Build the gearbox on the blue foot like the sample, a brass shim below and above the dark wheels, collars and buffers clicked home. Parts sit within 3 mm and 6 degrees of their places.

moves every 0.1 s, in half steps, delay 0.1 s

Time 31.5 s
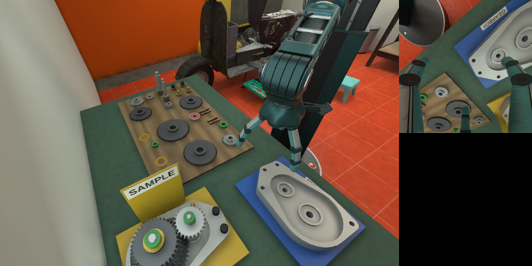C545 R544598338500600500441500420148t500416653i573542653m427542653e570515373

hold
R491490495499502502500
R476476489495502504500
R461464482494504505500
R455458480492506507500
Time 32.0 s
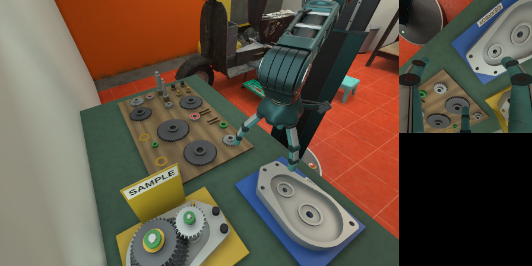C545 R541595336498600498440497420148t500416653i573542653m427542653e569515373

R453452476492506507500
R453452479491506505500
R459456481491504505500
R465466486494504505500
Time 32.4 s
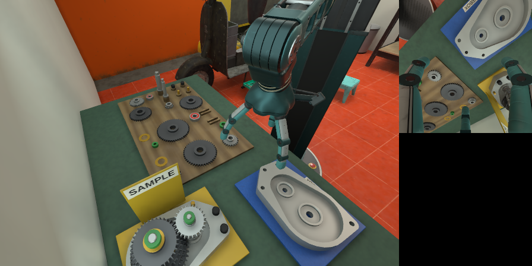C545 R531585332494600492437490423148t500416653i573542653m427542653e564508371

R477476490496502505500
R491488495
hold
hold
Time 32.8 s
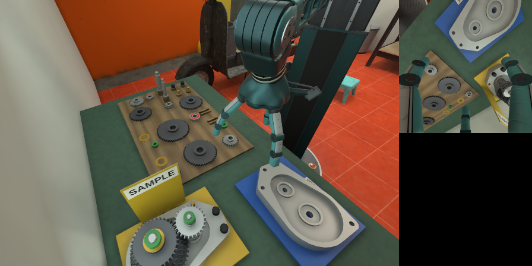C545 R527581330491599490436487424148t500416653i573542653m427542653e562505371

R500500500
hold
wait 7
R498500499
R492502501498494503500t500506500i495497500m505497500
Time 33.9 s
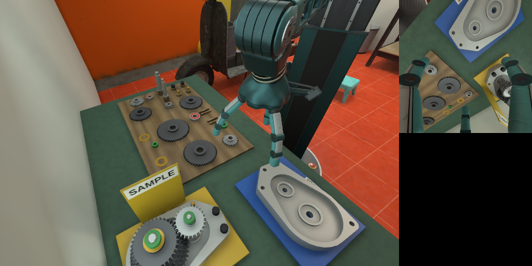C545 R527581330491599490436487424148t500416653i573542653m427542653e562505371

R483504502497484508500t500512500i490494500m510494500
R477510507494474511500t500511500i490494500m510494500
R471508508492468514500t500509500i491495500m509495500
R470510512493468515500t500506500i491495500m509495500
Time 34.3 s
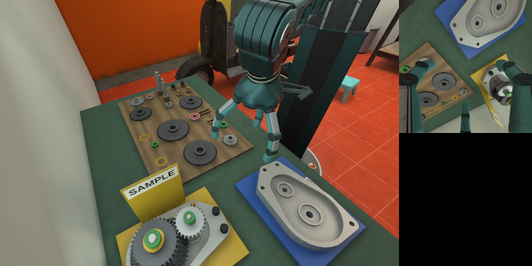C545 R523582330488598485448481417127t500428653i562536653m438536653e563508373

R472508514496466515500t500505500i491495500m509495500
R475506519504466508500t500505500i491495500m509495500
R478502526512464501500t500507500i491495500m509495500
R481498528514464498500t500508500i490494500m510494500
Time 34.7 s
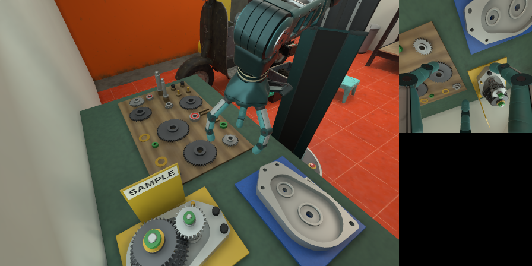C545 R518584334485597481471477407106t500435653i552530653m448530653e565516377

R487498533515466497500t500508500i490494500m510494500
R490498535515466497500t500508500i490494498m510494498
R491496538516466495500t500508499i490494492m510494492
R492496540518466493500t500508500i490494488m510494488
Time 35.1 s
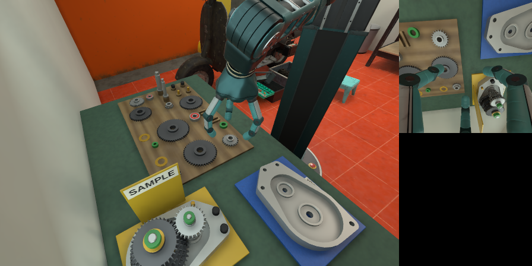C545 R515583341492599488496488401080t500446653i539523652m461523652e563515378

R492496537516466492500t500509499i489494487m511494487
R490498533513464493500t500512492i496498493m504498493
R490498530512464494500t500512489i497498496m503498496
R489500524508464496500t500512486i498499498m502499498
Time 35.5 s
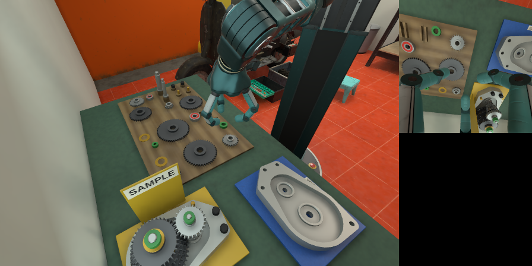C545 R513583349499600498521498402054t500459648i528516638m472516638e563516380

R485500519503462500500t500510495i496498497m504498497
R485502516500460500500t500510500i487492492m513492492
R485502513500460500500t500497502i501500500m499500500
R486502512500462500500t500499497i501501501m499501501
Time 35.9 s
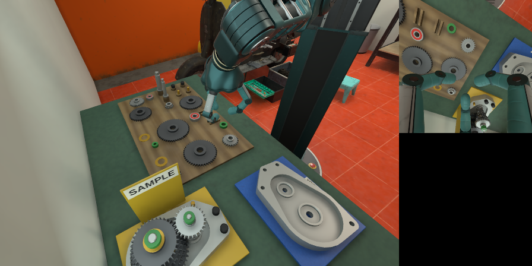C545 R511583353500600500547500412033t500472641i520512633m480512633e565521383

R487502510499462502500t500498496i506504504m494504504
R490502510499462502500
R493502510500462500500i502501501m498501501
R495502509500462500500
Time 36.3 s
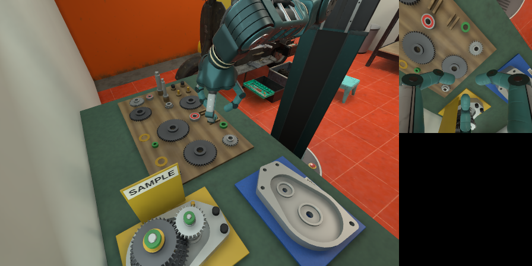C545 R508583355500600500569500428043t500470637i526515637m474515637e567527387

R497502510500462500500
R500502510499462502500
R501502508500462500500
R505502509500462500500
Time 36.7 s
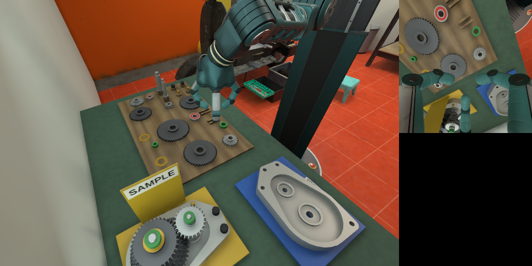C545 R508584357500600500586500450044t500470637i526515637m474515637e570532392

R507502508500460500500
R511504509500460500500
R511502509500462500500
R515502509499462502500
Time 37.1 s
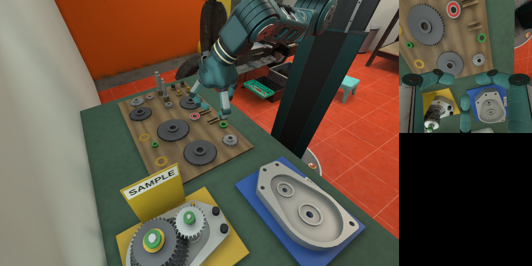C545 R509584358500600500597500476044t500470637i526515637m474515637e574537397

R518502509499462502500
R520502510500464500500
R518502509500468500500
R515502507500474500500
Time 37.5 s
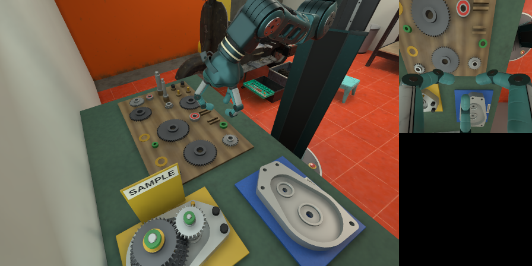C545 R513584361500600500600500503044t500470637i526515637m474515637e579541402

R512502504500482500500
hold
hold
hold
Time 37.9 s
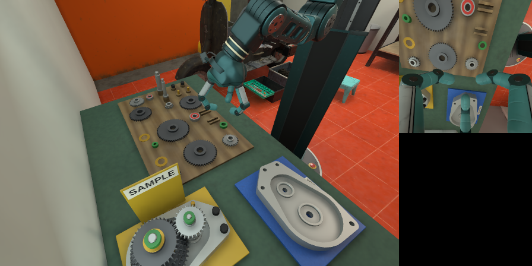C545 R515585361499600500599501514044t500470637i526515637m474515637e581543405

hold
R500498500
Re497506498
R500498500500498500500e497512498
Re495516496
Re494518495
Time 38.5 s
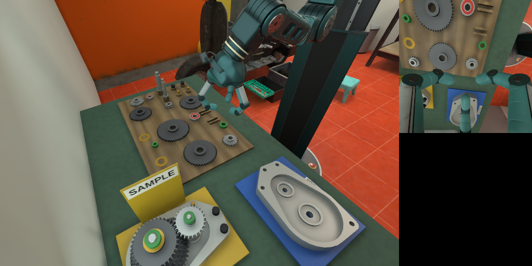C545 R515585361499600500599501514044t500470637i526515637m474515637e581545405

Re494520495
Re492524494
Re490526493
Re489528491
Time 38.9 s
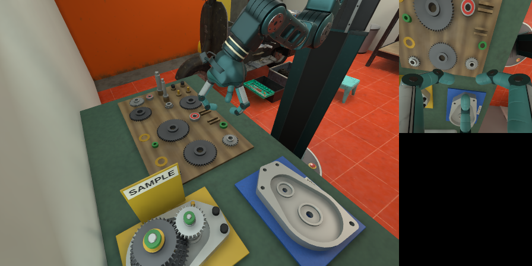C545 R515585361499600500599501514044t500470637i526515637m474515637e580549404

Re487528490
Re487530490
Re486530489
Re484530488
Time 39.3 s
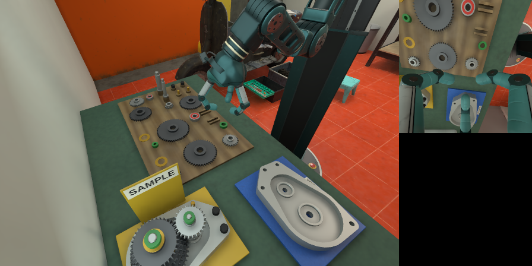C545 R515585361499600500599501514044t500470637i526515637m474515637e578555402

Re484530488
Re483530487
Re483530487
Re483528487
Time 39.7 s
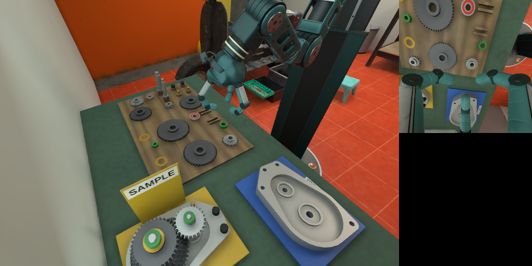C545 R515584361499600500599501514044t500470637i526515637m474515637e575562400

Re483526487
Re483526487
Re481526485
Re481524485
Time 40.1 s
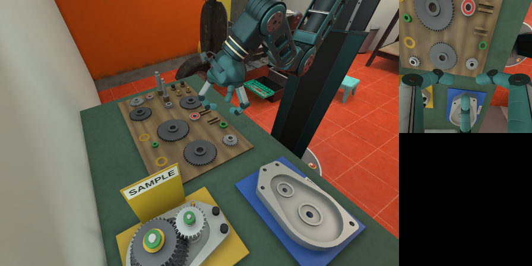C545 R515584361499600500599501514044t500470637i526515637m474515637e572568397

Re481522485
Re481522485
Re481522485
Re481520485
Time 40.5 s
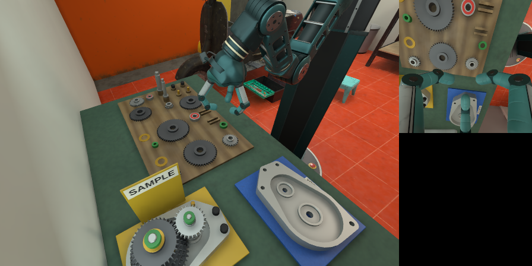C545 R515585361499600500599501514044t500470637i526515637m474515637e569573394

Re481520485
Re484516488
Re487512490
R500500500e490508493
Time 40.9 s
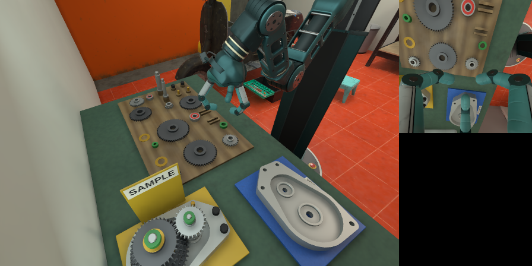C545 R515585361499600500599500514044t500470637i526515637m474515637e565577391

Re492508494
hold
R500502500
Re498502499
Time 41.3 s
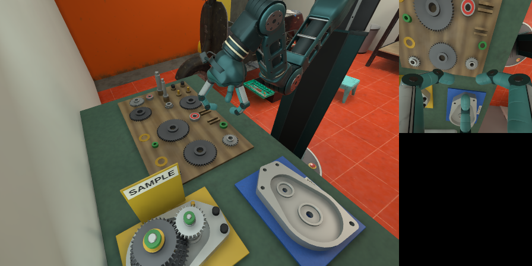C545 R515584361499600500599501514044t500470637i526515637m474515637e564579390

hold
hold
hold
hold
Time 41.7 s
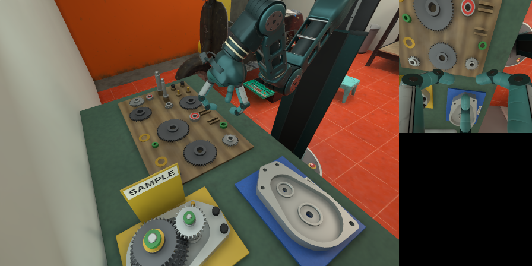C545 R515585361499600500599500514044t500470637i526515637m474515637e563579390

R494504508500508500500
R485508519498518499500
R478512531498528499500
R473514538500534500500
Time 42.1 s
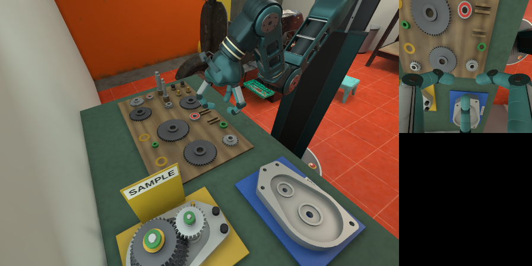C545 R513586364500600500600500506044t500470637i526515637m474515637e563579391

R471516541500536500500
R471518541500536500500
R471518541502536501500
R471518541502536501500
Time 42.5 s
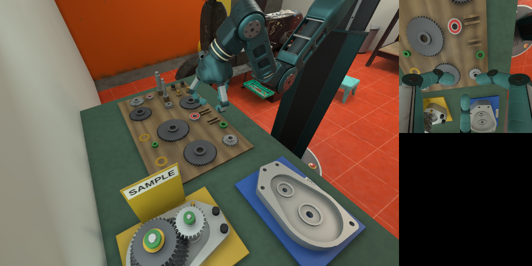C545 R507589372500600499598500480044t500470637i526515637m474515637e561580394

R470518542500538500500
R470520542500538500500
R470522542500536500500
R471522541500536500500
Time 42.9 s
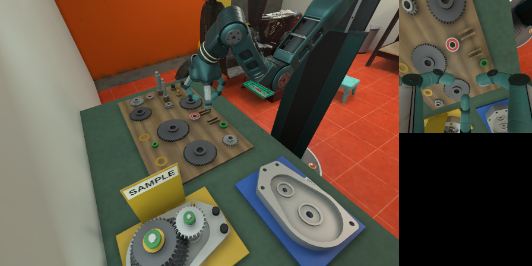C545 R501593381500600499589500455044t500470637i526515637m474515637e558580398

R471524541500536500500
R473524538502536501500
R477526533502536501500
R481528528500536500500
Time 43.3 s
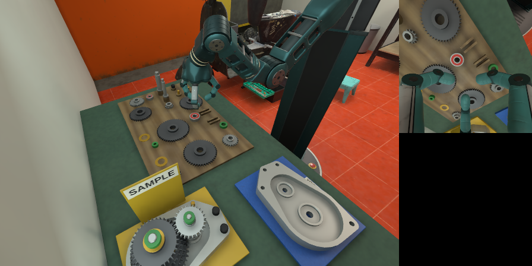C545 R495598389500600500574500433044t500470637i526515637m474515637e556579401

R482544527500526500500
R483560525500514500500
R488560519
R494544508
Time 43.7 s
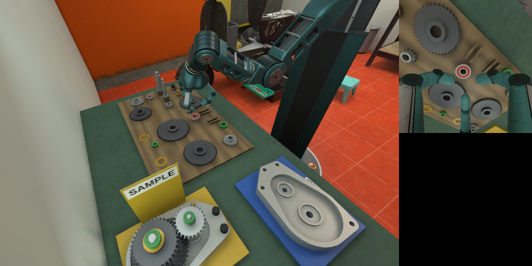C545 R491608395500600499562499422044t500470637i526515637m474515637e555580405

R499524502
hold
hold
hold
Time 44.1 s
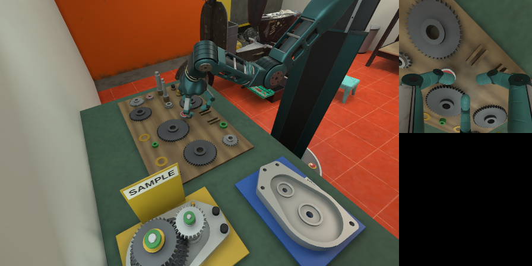C545 R491613395500600499563499422044t500470637i526515637m474515637e557582406

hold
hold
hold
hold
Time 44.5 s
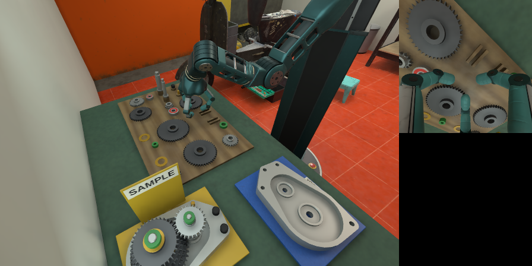C545 R491613395500600499563499422044t500470637i526515637m474515637e557582406

hold
R492488504500494500500
R485480506500486500500
R482482507500474500500
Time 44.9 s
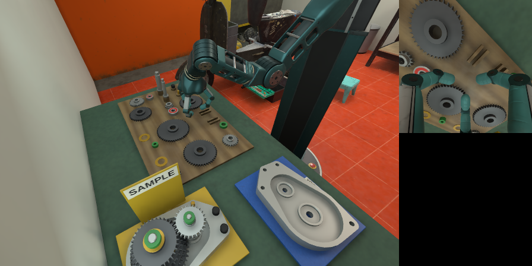C545 R490611395500600499565500424044t500470637i526515637m474515637e556582406

R485492506500466500500
R485498506500462500500
R485500506502460501500
R484500508500460503500
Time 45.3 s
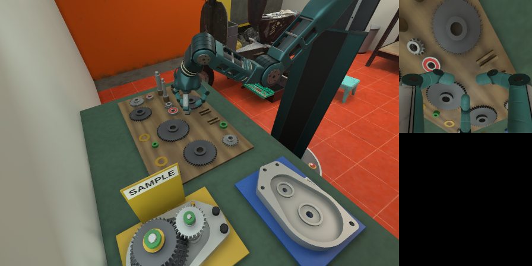C545 R486609397501600500581499442044t500470637i526515637m474515637e555582408

R484500508499460502500
R487502507500462500500
R488504506500466500500
R489512504500476500500
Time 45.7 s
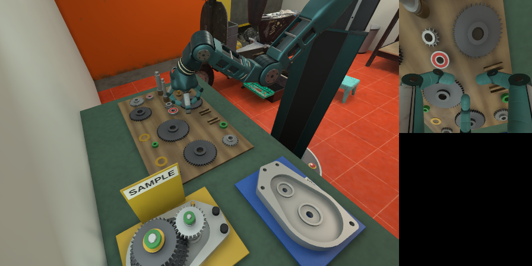C545 R483610398500600500594500467044t500470637i526515637m474515637e555583411

R486518505500486500500
R491516505
hold
hold
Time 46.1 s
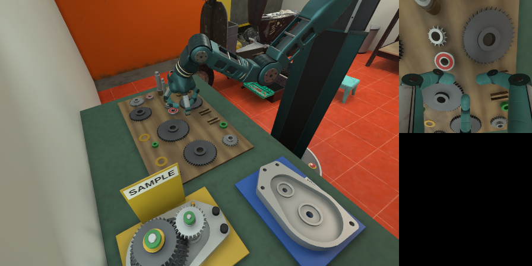C545 R481612399500600500597500476044t500470637i526515637m474515637e555583413

hold
R490486503499502502500
R481476508499506502500
R476478512500516500500
R474490510500526500500
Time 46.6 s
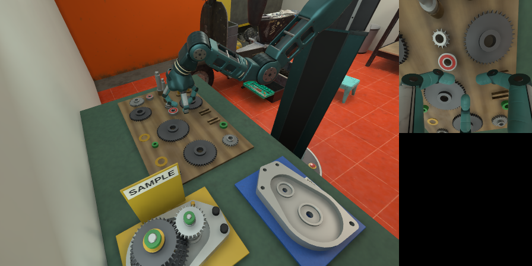C545 R479610400499600500597501474044t500470637i526515637m474515637e553581413

R470498512500532500500
R468502516500534500500
R471504515500532500500
R476506512500528500500
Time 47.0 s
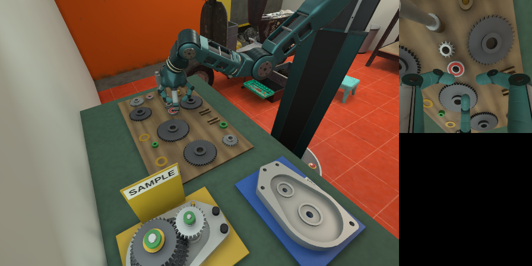C545 R473609403500600500589500454044t500470637i526515637m474515637e548576412

R481514508502518501500
R482520507
R489514504
hold
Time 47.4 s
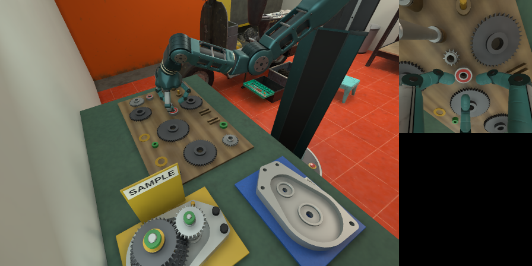C545 R469612405500600500582500442044t500470637i526515637m474515637e545571412

hold
hold
R500520500
R498540499
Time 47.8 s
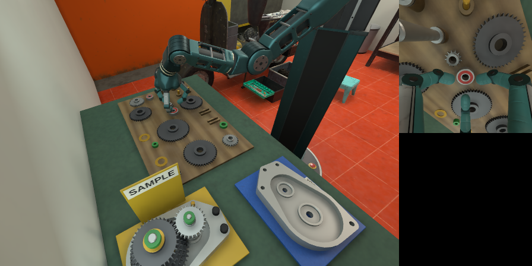C545 R468612405500600500582500443044t500470637i526515637m474515637e545571412

R500542500498500499500
R500530500
R500516500
R500506500
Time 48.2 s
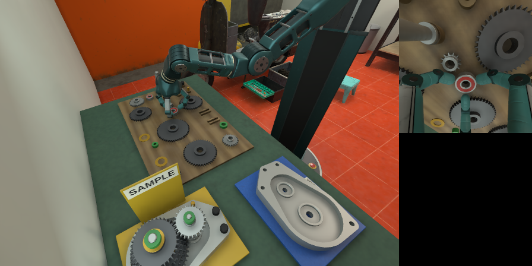C545 R468620405500600500582500443044t500470637i526515637m474515637e545573412

hold
hold
Rt500506500i495497500m505497500
hold
Rt500505500
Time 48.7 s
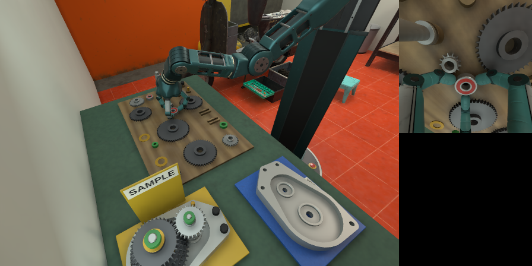C545 R468621405500600500582500443039t500473637i524514637m476514637e545573412

Rt500501498i497498498m503498498
Rt500506496i491495494m509495494
Rt500510493i485491490m515492490
R500498500t500511494i484491490m515491490
R500494500
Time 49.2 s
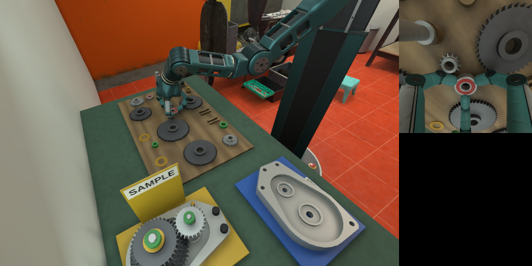C545 R468621405500600500582500443035t500474636i523513636m478513636e546573412

R500488500
R500482500
R500482500
hold
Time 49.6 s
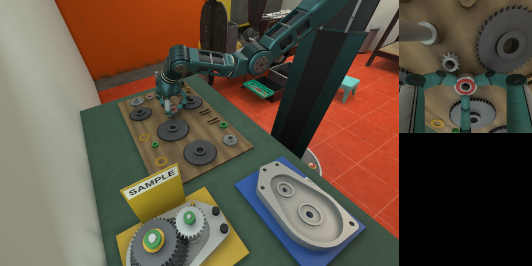C545 R468619405500600500582500443035t500474636i523513636m478513636e545572412

R500496500
hold
hold
R508482486
R517466468500498500500
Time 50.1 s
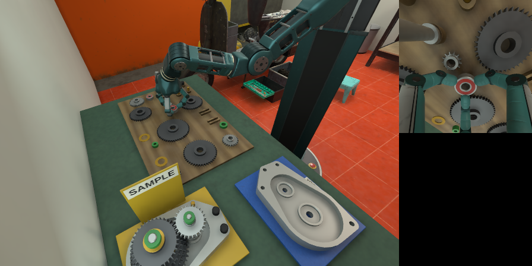C545 R468618405500600500582500443035t500474636i523513636m478513636e545572412

R528466444500486500500
R539478427500474500500
R548488411500468500500
R552492403500468500500
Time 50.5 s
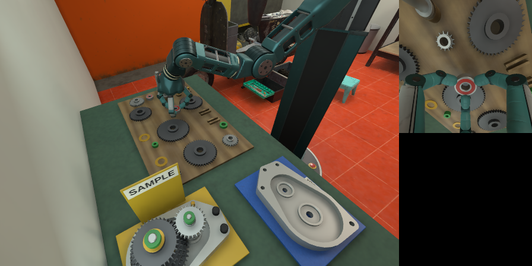C545 R473612395500600499587500451035t500474636i523513636m478513636e548574408

R556494402500470500500
R557494403500470500500
R559494404498470499500
R563494405498470499500
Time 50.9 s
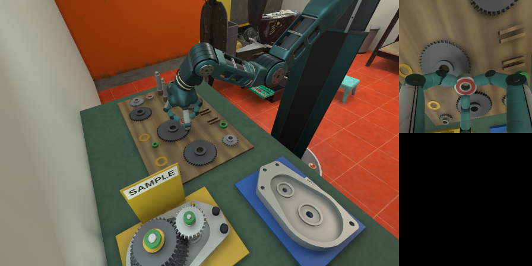C545 R485610375499600500596501471035t500474636i523513636m478513636e555578399

R565494406500470500500
R568494408500470500500
R570496410500468497500
R570496413498470499500
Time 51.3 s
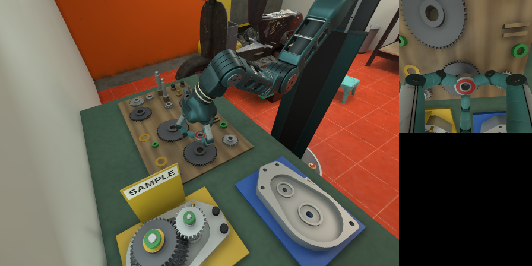C545 R498609355499600500600501493035t500474636i523513636m478513636e563580391

R573496415500470500500
R576498415500470500500
R579498417498468499500
R579498420498470499500
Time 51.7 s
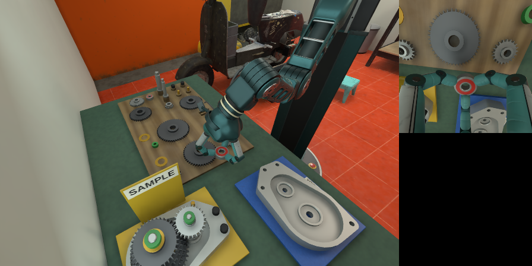C545 R513609337500600500599500515035t500474636i523513636m478513636e570580384

R581498421500470500500
R583498422500470500500
R587498426498468499500
R588500429498470499500
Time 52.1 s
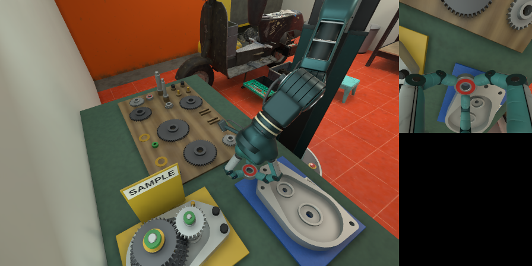C545 R530609320500600500593500536035t500474636i523513636m478513636e578579377

R588500432500470500500
R588500434500468500500
R580502443498470499500
R567504453498474499500
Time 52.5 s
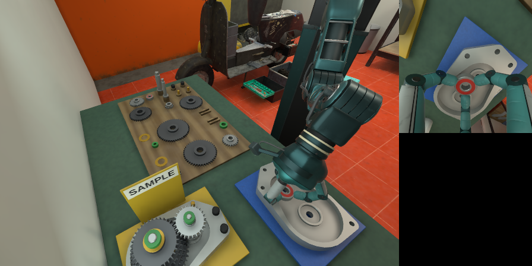C545 R549609306500600500583500556035t500474636i523513636m478513636e587578371

R548510467498484499500
R533514477
R516512489
R505504496500500500500
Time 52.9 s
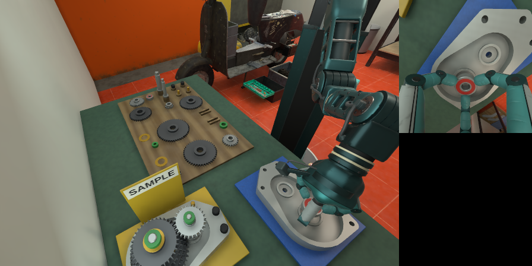C545 R560611298500600499575500566035t500474636i523513636m478513636e592577369

hold
hold
R500512500
R500526500
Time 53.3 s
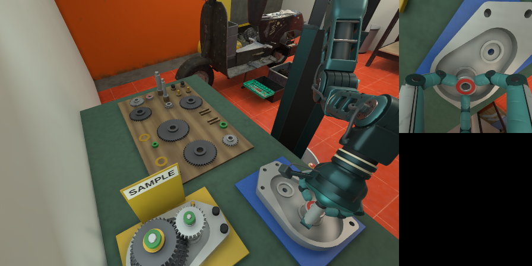C545 R560612297500600499575500566035t500474636i523513636m478513636e592577368

R502528501
R500520500
R500510500
hold
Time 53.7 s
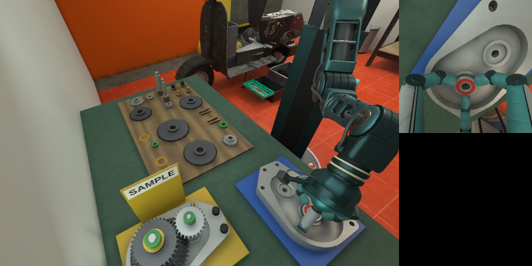C545 R560617297500600500575500566035t500474636i523513636m478513636e592578370

hold
Rt500505497i492495496m508495496
Rt500500501i499500500m501500500
Rt500499500i501500500m499500500
R500504500t500498500i501501500m499501500
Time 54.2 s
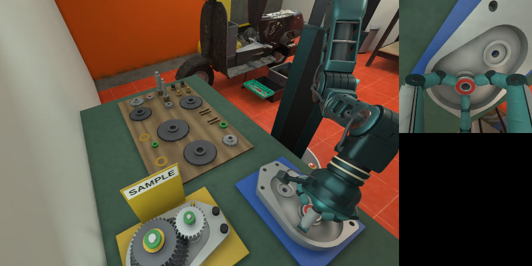C545 R560617297500600499575500566036t500474636i523513636m477513636e592578370

R500504500t500498500i502501500m498501500
Rt500497500i502501500m498501500
Rt500495500i504502500m496502500
Ri504502500m496502500
Rt500496500i504502501m496502500
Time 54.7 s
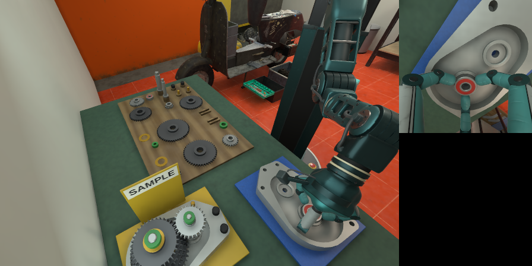C545 R560617297500600499575500566042t500470636i525515635m475514636e592578370

Ri503502501
R500494500t500499500m500500501
R500480500t500501500m501499500
R498474499i500500501
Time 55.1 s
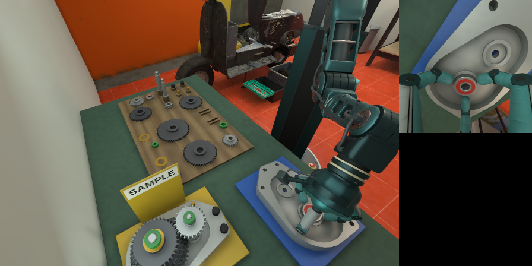C545 R561617297500600500575500566049t500466636i528516636m472516636e592578370

R500484500
hold
R500500500
hold
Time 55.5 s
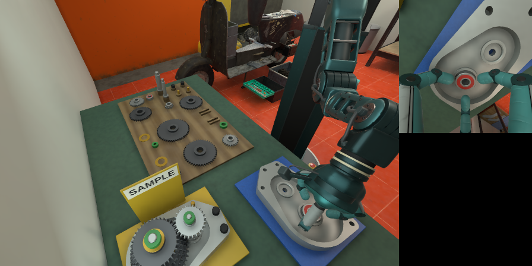C545 R561614297500600499575500566048t500467636i528516637m473516636e592577369

R500488500m500500501
R499470502
R494446505
R483426512500502500500t500500501
R477416517500506500500
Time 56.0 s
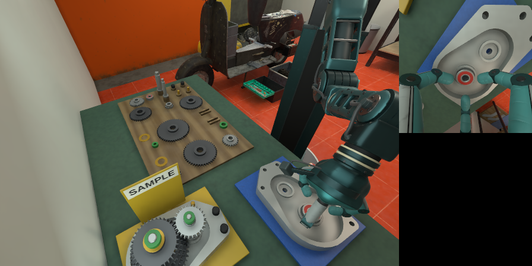C545 R560608298500600499575500566048t500468636i528516637m472516637e591576368

R474424520502508501500
R478438519502508501500
R482456514
R488474509501502498500
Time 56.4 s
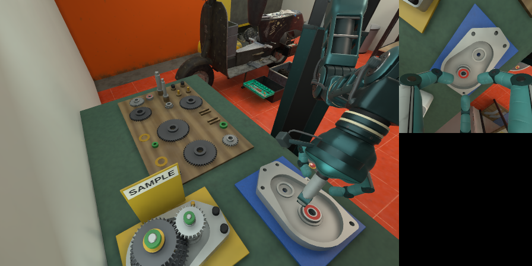C545 R555592302500600499578501563048t500468637i528516637m472516637e588571365

R495488504
hold
hold
hold
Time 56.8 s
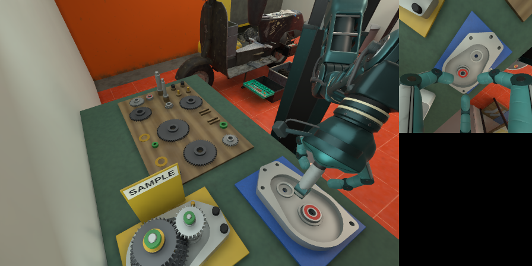C545 R554589303500600500579500562048t500468637i528516637m472516637e586569364

B500500498
B500500491
B500500481
B500500470
R496500502 B500500461
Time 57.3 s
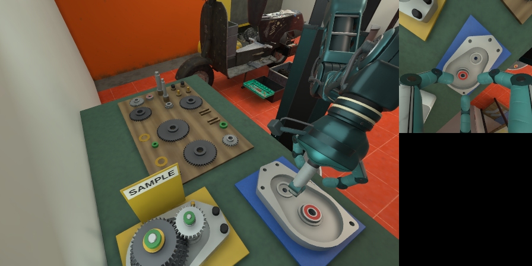C545 R550589304500600500580500560048t500468637i528516637m472516637e584569365

B500500451
B500500443
R499500502500502500500 B500500436
B500500430
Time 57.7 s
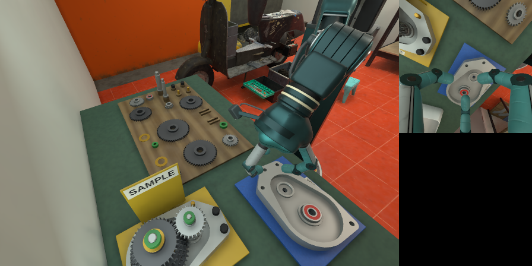C545 R532589315500600500587500549048t500468637i528516637m472516637e574569371

R499500502 B500500425
B500500420
B500500418
B500500416
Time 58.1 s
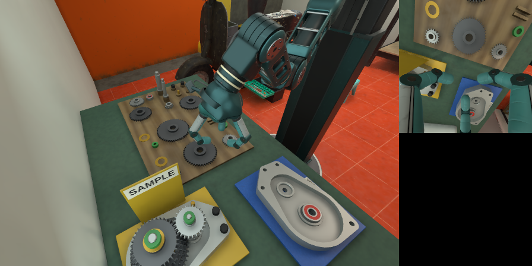C545 R506589338500600500596500528048t500468637i528516637m472516637e559569383

B500500415
B500500416
B500500418
B500500421
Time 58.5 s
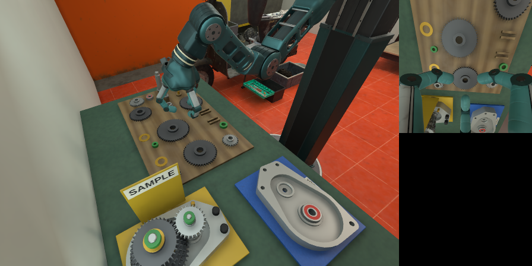C545 R483589370500600500600500504048t500468637i528516637m472516637e545569401

B500500426
B500500432
B500500439
B500500447
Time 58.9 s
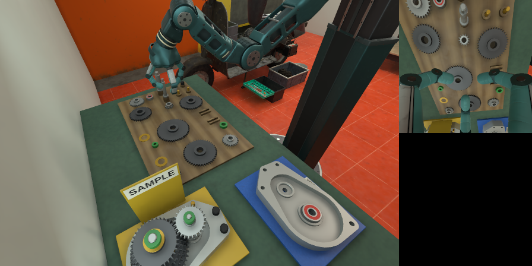C545 R470589402500600500598500483048t500468637i528516637m472516637e537569419

R501500498 B500500456
B500500465
B500500475
R500500497 B500500485
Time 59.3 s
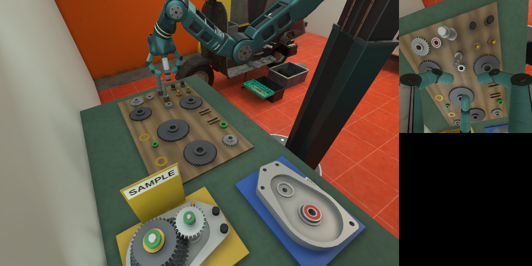C545 R465589423500600500595500470048t500468637i528516637m472516637e534569430

R501500496 B502500494
B513500499
R498500499500498500500 B528500501
B540500501
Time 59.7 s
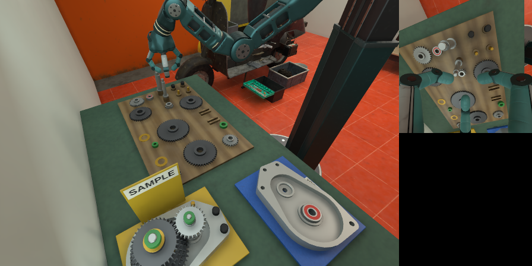C545 R464588427500600500594500467048t500468637i528516637m472516637e532569433

R489508501 B541500501
B532500500
B516500500
hold
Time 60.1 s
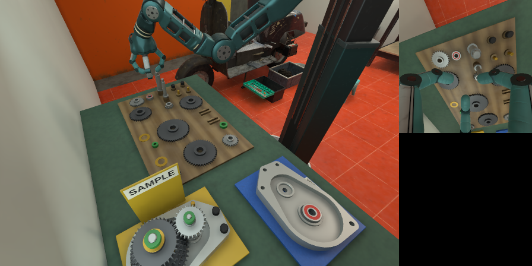C545 R446590428501600500595499468048t500468637i528516637m472516637e517569434

hold
hold
hold
hold
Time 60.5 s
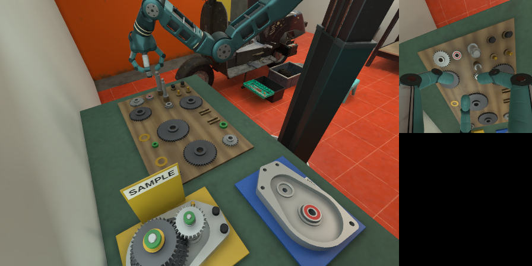C545 R448588428500600500595500468048t500468637i528516637m472516637e516569434

hold
hold
R500504503500508500500t500503500i497498500m503498500
R494514505500516500500t500505500i495497500m505497500
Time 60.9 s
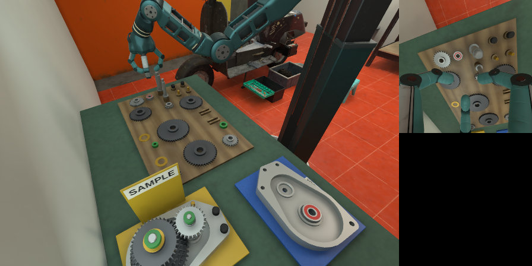C545 R447589428500600500595500468048t500468637i528516637m472516637e516569434

R487522507500526500500
R485526509500532500500t500504500i496498500
R485526509502534501500t500504499i496498498m504498498
R488526509502536501500t500502500i499499500m501499500
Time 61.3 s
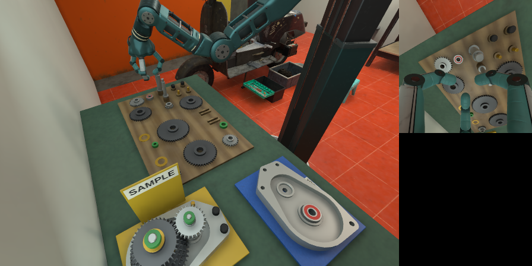C545 R445593429500600499588500452037t500473637i523514637m477513637e516569433

R490526507502536501500t500503498i496497497m505497497
R488526506500536500500t500499500i500500501m499500501
R488526506500536500500t500499501
R490526507500534500500t500499501
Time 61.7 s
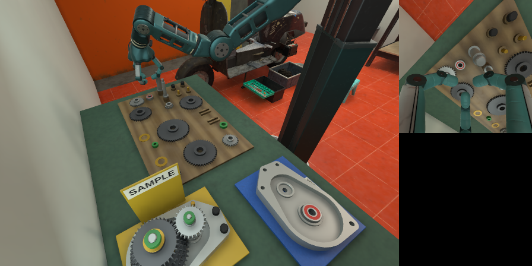C545 R442598431500600500573500431030t500476635i520512635m480511635e514566432

R488540509502524501500
R487554510502512501500
R490556507500504500500
R495544504
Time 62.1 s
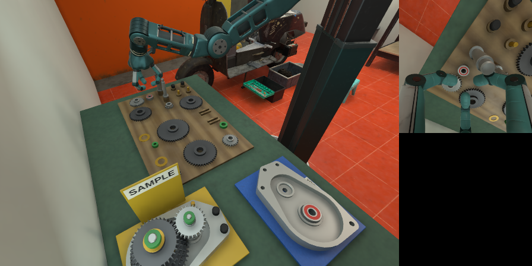C545 R440607432500600500559500420033t500475637i521512637m478513637e513564432

R497524500
R500508500
hold
hold
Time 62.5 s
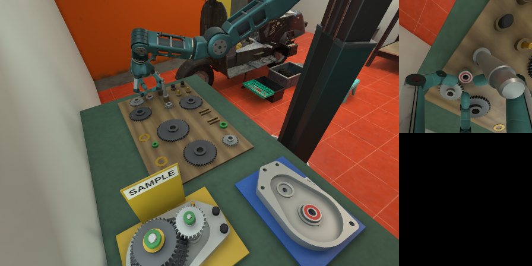C545 R439613433500600500559500419033t500475637i521512637m478513637e513564433

R500520500
R502538501
R503542500
R500530500
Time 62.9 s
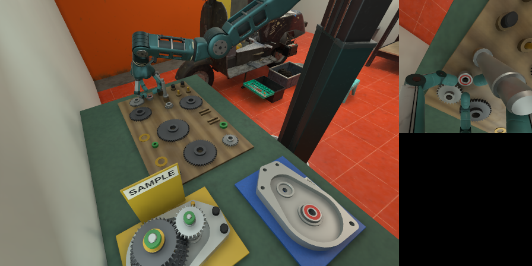C545 R439616433500600500559500419033t500475637i521512637m478513637e514565433

R498516499
R500506500
hold
hold
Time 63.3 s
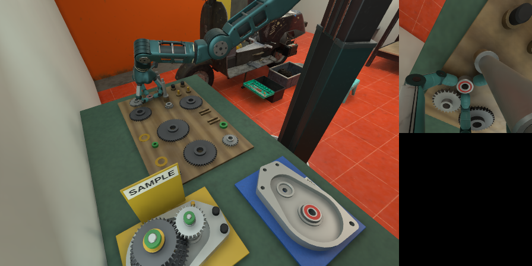C545 R439621433500600500559500419033t500475637i521512637m478513637e514566433

Rt500506500i496497500m505497500
hold
Rt500501500i495497500
Rt500501498i497498497m504498497
Rt500506495i491495493m509495493
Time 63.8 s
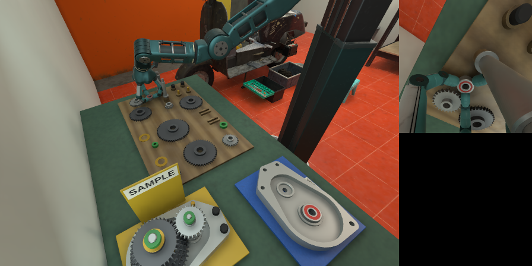C545 R439621433500600500559500419028t500478637i519511638m481511638e514566433

Rt500511493i486492489m514492489
R500498500t500511493i486492490m515491489
R500494500t500511494
R500488500
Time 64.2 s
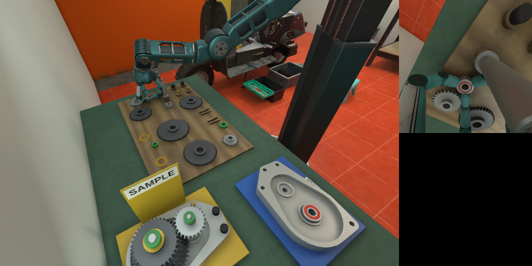C545 R439621433500600500559500419026t500478635i518511636m482511636e514566433

R500482500
R500484500
R500490500
hold
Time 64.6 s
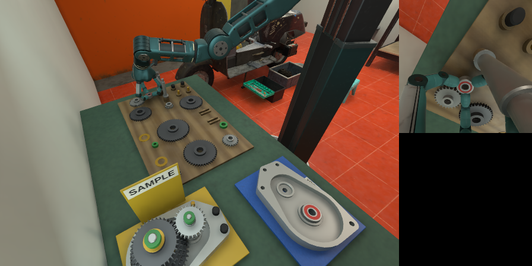C545 R439618433500600500559500419026t500478636i518511636m482511636e514566433

hold
hold
R500474500
R500446500
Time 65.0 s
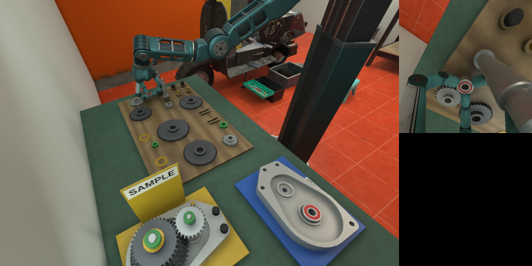C545 R439617433500600500559500419026t500478636i518511636m482511636e514565433

R502414494
R507400488
R513400470500494500500
R522416451500488500500
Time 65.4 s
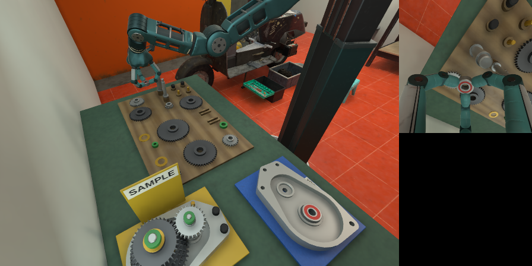C545 R440599431499600500559501420026t500478636i518511636m482511636e512562432

R531442433501478498500
R538466421501468498500
R544490410500464497500
R547504403498464499500
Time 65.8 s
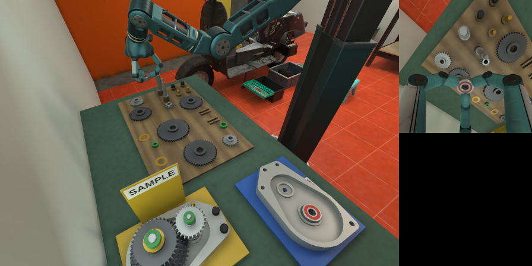C545 R447589417499600500573501432026t500478636i518511636m482511636e514562425

R553508399498466499500
R557508400500466500500
R559506401500466500500
R562508404500466500500
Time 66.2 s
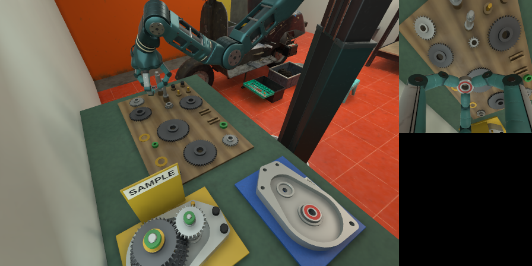C545 R458590396499600500588501452026t500478636i518511636m482511636e521567415

R563508405498466499500
R566508407498466499500
R568506408500466500500
R571508411500464500500
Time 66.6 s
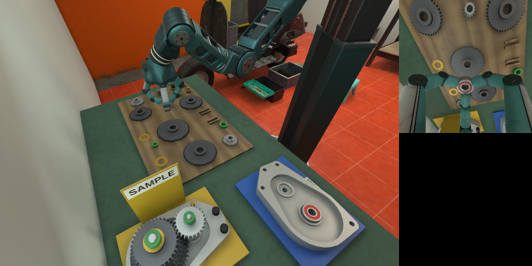C545 R471592376499600500597501475026t500478636i518511636m482511636e530571407

R572510414498466499500
R575512416498466499500
R579516420500466500500
R581516421500466500500
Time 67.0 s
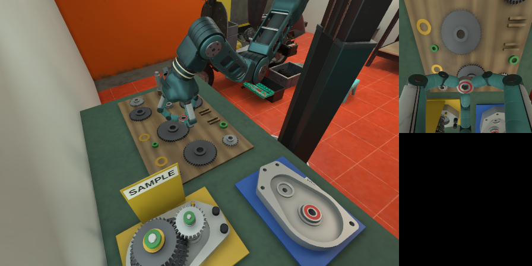C545 R486594358500600500600500500026t500478636i518511636m482511636e539574399

R583516422498466499500
R585518426500466497500i486491490m514491490
R587518430500466500500
R588518432500466500500
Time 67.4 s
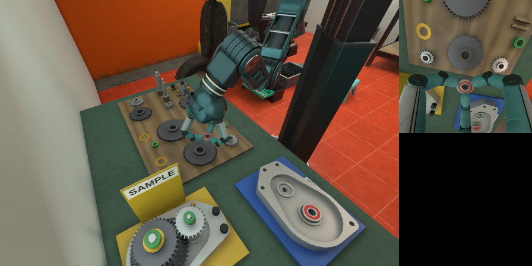C545 R504598342500600500597500524026t500478636i518511636m482511636e549576394

R591520434498466499500
R593520438498466499500
R596520440498464499500
R597520443500464500500
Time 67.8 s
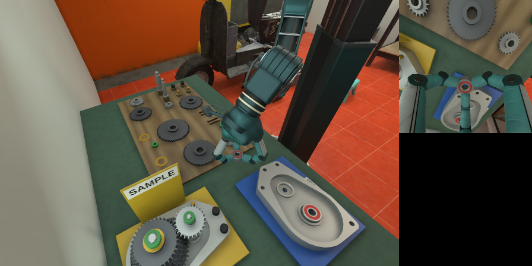C545 R523602329500600500588500547026t500478636i518511636m482511636e559578390

R592520450500464500500
R585520455498464499500
R575520462498468499500
R566520467498476499500i486491490m514491490
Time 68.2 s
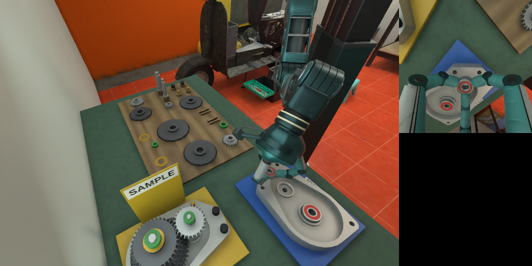C545 R542607318500600500573500569026t500478636i518511636m482511636e568579387

R550524475500486500500i486491490m514491490
R533522483i486491490m514491490
R516514492i486491490m514491490
R507504498498500499500i486491490m514491490
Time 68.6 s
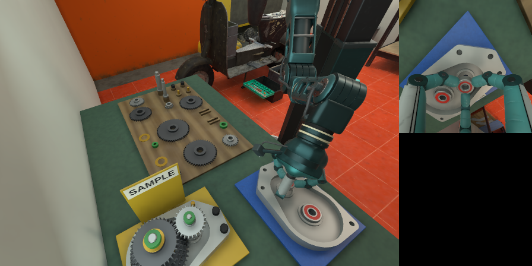C545 R551611313500600500567500575026t500478636i518511636m482511636e574579386

R500500500i486491490m514491490
Ri487491490m514491490
Ri487491490m514491490
Ri487491490m514491490
R499506502i487491490m514491490
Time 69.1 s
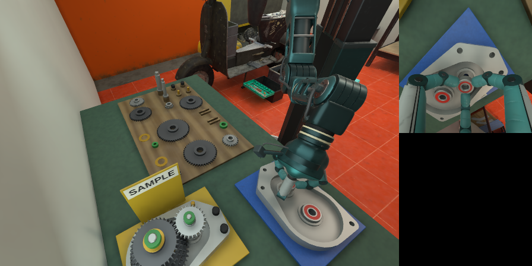C545 R551612313500600500566500575026t500478636i518511636m482511636e574579387

R498518503i487490490m514491490
R499526504i487490490m514491490
R500524503i487490490m514491490
R500516500i487490490m514491490
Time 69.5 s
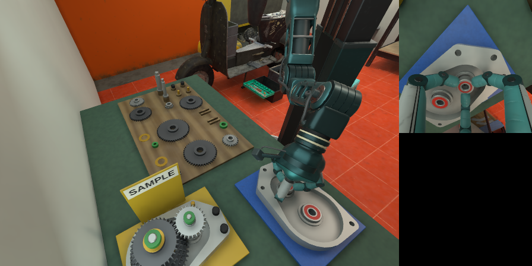C545 R551615314500600500567500575026t500478636i518511636m482511636e574580388

Ri487490490m514490490
Ri487490490m514490490
Ri487490490m514490490
Ri487490490m514490490
Rt500506497i493495496m507495496
Rt500499500i499500500m501500500
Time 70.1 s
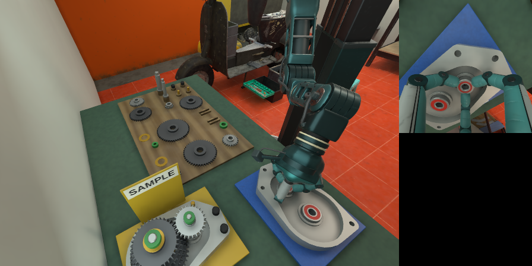C545 R551616314500600500567500575026t500478636i518511636m482511636e574580388

Ri501500500m499500500
Rt500498500i502501500m499501500
Rt500498500i502501500m498501499
Rt500497500i503502500m498501499
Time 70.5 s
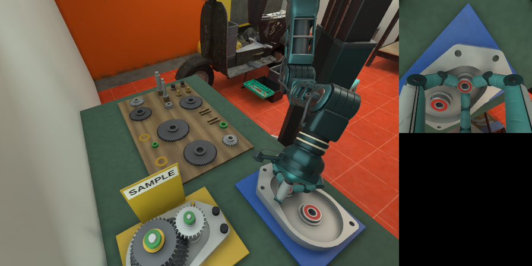C545 R551616314500600500567500575029t500476636i519511635m480512637e574580388

Rt500497500i505503501m497502500
Rm498501500
Ri505503502
hold
R499496502i505503502
R499484502
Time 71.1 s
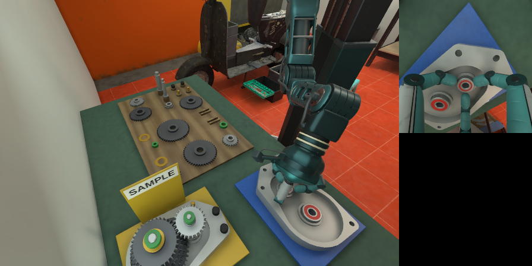C545 R551616313500600500566500575035t500473636i522512635m477513636e574580388

R499480502i503502502
R499486502i499500500m499500500
Ri498499500
hold
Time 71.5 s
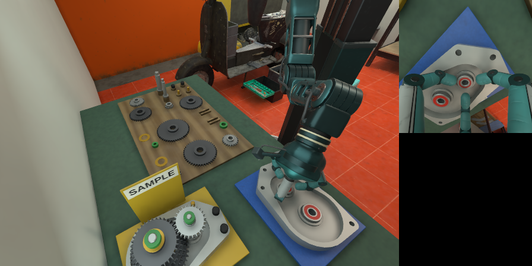C545 R551614314500600500567500575038t500473636i526515637m477513636e574580387

Rt500500501
R499486502m501500500
R494462505t500504499i495497498m505497498
R473446515500506500500t500502499i498499499m502499499
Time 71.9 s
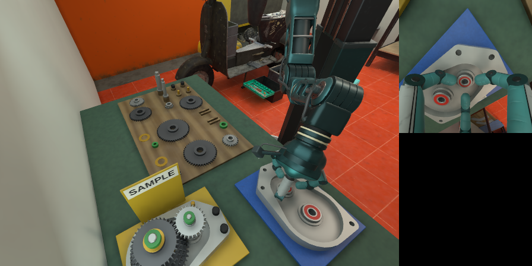C545 R551611314500600500566500575037t500473637i524514636m477513636e574580387

R446444531500514500500t500500501i500500501m499500501
R419452546500520500500t500499501i501501501
R407466555500522500500
R405478561500524500500
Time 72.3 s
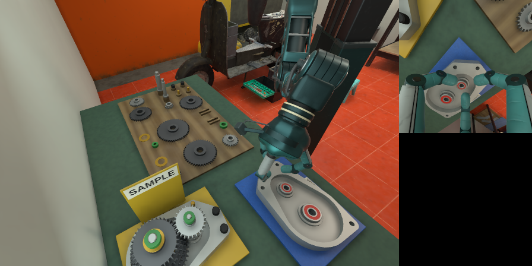C545 R538601321500600499574501567034t500474637i522513636m478513636e568578387

R406482564502524501500
R406482566502524501500
R409482569500524500500
R412484571501526498500
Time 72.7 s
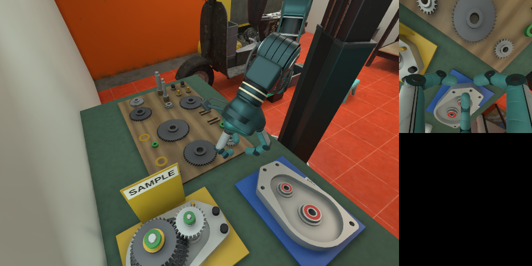C545 R519597334500600499584501554035t500474637i522513636m478513636e558578391

R414482572502526501500
R416482576502524501500
R419484579502524501500
R421486583500526500500
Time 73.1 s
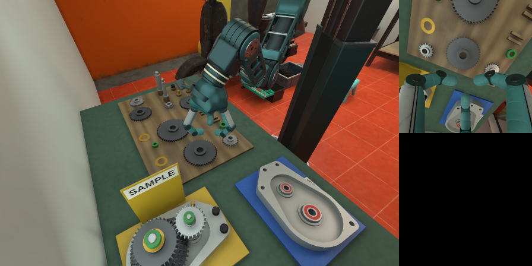C545 R501593350500600499593500538035t500474637i522513636m478513636e549578397

R422486584500526500500
R426488587500524500500
R430490587502524501500
R432492592502526501500
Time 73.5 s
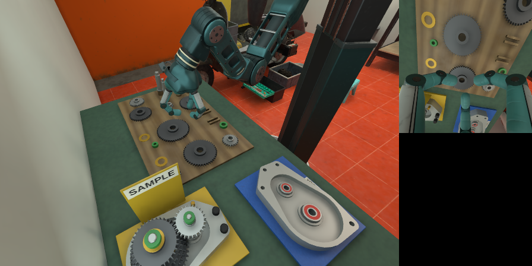C545 R485591368500600499598500520035t500474637i522513636m478513636e539577404

R435494594502526501500
R438496596500526500500
R441496599500526500500
R445496601500526500500
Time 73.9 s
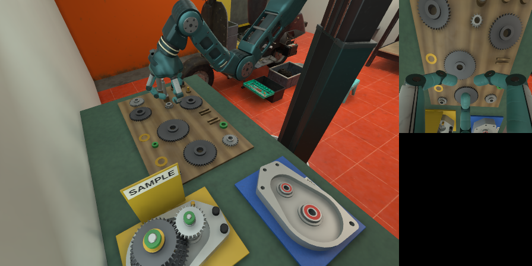C545 R472590387500600499600500501035t500474637i522513636m478513636e531577413

R447496601502524501500
R451496603502524501500
R455496604502526501500
R458496607500526500500
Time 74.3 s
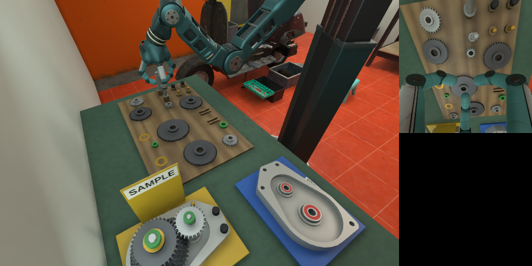C545 R461589409500600500599500483035t500474637i522513636m478513636e525576423

R461496606500524500500
R465496604500524500500
R470496598502526501500
R478500581502522501500
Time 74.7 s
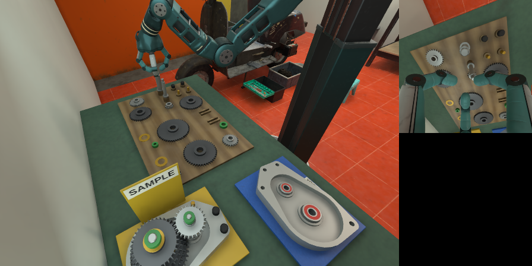C545 R453588431500600499594500466035t500474637i522513636m478513636e519574434

R485504559
R490506535
hold
hold
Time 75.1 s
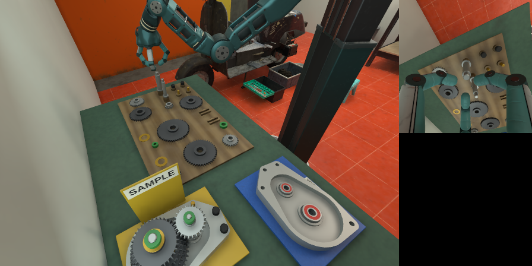C545 R450589442499600500591500459035t500474637i522513636m478513636e517573440

hold
R501500498500502500500
R500500500
hold
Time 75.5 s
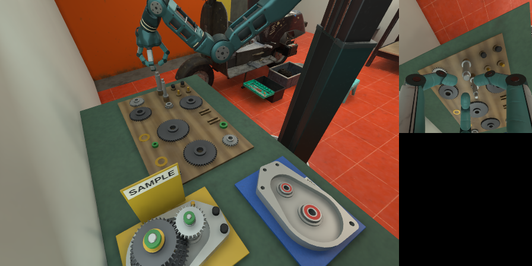C545 R450589441499600500591500458035t500474637i522513636m478513636e517573441

R500510500
R503528500
R504548501501498498500
R502560501
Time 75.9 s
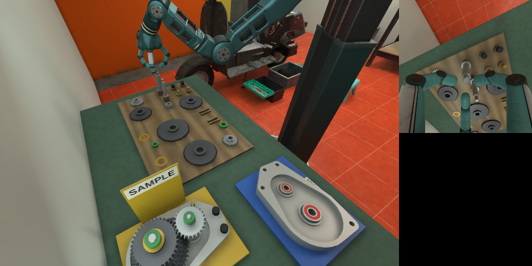C545 R450593441500600500591500458035t500474637i522513636m478513636e518574441

R500566500500500500500
R500564500
R500556500
R500540500
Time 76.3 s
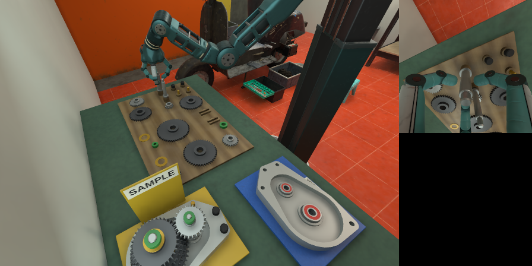C545 R450606442500600500591500459035t500474637i522513636m478513636e523579441

R500524500
hold
hold
hold
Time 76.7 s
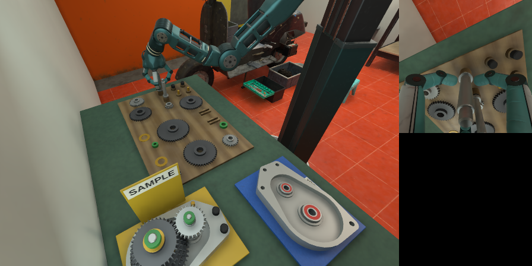C545 R450610442500600500591500459035t500474637i522513636m478513636e525582441

hold
Rt500503500i498499500m502499500
Rt500506500i496498500m504497500
Ri496498500
Rt500504500i496498500m504497500
Rt500503500i496498500m504497500
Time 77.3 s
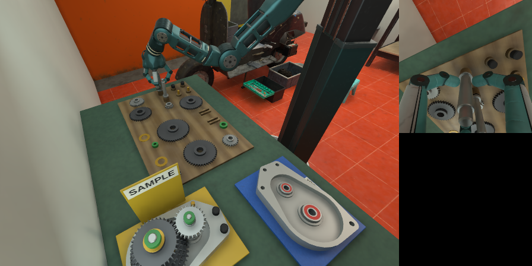C545 R450610442500600500591500459026t500480637i519511636m481511637e525582441

Rt500503500i496498500m504497500
Rt500504500i496498500m504497500
Rt500499500i499500500m501500500
Rt500507494i489494492m511493491
Rt500515487i479488481m521488480
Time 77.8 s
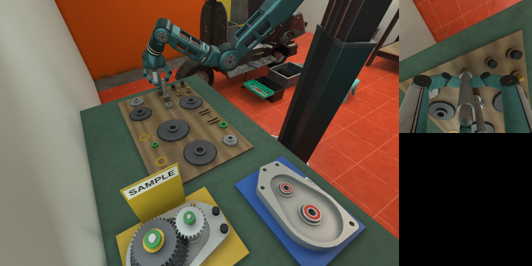C545 R450610442500600500591500459019t500483637i516509637m484509637e525582441

Rt500521483i474485473m527484472
R500494500t500517487i477487478m523486478
R500490500t500513490i481489483m520489483
R500482500
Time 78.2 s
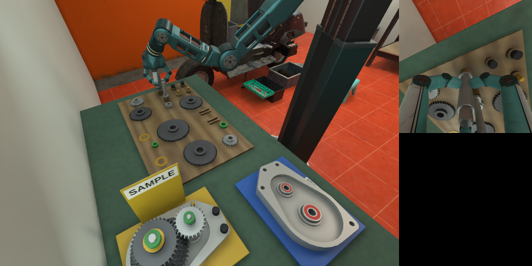C545 R451610442500600500591500459016t500484635i515508636m485508636e525582441

R500474500
R500468500
R500466500t500516489i478487481m522487480
R500476500t500517487i476486477m524486477
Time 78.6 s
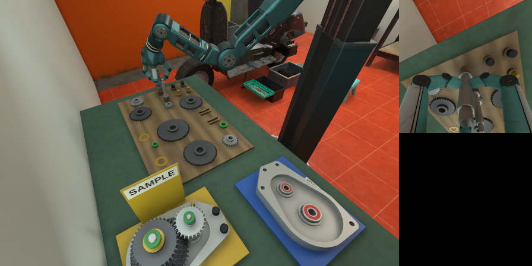C545 R451606442500600500591500459016t500484635i515508636m485508636e524580441

Rt500519485i474485474m526485473
hold
hold
R500472500
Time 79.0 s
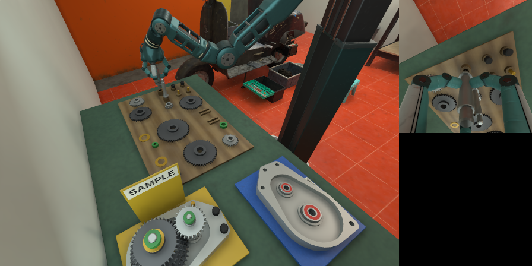C545 R450603442500600500591500459016t500484635i515508636m485508636e523579441

R501444498
R502414491
R506400479500498500500
R507402455500492500500
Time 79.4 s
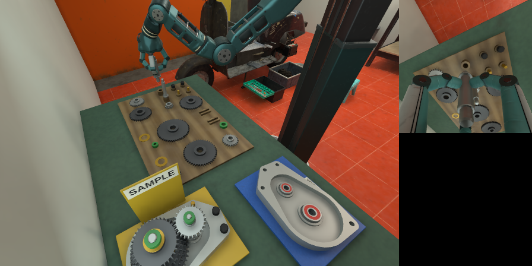C545 R451591440500600500591500459016t500484635i515508636m485508636e519575440

R514422430500484500500
R519456406501478498500
R523486394501476498500
R527502390498476499500
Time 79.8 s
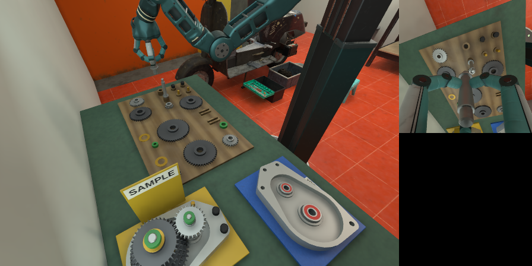C545 R454578425500600501595500470016t500484635i515508636m485508636e515567432

R530504392498476499500
R536504394500474500500
R539504394500474500500
R543504395499476502500
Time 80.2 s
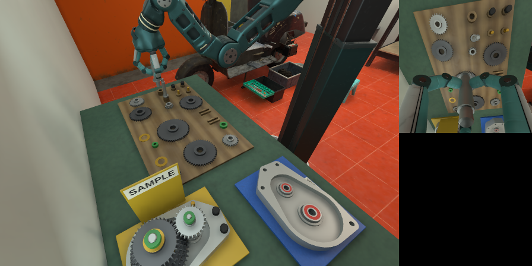C545 R460579402500600501599500488016t500484635i515508636m485508636e519568420

R547502397499476502500
R551502398498476499500
R554502400498476499500
R557504403498476499500
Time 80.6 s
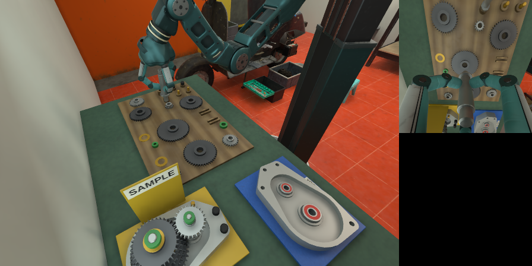C545 R470580381500600500600500505016t500484635i515508636m485508636e526568410

R560504405500476500500
R565504406500476500500
R568504408500476500500
R571506411498476499500
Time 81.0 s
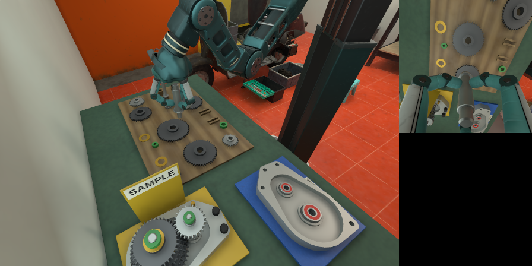C545 R483581361500600501597500523016t500484635i515508636m485508636e534568400

R573508415498476499500
R575510416499476502500i474485473
R578512419499476502500
R581512421500476500500
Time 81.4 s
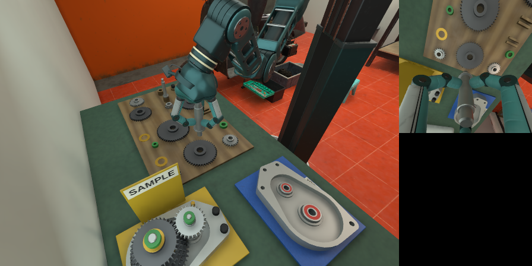C545 R498584343499600500592500539016t500484635i515508636m485508636e543568391

R581512424498476499500
R585514426498478499500
R588514429498478499500
R588514432500478500500
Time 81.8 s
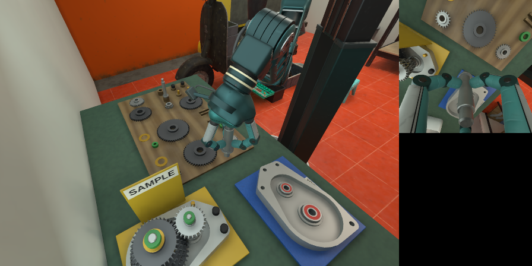C545 R516587327500600500584500554016t500484635i515508636m485508636e553568385

R590514433500478500500
R593516435498478499500
R593516438498478499500
R595518442497478500500
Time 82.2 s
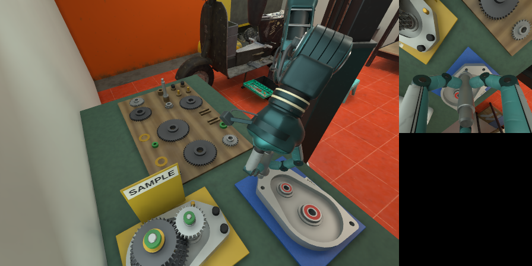C545 R534591313500600501574499567016t500484635i515508636m485508636e563566379

R594518444499480502500
R590520448500480500500
R581520454498480499500
R558522467498486499500
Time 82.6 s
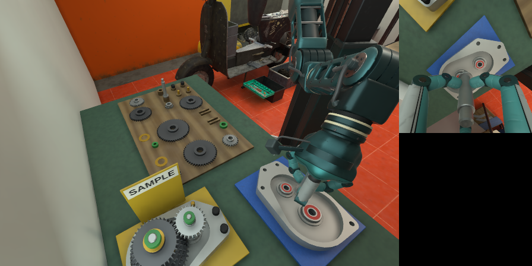C545 R554595301500600501564499577016t500484635i515508636m485508636e573563375

R535522481
R515514494
hold
Rt500519486i474485472
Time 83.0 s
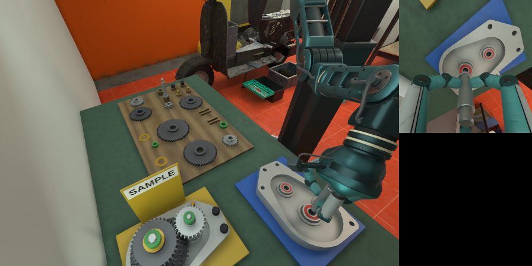C545 R560599297500600500560500580016t500484635i515508636m485508636e577562374

hold
hold
R500498500
R500504500
R502512501
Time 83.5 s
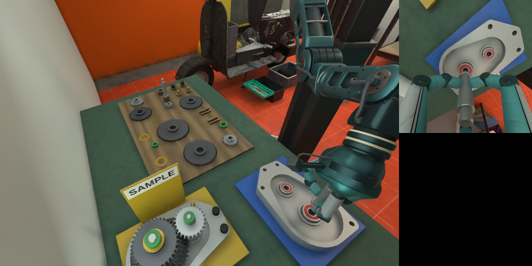C545 R560600297500600500560500580016t500484635i515508636m485508636e577562374

R503518502
R502516501
R500512500
R500512500
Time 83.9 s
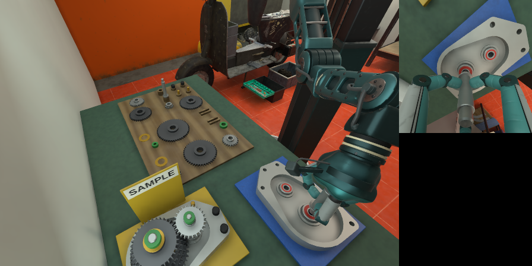C545 R560603297500600500560500580016t500484635i515508636m485508636e578563375

R500510500
hold
hold
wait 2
R502506501
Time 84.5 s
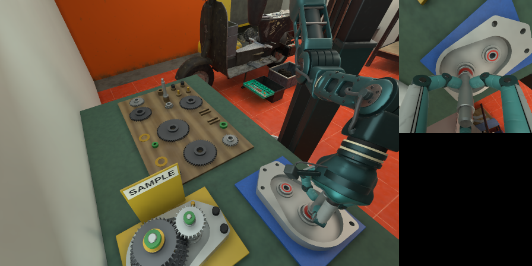C545 R560605297500600500560500580016t500484636i515508636m485508636e578564375

R500516500
R500522500
R500518500
R502510501
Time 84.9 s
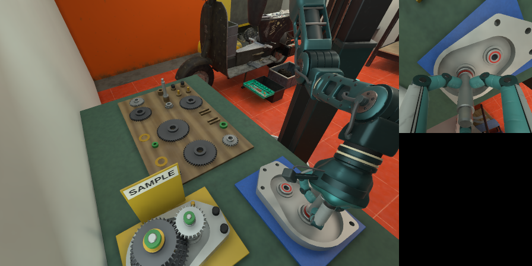C545 R560609297500600500560500580016t500484636i515508636m485508636e578564375

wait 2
R500500500t500510494i484491488m516491488
Rt500500501i499500500m501500500
Rt500499500i501500500m499500500
Rt500498500i501501500m499501500
R502500501t500498499i501501499m498501499
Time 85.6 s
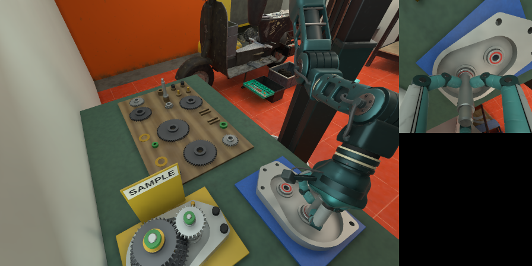C545 R560609297500600500560500580019t500483636i516509636m484509637e578565376

Rt500497500i502501500m498501500
Rt500493500i505503500m495503500
Rt500495500
Rt500497500
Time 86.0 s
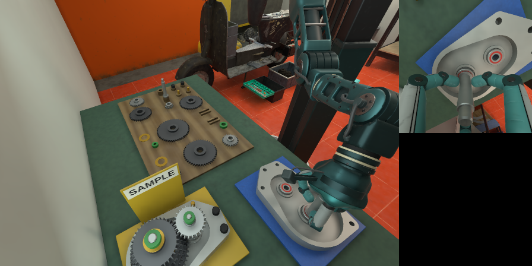C545 R561609297500600500560500580028t500477636i519511636m481511636e578565376

R500496500t500501500i499500500m501500500
R500474500
R500446500
R500422500
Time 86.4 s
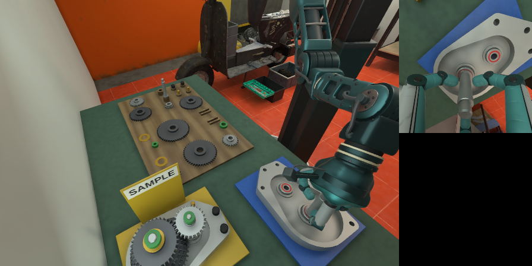C545 R561606297500600500560500580029t500477636i520511636m480511636e578565375

R495414504
R471422518500502500500
R444440537500508500500
R420466555500518500500
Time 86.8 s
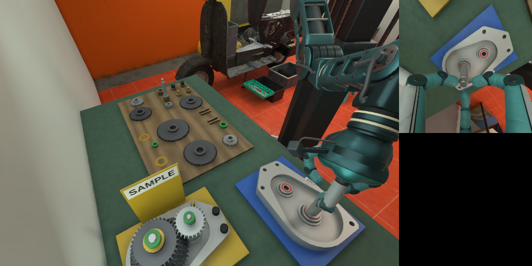C545 R557590300500600499561501579028t500477636i519511636m481511636e576560373

R408484563500524500500
R403496570503524500500
R405500571503522500500
R407502572502522501500
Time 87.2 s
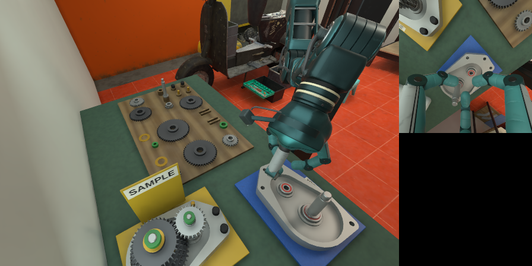C545 R538586313500600500573500568028t500477636i519511636m481511636e567565377

R408500573500524500500
R410500574500524500500
R410500577502524501500
R413500580502524501500
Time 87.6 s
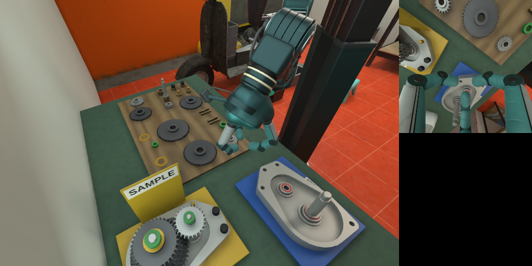C545 R519587328500600499583501555028t500477636i519511636m481511636e557570384

R417500582501524498500
R420500585500524500500
R420500587502524501500
R423500590502526501500
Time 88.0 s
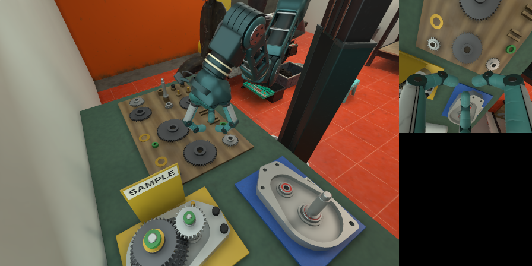C545 R502586346500600499592501540028t500477636i519511636m481511636e547573392

R426500592500526500500
R430500595500526500500
R431500596502526501500
R434500598502526501500
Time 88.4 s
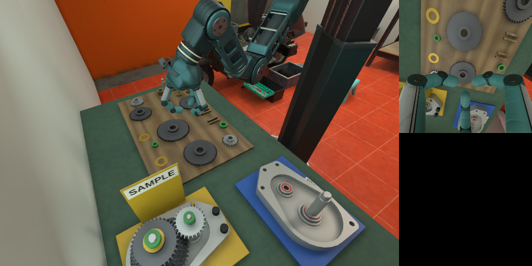C545 R486587365500600499598500522028t500477636i519511636m481511636e539575401

R437500601503526500500
R443500603501526498500
R447498605500526500500
R451500606500526500500
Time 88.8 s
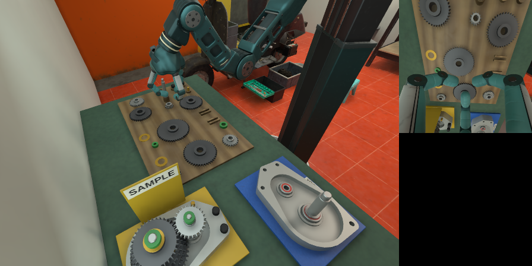C545 R474587386500600500600500503028t500477636i519511636m481511636e531575411

R454500609502526501500
R459500609502528501500
R461500609502528501500
R466502603500528500500
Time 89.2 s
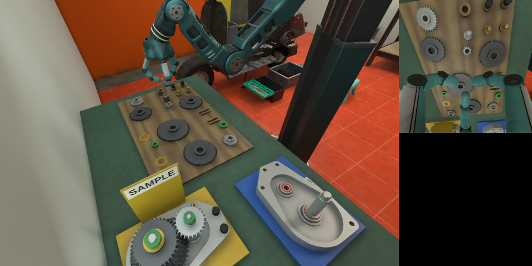C545 R465587409500600500599500484028t500477636i519511636m481511636e525576422

R472506589500526500500
R479512567502516501500
R486514545
R493510522
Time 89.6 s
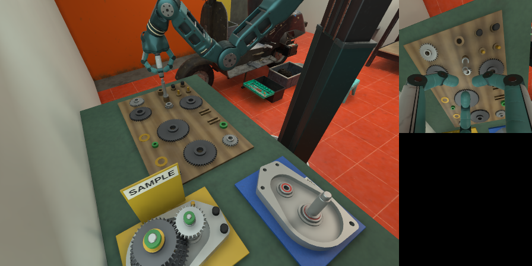C545 R459588426500600500595500469028t500477636i519511636m481511636e522576432

R498504506
R500502500500500500500
hold
R500502500
R502518501
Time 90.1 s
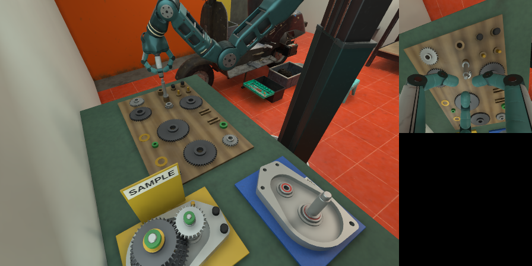C545 R458589427500600500595500469028t500477636i519511636m481511636e522577433

R502538501
R502556501
R500562500
R500564500
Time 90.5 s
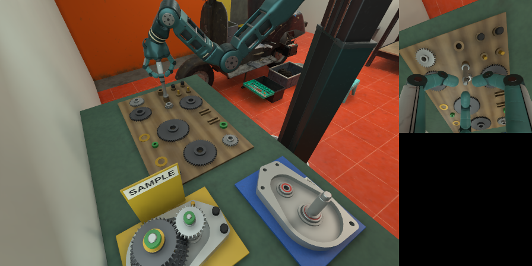C545 R459596427500600500595500469028t500477636i519511636m481511636e525580434

R500560500
R500546500
R500530500
R500514500
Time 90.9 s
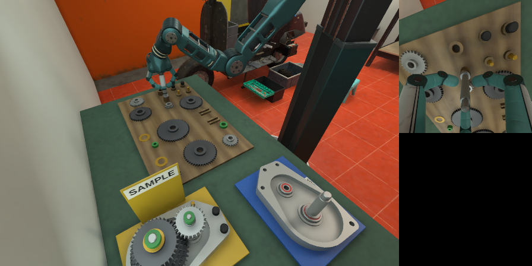C545 R459608427500600500595500469028t500477636i519511636m481511636e530585435

hold
R500500500
hold
Rt500502500i498499500m502499500
Rt500505500i496498500m504498500
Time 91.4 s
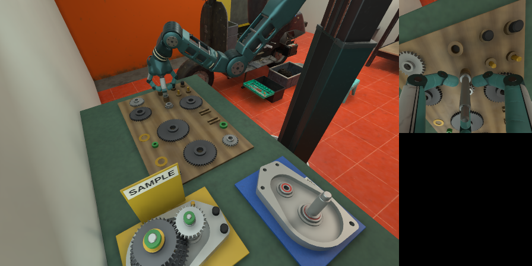C545 R459610427500600500595500469028t500477636i519511636m481511636e531586436

Rm504498500
Rt500504500i496498500m504498500
Rt500503500i496498500m504498500
Rt500503500i496498500m504498500
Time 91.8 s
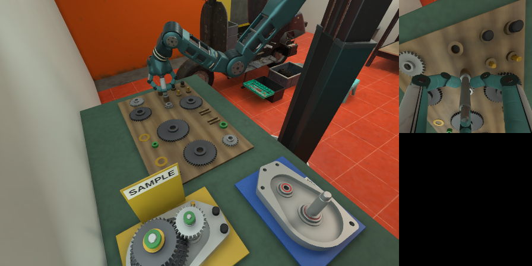C545 R459610427500600500595500469018t500483636i515509636m485509636e531586436

Rt500504500i496498500m504498500
Rt500504500i496498500m504498500
Rt500503498i495497497m505497497
Rt500510491i485491486m516491486
Rt500518484i476486475m524486474
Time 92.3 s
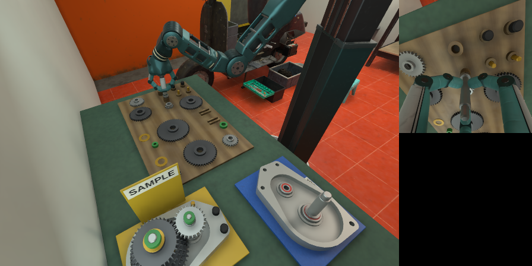C545 R459610427500600500595500469011t500486637i512507637m488507637e531586436

Rt500519483i475485472m526485471
Rt500519484m526485472
R499496502
R499490502
R500482500
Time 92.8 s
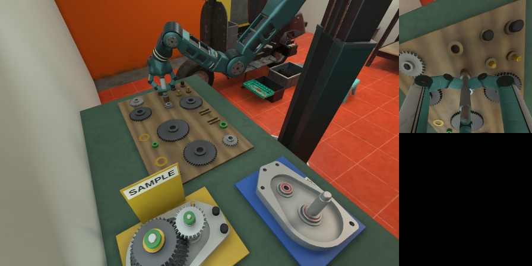C545 R459610427500600500595500469010t500487635i511506636m489507636e531586436

R500474500
R500470500
R499470502
R500478500
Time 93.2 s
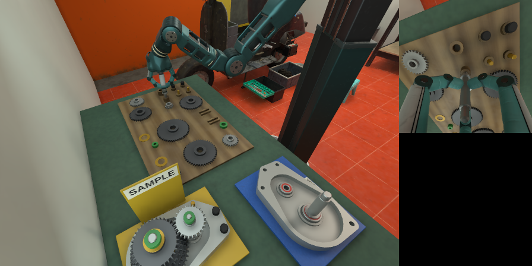C545 R459606427500600500595500469010t500487635i511506636m489507636e529584435

R500490500
hold
hold
R501478498
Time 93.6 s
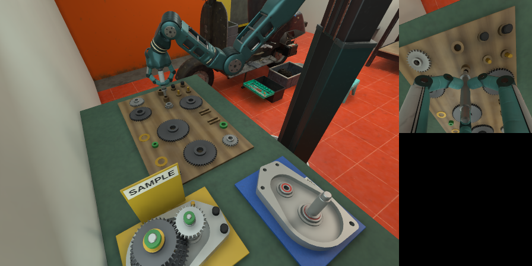C545 R458603427500600500595500469010t500487635i511506636m489507636e528583435

R502454494
R506430479500496500500
R511422463500490500500
R516424439500486500500
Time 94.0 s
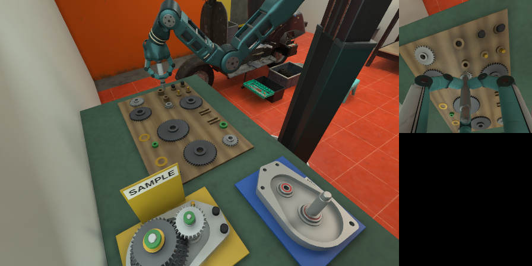C545 R459593425499600500596500471010t500487635i511507636m489507636e525580433

R520436425501482498500
R521448423501482498500
R520456432500484500500
R516466447498488499500
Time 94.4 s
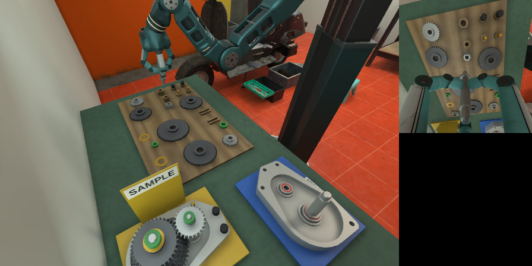C545 R463580410500600500599501483010t500487635i511507636m489507636e522573424

R511476463498492499500
R505490481
hold
hold
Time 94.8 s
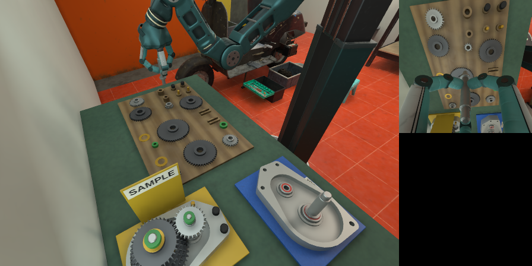C545 R465576403500600500599500488010t500487635i511507636m489507636e521569419

hold
B496500500
Rt500518485m526485471 B484500500
B467500501
B454500501
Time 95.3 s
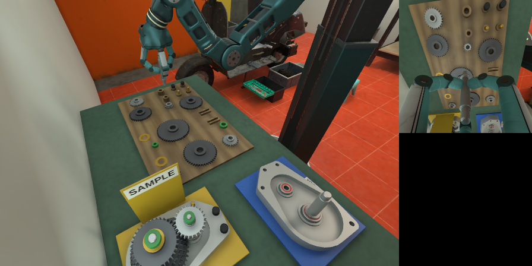C545 R466577403500600500599499488010t500487635i511506636m489507636e524569419

B449500501
B452500501
B462500501
B478500501
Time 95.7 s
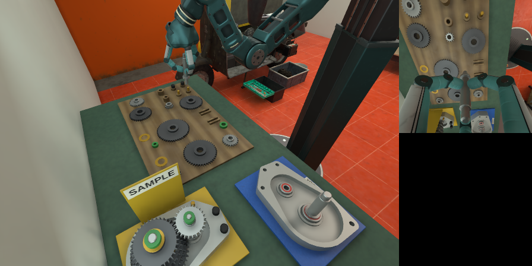C545 R488576402499600500599500488010t500487635i511506636m489507636e543569418

B493500504
B501500514
B502500528
R501498498500498500500 B500500543
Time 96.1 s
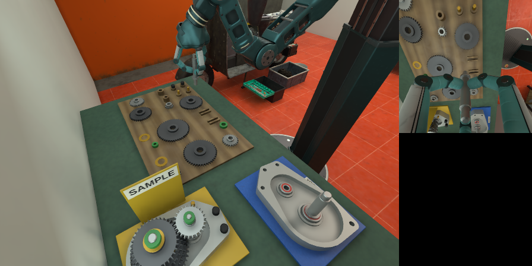C545 R493577399500600500599500489010t500487635i511506636m489507636e549569416

R506494495 B500500556
B500500565
B500500572
R497502500 B500500576
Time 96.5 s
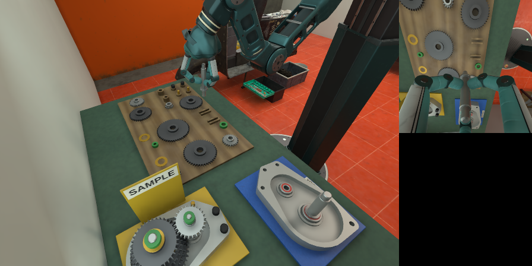C545 R502576379500600500600500505010t500487635i511506636m489507636e554569404

B500500578
B500500576
R503498500 B500500572
Ri474486473m526486470 B500500565
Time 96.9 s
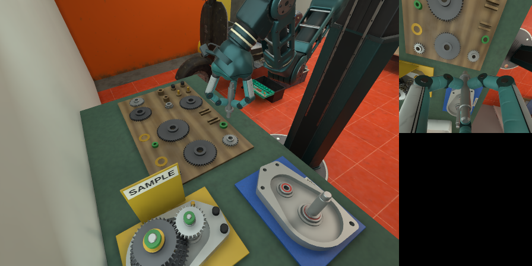C545 R520576352500600500596500527010t500487635i511507636m489507636e566569388

B500500555
B500500543
R498498503 B500500529
B500500515
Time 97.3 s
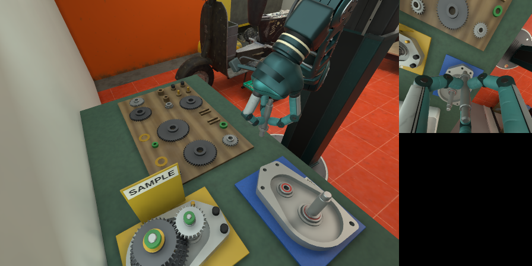C545 R537576334500600500591500542010t500487635i511506636m489507636e576569377

R498498503
hold
Ri474486473m527486470
Ri474486473m527486470
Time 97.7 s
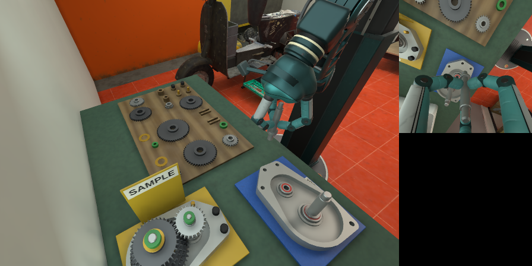C545 R540576332500600500589500545010t500487635i511506636m489507636e578569376

Ri474486473m527486470
Ri474486472m527486469
Ri474486472m527486469
Rt500518486i474486473m527486470
Ri474486473m527486470
Ri474486472m527486469
R504502495500498500500i474486472m527486469
R514514478500494500500i474487472m527486469
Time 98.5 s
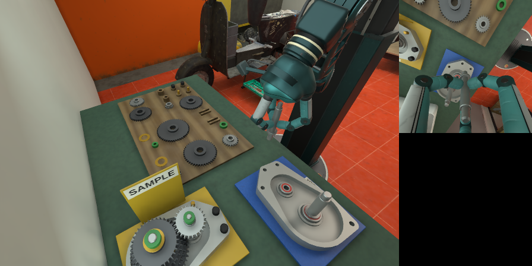C545 R540576332500600500589500545010t500487635i511506636m489507636e578569376

R527528455500490500500i474487472m527486469
R541544433500486500500i474487472m527486469
R546558427500484500500i474487472m527486469
R542572436499486502500i474487472m527486469
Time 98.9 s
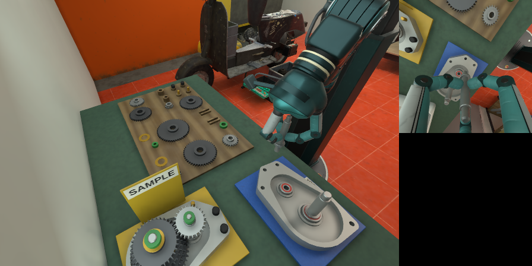C545 R544582324500600500586500550010t500487635i511506636m489507636e582570374

R527574455499490502500i474487472m527486469
R514564478i474487472m527486469
R506544492i474487472m527486469
R501522498i474487472m527486469
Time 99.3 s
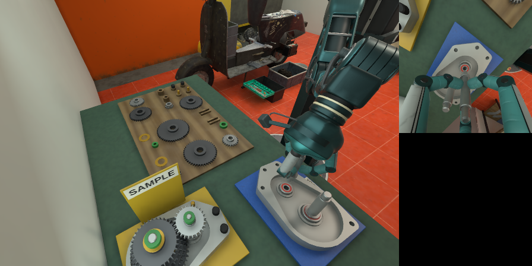C545 R551596314500600501582500557010t500487635i511506636m489506636e588574374

Ri474487472m527486469
Ri474487472m527486469
Ri474487472m527486469
R502502501i474487472m527486469
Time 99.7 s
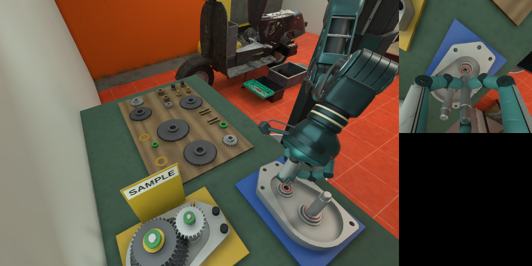C545 R551599313500600500582500557010t500487635i511506636m489506636e588575375

R502512501i474487472m527486469
R502520501i474487472m527486469
R500520500i474487472m527486469
R500514500i474487472m527486469
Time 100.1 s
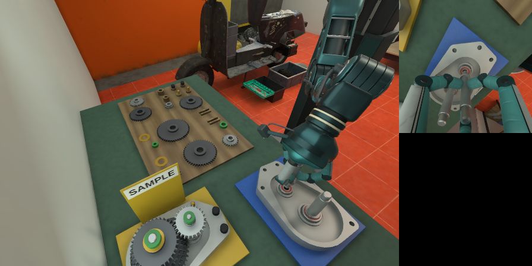C545 R551602314500600500582500557010t500487635i511506636m489506636e589576376

R500512500i474487472m527486469
R500512500i474487472m527486469
Ri474487472m527486469
Ri474487472m527486469
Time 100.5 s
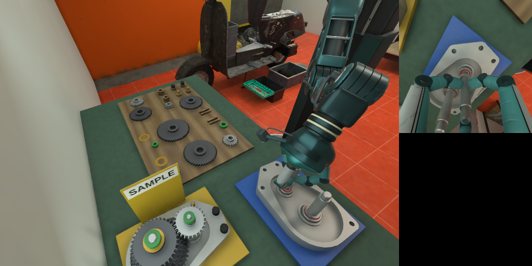C545 R551605314500600500582500557010t500487635i511506636m489506636e589578377

Ri474487472m527486469
Ri474487472m527486469
R500502500i474487472m527486469
R500510500i474487472m527486469
R502520501i474487472m527486468
R500522500i474487472m527486468
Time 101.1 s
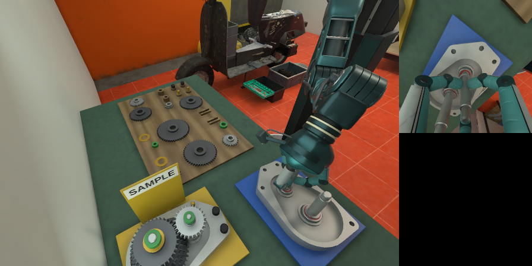C545 R551607314500600500582500557010t500487635i511506636m489506636e590578377

R500516500i474487472m527486468
R500508500i474487472m527486468
Ri474487472m527486468
Ri474487472m527486468
Ri473487472m527486468
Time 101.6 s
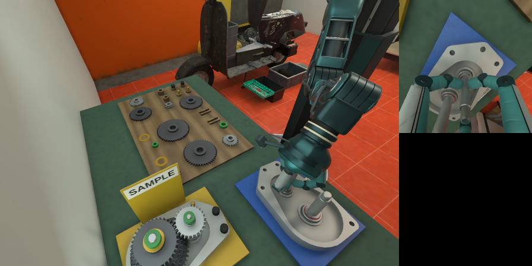C545 R551609314500600500582500557010t500487635i511506636m489506636e590579379

R500502500t500512492i481491483m520490481
Rt500503498i495497497m506497496
R500500500t500499500i500500501m499500500
Rt500498500i501501500
Rt500498500i502501500m498501500
Rt500498500i502501500m498501500
Rt500494500i506503500m494503500
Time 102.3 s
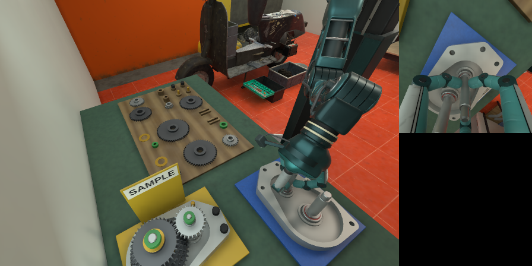C545 R551609314500600500582500557014t500484636i513507636m487507636e590579378

hold
Rt500497500
R500492500t500502500i499499499m502499499
R500470500t500506498i493496496m507496496
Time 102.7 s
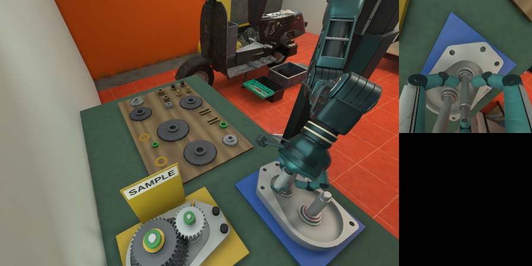C545 R551609314500600500582500557025t500479636i518510636m482510636e590579379

R500444500t500503500i498499500m502499500
R500422500t500504498i495497497m505497497
R492416507t500498502i502501502m498501502
R474426528500504500500t500499502
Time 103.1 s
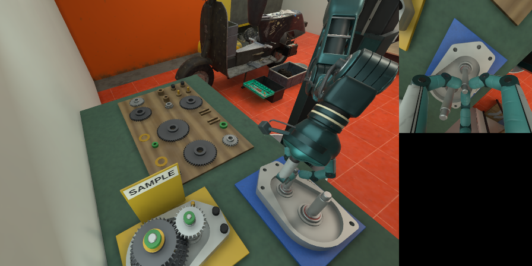C545 R551597314500600499582501557014t500484634i513508634m487507634e589576376

R450448552501510498500
R431476570501520498500
R423494580500526500500
R421502586500528500500
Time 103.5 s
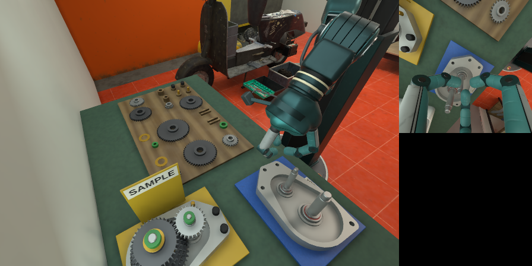C545 R540588325500600500588500548019t500482637i515509636m485509636e582573376

R424504585500526500500
R426504589500524500500
R429506592502524501500
R431506593503526500500
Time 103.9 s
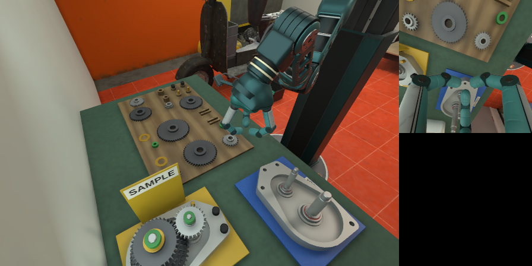C545 R524589343500600499595501531019t500482637i515509636m485509636e574576385

R432504594503526500500
R436504597500526500500
R440508598500526500500
R443510600500526500500
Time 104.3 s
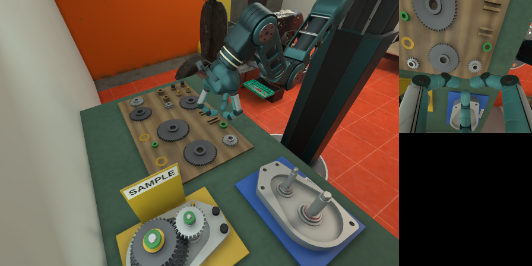C545 R511590363500600499599500513019t500482637i515509636m485509636e566577394

R445510601502526501500
R448512604502526501500
R452516605502526501500
R455518604500526500500
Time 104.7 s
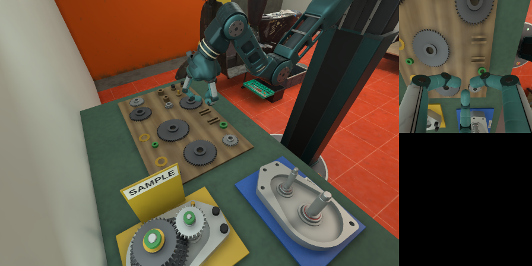C545 R499592384500600499600500494019t500482637i515509636m485509636e560579405

R459518605500526500500
R461518606502526501500
R464520609502524501500
R467520608502524501500
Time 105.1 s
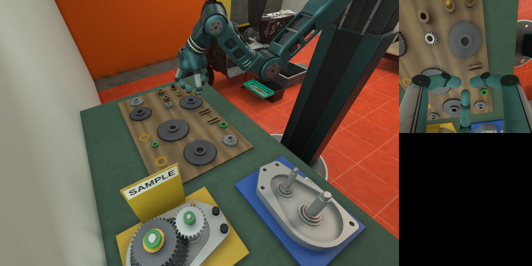C545 R491596406500600500597500475019t500482637i515509636m485509636e557580416

R470520611500526500500
R476522610500526500500
R478524607502526501500
R482532595502522501500
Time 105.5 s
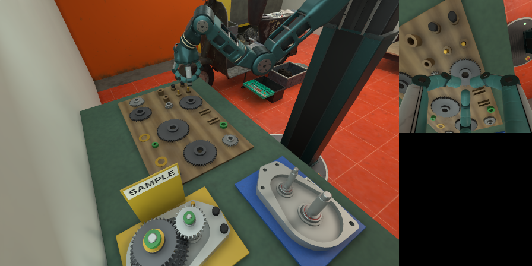C545 R485601429500600499591500458019t500482637i515509636m485509636e555581428

R486540577502518501500
R491542548
R494536524
R500520507500500500500
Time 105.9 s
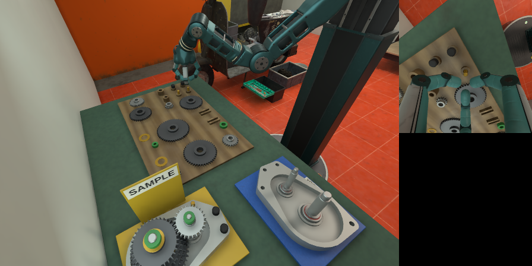C545 R482609443500600500586500449019t500482637i515509636m485509636e555582435

hold
hold
R501518498
R501538498
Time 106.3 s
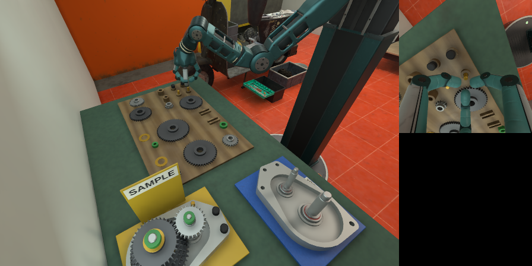C545 R482610444500600500586500449019t500482637i515509636m485509636e556583436

R501542498
R500530497
R501516498
R500506500
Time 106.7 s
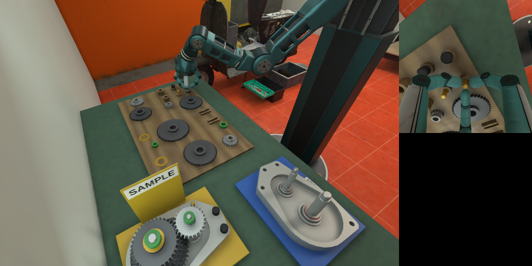C545 R482618443500600500586500449019t500482637i515509636m485509636e558585435

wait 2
Rt500503499i498499500m502499500
Rt500506499i496498500m504498500
Rt500505500
Rt500504500i496498500m504498500
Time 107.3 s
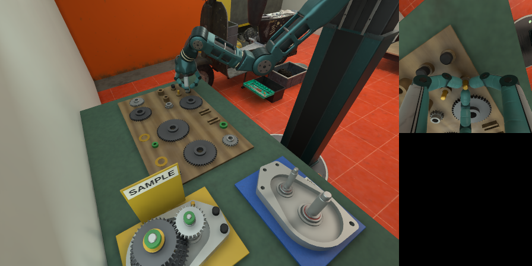C545 R482618444500600500586500449014t500485636i514508636m486508636e559585435

Rt500504500i496498500m504498500
Rt500504500i496498500m504498500
Rt500502498i497498497m504498497
Rt500507493i489494490m511494490
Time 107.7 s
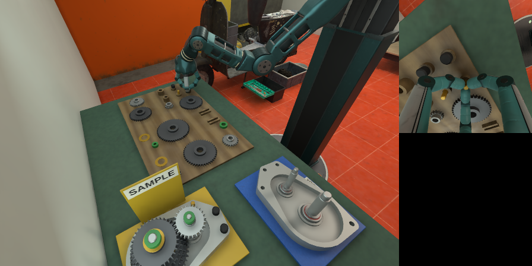C545 R482618444500600500586500449007t500490637i511506637m489506637e559585435

Rt500512489i483490483m518490483
Rt500513489i482489483m518489482
Rt500513490m518489483
R500496500
R500490500
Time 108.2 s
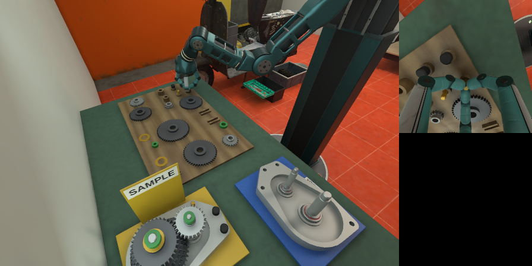C545 R482618444500600500586500449005t500490635i510506635m490506635e559585435

R500484500
R500480500
R500486500
R501494498
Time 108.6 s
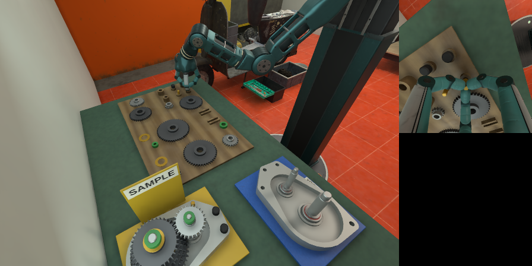C545 R482615444500600500586500449005t500490635i510506635m490506635e558585435

hold
hold
R501480486
R502460468
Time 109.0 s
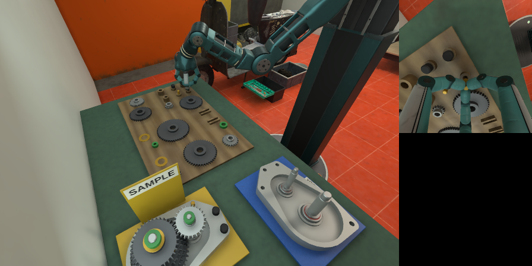C545 R483615443500600500586500449005t500490635i510506635m490506635e558585435

R504450435502494501500
R508454408500486500500
R512460393501484498500
R514464390501486498500
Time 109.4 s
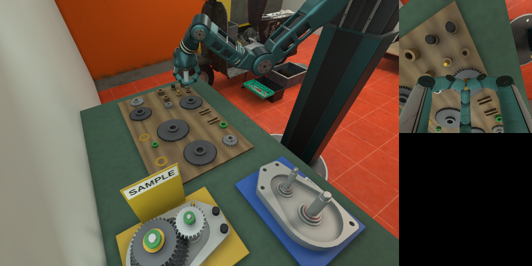C545 R484605429499600500589501454005t500490635i510506635m490506635e556582429

R519466391500486500500
R521468390498486499500
R526470391498484499500
R530470392500484500500
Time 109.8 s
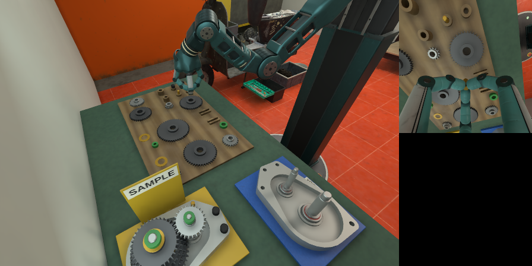C545 R488598406500600500593500464005t500490635i510506635m490506635e555579418

R535470393500484500500
R539470394498486499500
R542472396498484499500
R545474399500484500500
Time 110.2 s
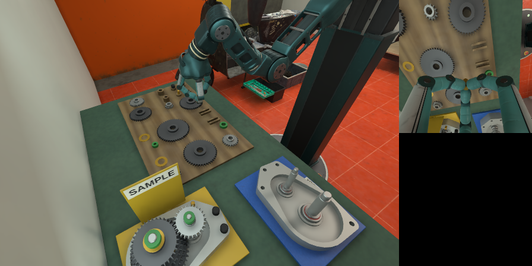C545 R495592383500600500597500474005t500490635i510506635m490506635e557576405

R550474399500484500500
R553474399498484499500
R556476402498484499500
R560480402500484500500
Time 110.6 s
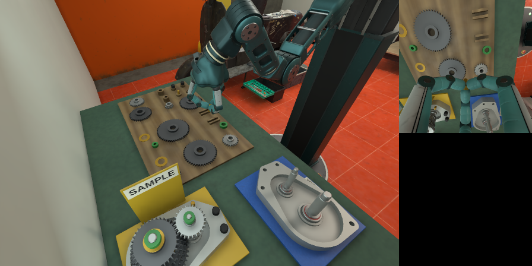C545 R506587362500600500599500486005t500490635i510506635m490506635e561572393

R563484405500484500500
R568488406498484499500
R572492409498484499500
R576498412500484500500
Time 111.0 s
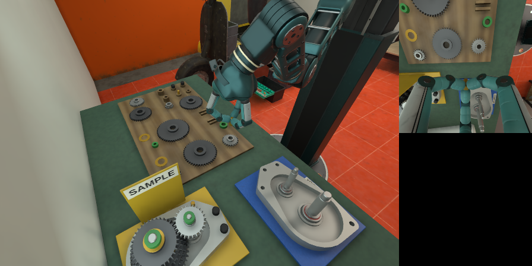C545 R519584343500600500600500497005t500490635i510506635m490506635e568568382

R576500415500484500500
R578500416500484500500
R581500418498486499500
R584498421498486499500
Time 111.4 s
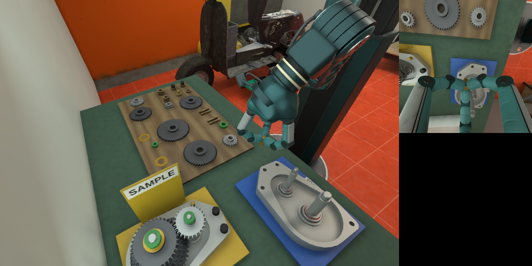C545 R535584325500600501600500509005t500490635i510506635m490506635e578566373

R587498423498486499500
R587500426499486502500
R590500426499488502500
R592500430500488500500
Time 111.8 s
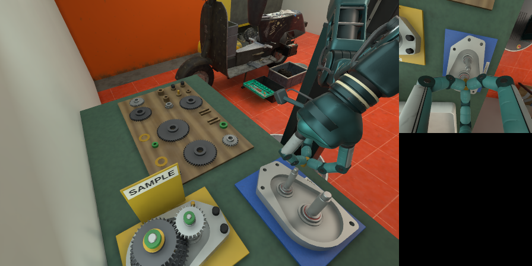C545 R553584309499600500598501519005t500490635i510506635m490506635e588562365

R594502434498490499500
R592512437498490499500
R577538449498492499500
R558566461498494499500
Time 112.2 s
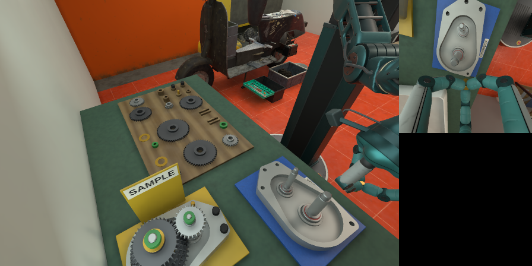C545 R572585295500600500597500526005t500490635i510506635m490506635e600555359

R536588477500496500500
R517590488
R506572495
R501552498
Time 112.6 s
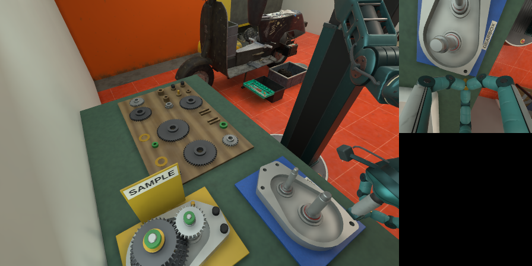C545 R579603290500600501596500528005t500490635i510506635m490506635e605557359

R500526500
hold
hold
hold
hold
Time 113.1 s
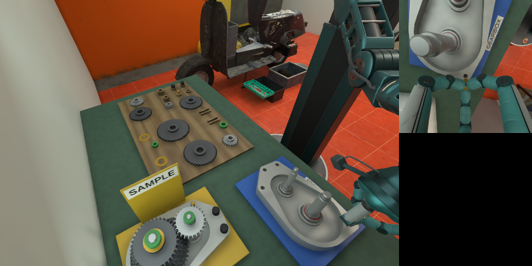C545 R579607290500600500596500528005t500490635i510506635m490506635e605559360

R499514502
R499526502
R499528502
R498520499
R499512502
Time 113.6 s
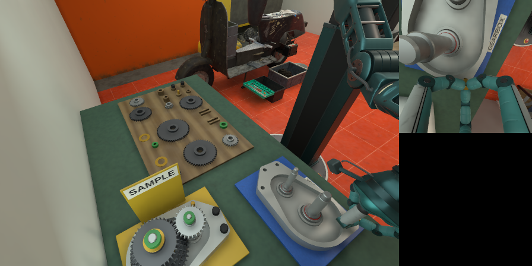C545 R579611290500600500596500528005t500490635i510506635m490506635e605560360

hold
hold
R500508500
R500516500
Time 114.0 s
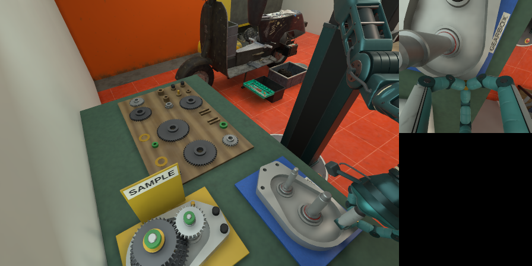C545 R579613290500600500596500528005t500490635i510506635m490506635e605561361

hold
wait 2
Rt500506496i490494493m511494492
Rt500500501i499500500m501500500
Rt500499500i501500500m499500500
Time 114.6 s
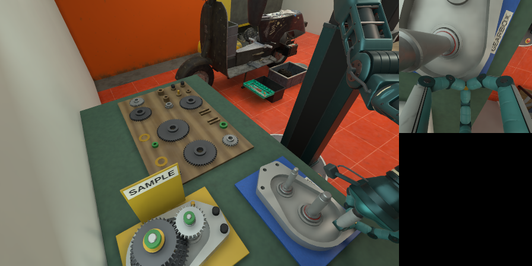C545 R579615290500600500596500528005t500490635i510506635m490506635e605560361

Rt500498500i502501500m499501500
Rt500498500i502501500m498501500
Rt500497500i502501500m498501500
Ri502501500m497502500
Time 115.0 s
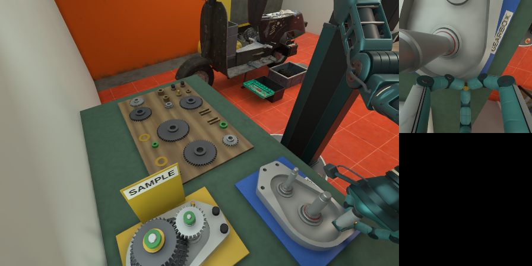C545 R579615290500600500596500528009t500488636i512507635m489506636e605561361

Rt500497499i502501500
R500496500t500497499i502501500m497502500
R500474500t500497501i503501501m498501501
R499446502
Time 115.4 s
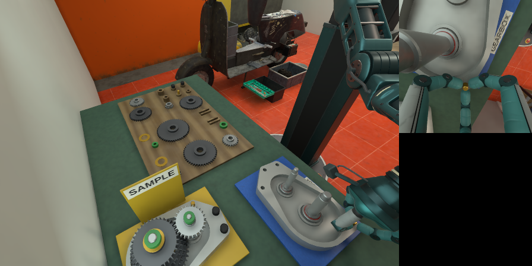C545 R579615291500600500596500528015t500485635i514508635m486508635e605561361

R495414504
R487398507
R467400517500504500500t500499500
R446416531500506500500
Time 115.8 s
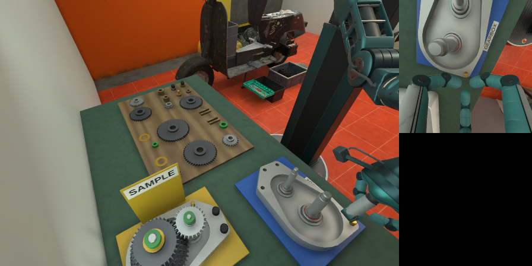C545 R578599291500600499596501528018t500483636i515509636m485509636e604558360

R422450546501508498500
R407484555501510498500
R402504561503512500500
R401506563502512501500
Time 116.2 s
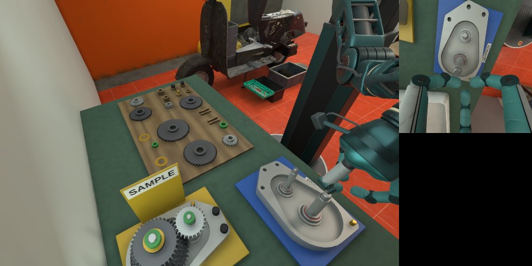C545 R563588300500600499597500523019t500482636i515509636m485509636e596559362

R404508565500512500500
R407506568500514500500
R411506573500514500500
R413506574502512501500
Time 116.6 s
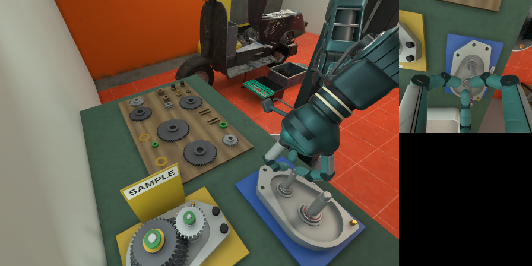C545 R543589313500600500599500514019t500482636i516509636m485509636e585564368

R413508577502514501500
R415506578500514500500
R419506582500514500500
R422506584500514500500
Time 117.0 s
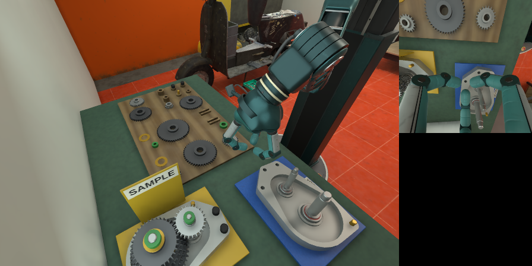C545 R525590329500600500600500504019t500482636i516509636m485509636e575567376

R424506585502516501500
R427508588502516501500
R430510590500516500500
R432512594500514500500
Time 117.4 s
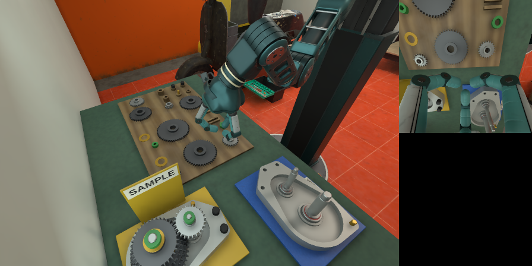C545 R509592347500600500600500493019t500482636i516509636m485509636e566569385

R436514597500514500500
R440516598502516501500
R444516598502516501500
R447516598500516500500
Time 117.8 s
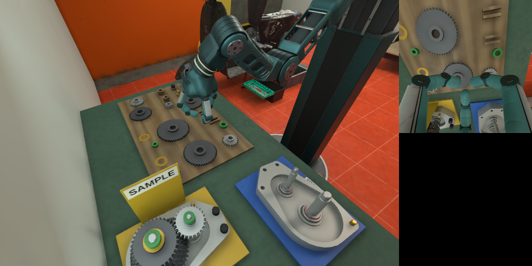C545 R496595367500600500598500482019t500482636i516509636m485509636e559572396

R449516602499514502500
R452518605500514500500
R457518605502514501500
R459516605502514501500
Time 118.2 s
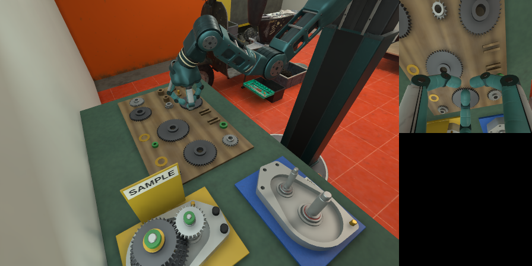C545 R485598388500600500596500472019t500482636i516509636m485509636e554573407

R464518609502514501500
R467518608500514500500
R471520609500512500500
R474520609500512500500
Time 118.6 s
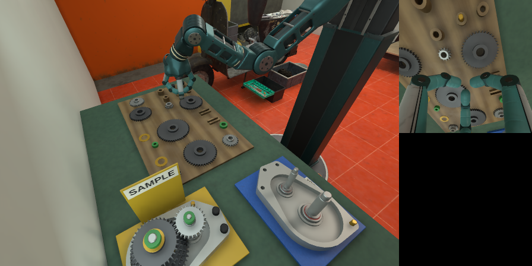C545 R477602410500600500593500462019t500482636i516509636m485509636e550574419

R478522604502512501500
R481522594500512503500
R487526569
R493526542500504500500
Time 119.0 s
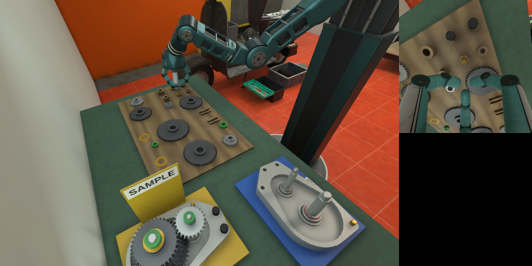C545 R472607432500600500589500454019t500482636i516509636m485509636e549575430

R498516519
hold
hold
R500520500
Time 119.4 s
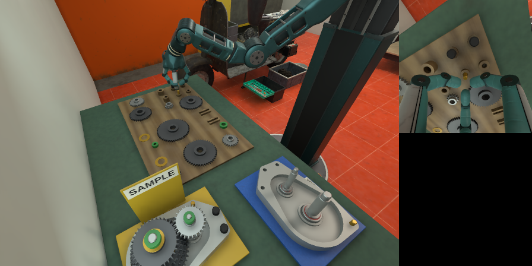C545 R472610438500600500588500453019t500482636i516509636m485509636e549575433

R499540502502498501500
R500544503
R500532500
R500518500
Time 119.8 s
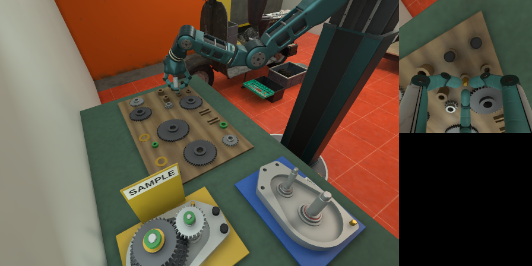C545 R471616438500600500589501453019t500482636i516509636m485509636e551577433

hold
hold
Rt500502500i498499500m502499500
Rt500505500i496498500m504498500
Rm504498500
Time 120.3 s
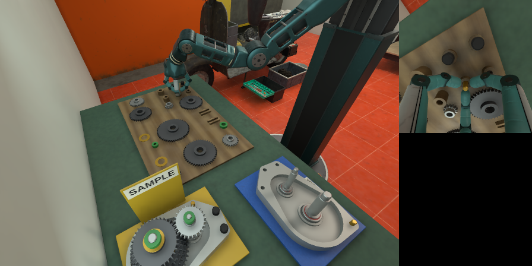C545 R471618438499600500588501453018t500483636i515509636m485509636e551578433

Rt500504500i496498500m504498500
Rt500504500i496498500m504498500
Rt500504500i496498500m504498500
Rt500501499i497498498m503498498
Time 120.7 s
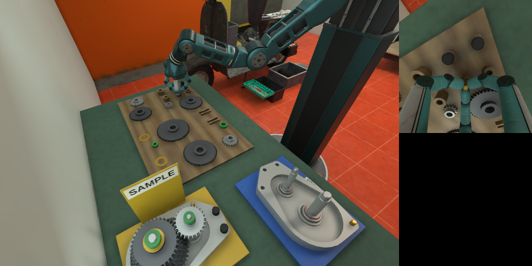C545 R471618438499600500588501453008t500488636i511506636m489506637e551578433

Rt500506494i489494491m511494490
Rt500512490i483490484m518490483
Rt500513489i482489482m519489481
Rt500512491i482490484
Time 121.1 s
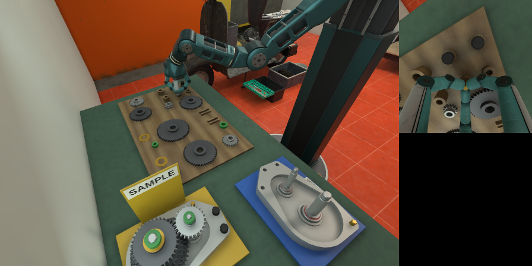C545 R471619438499600500588501453005t500490635i509505635m490506636e551578433

R499494502
R499490502
R499482502
R499478502
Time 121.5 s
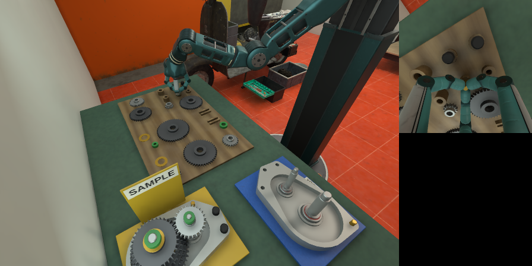C545 R471618438499600500588501453005t500490635i509505635m490506636e551578433

R500484500
hold
hold
hold
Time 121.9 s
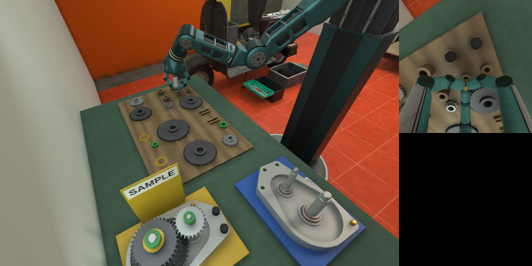C545 R471615438499600500588501453005t500490635i509505635m490506636e550577433

R504482485
R508464466500498500500
R514460435500488500500
R524468410500478500500
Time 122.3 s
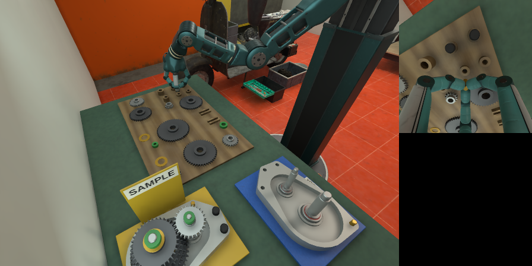C545 R472610433499600500589501454005t500490635i509505635m490506636e550576431

R528474395501476498500
R530478392500476497500
R533480392498476499500
R535482393498476499500
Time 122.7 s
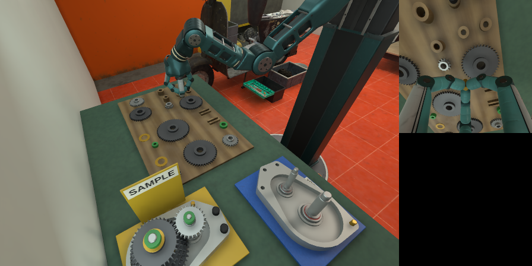C545 R478605412500600500596500471005t500490635i509505635m490506636e552577422

R539482394500478500500
R539482394500478500500
R543484395498476499500
R545484396498476499500
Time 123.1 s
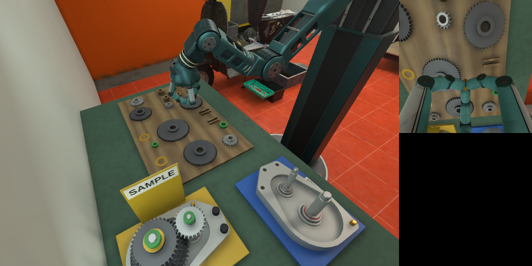C545 R486601390499600501599501487005t500490635i509505635m490506636e556577411

R548486398500476500500
R550488399500476500500
R554490400498476499500t500512492m520489481
R557492400498476499500
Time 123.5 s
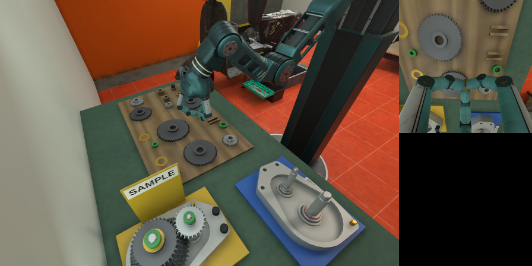C545 R496599368499600500600501504005t500490635i509505635m490506636e560577401

R559494401500476500500
R560496402500476500500
R563498405498476499500
R565498406498478499500
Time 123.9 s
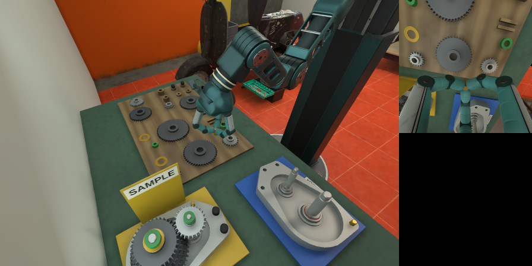C545 R509598348499600500598501522005t500490635i509505635m490506636e566575391

R566496407500478500500
R570496410500478500500
R573502412498474499500
R570508415498474499500
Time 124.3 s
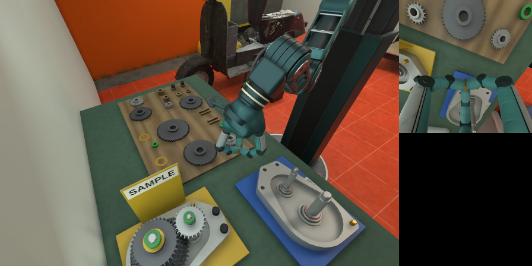C545 R523597329500600501593500537005t500490635i509505635m490506636e573572382

R561524428500480500500
R550542442499488502500t500511492m520489480
R528550466497494500500
R514544485
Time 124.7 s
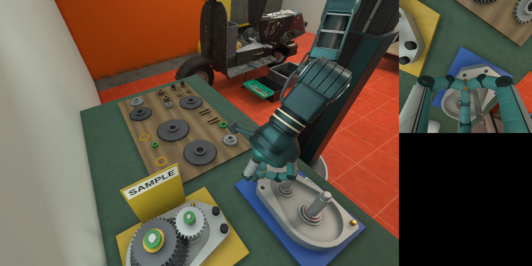C545 R535603315499600500587500549005t500490635i509505635m490506636e580571376

R502524497
R500508500
Ri481491483m520489479
Ri481491483
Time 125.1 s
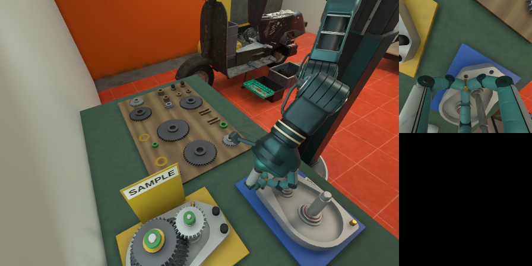C545 R536608314500600499587501549005t500490635i509505635m490506636e582573377

R500502500i481491483
R499512502i481491483
R499524504i481491483
R499526504i481491483
R499520502i481491483
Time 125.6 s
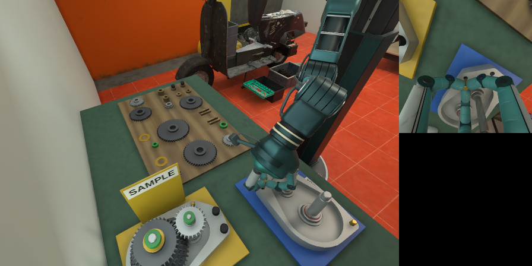C545 R536610314500600500587501549005t500490635i509505635m490506636e582574377

R500512500i481491483
Ri481491483
Ri481491483
Ri481491484
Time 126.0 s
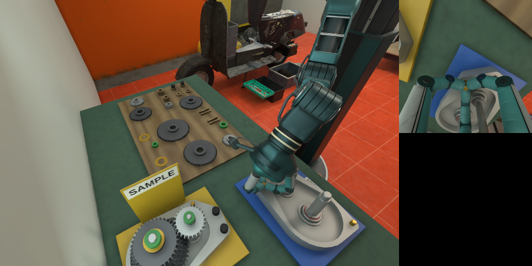C545 R536613314500600499587501549005t500490635i509505635m490506636e582575378

Ri481491484
R500508500t500511493i481491484
R500514500i481491484
R500512500i481491484
Ri481491484
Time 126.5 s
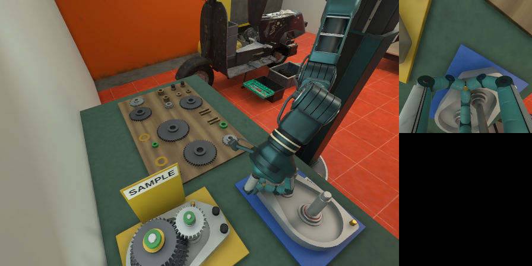C545 R536615314500600499587501549005t500490635i509505635m490506636e582575378

Ri481491484
Ri481491484
Rt500508495i485493489m516491485
Rt500503498i494497496m506497495
Rt500499500i500500501m499500500
Ri501501500
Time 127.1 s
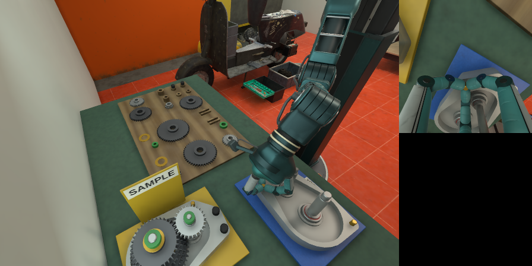C545 R536615314500600499587501549005t500490635i510505636m490506636e583575378

Rt500498500i502501500m498501500
Rt500498500i502501500m498501500
Rt500497500i503502500m497502501
Rm497502501
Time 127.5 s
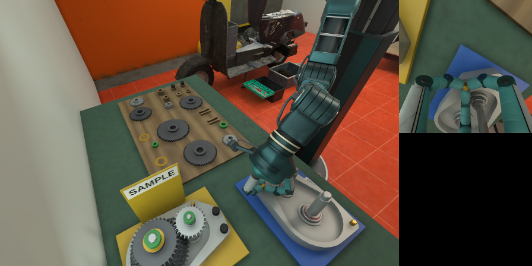C545 R536615314500600499587501549009t500487635i511506635m489507635e583575378

R500496500t500498500i503502500m496502501
R500474500t500494500i508504501m491505501
R499446502t500494501i506504501
R491416508t500495501i504502501m496502500
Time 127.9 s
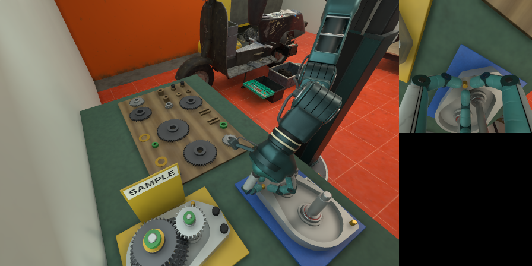C545 R536612314500600499587501549022t500482635i517510636m483510636e582575378

R481402521
R463412545501510498500
R444436566503520500500
R431466580503524500500
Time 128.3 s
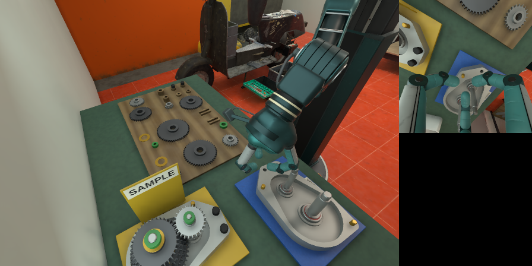C545 R530594321500600499589500545027t500478636i519511636m480511636e578570376

R428490586500524500500
R429504592500524500500
R431504593500522500500
R432506594501524498500
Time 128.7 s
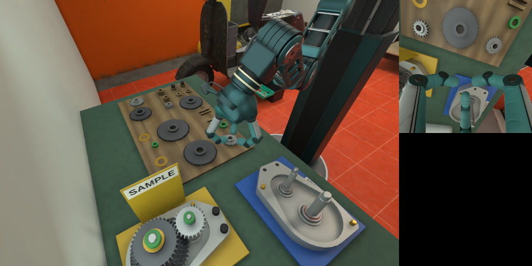C545 R516592339499600499596501529027t500478636i519511636m480511636e570571383

R436506597501524498500
R439506599502524501500
R442506602502524501500
R445506601502526501500
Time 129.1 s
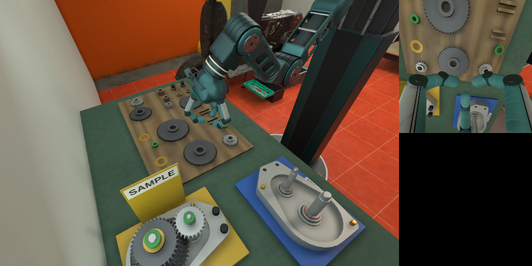C545 R502593359500600500599500513027t500478636i519511636m480511636e563573393

R446506602500524500500
R451510603500524500500
R454512606500524500500
R458514607502524501500
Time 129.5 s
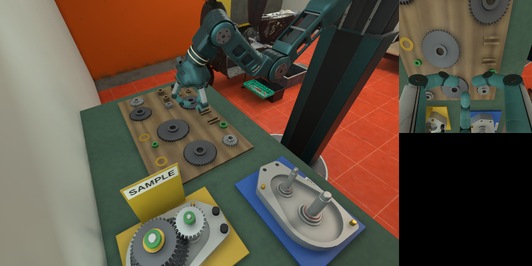C545 R492595381500600500600500495027t500478636i519511636m480511636e557575404

R460514608502524501500
R463516608500524500500
R464518609500524500500
R470520611502526501500
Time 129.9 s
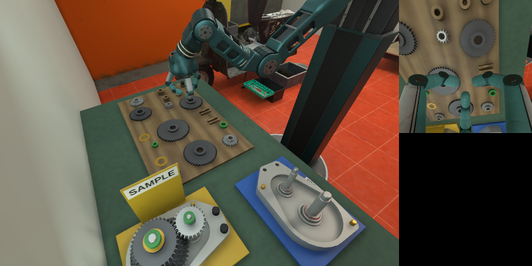C545 R483598403500600499597500477027t500478636i519511636m480511636e553576415

R473518610502526501500
R476518610500524500500
R479520613500522500500
R482520612502522501500
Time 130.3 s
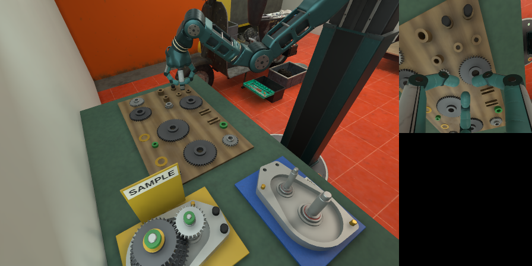C545 R478602426500600499592500460027t500478636i519511636m480511636e551577426

R486522613502524501500
R488522604502524501500
R489524593500524500500
R493524568
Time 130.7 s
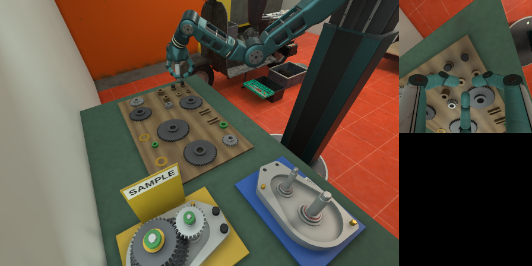C545 R475607449500600500584500445027t500478636i519511636m480511636e550576437

R494522544502506501500
R498516519
R501506506
hold
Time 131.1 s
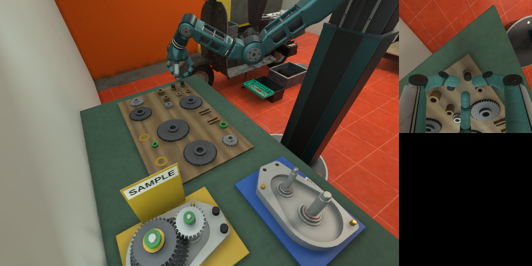C545 R474611457500600500581500441027t500478636i519511636m480511636e550576441

hold
R504520498
R507540498
R507544498
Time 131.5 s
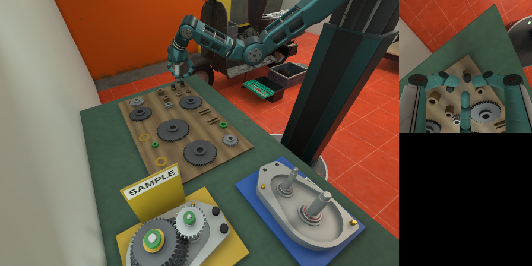C545 R474613457500600500581500441027t500478636i519511636m480511636e550577441

R504532498
R501518498
hold
hold
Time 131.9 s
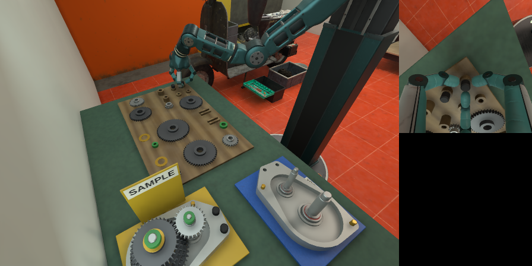C545 R475619457500600500581500441027t500478636i519511636m480511636e553579441

hold
Rt500505500i496498500m504498500
hold
Rt500505500i496497500m504498500
Rt500504500i496497500m504498500
Rt500504500i496498500m504498500
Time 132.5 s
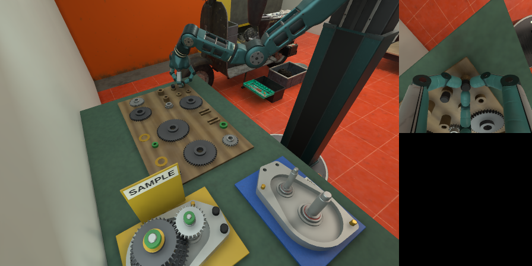C545 R475619457499600500581501441019t500483636i516509636m484509636e553579441

Rt500499500i499500500m504498500
Rt500503497i494497496m505497496
R500500500t500512491i483490486m515491487
Rt500516488i479488481m520489482
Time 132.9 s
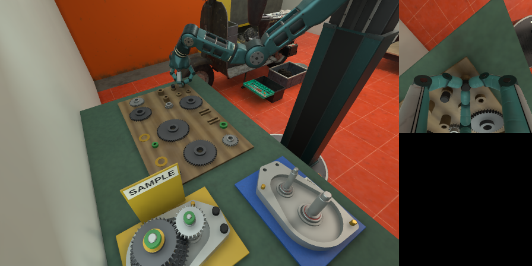C545 R475619457499600500581501441015t500484636i514508637m487508637e553579441

hold
R500498500t500514490m519489484
R500494500
R500488500
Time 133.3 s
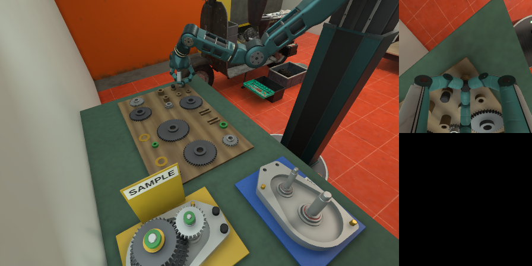C545 R475619457500600500581501441012t500486635i513507636m487507635e553579441

R500480500
R500482500
R500490500
hold
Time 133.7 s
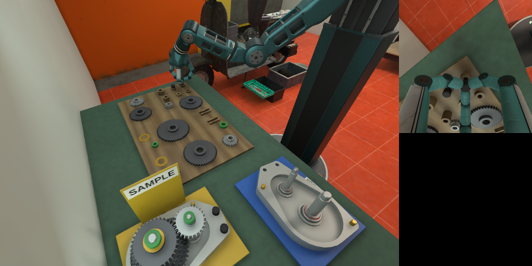C545 R475615457499600500581501441012t500486635i513507636m487507636e552579441

hold
hold
R505482484
R511468463498496499500
R517466432500486500500
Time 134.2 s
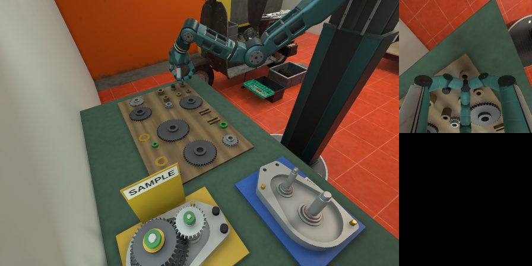C545 R475613455499600500581501442012t500486635i513507636m487507636e552579441

R525476408501478498500
R532486393501474498500t500515489i479487481m520488482
R534492390498476499500t500517487i477486478m522487479
R537494390498476499500t500519485i475485474m524486475
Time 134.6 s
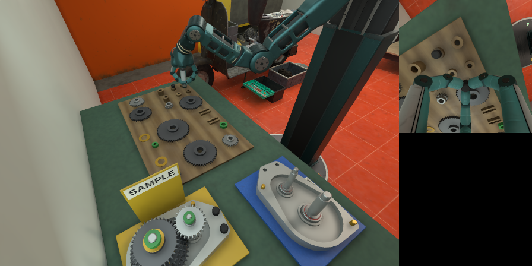C545 R481608436500600501589501455012t500486635i513507636m487507636e554581433

R539492391498476499500t500517487i477486478m522487479
R540494392500474500500i477486478
R543494392500474500500
R546494394498474499500t500514490i480488482m519489483
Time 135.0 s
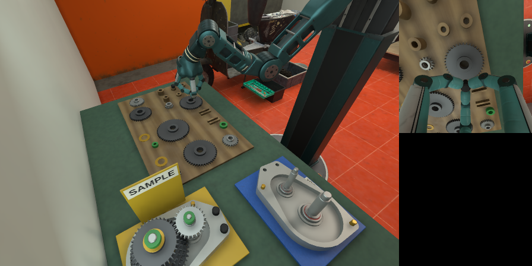C545 R489607413499600501596501471012t500486635i513507636m487507635e559585423

R548494395498474499500i481488482
R551494398498474499500i481488482
R555496399500474500500i481488482
R559498401501474498500
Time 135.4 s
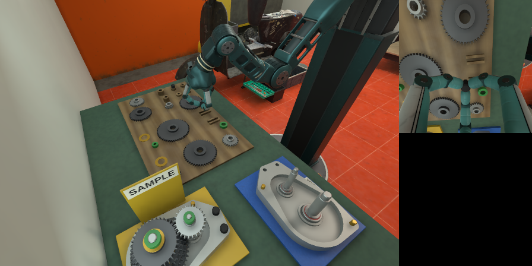C545 R499606391499600500599501490012t500486635i513507636m487507636e565587413

R561498401500474497500
R563498405498474499500
R568500406498472499500
R569500407500472500500
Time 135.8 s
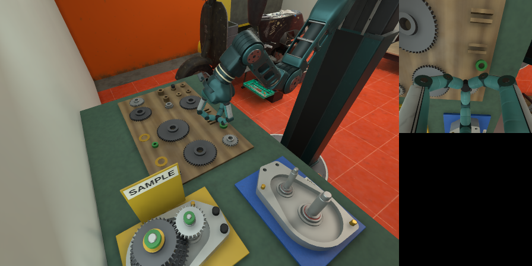C545 R512606371500600500600500509012t500486635i513507636m487507636e571588405

R572500409500472500500
R574500413498474499500
R579500417498474499500
R582500419498472499500
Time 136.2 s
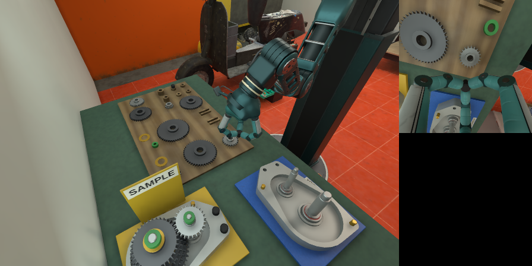C545 R528606352500600500596500528012t500486635i513507636m487507636e579588397

R583500422498472499500
R577502430500472500500i481487482
R566506440500474500500
R551512456498484499500
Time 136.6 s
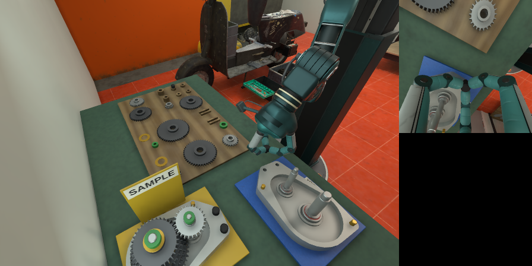C545 R544606337499600501588500547012t500486635i513507636m487507636e587588391

R532516472498494499500
R515512487i481487482
Ri481487482
Ri481487482
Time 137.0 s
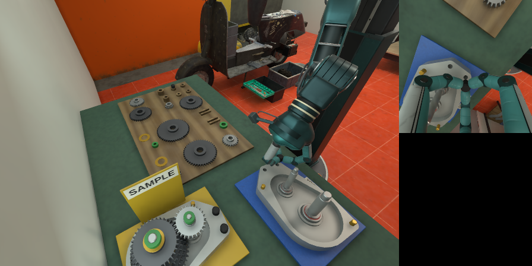C545 R550608331500600500586500551012t500486635i513507636m487507636e591588389

Ri481487481
R500502500i481487481
R500512500i481487481
R502522501i481487481
R502524501i481487481
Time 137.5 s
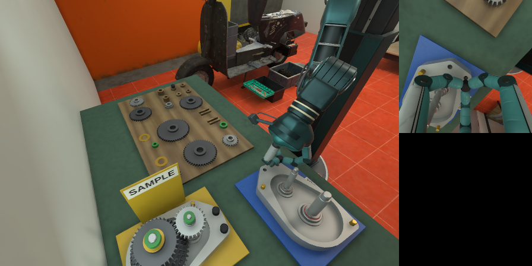C545 R550610331500600500586500551012t500486635i513507636m487507636e591588389

R500520500i481487481
R500518500i481487481
R500516500i481487481
R500510500i481487481
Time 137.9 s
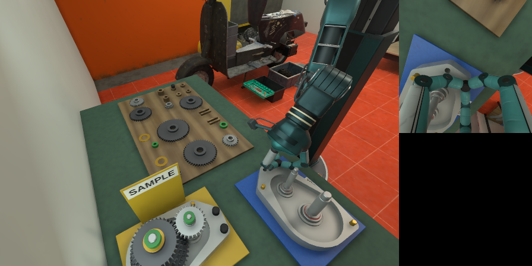C545 R550614332500600500586500551012t500486635i513507636m487507636e592590391

Rt500515489i479486480m520488482
Rt500517487i477485476m522486478
Rt500519485i475484473m524485475
R500508500t500520484i474483471m525485473
R500518500i474483472m525485474
R500526500i474483472m525485474
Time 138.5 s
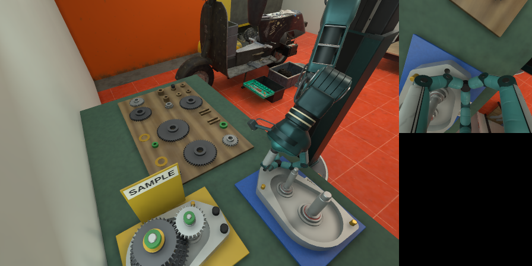C545 R550614331500600500586500551013t500486635i513507636m487507635e592590391

R500530500i474483472m525485474
R500530500501500498500
R500526500
R500518500
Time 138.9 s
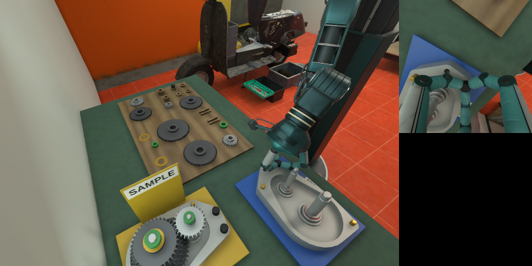C545 R550615331499600499586502551013t500486635i513508635m487508635e592590392

R500506500
R500494500
R500492500
R500492500t500519484i475485474m524486475
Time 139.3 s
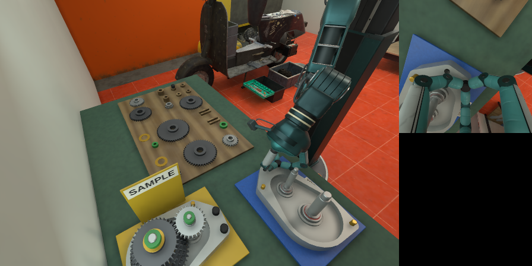C545 R550615331500600500586500551012t500486636i513507636m487507635e592590391

hold
Rt500520483i474485472m526485473
Rt500516488i478488480m521488481
R500492500t500506496i491495494m508495494
Rt500499500i499500500m499500500
R500492500t500498500i501501500
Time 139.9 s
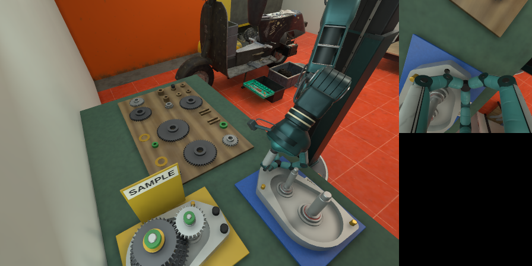C545 R550614331500600500586500551012t500486636i513507636m487507636e592590391

Rt500498499i502501499m498501499
Rt500498499m498501499
Rt500496500i503502499m497502500
Rt500497500
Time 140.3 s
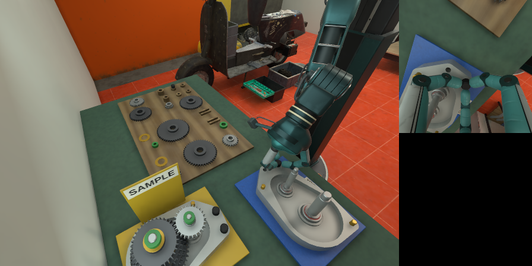C545 R550613331500600499586501551017t500483636i515509636m485508636e592590391

hold
Rt500499500
R502502501
hold
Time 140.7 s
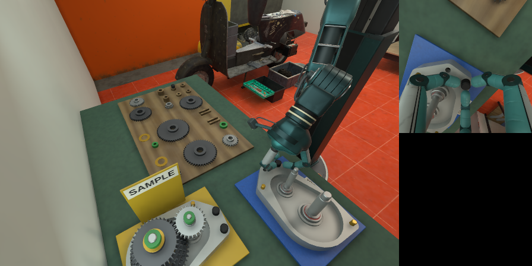C545 R550613331500600500586500551023t500480636i518510636m483510636e592590391

hold
hold
R495476506t500498500i501501500m498501500
R486454512500502500500
R458452531500510500500
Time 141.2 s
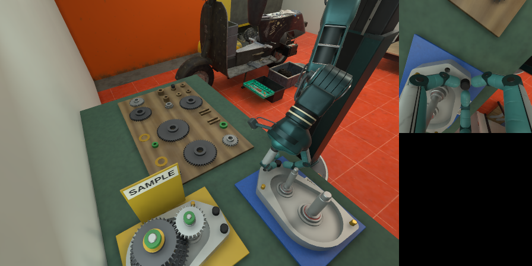C545 R550612332500600500586500551024t500479636i518510636m482510636e591590391

R433470552500520500500
R413486567500526500500
R407494572500528500500
R409498576501528498500
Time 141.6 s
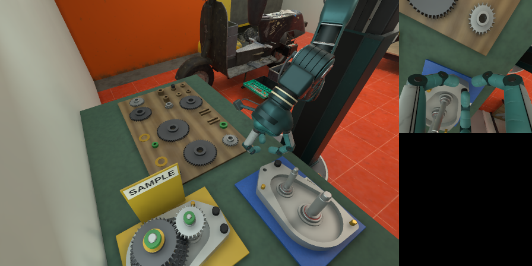C545 R538605341500600499591501541027t500478636i519511636m481511636e584588392

R412500578500528500500
R415500581502528501500
R418500586502528501500
R422500589502528501500
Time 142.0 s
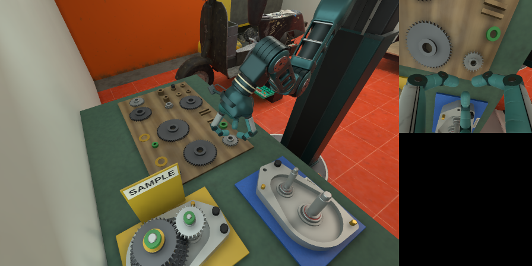C545 R520605357500600499598500521027t500478636i519511636m481511636e575586398

R423500590500526500500
R426500592500526500500
R428500596500528503500
R433502597502528501500
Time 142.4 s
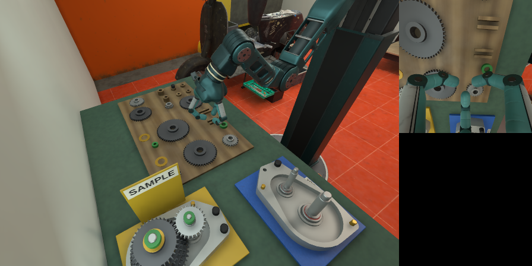C545 R503605376501600499600499502027t500478636i519511636m481511636e567585406

R434502598502526501500
R436502600500524500500
R440504600500524500500
R443502603500524503500
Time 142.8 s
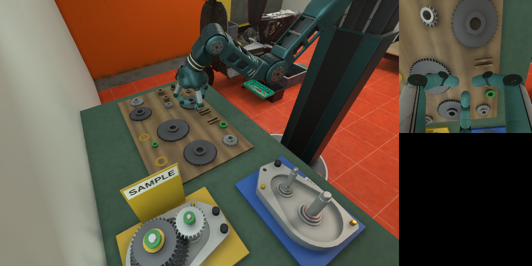C545 R490605397501600500599499483027t500478636i519511636m481511636e559582414

R445504604502524501500
R447504605502524501500
R448504607502524501500
R451504606500522503500
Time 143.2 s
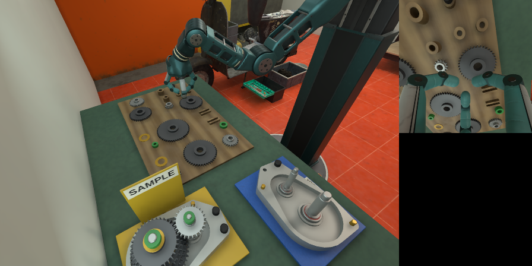C545 R478606418501600500594499466027t500478636i519511636m481511636e552578424

R453504607500522503500
R456506603500522500500
R461510593500522500500
R472516569502516501500
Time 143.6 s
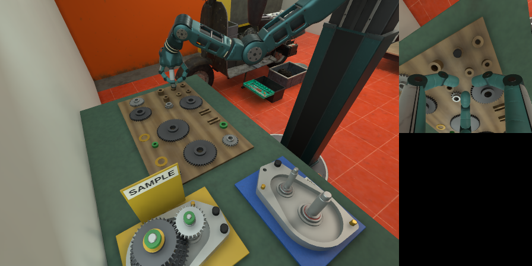C545 R468607440500600499587499451027t500478636i519511636m481511636e546571434

R483518542
R491512518
hold
hold
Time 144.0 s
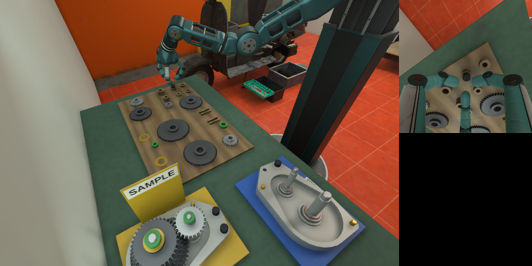C545 R463611451500600500584500445027t500478636i519511636m481511636e543566439

hold
hold
hold
R500498497
hold
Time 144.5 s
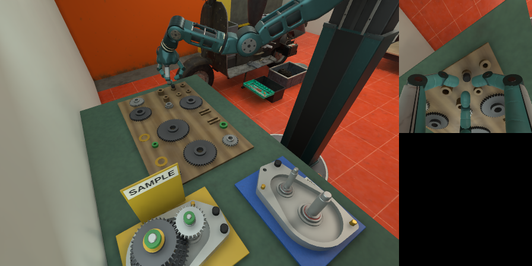C545 R463611451500600500584500445027t500478636i519511636m481511636e543567439

hold
hold
R504520498
R505540496
R504544495
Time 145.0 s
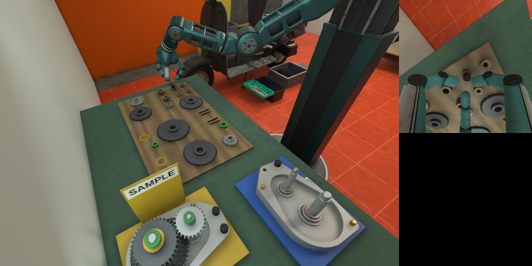C545 R463612451500600500584500445027t500478636i519511636m481511636e543567439

R501532498
R500518500
hold
hold
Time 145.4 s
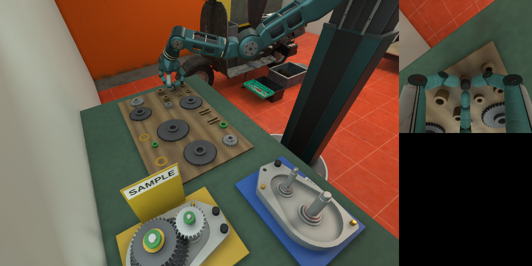C545 R464619450500600500584500445027t500478636i519511636m481511636e544569438

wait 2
Rt500503500i498499500m502499500
Rt500505500i496498500m504498500
hold
Rt500504500i496498500m504498500
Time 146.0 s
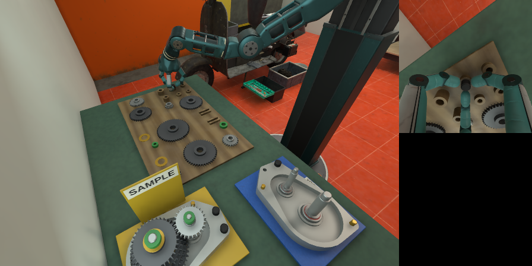C545 R464619450500600500584500445023t500481636i517510636m483510636e544569438

Rt500503500i496498500m504498500
Rt500503500i496498500m504498500
Rt500498500i501500500m504498500
Rt500503498i494497496m506497496
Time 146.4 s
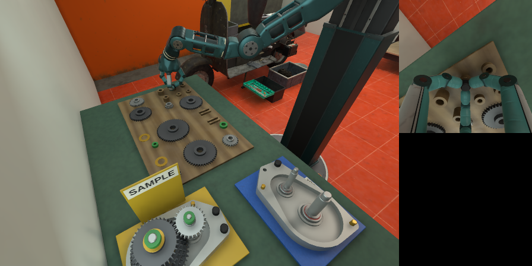C545 R464619450500600500584500445015t500484636i514508637m486508637e544569438

Rt500512492i483490486m516491486
Rt500516488i479488481m519489481
Rt500515489i480488482m518489483
R500496500
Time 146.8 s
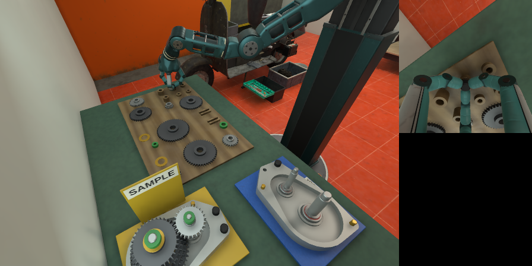C545 R464619450500600500584500445012t500485635i513508636m488507636e544569438

R500490500t500514490
R500484500
R500480500
R500486500
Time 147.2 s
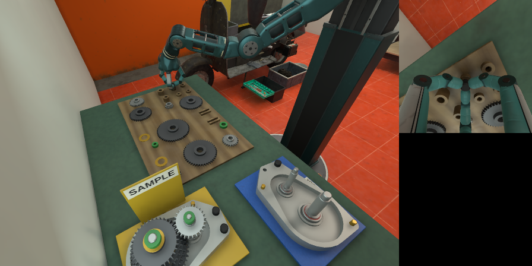C545 R464617450500600500584500445012t500485635i513508636m488507636e544569438

hold
hold
R505482484
R512466464500498500500
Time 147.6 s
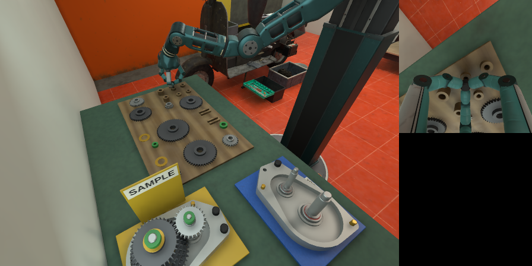C545 R464615450500600500584500445012t500485635i513508636m488507636e544568438

R523466434500488500500
R531478410500476500500t500515489i479487481m519489482
R535486396500474500500t500517487i477486478m521487479
R537490392498476499500t500519485i475485475m524486476
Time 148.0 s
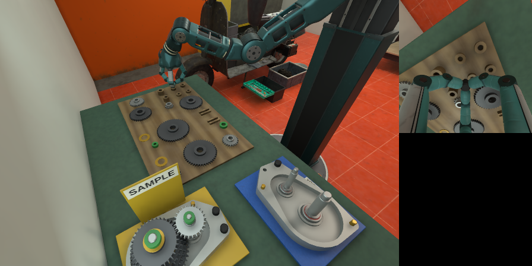C545 R468609438499600500588501452012t500485635i513508636m488507636e547572433

R540492392500478497500t500520483i474484472m524486474
R543494395500476497500i474484472
R545494396500476500500t500519485i475485475m523486476
R547492397500476500500t500517487i478486478m521488479
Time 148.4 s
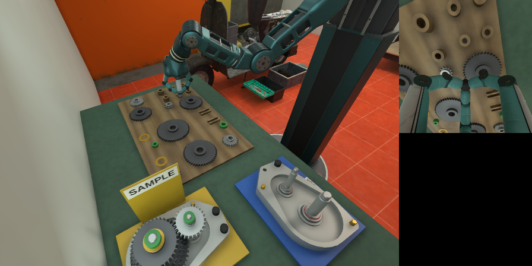C545 R476607416500600500595500468012t500485635i513507636m488507636e552577423

R548492398498476499500t500514489i481487482m518489483
R551494398498476499500i481487482
R554496400498476499500i481487482
R556496402500474500500i481487482m518489484
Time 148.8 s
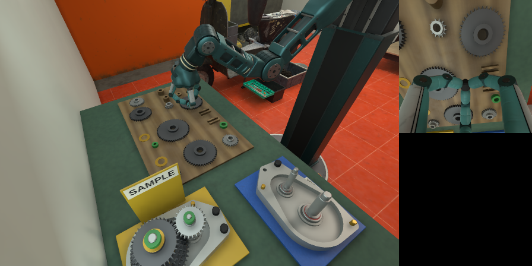C545 R487606395499600500599500485012t500485635i513507636m488507636e558580413

R559498404501474498500i481487482
R562498404498474499500i481487482
R563498405498474499500i481487482
R565498406498474499500i481487482
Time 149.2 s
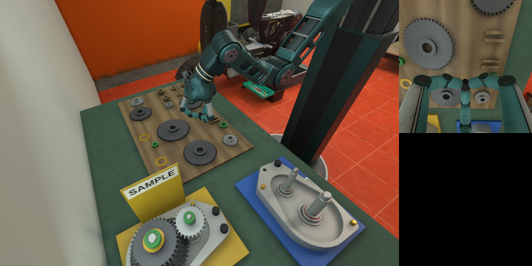C545 R499605374500600500600500504012t500485635i513507636m488507636e564582404

R568500408500474500500i481487482
R571500411500474500500i481487482
R574500413498474499500i481487482
R576500417498474499500i481487482
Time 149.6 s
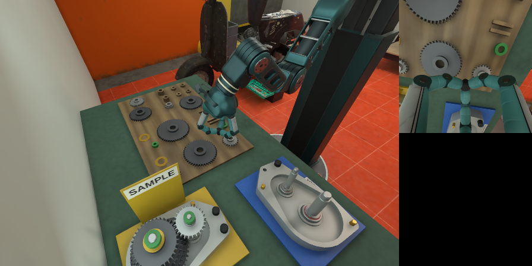C545 R513605355499600500597501522012t500485635i513507636m488507636e572583396

R579500420500474500500i481487482
R581500421500474500500i481487482
R575504429498474499500i481487482
R565508439498476499500i481487482
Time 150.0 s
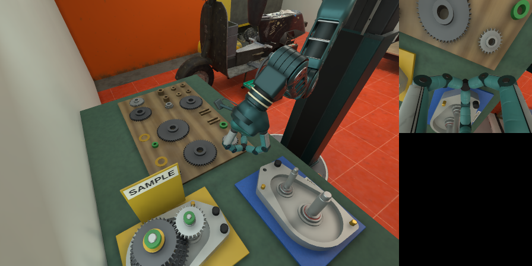C545 R529605338499600500592501540012t500485635i513507636m488507636e580583389

R549514457500484497500t500514490i481487482
R532514472i481487482
R515510487i481487482
Ri481487482
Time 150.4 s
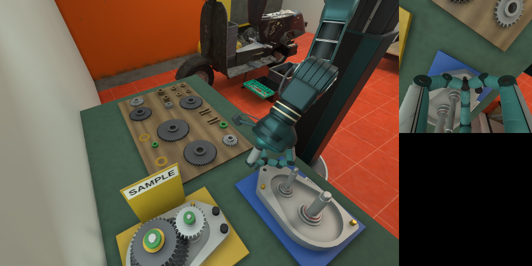C545 R540608328500600500586500551012t500485635i513507636m488507636e585583386

R500502500i481486482
Ri481486482
Ri481486482
R500510500499500502500i481486482
R502522501i481486482
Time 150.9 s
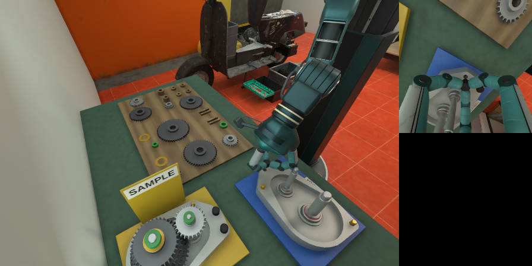C545 R541608327501600500586500551012t500485635i513508636m488507636e585583386

R502524501i481486481
R500520500i481486481
R500518500i481486481
R500516500i481486481
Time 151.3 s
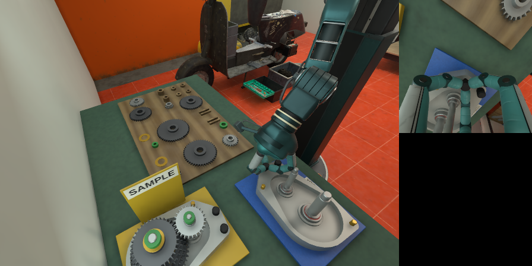C545 R541613327500600499586500551012t500485635i513508636m488507636e586585387

R500510500i481486481
Rt500515488i480485480m519488482
Rt500517487i478484477m521487479
Rt500519485i476483474m523486476
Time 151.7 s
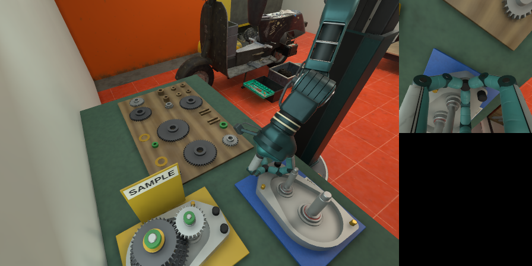C545 R541614327500600499586501551012t500485635i513508636m488507636e586586388

R500508500t500520483i475482471m524485474
R500516500i475482471m524485474
R500526500i475482472
R500530500t500520484i475482472m524485475
R500530500i474485473m525486474
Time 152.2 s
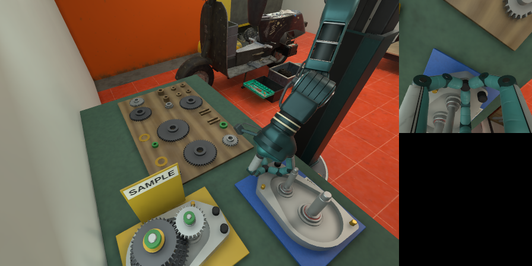C545 R541615327499600498586502551013t500485635i513508635m488507635e587586388

R500526500504500498500
R500518500
R500506500
R500494500
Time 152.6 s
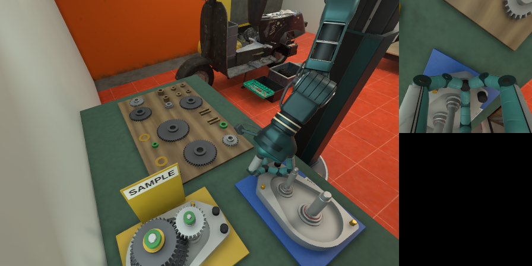C545 R541615327499600499586501551013t500485635i513508635m488507635e587586388

R500492500
R500492500
hold
hold
R500492500t500511492i485491488m515492488
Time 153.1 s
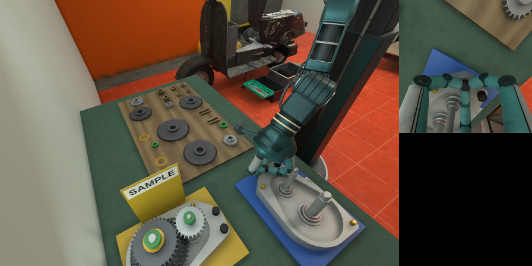C545 R541614327500600500586500551012t500485635i513508636m488507636e587586387

R500490500t500500499i499500500m501500500
Rt500499500i501500500m499500500
Rt500498500i501501500m499501500
Rt500498500i501501499m498501499
Rt500497500i502501499m498501499
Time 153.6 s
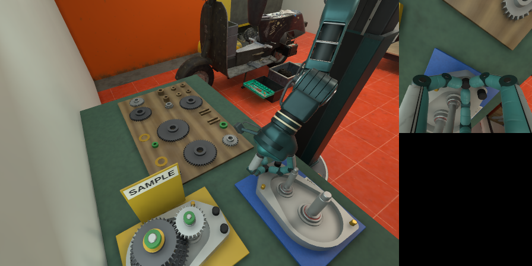C545 R541613327499600499586501551015t500484636i515508637m487507636e586585387

Rt500497500m496502500
Ri502501500
R500502503
R500502503m498501500
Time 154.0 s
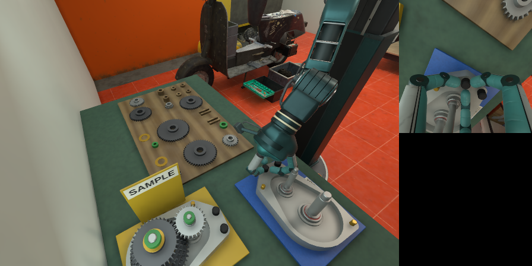C545 R541613327500600500586501551021t500480636i516510636m484509636e586585387

Rt500500501
R500502500
hold
hold
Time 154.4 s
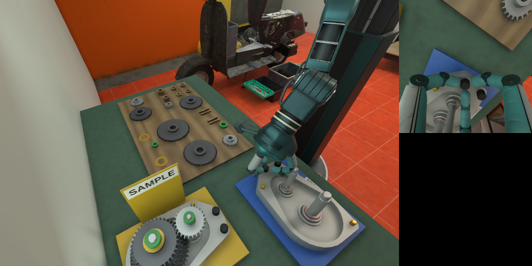C545 R541613328500600500586501551023t500480636i517510636m482510636e586585387

R500478500
R498454503
R484430508500504500500
R468420518500510500500
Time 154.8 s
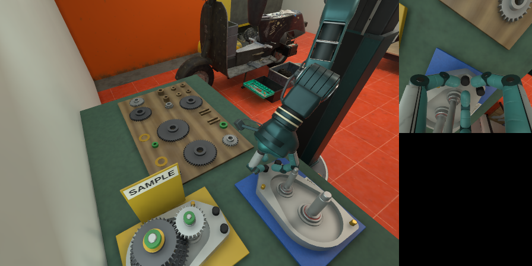C545 R541609328500600500586501551023t500480637i517510636m482510636e586584386

R447426530500516500500
R431440540500520500500
R429454543501522498500
R434462540500520500500
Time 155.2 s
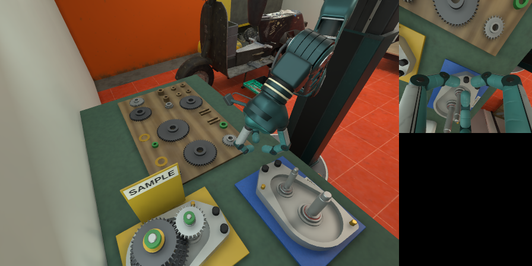C545 R531595333499600499591501542023t500480637i517510636m482510636e578577384

R450474529500516500500
R464482520500512500500
R481490511
hold
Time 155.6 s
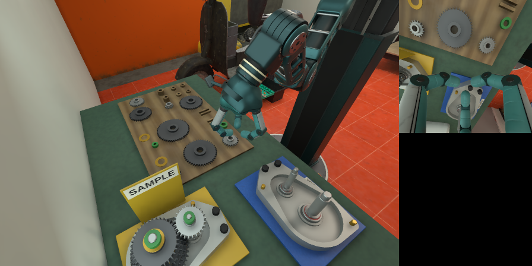C545 R520588340500600499595500530023t500480637i517510636m482510636e570572384

hold
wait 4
R501498498
hold
hold
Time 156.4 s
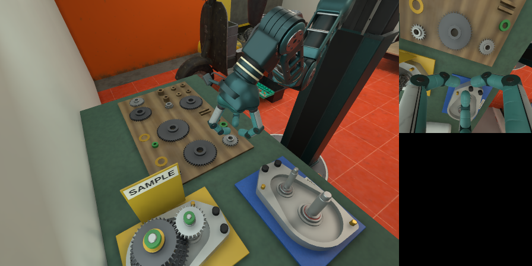C545 R519588340500600499595500530023t500480637i517510636m482510636e570572384

hold
B504500500
B516500500
B533500500
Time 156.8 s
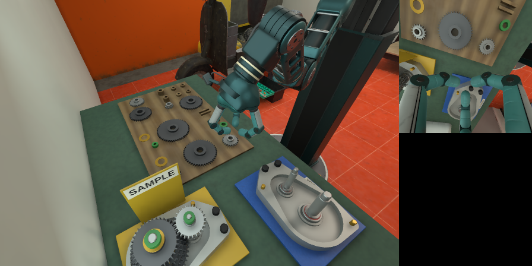C545 R519587340500600499595501530023t500480637i517510636m482510636e569572384

B546500500
B552500500
R492506497 B549500500
B538500500
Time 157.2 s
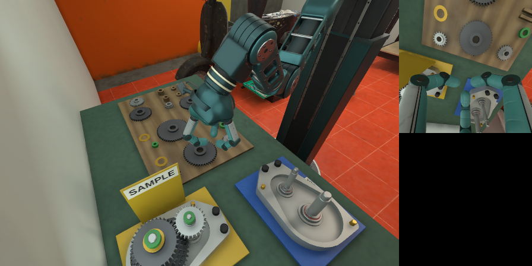C545 R501588330500600500595500530023t500480637i517510636m482510636e555572376

B521500500
hold
hold
hold
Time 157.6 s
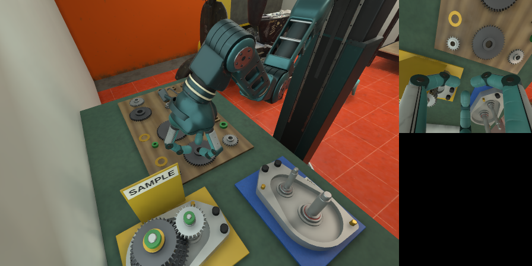C545 R495588326500600500595500530023t500480637i517510636m482510636e546572370

hold
hold
hold
R502498501
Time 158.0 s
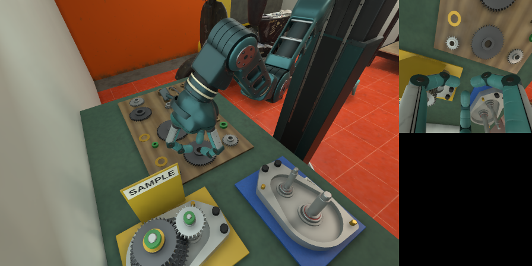C545 R495588326500600499595500530023t500480637i517510636m482510636e546572371

hold
hold
hold
R485500506500510500500t500497500i503502500m497501500
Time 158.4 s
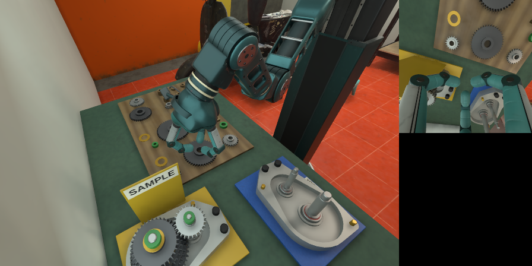C545 R495588327500600499595500530023t500480637i517510636m482510636e546572371

R469498517500520500500t500491500i508505500m493504500
R452496526500530500500t500488500i510506500m490506500
R444496530500536500500
R440496532500540500500
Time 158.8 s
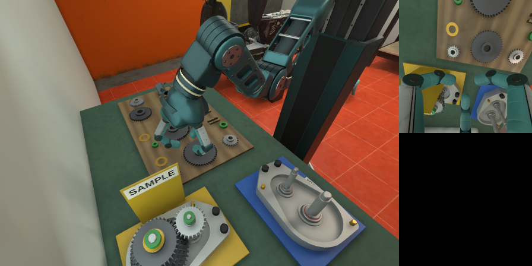C545 R488587330500600499599500514042t500470637i525514636m475515636e543570371

R439498534500540500500
R437498532502542501500
R437500532502542501500
R444510530500540500500
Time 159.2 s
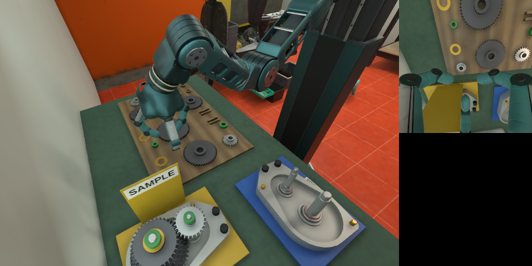C545 R475587337500600500599500485048t500467637i528516636m472516636e536563372

R449526527500538500500
R461552521502528501500
R472576514500516503500
R484596508
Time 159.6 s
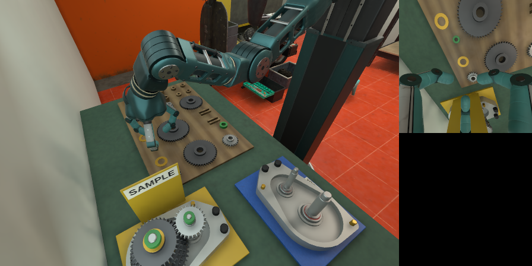C545 R466595342500600500592500462048t500467637i528516636m472516636e531557374

R492596504
R498580503
R500556500
R500528500
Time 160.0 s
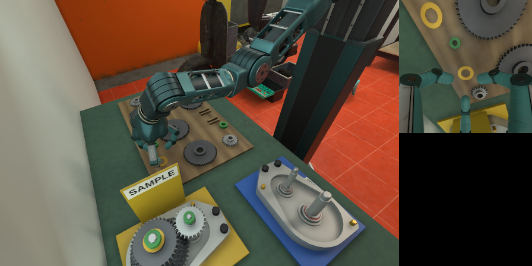C545 R464612343500600500592500461048t500467637i528516636m472516636e532562376

hold
R500500500500500500500
hold
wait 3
R500518500
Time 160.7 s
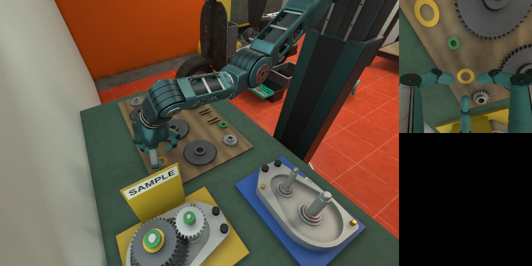C545 R464615343500600500592500461048t500467637i528516636m472516636e532563376

R499536502
R499540502
R499530502
R500516500
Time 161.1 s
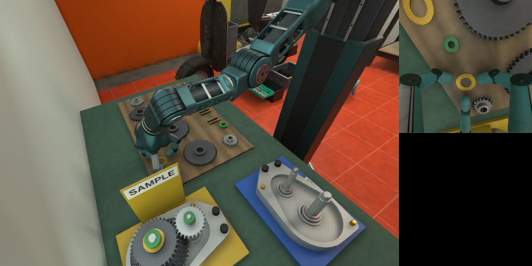C545 R464621343500600500592500461048t500467637i528516636m472516636e532563377

hold
hold
Rt500503500i498499500m503499500
Rt500505500i496498500m504497500
hold
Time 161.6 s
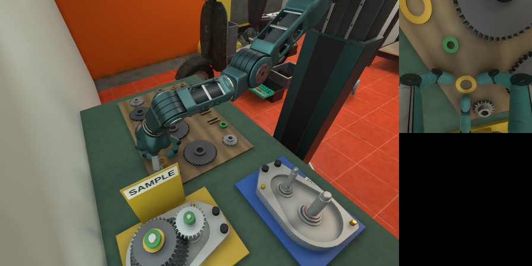C545 R464622343500600500592500461047t500468636i527516636m472516636e532563377

Rt500505500i496498500m504498500
Rt500504500i496498500m504498500
Ri496498501m504498501
Rt500503501i496498501m504498501
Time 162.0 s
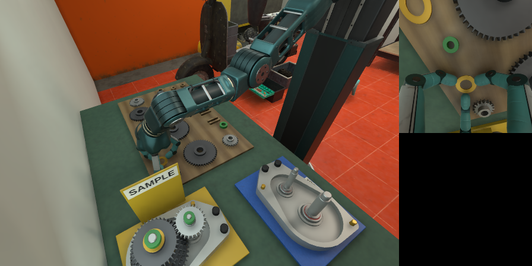C545 R464622343500600500592500461035t500474636i523513636m477513636e532563377

Rt500498500i500500501m500500501
Rt500500498i498499498m502499498
Rt500502498i495497497m505497497
Rt500506498i492495496m508495496
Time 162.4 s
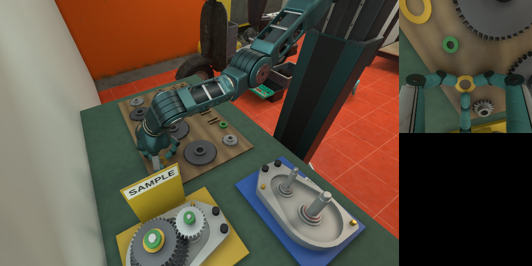C545 R464622343500600500592500461033t500474636i521512636m479512636e532563377

R500498500
R500494500
R500488500t500506497
R498484499
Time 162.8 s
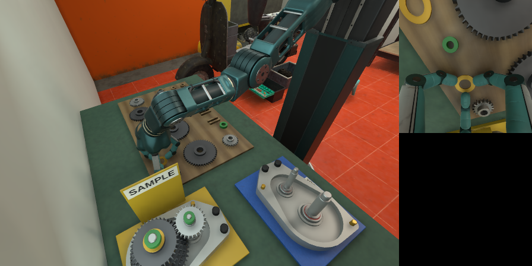C545 R464622343500600500592500461032t500475637i521512637m479512637e532563377

R500488500
hold
R500498500
hold
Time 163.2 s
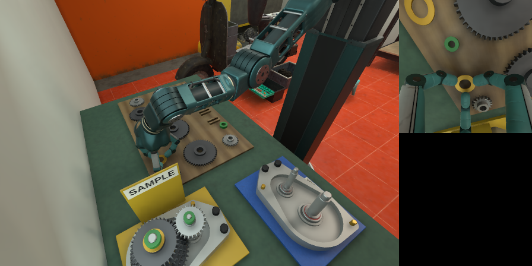C545 R464620343500600500592500461032t500475637i521512637m479512637e532563377

R500494500
R500474500
R500448500
R500418500
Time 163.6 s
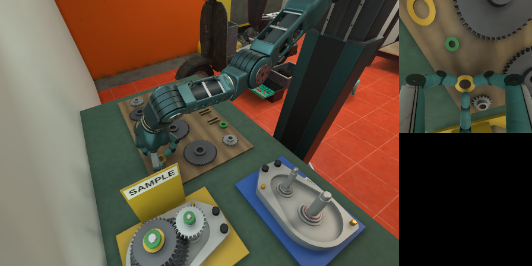C545 R464618343500600500592500461032t500475637i521512637m479512637e532563377

R503398500
R512388494
R524392486500498500500
R548414471501486498500
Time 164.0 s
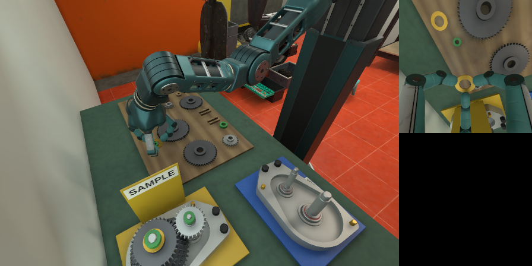C545 R465598343499600500592500461032t500475637i521512637m479512637e531559375

R572438459501474498500
R589468450501470498500
R597488446500470500500
R600500446501468498500
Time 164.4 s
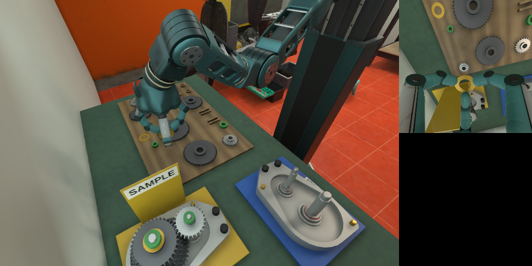C545 R478584335499600500597501475032t500475637i521512637m479512637e536560370

R602502447501468498500
R602502447500468497500
R600502449500468497500
R600502449501466498500
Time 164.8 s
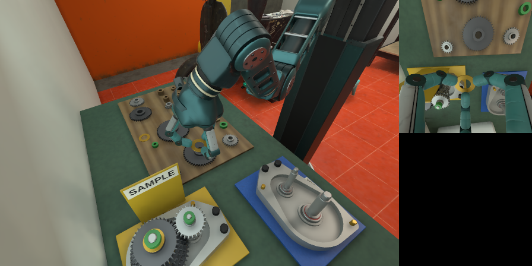C545 R499584324499600500600501497032t500475637i521512637m479512637e548567365

R602502450500466500500
R603504451498466499500
R603504451498466499500
R604506454501466498500
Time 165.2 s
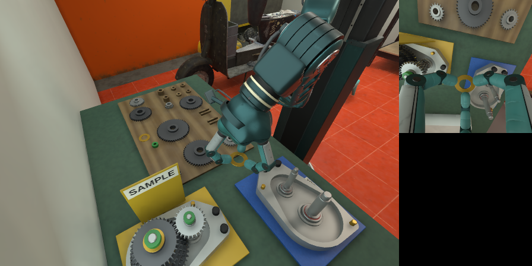C545 R520585313499600500598501522032t500475637i521512637m479512637e560572361

R603506455501466498500
R604506457500466500500
R603506461498466499500
R591506467498466499500
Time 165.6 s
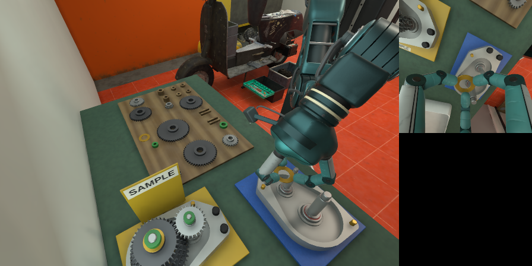C545 R542586304500600500589500545032t500475637i521512637m479512637e572574358

R574508473500470500500
R550514481500482500500
R534520488
R518514493
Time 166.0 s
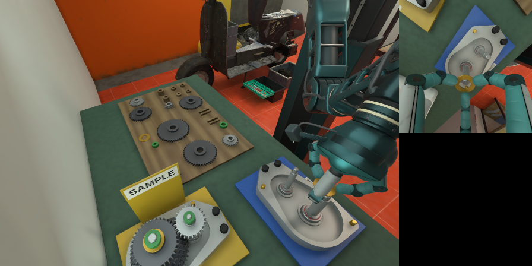C545 R558588298499600500579501562032t500475637i521512637m479512637e580575357

hold
R500500500
hold
R500502500
R500514500
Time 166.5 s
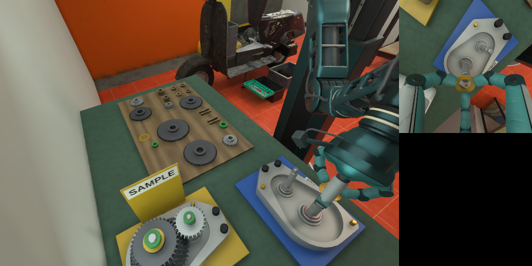C545 R560590297500600500578500562032t500475637i521512637m479512637e582576357

R500528503
R500534503
R502530501
R500524500
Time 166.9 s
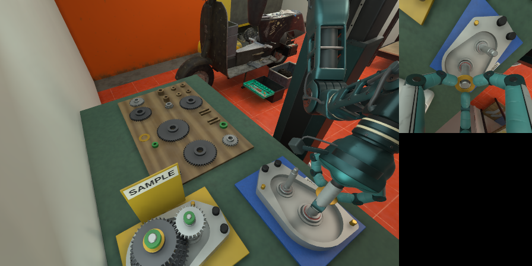C545 R560595298500600500579500562032t500475637i521512637m479512637e582578359

R500520500
hold
R500504500
hold
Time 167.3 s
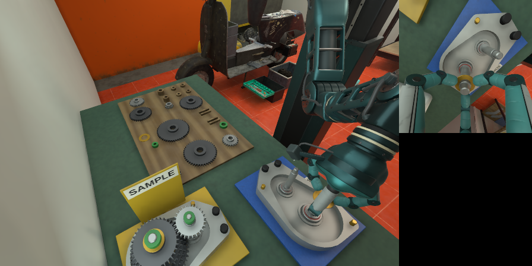C545 R560599297500600500578500562032t500475637i521512637m479512637e582580361

hold
R500516500
R500536500
R500550500
R499550502
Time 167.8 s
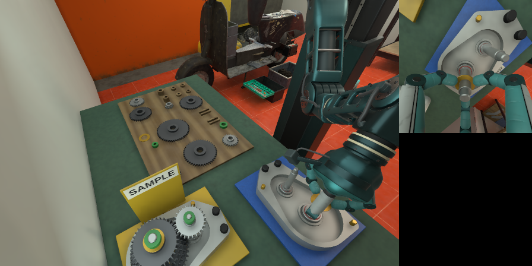C545 R560603297500600500578500562032t500475637i521512637m479512637e582582362

R499544502
R499538502
R500530500
R500522500
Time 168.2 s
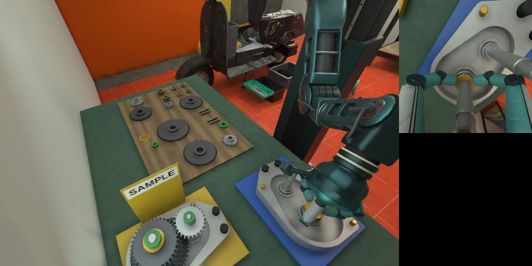C545 R560612298500600500578500562032t500475637i521512637m479512637e583585366

R500512500
hold
hold
R500504500501500498500t500503498i496498498m504498498
Rt500500501i499500500m501500500
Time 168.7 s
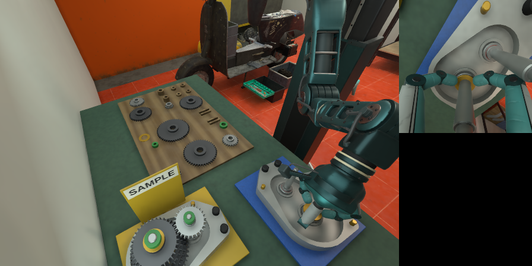C545 R560614297500600499579501562032t500475637i521512637m479512637e583586367

Rt500499500i501500500m499500500
Rt500498500i502501500m498501500
Rt500497500i503502500m497502500
Rt500496500i503502500m497502500
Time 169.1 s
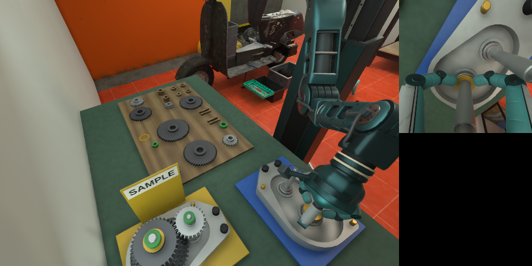C545 R560614297500600500579500562034t500474637i521512636m478512637e583586367

Rt500495500i505503500m495503500
Rt500497500
hold
hold
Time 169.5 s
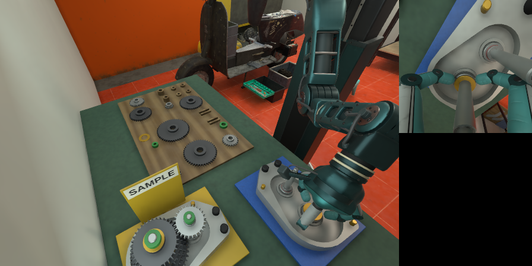C545 R560614298500600500579500562045t500469637i526515637m474515637e583586367

R500486500
R500458500
R500430500
R500412500
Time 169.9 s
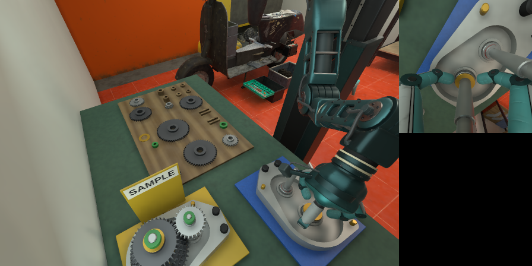C545 R560611297500600500578500562047t500468637i527516637m473516637e583585366

R500414500
R500432500
R500458500
R500482500
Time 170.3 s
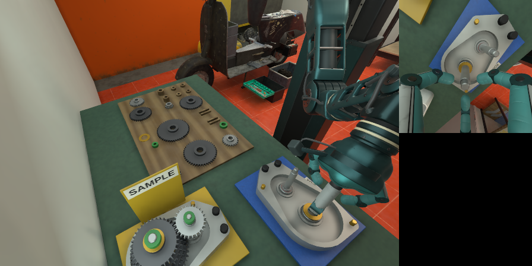C545 R560594297500600499579500562047t500468637i527516637m473516637e582578359

hold
hold
R484484508t500502500i497498500m503498500
R465468519500502500500t500507500i495497500m505497500
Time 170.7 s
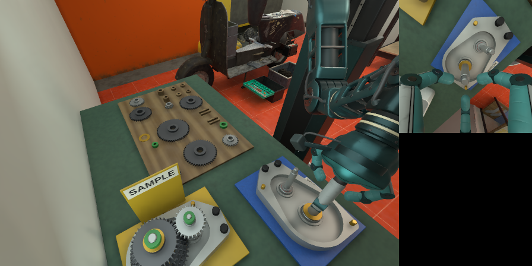C545 R560592297500600500579500562047t500468637i527516637m473516637e582577358

R436474534500512500500t500510500
R412490548500522500500t500505500i495497500m505497500
R401502560500524500500t500503500i495497500m505497500
R400504561500524500500t500499499i498499499m502499499
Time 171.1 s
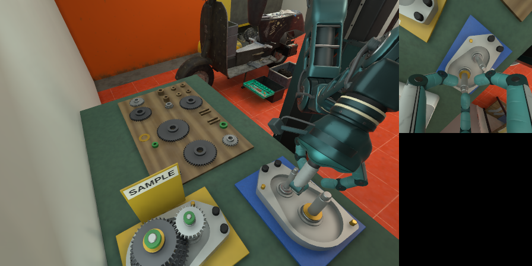C545 R549588304500600500583500555033t500477637i522513637m478513637e575576359

R403506564500524500500t500502498i496498497m504498497
R405506568502524501500t500499500i499500500m501500500
R409506572502524501500t500500499i497499499m503498499
R410506574502524501500t500501501i500500501m500500501
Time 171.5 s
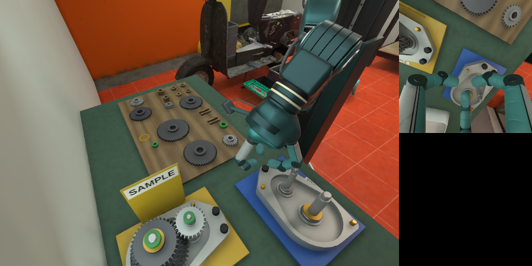C545 R528589317500600499591500540027t500478636i518511635m482511635e564579365

R413504577500522500500t500501500i499499500m501499500
R415504581500524500500t500501501i501501501m499501501
R418506583500524500500
R421508586502524501500
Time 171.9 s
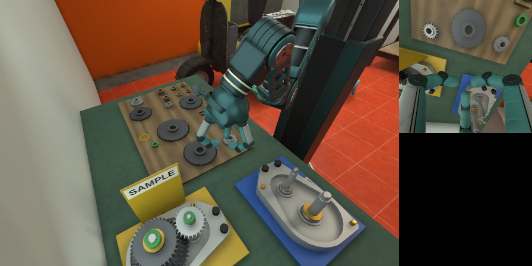C545 R510590333501600499597500524025t500478636i518510636m482510636e554580373

R424510588502524501500
R429512589502524501500
R431516593502524501500
R435516594500524500500
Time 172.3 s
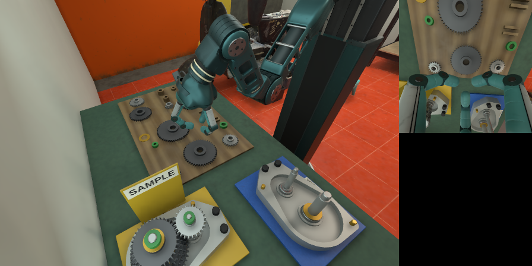C545 R494592351500600500600500507026t500478636i519511636m481511636e546582383

R438518596500524500500
R440518598502524501500
R445520601502524501500
R448518604502524501500
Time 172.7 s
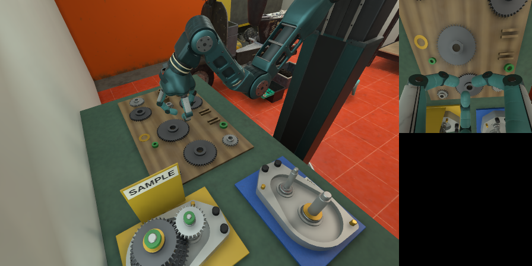C545 R481595371501600500599499490026t500478636i519511636m481511636e540583393

R452520605499522502500
R455520604500522500500
R459522605502522501500
R462522605502522501500
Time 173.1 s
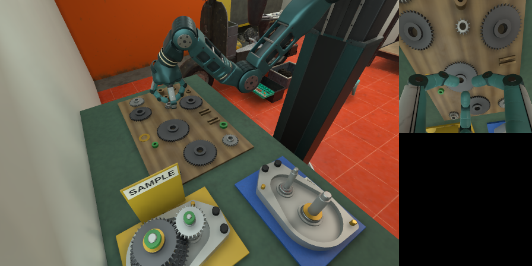C545 R470600393501600499596499473026t500478636i519511636m481511636e536584405

R468536597502520501500
R473546580502516501500
R487550550502510501500
R493542522
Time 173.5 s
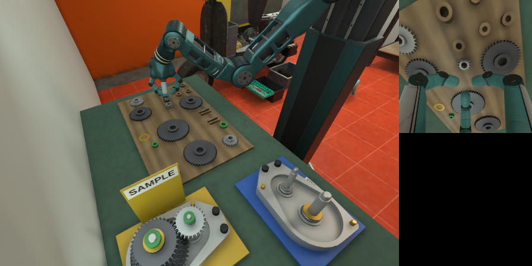C545 R463607413501600500592499460026t500478636i519511636m481511636e534584414

R499526504
hold
hold
hold
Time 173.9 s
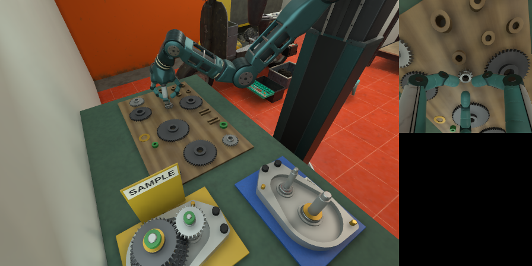C545 R463613416500600500591500458026t500478636i519511636m481511636e536586416

R500520500
R500538497
R500542497
R500530497499500502500
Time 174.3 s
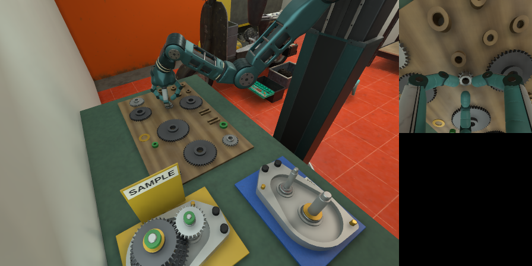C545 R463616416500600500591500458026t500478636i519511636m481511636e538587416

R500516500
R502506501
hold
hold
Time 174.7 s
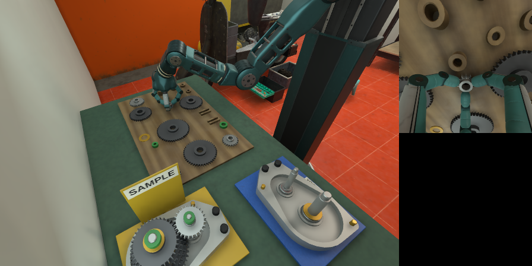C545 R463620416499600500591500458026t500479636i519511636m481511636e539588416

Rt500503500i498499500m502499500
Rt500505500i496498500m504498500
hold
Rt500499500i500500501m504498500
Rt500504497i493496496m507496496
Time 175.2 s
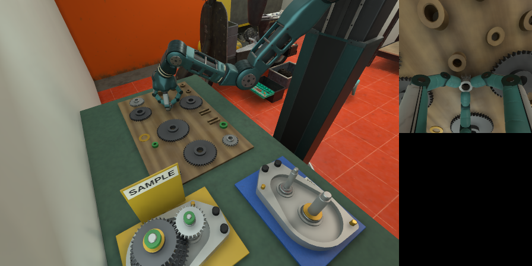C545 R463620416499600500591501458021t500482637i517510636m484509637e539589416

Rt500510492i486492489m514492489
Rt500515489i480489483m519489483
R500498500t500514491i481489485m518490485
R500492500
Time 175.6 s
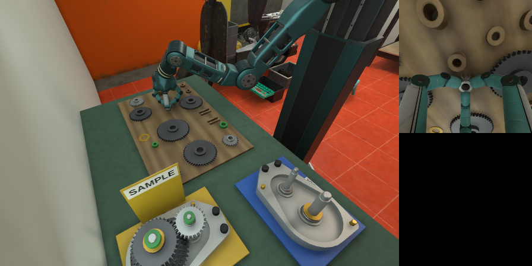C545 R463620416500600500591500458019t500482635i516509635m485509635e539589416

R500486500
R500482500
R500488500
hold
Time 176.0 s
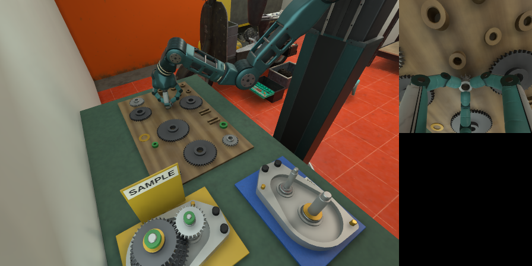C545 R463618416499600500591500458019t500482635i516509635m485509636e539588416

R500498500
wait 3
R501476496
R505450486
R515432464500492500500
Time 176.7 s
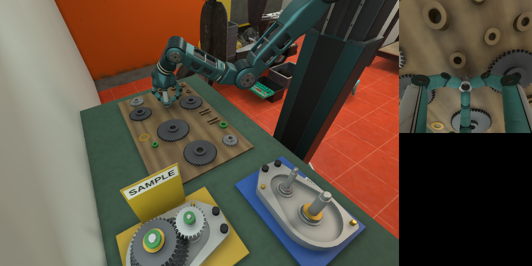C545 R463616416500600500591500458019t500482635i516509635m485509636e538588416

R529434439500486500500
R541446418500478500500
R546460407501474498500
R550470402500474497500
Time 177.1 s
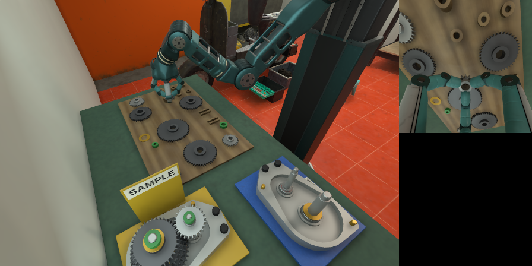C545 R468603404499600500594501467019t500482635i516509635m485509636e537586410

R552474403500476497500
R554476403498476499500
R558476406498474499500
R559476407500472500500
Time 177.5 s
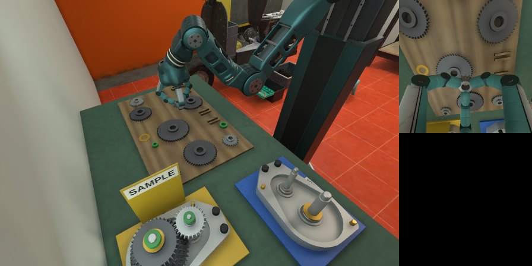C545 R479597384500600500599500484019t500482635i516509635m485509636e540586400

R561476408500472500500
R565478409498472499500
R566480412500474497500
R567484413500474497500
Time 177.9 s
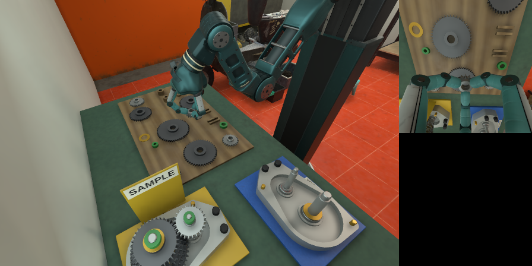C545 R492593365499600500600501504019t500482635i516509635m485509636e545585390

R570486413500472500500
R573488415500470500500
R576490417498472499500
R579492420498472499500
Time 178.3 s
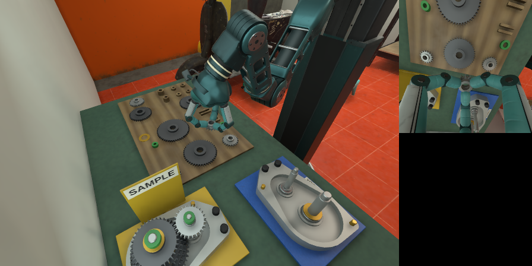C545 R506590347499600500597500524019t500482635i516509635m485509636e552584380

R581492424498472499500
R585492426500470500500
R588490432500472500500
R592490437498472499500i482488484m518489484
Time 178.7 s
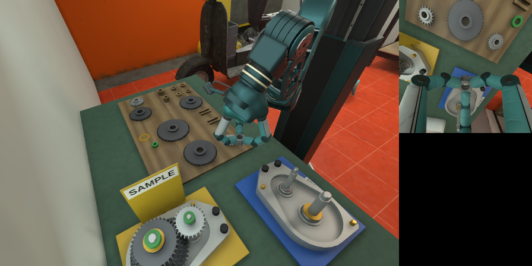C545 R523588330500600500590500544019t500482635i516509635m485509636e560583372

R592492442498472499500i482488484m518489484
R586496450498472499500i482488484m518489484
R575500459500474500500i482488484m518489484
R554506469500482500500i482488484m518489484
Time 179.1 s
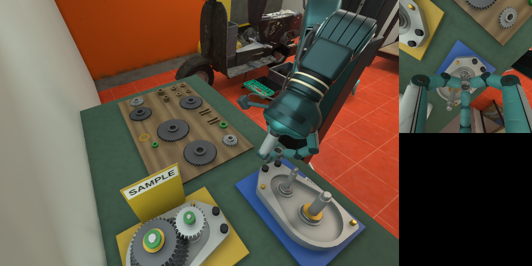C545 R542586318500600500579500561019t500482635i516509635m485509635e570582366

R536512480i482488484m518489484
R517510491500500497500i482488484m518489484
R505504496i482488484m518489484
R500500500i482488484m518489484
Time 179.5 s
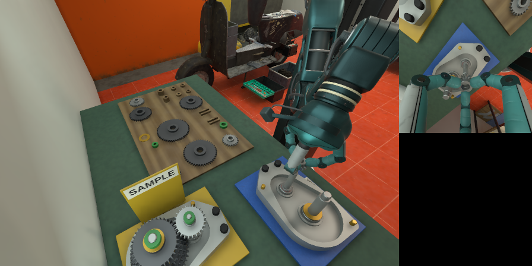C545 R551588314500600500574500567019t500482635i516509635m485509635e575582365

Ri482488484m518489484
R500502500i482488484m518489484
R500512500i482488484m518489484
R500522500i482488484m518489484
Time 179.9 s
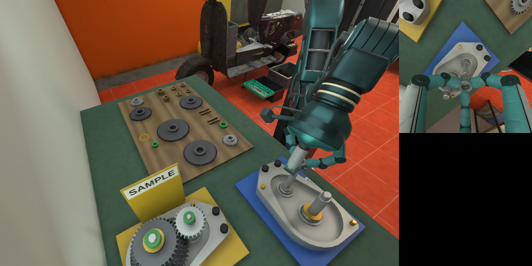C545 R551589313500600500574500567019t500482635i516509635m485509635e575582365

R502528501i482488484m518489484
R502528501i482488484m518488484
R500524500499500502500i482488484m518488484
R500518500i482488484m518488484
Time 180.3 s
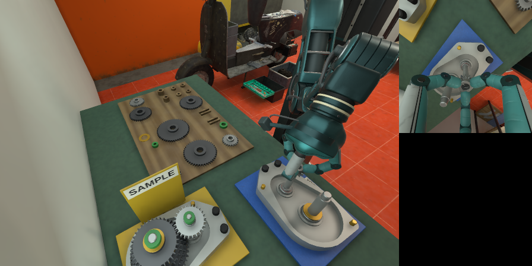C545 R551594313500600500574500567019t500482635i516509635m485509636e576585368

R500514500i482488484m518488484
R500514500i482488484m518488484
Ri482488484m518488484
Ri482488484m518488484
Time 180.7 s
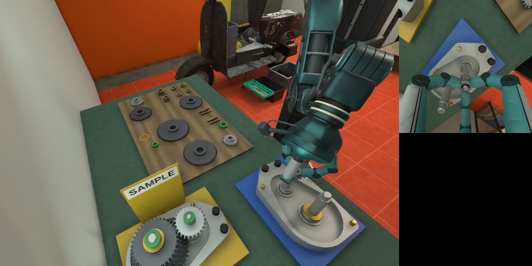C545 R551598313500600500574500567019t500482635i516509635m485509636e577587370

Ri482487484m518488484
Ri482487484m518488484
R500502500i482487484m518488484
R500516500i482487484m518488484
R499532502i482487484m518488484
R499544502i482487484m518488484
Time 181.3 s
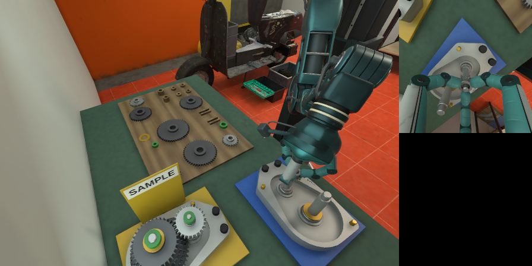C545 R551599313500600499574501567019t500482635i516509635m485509636e577588371

R500546500i482487484m518488484
R500540500i482487484m518488484
R502532501i482487484m518488484
R500524500i482487484m518488484
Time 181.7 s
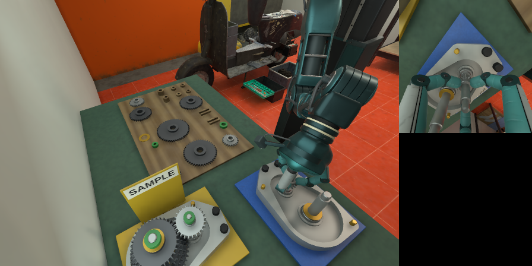C545 R551608313500600500574500567019t500482635i516509635m485509636e578591375

R500520500i482487484m518488484
R500512500i482487484m518488484
Ri482487484m518488484
Ri482487484m518488484
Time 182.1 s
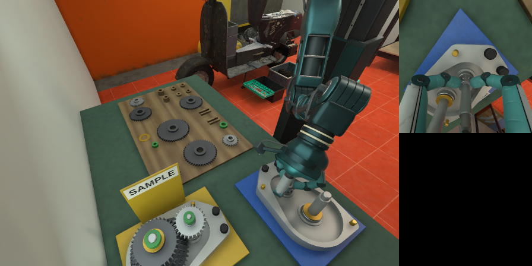C545 R551612313500600499574501567019t500482635i516509635m485509635e579593377

Ri482487484m518488484
Rt500510494i486490489m514491489
Rt500504498i495496497m505496497
R500502500t500499500i500500501m500500501
Rt500498500i501501500m499501500
Rt500498500i502501500m498501500
Rt500498500i502501500m498501500
Rt500497500i503502500m497502500
R500498500t500497500
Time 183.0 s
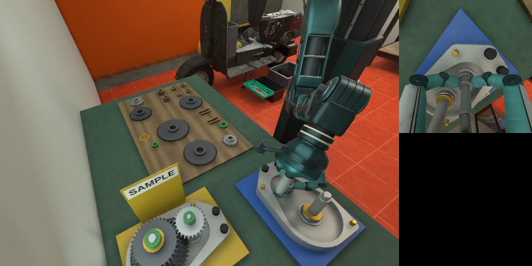C545 R551612313500600499574501567024t500479635i518510635m483510635e579593377

R500476500t500491502i508505501m491505501
R500450500t500488501i510506501m489507501
R500426500t500492501i507504501m492505501
R498416503
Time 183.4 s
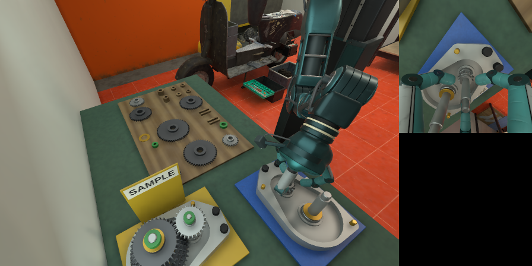C545 R551605313500600499574501567045t500469637i526515636m474515636e578591375

R484416511
R467428520501504498500
R442456533501514498500
R423484547500526500500
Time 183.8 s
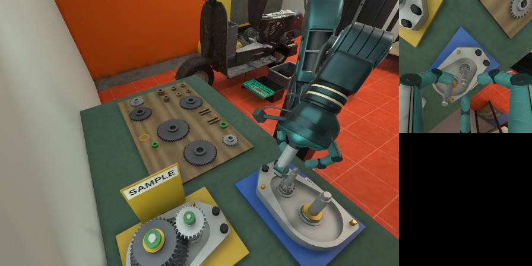C545 R547589316500600499576500565048t500467637i528516636m472516637e574584367

R410502557502530501500
R407506562502530501500
R407508565500528500500
R409508566500528500500
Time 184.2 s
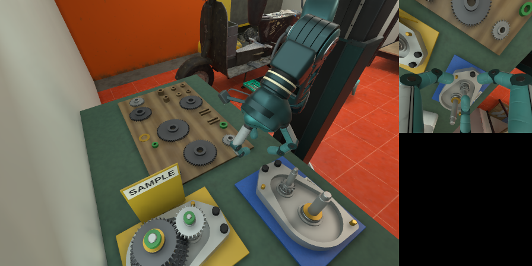C545 R528589328500600499588500548048t500467637i528516636m472516637e564584371

R412510568502528501500
R413510570502528501500
R415516571500528500500
R415520571500528500500
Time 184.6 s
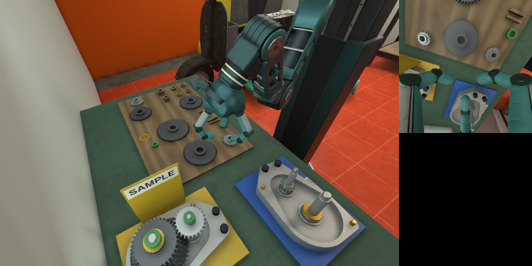C545 R510591342500600499596500529048t500467637i528516636m472516637e555585378

R417524572502526501500
R418526573502526501500
R420528575500526503500
R421528573500526503500
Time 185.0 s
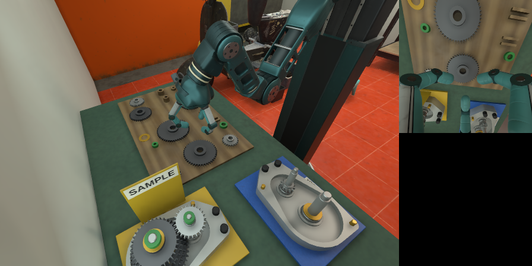C545 R492596358501600500599499510048t500467637i528516636m472516637e547585387

R423528574500524500500
R425530574500524500500
R434542566500522503500
R448550554500516503500
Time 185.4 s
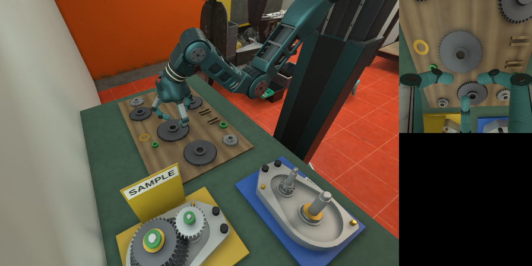C545 R476603373501600500600499492048t500467637i528516636m472516637e541585395

R469550534502510501500
R485542516
R496524502
R500508500
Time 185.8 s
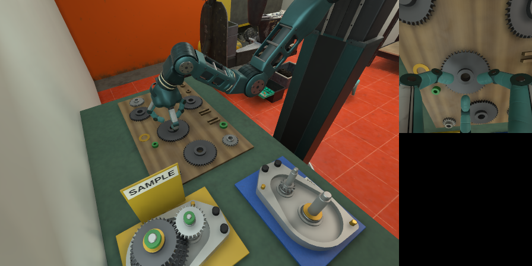C545 R470612379500600500599500486048t500467637i528516636m472516637e540586400

hold
R500500500
R500502500
R501520498
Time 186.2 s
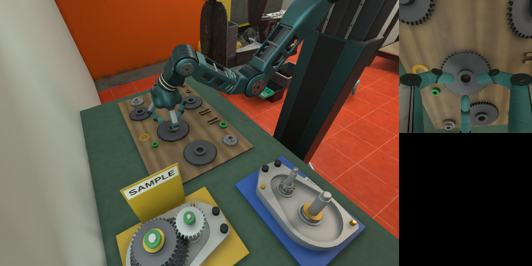C545 R470613379500600500599500486048t500467637i528516636m472516637e541586400

R501536498
R501540498
R500530500499498502500
hold
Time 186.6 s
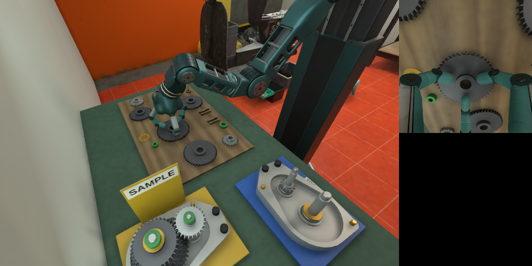C545 R470619379500600500599500487048t500467637i528516636m472516637e543588401

R502506501
hold
hold
Rt500505499i496498500m504497500
hold
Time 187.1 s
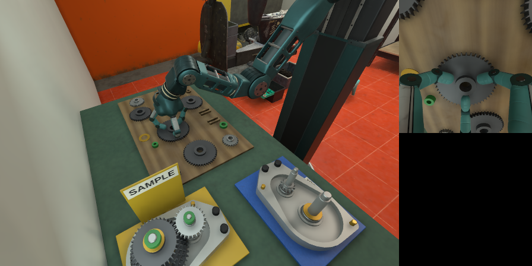C545 R470620379499600500599501487048t500468637i528516636m472516636e544589401

Rt500504500i496498500
Rt500505501i496498501m504498501
Ri496498501m504498501
Rt500499500i496498500m499500500
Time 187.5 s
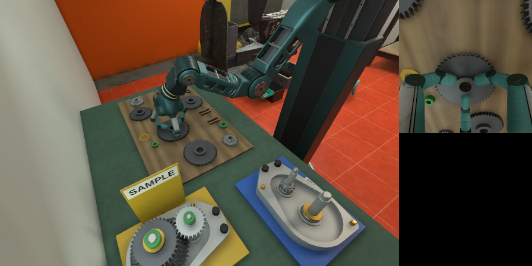C545 R470620379499600500599501487037t500474637i523513636m477514636e544589401

Rt500507495i489494493m511494493
Rt500516489i479488484m521488484
Rt500522485i473485476m528484476
Ri474485477
R498498499
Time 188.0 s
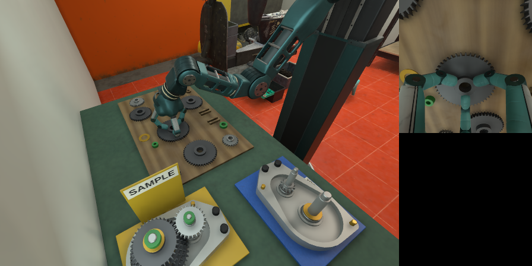C545 R471620379499600500599501487034t500475636i521512635m478513635e544589401

R498496499
R498490499
R498482499
R500480500
R500484500
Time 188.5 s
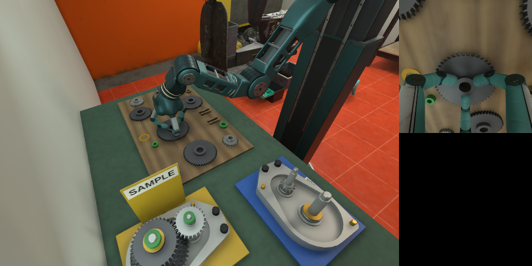C545 R470619379499600500599501487034t500475636i521512636m478513636e543589401

R502486501
hold
hold
R502472497
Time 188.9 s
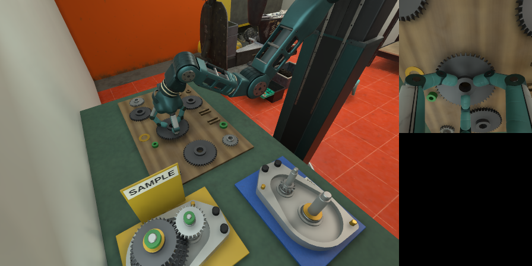C545 R470617379499600500599501487034t500475636i521512636m478513636e543588401

R507446490
R520426470500496500500
R538422451500490500500
R551430433500484500500
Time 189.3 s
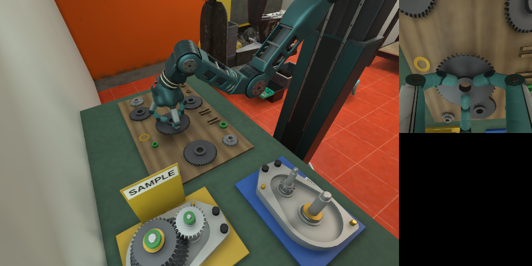C545 R473607375500600500599500489034t500475636i521512636m478513636e541586398

R560444422500480500500
R565456419498480499500
R567460420498482499500
R569462420500480500500
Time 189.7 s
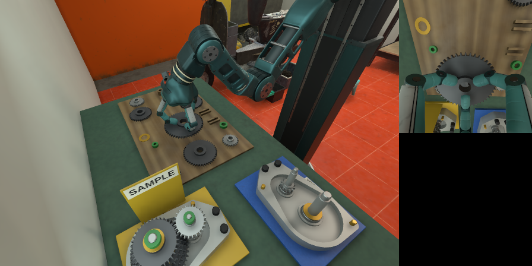C545 R485597359499600499600501502034t500475636i521512636m478513636e543584390

R571462421500478500500
R573462422500480500500
R574462423498480499500
R577468426500478497500
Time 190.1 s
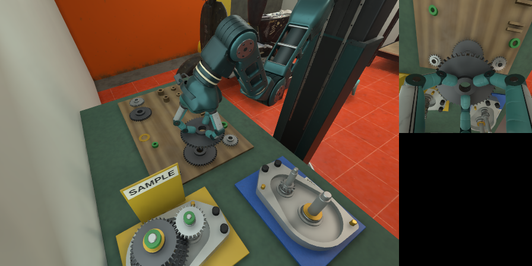C545 R500590343499600499599501517034t500475636i521512636m478513636e548581380

R579474427501478498500
R581480428500480500500
R584484431500480500500
R587488430498478499500
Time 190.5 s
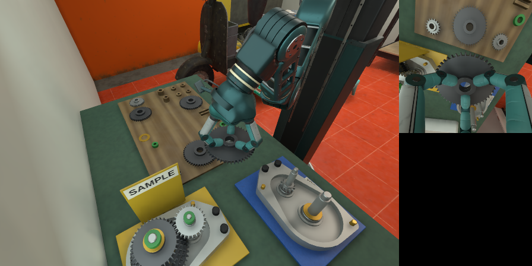C545 R516586327500600500595500532034t500475636i521512636m478513636e556578370

R588492432498478499500
R588496434498478499500
R590496438500478500500
R592494440500480500500
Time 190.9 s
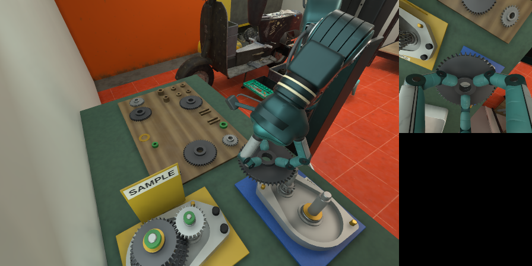C545 R535585313500600500588500547034t500475636i521512636m478513636e566577363

R592494442500480500500
R589496447498478499500
R578500454498480499500
R557506468498488499500
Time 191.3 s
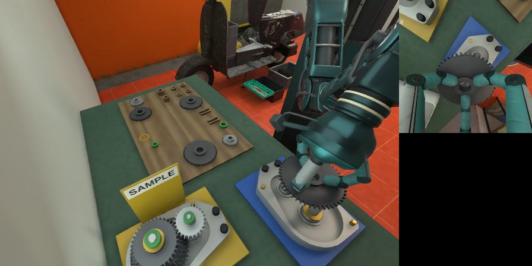C545 R553585301500600500580500559034t500475636i521512636m478513636e576575357

R536510480
R516506492
hold
hold
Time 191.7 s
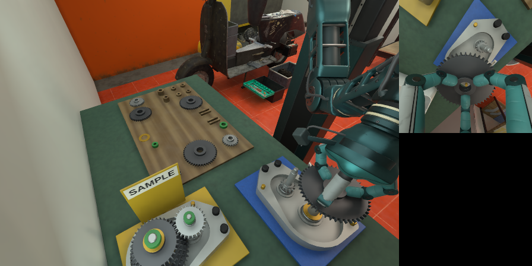C545 R560588297500600500578500562034t500475636i521512636m478513636e581575356

hold
hold
hold
R500494503
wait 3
R500506503499502502500
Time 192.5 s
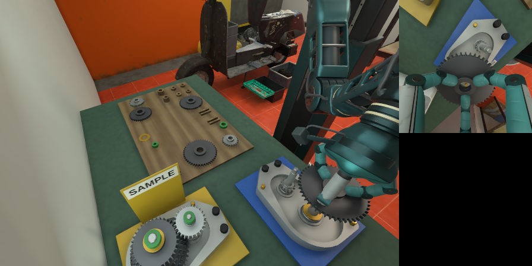C545 R560588297501600500578500562034t500475636i521512636m478513636e581575356

R500518503499506502500
R500524503500508500500
R500522503500508500500t500521484m527483477
R500518503m527483477
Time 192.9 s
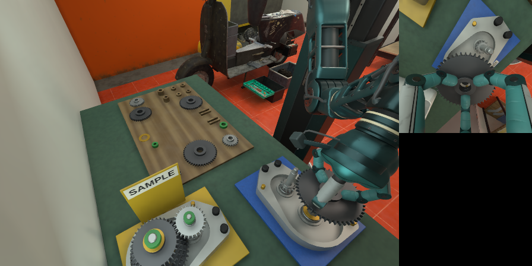C545 R560592298500600499581500559034t500475636i521512636m478513636e582577358

R500516503m527483476
R502510501m527483476
R500508503m527483476
R500504503m527483476
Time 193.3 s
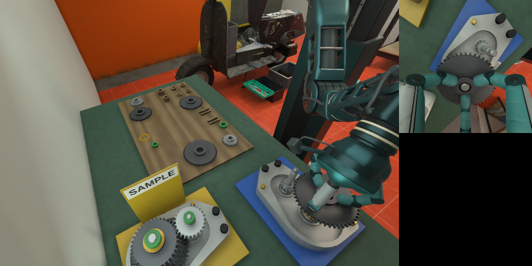C545 R560596298500600499582500558034t500475636i521512636m478513636e582579360

Rm527483476
Rm527483476
Rm527483476
R500496500m527483476
R500512500m527483476
R500528503m527483476
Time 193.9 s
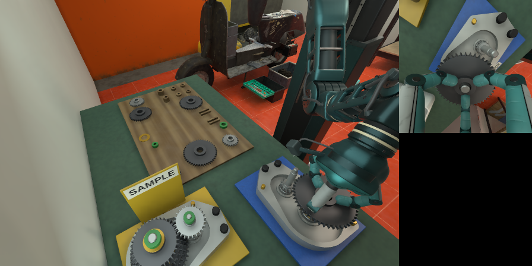C545 R560597298500600499582500558034t500475636i521512636m478513636e582579360

R500540503m527483476
R499542502m527483476
R500538503m527483476
R500528503m527483476
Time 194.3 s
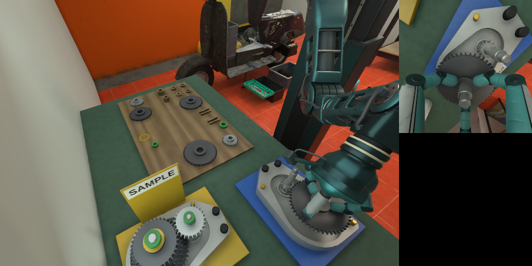C545 R560605298500600500582500558034t500475636i521512636m478513636e583583364

R500520503m527483476
R499516502m527483476
Rm527483476
R500498503m527483476
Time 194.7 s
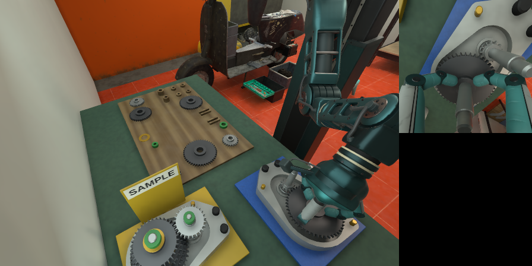C545 R560611298500600499582500558034t500475636i521512636m478513636e583585366

R500498503m527483476
Rm527483476
R500502503t500516489i479488484m522486483
Rt500506497i492495496m508494496
Rt500499500i500500501m500500501
Ri501501500m499500500
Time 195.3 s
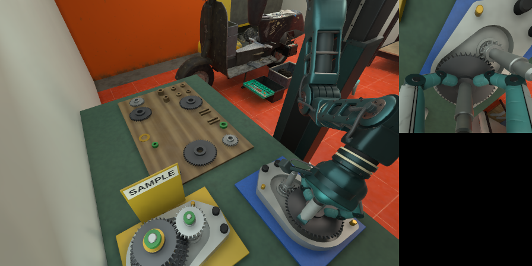C545 R560611298500600499582501558034t500475636i521512636m478513636e583585366

Rt500498500i502501500m498501500
Rt500498500i502501500m498501500
Rt500494500i505503500m495503501
Rt500494500i506504500m495503501
R500502500t500495500i506504500m495503501
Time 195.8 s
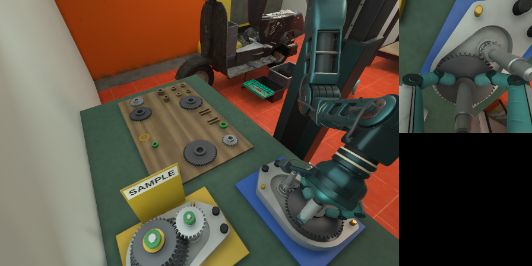C545 R560611298500600499582501558043t500469636i525514636m474515636e583585366

Rt500499500i505503501m495503502
R501498498
R501478498t500501500i502501501
R500452500i500500501
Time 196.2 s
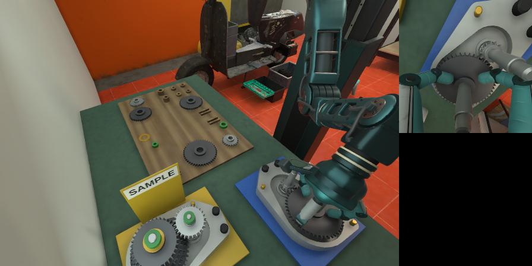C545 R560611298500600499582500558051t500467636i530517636m470517637e583585366

R498428499t500501500i498499500m501499499
R500418500i497498500m503498499
R500428500
R500450500
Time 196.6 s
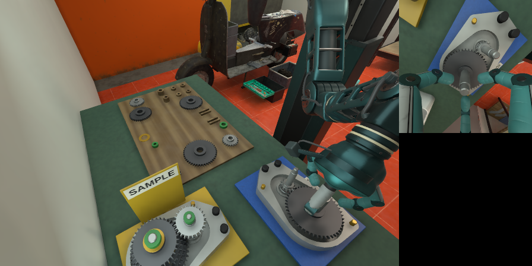C545 R560596298500600499582501558049t500468636i528516637m471517637e582580361

R500474500
hold
hold
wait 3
R501502498
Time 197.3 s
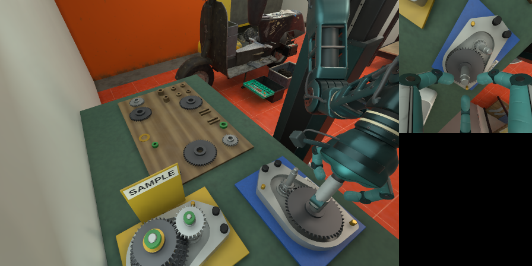C545 R560592298500600499582501558047t500468636i528516637m472516637e582577358

hold
hold
hold
R486480505t500504501i496497500m504498500
R469460511500502500500t500509501
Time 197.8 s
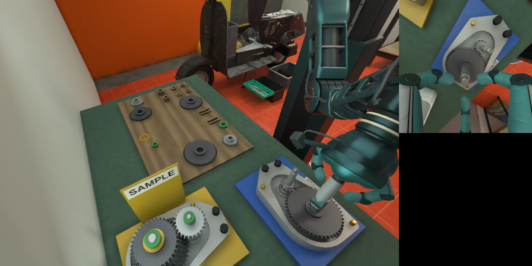C545 R560592298500600499582501558047t500468636i528516637m472516637e582577358

R437456522500508500500t500508500i495497500m505497500
R412464533500516500500i495497500m505497500
R395470538500518500500t500501498i497498498m503498498
R394472539500516500500t500507495i490494493m511494493
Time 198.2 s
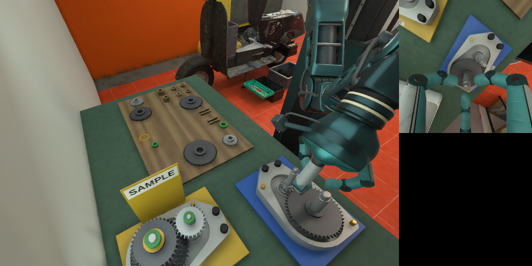C545 R549584302500600499585501553033t500477637i522513637m477513637e575574357

R395474541502514501500t500499500i498499499m503498499
R395474541502514501500t500504498i492495496m509495496
R395478541500516500500t500497503i504502504m496502504
R394484539500516500500
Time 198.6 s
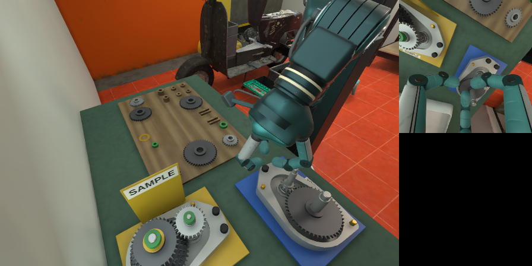C545 R527579310500600500590500544022t500479634i516509633m484509633e562570358

R393490541500514500500
R393492541499512502500
R393496541499512502500
R393498541500512503500
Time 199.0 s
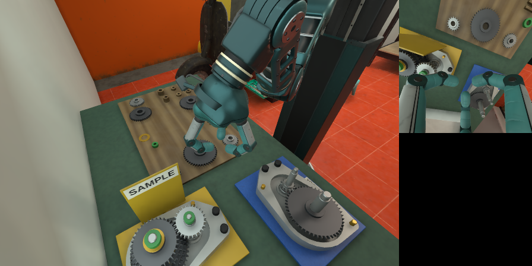C545 R505576319500600500594500534028t500477637i519511636m480511637e548565363

R395506541502512501500
R401518537499512502500
R422548529499508502500
R449578521499504502500
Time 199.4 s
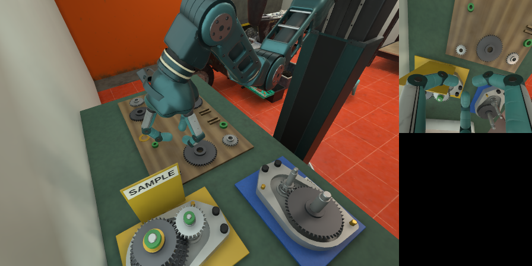C545 R483577327500600500597500526029t500477637i520511636m480511637e537559368

R474598510
R488602503
R497600500
R500594500
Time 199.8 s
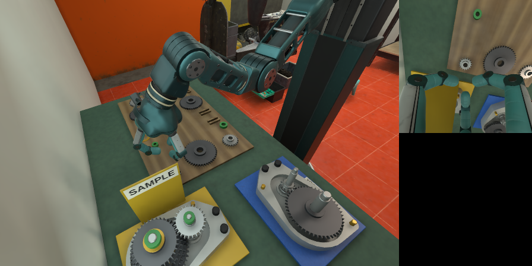C545 R475596330500600500597500524029t500477637i520511636m480511637e537566374

R502574501
R500550500
R500526500
hold
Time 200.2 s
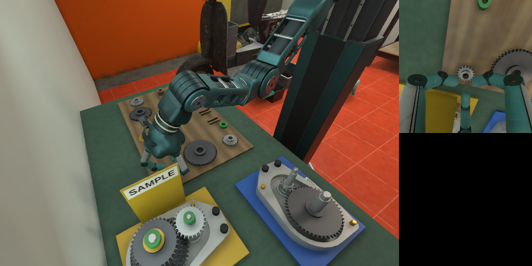C545 R475611330500600500597500524029t500477637i520511636m480511637e540572376

hold
hold
hold
R501520498500502500500
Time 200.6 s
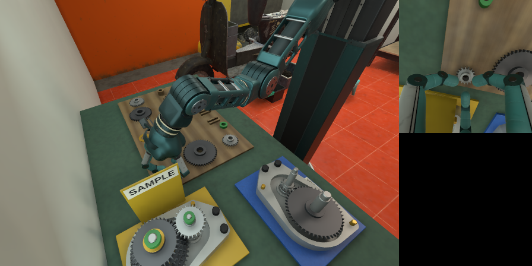C545 R475612330499600499597501524029t500477637i520511636m480511637e540572377

R501538498
R501542498
R500530500
R502518501
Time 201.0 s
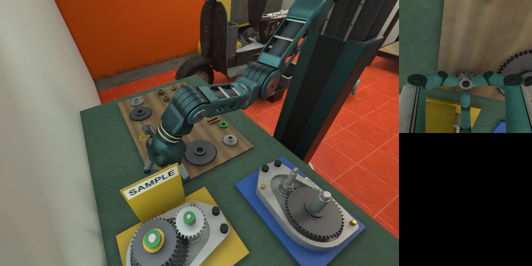C545 R475619329500600500597500523029t500477637i520511636m480511637e541573377

R500506500500500500500
hold
hold
Rt500503500i498499500m502499500
Rt500506500i496498500m504498500
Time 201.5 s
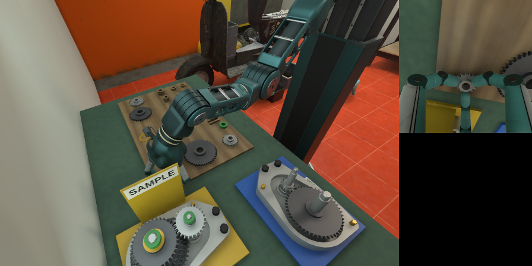C545 R475620329499600499597501523029t500477636i520511636m480511636e541573377

hold
Rt500504500i499499500m504498500
Rt500498500i501500500m502499500
Rt500504496i492495495m507496495
Rt500511492i484491489m514492489
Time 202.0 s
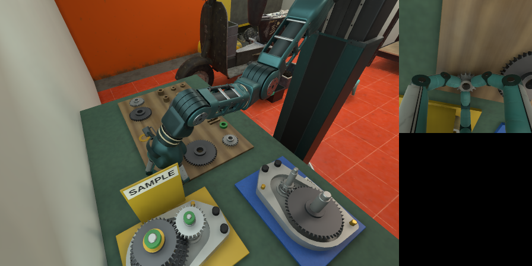C545 R475620329499600499597501523022t500481637i518510636m484509637e541573377

Rt500515489i480488484m519489484
Rt500513492i483490487m517490487
R500498500t500514491i481489485m519489485
R500492500
R500486500t500513492i483490487m517490487
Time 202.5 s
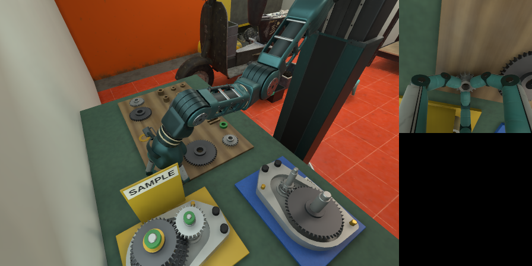C545 R475620329500600500597500523019t500482635i516509635m485509636e541573377

R500482500t500509494i486492490m513492490
R500486500
hold
Rt500511493i485491488m515491488
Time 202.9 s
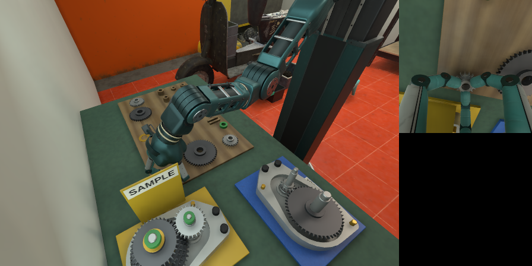C545 R475618329500600500597501523019t500482635i516509636m485509636e541573377

Rt500513492i483490486m517490486
R500494500t500514490i481489484m519489484
R502474501
R506448499
R524422496500498500500t500514491
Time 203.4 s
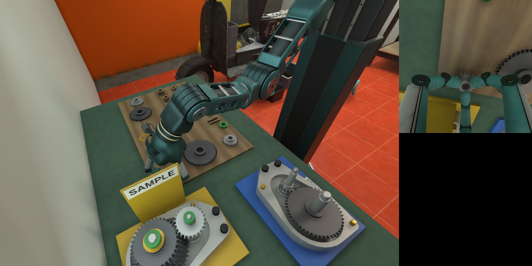C545 R475616330500600500597500523019t500482635i516509636m485509636e541573377

R545408491500494500500
R568414487500492500500
R582428485501490498500
R589440483501488498500
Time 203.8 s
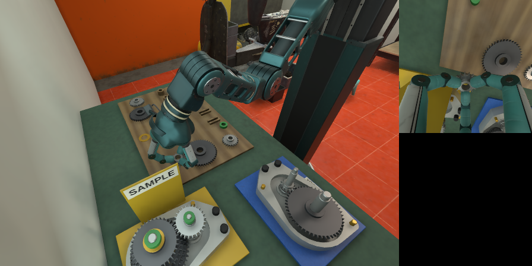C545 R483599328499600499597501526019t500483636i516509636m485509636e543572374

R583448484501488498500
R567462488501492498500
R546474493501494498500
R524486496
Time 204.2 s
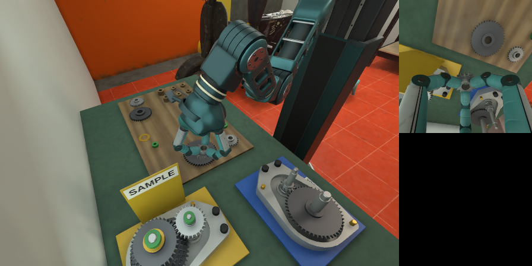C545 R500588325499600499594501533019t500483636i516509636m485509636e549574370

hold
hold
R499500502501500498500
hold
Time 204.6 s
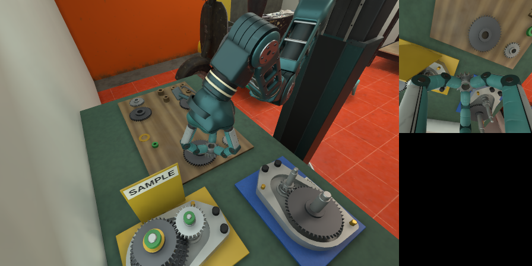C545 R503586324499600500594501535019t500483636i516509636m485509636e550573369

R502500501 B499500500
B491500503
B477500508
B461500513
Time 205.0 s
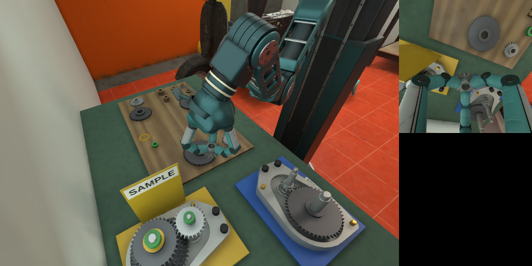C545 R504587325500600500594500535019t500483636i516509636m485509636e551573369

B450499516
B444499519
B445499518
Ri481488484 B452499515
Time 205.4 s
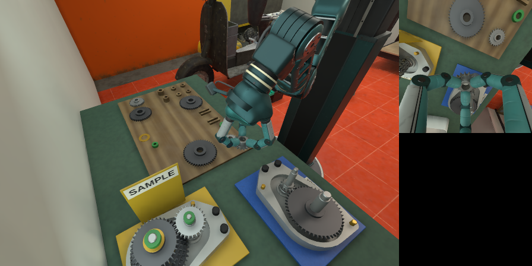C545 R526586330500600500592500539019t500483636i516509636m485509636e570573377

Ri481488484 B465500511
Ri481488484 B482500505
Ri481488484
Ri481488484
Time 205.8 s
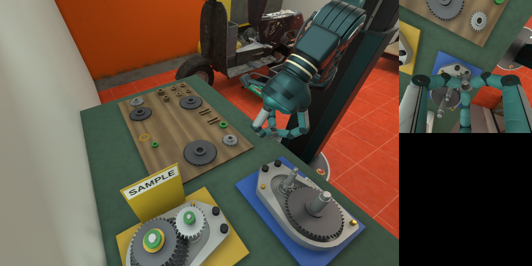C545 R543586336499600500591501542019t500483636i516509636m485509636e585573383

Ri481488484
Ri481488484
Ri481488484m519488483
Ri481488484m519488483
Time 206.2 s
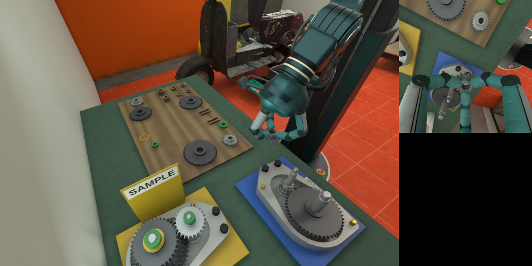C545 R541587335500600500591500542019t500483636i516509636m485509636e585573383

Ri481488484m519488483
Ri481487484m519488483
Rt500513491i481487484m519488483
Ri482487484m519488483
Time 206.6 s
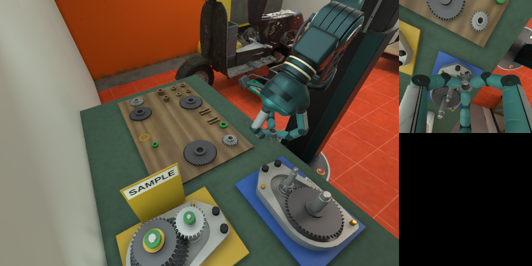C545 R542586335500600500591500542019t500483636i516509636m485509636e585573383

R504498495i482487484m519488483
R509496479500496500500i482487484m519488483
R516494459500492500500i482487484m519488483
R528494438500488500500i482487484m519488483
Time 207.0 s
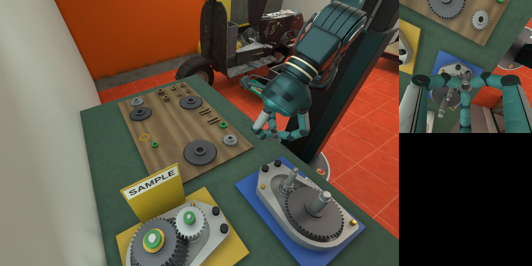C545 R542586334500600500590500543019t500482636i516509636m485509636e585573382

R535494426499484502500i482487484m519488483
R535496426499484502500i482487484m519488483
R528502438500486500500i482487484m519488483
R518512461i482487484m519488483
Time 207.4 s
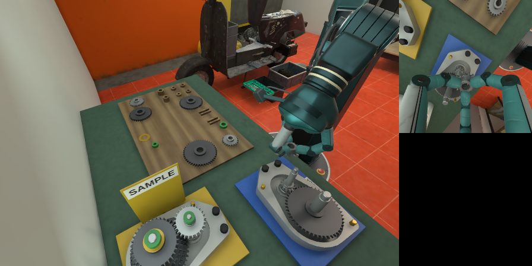C545 R549585320500600500586500552019t500482636i516509636m485509636e588567376

R509518479t500513492i482487484m519488483
R503512492497500500500i482487484m519488483
Ri482487484m519488483
Ri482487484m519488483
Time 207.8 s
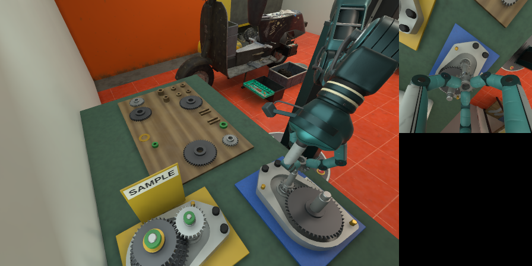C545 R551588314500600500584500555019t500482636i516509636m485509636e590565374

Ri482487484m519488483
R500502500i482487484m519488483
R498512499i482487484m519488483
R498524499i482487484m519488483
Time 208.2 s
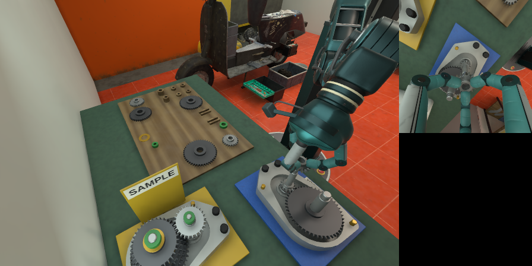C545 R551588314500600500584500555019t500482636i516509636m485509636e590566374

R500530500i482487484m519488483
R500528500i482487484m519488483
R500520500i482487484m519488483
R500516500i482487484m519488483
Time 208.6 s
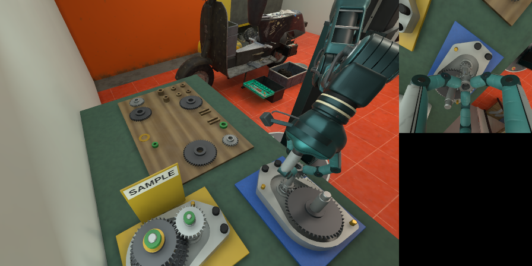C545 R551594313500600500584500555019t500482636i516509636m485509636e591568375

R500516500i482487484m519488483
R500514500i482487484m519488483
Ri482487484m519488483
Ri482487484m519488483
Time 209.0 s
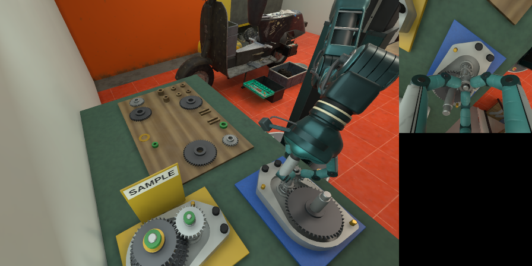C545 R551597313500600500584500555019t500482636i516509636m485509636e591570376

Ri482487484m519488483
Ri482487484m519488483
R500504500i482487484m519488483
R500520500i482486484m519488483
R500536500i482486484m519488483
R500540500i482486484m519488483
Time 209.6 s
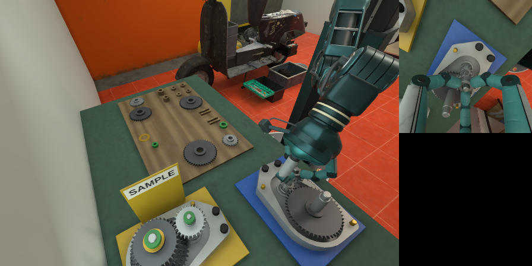C545 R551599313500600500584500555019t500482636i516509636m485509636e592570377

R500534500i482486484m519488483
R500526500i482486484m519488483
R500520500i482486484m519488483
Ri482486483m519488482
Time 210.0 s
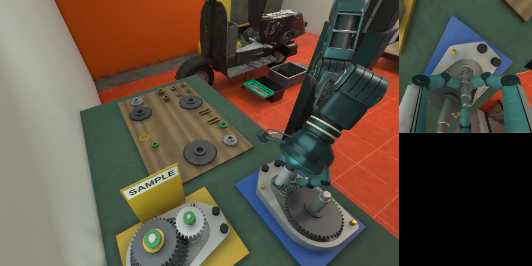C545 R551606313500600500584500555019t500482636i516509636m485509636e592573378

Ri482486483m519488482
R500502500i482486484m518488483
Ri482486484m518488483
Rt500509495i487490490m513491489
Rt500502499i497497498m504498498
R500500500t500499500i501500500m499500500
Rt500498500i501501500m499501500
Rt500498500i502501500m498501500
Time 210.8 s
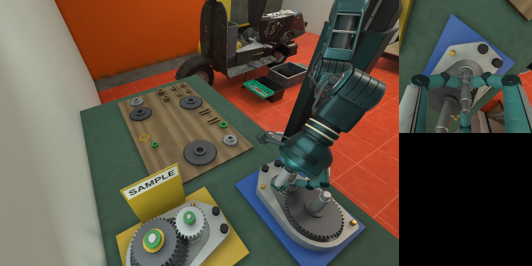C545 R551607313500600500584500555021t500481636i517510636m484509636e593573379

Rt500498500i502501500m498501500
Rt500497500i503502500m497502500
hold
R500492500t500497500i504502500m497502500
R500470500t500492500i509505500m493504500
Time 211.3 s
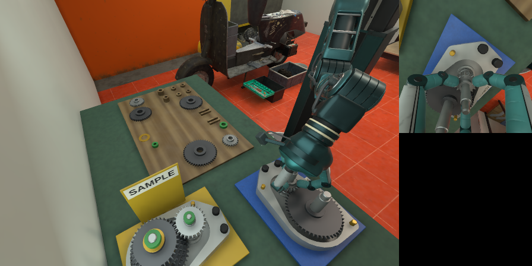C545 R551607313500600500584500555029t500477636i520512636m481511636e593573379

R500442500t500491501m492505501
R499420502i505503501
R488416509500502500500t500497500
R457440530501510498500
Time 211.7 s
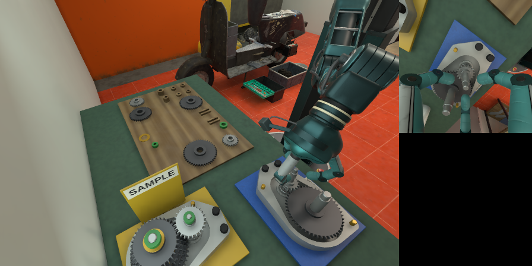C545 R551595313500600499584501555046t500469637i528516636m473515637e591570376

R425472551501518498500
R407500562500522500500
R404514565500524500500
R406522564500524500500
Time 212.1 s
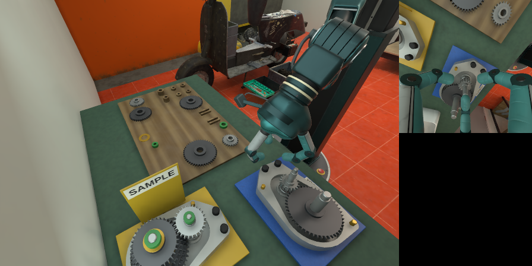C545 R535590324500600499590500544047t500468636i528516637m473516637e583566378

R406526564502522501500
R407530562502520501500
R407534562500522500500
R408538563499522502500
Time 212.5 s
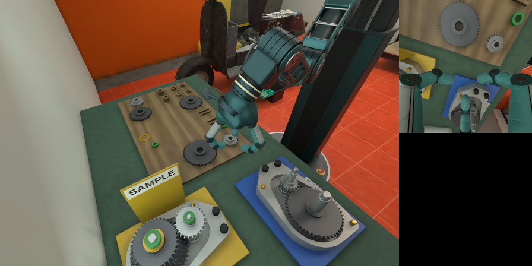C545 R516596337500600500596500529047t500468636i528516637m473516637e574566385

R412544561499522502500
R423550551499518502500
R438554541502514501500
R463552525
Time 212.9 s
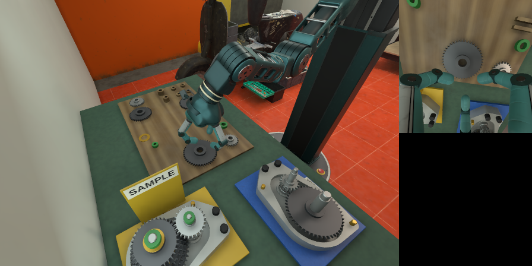C545 R499605349500600500599500515047t500468636i528516637m473516637e566564392

R484542511
R496522502
R500506500499500502500
hold
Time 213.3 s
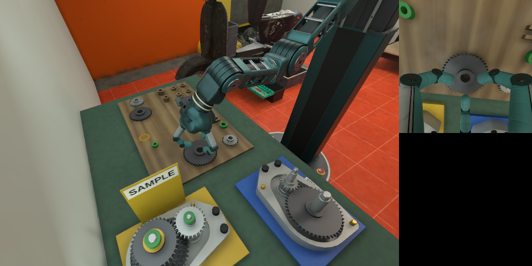C545 R495612351500600500599500513047t500468636i528516637m473516637e564564394

hold
R501520498
R500538497
R501542498
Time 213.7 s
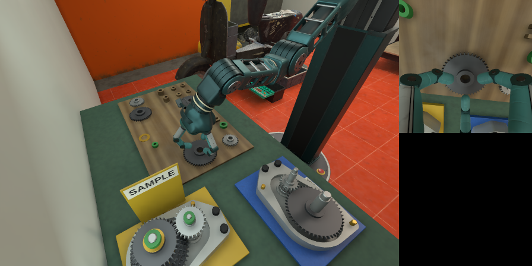C545 R495615351500600500599500513047t500468636i528516637m473516637e564564394

R500530500
R500518500
hold
hold
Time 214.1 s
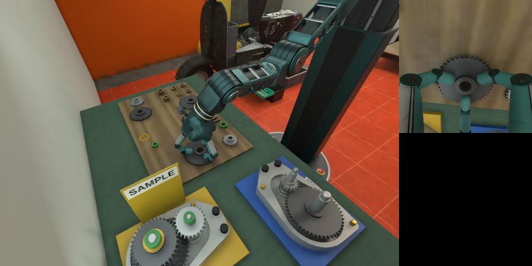C545 R495620351500600500599500513047t500468636i528516636m473516636e564565394

Rt500502500i498499500m502499500
Rt500504500i496498500m504498500
hold
Rt500505500i496498500m504498500
Rt500505500i496498500m504498500
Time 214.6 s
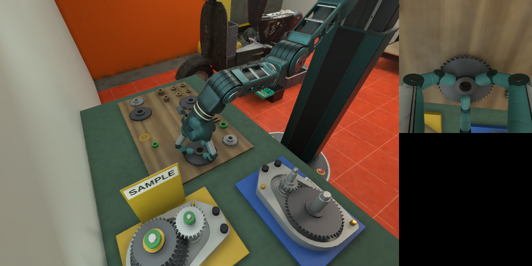C545 R495620351500600500599500513039t500472636i525514636m476514636e564565394

Rt500499500i496498500m504498500
Rt500503498i495497497m505497497
Rt500512493i484491489m516491489
Rt500520487i475486479m525486479
Rt500521486i473485477m526485477
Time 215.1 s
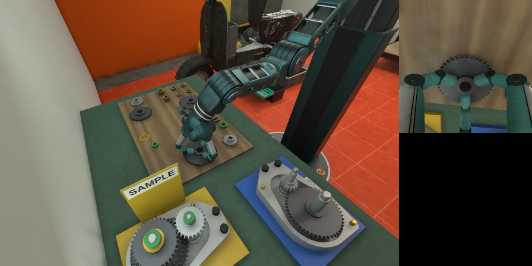C545 R495620351500600500599500513034t500474635i522513635m478512635e564565394

hold
R500496500
R500492500
R500486500
R500478500
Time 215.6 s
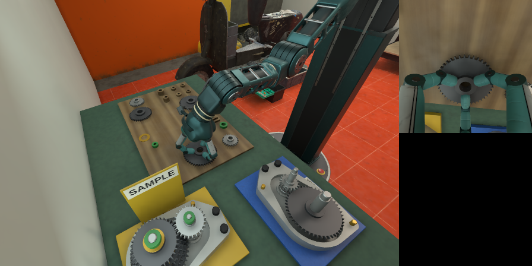C545 R495620351500600500599500513034t500475636i522513635m478512635e565565394

hold
hold
R500490500
hold
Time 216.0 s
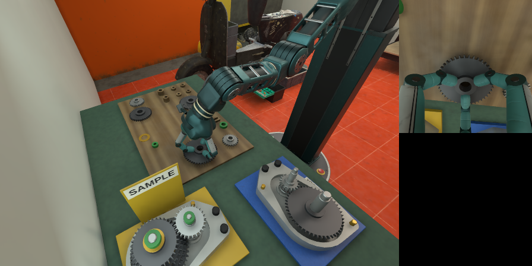C545 R495618351500600500599500513034t500475636i522513635m478512635e564565394

hold
hold
hold
R502494501
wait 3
R504472498
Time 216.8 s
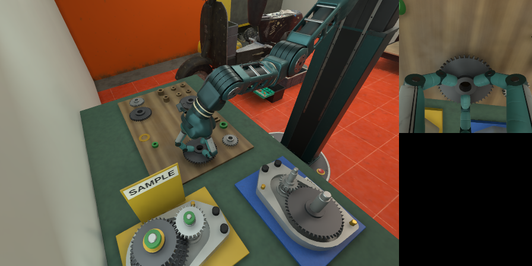C545 R495617351500600500599500513034t500475636i522513635m478512635e564565394

R510448493
R524426478499498502500
R544420466500494500500
R561422451500486500500
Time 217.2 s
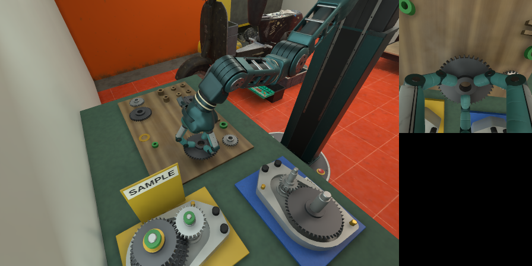C545 R497609349500600500599500513034t500475636i522513635m478512635e565565393

R570432445500478500500
R575444439500476500500
R578450439501480498500
R579454437501480498500
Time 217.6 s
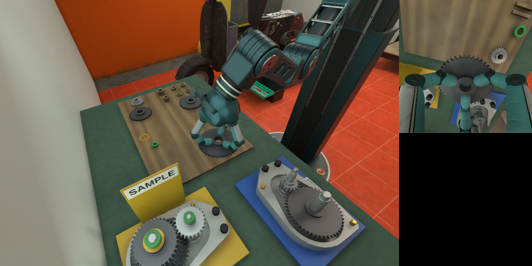C545 R511596338499600499597501526034t500475636i522513635m478512635e570564387

R580458435500480500500
R581464434500480500500
R581470434498480499500
R581478434498480499500
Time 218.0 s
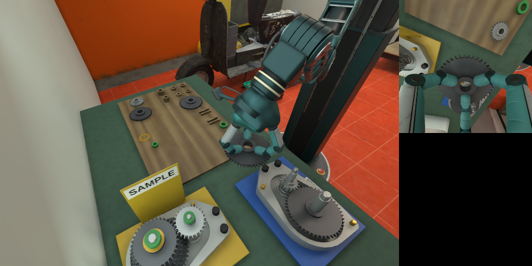C545 R527588324499600500592501539034t500475636i522513635m478512635e578562378

R584484434500480500500
R584490434500480500500
R584494434500478500500
R578498439498478499500
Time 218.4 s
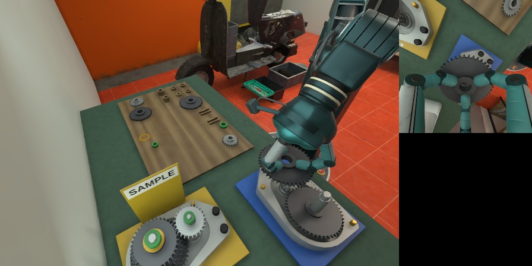C545 R544585310499600500585500552034t500475636i522513635m478512635e587559371

R567500446498480499500
R548506461
R532508474500496500500
R516504489
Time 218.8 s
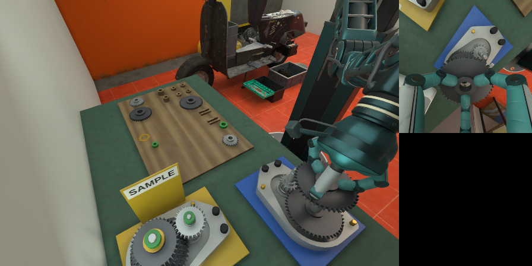C545 R558586299500600500578500563034t500475636i522513635m478513635e594555366

hold
hold
R502496501
R502498501
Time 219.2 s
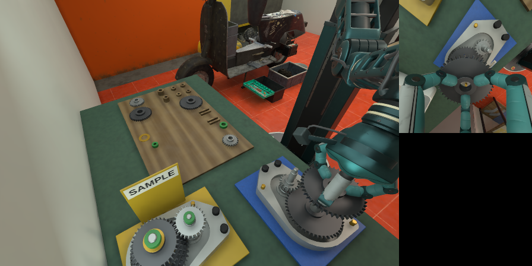C545 R560587297500600500578500563034t500475636i522513635m478512635e595555366

R502508501500498500500
R500518503500494500500
R500524503500494500500
R499524502499494502500
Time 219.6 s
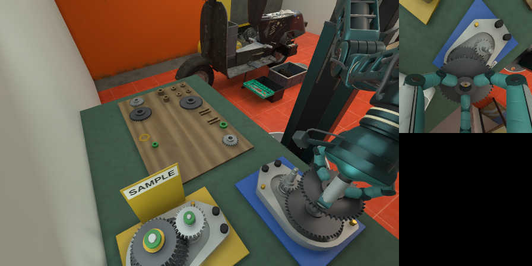C545 R560590297500600500576500565034t500475636i522513635m478512635e595556366

R500520503
R502516501498498499500
R500510500
R500510503
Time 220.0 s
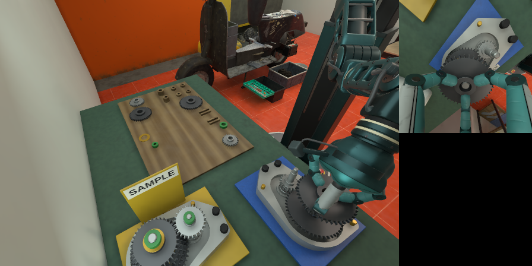C545 R560595297500600499574500567034t500475636i522513635m478512635e595559368

R502506501
R500500500
hold
hold
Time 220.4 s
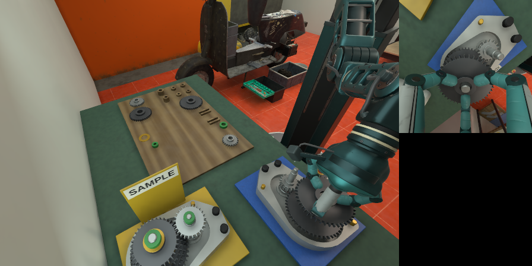C545 R560597297500600499574500567034t500475636i522513635m478512635e595560368

hold
hold
R502514501t500521485m526484478
R502532501
R502540501
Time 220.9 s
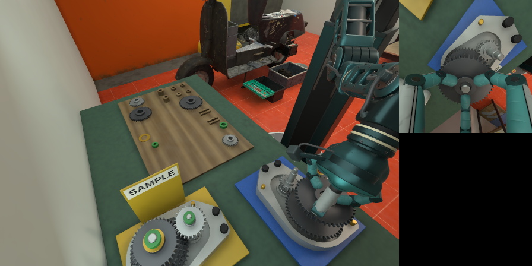C545 R560598297500600499574500567034t500475636i522513635m478512635e595561368

R500534500
R502526501
R500518503
hold
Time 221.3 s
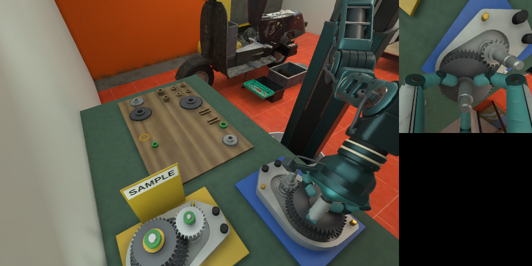C545 R560606297500600499574500567034t500475636i522513635m478512636e596563370

R500500500
hold
hold
R502502501t500516489i479487484m521487484
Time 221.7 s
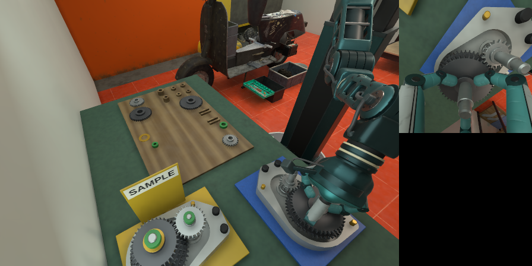C545 R560608297500600499574501567034t500475636i522513635m478512636e596564370

Rt500506497i492495496m508495496
Rt500499500i500500501m500500501
Ri501501500m499501500
Rt500498500i502501500m498501500
Rt500498500i502501500m498501500
Rt500495500i504503501m495503500
R499502502t500495500i505503501m495503500
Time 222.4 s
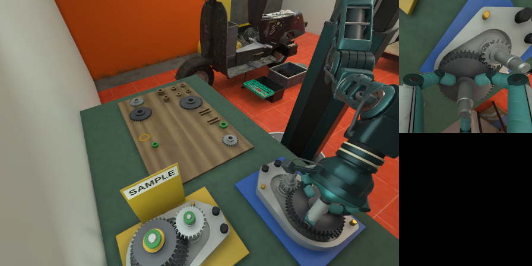C545 R561607297500600499575500567039t500471636i524514636m476514636e596564370

Ri506503502m495503501
Rt500499501i505503502m496502501
R500500500i505503503
R500484500t500501500
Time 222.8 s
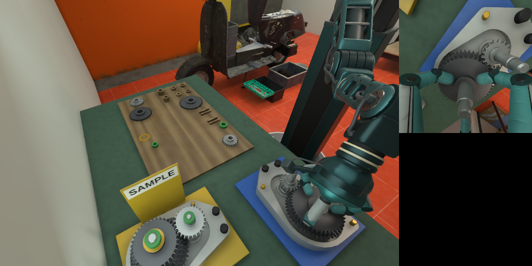C545 R560607297500600499574500567049t500467636i528516636m471516636e596564370

R500464500
R498440499i500500499m501499500
R500432500i497498498m502499500
R500442500
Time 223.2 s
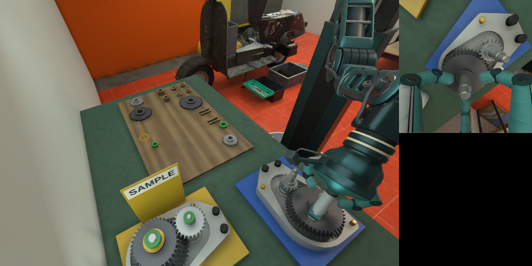C545 R560599297500600499574501567051t500468636i531518638m471517637e596562369

R500460500
R500480500
R500492500
hold
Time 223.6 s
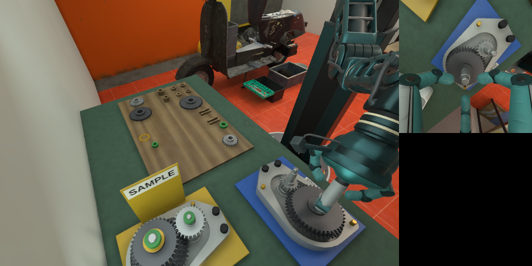C545 R561592297500600499574500567048t500468636i528516637m472516637e595558367

hold
R492484514t500501500i497498500m502499500
R481472531t500507500i495497500m504498500
R463472558500510500500t500509500m504497500
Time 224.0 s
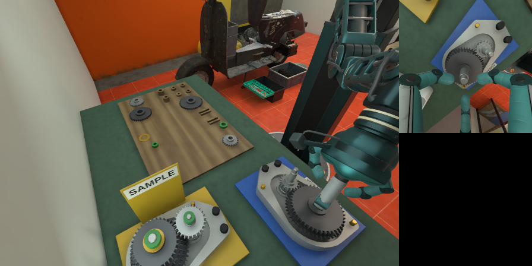C545 R560590299500600499574501567045t500469636i527515636m473516637e595558367

R452484579500520500500t500502500i496497500m504497500
R444494593502526501500t500503500i496497500m504497500
R442502594503524500500t500500499i497498498m503498498
R442508594501522498500t500509495i489493492m512493492
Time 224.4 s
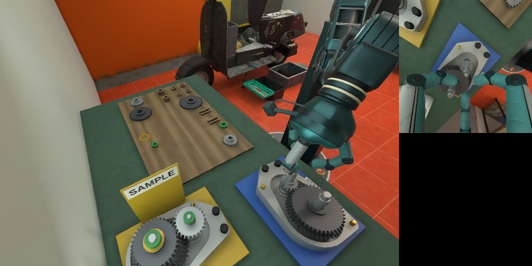C545 R550587315499600499583501556033t500475636i521512636m478513636e590565374

R444516593501522498500t500501500i499499500m501499500
R444524593503522500500t500504498i493496497m507496497
R445530591503524500500t500497503i504503504m496502504
R446534590502524501500
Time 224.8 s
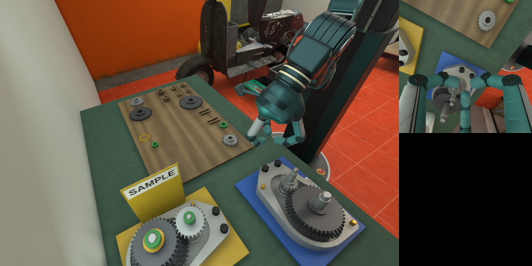C545 R538590335500600499591500542020t500480634i515509633m485509633e584573383

R447540588500524500500
R450546585500528500500
R452552579500530500500
R459556567502520501500
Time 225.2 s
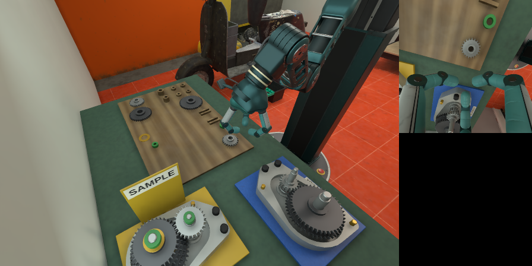C545 R527599353500600499597500524028t500477636i519511636m481511636e580581394

R467560556502510501500
R480554535
R489542517
R496522505
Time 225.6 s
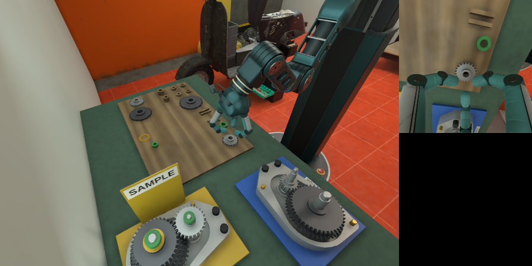C545 R521610363500600499599501517029t500477636i520511636m481511636e581587403

hold
hold
hold
R501520498
R502540497501500498500
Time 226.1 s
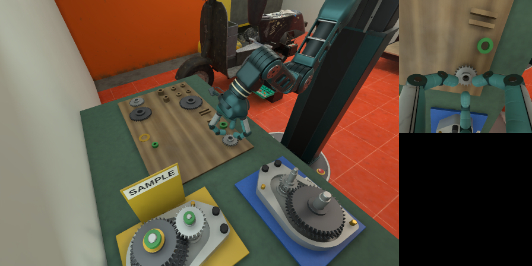C545 R521612363499600499599501517029t500477636i520511636m481511636e581588404

R503542500
R502530501
R500516500
R500506500
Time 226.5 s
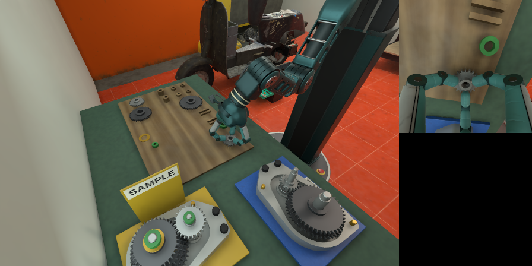C545 R521620363500600500599500517029t500477636i520511636m481511636e583589406

hold
Rm499501500
Rt500503500i498499500m502499500
Rt500505500i496498500m504498500
hold
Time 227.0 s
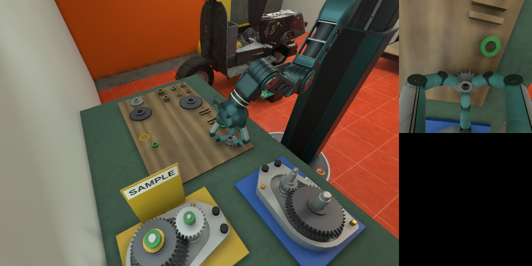C545 R521620363500600500599500517028t500478636i519511636m481511636e584590406

Rt500504500i496498500m504498500
Rt500501499i497498498m503498498
Rt500507495i490494493m510494493
Rt500512491i483490486m517490486
Rt500514491i481489485m519489485
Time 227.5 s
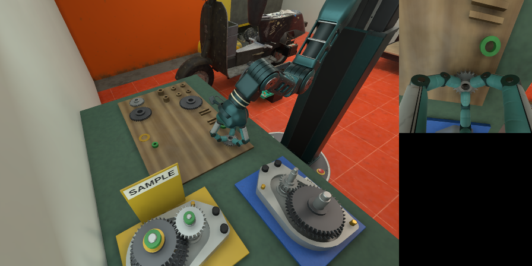C545 R521620363500600500599500517020t500482636i516509635m484509636e584590406

Rt500513491
R500496500
R500492500
R498486499
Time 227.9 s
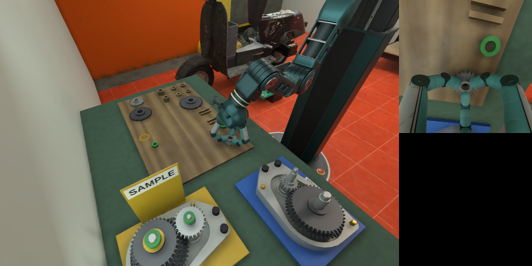C545 R521620363500600500599500517019t500482635i516509636m485509636e584590406

R500482500
R500486500
hold
hold
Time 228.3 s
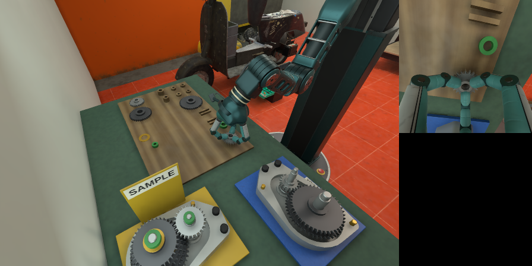C545 R521618363500600500599500517019t500482635i516509636m485509636e583589405

R500498500
R500494500
R502476497
R506456492
R516434477500498500500
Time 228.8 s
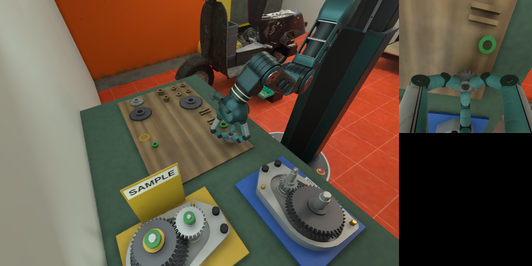C545 R521614362500600500599500517019t500482635i516509636m485509636e582588405

R526424457500492500500
R536428440500484500500
R543440427500480500500
R547448423500478500500
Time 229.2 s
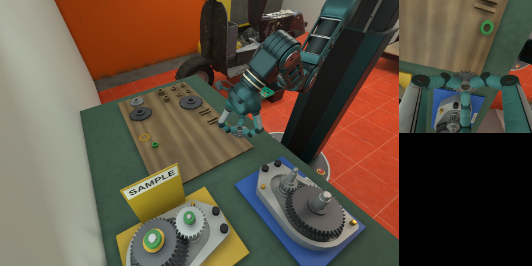C545 R527600353500600500597500525019t500482635i516509636m485509636e581583397

R549454419500478500500
R551458418500480500500
R552460416500480500500
R550464415500480500500
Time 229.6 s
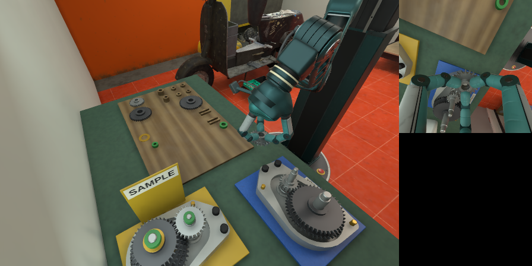C545 R537591336499600500592501539019t500482635i516509636m485509636e583576386

R550468415498480499500
R548478421498480499500
R544488430498482499500
R529506452500490500500
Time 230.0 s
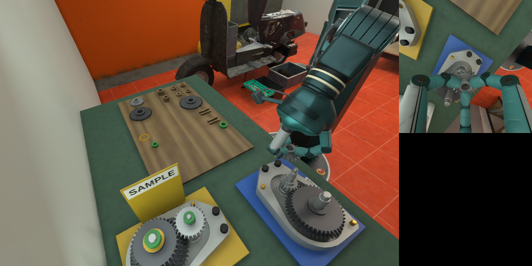C545 R548586319500600500586500552019t500482635i516509636m485509636e587567376

R515518474
R506516489
hold
hold
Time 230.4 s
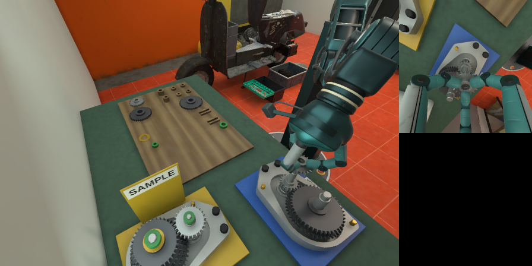C545 R551588313500600501584500554019t500482635i516509636m485509636e590565373

hold
R500510500
R500522500
R500530503
R500528503497500500500
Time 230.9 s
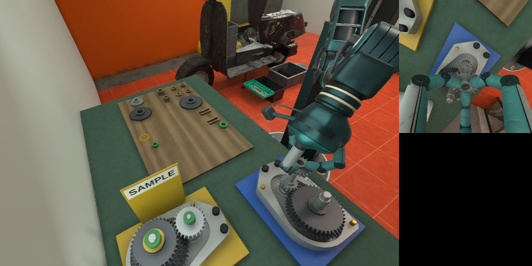C545 R551590313500600500584500554019t500482635i516509636m485509636e590566374

R500522500
R500516500
R500516500
R500514500
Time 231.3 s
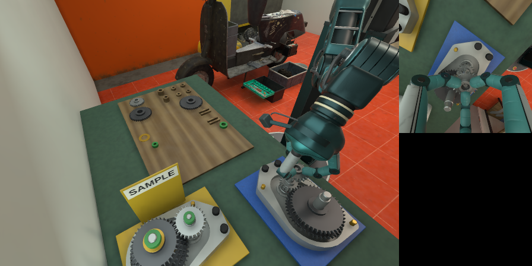C545 R551595313500600499584501554019t500482635i516509636m485509636e591569376

R500508500
hold
hold
hold
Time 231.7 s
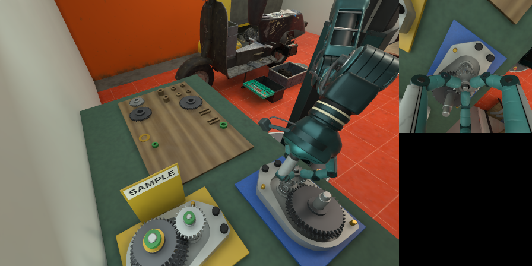C545 R551598313500600499584501554019t500482635i516509636m485509636e591570376

R500512500
R500528500
R500532500
R500526500
R500512500
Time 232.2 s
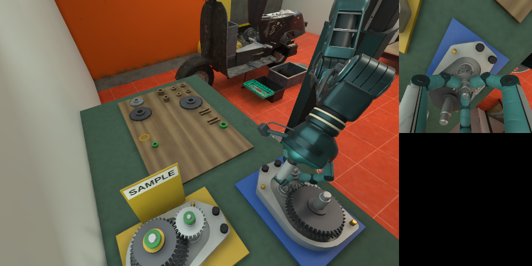C545 R551602313500600499584501554019t500482635i516509636m485509636e592572377

R502504501
hold
R500502500
hold
Rt500509494i485491489m515491489
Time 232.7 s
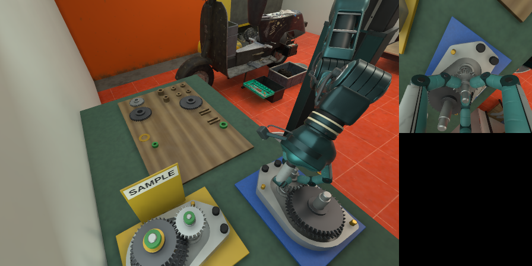C545 R551604313500600499584501554019t500482635i516509635m485509636e592572378

Rt500503498i494497497m506497497
R500500500t500499500i500500501m500500501
Rt500499500i501501500m499501500
Rt500498500i502501500m498501500
Rt500498499i502501499m498501499
Rt500497500i503502500m497502500
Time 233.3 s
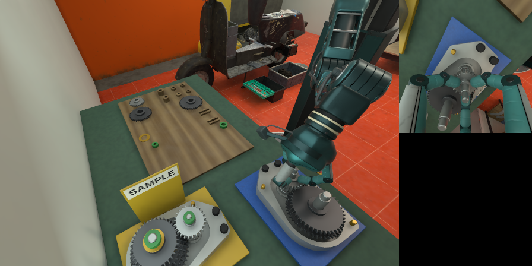C545 R551603313500600499584501554023t500480636i517510636m483510636e592572378

Rt500498500
hold
R500502500i502501500
R498502499
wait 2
Ri500500501
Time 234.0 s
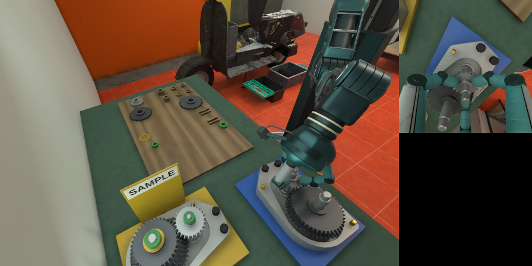C545 R551604313500600499584501554029t500477635i520512635m481511635e592572378

hold
R500488500t500494501i506503502m493504501
R500466500t500491501i510506502m489506501
R495440504t500492501i508505501m492505501
R487424513i504502500m497502500
R472434534500504500500t500498500i500500499
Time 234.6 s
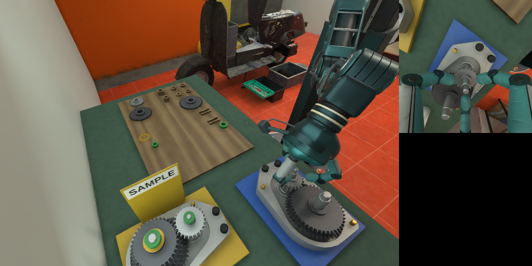C545 R551597314500600499584501554047t500470636i528516637m472516637e591570376

R449462559501516498500
R433488577501524498500
R427502585501524498500
R430508587502522501500
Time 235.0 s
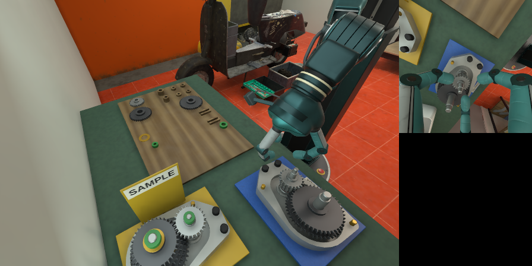C545 R541588324500600499589501546048t500468636i528516636m472516637e585569379

R432508589502522501500
R434506588502522501500
R433506590500524500500
R435508591500524500500
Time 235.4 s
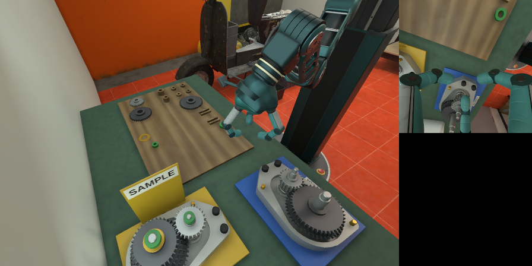C545 R527589343499600499595501531048t500468636i528516636m472516636e578573388

R438510594501524498500
R441510593503522500500
R442514594502524501500
R444518596500524500500
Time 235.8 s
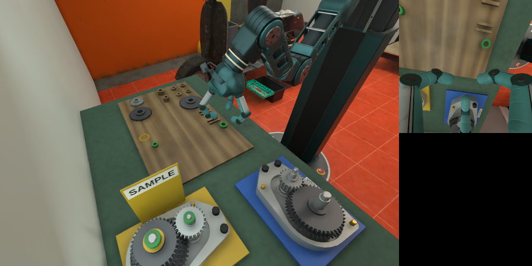C545 R514591362500600499599500514048t500468636i528516636m472516636e571575397

R446520597500524500500
R448520597502524501500
R450522598502524501500
R453524597500522500500
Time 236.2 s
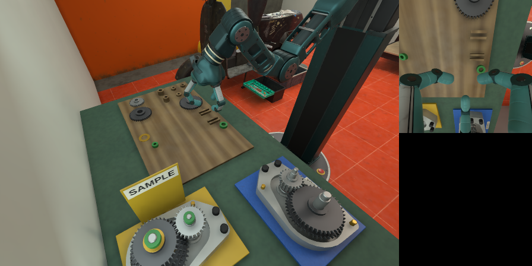C545 R502595382500600499600500497048t500468636i528516636m472516636e566577408

R454524599500522500500
R457524601502524501500
R459526602502526501500
R465532594500524500500
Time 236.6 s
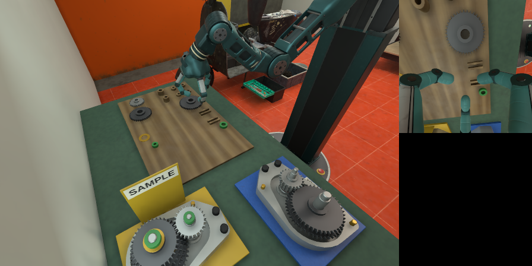C545 R493600403500600499598500480048t500468636i528516636m472516636e562578418

R471542581500518500500
R478548559502512501500
R488546531
R496532512
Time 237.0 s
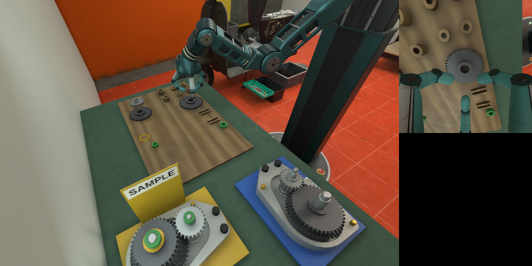C545 R486608420500600499594500467048t500468636i528516636m472516636e561580427

hold
R500502500
hold
hold
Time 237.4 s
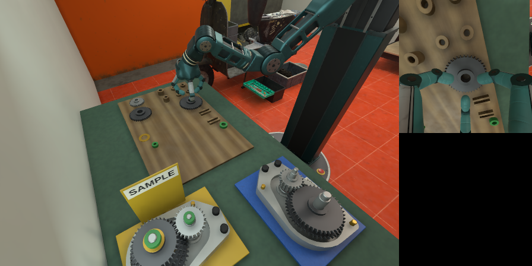C545 R486613421500600500594500466048t500468636i528516636m472516636e562581427

R501520498
R501538498
R501542498
R498530499
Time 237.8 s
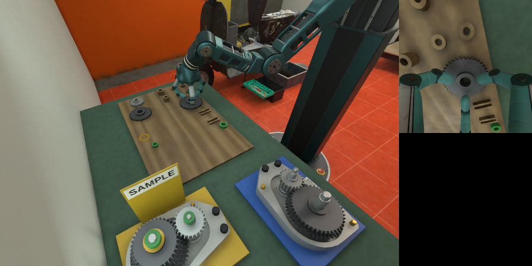C545 R486618421500600500594500466048t500468636i528516636m472516636e563582428

R500516500
hold
hold
Rt500505500i496498500m504498500
hold
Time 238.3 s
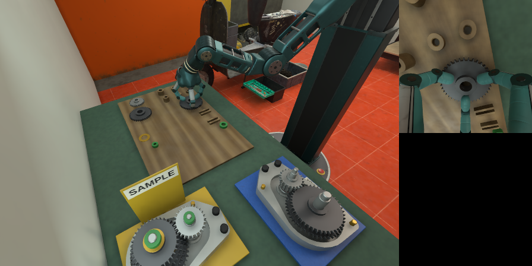C545 R486620421499600500594501467048t500468636i528516636m472516636e564583428

hold
Rt500504501i496498501m504498501
hold
Rt500499500i501500500m504498500
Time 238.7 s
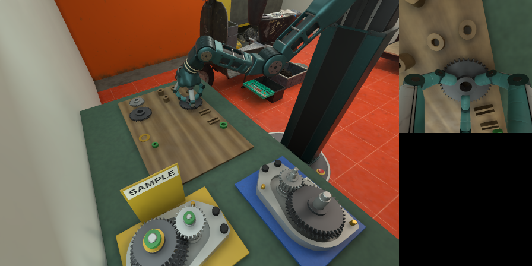C545 R486620421499600500594501467038t500473636i524514636m476514636e564583428

Rt500503498i494497497m505497497
Rt500512492i483490488m516491488
Rt500520487i474485479m525486479
Rt500521486i473484477m526485477
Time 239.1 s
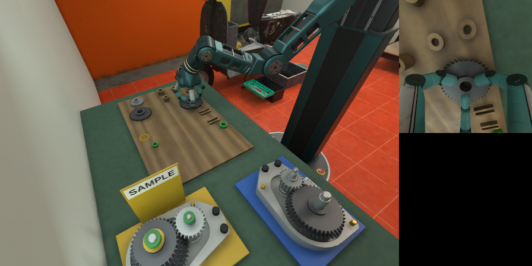C545 R486620421499600500594501467034t500475636i522513635m478512635e564583428

R500500500
R500496500
R500490500
R500482500
R500480500
hold
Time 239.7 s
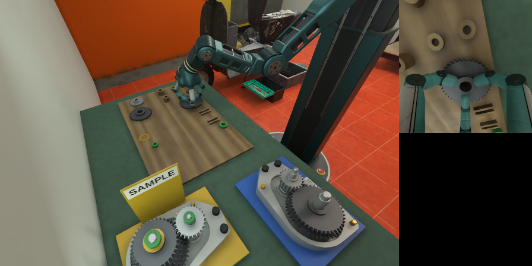C545 R486619421500600500594500467034t500475636i522513636m479512635e564583428

R500490500
hold
hold
hold
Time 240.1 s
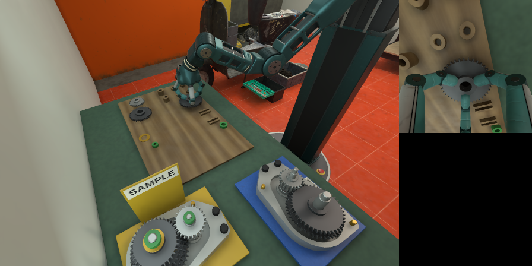C545 R486618421500600500594500466034t500475636i522513636m479512635e564582428

hold
R500494500
hold
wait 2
R504470495
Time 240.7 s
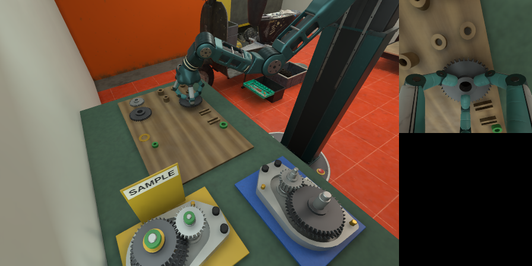C545 R486617421500600500594500466034t500475636i522513636m479512635e563582428

R507444485
R513424457499492502500
R522426429500486500500
R529436406500478500500
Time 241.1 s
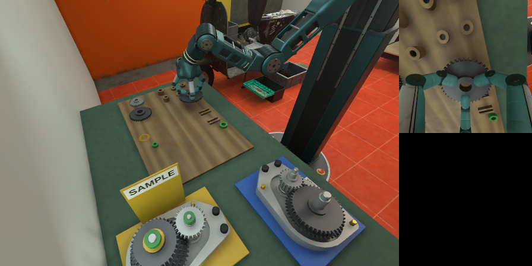C545 R487609417499600500595501468034t500475636i522513636m479512635e562580425

R532452396500474500500
R536462391498474499500
R537464392498476499500
R543466395500476500500
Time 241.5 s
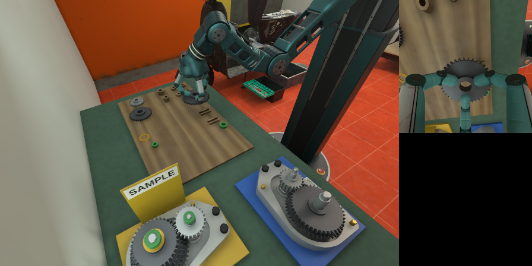C545 R493598397499600500599501484034t500475636i522513636m479512635e562577415

R545466396500476500500
R549466397500476500500
R552466396500476500500
R555468399500476500500
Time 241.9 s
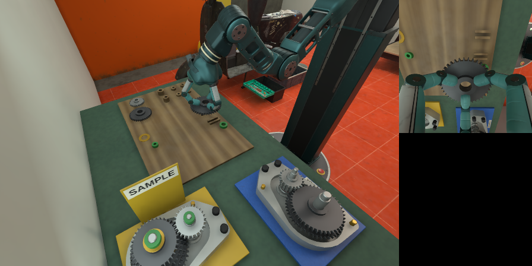C545 R502592375499600500600501502034t500475636i522513636m479512635e565574403

R557472400498476499500
R560476402498476499500
R563482402498476499500
R566486402500476500500
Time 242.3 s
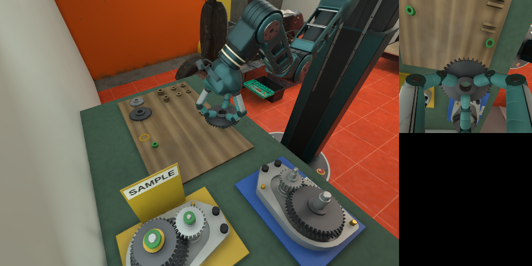C545 R514587354500600500598500519034t500475636i522513636m479512635e570570392

R569490404500476500500
R570492405499476502500
R572494407497476500500
R575496409498476499500
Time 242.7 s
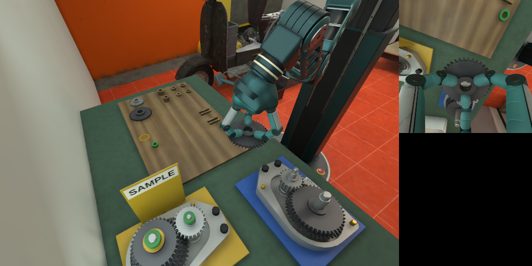C545 R528585333500600500593500536034t500475636i522513636m479512635e578566382

R576496412500478500500
R578496411500478500500
R579496414498478499500t500521484i473483476m526485478
R577498420498478499500
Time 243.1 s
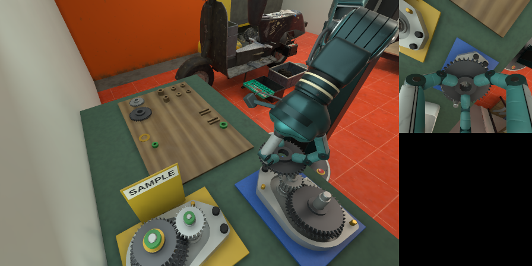C545 R544585314500600500586500551034t500475636i522513636m479512635e586561373

R571500428497478500500
R553506447499484502500
R536510467
R517506485
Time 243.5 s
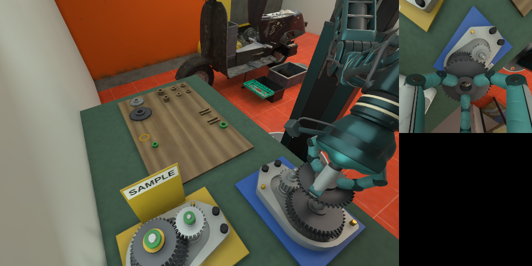C545 R558586299500600500578500563034t500475636i522513636m479512635e594556367

hold
R499496502
Ri473483476
R500498500i473483476
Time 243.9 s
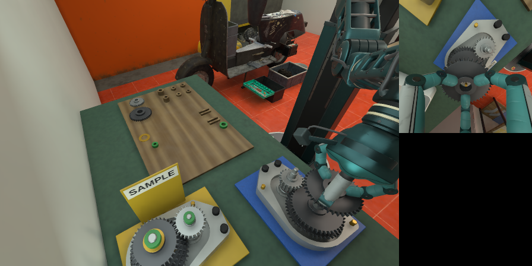C545 R560588297500600500577500563034t500475636i522513636m479512635e595555366

R500508500498496499500i473483476
R500518503498492499500i473483476
R499526504500492500500i473483476
R499524502500492500500i473483476
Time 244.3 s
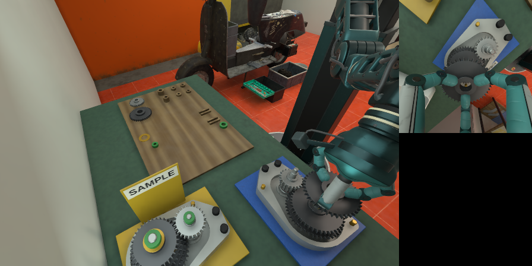C545 R560590297500600499576500565034t500475636i522513636m479512635e595557367

R500520500500494500500i473483476
R500514500i473483476
R502512501i473483476
R500512503i473483476
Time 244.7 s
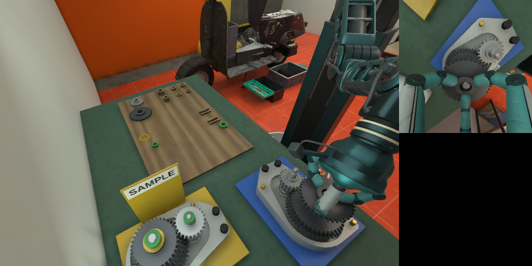C545 R560595297500600499573500568034t500475636i522513636m479512635e595559368

Ri473483476
Ri473483476
Ri473483476
Ri473483476
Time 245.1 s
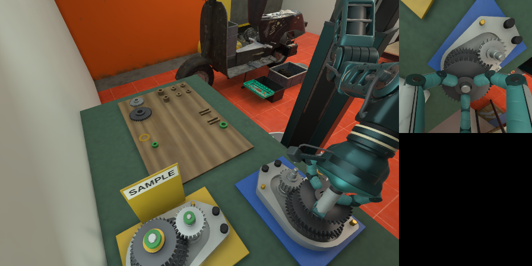C545 R560597297500600500573500568034t500475636i522513636m479512635e595560368

Ri473483476
Ri473483476
R500506500i473483476
R500520500i473483476
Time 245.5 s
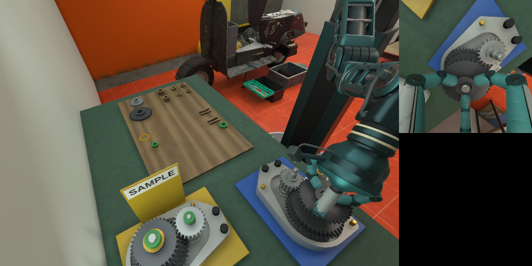C545 R560597297500600499573500568034t500475636i522513636m479512635e595560368

R500530500i473483476
R500528500i473483476
R499518502i473483476
Ri473483476
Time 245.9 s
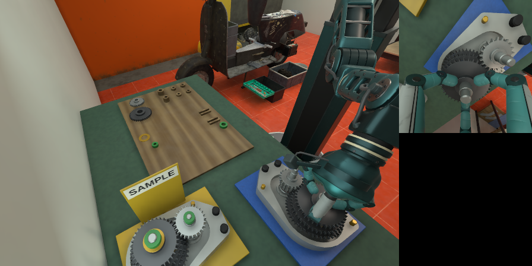C545 R560603297500600499573500568034t500475636i522513636m478512635e595562369

R500500500i473483476
R500500500i473483476
Ri473483476
R500502500t500511493i485490490m515491491
Rt500500499i499500500m501500500
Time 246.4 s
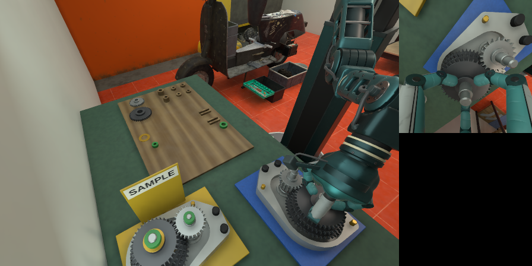C545 R560603297500600499573501568034t500475636i522513636m478512636e596562369

Rt500499500i501500500m499500500
Rt500498500i501501500m499501500
Rt500498500i501501500m498501500
Rt500497500i502501500m498501500
Rt500494500i505503501m495503500
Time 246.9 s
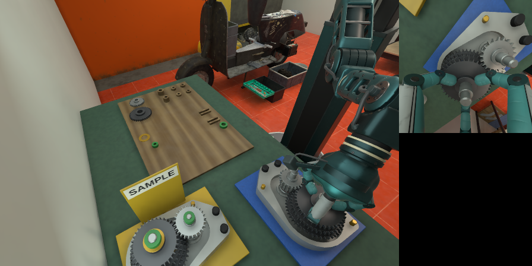C545 R560603297500600499573500568038t500472636i524514636m477514636e596562369

Rt500496500i506503502m494503500
Ri506504503m494503501
Rm497502501
R499488502t500500501i505503503m500500501
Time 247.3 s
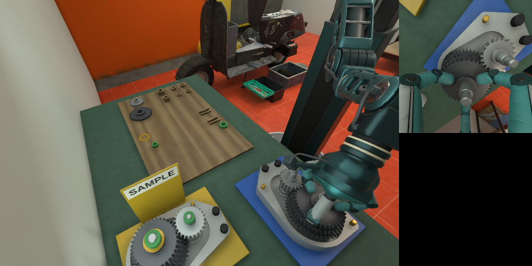C545 R560603297500600499573500568048t500468636i527516636m471517636e596562369

R499464502
R500444500i501501500m502499500
R500442500i497498498
R500458500
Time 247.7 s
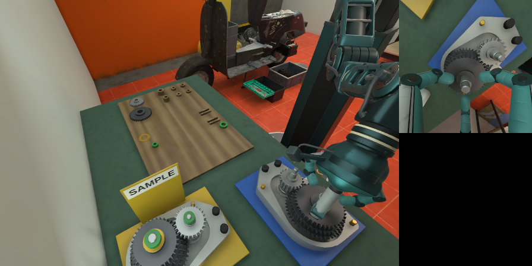C545 R560596297500600499573500568050t500468637i531518638m472516637e595560368

R500480500
hold
hold
hold
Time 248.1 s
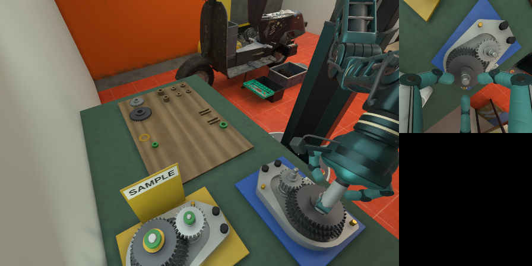C545 R560592297500600499573500568048t500468637i528516637m472516637e595558367

hold
R487482510
R472468524500502500500
R447470543500512500500
R428486558500524500500
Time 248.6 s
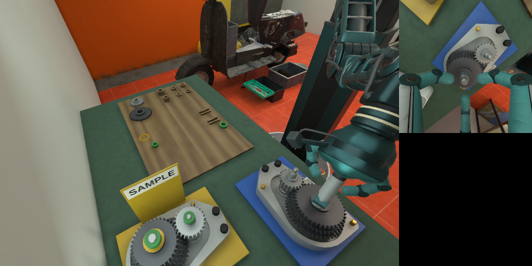C545 R558588299500600499573501568048t500468637i528516637m472516637e593557368

R413496567500530500500
R411500570500528500500
R411502573503526500500
R412504571503526500500
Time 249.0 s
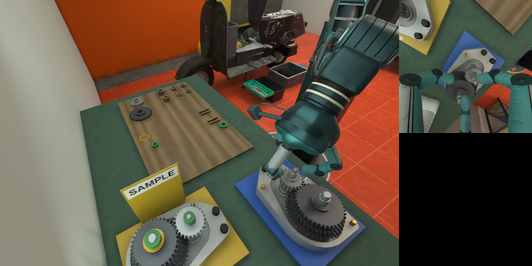C545 R541587312500600499585501553048t500468637i528516637m472516637e585560373

R416504566500526500500
R424504560500522500500
R439502546500518500500
R458500531502512501500
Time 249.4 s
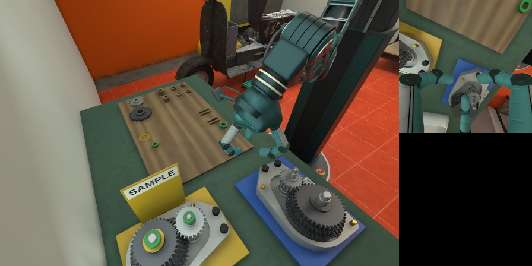C545 R524588326500600499593500538048t500468637i528516637m472516637e576560379

R479502517
hold
hold
hold
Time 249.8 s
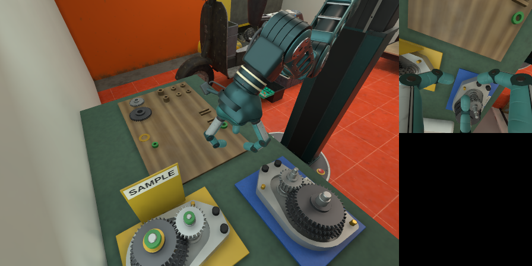C545 R518588331500600500595500533048t500468637i528516637m472516637e573560381

B500500496
B500500484
B500500466
R498498503498502499500 B500500449
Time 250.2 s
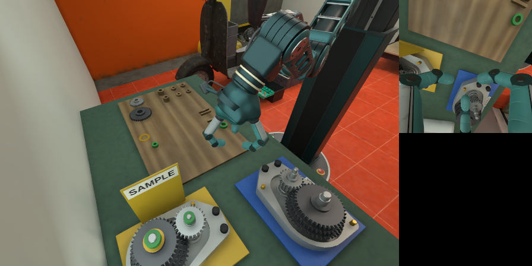C545 R516588332500600500595500531048t500468637i528516637m472516637e572560382

R496498505 B500500438
R496500505 B500500431
B500500430
B500500434
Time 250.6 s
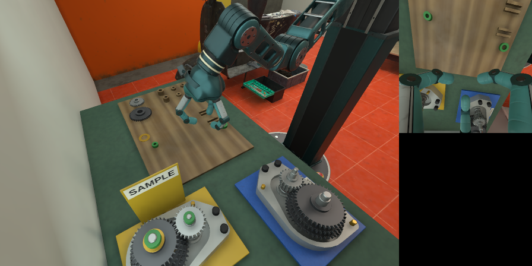C545 R498588355500600499599500514048t500468637i528516637m472516637e561560395

B500500444
B500500457
B500500474
R501498496 B503500490
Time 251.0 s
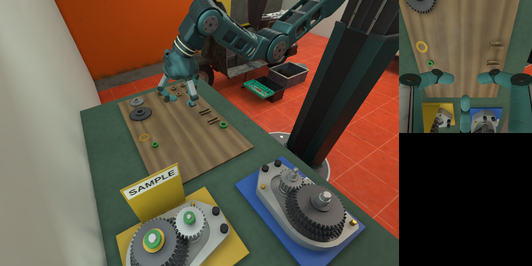C545 R484588380500600499600500498048t500468637i528516637m472516637e553560409

R502498494 B513500500
B527500502
B542500500
B553500499
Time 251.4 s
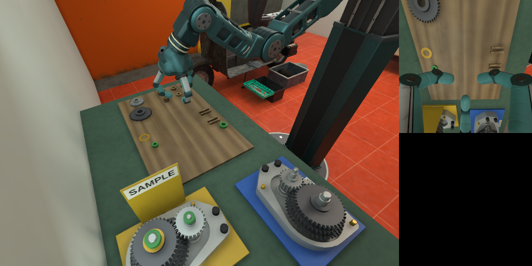C545 R479587380499600499600501496048t500468637i528516637m472516637e547560408

B558500499
B557500499
B550500499
B539500500
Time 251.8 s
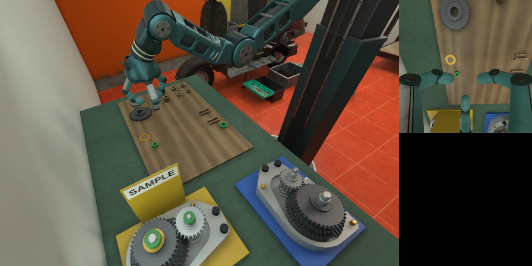C545 R455588375500600499600500496048t500468637i528516637m472516637e525560403

B524500500
R506496502
hold
hold
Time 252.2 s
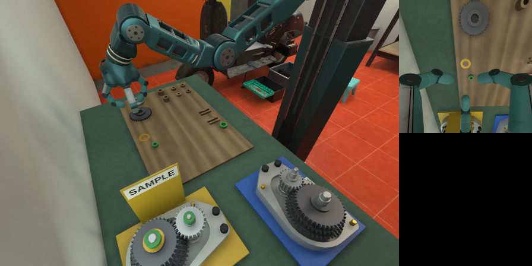C545 R444588372501600499600499496048t500468637i528516637m472516637e514560401

hold
hold
hold
hold
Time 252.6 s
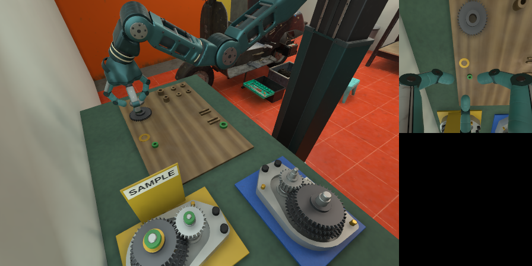C545 R445588373500600499600500496048t500468637i528516637m472516637e514560401

hold
R494502524500504500500i498499500m502499500
R482508549500510500500t500506500i496497500m505497500
R471516576500516500500t500509500
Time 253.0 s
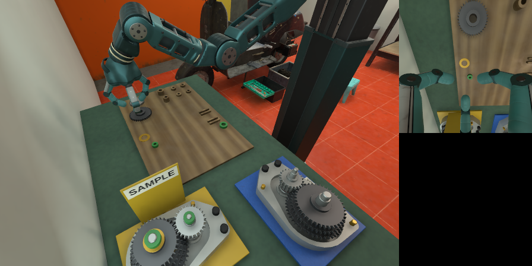C545 R445588374500600499600500495047t500468637i528516637m473516637e514560401

R466518593500518500500t500503500i495497500m505497500
R463520603500520500500t500504500i495497500m504498500
R463522603500520500500t500501499i497498499m503498499
R465526602502520501500t500509495i490494493m511494493
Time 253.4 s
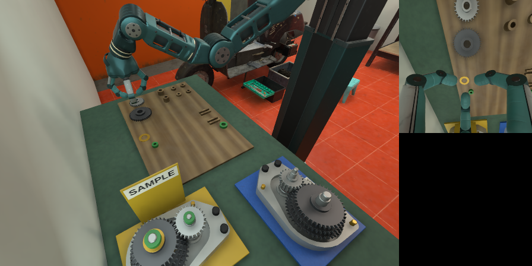C545 R438591392500600499598500483034t500475637i522513637m478512637e511562411

R465530602502520501500t500499499i499499499m501499499
R464536599502522501500t500504498i492496496m507496496
R465542594500522500500t500497503i504502504m495503504
R472552579500516500500m496502503
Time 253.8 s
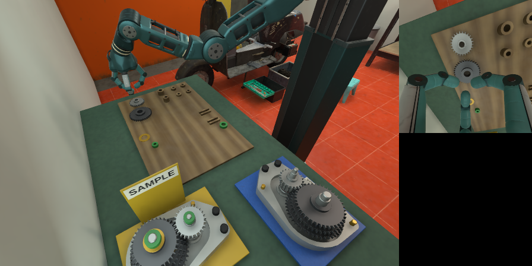C545 R431598413500600500595500468023t500478634i517510633m484509634e508562421

R479560560502510501500
R489556534i502501501
R496544515
R499524504
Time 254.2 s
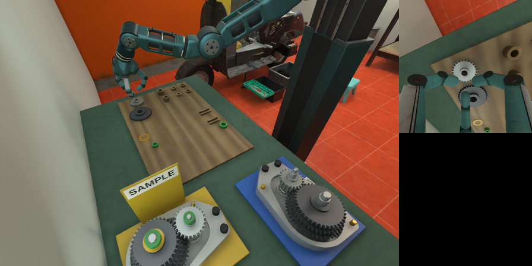C545 R426609426500600500592500460029t500477637i520511637m481511636e507562428

hold
hold
hold
R498520496
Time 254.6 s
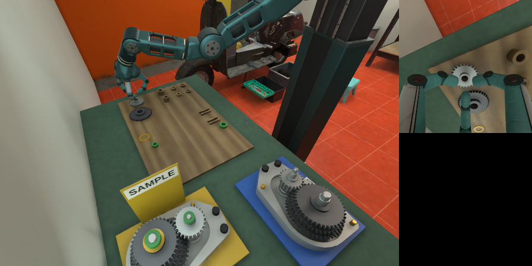C545 R426612427500600500592500460029t500477637i520511637m481511636e507563428

R496538495
R498542496
R498530499
R500518500
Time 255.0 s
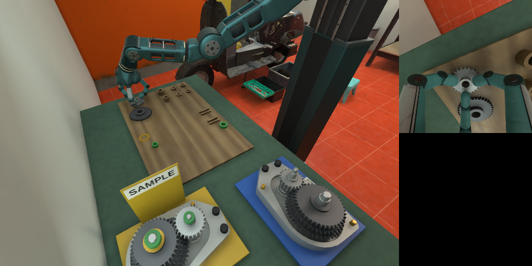C545 R425619426500600500592500460029t500477637i520511637m481511636e507563428

hold
hold
Rt500504500i498499500m502499500
Rt500506500i496498500m504498500
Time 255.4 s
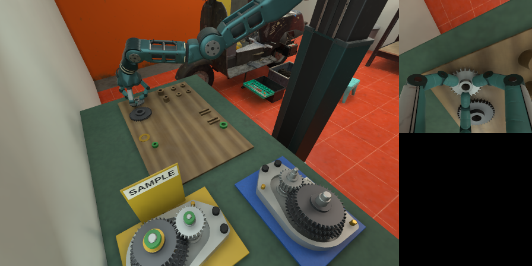C545 R425620426499600500592501460029t500477637i520511636m481511636e507563428

hold
Rt500504500i496498500m504498500
Rt500501498i497498498m503498498
Rt500507494i489494492m511494492
Rt500513490i482490485m518490485
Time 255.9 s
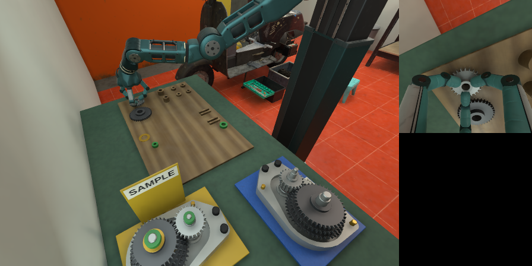C545 R425620426499600500592501460021t500482636i516509636m483510636e507563428

Rt500514490i481489485m519489485
hold
R500496500
R500492500
R498486499
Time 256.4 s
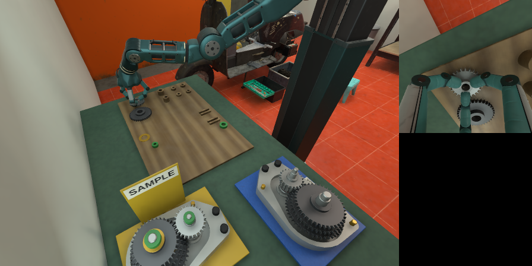C545 R426620426500600500592500460019t500483635i516509636m484509636e507563428

R498480499
R500484500
R500492500
hold
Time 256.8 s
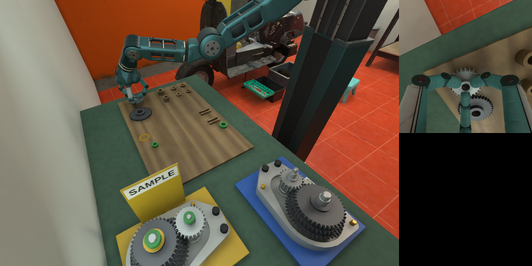C545 R425617426500600500592501460019t500483635i516509636m484509636e507563428

hold
hold
R502472497
R506448489
R518432466500494500500
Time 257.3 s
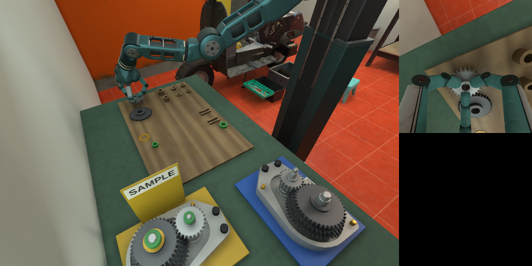C545 R425614426499600500592501460019t500483635i516509636m484509636e507563428

R535432441498488499500
R548446418500484500500
R554466408501480498500
R557476403501478498500
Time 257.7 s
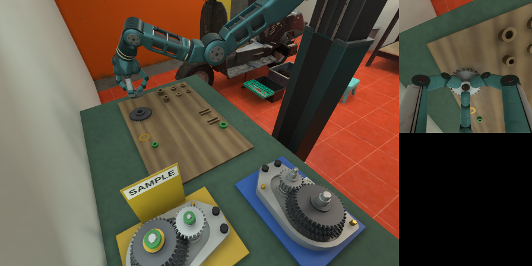C545 R433602413499600500595501468019t500483635i516509636m484509636e510566422

R559478404500478497500
R562480406498480499500
R564480408498480499500
R565480409500478500500
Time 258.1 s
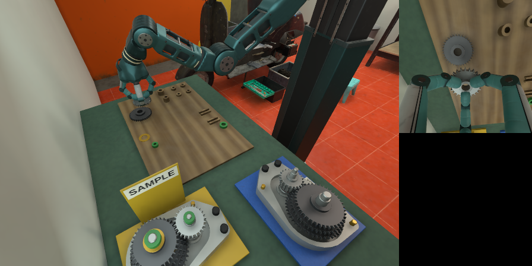C545 R445598393499600500599501483019t500483635i516509636m484509636e516571413

R565478409501478498500
R568480411500478497500
R569480414498476499500
R572482417498476499500
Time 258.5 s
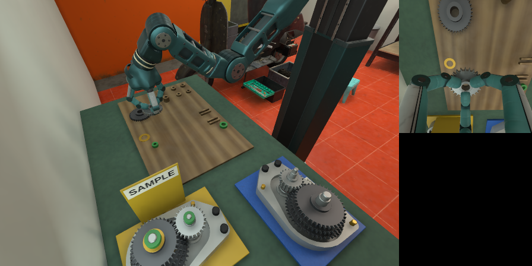C545 R459594374500600500600500499019t500483635i516509636m484509636e523573403

R575482416500478500500t500513492i481489484
R578484419500478500500
R579488420501476498500
R581490424500474497500
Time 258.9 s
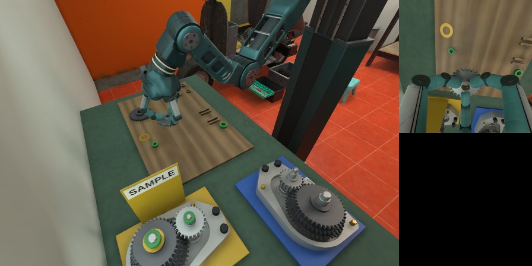C545 R475590357499600500599501516019t500483636i516509636m484509636e530575395

R585490426498476499500
R587492430498476499500
R588492432500476500500
R591492434500474500500
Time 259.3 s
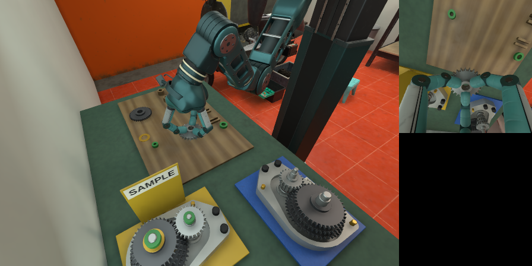C545 R492589342500600500594500533019t500483636i516509636m484509636e539576387

R594492436500474500500
R597494443500476500500
R597492446498476499500
R600492449500474497500
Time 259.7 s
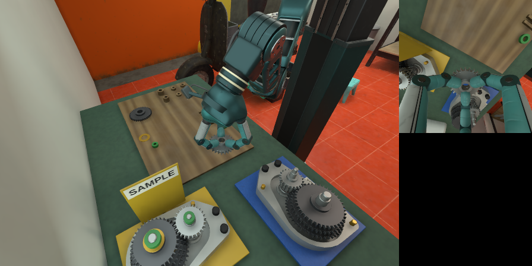C545 R512588329499600500587501550019t500483636i516509636m484509636e549576380

R602490453501474498500
R604492457500476500500
R603492461498476499500
R597496466498474499500
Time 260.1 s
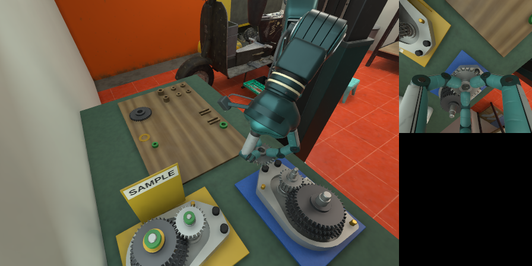C545 R534586319499600500576500565019t500483636i516509636m484509636e560576375

R585498472500474500500
R563506480500484500500
R540512488
R519510495
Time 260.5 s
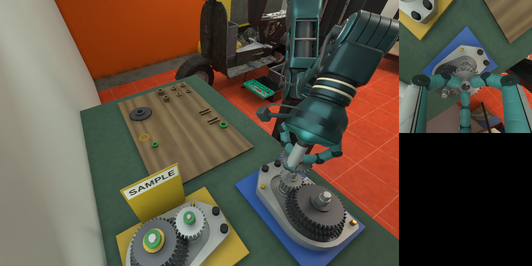C545 R550587314499600500566501575019t500483636i516509636m484509636e569576373

hold
hold
R499500502
Rm519488484
hold
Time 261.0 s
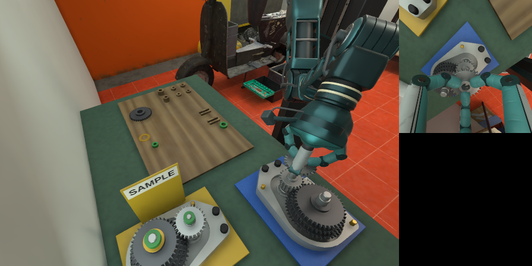C545 R551588313500600500566500575019t500483636i516509636m484509636e571577373

hold
R499500502
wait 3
R499510502
R499522502
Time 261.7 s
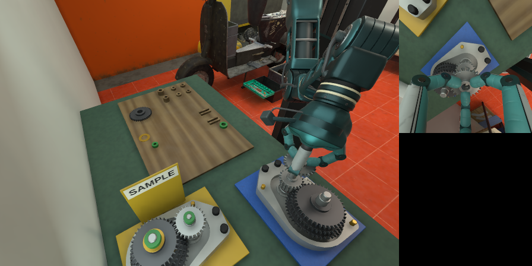C545 R551588313500600500567500575019t500483636i516509636m484509636e571577373

R499528502
R500526500
R500522500
R500518500
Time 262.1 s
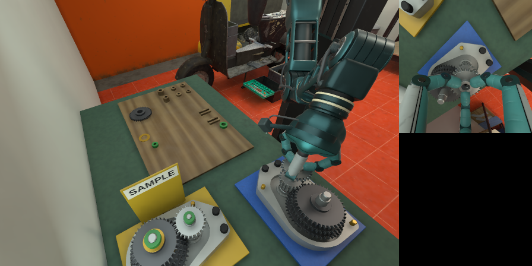C545 R551593314500600500567500575019t500483636i516509636m484509636e571580376

R500514500
R502512501
hold
R500502500
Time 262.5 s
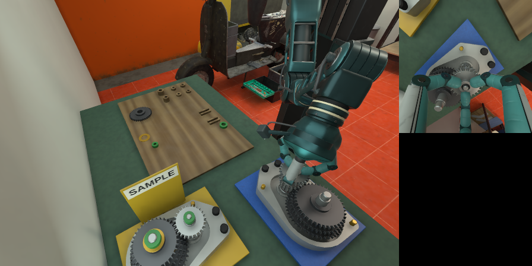C545 R551597314500600500567500575019t500483636i516509636m484509636e571581377

hold
hold
R499508502
R499514502
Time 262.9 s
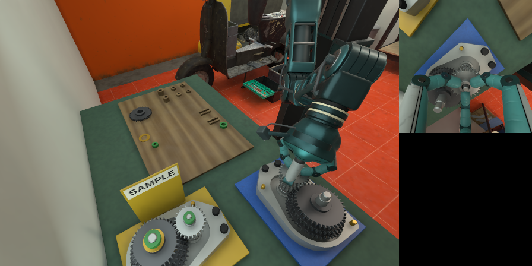C545 R551598313500600500567500575019t500483636i516509636m484509636e571582377

R500512500
Ri481488483m519488484
R500502500
hold
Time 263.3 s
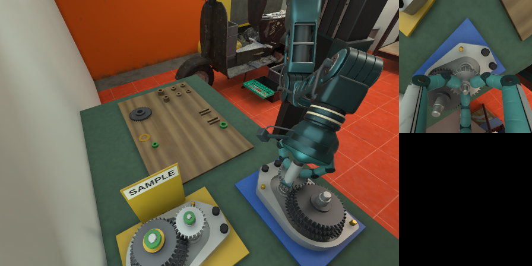C545 R551599314500600500567501575019t500483636i516509636m484509636e571582378

Rt500510494i485491488m515491488
Rt500503498i494496496m506496496
Rt500499500i500500501m500500501
Rt500499500i501501500m499501500
Rt500498500i502501500m498501500
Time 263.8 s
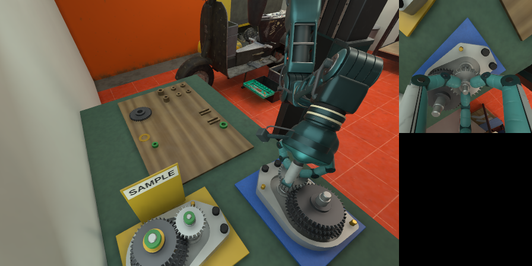C545 R551599314500600499567501575021t500481636i517510636m483510636e571582378

R500502500t500498500i502501500m498501500
Rt500496500i503502500m497502500
Ri503502500m497502500
R500496500t500497500i503502500m497502500
R500474500t500491500i508505501m492505501
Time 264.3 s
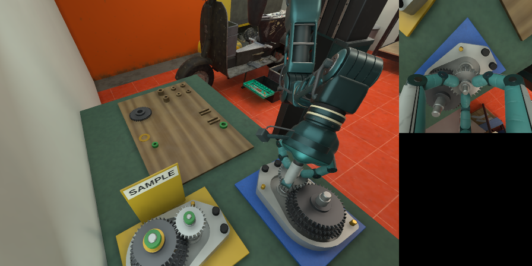C545 R551600314500600500567500575028t500477636i519511635m480511635e571582378

R494450501t500489501i509505501m491505501
R470444512500502500500t500493501i506504501m494504501
R440452525501508498500
R413472534501520498500
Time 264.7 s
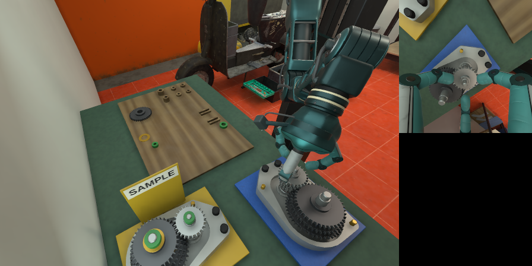C545 R547591315500600500567501574048t500468637i528516637m472516637e569579375

R398488540500528500500
R395502545500530500500
R395506548500528500500
R395506551500526500500
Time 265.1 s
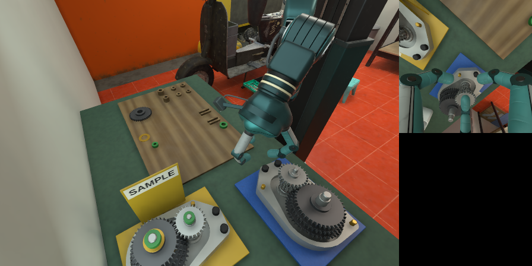C545 R526588324501600499580500560048t500468637i528516637m472516637e559577377

R396506556502526501500
R399506559502526501500
R401504563500526500500
R404504565499526502500
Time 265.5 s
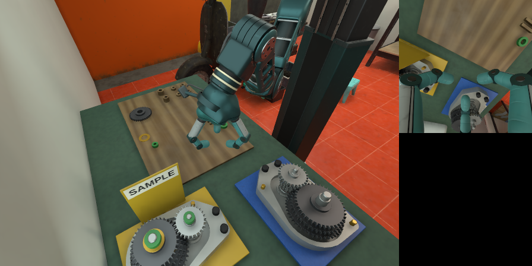C545 R505590335501600500590499544048t500468637i528516637m472516637e548577382

R405506568500526503500
R407510572502526501500
R408510573500526500500
R410512574500526500500
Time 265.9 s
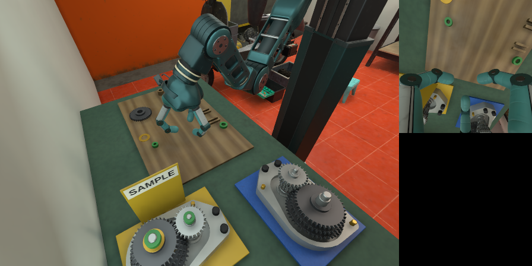C545 R485591350501600500597499526048t500468637i528516637m472516637e537577389

R414514575500524503500
R416518579500524503500
R419520582500524500500
R421520583500524500500
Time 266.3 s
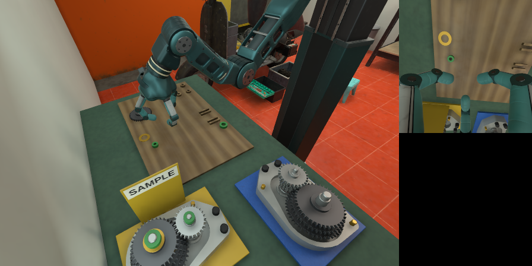C545 R467595366500600500600500508048t500468637i528516637m472516637e529576398

R422520584500524503500
R424520585500522503500
R426520587502522501500
R427524588500522500500
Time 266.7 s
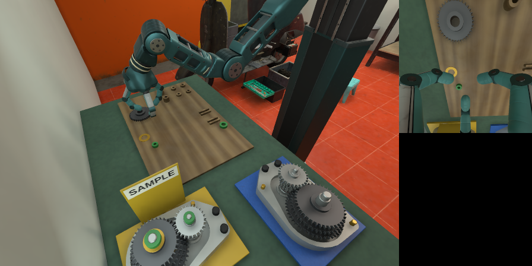C545 R451599383500600500600500492048t500468637i528516637m472516637e521574406

R432528589499522502500
R438536581500520503500
R447544568502516501500
R467546543502510501500
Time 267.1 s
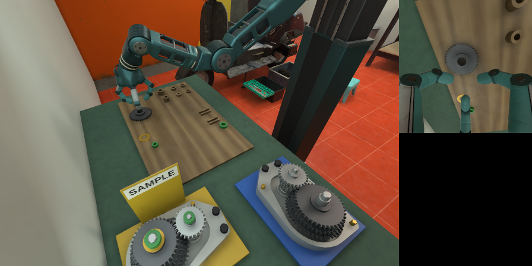C545 R437606401501600500597499477048t500468637i528516637m472516637e514570415

R484542521
R496526505
hold
hold
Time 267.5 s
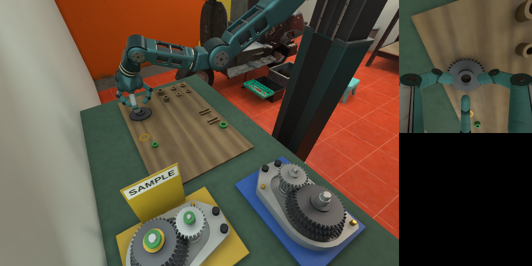C545 R434613405500600500597500474048t500468637i528516637m472516637e513569418

hold
hold
R501520498
R502538497
R502542497
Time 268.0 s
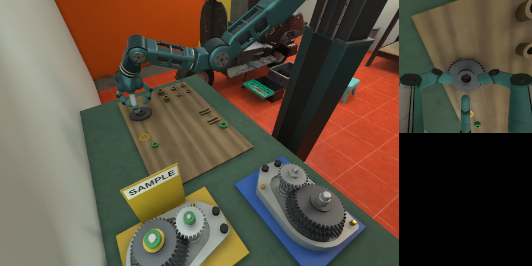C545 R434614405500600500597500474048t500468637i528516637m472516637e513569418

R501530498
R500516500
R500506500
hold
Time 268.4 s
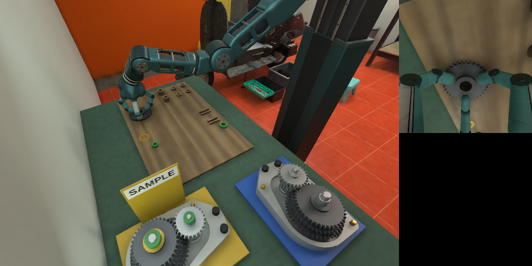C545 R434620405500600500597500474048t500468637i528516636m472516636e514571418

hold
Rt500505500i496498500m504498500
hold
Ri496498500m504498500
Rt500505500i496498500m504498500
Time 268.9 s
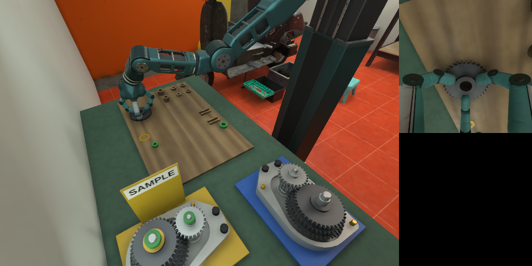C545 R434620405500600500597500474041t500471636i525515636m475515636e514571418

Ri500500501m504498500
Rt500499500i501500500m504498500
Rt500502498i494497497m505497497
Rt500511493i483490489m516491489
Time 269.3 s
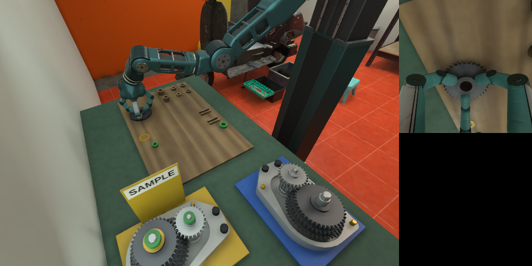C545 R434620405500600500597500474037t500474636i524514636m478513636e514571418

Rt500520487i474485479m524486480
Rt500517490i477487483m521488484
Rm522487483
R500496500t500519488i475485480m524486480
R500490500t500521486i473484477m526485477
R499482502
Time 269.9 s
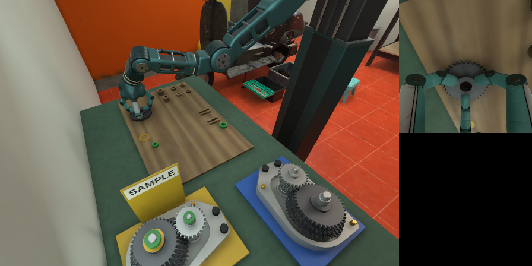C545 R434620405500600500597500474034t500475636i522513636m479512635e514571418

R499480502
hold
R501492498
hold
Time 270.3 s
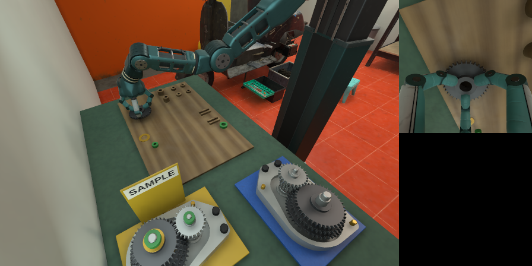C545 R434618405500600500597500474033t500475636i522513636m479512635e514571418

R500494500
hold
hold
hold
R504472495
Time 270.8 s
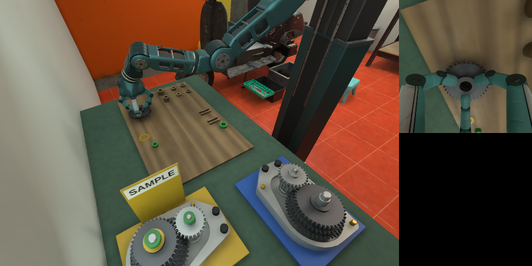C545 R434618405500600500597500474033t500475636i522513636m479512635e514570418

R508446486
R523430460499496502500
R541432433500492500500
R553444412500486500500
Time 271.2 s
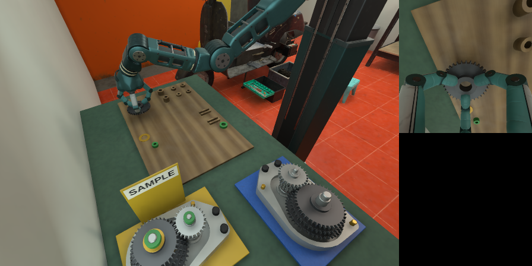C545 R436609401499600500597500475033t500475636i522513636m479512635e514570416

R558460406500484500500
R562472404501486498500
R566476404500486497500
R568476406498486499500
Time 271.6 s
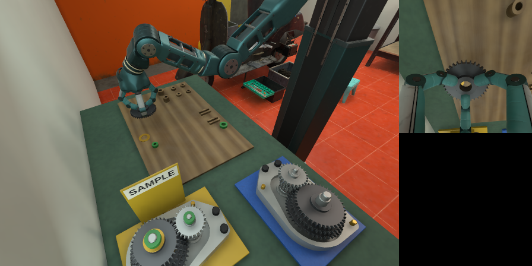C545 R448600383499600500599501484033t500475636i522513636m479512635e519571406

R571478408500484500500
R571476411500484500500
R576478412501484498500
R576478415500484500500t500521485i473483476
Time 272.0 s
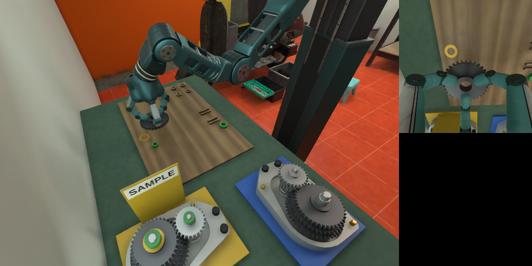C545 R462596363499600500600501495033t500475636i522513636m479512635e526572396

R578478416498482499500
R581480418498482499500
R583482422500484500500
R587484423500484500500i473483476
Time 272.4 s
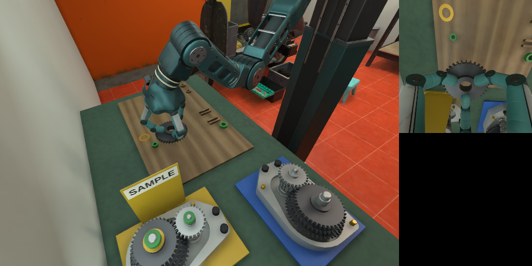C545 R478592346500600500600501508033t500475636i522513636m479512635e534571387

R589484424500484500500i473483476
R591486428500482497500i473483476
R593490432500482497500i473483476
R596490435500482500500i473483476
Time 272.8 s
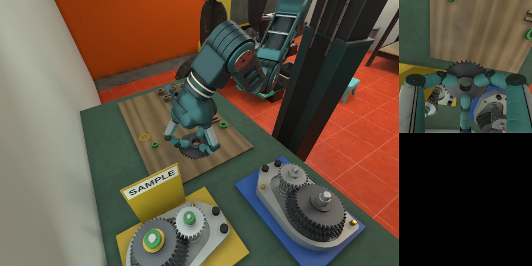C545 R496590330500600500598500520033t500475636i522513636m479512635e543570379

R599490437500482500500i473483476
R599490440500482500500i473483476m526484477
R600490443498484499500i473483476
R602490447498484499500i473483476
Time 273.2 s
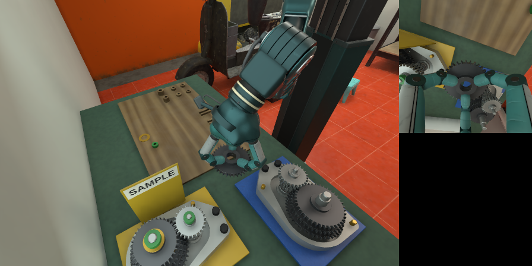C545 R517588316500600500595500532033t500475636i522513636m479512635e554569372

R605490449500484500500i473483476
R607490453500484500500i473483476
R607488456500484500500i473483476
R603492461498484499500i473483476
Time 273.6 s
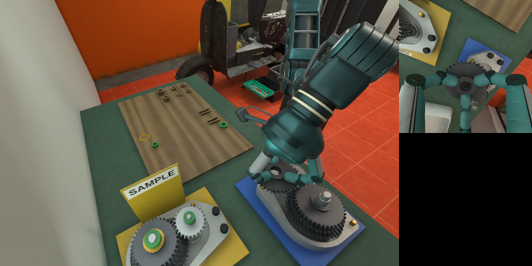C545 R538587306500600500590500543033t500475636i522513636m479512635e566567366

R595496465498484499500i473483476m526484477
R570502475500488500500i473483476m526484477
R545506484i473483476m526484477
R520506493i473483476m526484477
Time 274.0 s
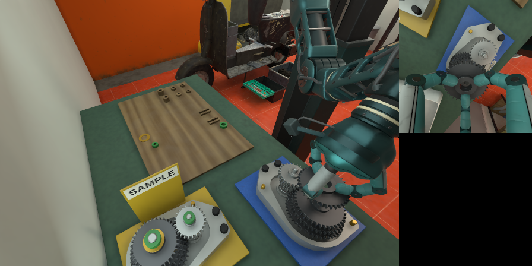C545 R557586298500600500585500552033t500475636i522513636m479512635e576564363

Ri473483476m526484477
Ri473483476m526484477
Ri473482476m526484477
Ri474482476m526484477
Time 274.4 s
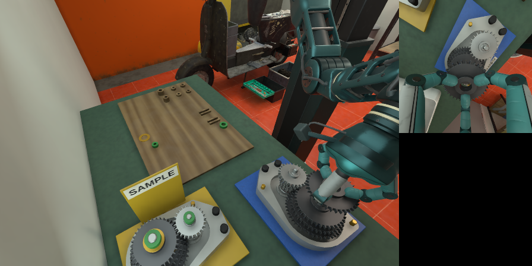C545 R560588297500600500585500553033t500475636i522513636m479512636e578564363

R502498501i474482476m526484477
Ri474482476m526484477
Ri474482476m526484477
R502496501i474482476m526484477
Ri474482476m526484477
Ri474482476m526484477
Ri474482476m526484477
R500504500500502500500i474482476m526484477
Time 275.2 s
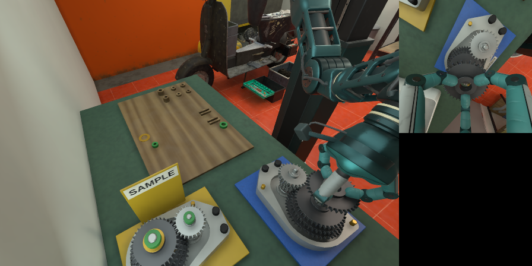C545 R560588297500600500585500553033t500475636i522513636m479512636e578564363

R499514502500508500500i474482476m526484477
R500524503500510500500i474482476m526484477
R500526503498512499500i474482476m526484477
R502524501500508500500i474482476m526484477
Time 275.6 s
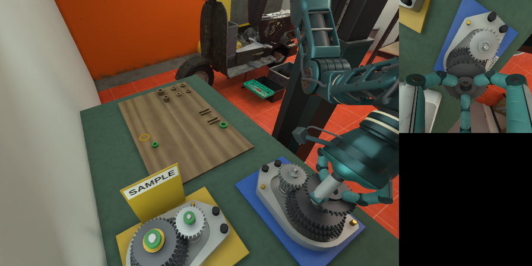C545 R560592297500600500588500548033t500475636i522513636m479512636e578565364

R500518500500504500500i474482476m526484477
R500514500i474482476m526484477
R499512502i474482476m526484477
R500510503i474482476m526484477
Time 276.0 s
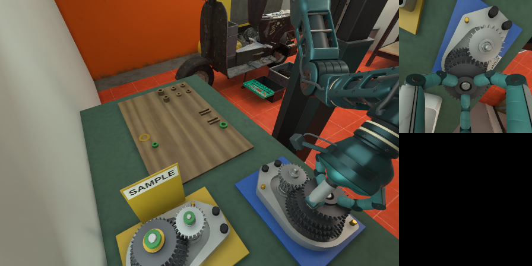C545 R560596297500600500589500545033t500475636i522513636m479512636e578567365

Ri474482476m526484477
Ri474482476m526484477
Ri474482476m526484477
Ri474482476m526484477
Ri474482476m526484477
Ri474482476m526484477
R499494502i474482476m526484477
Ri474482476m526484477
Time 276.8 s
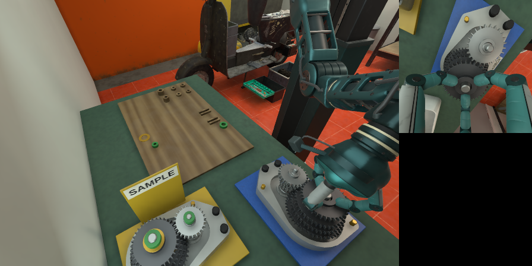C545 R560597297500600500589500545033t500475636i522513636m479512636e578567365

Ri474482476m526484477
Ri474482476m526484477
Ri474482476m526484477
Ri474482476m526484477
R500502500i474482476m526484477
R500508500i474482476m526484477
R499512502i474482476m526484477
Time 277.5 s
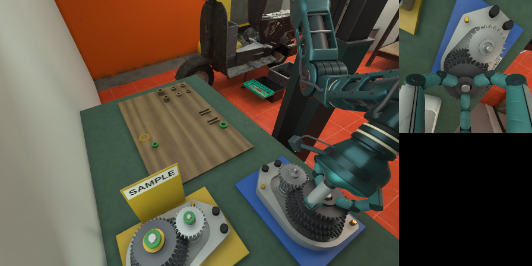C545 R560597297500600500589500545033t500475636i522513636m479512636e578567365

R499510502i474482476m526484477
Ri474482476m526484477
R499500502i474482476
Ri474482476m526484477
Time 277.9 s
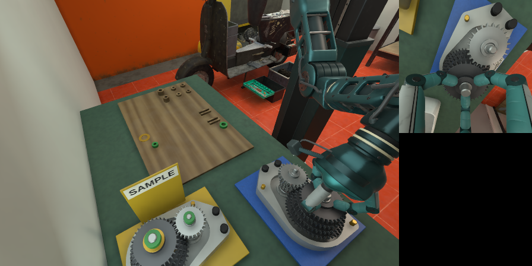C545 R560599297500600500589500545033t500475636i522513636m479512636e578568366

Ri474482476m526484477
R500500500t500517489i479485483m521487484
Rt500506497i492494496m508495496
Rt500499500i500500501m500500501
Rt500498500i501501500m499501500
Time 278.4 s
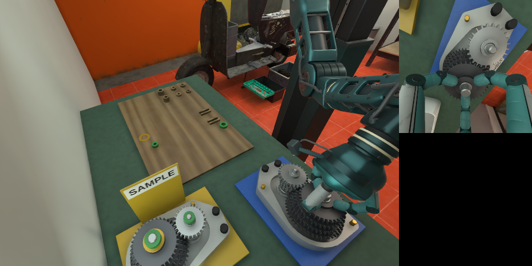C545 R560599297500600500589500545034t500475636i522513636m479512636e578568366

R499500502t500498500i502501500m498501500
Rt500498499m498501499
Rt500495500i504503501m495503500
Ri505503501m495503500
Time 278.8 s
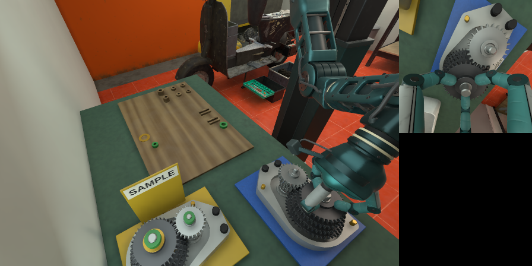C545 R560599297500600500589500545039t500472636i524514636m476514636e578568366

Ri505503501
Ri504502501m499501500
R501502498i503502501
hold
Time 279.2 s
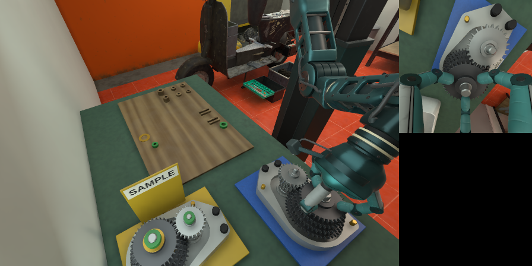C545 R560599297500600500589500545048t500468636i528516637m472516636e578568366

hold
hold
R500476500i502501502
R496450502500502500500
R469436511499504502500i499499499
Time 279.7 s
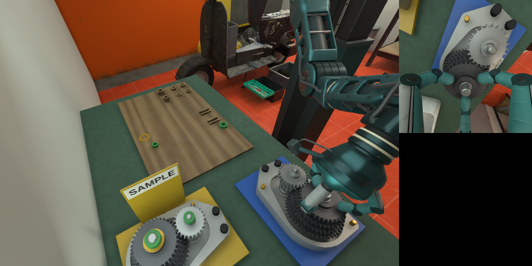C545 R560598297500600500589500545049t500468636i530517637m472516636e578568365

R439444524500506500500i498499498
R410464534500512500500i498499498
R395484538500516500500
R389498543500518500500i499499500
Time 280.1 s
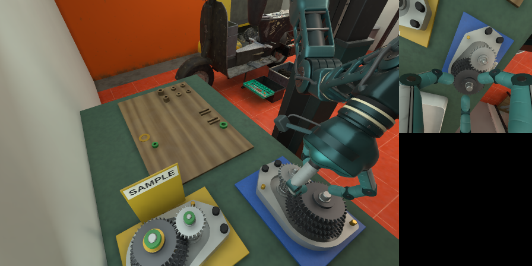C545 R549587301500600499591500541048t500468636i529517636m472516636e572565364

R392500545500516500500
R394500549500516500500
R394500552500516500500
R394500555500518500500
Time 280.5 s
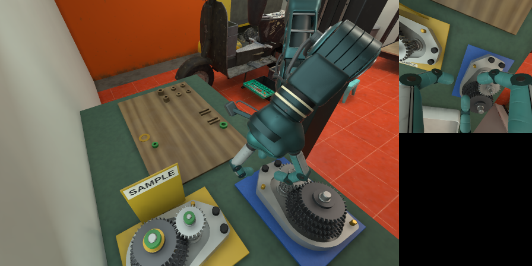C545 R527586311500600499595500530048t500468636i528516636m472516636e560567368

R396502556502516501500
R396504559502516501500
R400508561500516500500
R403514564500516500500
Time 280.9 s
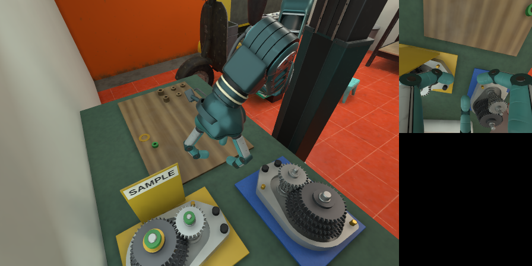C545 R505587322500600500598500518048t500468636i528516636m472516636e547567373

R404520565500516500500
R406524566502516501500
R407526568500516503500
R411528570499516502500
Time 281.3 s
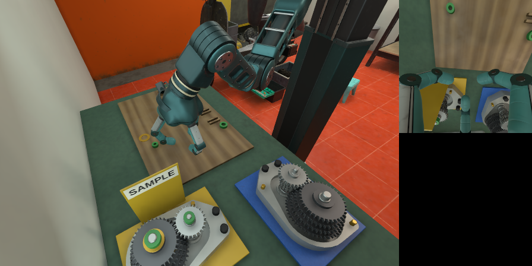C545 R485591336501600500600499506048t500468636i528516636m472516636e537568381

R411530573499516502500
R413532574500514500500
R415532574500512500500
R417532575502512501500
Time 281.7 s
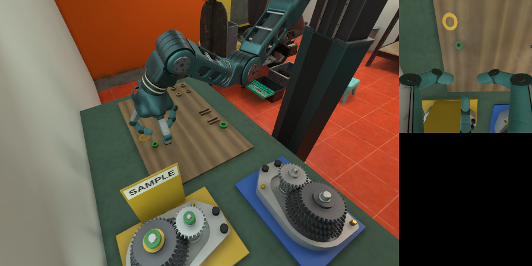C545 R466597351500600499600500496048t500468636i528516636m472516636e528568390

R421536576500514503500
R430548567499512502500
R443558557499510502500
R464554533
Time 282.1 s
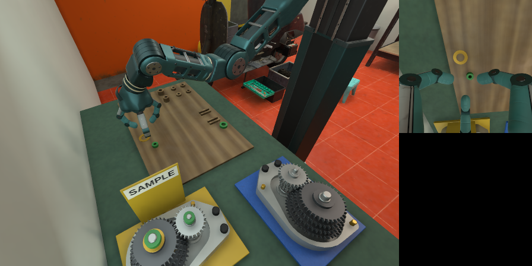C545 R450605366500600500599500486048t500468636i528516636m472516636e520566398

R483544515
R496526505
hold
R500500500
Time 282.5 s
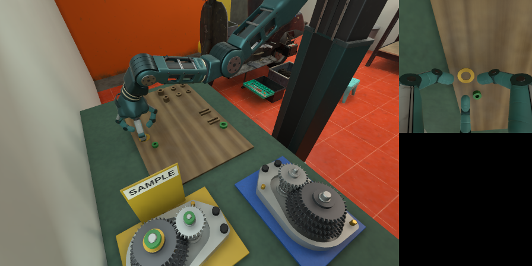C545 R445615371500600499599500484048t500468636i528516636m472516636e519567401

hold
R501502498
R501518498
R501536498
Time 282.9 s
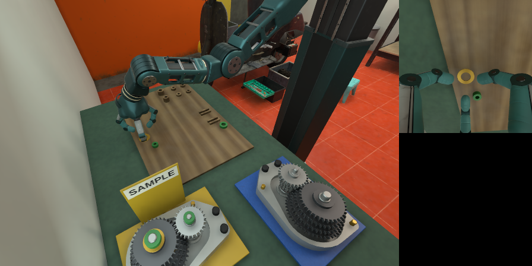C545 R445615371500600499599500484048t500468636i528516636m472516636e519567401

R500540500
R498532499
R500518500
hold
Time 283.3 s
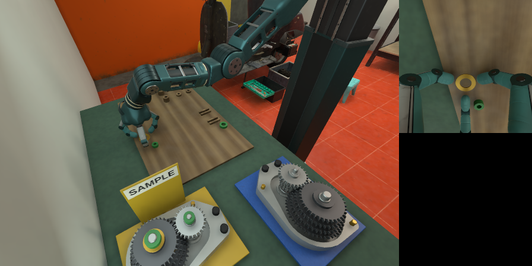C545 R445622371500600499599500484048t500468636i528516636m472516636e519568401

hold
hold
Rt500504500i496498500m504498500
hold
hold
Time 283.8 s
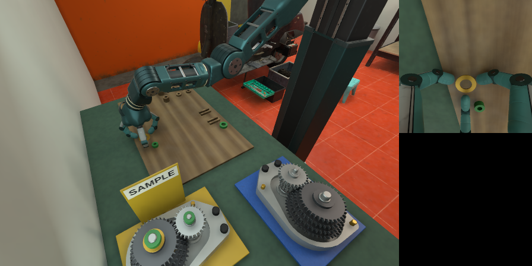C545 R445622371499600499599500484043t500470636i526515636m474515636e519568401

Rt500505501i497498501m504498501
Ri497498501m504498501
R500502500501500498500t500504500i496498500m504498500
Rt500503500i496498500m504498500
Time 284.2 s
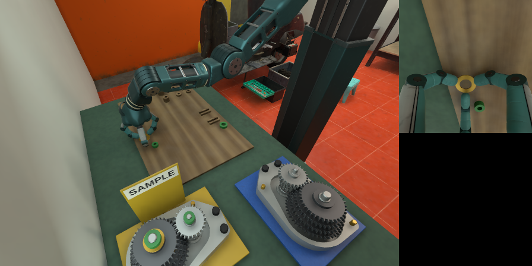C545 R445622370499600499599501484034t500475637i522513636m478513637e519568401

Rt500499499i499499499m502499499
Rt500501498i496498497m505497497
Rt500504497i493496496m507496496
Rm507496496
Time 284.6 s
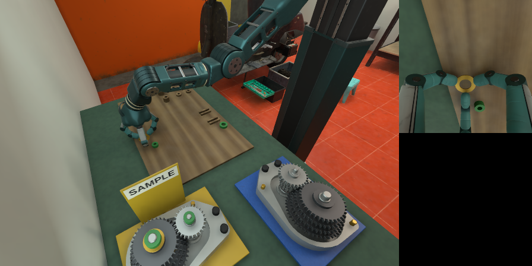C545 R445622370500600500599500484033t500474636i522513636m479512636e519567401

R500498500
R499492502
R499484502
R500482500i493496496
hold
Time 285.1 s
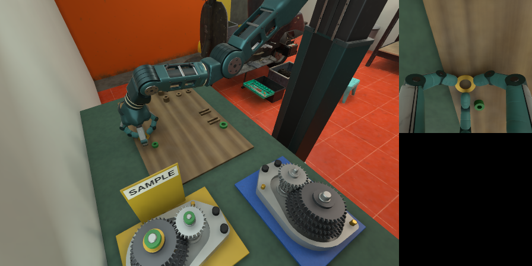C545 R445621371500600500599500484033t500475636i522513636m479512636e519567401

hold
hold
R501474498
R505444494
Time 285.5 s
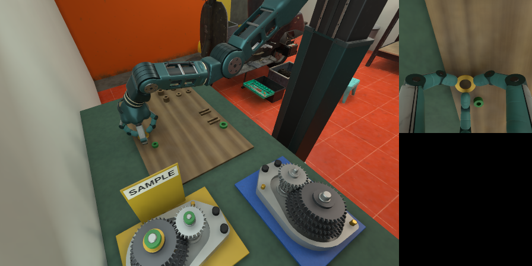C545 R445619370500600500599500484033t500475636i522513636m479512636e519567401

R516418479500496500500
R529410462500490500500
R544416443500480500500
R553428428501474498500
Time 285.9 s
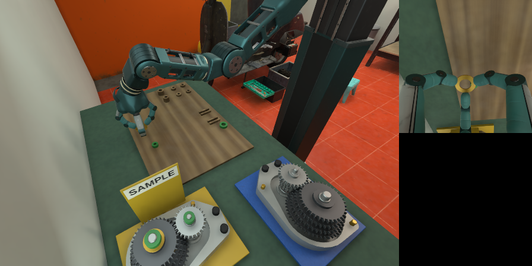C545 R448605366500600499599500487033t500475636i522513636m479512636e519565398

R559442420501470498500
R563450415500470500500
R566456414500472500500
R567458413500472500500
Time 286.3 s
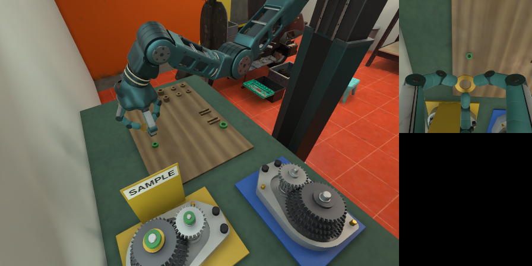C545 R460592350499600500600501507033t500475636i522513636m479512636e524563390

R565462416500472497500
R559468424500474497500
R545474441500482500500
R532482459500488500500i493495496m506495497
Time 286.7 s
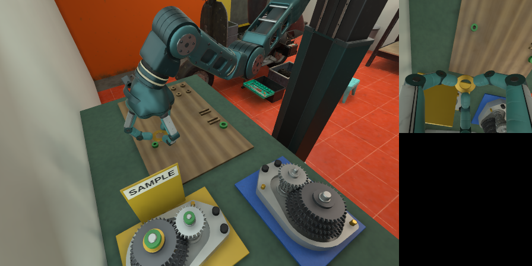C545 R473584333500600500596500527033t500475636i522513636m479512636e529558380

R516492479500492500500i493495496m506495497
R505498494498496499500i493495496m506495497
Ri493495495m506495496
Ri493494496m506495496
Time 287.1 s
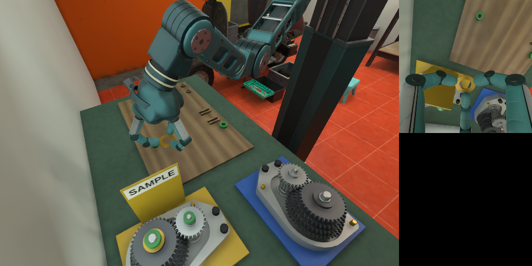C545 R478582327500600500594500533033t500475636i522512636m479512637e531556377

Ri493494496m506495496
Ri493494496m506495496
Ri493494495m506495496 B496500500
Ri494494495m506495496 B485500500
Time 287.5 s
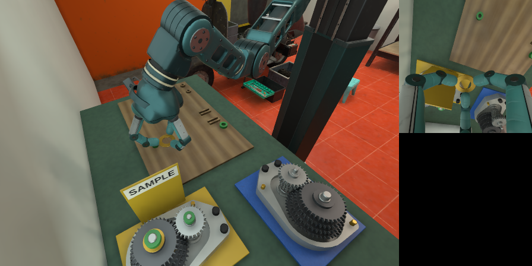C545 R477582328500600500594500533033t500475636i522512636m479512637e531556378

Ri494494495m506495496 B470500500
Ri494494495m506495496 B455500500
Rt500504498i494494496m506495496 B446500500
Ri494494496m506495496 B441500500
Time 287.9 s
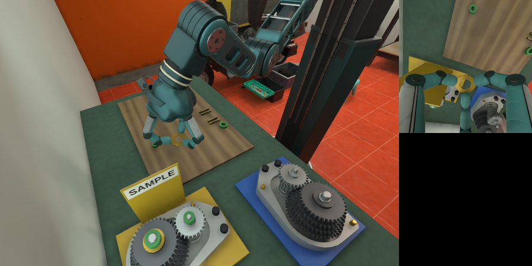C545 R487582330501600500594499533033t500475636i522513636m479512637e541556380

Ri494494496m506495496 B443500500
Ri494494496m506495496 B449500500
Ri494494496m506495496 B461500500
Ri494494496m506495496 B476500500
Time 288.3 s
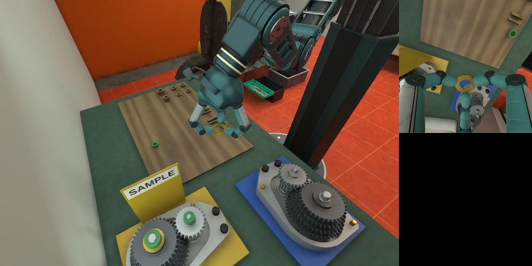C545 R511581336500600499594500533033t500475636i522513636m479512637e564556386

Ri494494496m506495496
Ri494494496m506495496
Ri494494496m506495496
Ri494494496m506495496
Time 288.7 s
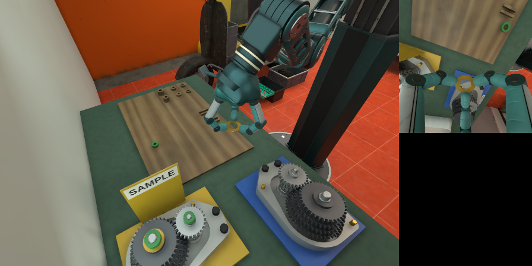C545 R517581337500600499594500533033t500475636i522513636m479512637e570556387

Ri494494496m506495496
Ri494494496m506495496
Ri494494496m506495496
Ri494494496m506495496
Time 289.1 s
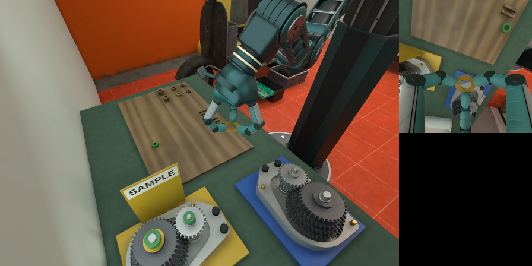C545 R517581337500600500594500533033t500475636i522513636m479512637e570556387

Ri494494496m506495496
Ri494494496m506495496
R503498500i494494496m506495496
R514500488500496500500i494494496m506495496
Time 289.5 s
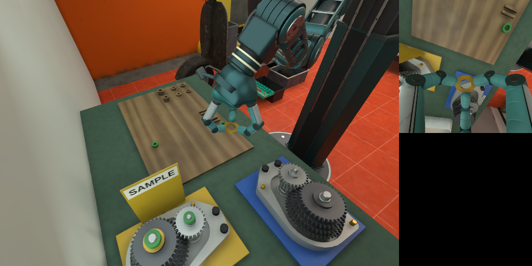C545 R516582337500600500594500533033t500475636i522513636m479512637e570556387

R528500474500492500500i494494496m506495496
R550500455500488500500i494494496m506495496
R566500440500484500500i494494496m506495496
R577502433500482500500i494494496m506495496
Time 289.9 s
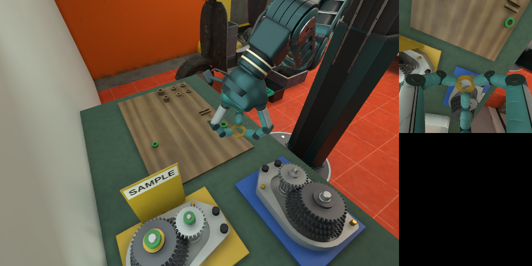C545 R522582332500600500593500538033t500475636i522513636m479512637e573556384

R578504431500480500500i494494496m506494496
R577506430500480500500i494494496m506494496
R577506430500482500500i494494496m506494496
R578510431500482500500i494494496m506494496
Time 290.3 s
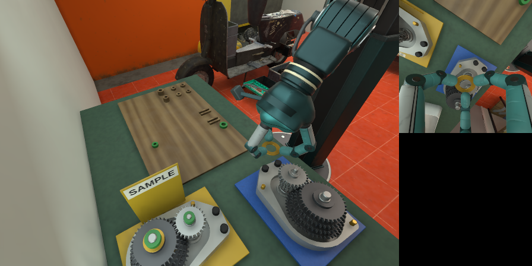C545 R538582318500600500587500550033t500474636i522512636m479512637e582555378

R577512433497482500500i494494496m506494496
R572516437497482500500i494493496m506494496
R563520445500482500500i494493496m505494496
R545522459500488500500i494493496m505494496
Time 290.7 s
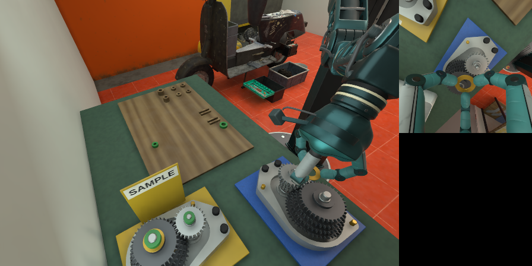C545 R553585304500600500579500561033t500474636i522512636m479512637e590551372

R528522474i494493496m505494496
R513516487i494493496m505494496
Ri494493496m505494496
Ri495493496m505494496
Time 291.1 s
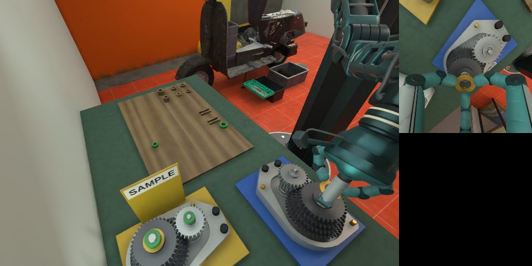C545 R560589297500600500576500565033t500474636i522512636m479512637e594548369

Ri495493496m505494496
Ri495493496m505494496
R500510500t500505498i495493496m505494496
R500522500i495493496m505494496
R499530502i495493496m505494496
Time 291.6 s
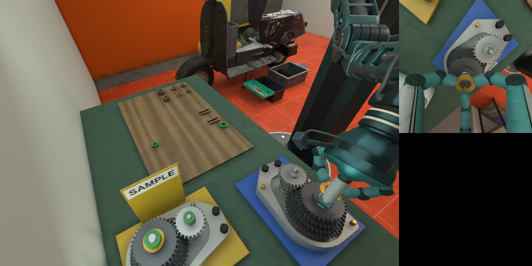C545 R560590297500600500576500565033t500475636i522512636m479512637e594548370

R499530502i495493496m505494496
R499526502i495493496m505494496
R500520500i495493496m505494496
R500512500i495493496m505494496
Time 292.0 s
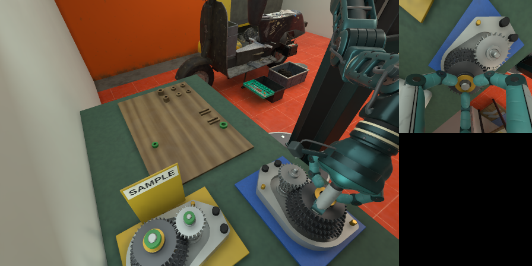C545 R560596297500600500576500565033t500475637i522512636m479512637e595551370

Rt500504498i493496497m508496496
Ri493496497
hold
hold
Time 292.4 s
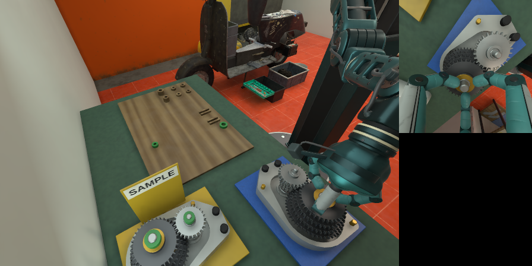C545 R561597298500600500576500565028t500480634i521512635m480511635e595551371

hold
hold
R497510498
R497514498
Ri494497498m505497498
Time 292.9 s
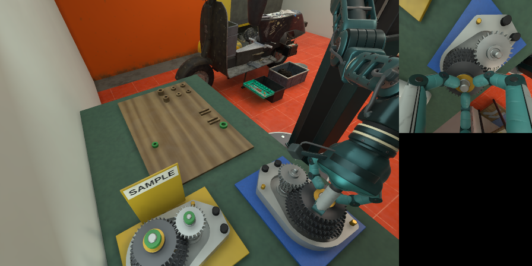C545 R561597297500600500576500565028t500480634i521512635m480511635e595551371

Rt500498501i496498499m504498499
hold
hold
Rt500498501i497498500m503498500
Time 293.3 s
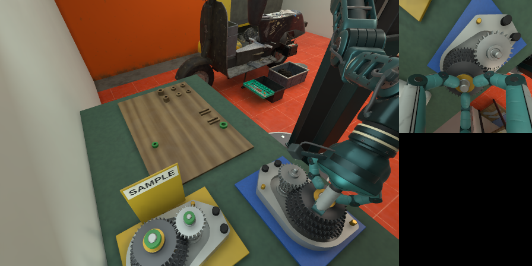C545 R561597298500600499576501565029t500479634i521512635m480511635e595551370

Rt500495501i501500500m499501500
Rt500492502i505503501m494503501
Rt500491503i506504502m493504502
R497510500t500492503i506504502m493504502
Rt500491504i503502501m496502501
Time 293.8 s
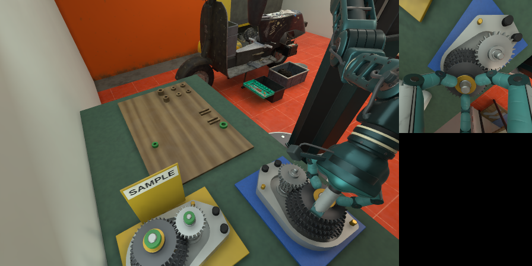C545 R560598297500600499576501565041t500472635i525515636m475514636e595551371

Rt500498500
hold
R502490501
R500476500t500501500
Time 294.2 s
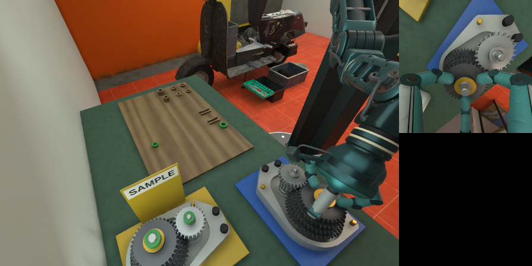C545 R560599297500600500576500565047t500468636i527516637m473516637e595552371

R500466500
R500466500
R500474500
hold
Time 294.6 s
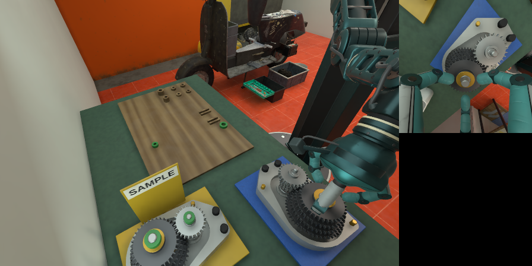C545 R560593297500600500576501565047t500468637i527516637m472516637e594550370

hold
hold
R492486517t500504500i496497500m505497500
R481474538
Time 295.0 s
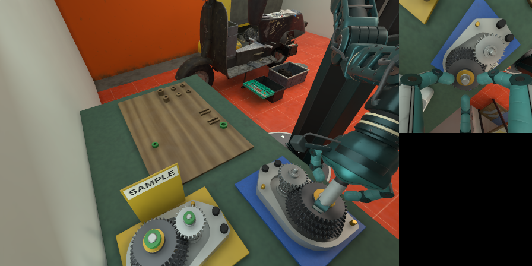C545 R560592298500600500576500565046t500469637i527516637m473516637e594549370

R465480569500508500500i496497500m505497500
R453494590500518500500i499499499m501499499
R449504602501520498500t500503499i497498498m503498498
R448508604501520498500t500503500i498499500m501499500
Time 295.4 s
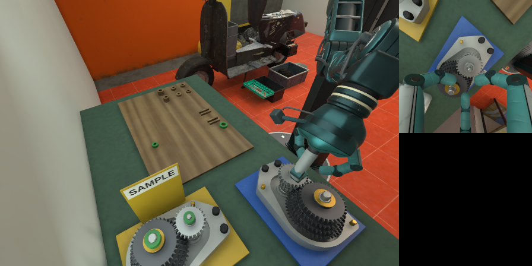C545 R553588312499600499581501559037t500472636i523513636m478513636e591559376

R448514604501518498500t500501499i498499499m503498499
R448518604503518500500t500501501i500500501m500500501
R446520602503518500500t500501500i499499500m501499500
R447520601503520500500t500503499i496498499m504498498
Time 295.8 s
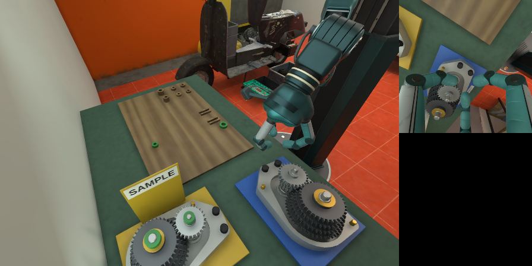C545 R542591334500600499588501548032t500475636i521512636m480512636e586572387

R447524601503522500500t500501500i500500501m499500500
R450526601502522501500
R450530601500522500500t500499501i502501501
R449532599501524498500
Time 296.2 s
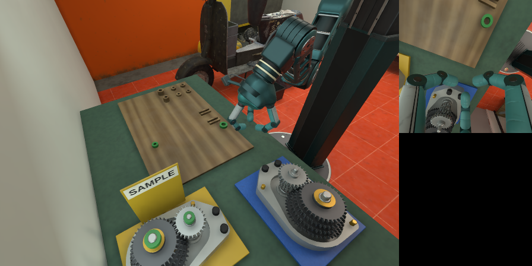C545 R531596355499600499594501534031t500476636i520512636m480512636e581580398

R451536596501526498500
R453540590502528501500
R459548579502522501500
R467552566502512501500
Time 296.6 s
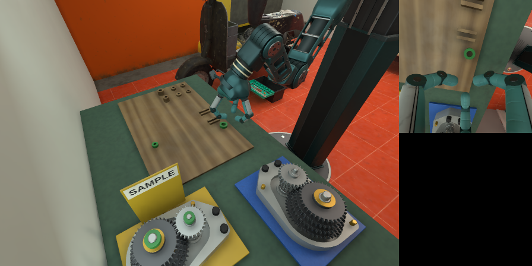C545 R521604374500600499599500515032t500476637i521512636m479512636e578586410

R480552543
R490544523
R497524508
R499508502500500500500
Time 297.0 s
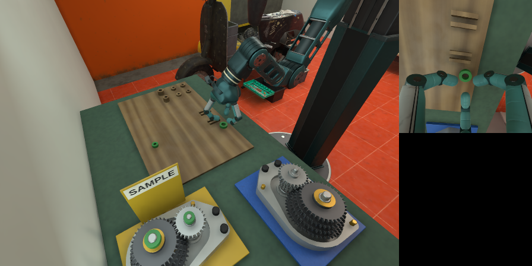C545 R517614382500600500599500512032t500476637i521512636m479512636e580591417

hold
hold
R500520500
R500538497
R501542498
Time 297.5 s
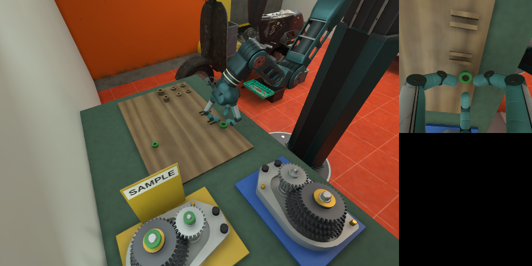C545 R517615382500600500599500512032t500476637i521512636m479512636e581591418

R500532500
R500516500
R500506500
hold
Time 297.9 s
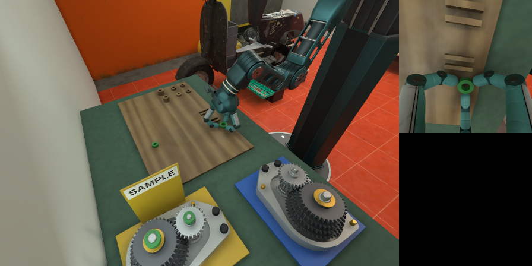C545 R517622382500600500599500512032t500476637i521512636m479512636e583593419

hold
Rt500506500i496498500m504498501
hold
Ri496498500m504498500
Rt500501498i496498498m504498498
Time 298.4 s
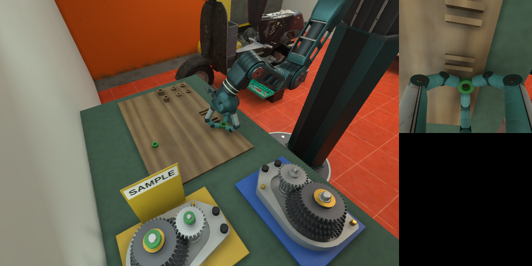C545 R517622382500600500599500512026t500480637i519511637m481511637e583593419

Rt500507494i488493492m511493492
Rt500513490i482489485m518489485
R500498500t500515490i480489484m520489484
R500494500
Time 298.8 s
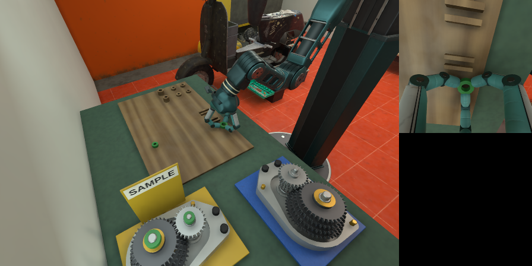C545 R517622382500600500599500512024t500480635i518510636m482510636e583593419

R500488500
R500484500
R500484500
hold
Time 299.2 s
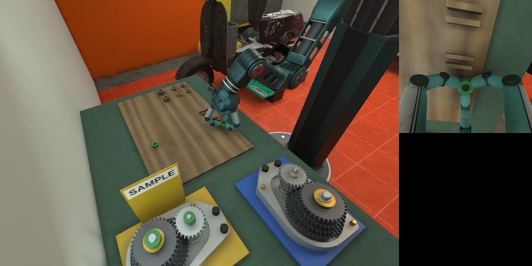C545 R517620382500600500599500512024t500480636i518510636m482510636e582593419

hold
hold
R501472496
R504444488500498500500
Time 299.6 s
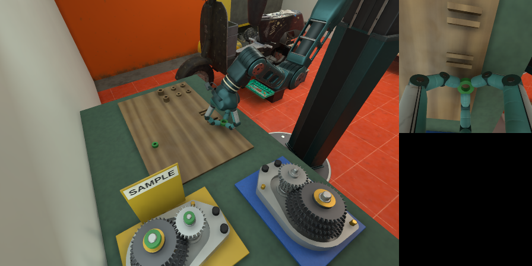C545 R517619382500600500599500512024t500480636i518510636m482510636e582592419

R517424465500492500500
R530422442500486500500
R541430421500480500500
R546442407500478500500
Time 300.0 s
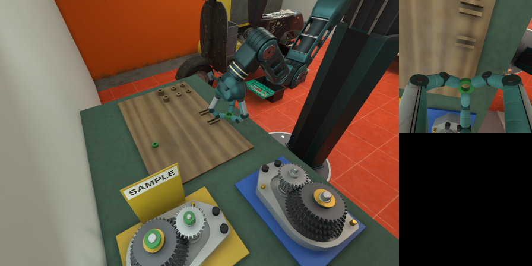C545 R521604373499600499598501519024t500480636i518510636m482510636e579588412

R550452402501476498500
R550452402501478498500
R550454402500478500500
R550458402498478499500
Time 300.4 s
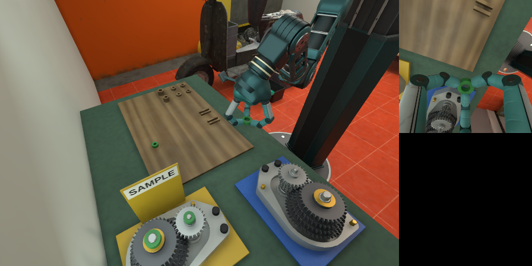C545 R532593353500600500594500535024t500480636i518510636m482510636e580580399

R553466399498478499500
R552474396498480499500
R552486396499480502500
R552494396499482502500
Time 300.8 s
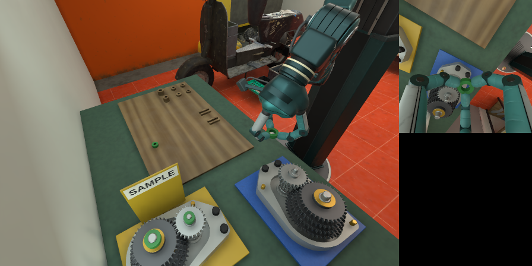C545 R543587332500600500587500549024t500480636i518510636m482510636e584570387

R555498396497482500500
R553500395498482499500
R551502398498482499500
R546504407497484500500
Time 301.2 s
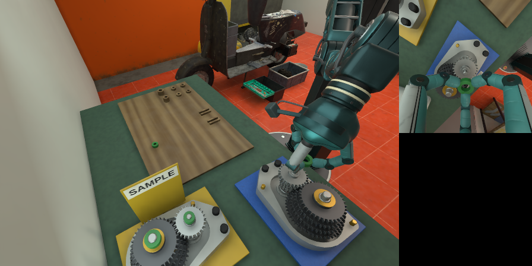C545 R554587310500600501580499560024t500480636i518510636m482510636e590560376

R534512433497490500500
R522518459
R507514480
hold
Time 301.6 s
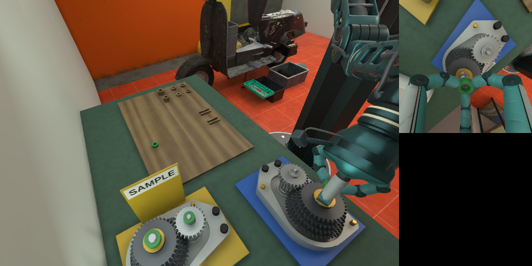C545 R561589298500600501576499565024t500480636i518510636m482510636e594548370

hold
hold
R497512500499500502500
R497524500
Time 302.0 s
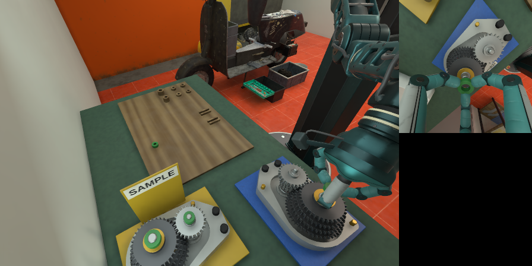C545 R560590297500600500576500565024t500480636i518510636m482510636e594548369

R497528500
R497522500
R499520502
R499522502
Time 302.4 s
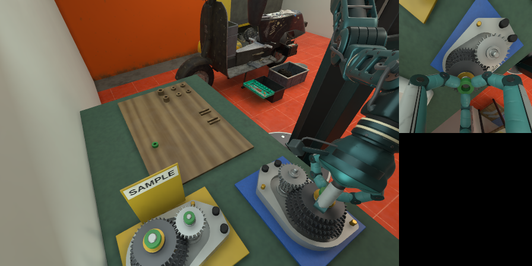C545 R560594297500600499576501565024t500480636i518510636m482510636e594550370

R498520499
R498506499
hold
hold
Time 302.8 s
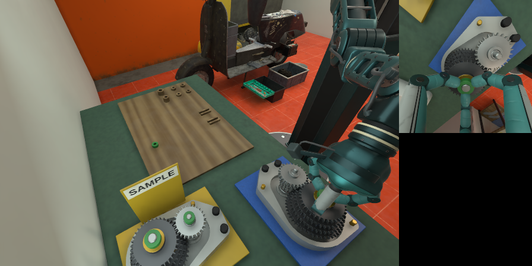C545 R560596297500600499576501565024t500480635i518510636m482510636e594551370

R500516500t500519487i475485477m525485478
R500526500t500520486i474484475m526484476
R500530500i474484475
R500532500t500520485i474484475
R500528500
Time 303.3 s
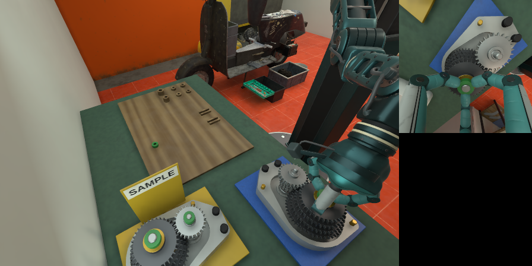C545 R560597297499600498576502565024t500481635i518510635m482510635e594551371

R500520500
R499506502
R499494502
R500492500
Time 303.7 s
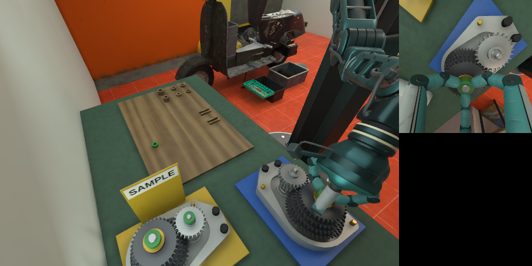C545 R560597297500600499576501565024t500481635i518510635m482510635e595551371

Rm527485475
R499492502
hold
Rt500516489i478487482m522487482
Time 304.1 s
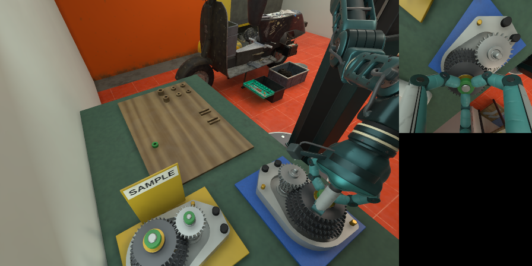C545 R560597297500600500576500565024t500481636i518510636m482510636e595551371

Rt500506497i492495495m509495495
Rt500499500i500500501m500500501
Rt500498500i501501500m499501500
R500496500t500498499i502501499m499501499
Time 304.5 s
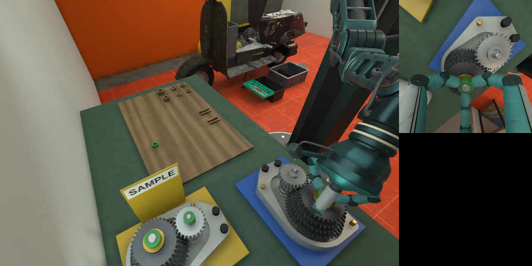C545 R560596297500600500576501565025t500480636i518511637m482510637e594551371

Rt500498500i502501499m499501499
Rt500496500i504502499m497502499
Rt500496500i503502500
Rt500497500
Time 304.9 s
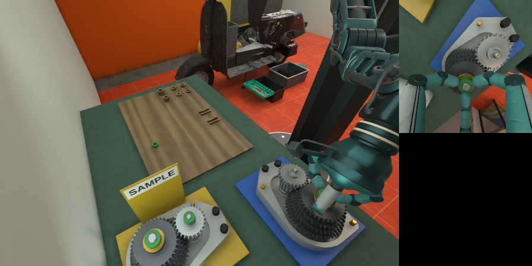C545 R560596297500600499576501565031t500477636i521512636m480512636e594550370

hold
R499498502
R500486500
R500474500
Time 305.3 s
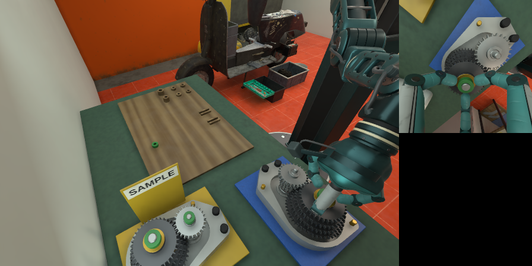C545 R560595297500600500576501565036t500474636i523513636m477513636e594550370

R500478500
hold
hold
R500500500
R499496502
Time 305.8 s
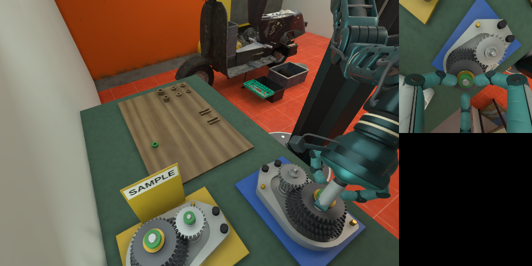C545 R560592297500600499576501565036t500474636i523513636m477513636e594549370

R490482510
R476470522
R451474541500510500500
R428486558500520500500
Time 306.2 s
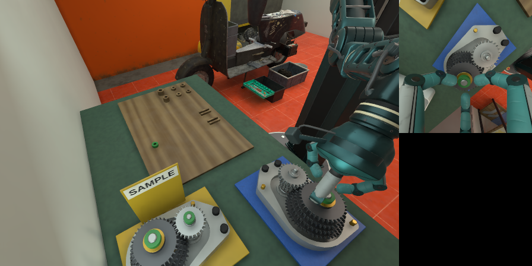C545 R557588300500600499576501565036t500474636i523513636m477513636e593550371

R415494568500522500500
R413500570500520500500
R416502569501520498500
R417504568503520500500
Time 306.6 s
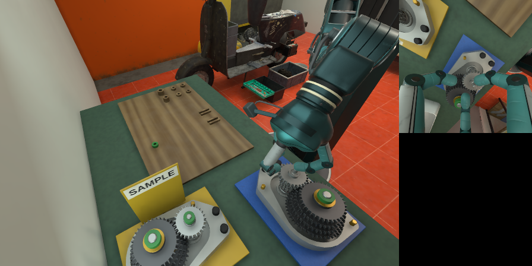C545 R539587314500600499585501552036t500474636i523513636m477513636e584555376

R420504565502518501500
R429504559500516500500
R445502546500514500500
R463502532502510501500
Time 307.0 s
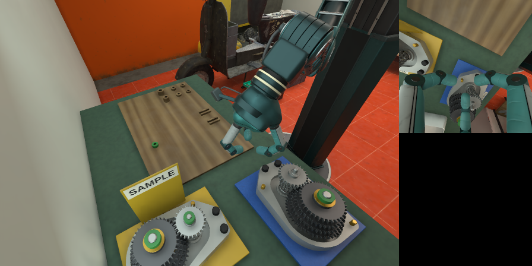C545 R524588327500600499591500541036t500474636i523513636m477513636e576557383

R481502515
R495500504500502500500
hold
hold
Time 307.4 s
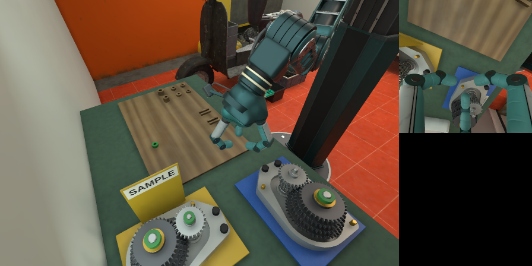C545 R520588330500600500593500537036t500474636i523513636m477513636e573557385

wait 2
B504500498
B516500494
B533500488
B547499483
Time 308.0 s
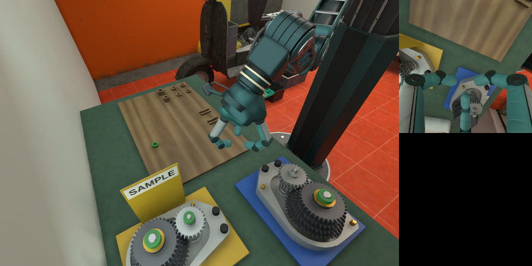C545 R518587330499600500593501537036t500474636i523513636m477513636e571557384

B553499480
R492506501 B552499482
B543499486
B528500490
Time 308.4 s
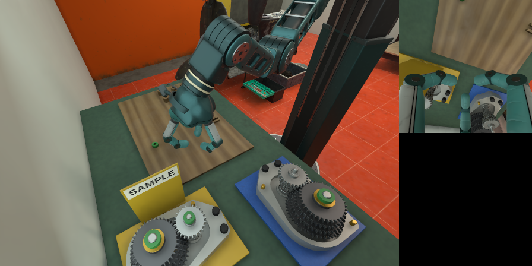C545 R490589332500600500595500532036t500474636i523513636m477513636e547557384

hold
hold
hold
hold
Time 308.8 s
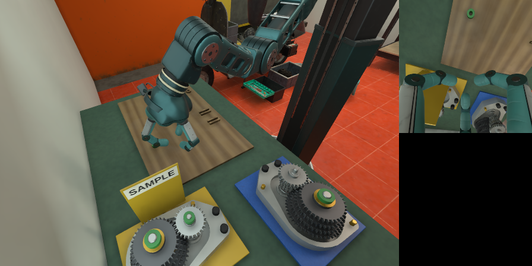C545 R482588333500600500595500530036t500474636i523513636m477513636e539557384

hold
R481510515500504500500t500502500
R468514531500508500500i499499500m501499500
R453522552500514500500t500506498i493496497m507496497
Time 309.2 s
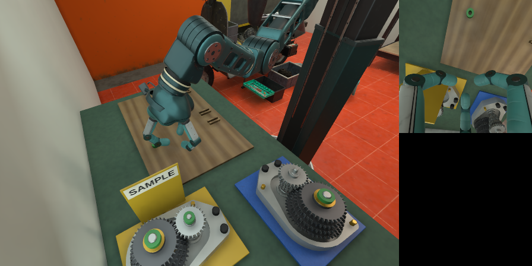C545 R481589334500600500596500530035t500474636i523513636m477513636e539557384

R441528563500516500500t500501500i499500500m501500500
R433536570500518500500t500504498i494497497m506496497
R432540569500518500500t500498502i501501502m498501502
R436546567500518500500
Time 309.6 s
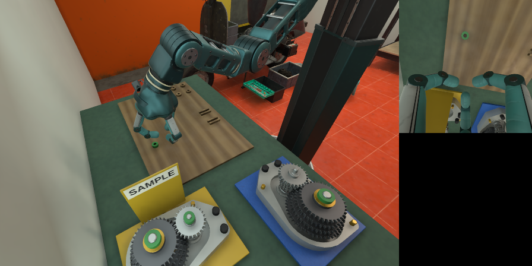C545 R470594346500600500598500519027t500478635i519511635m481511635e534559391

R442552562500518500500t500497501
R455560549500512500500t500499500
R470566532500506500500
R485558516
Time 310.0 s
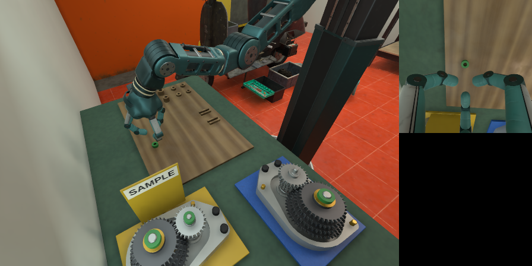C545 R458605358501600500600499507030t500476636i520512636m479512637e528558398

R495542506
R500520500
R500508500
hold
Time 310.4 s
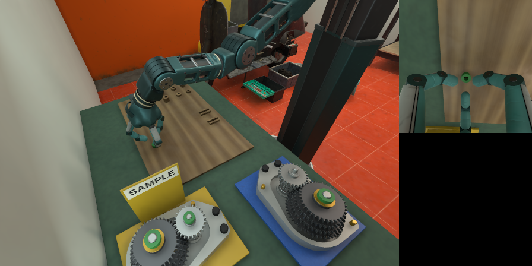C545 R456614361501600500600499507031t500476636i520512636m479512637e528560399

hold
R500518500
R503536500499500502500
R503540500
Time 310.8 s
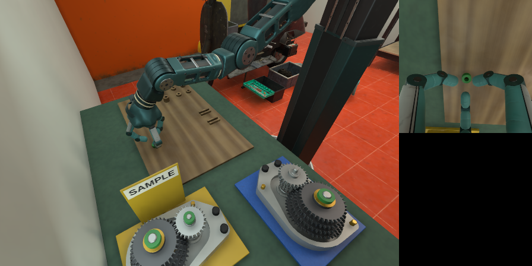C545 R456616361500600500600500507031t500476636i520512636m479512637e528560399

R500530500
R500514500
R500504500
hold
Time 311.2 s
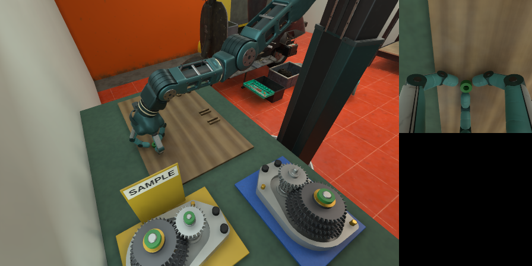C545 R456622361500600499600500507031t500476636i520512636m479512637e528561399

hold
Rt500503500i498499500m502499500
Rt500506500i496498500m504497500
hold
Rt500504500i496498500m504497500
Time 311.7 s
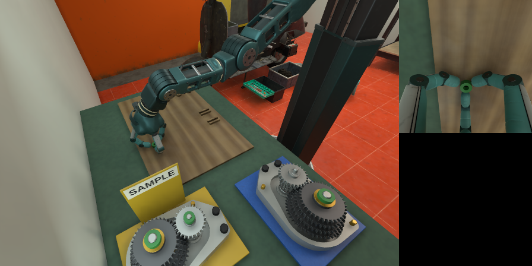C545 R456622361500600499600500507024t500480636i518510636m482511637e528561399

Rt500503500i496498500m504497500
Rt500503500i496498500m504497500
Rt500499499i499500499m501499499
Rt500505496i492495494m508495494
Rt500511491i485491487m515491487
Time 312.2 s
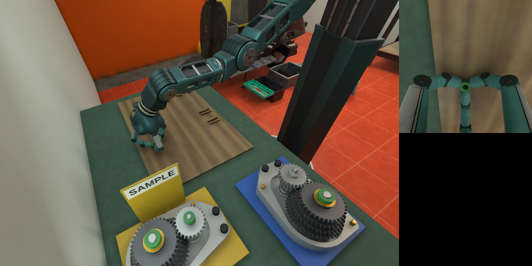C545 R456622361500600499600500507018t500483637i515509637m485509637e528561399

Rt500515489i481489483m519489483
Rt500514490i481489484m518489484
R500496500
R500492500
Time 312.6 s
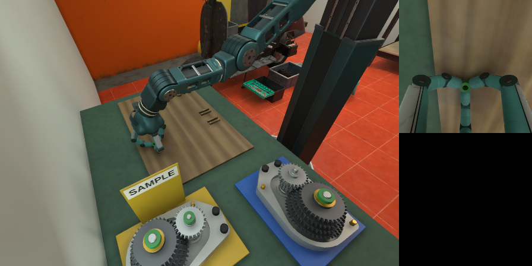C545 R456622361500600499600500507016t500484635i514508635m486508635e528561399

R500486500
R500484500
R500488500
R500494500
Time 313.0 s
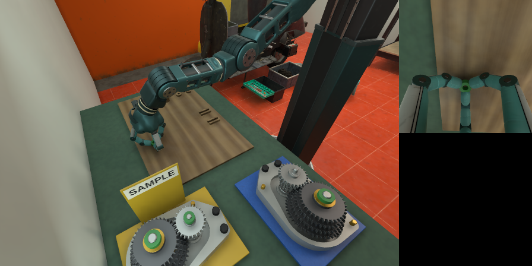C545 R456620361500600499600500507016t500484635i514508635m486508635e528561399

hold
hold
R504474498
R512448494
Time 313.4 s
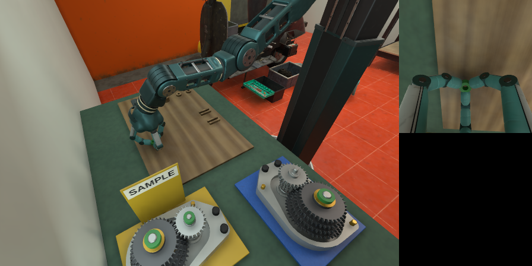C545 R456619361500600499600500507016t500484635i514508635m486508635e528561399

R536430480502494501500
R561432466503488500500
R581442454501484498500
R592456450501482498500
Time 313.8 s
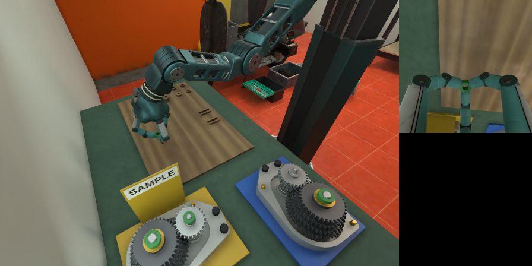C545 R465605356499600500599501512016t500484635i514508635m486508635e532564398

R597466446501480498500
R599470447501480498500
R599470447500478497500
R600470449500478497500
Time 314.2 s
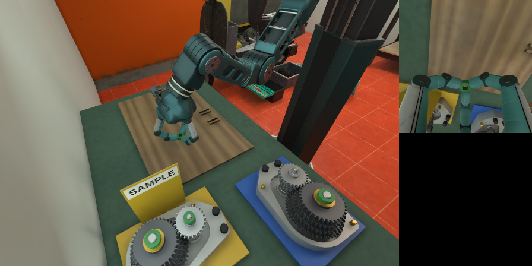C545 R485598345499600500597501526016t500484635i514508635m486508635e542570392

R602472447501478498500
R602476447500478500500
R602480447500476500500
R602484447500476497500
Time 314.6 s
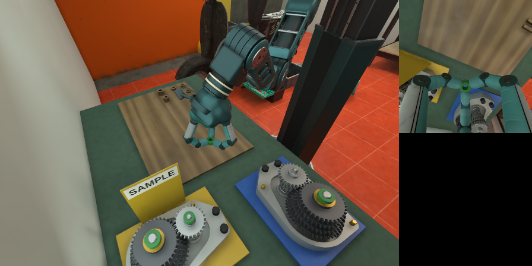C545 R506592334499600499591501541016t500484635i514508635m486508635e551573387

R602488450500476497500
R603488451500476500500
R605490452500476500500
R604488454501476498500
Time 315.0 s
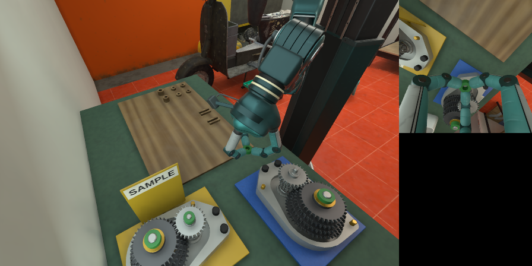C545 R527590323499600500583501556016t500484635i514508635m486508635e562574381

R597492459501474498500
R588496464500474500500
R565506474498484499500
R543512483
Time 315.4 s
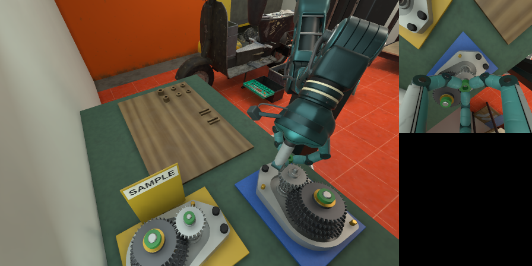C545 R547588315499600500571501570016t500484635i514508635m486508635e572573377

R519512492
hold
hold
hold
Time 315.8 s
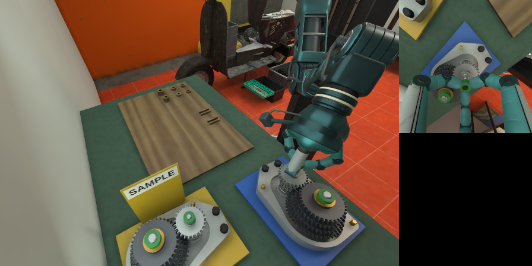C545 R551590313500600500571500571016t500484635i514508635m486508635e575574376

R500512503t500513491i482488484m518488485
R502524504i482488484m518488485
R500526503i482488484m518488485
R500522500i482488484m518488485
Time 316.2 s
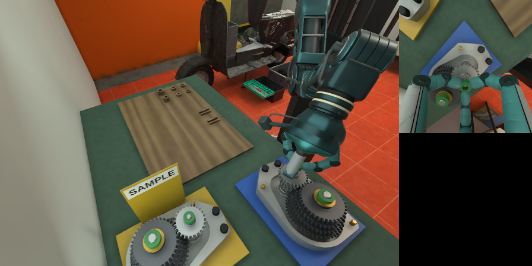C545 R551593314500600499571500571016t500484635i514508635m486508636e575575378

R500520500i482488484m518488484
R500518500i482488484m518488484
R499512502i482488484m518488484
Ri482488484m518488484
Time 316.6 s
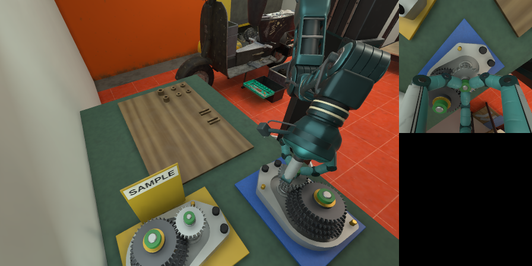C545 R551597314500600499571500571016t500484635i514508635m486508636e576577379

Ri482488484m518488484
R500504500i482488484m518488484
R500506500t500516489i479486480m521487481
R499516502t500519486i476484475m524485476
R499526502t500519485i475484474m525484475
R499530502i475484474m525484475
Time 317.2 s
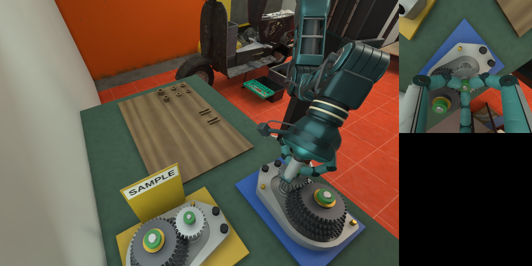C545 R551597314500600499571501571016t500484635i514508635m486508635e576577379

R499532502t500520485i474485475
R499526502
R499518502
R499506502
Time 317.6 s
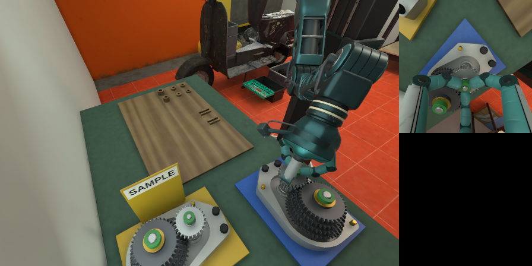C545 R551598314499600498571502571016t500484635i514508635m486508635e576578380

R499494502
R499492502
R499492502t500520484i474485474m526485474
hold
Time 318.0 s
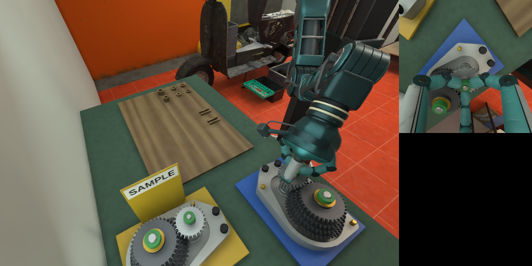C545 R551597314500600500571500571016t500484636i514508636m486508636e576577379

hold
Rt500516488i479488481m521488481
Rt500506497i492495495m508495495
Rt500499500i500500501m500500501
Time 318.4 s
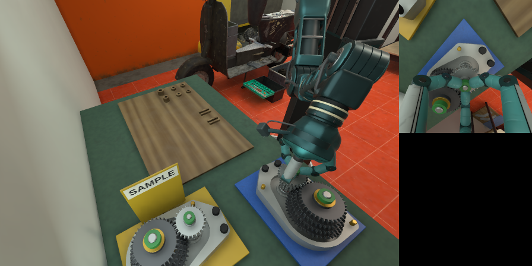C545 R551597314500600500571500571016t500484636i514508636m486508636e576577379

Rt500498500i501501500m499501500
Rt500498499i502501499m498501499
Rt500498499i502501499m498501499
Rt500496499i504502499m496502499
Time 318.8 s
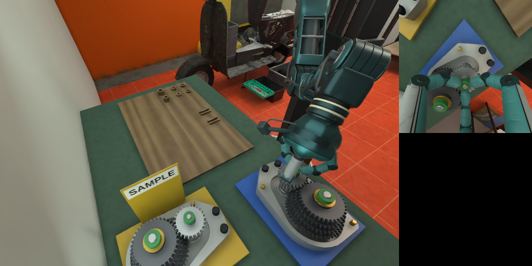C545 R551596314500600499571501571020t500481636i516509636m484509636e576577379

Rt500497500i503502500m497502500
hold
hold
R500498500
R500480500
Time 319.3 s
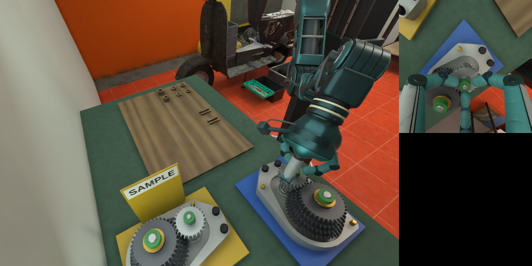C545 R551596314500600499571500571027t500478636i519511636m481511636e576577379

R500460500
R508438499500498500500
R518428496500496500500
R533424490500492500500
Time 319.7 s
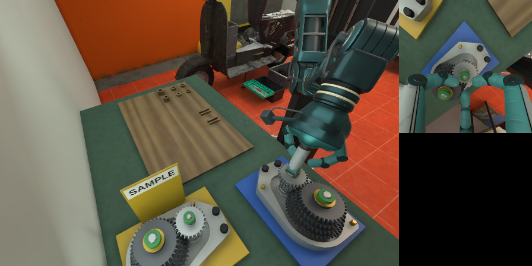C545 R552587314500600499570500571027t500478636i519511636m481511636e575573376

R544426489502490501500
R547430488502490501500
R543438490500490500500
R532452492501492498500
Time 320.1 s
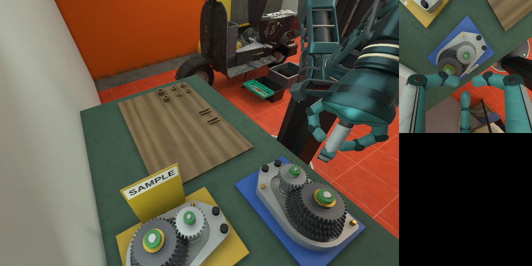C545 R560572311499600500565501576027t500478636i519511636m481511636e579564369

R522468494
R510484497500498500500
hold
hold
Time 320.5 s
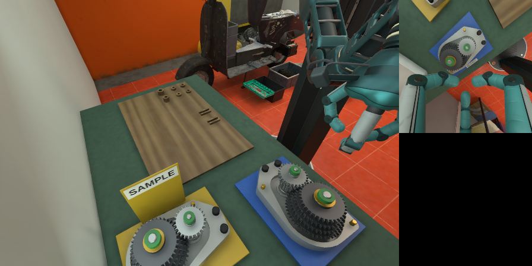C545 R564566310499600500563501578027t500478636i519511636m481511636e581559366

R502500501
hold
hold
hold
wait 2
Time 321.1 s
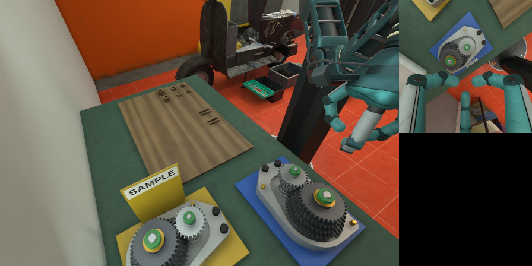C545 R564566310500600500563501578027t500478636i519511636m481511636e581559366

hold
hold
hold
hold
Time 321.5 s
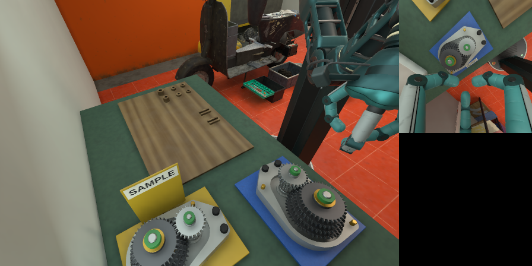C545 R564566310500600500563501578027t500478636i519511636m481511636e581559366

done
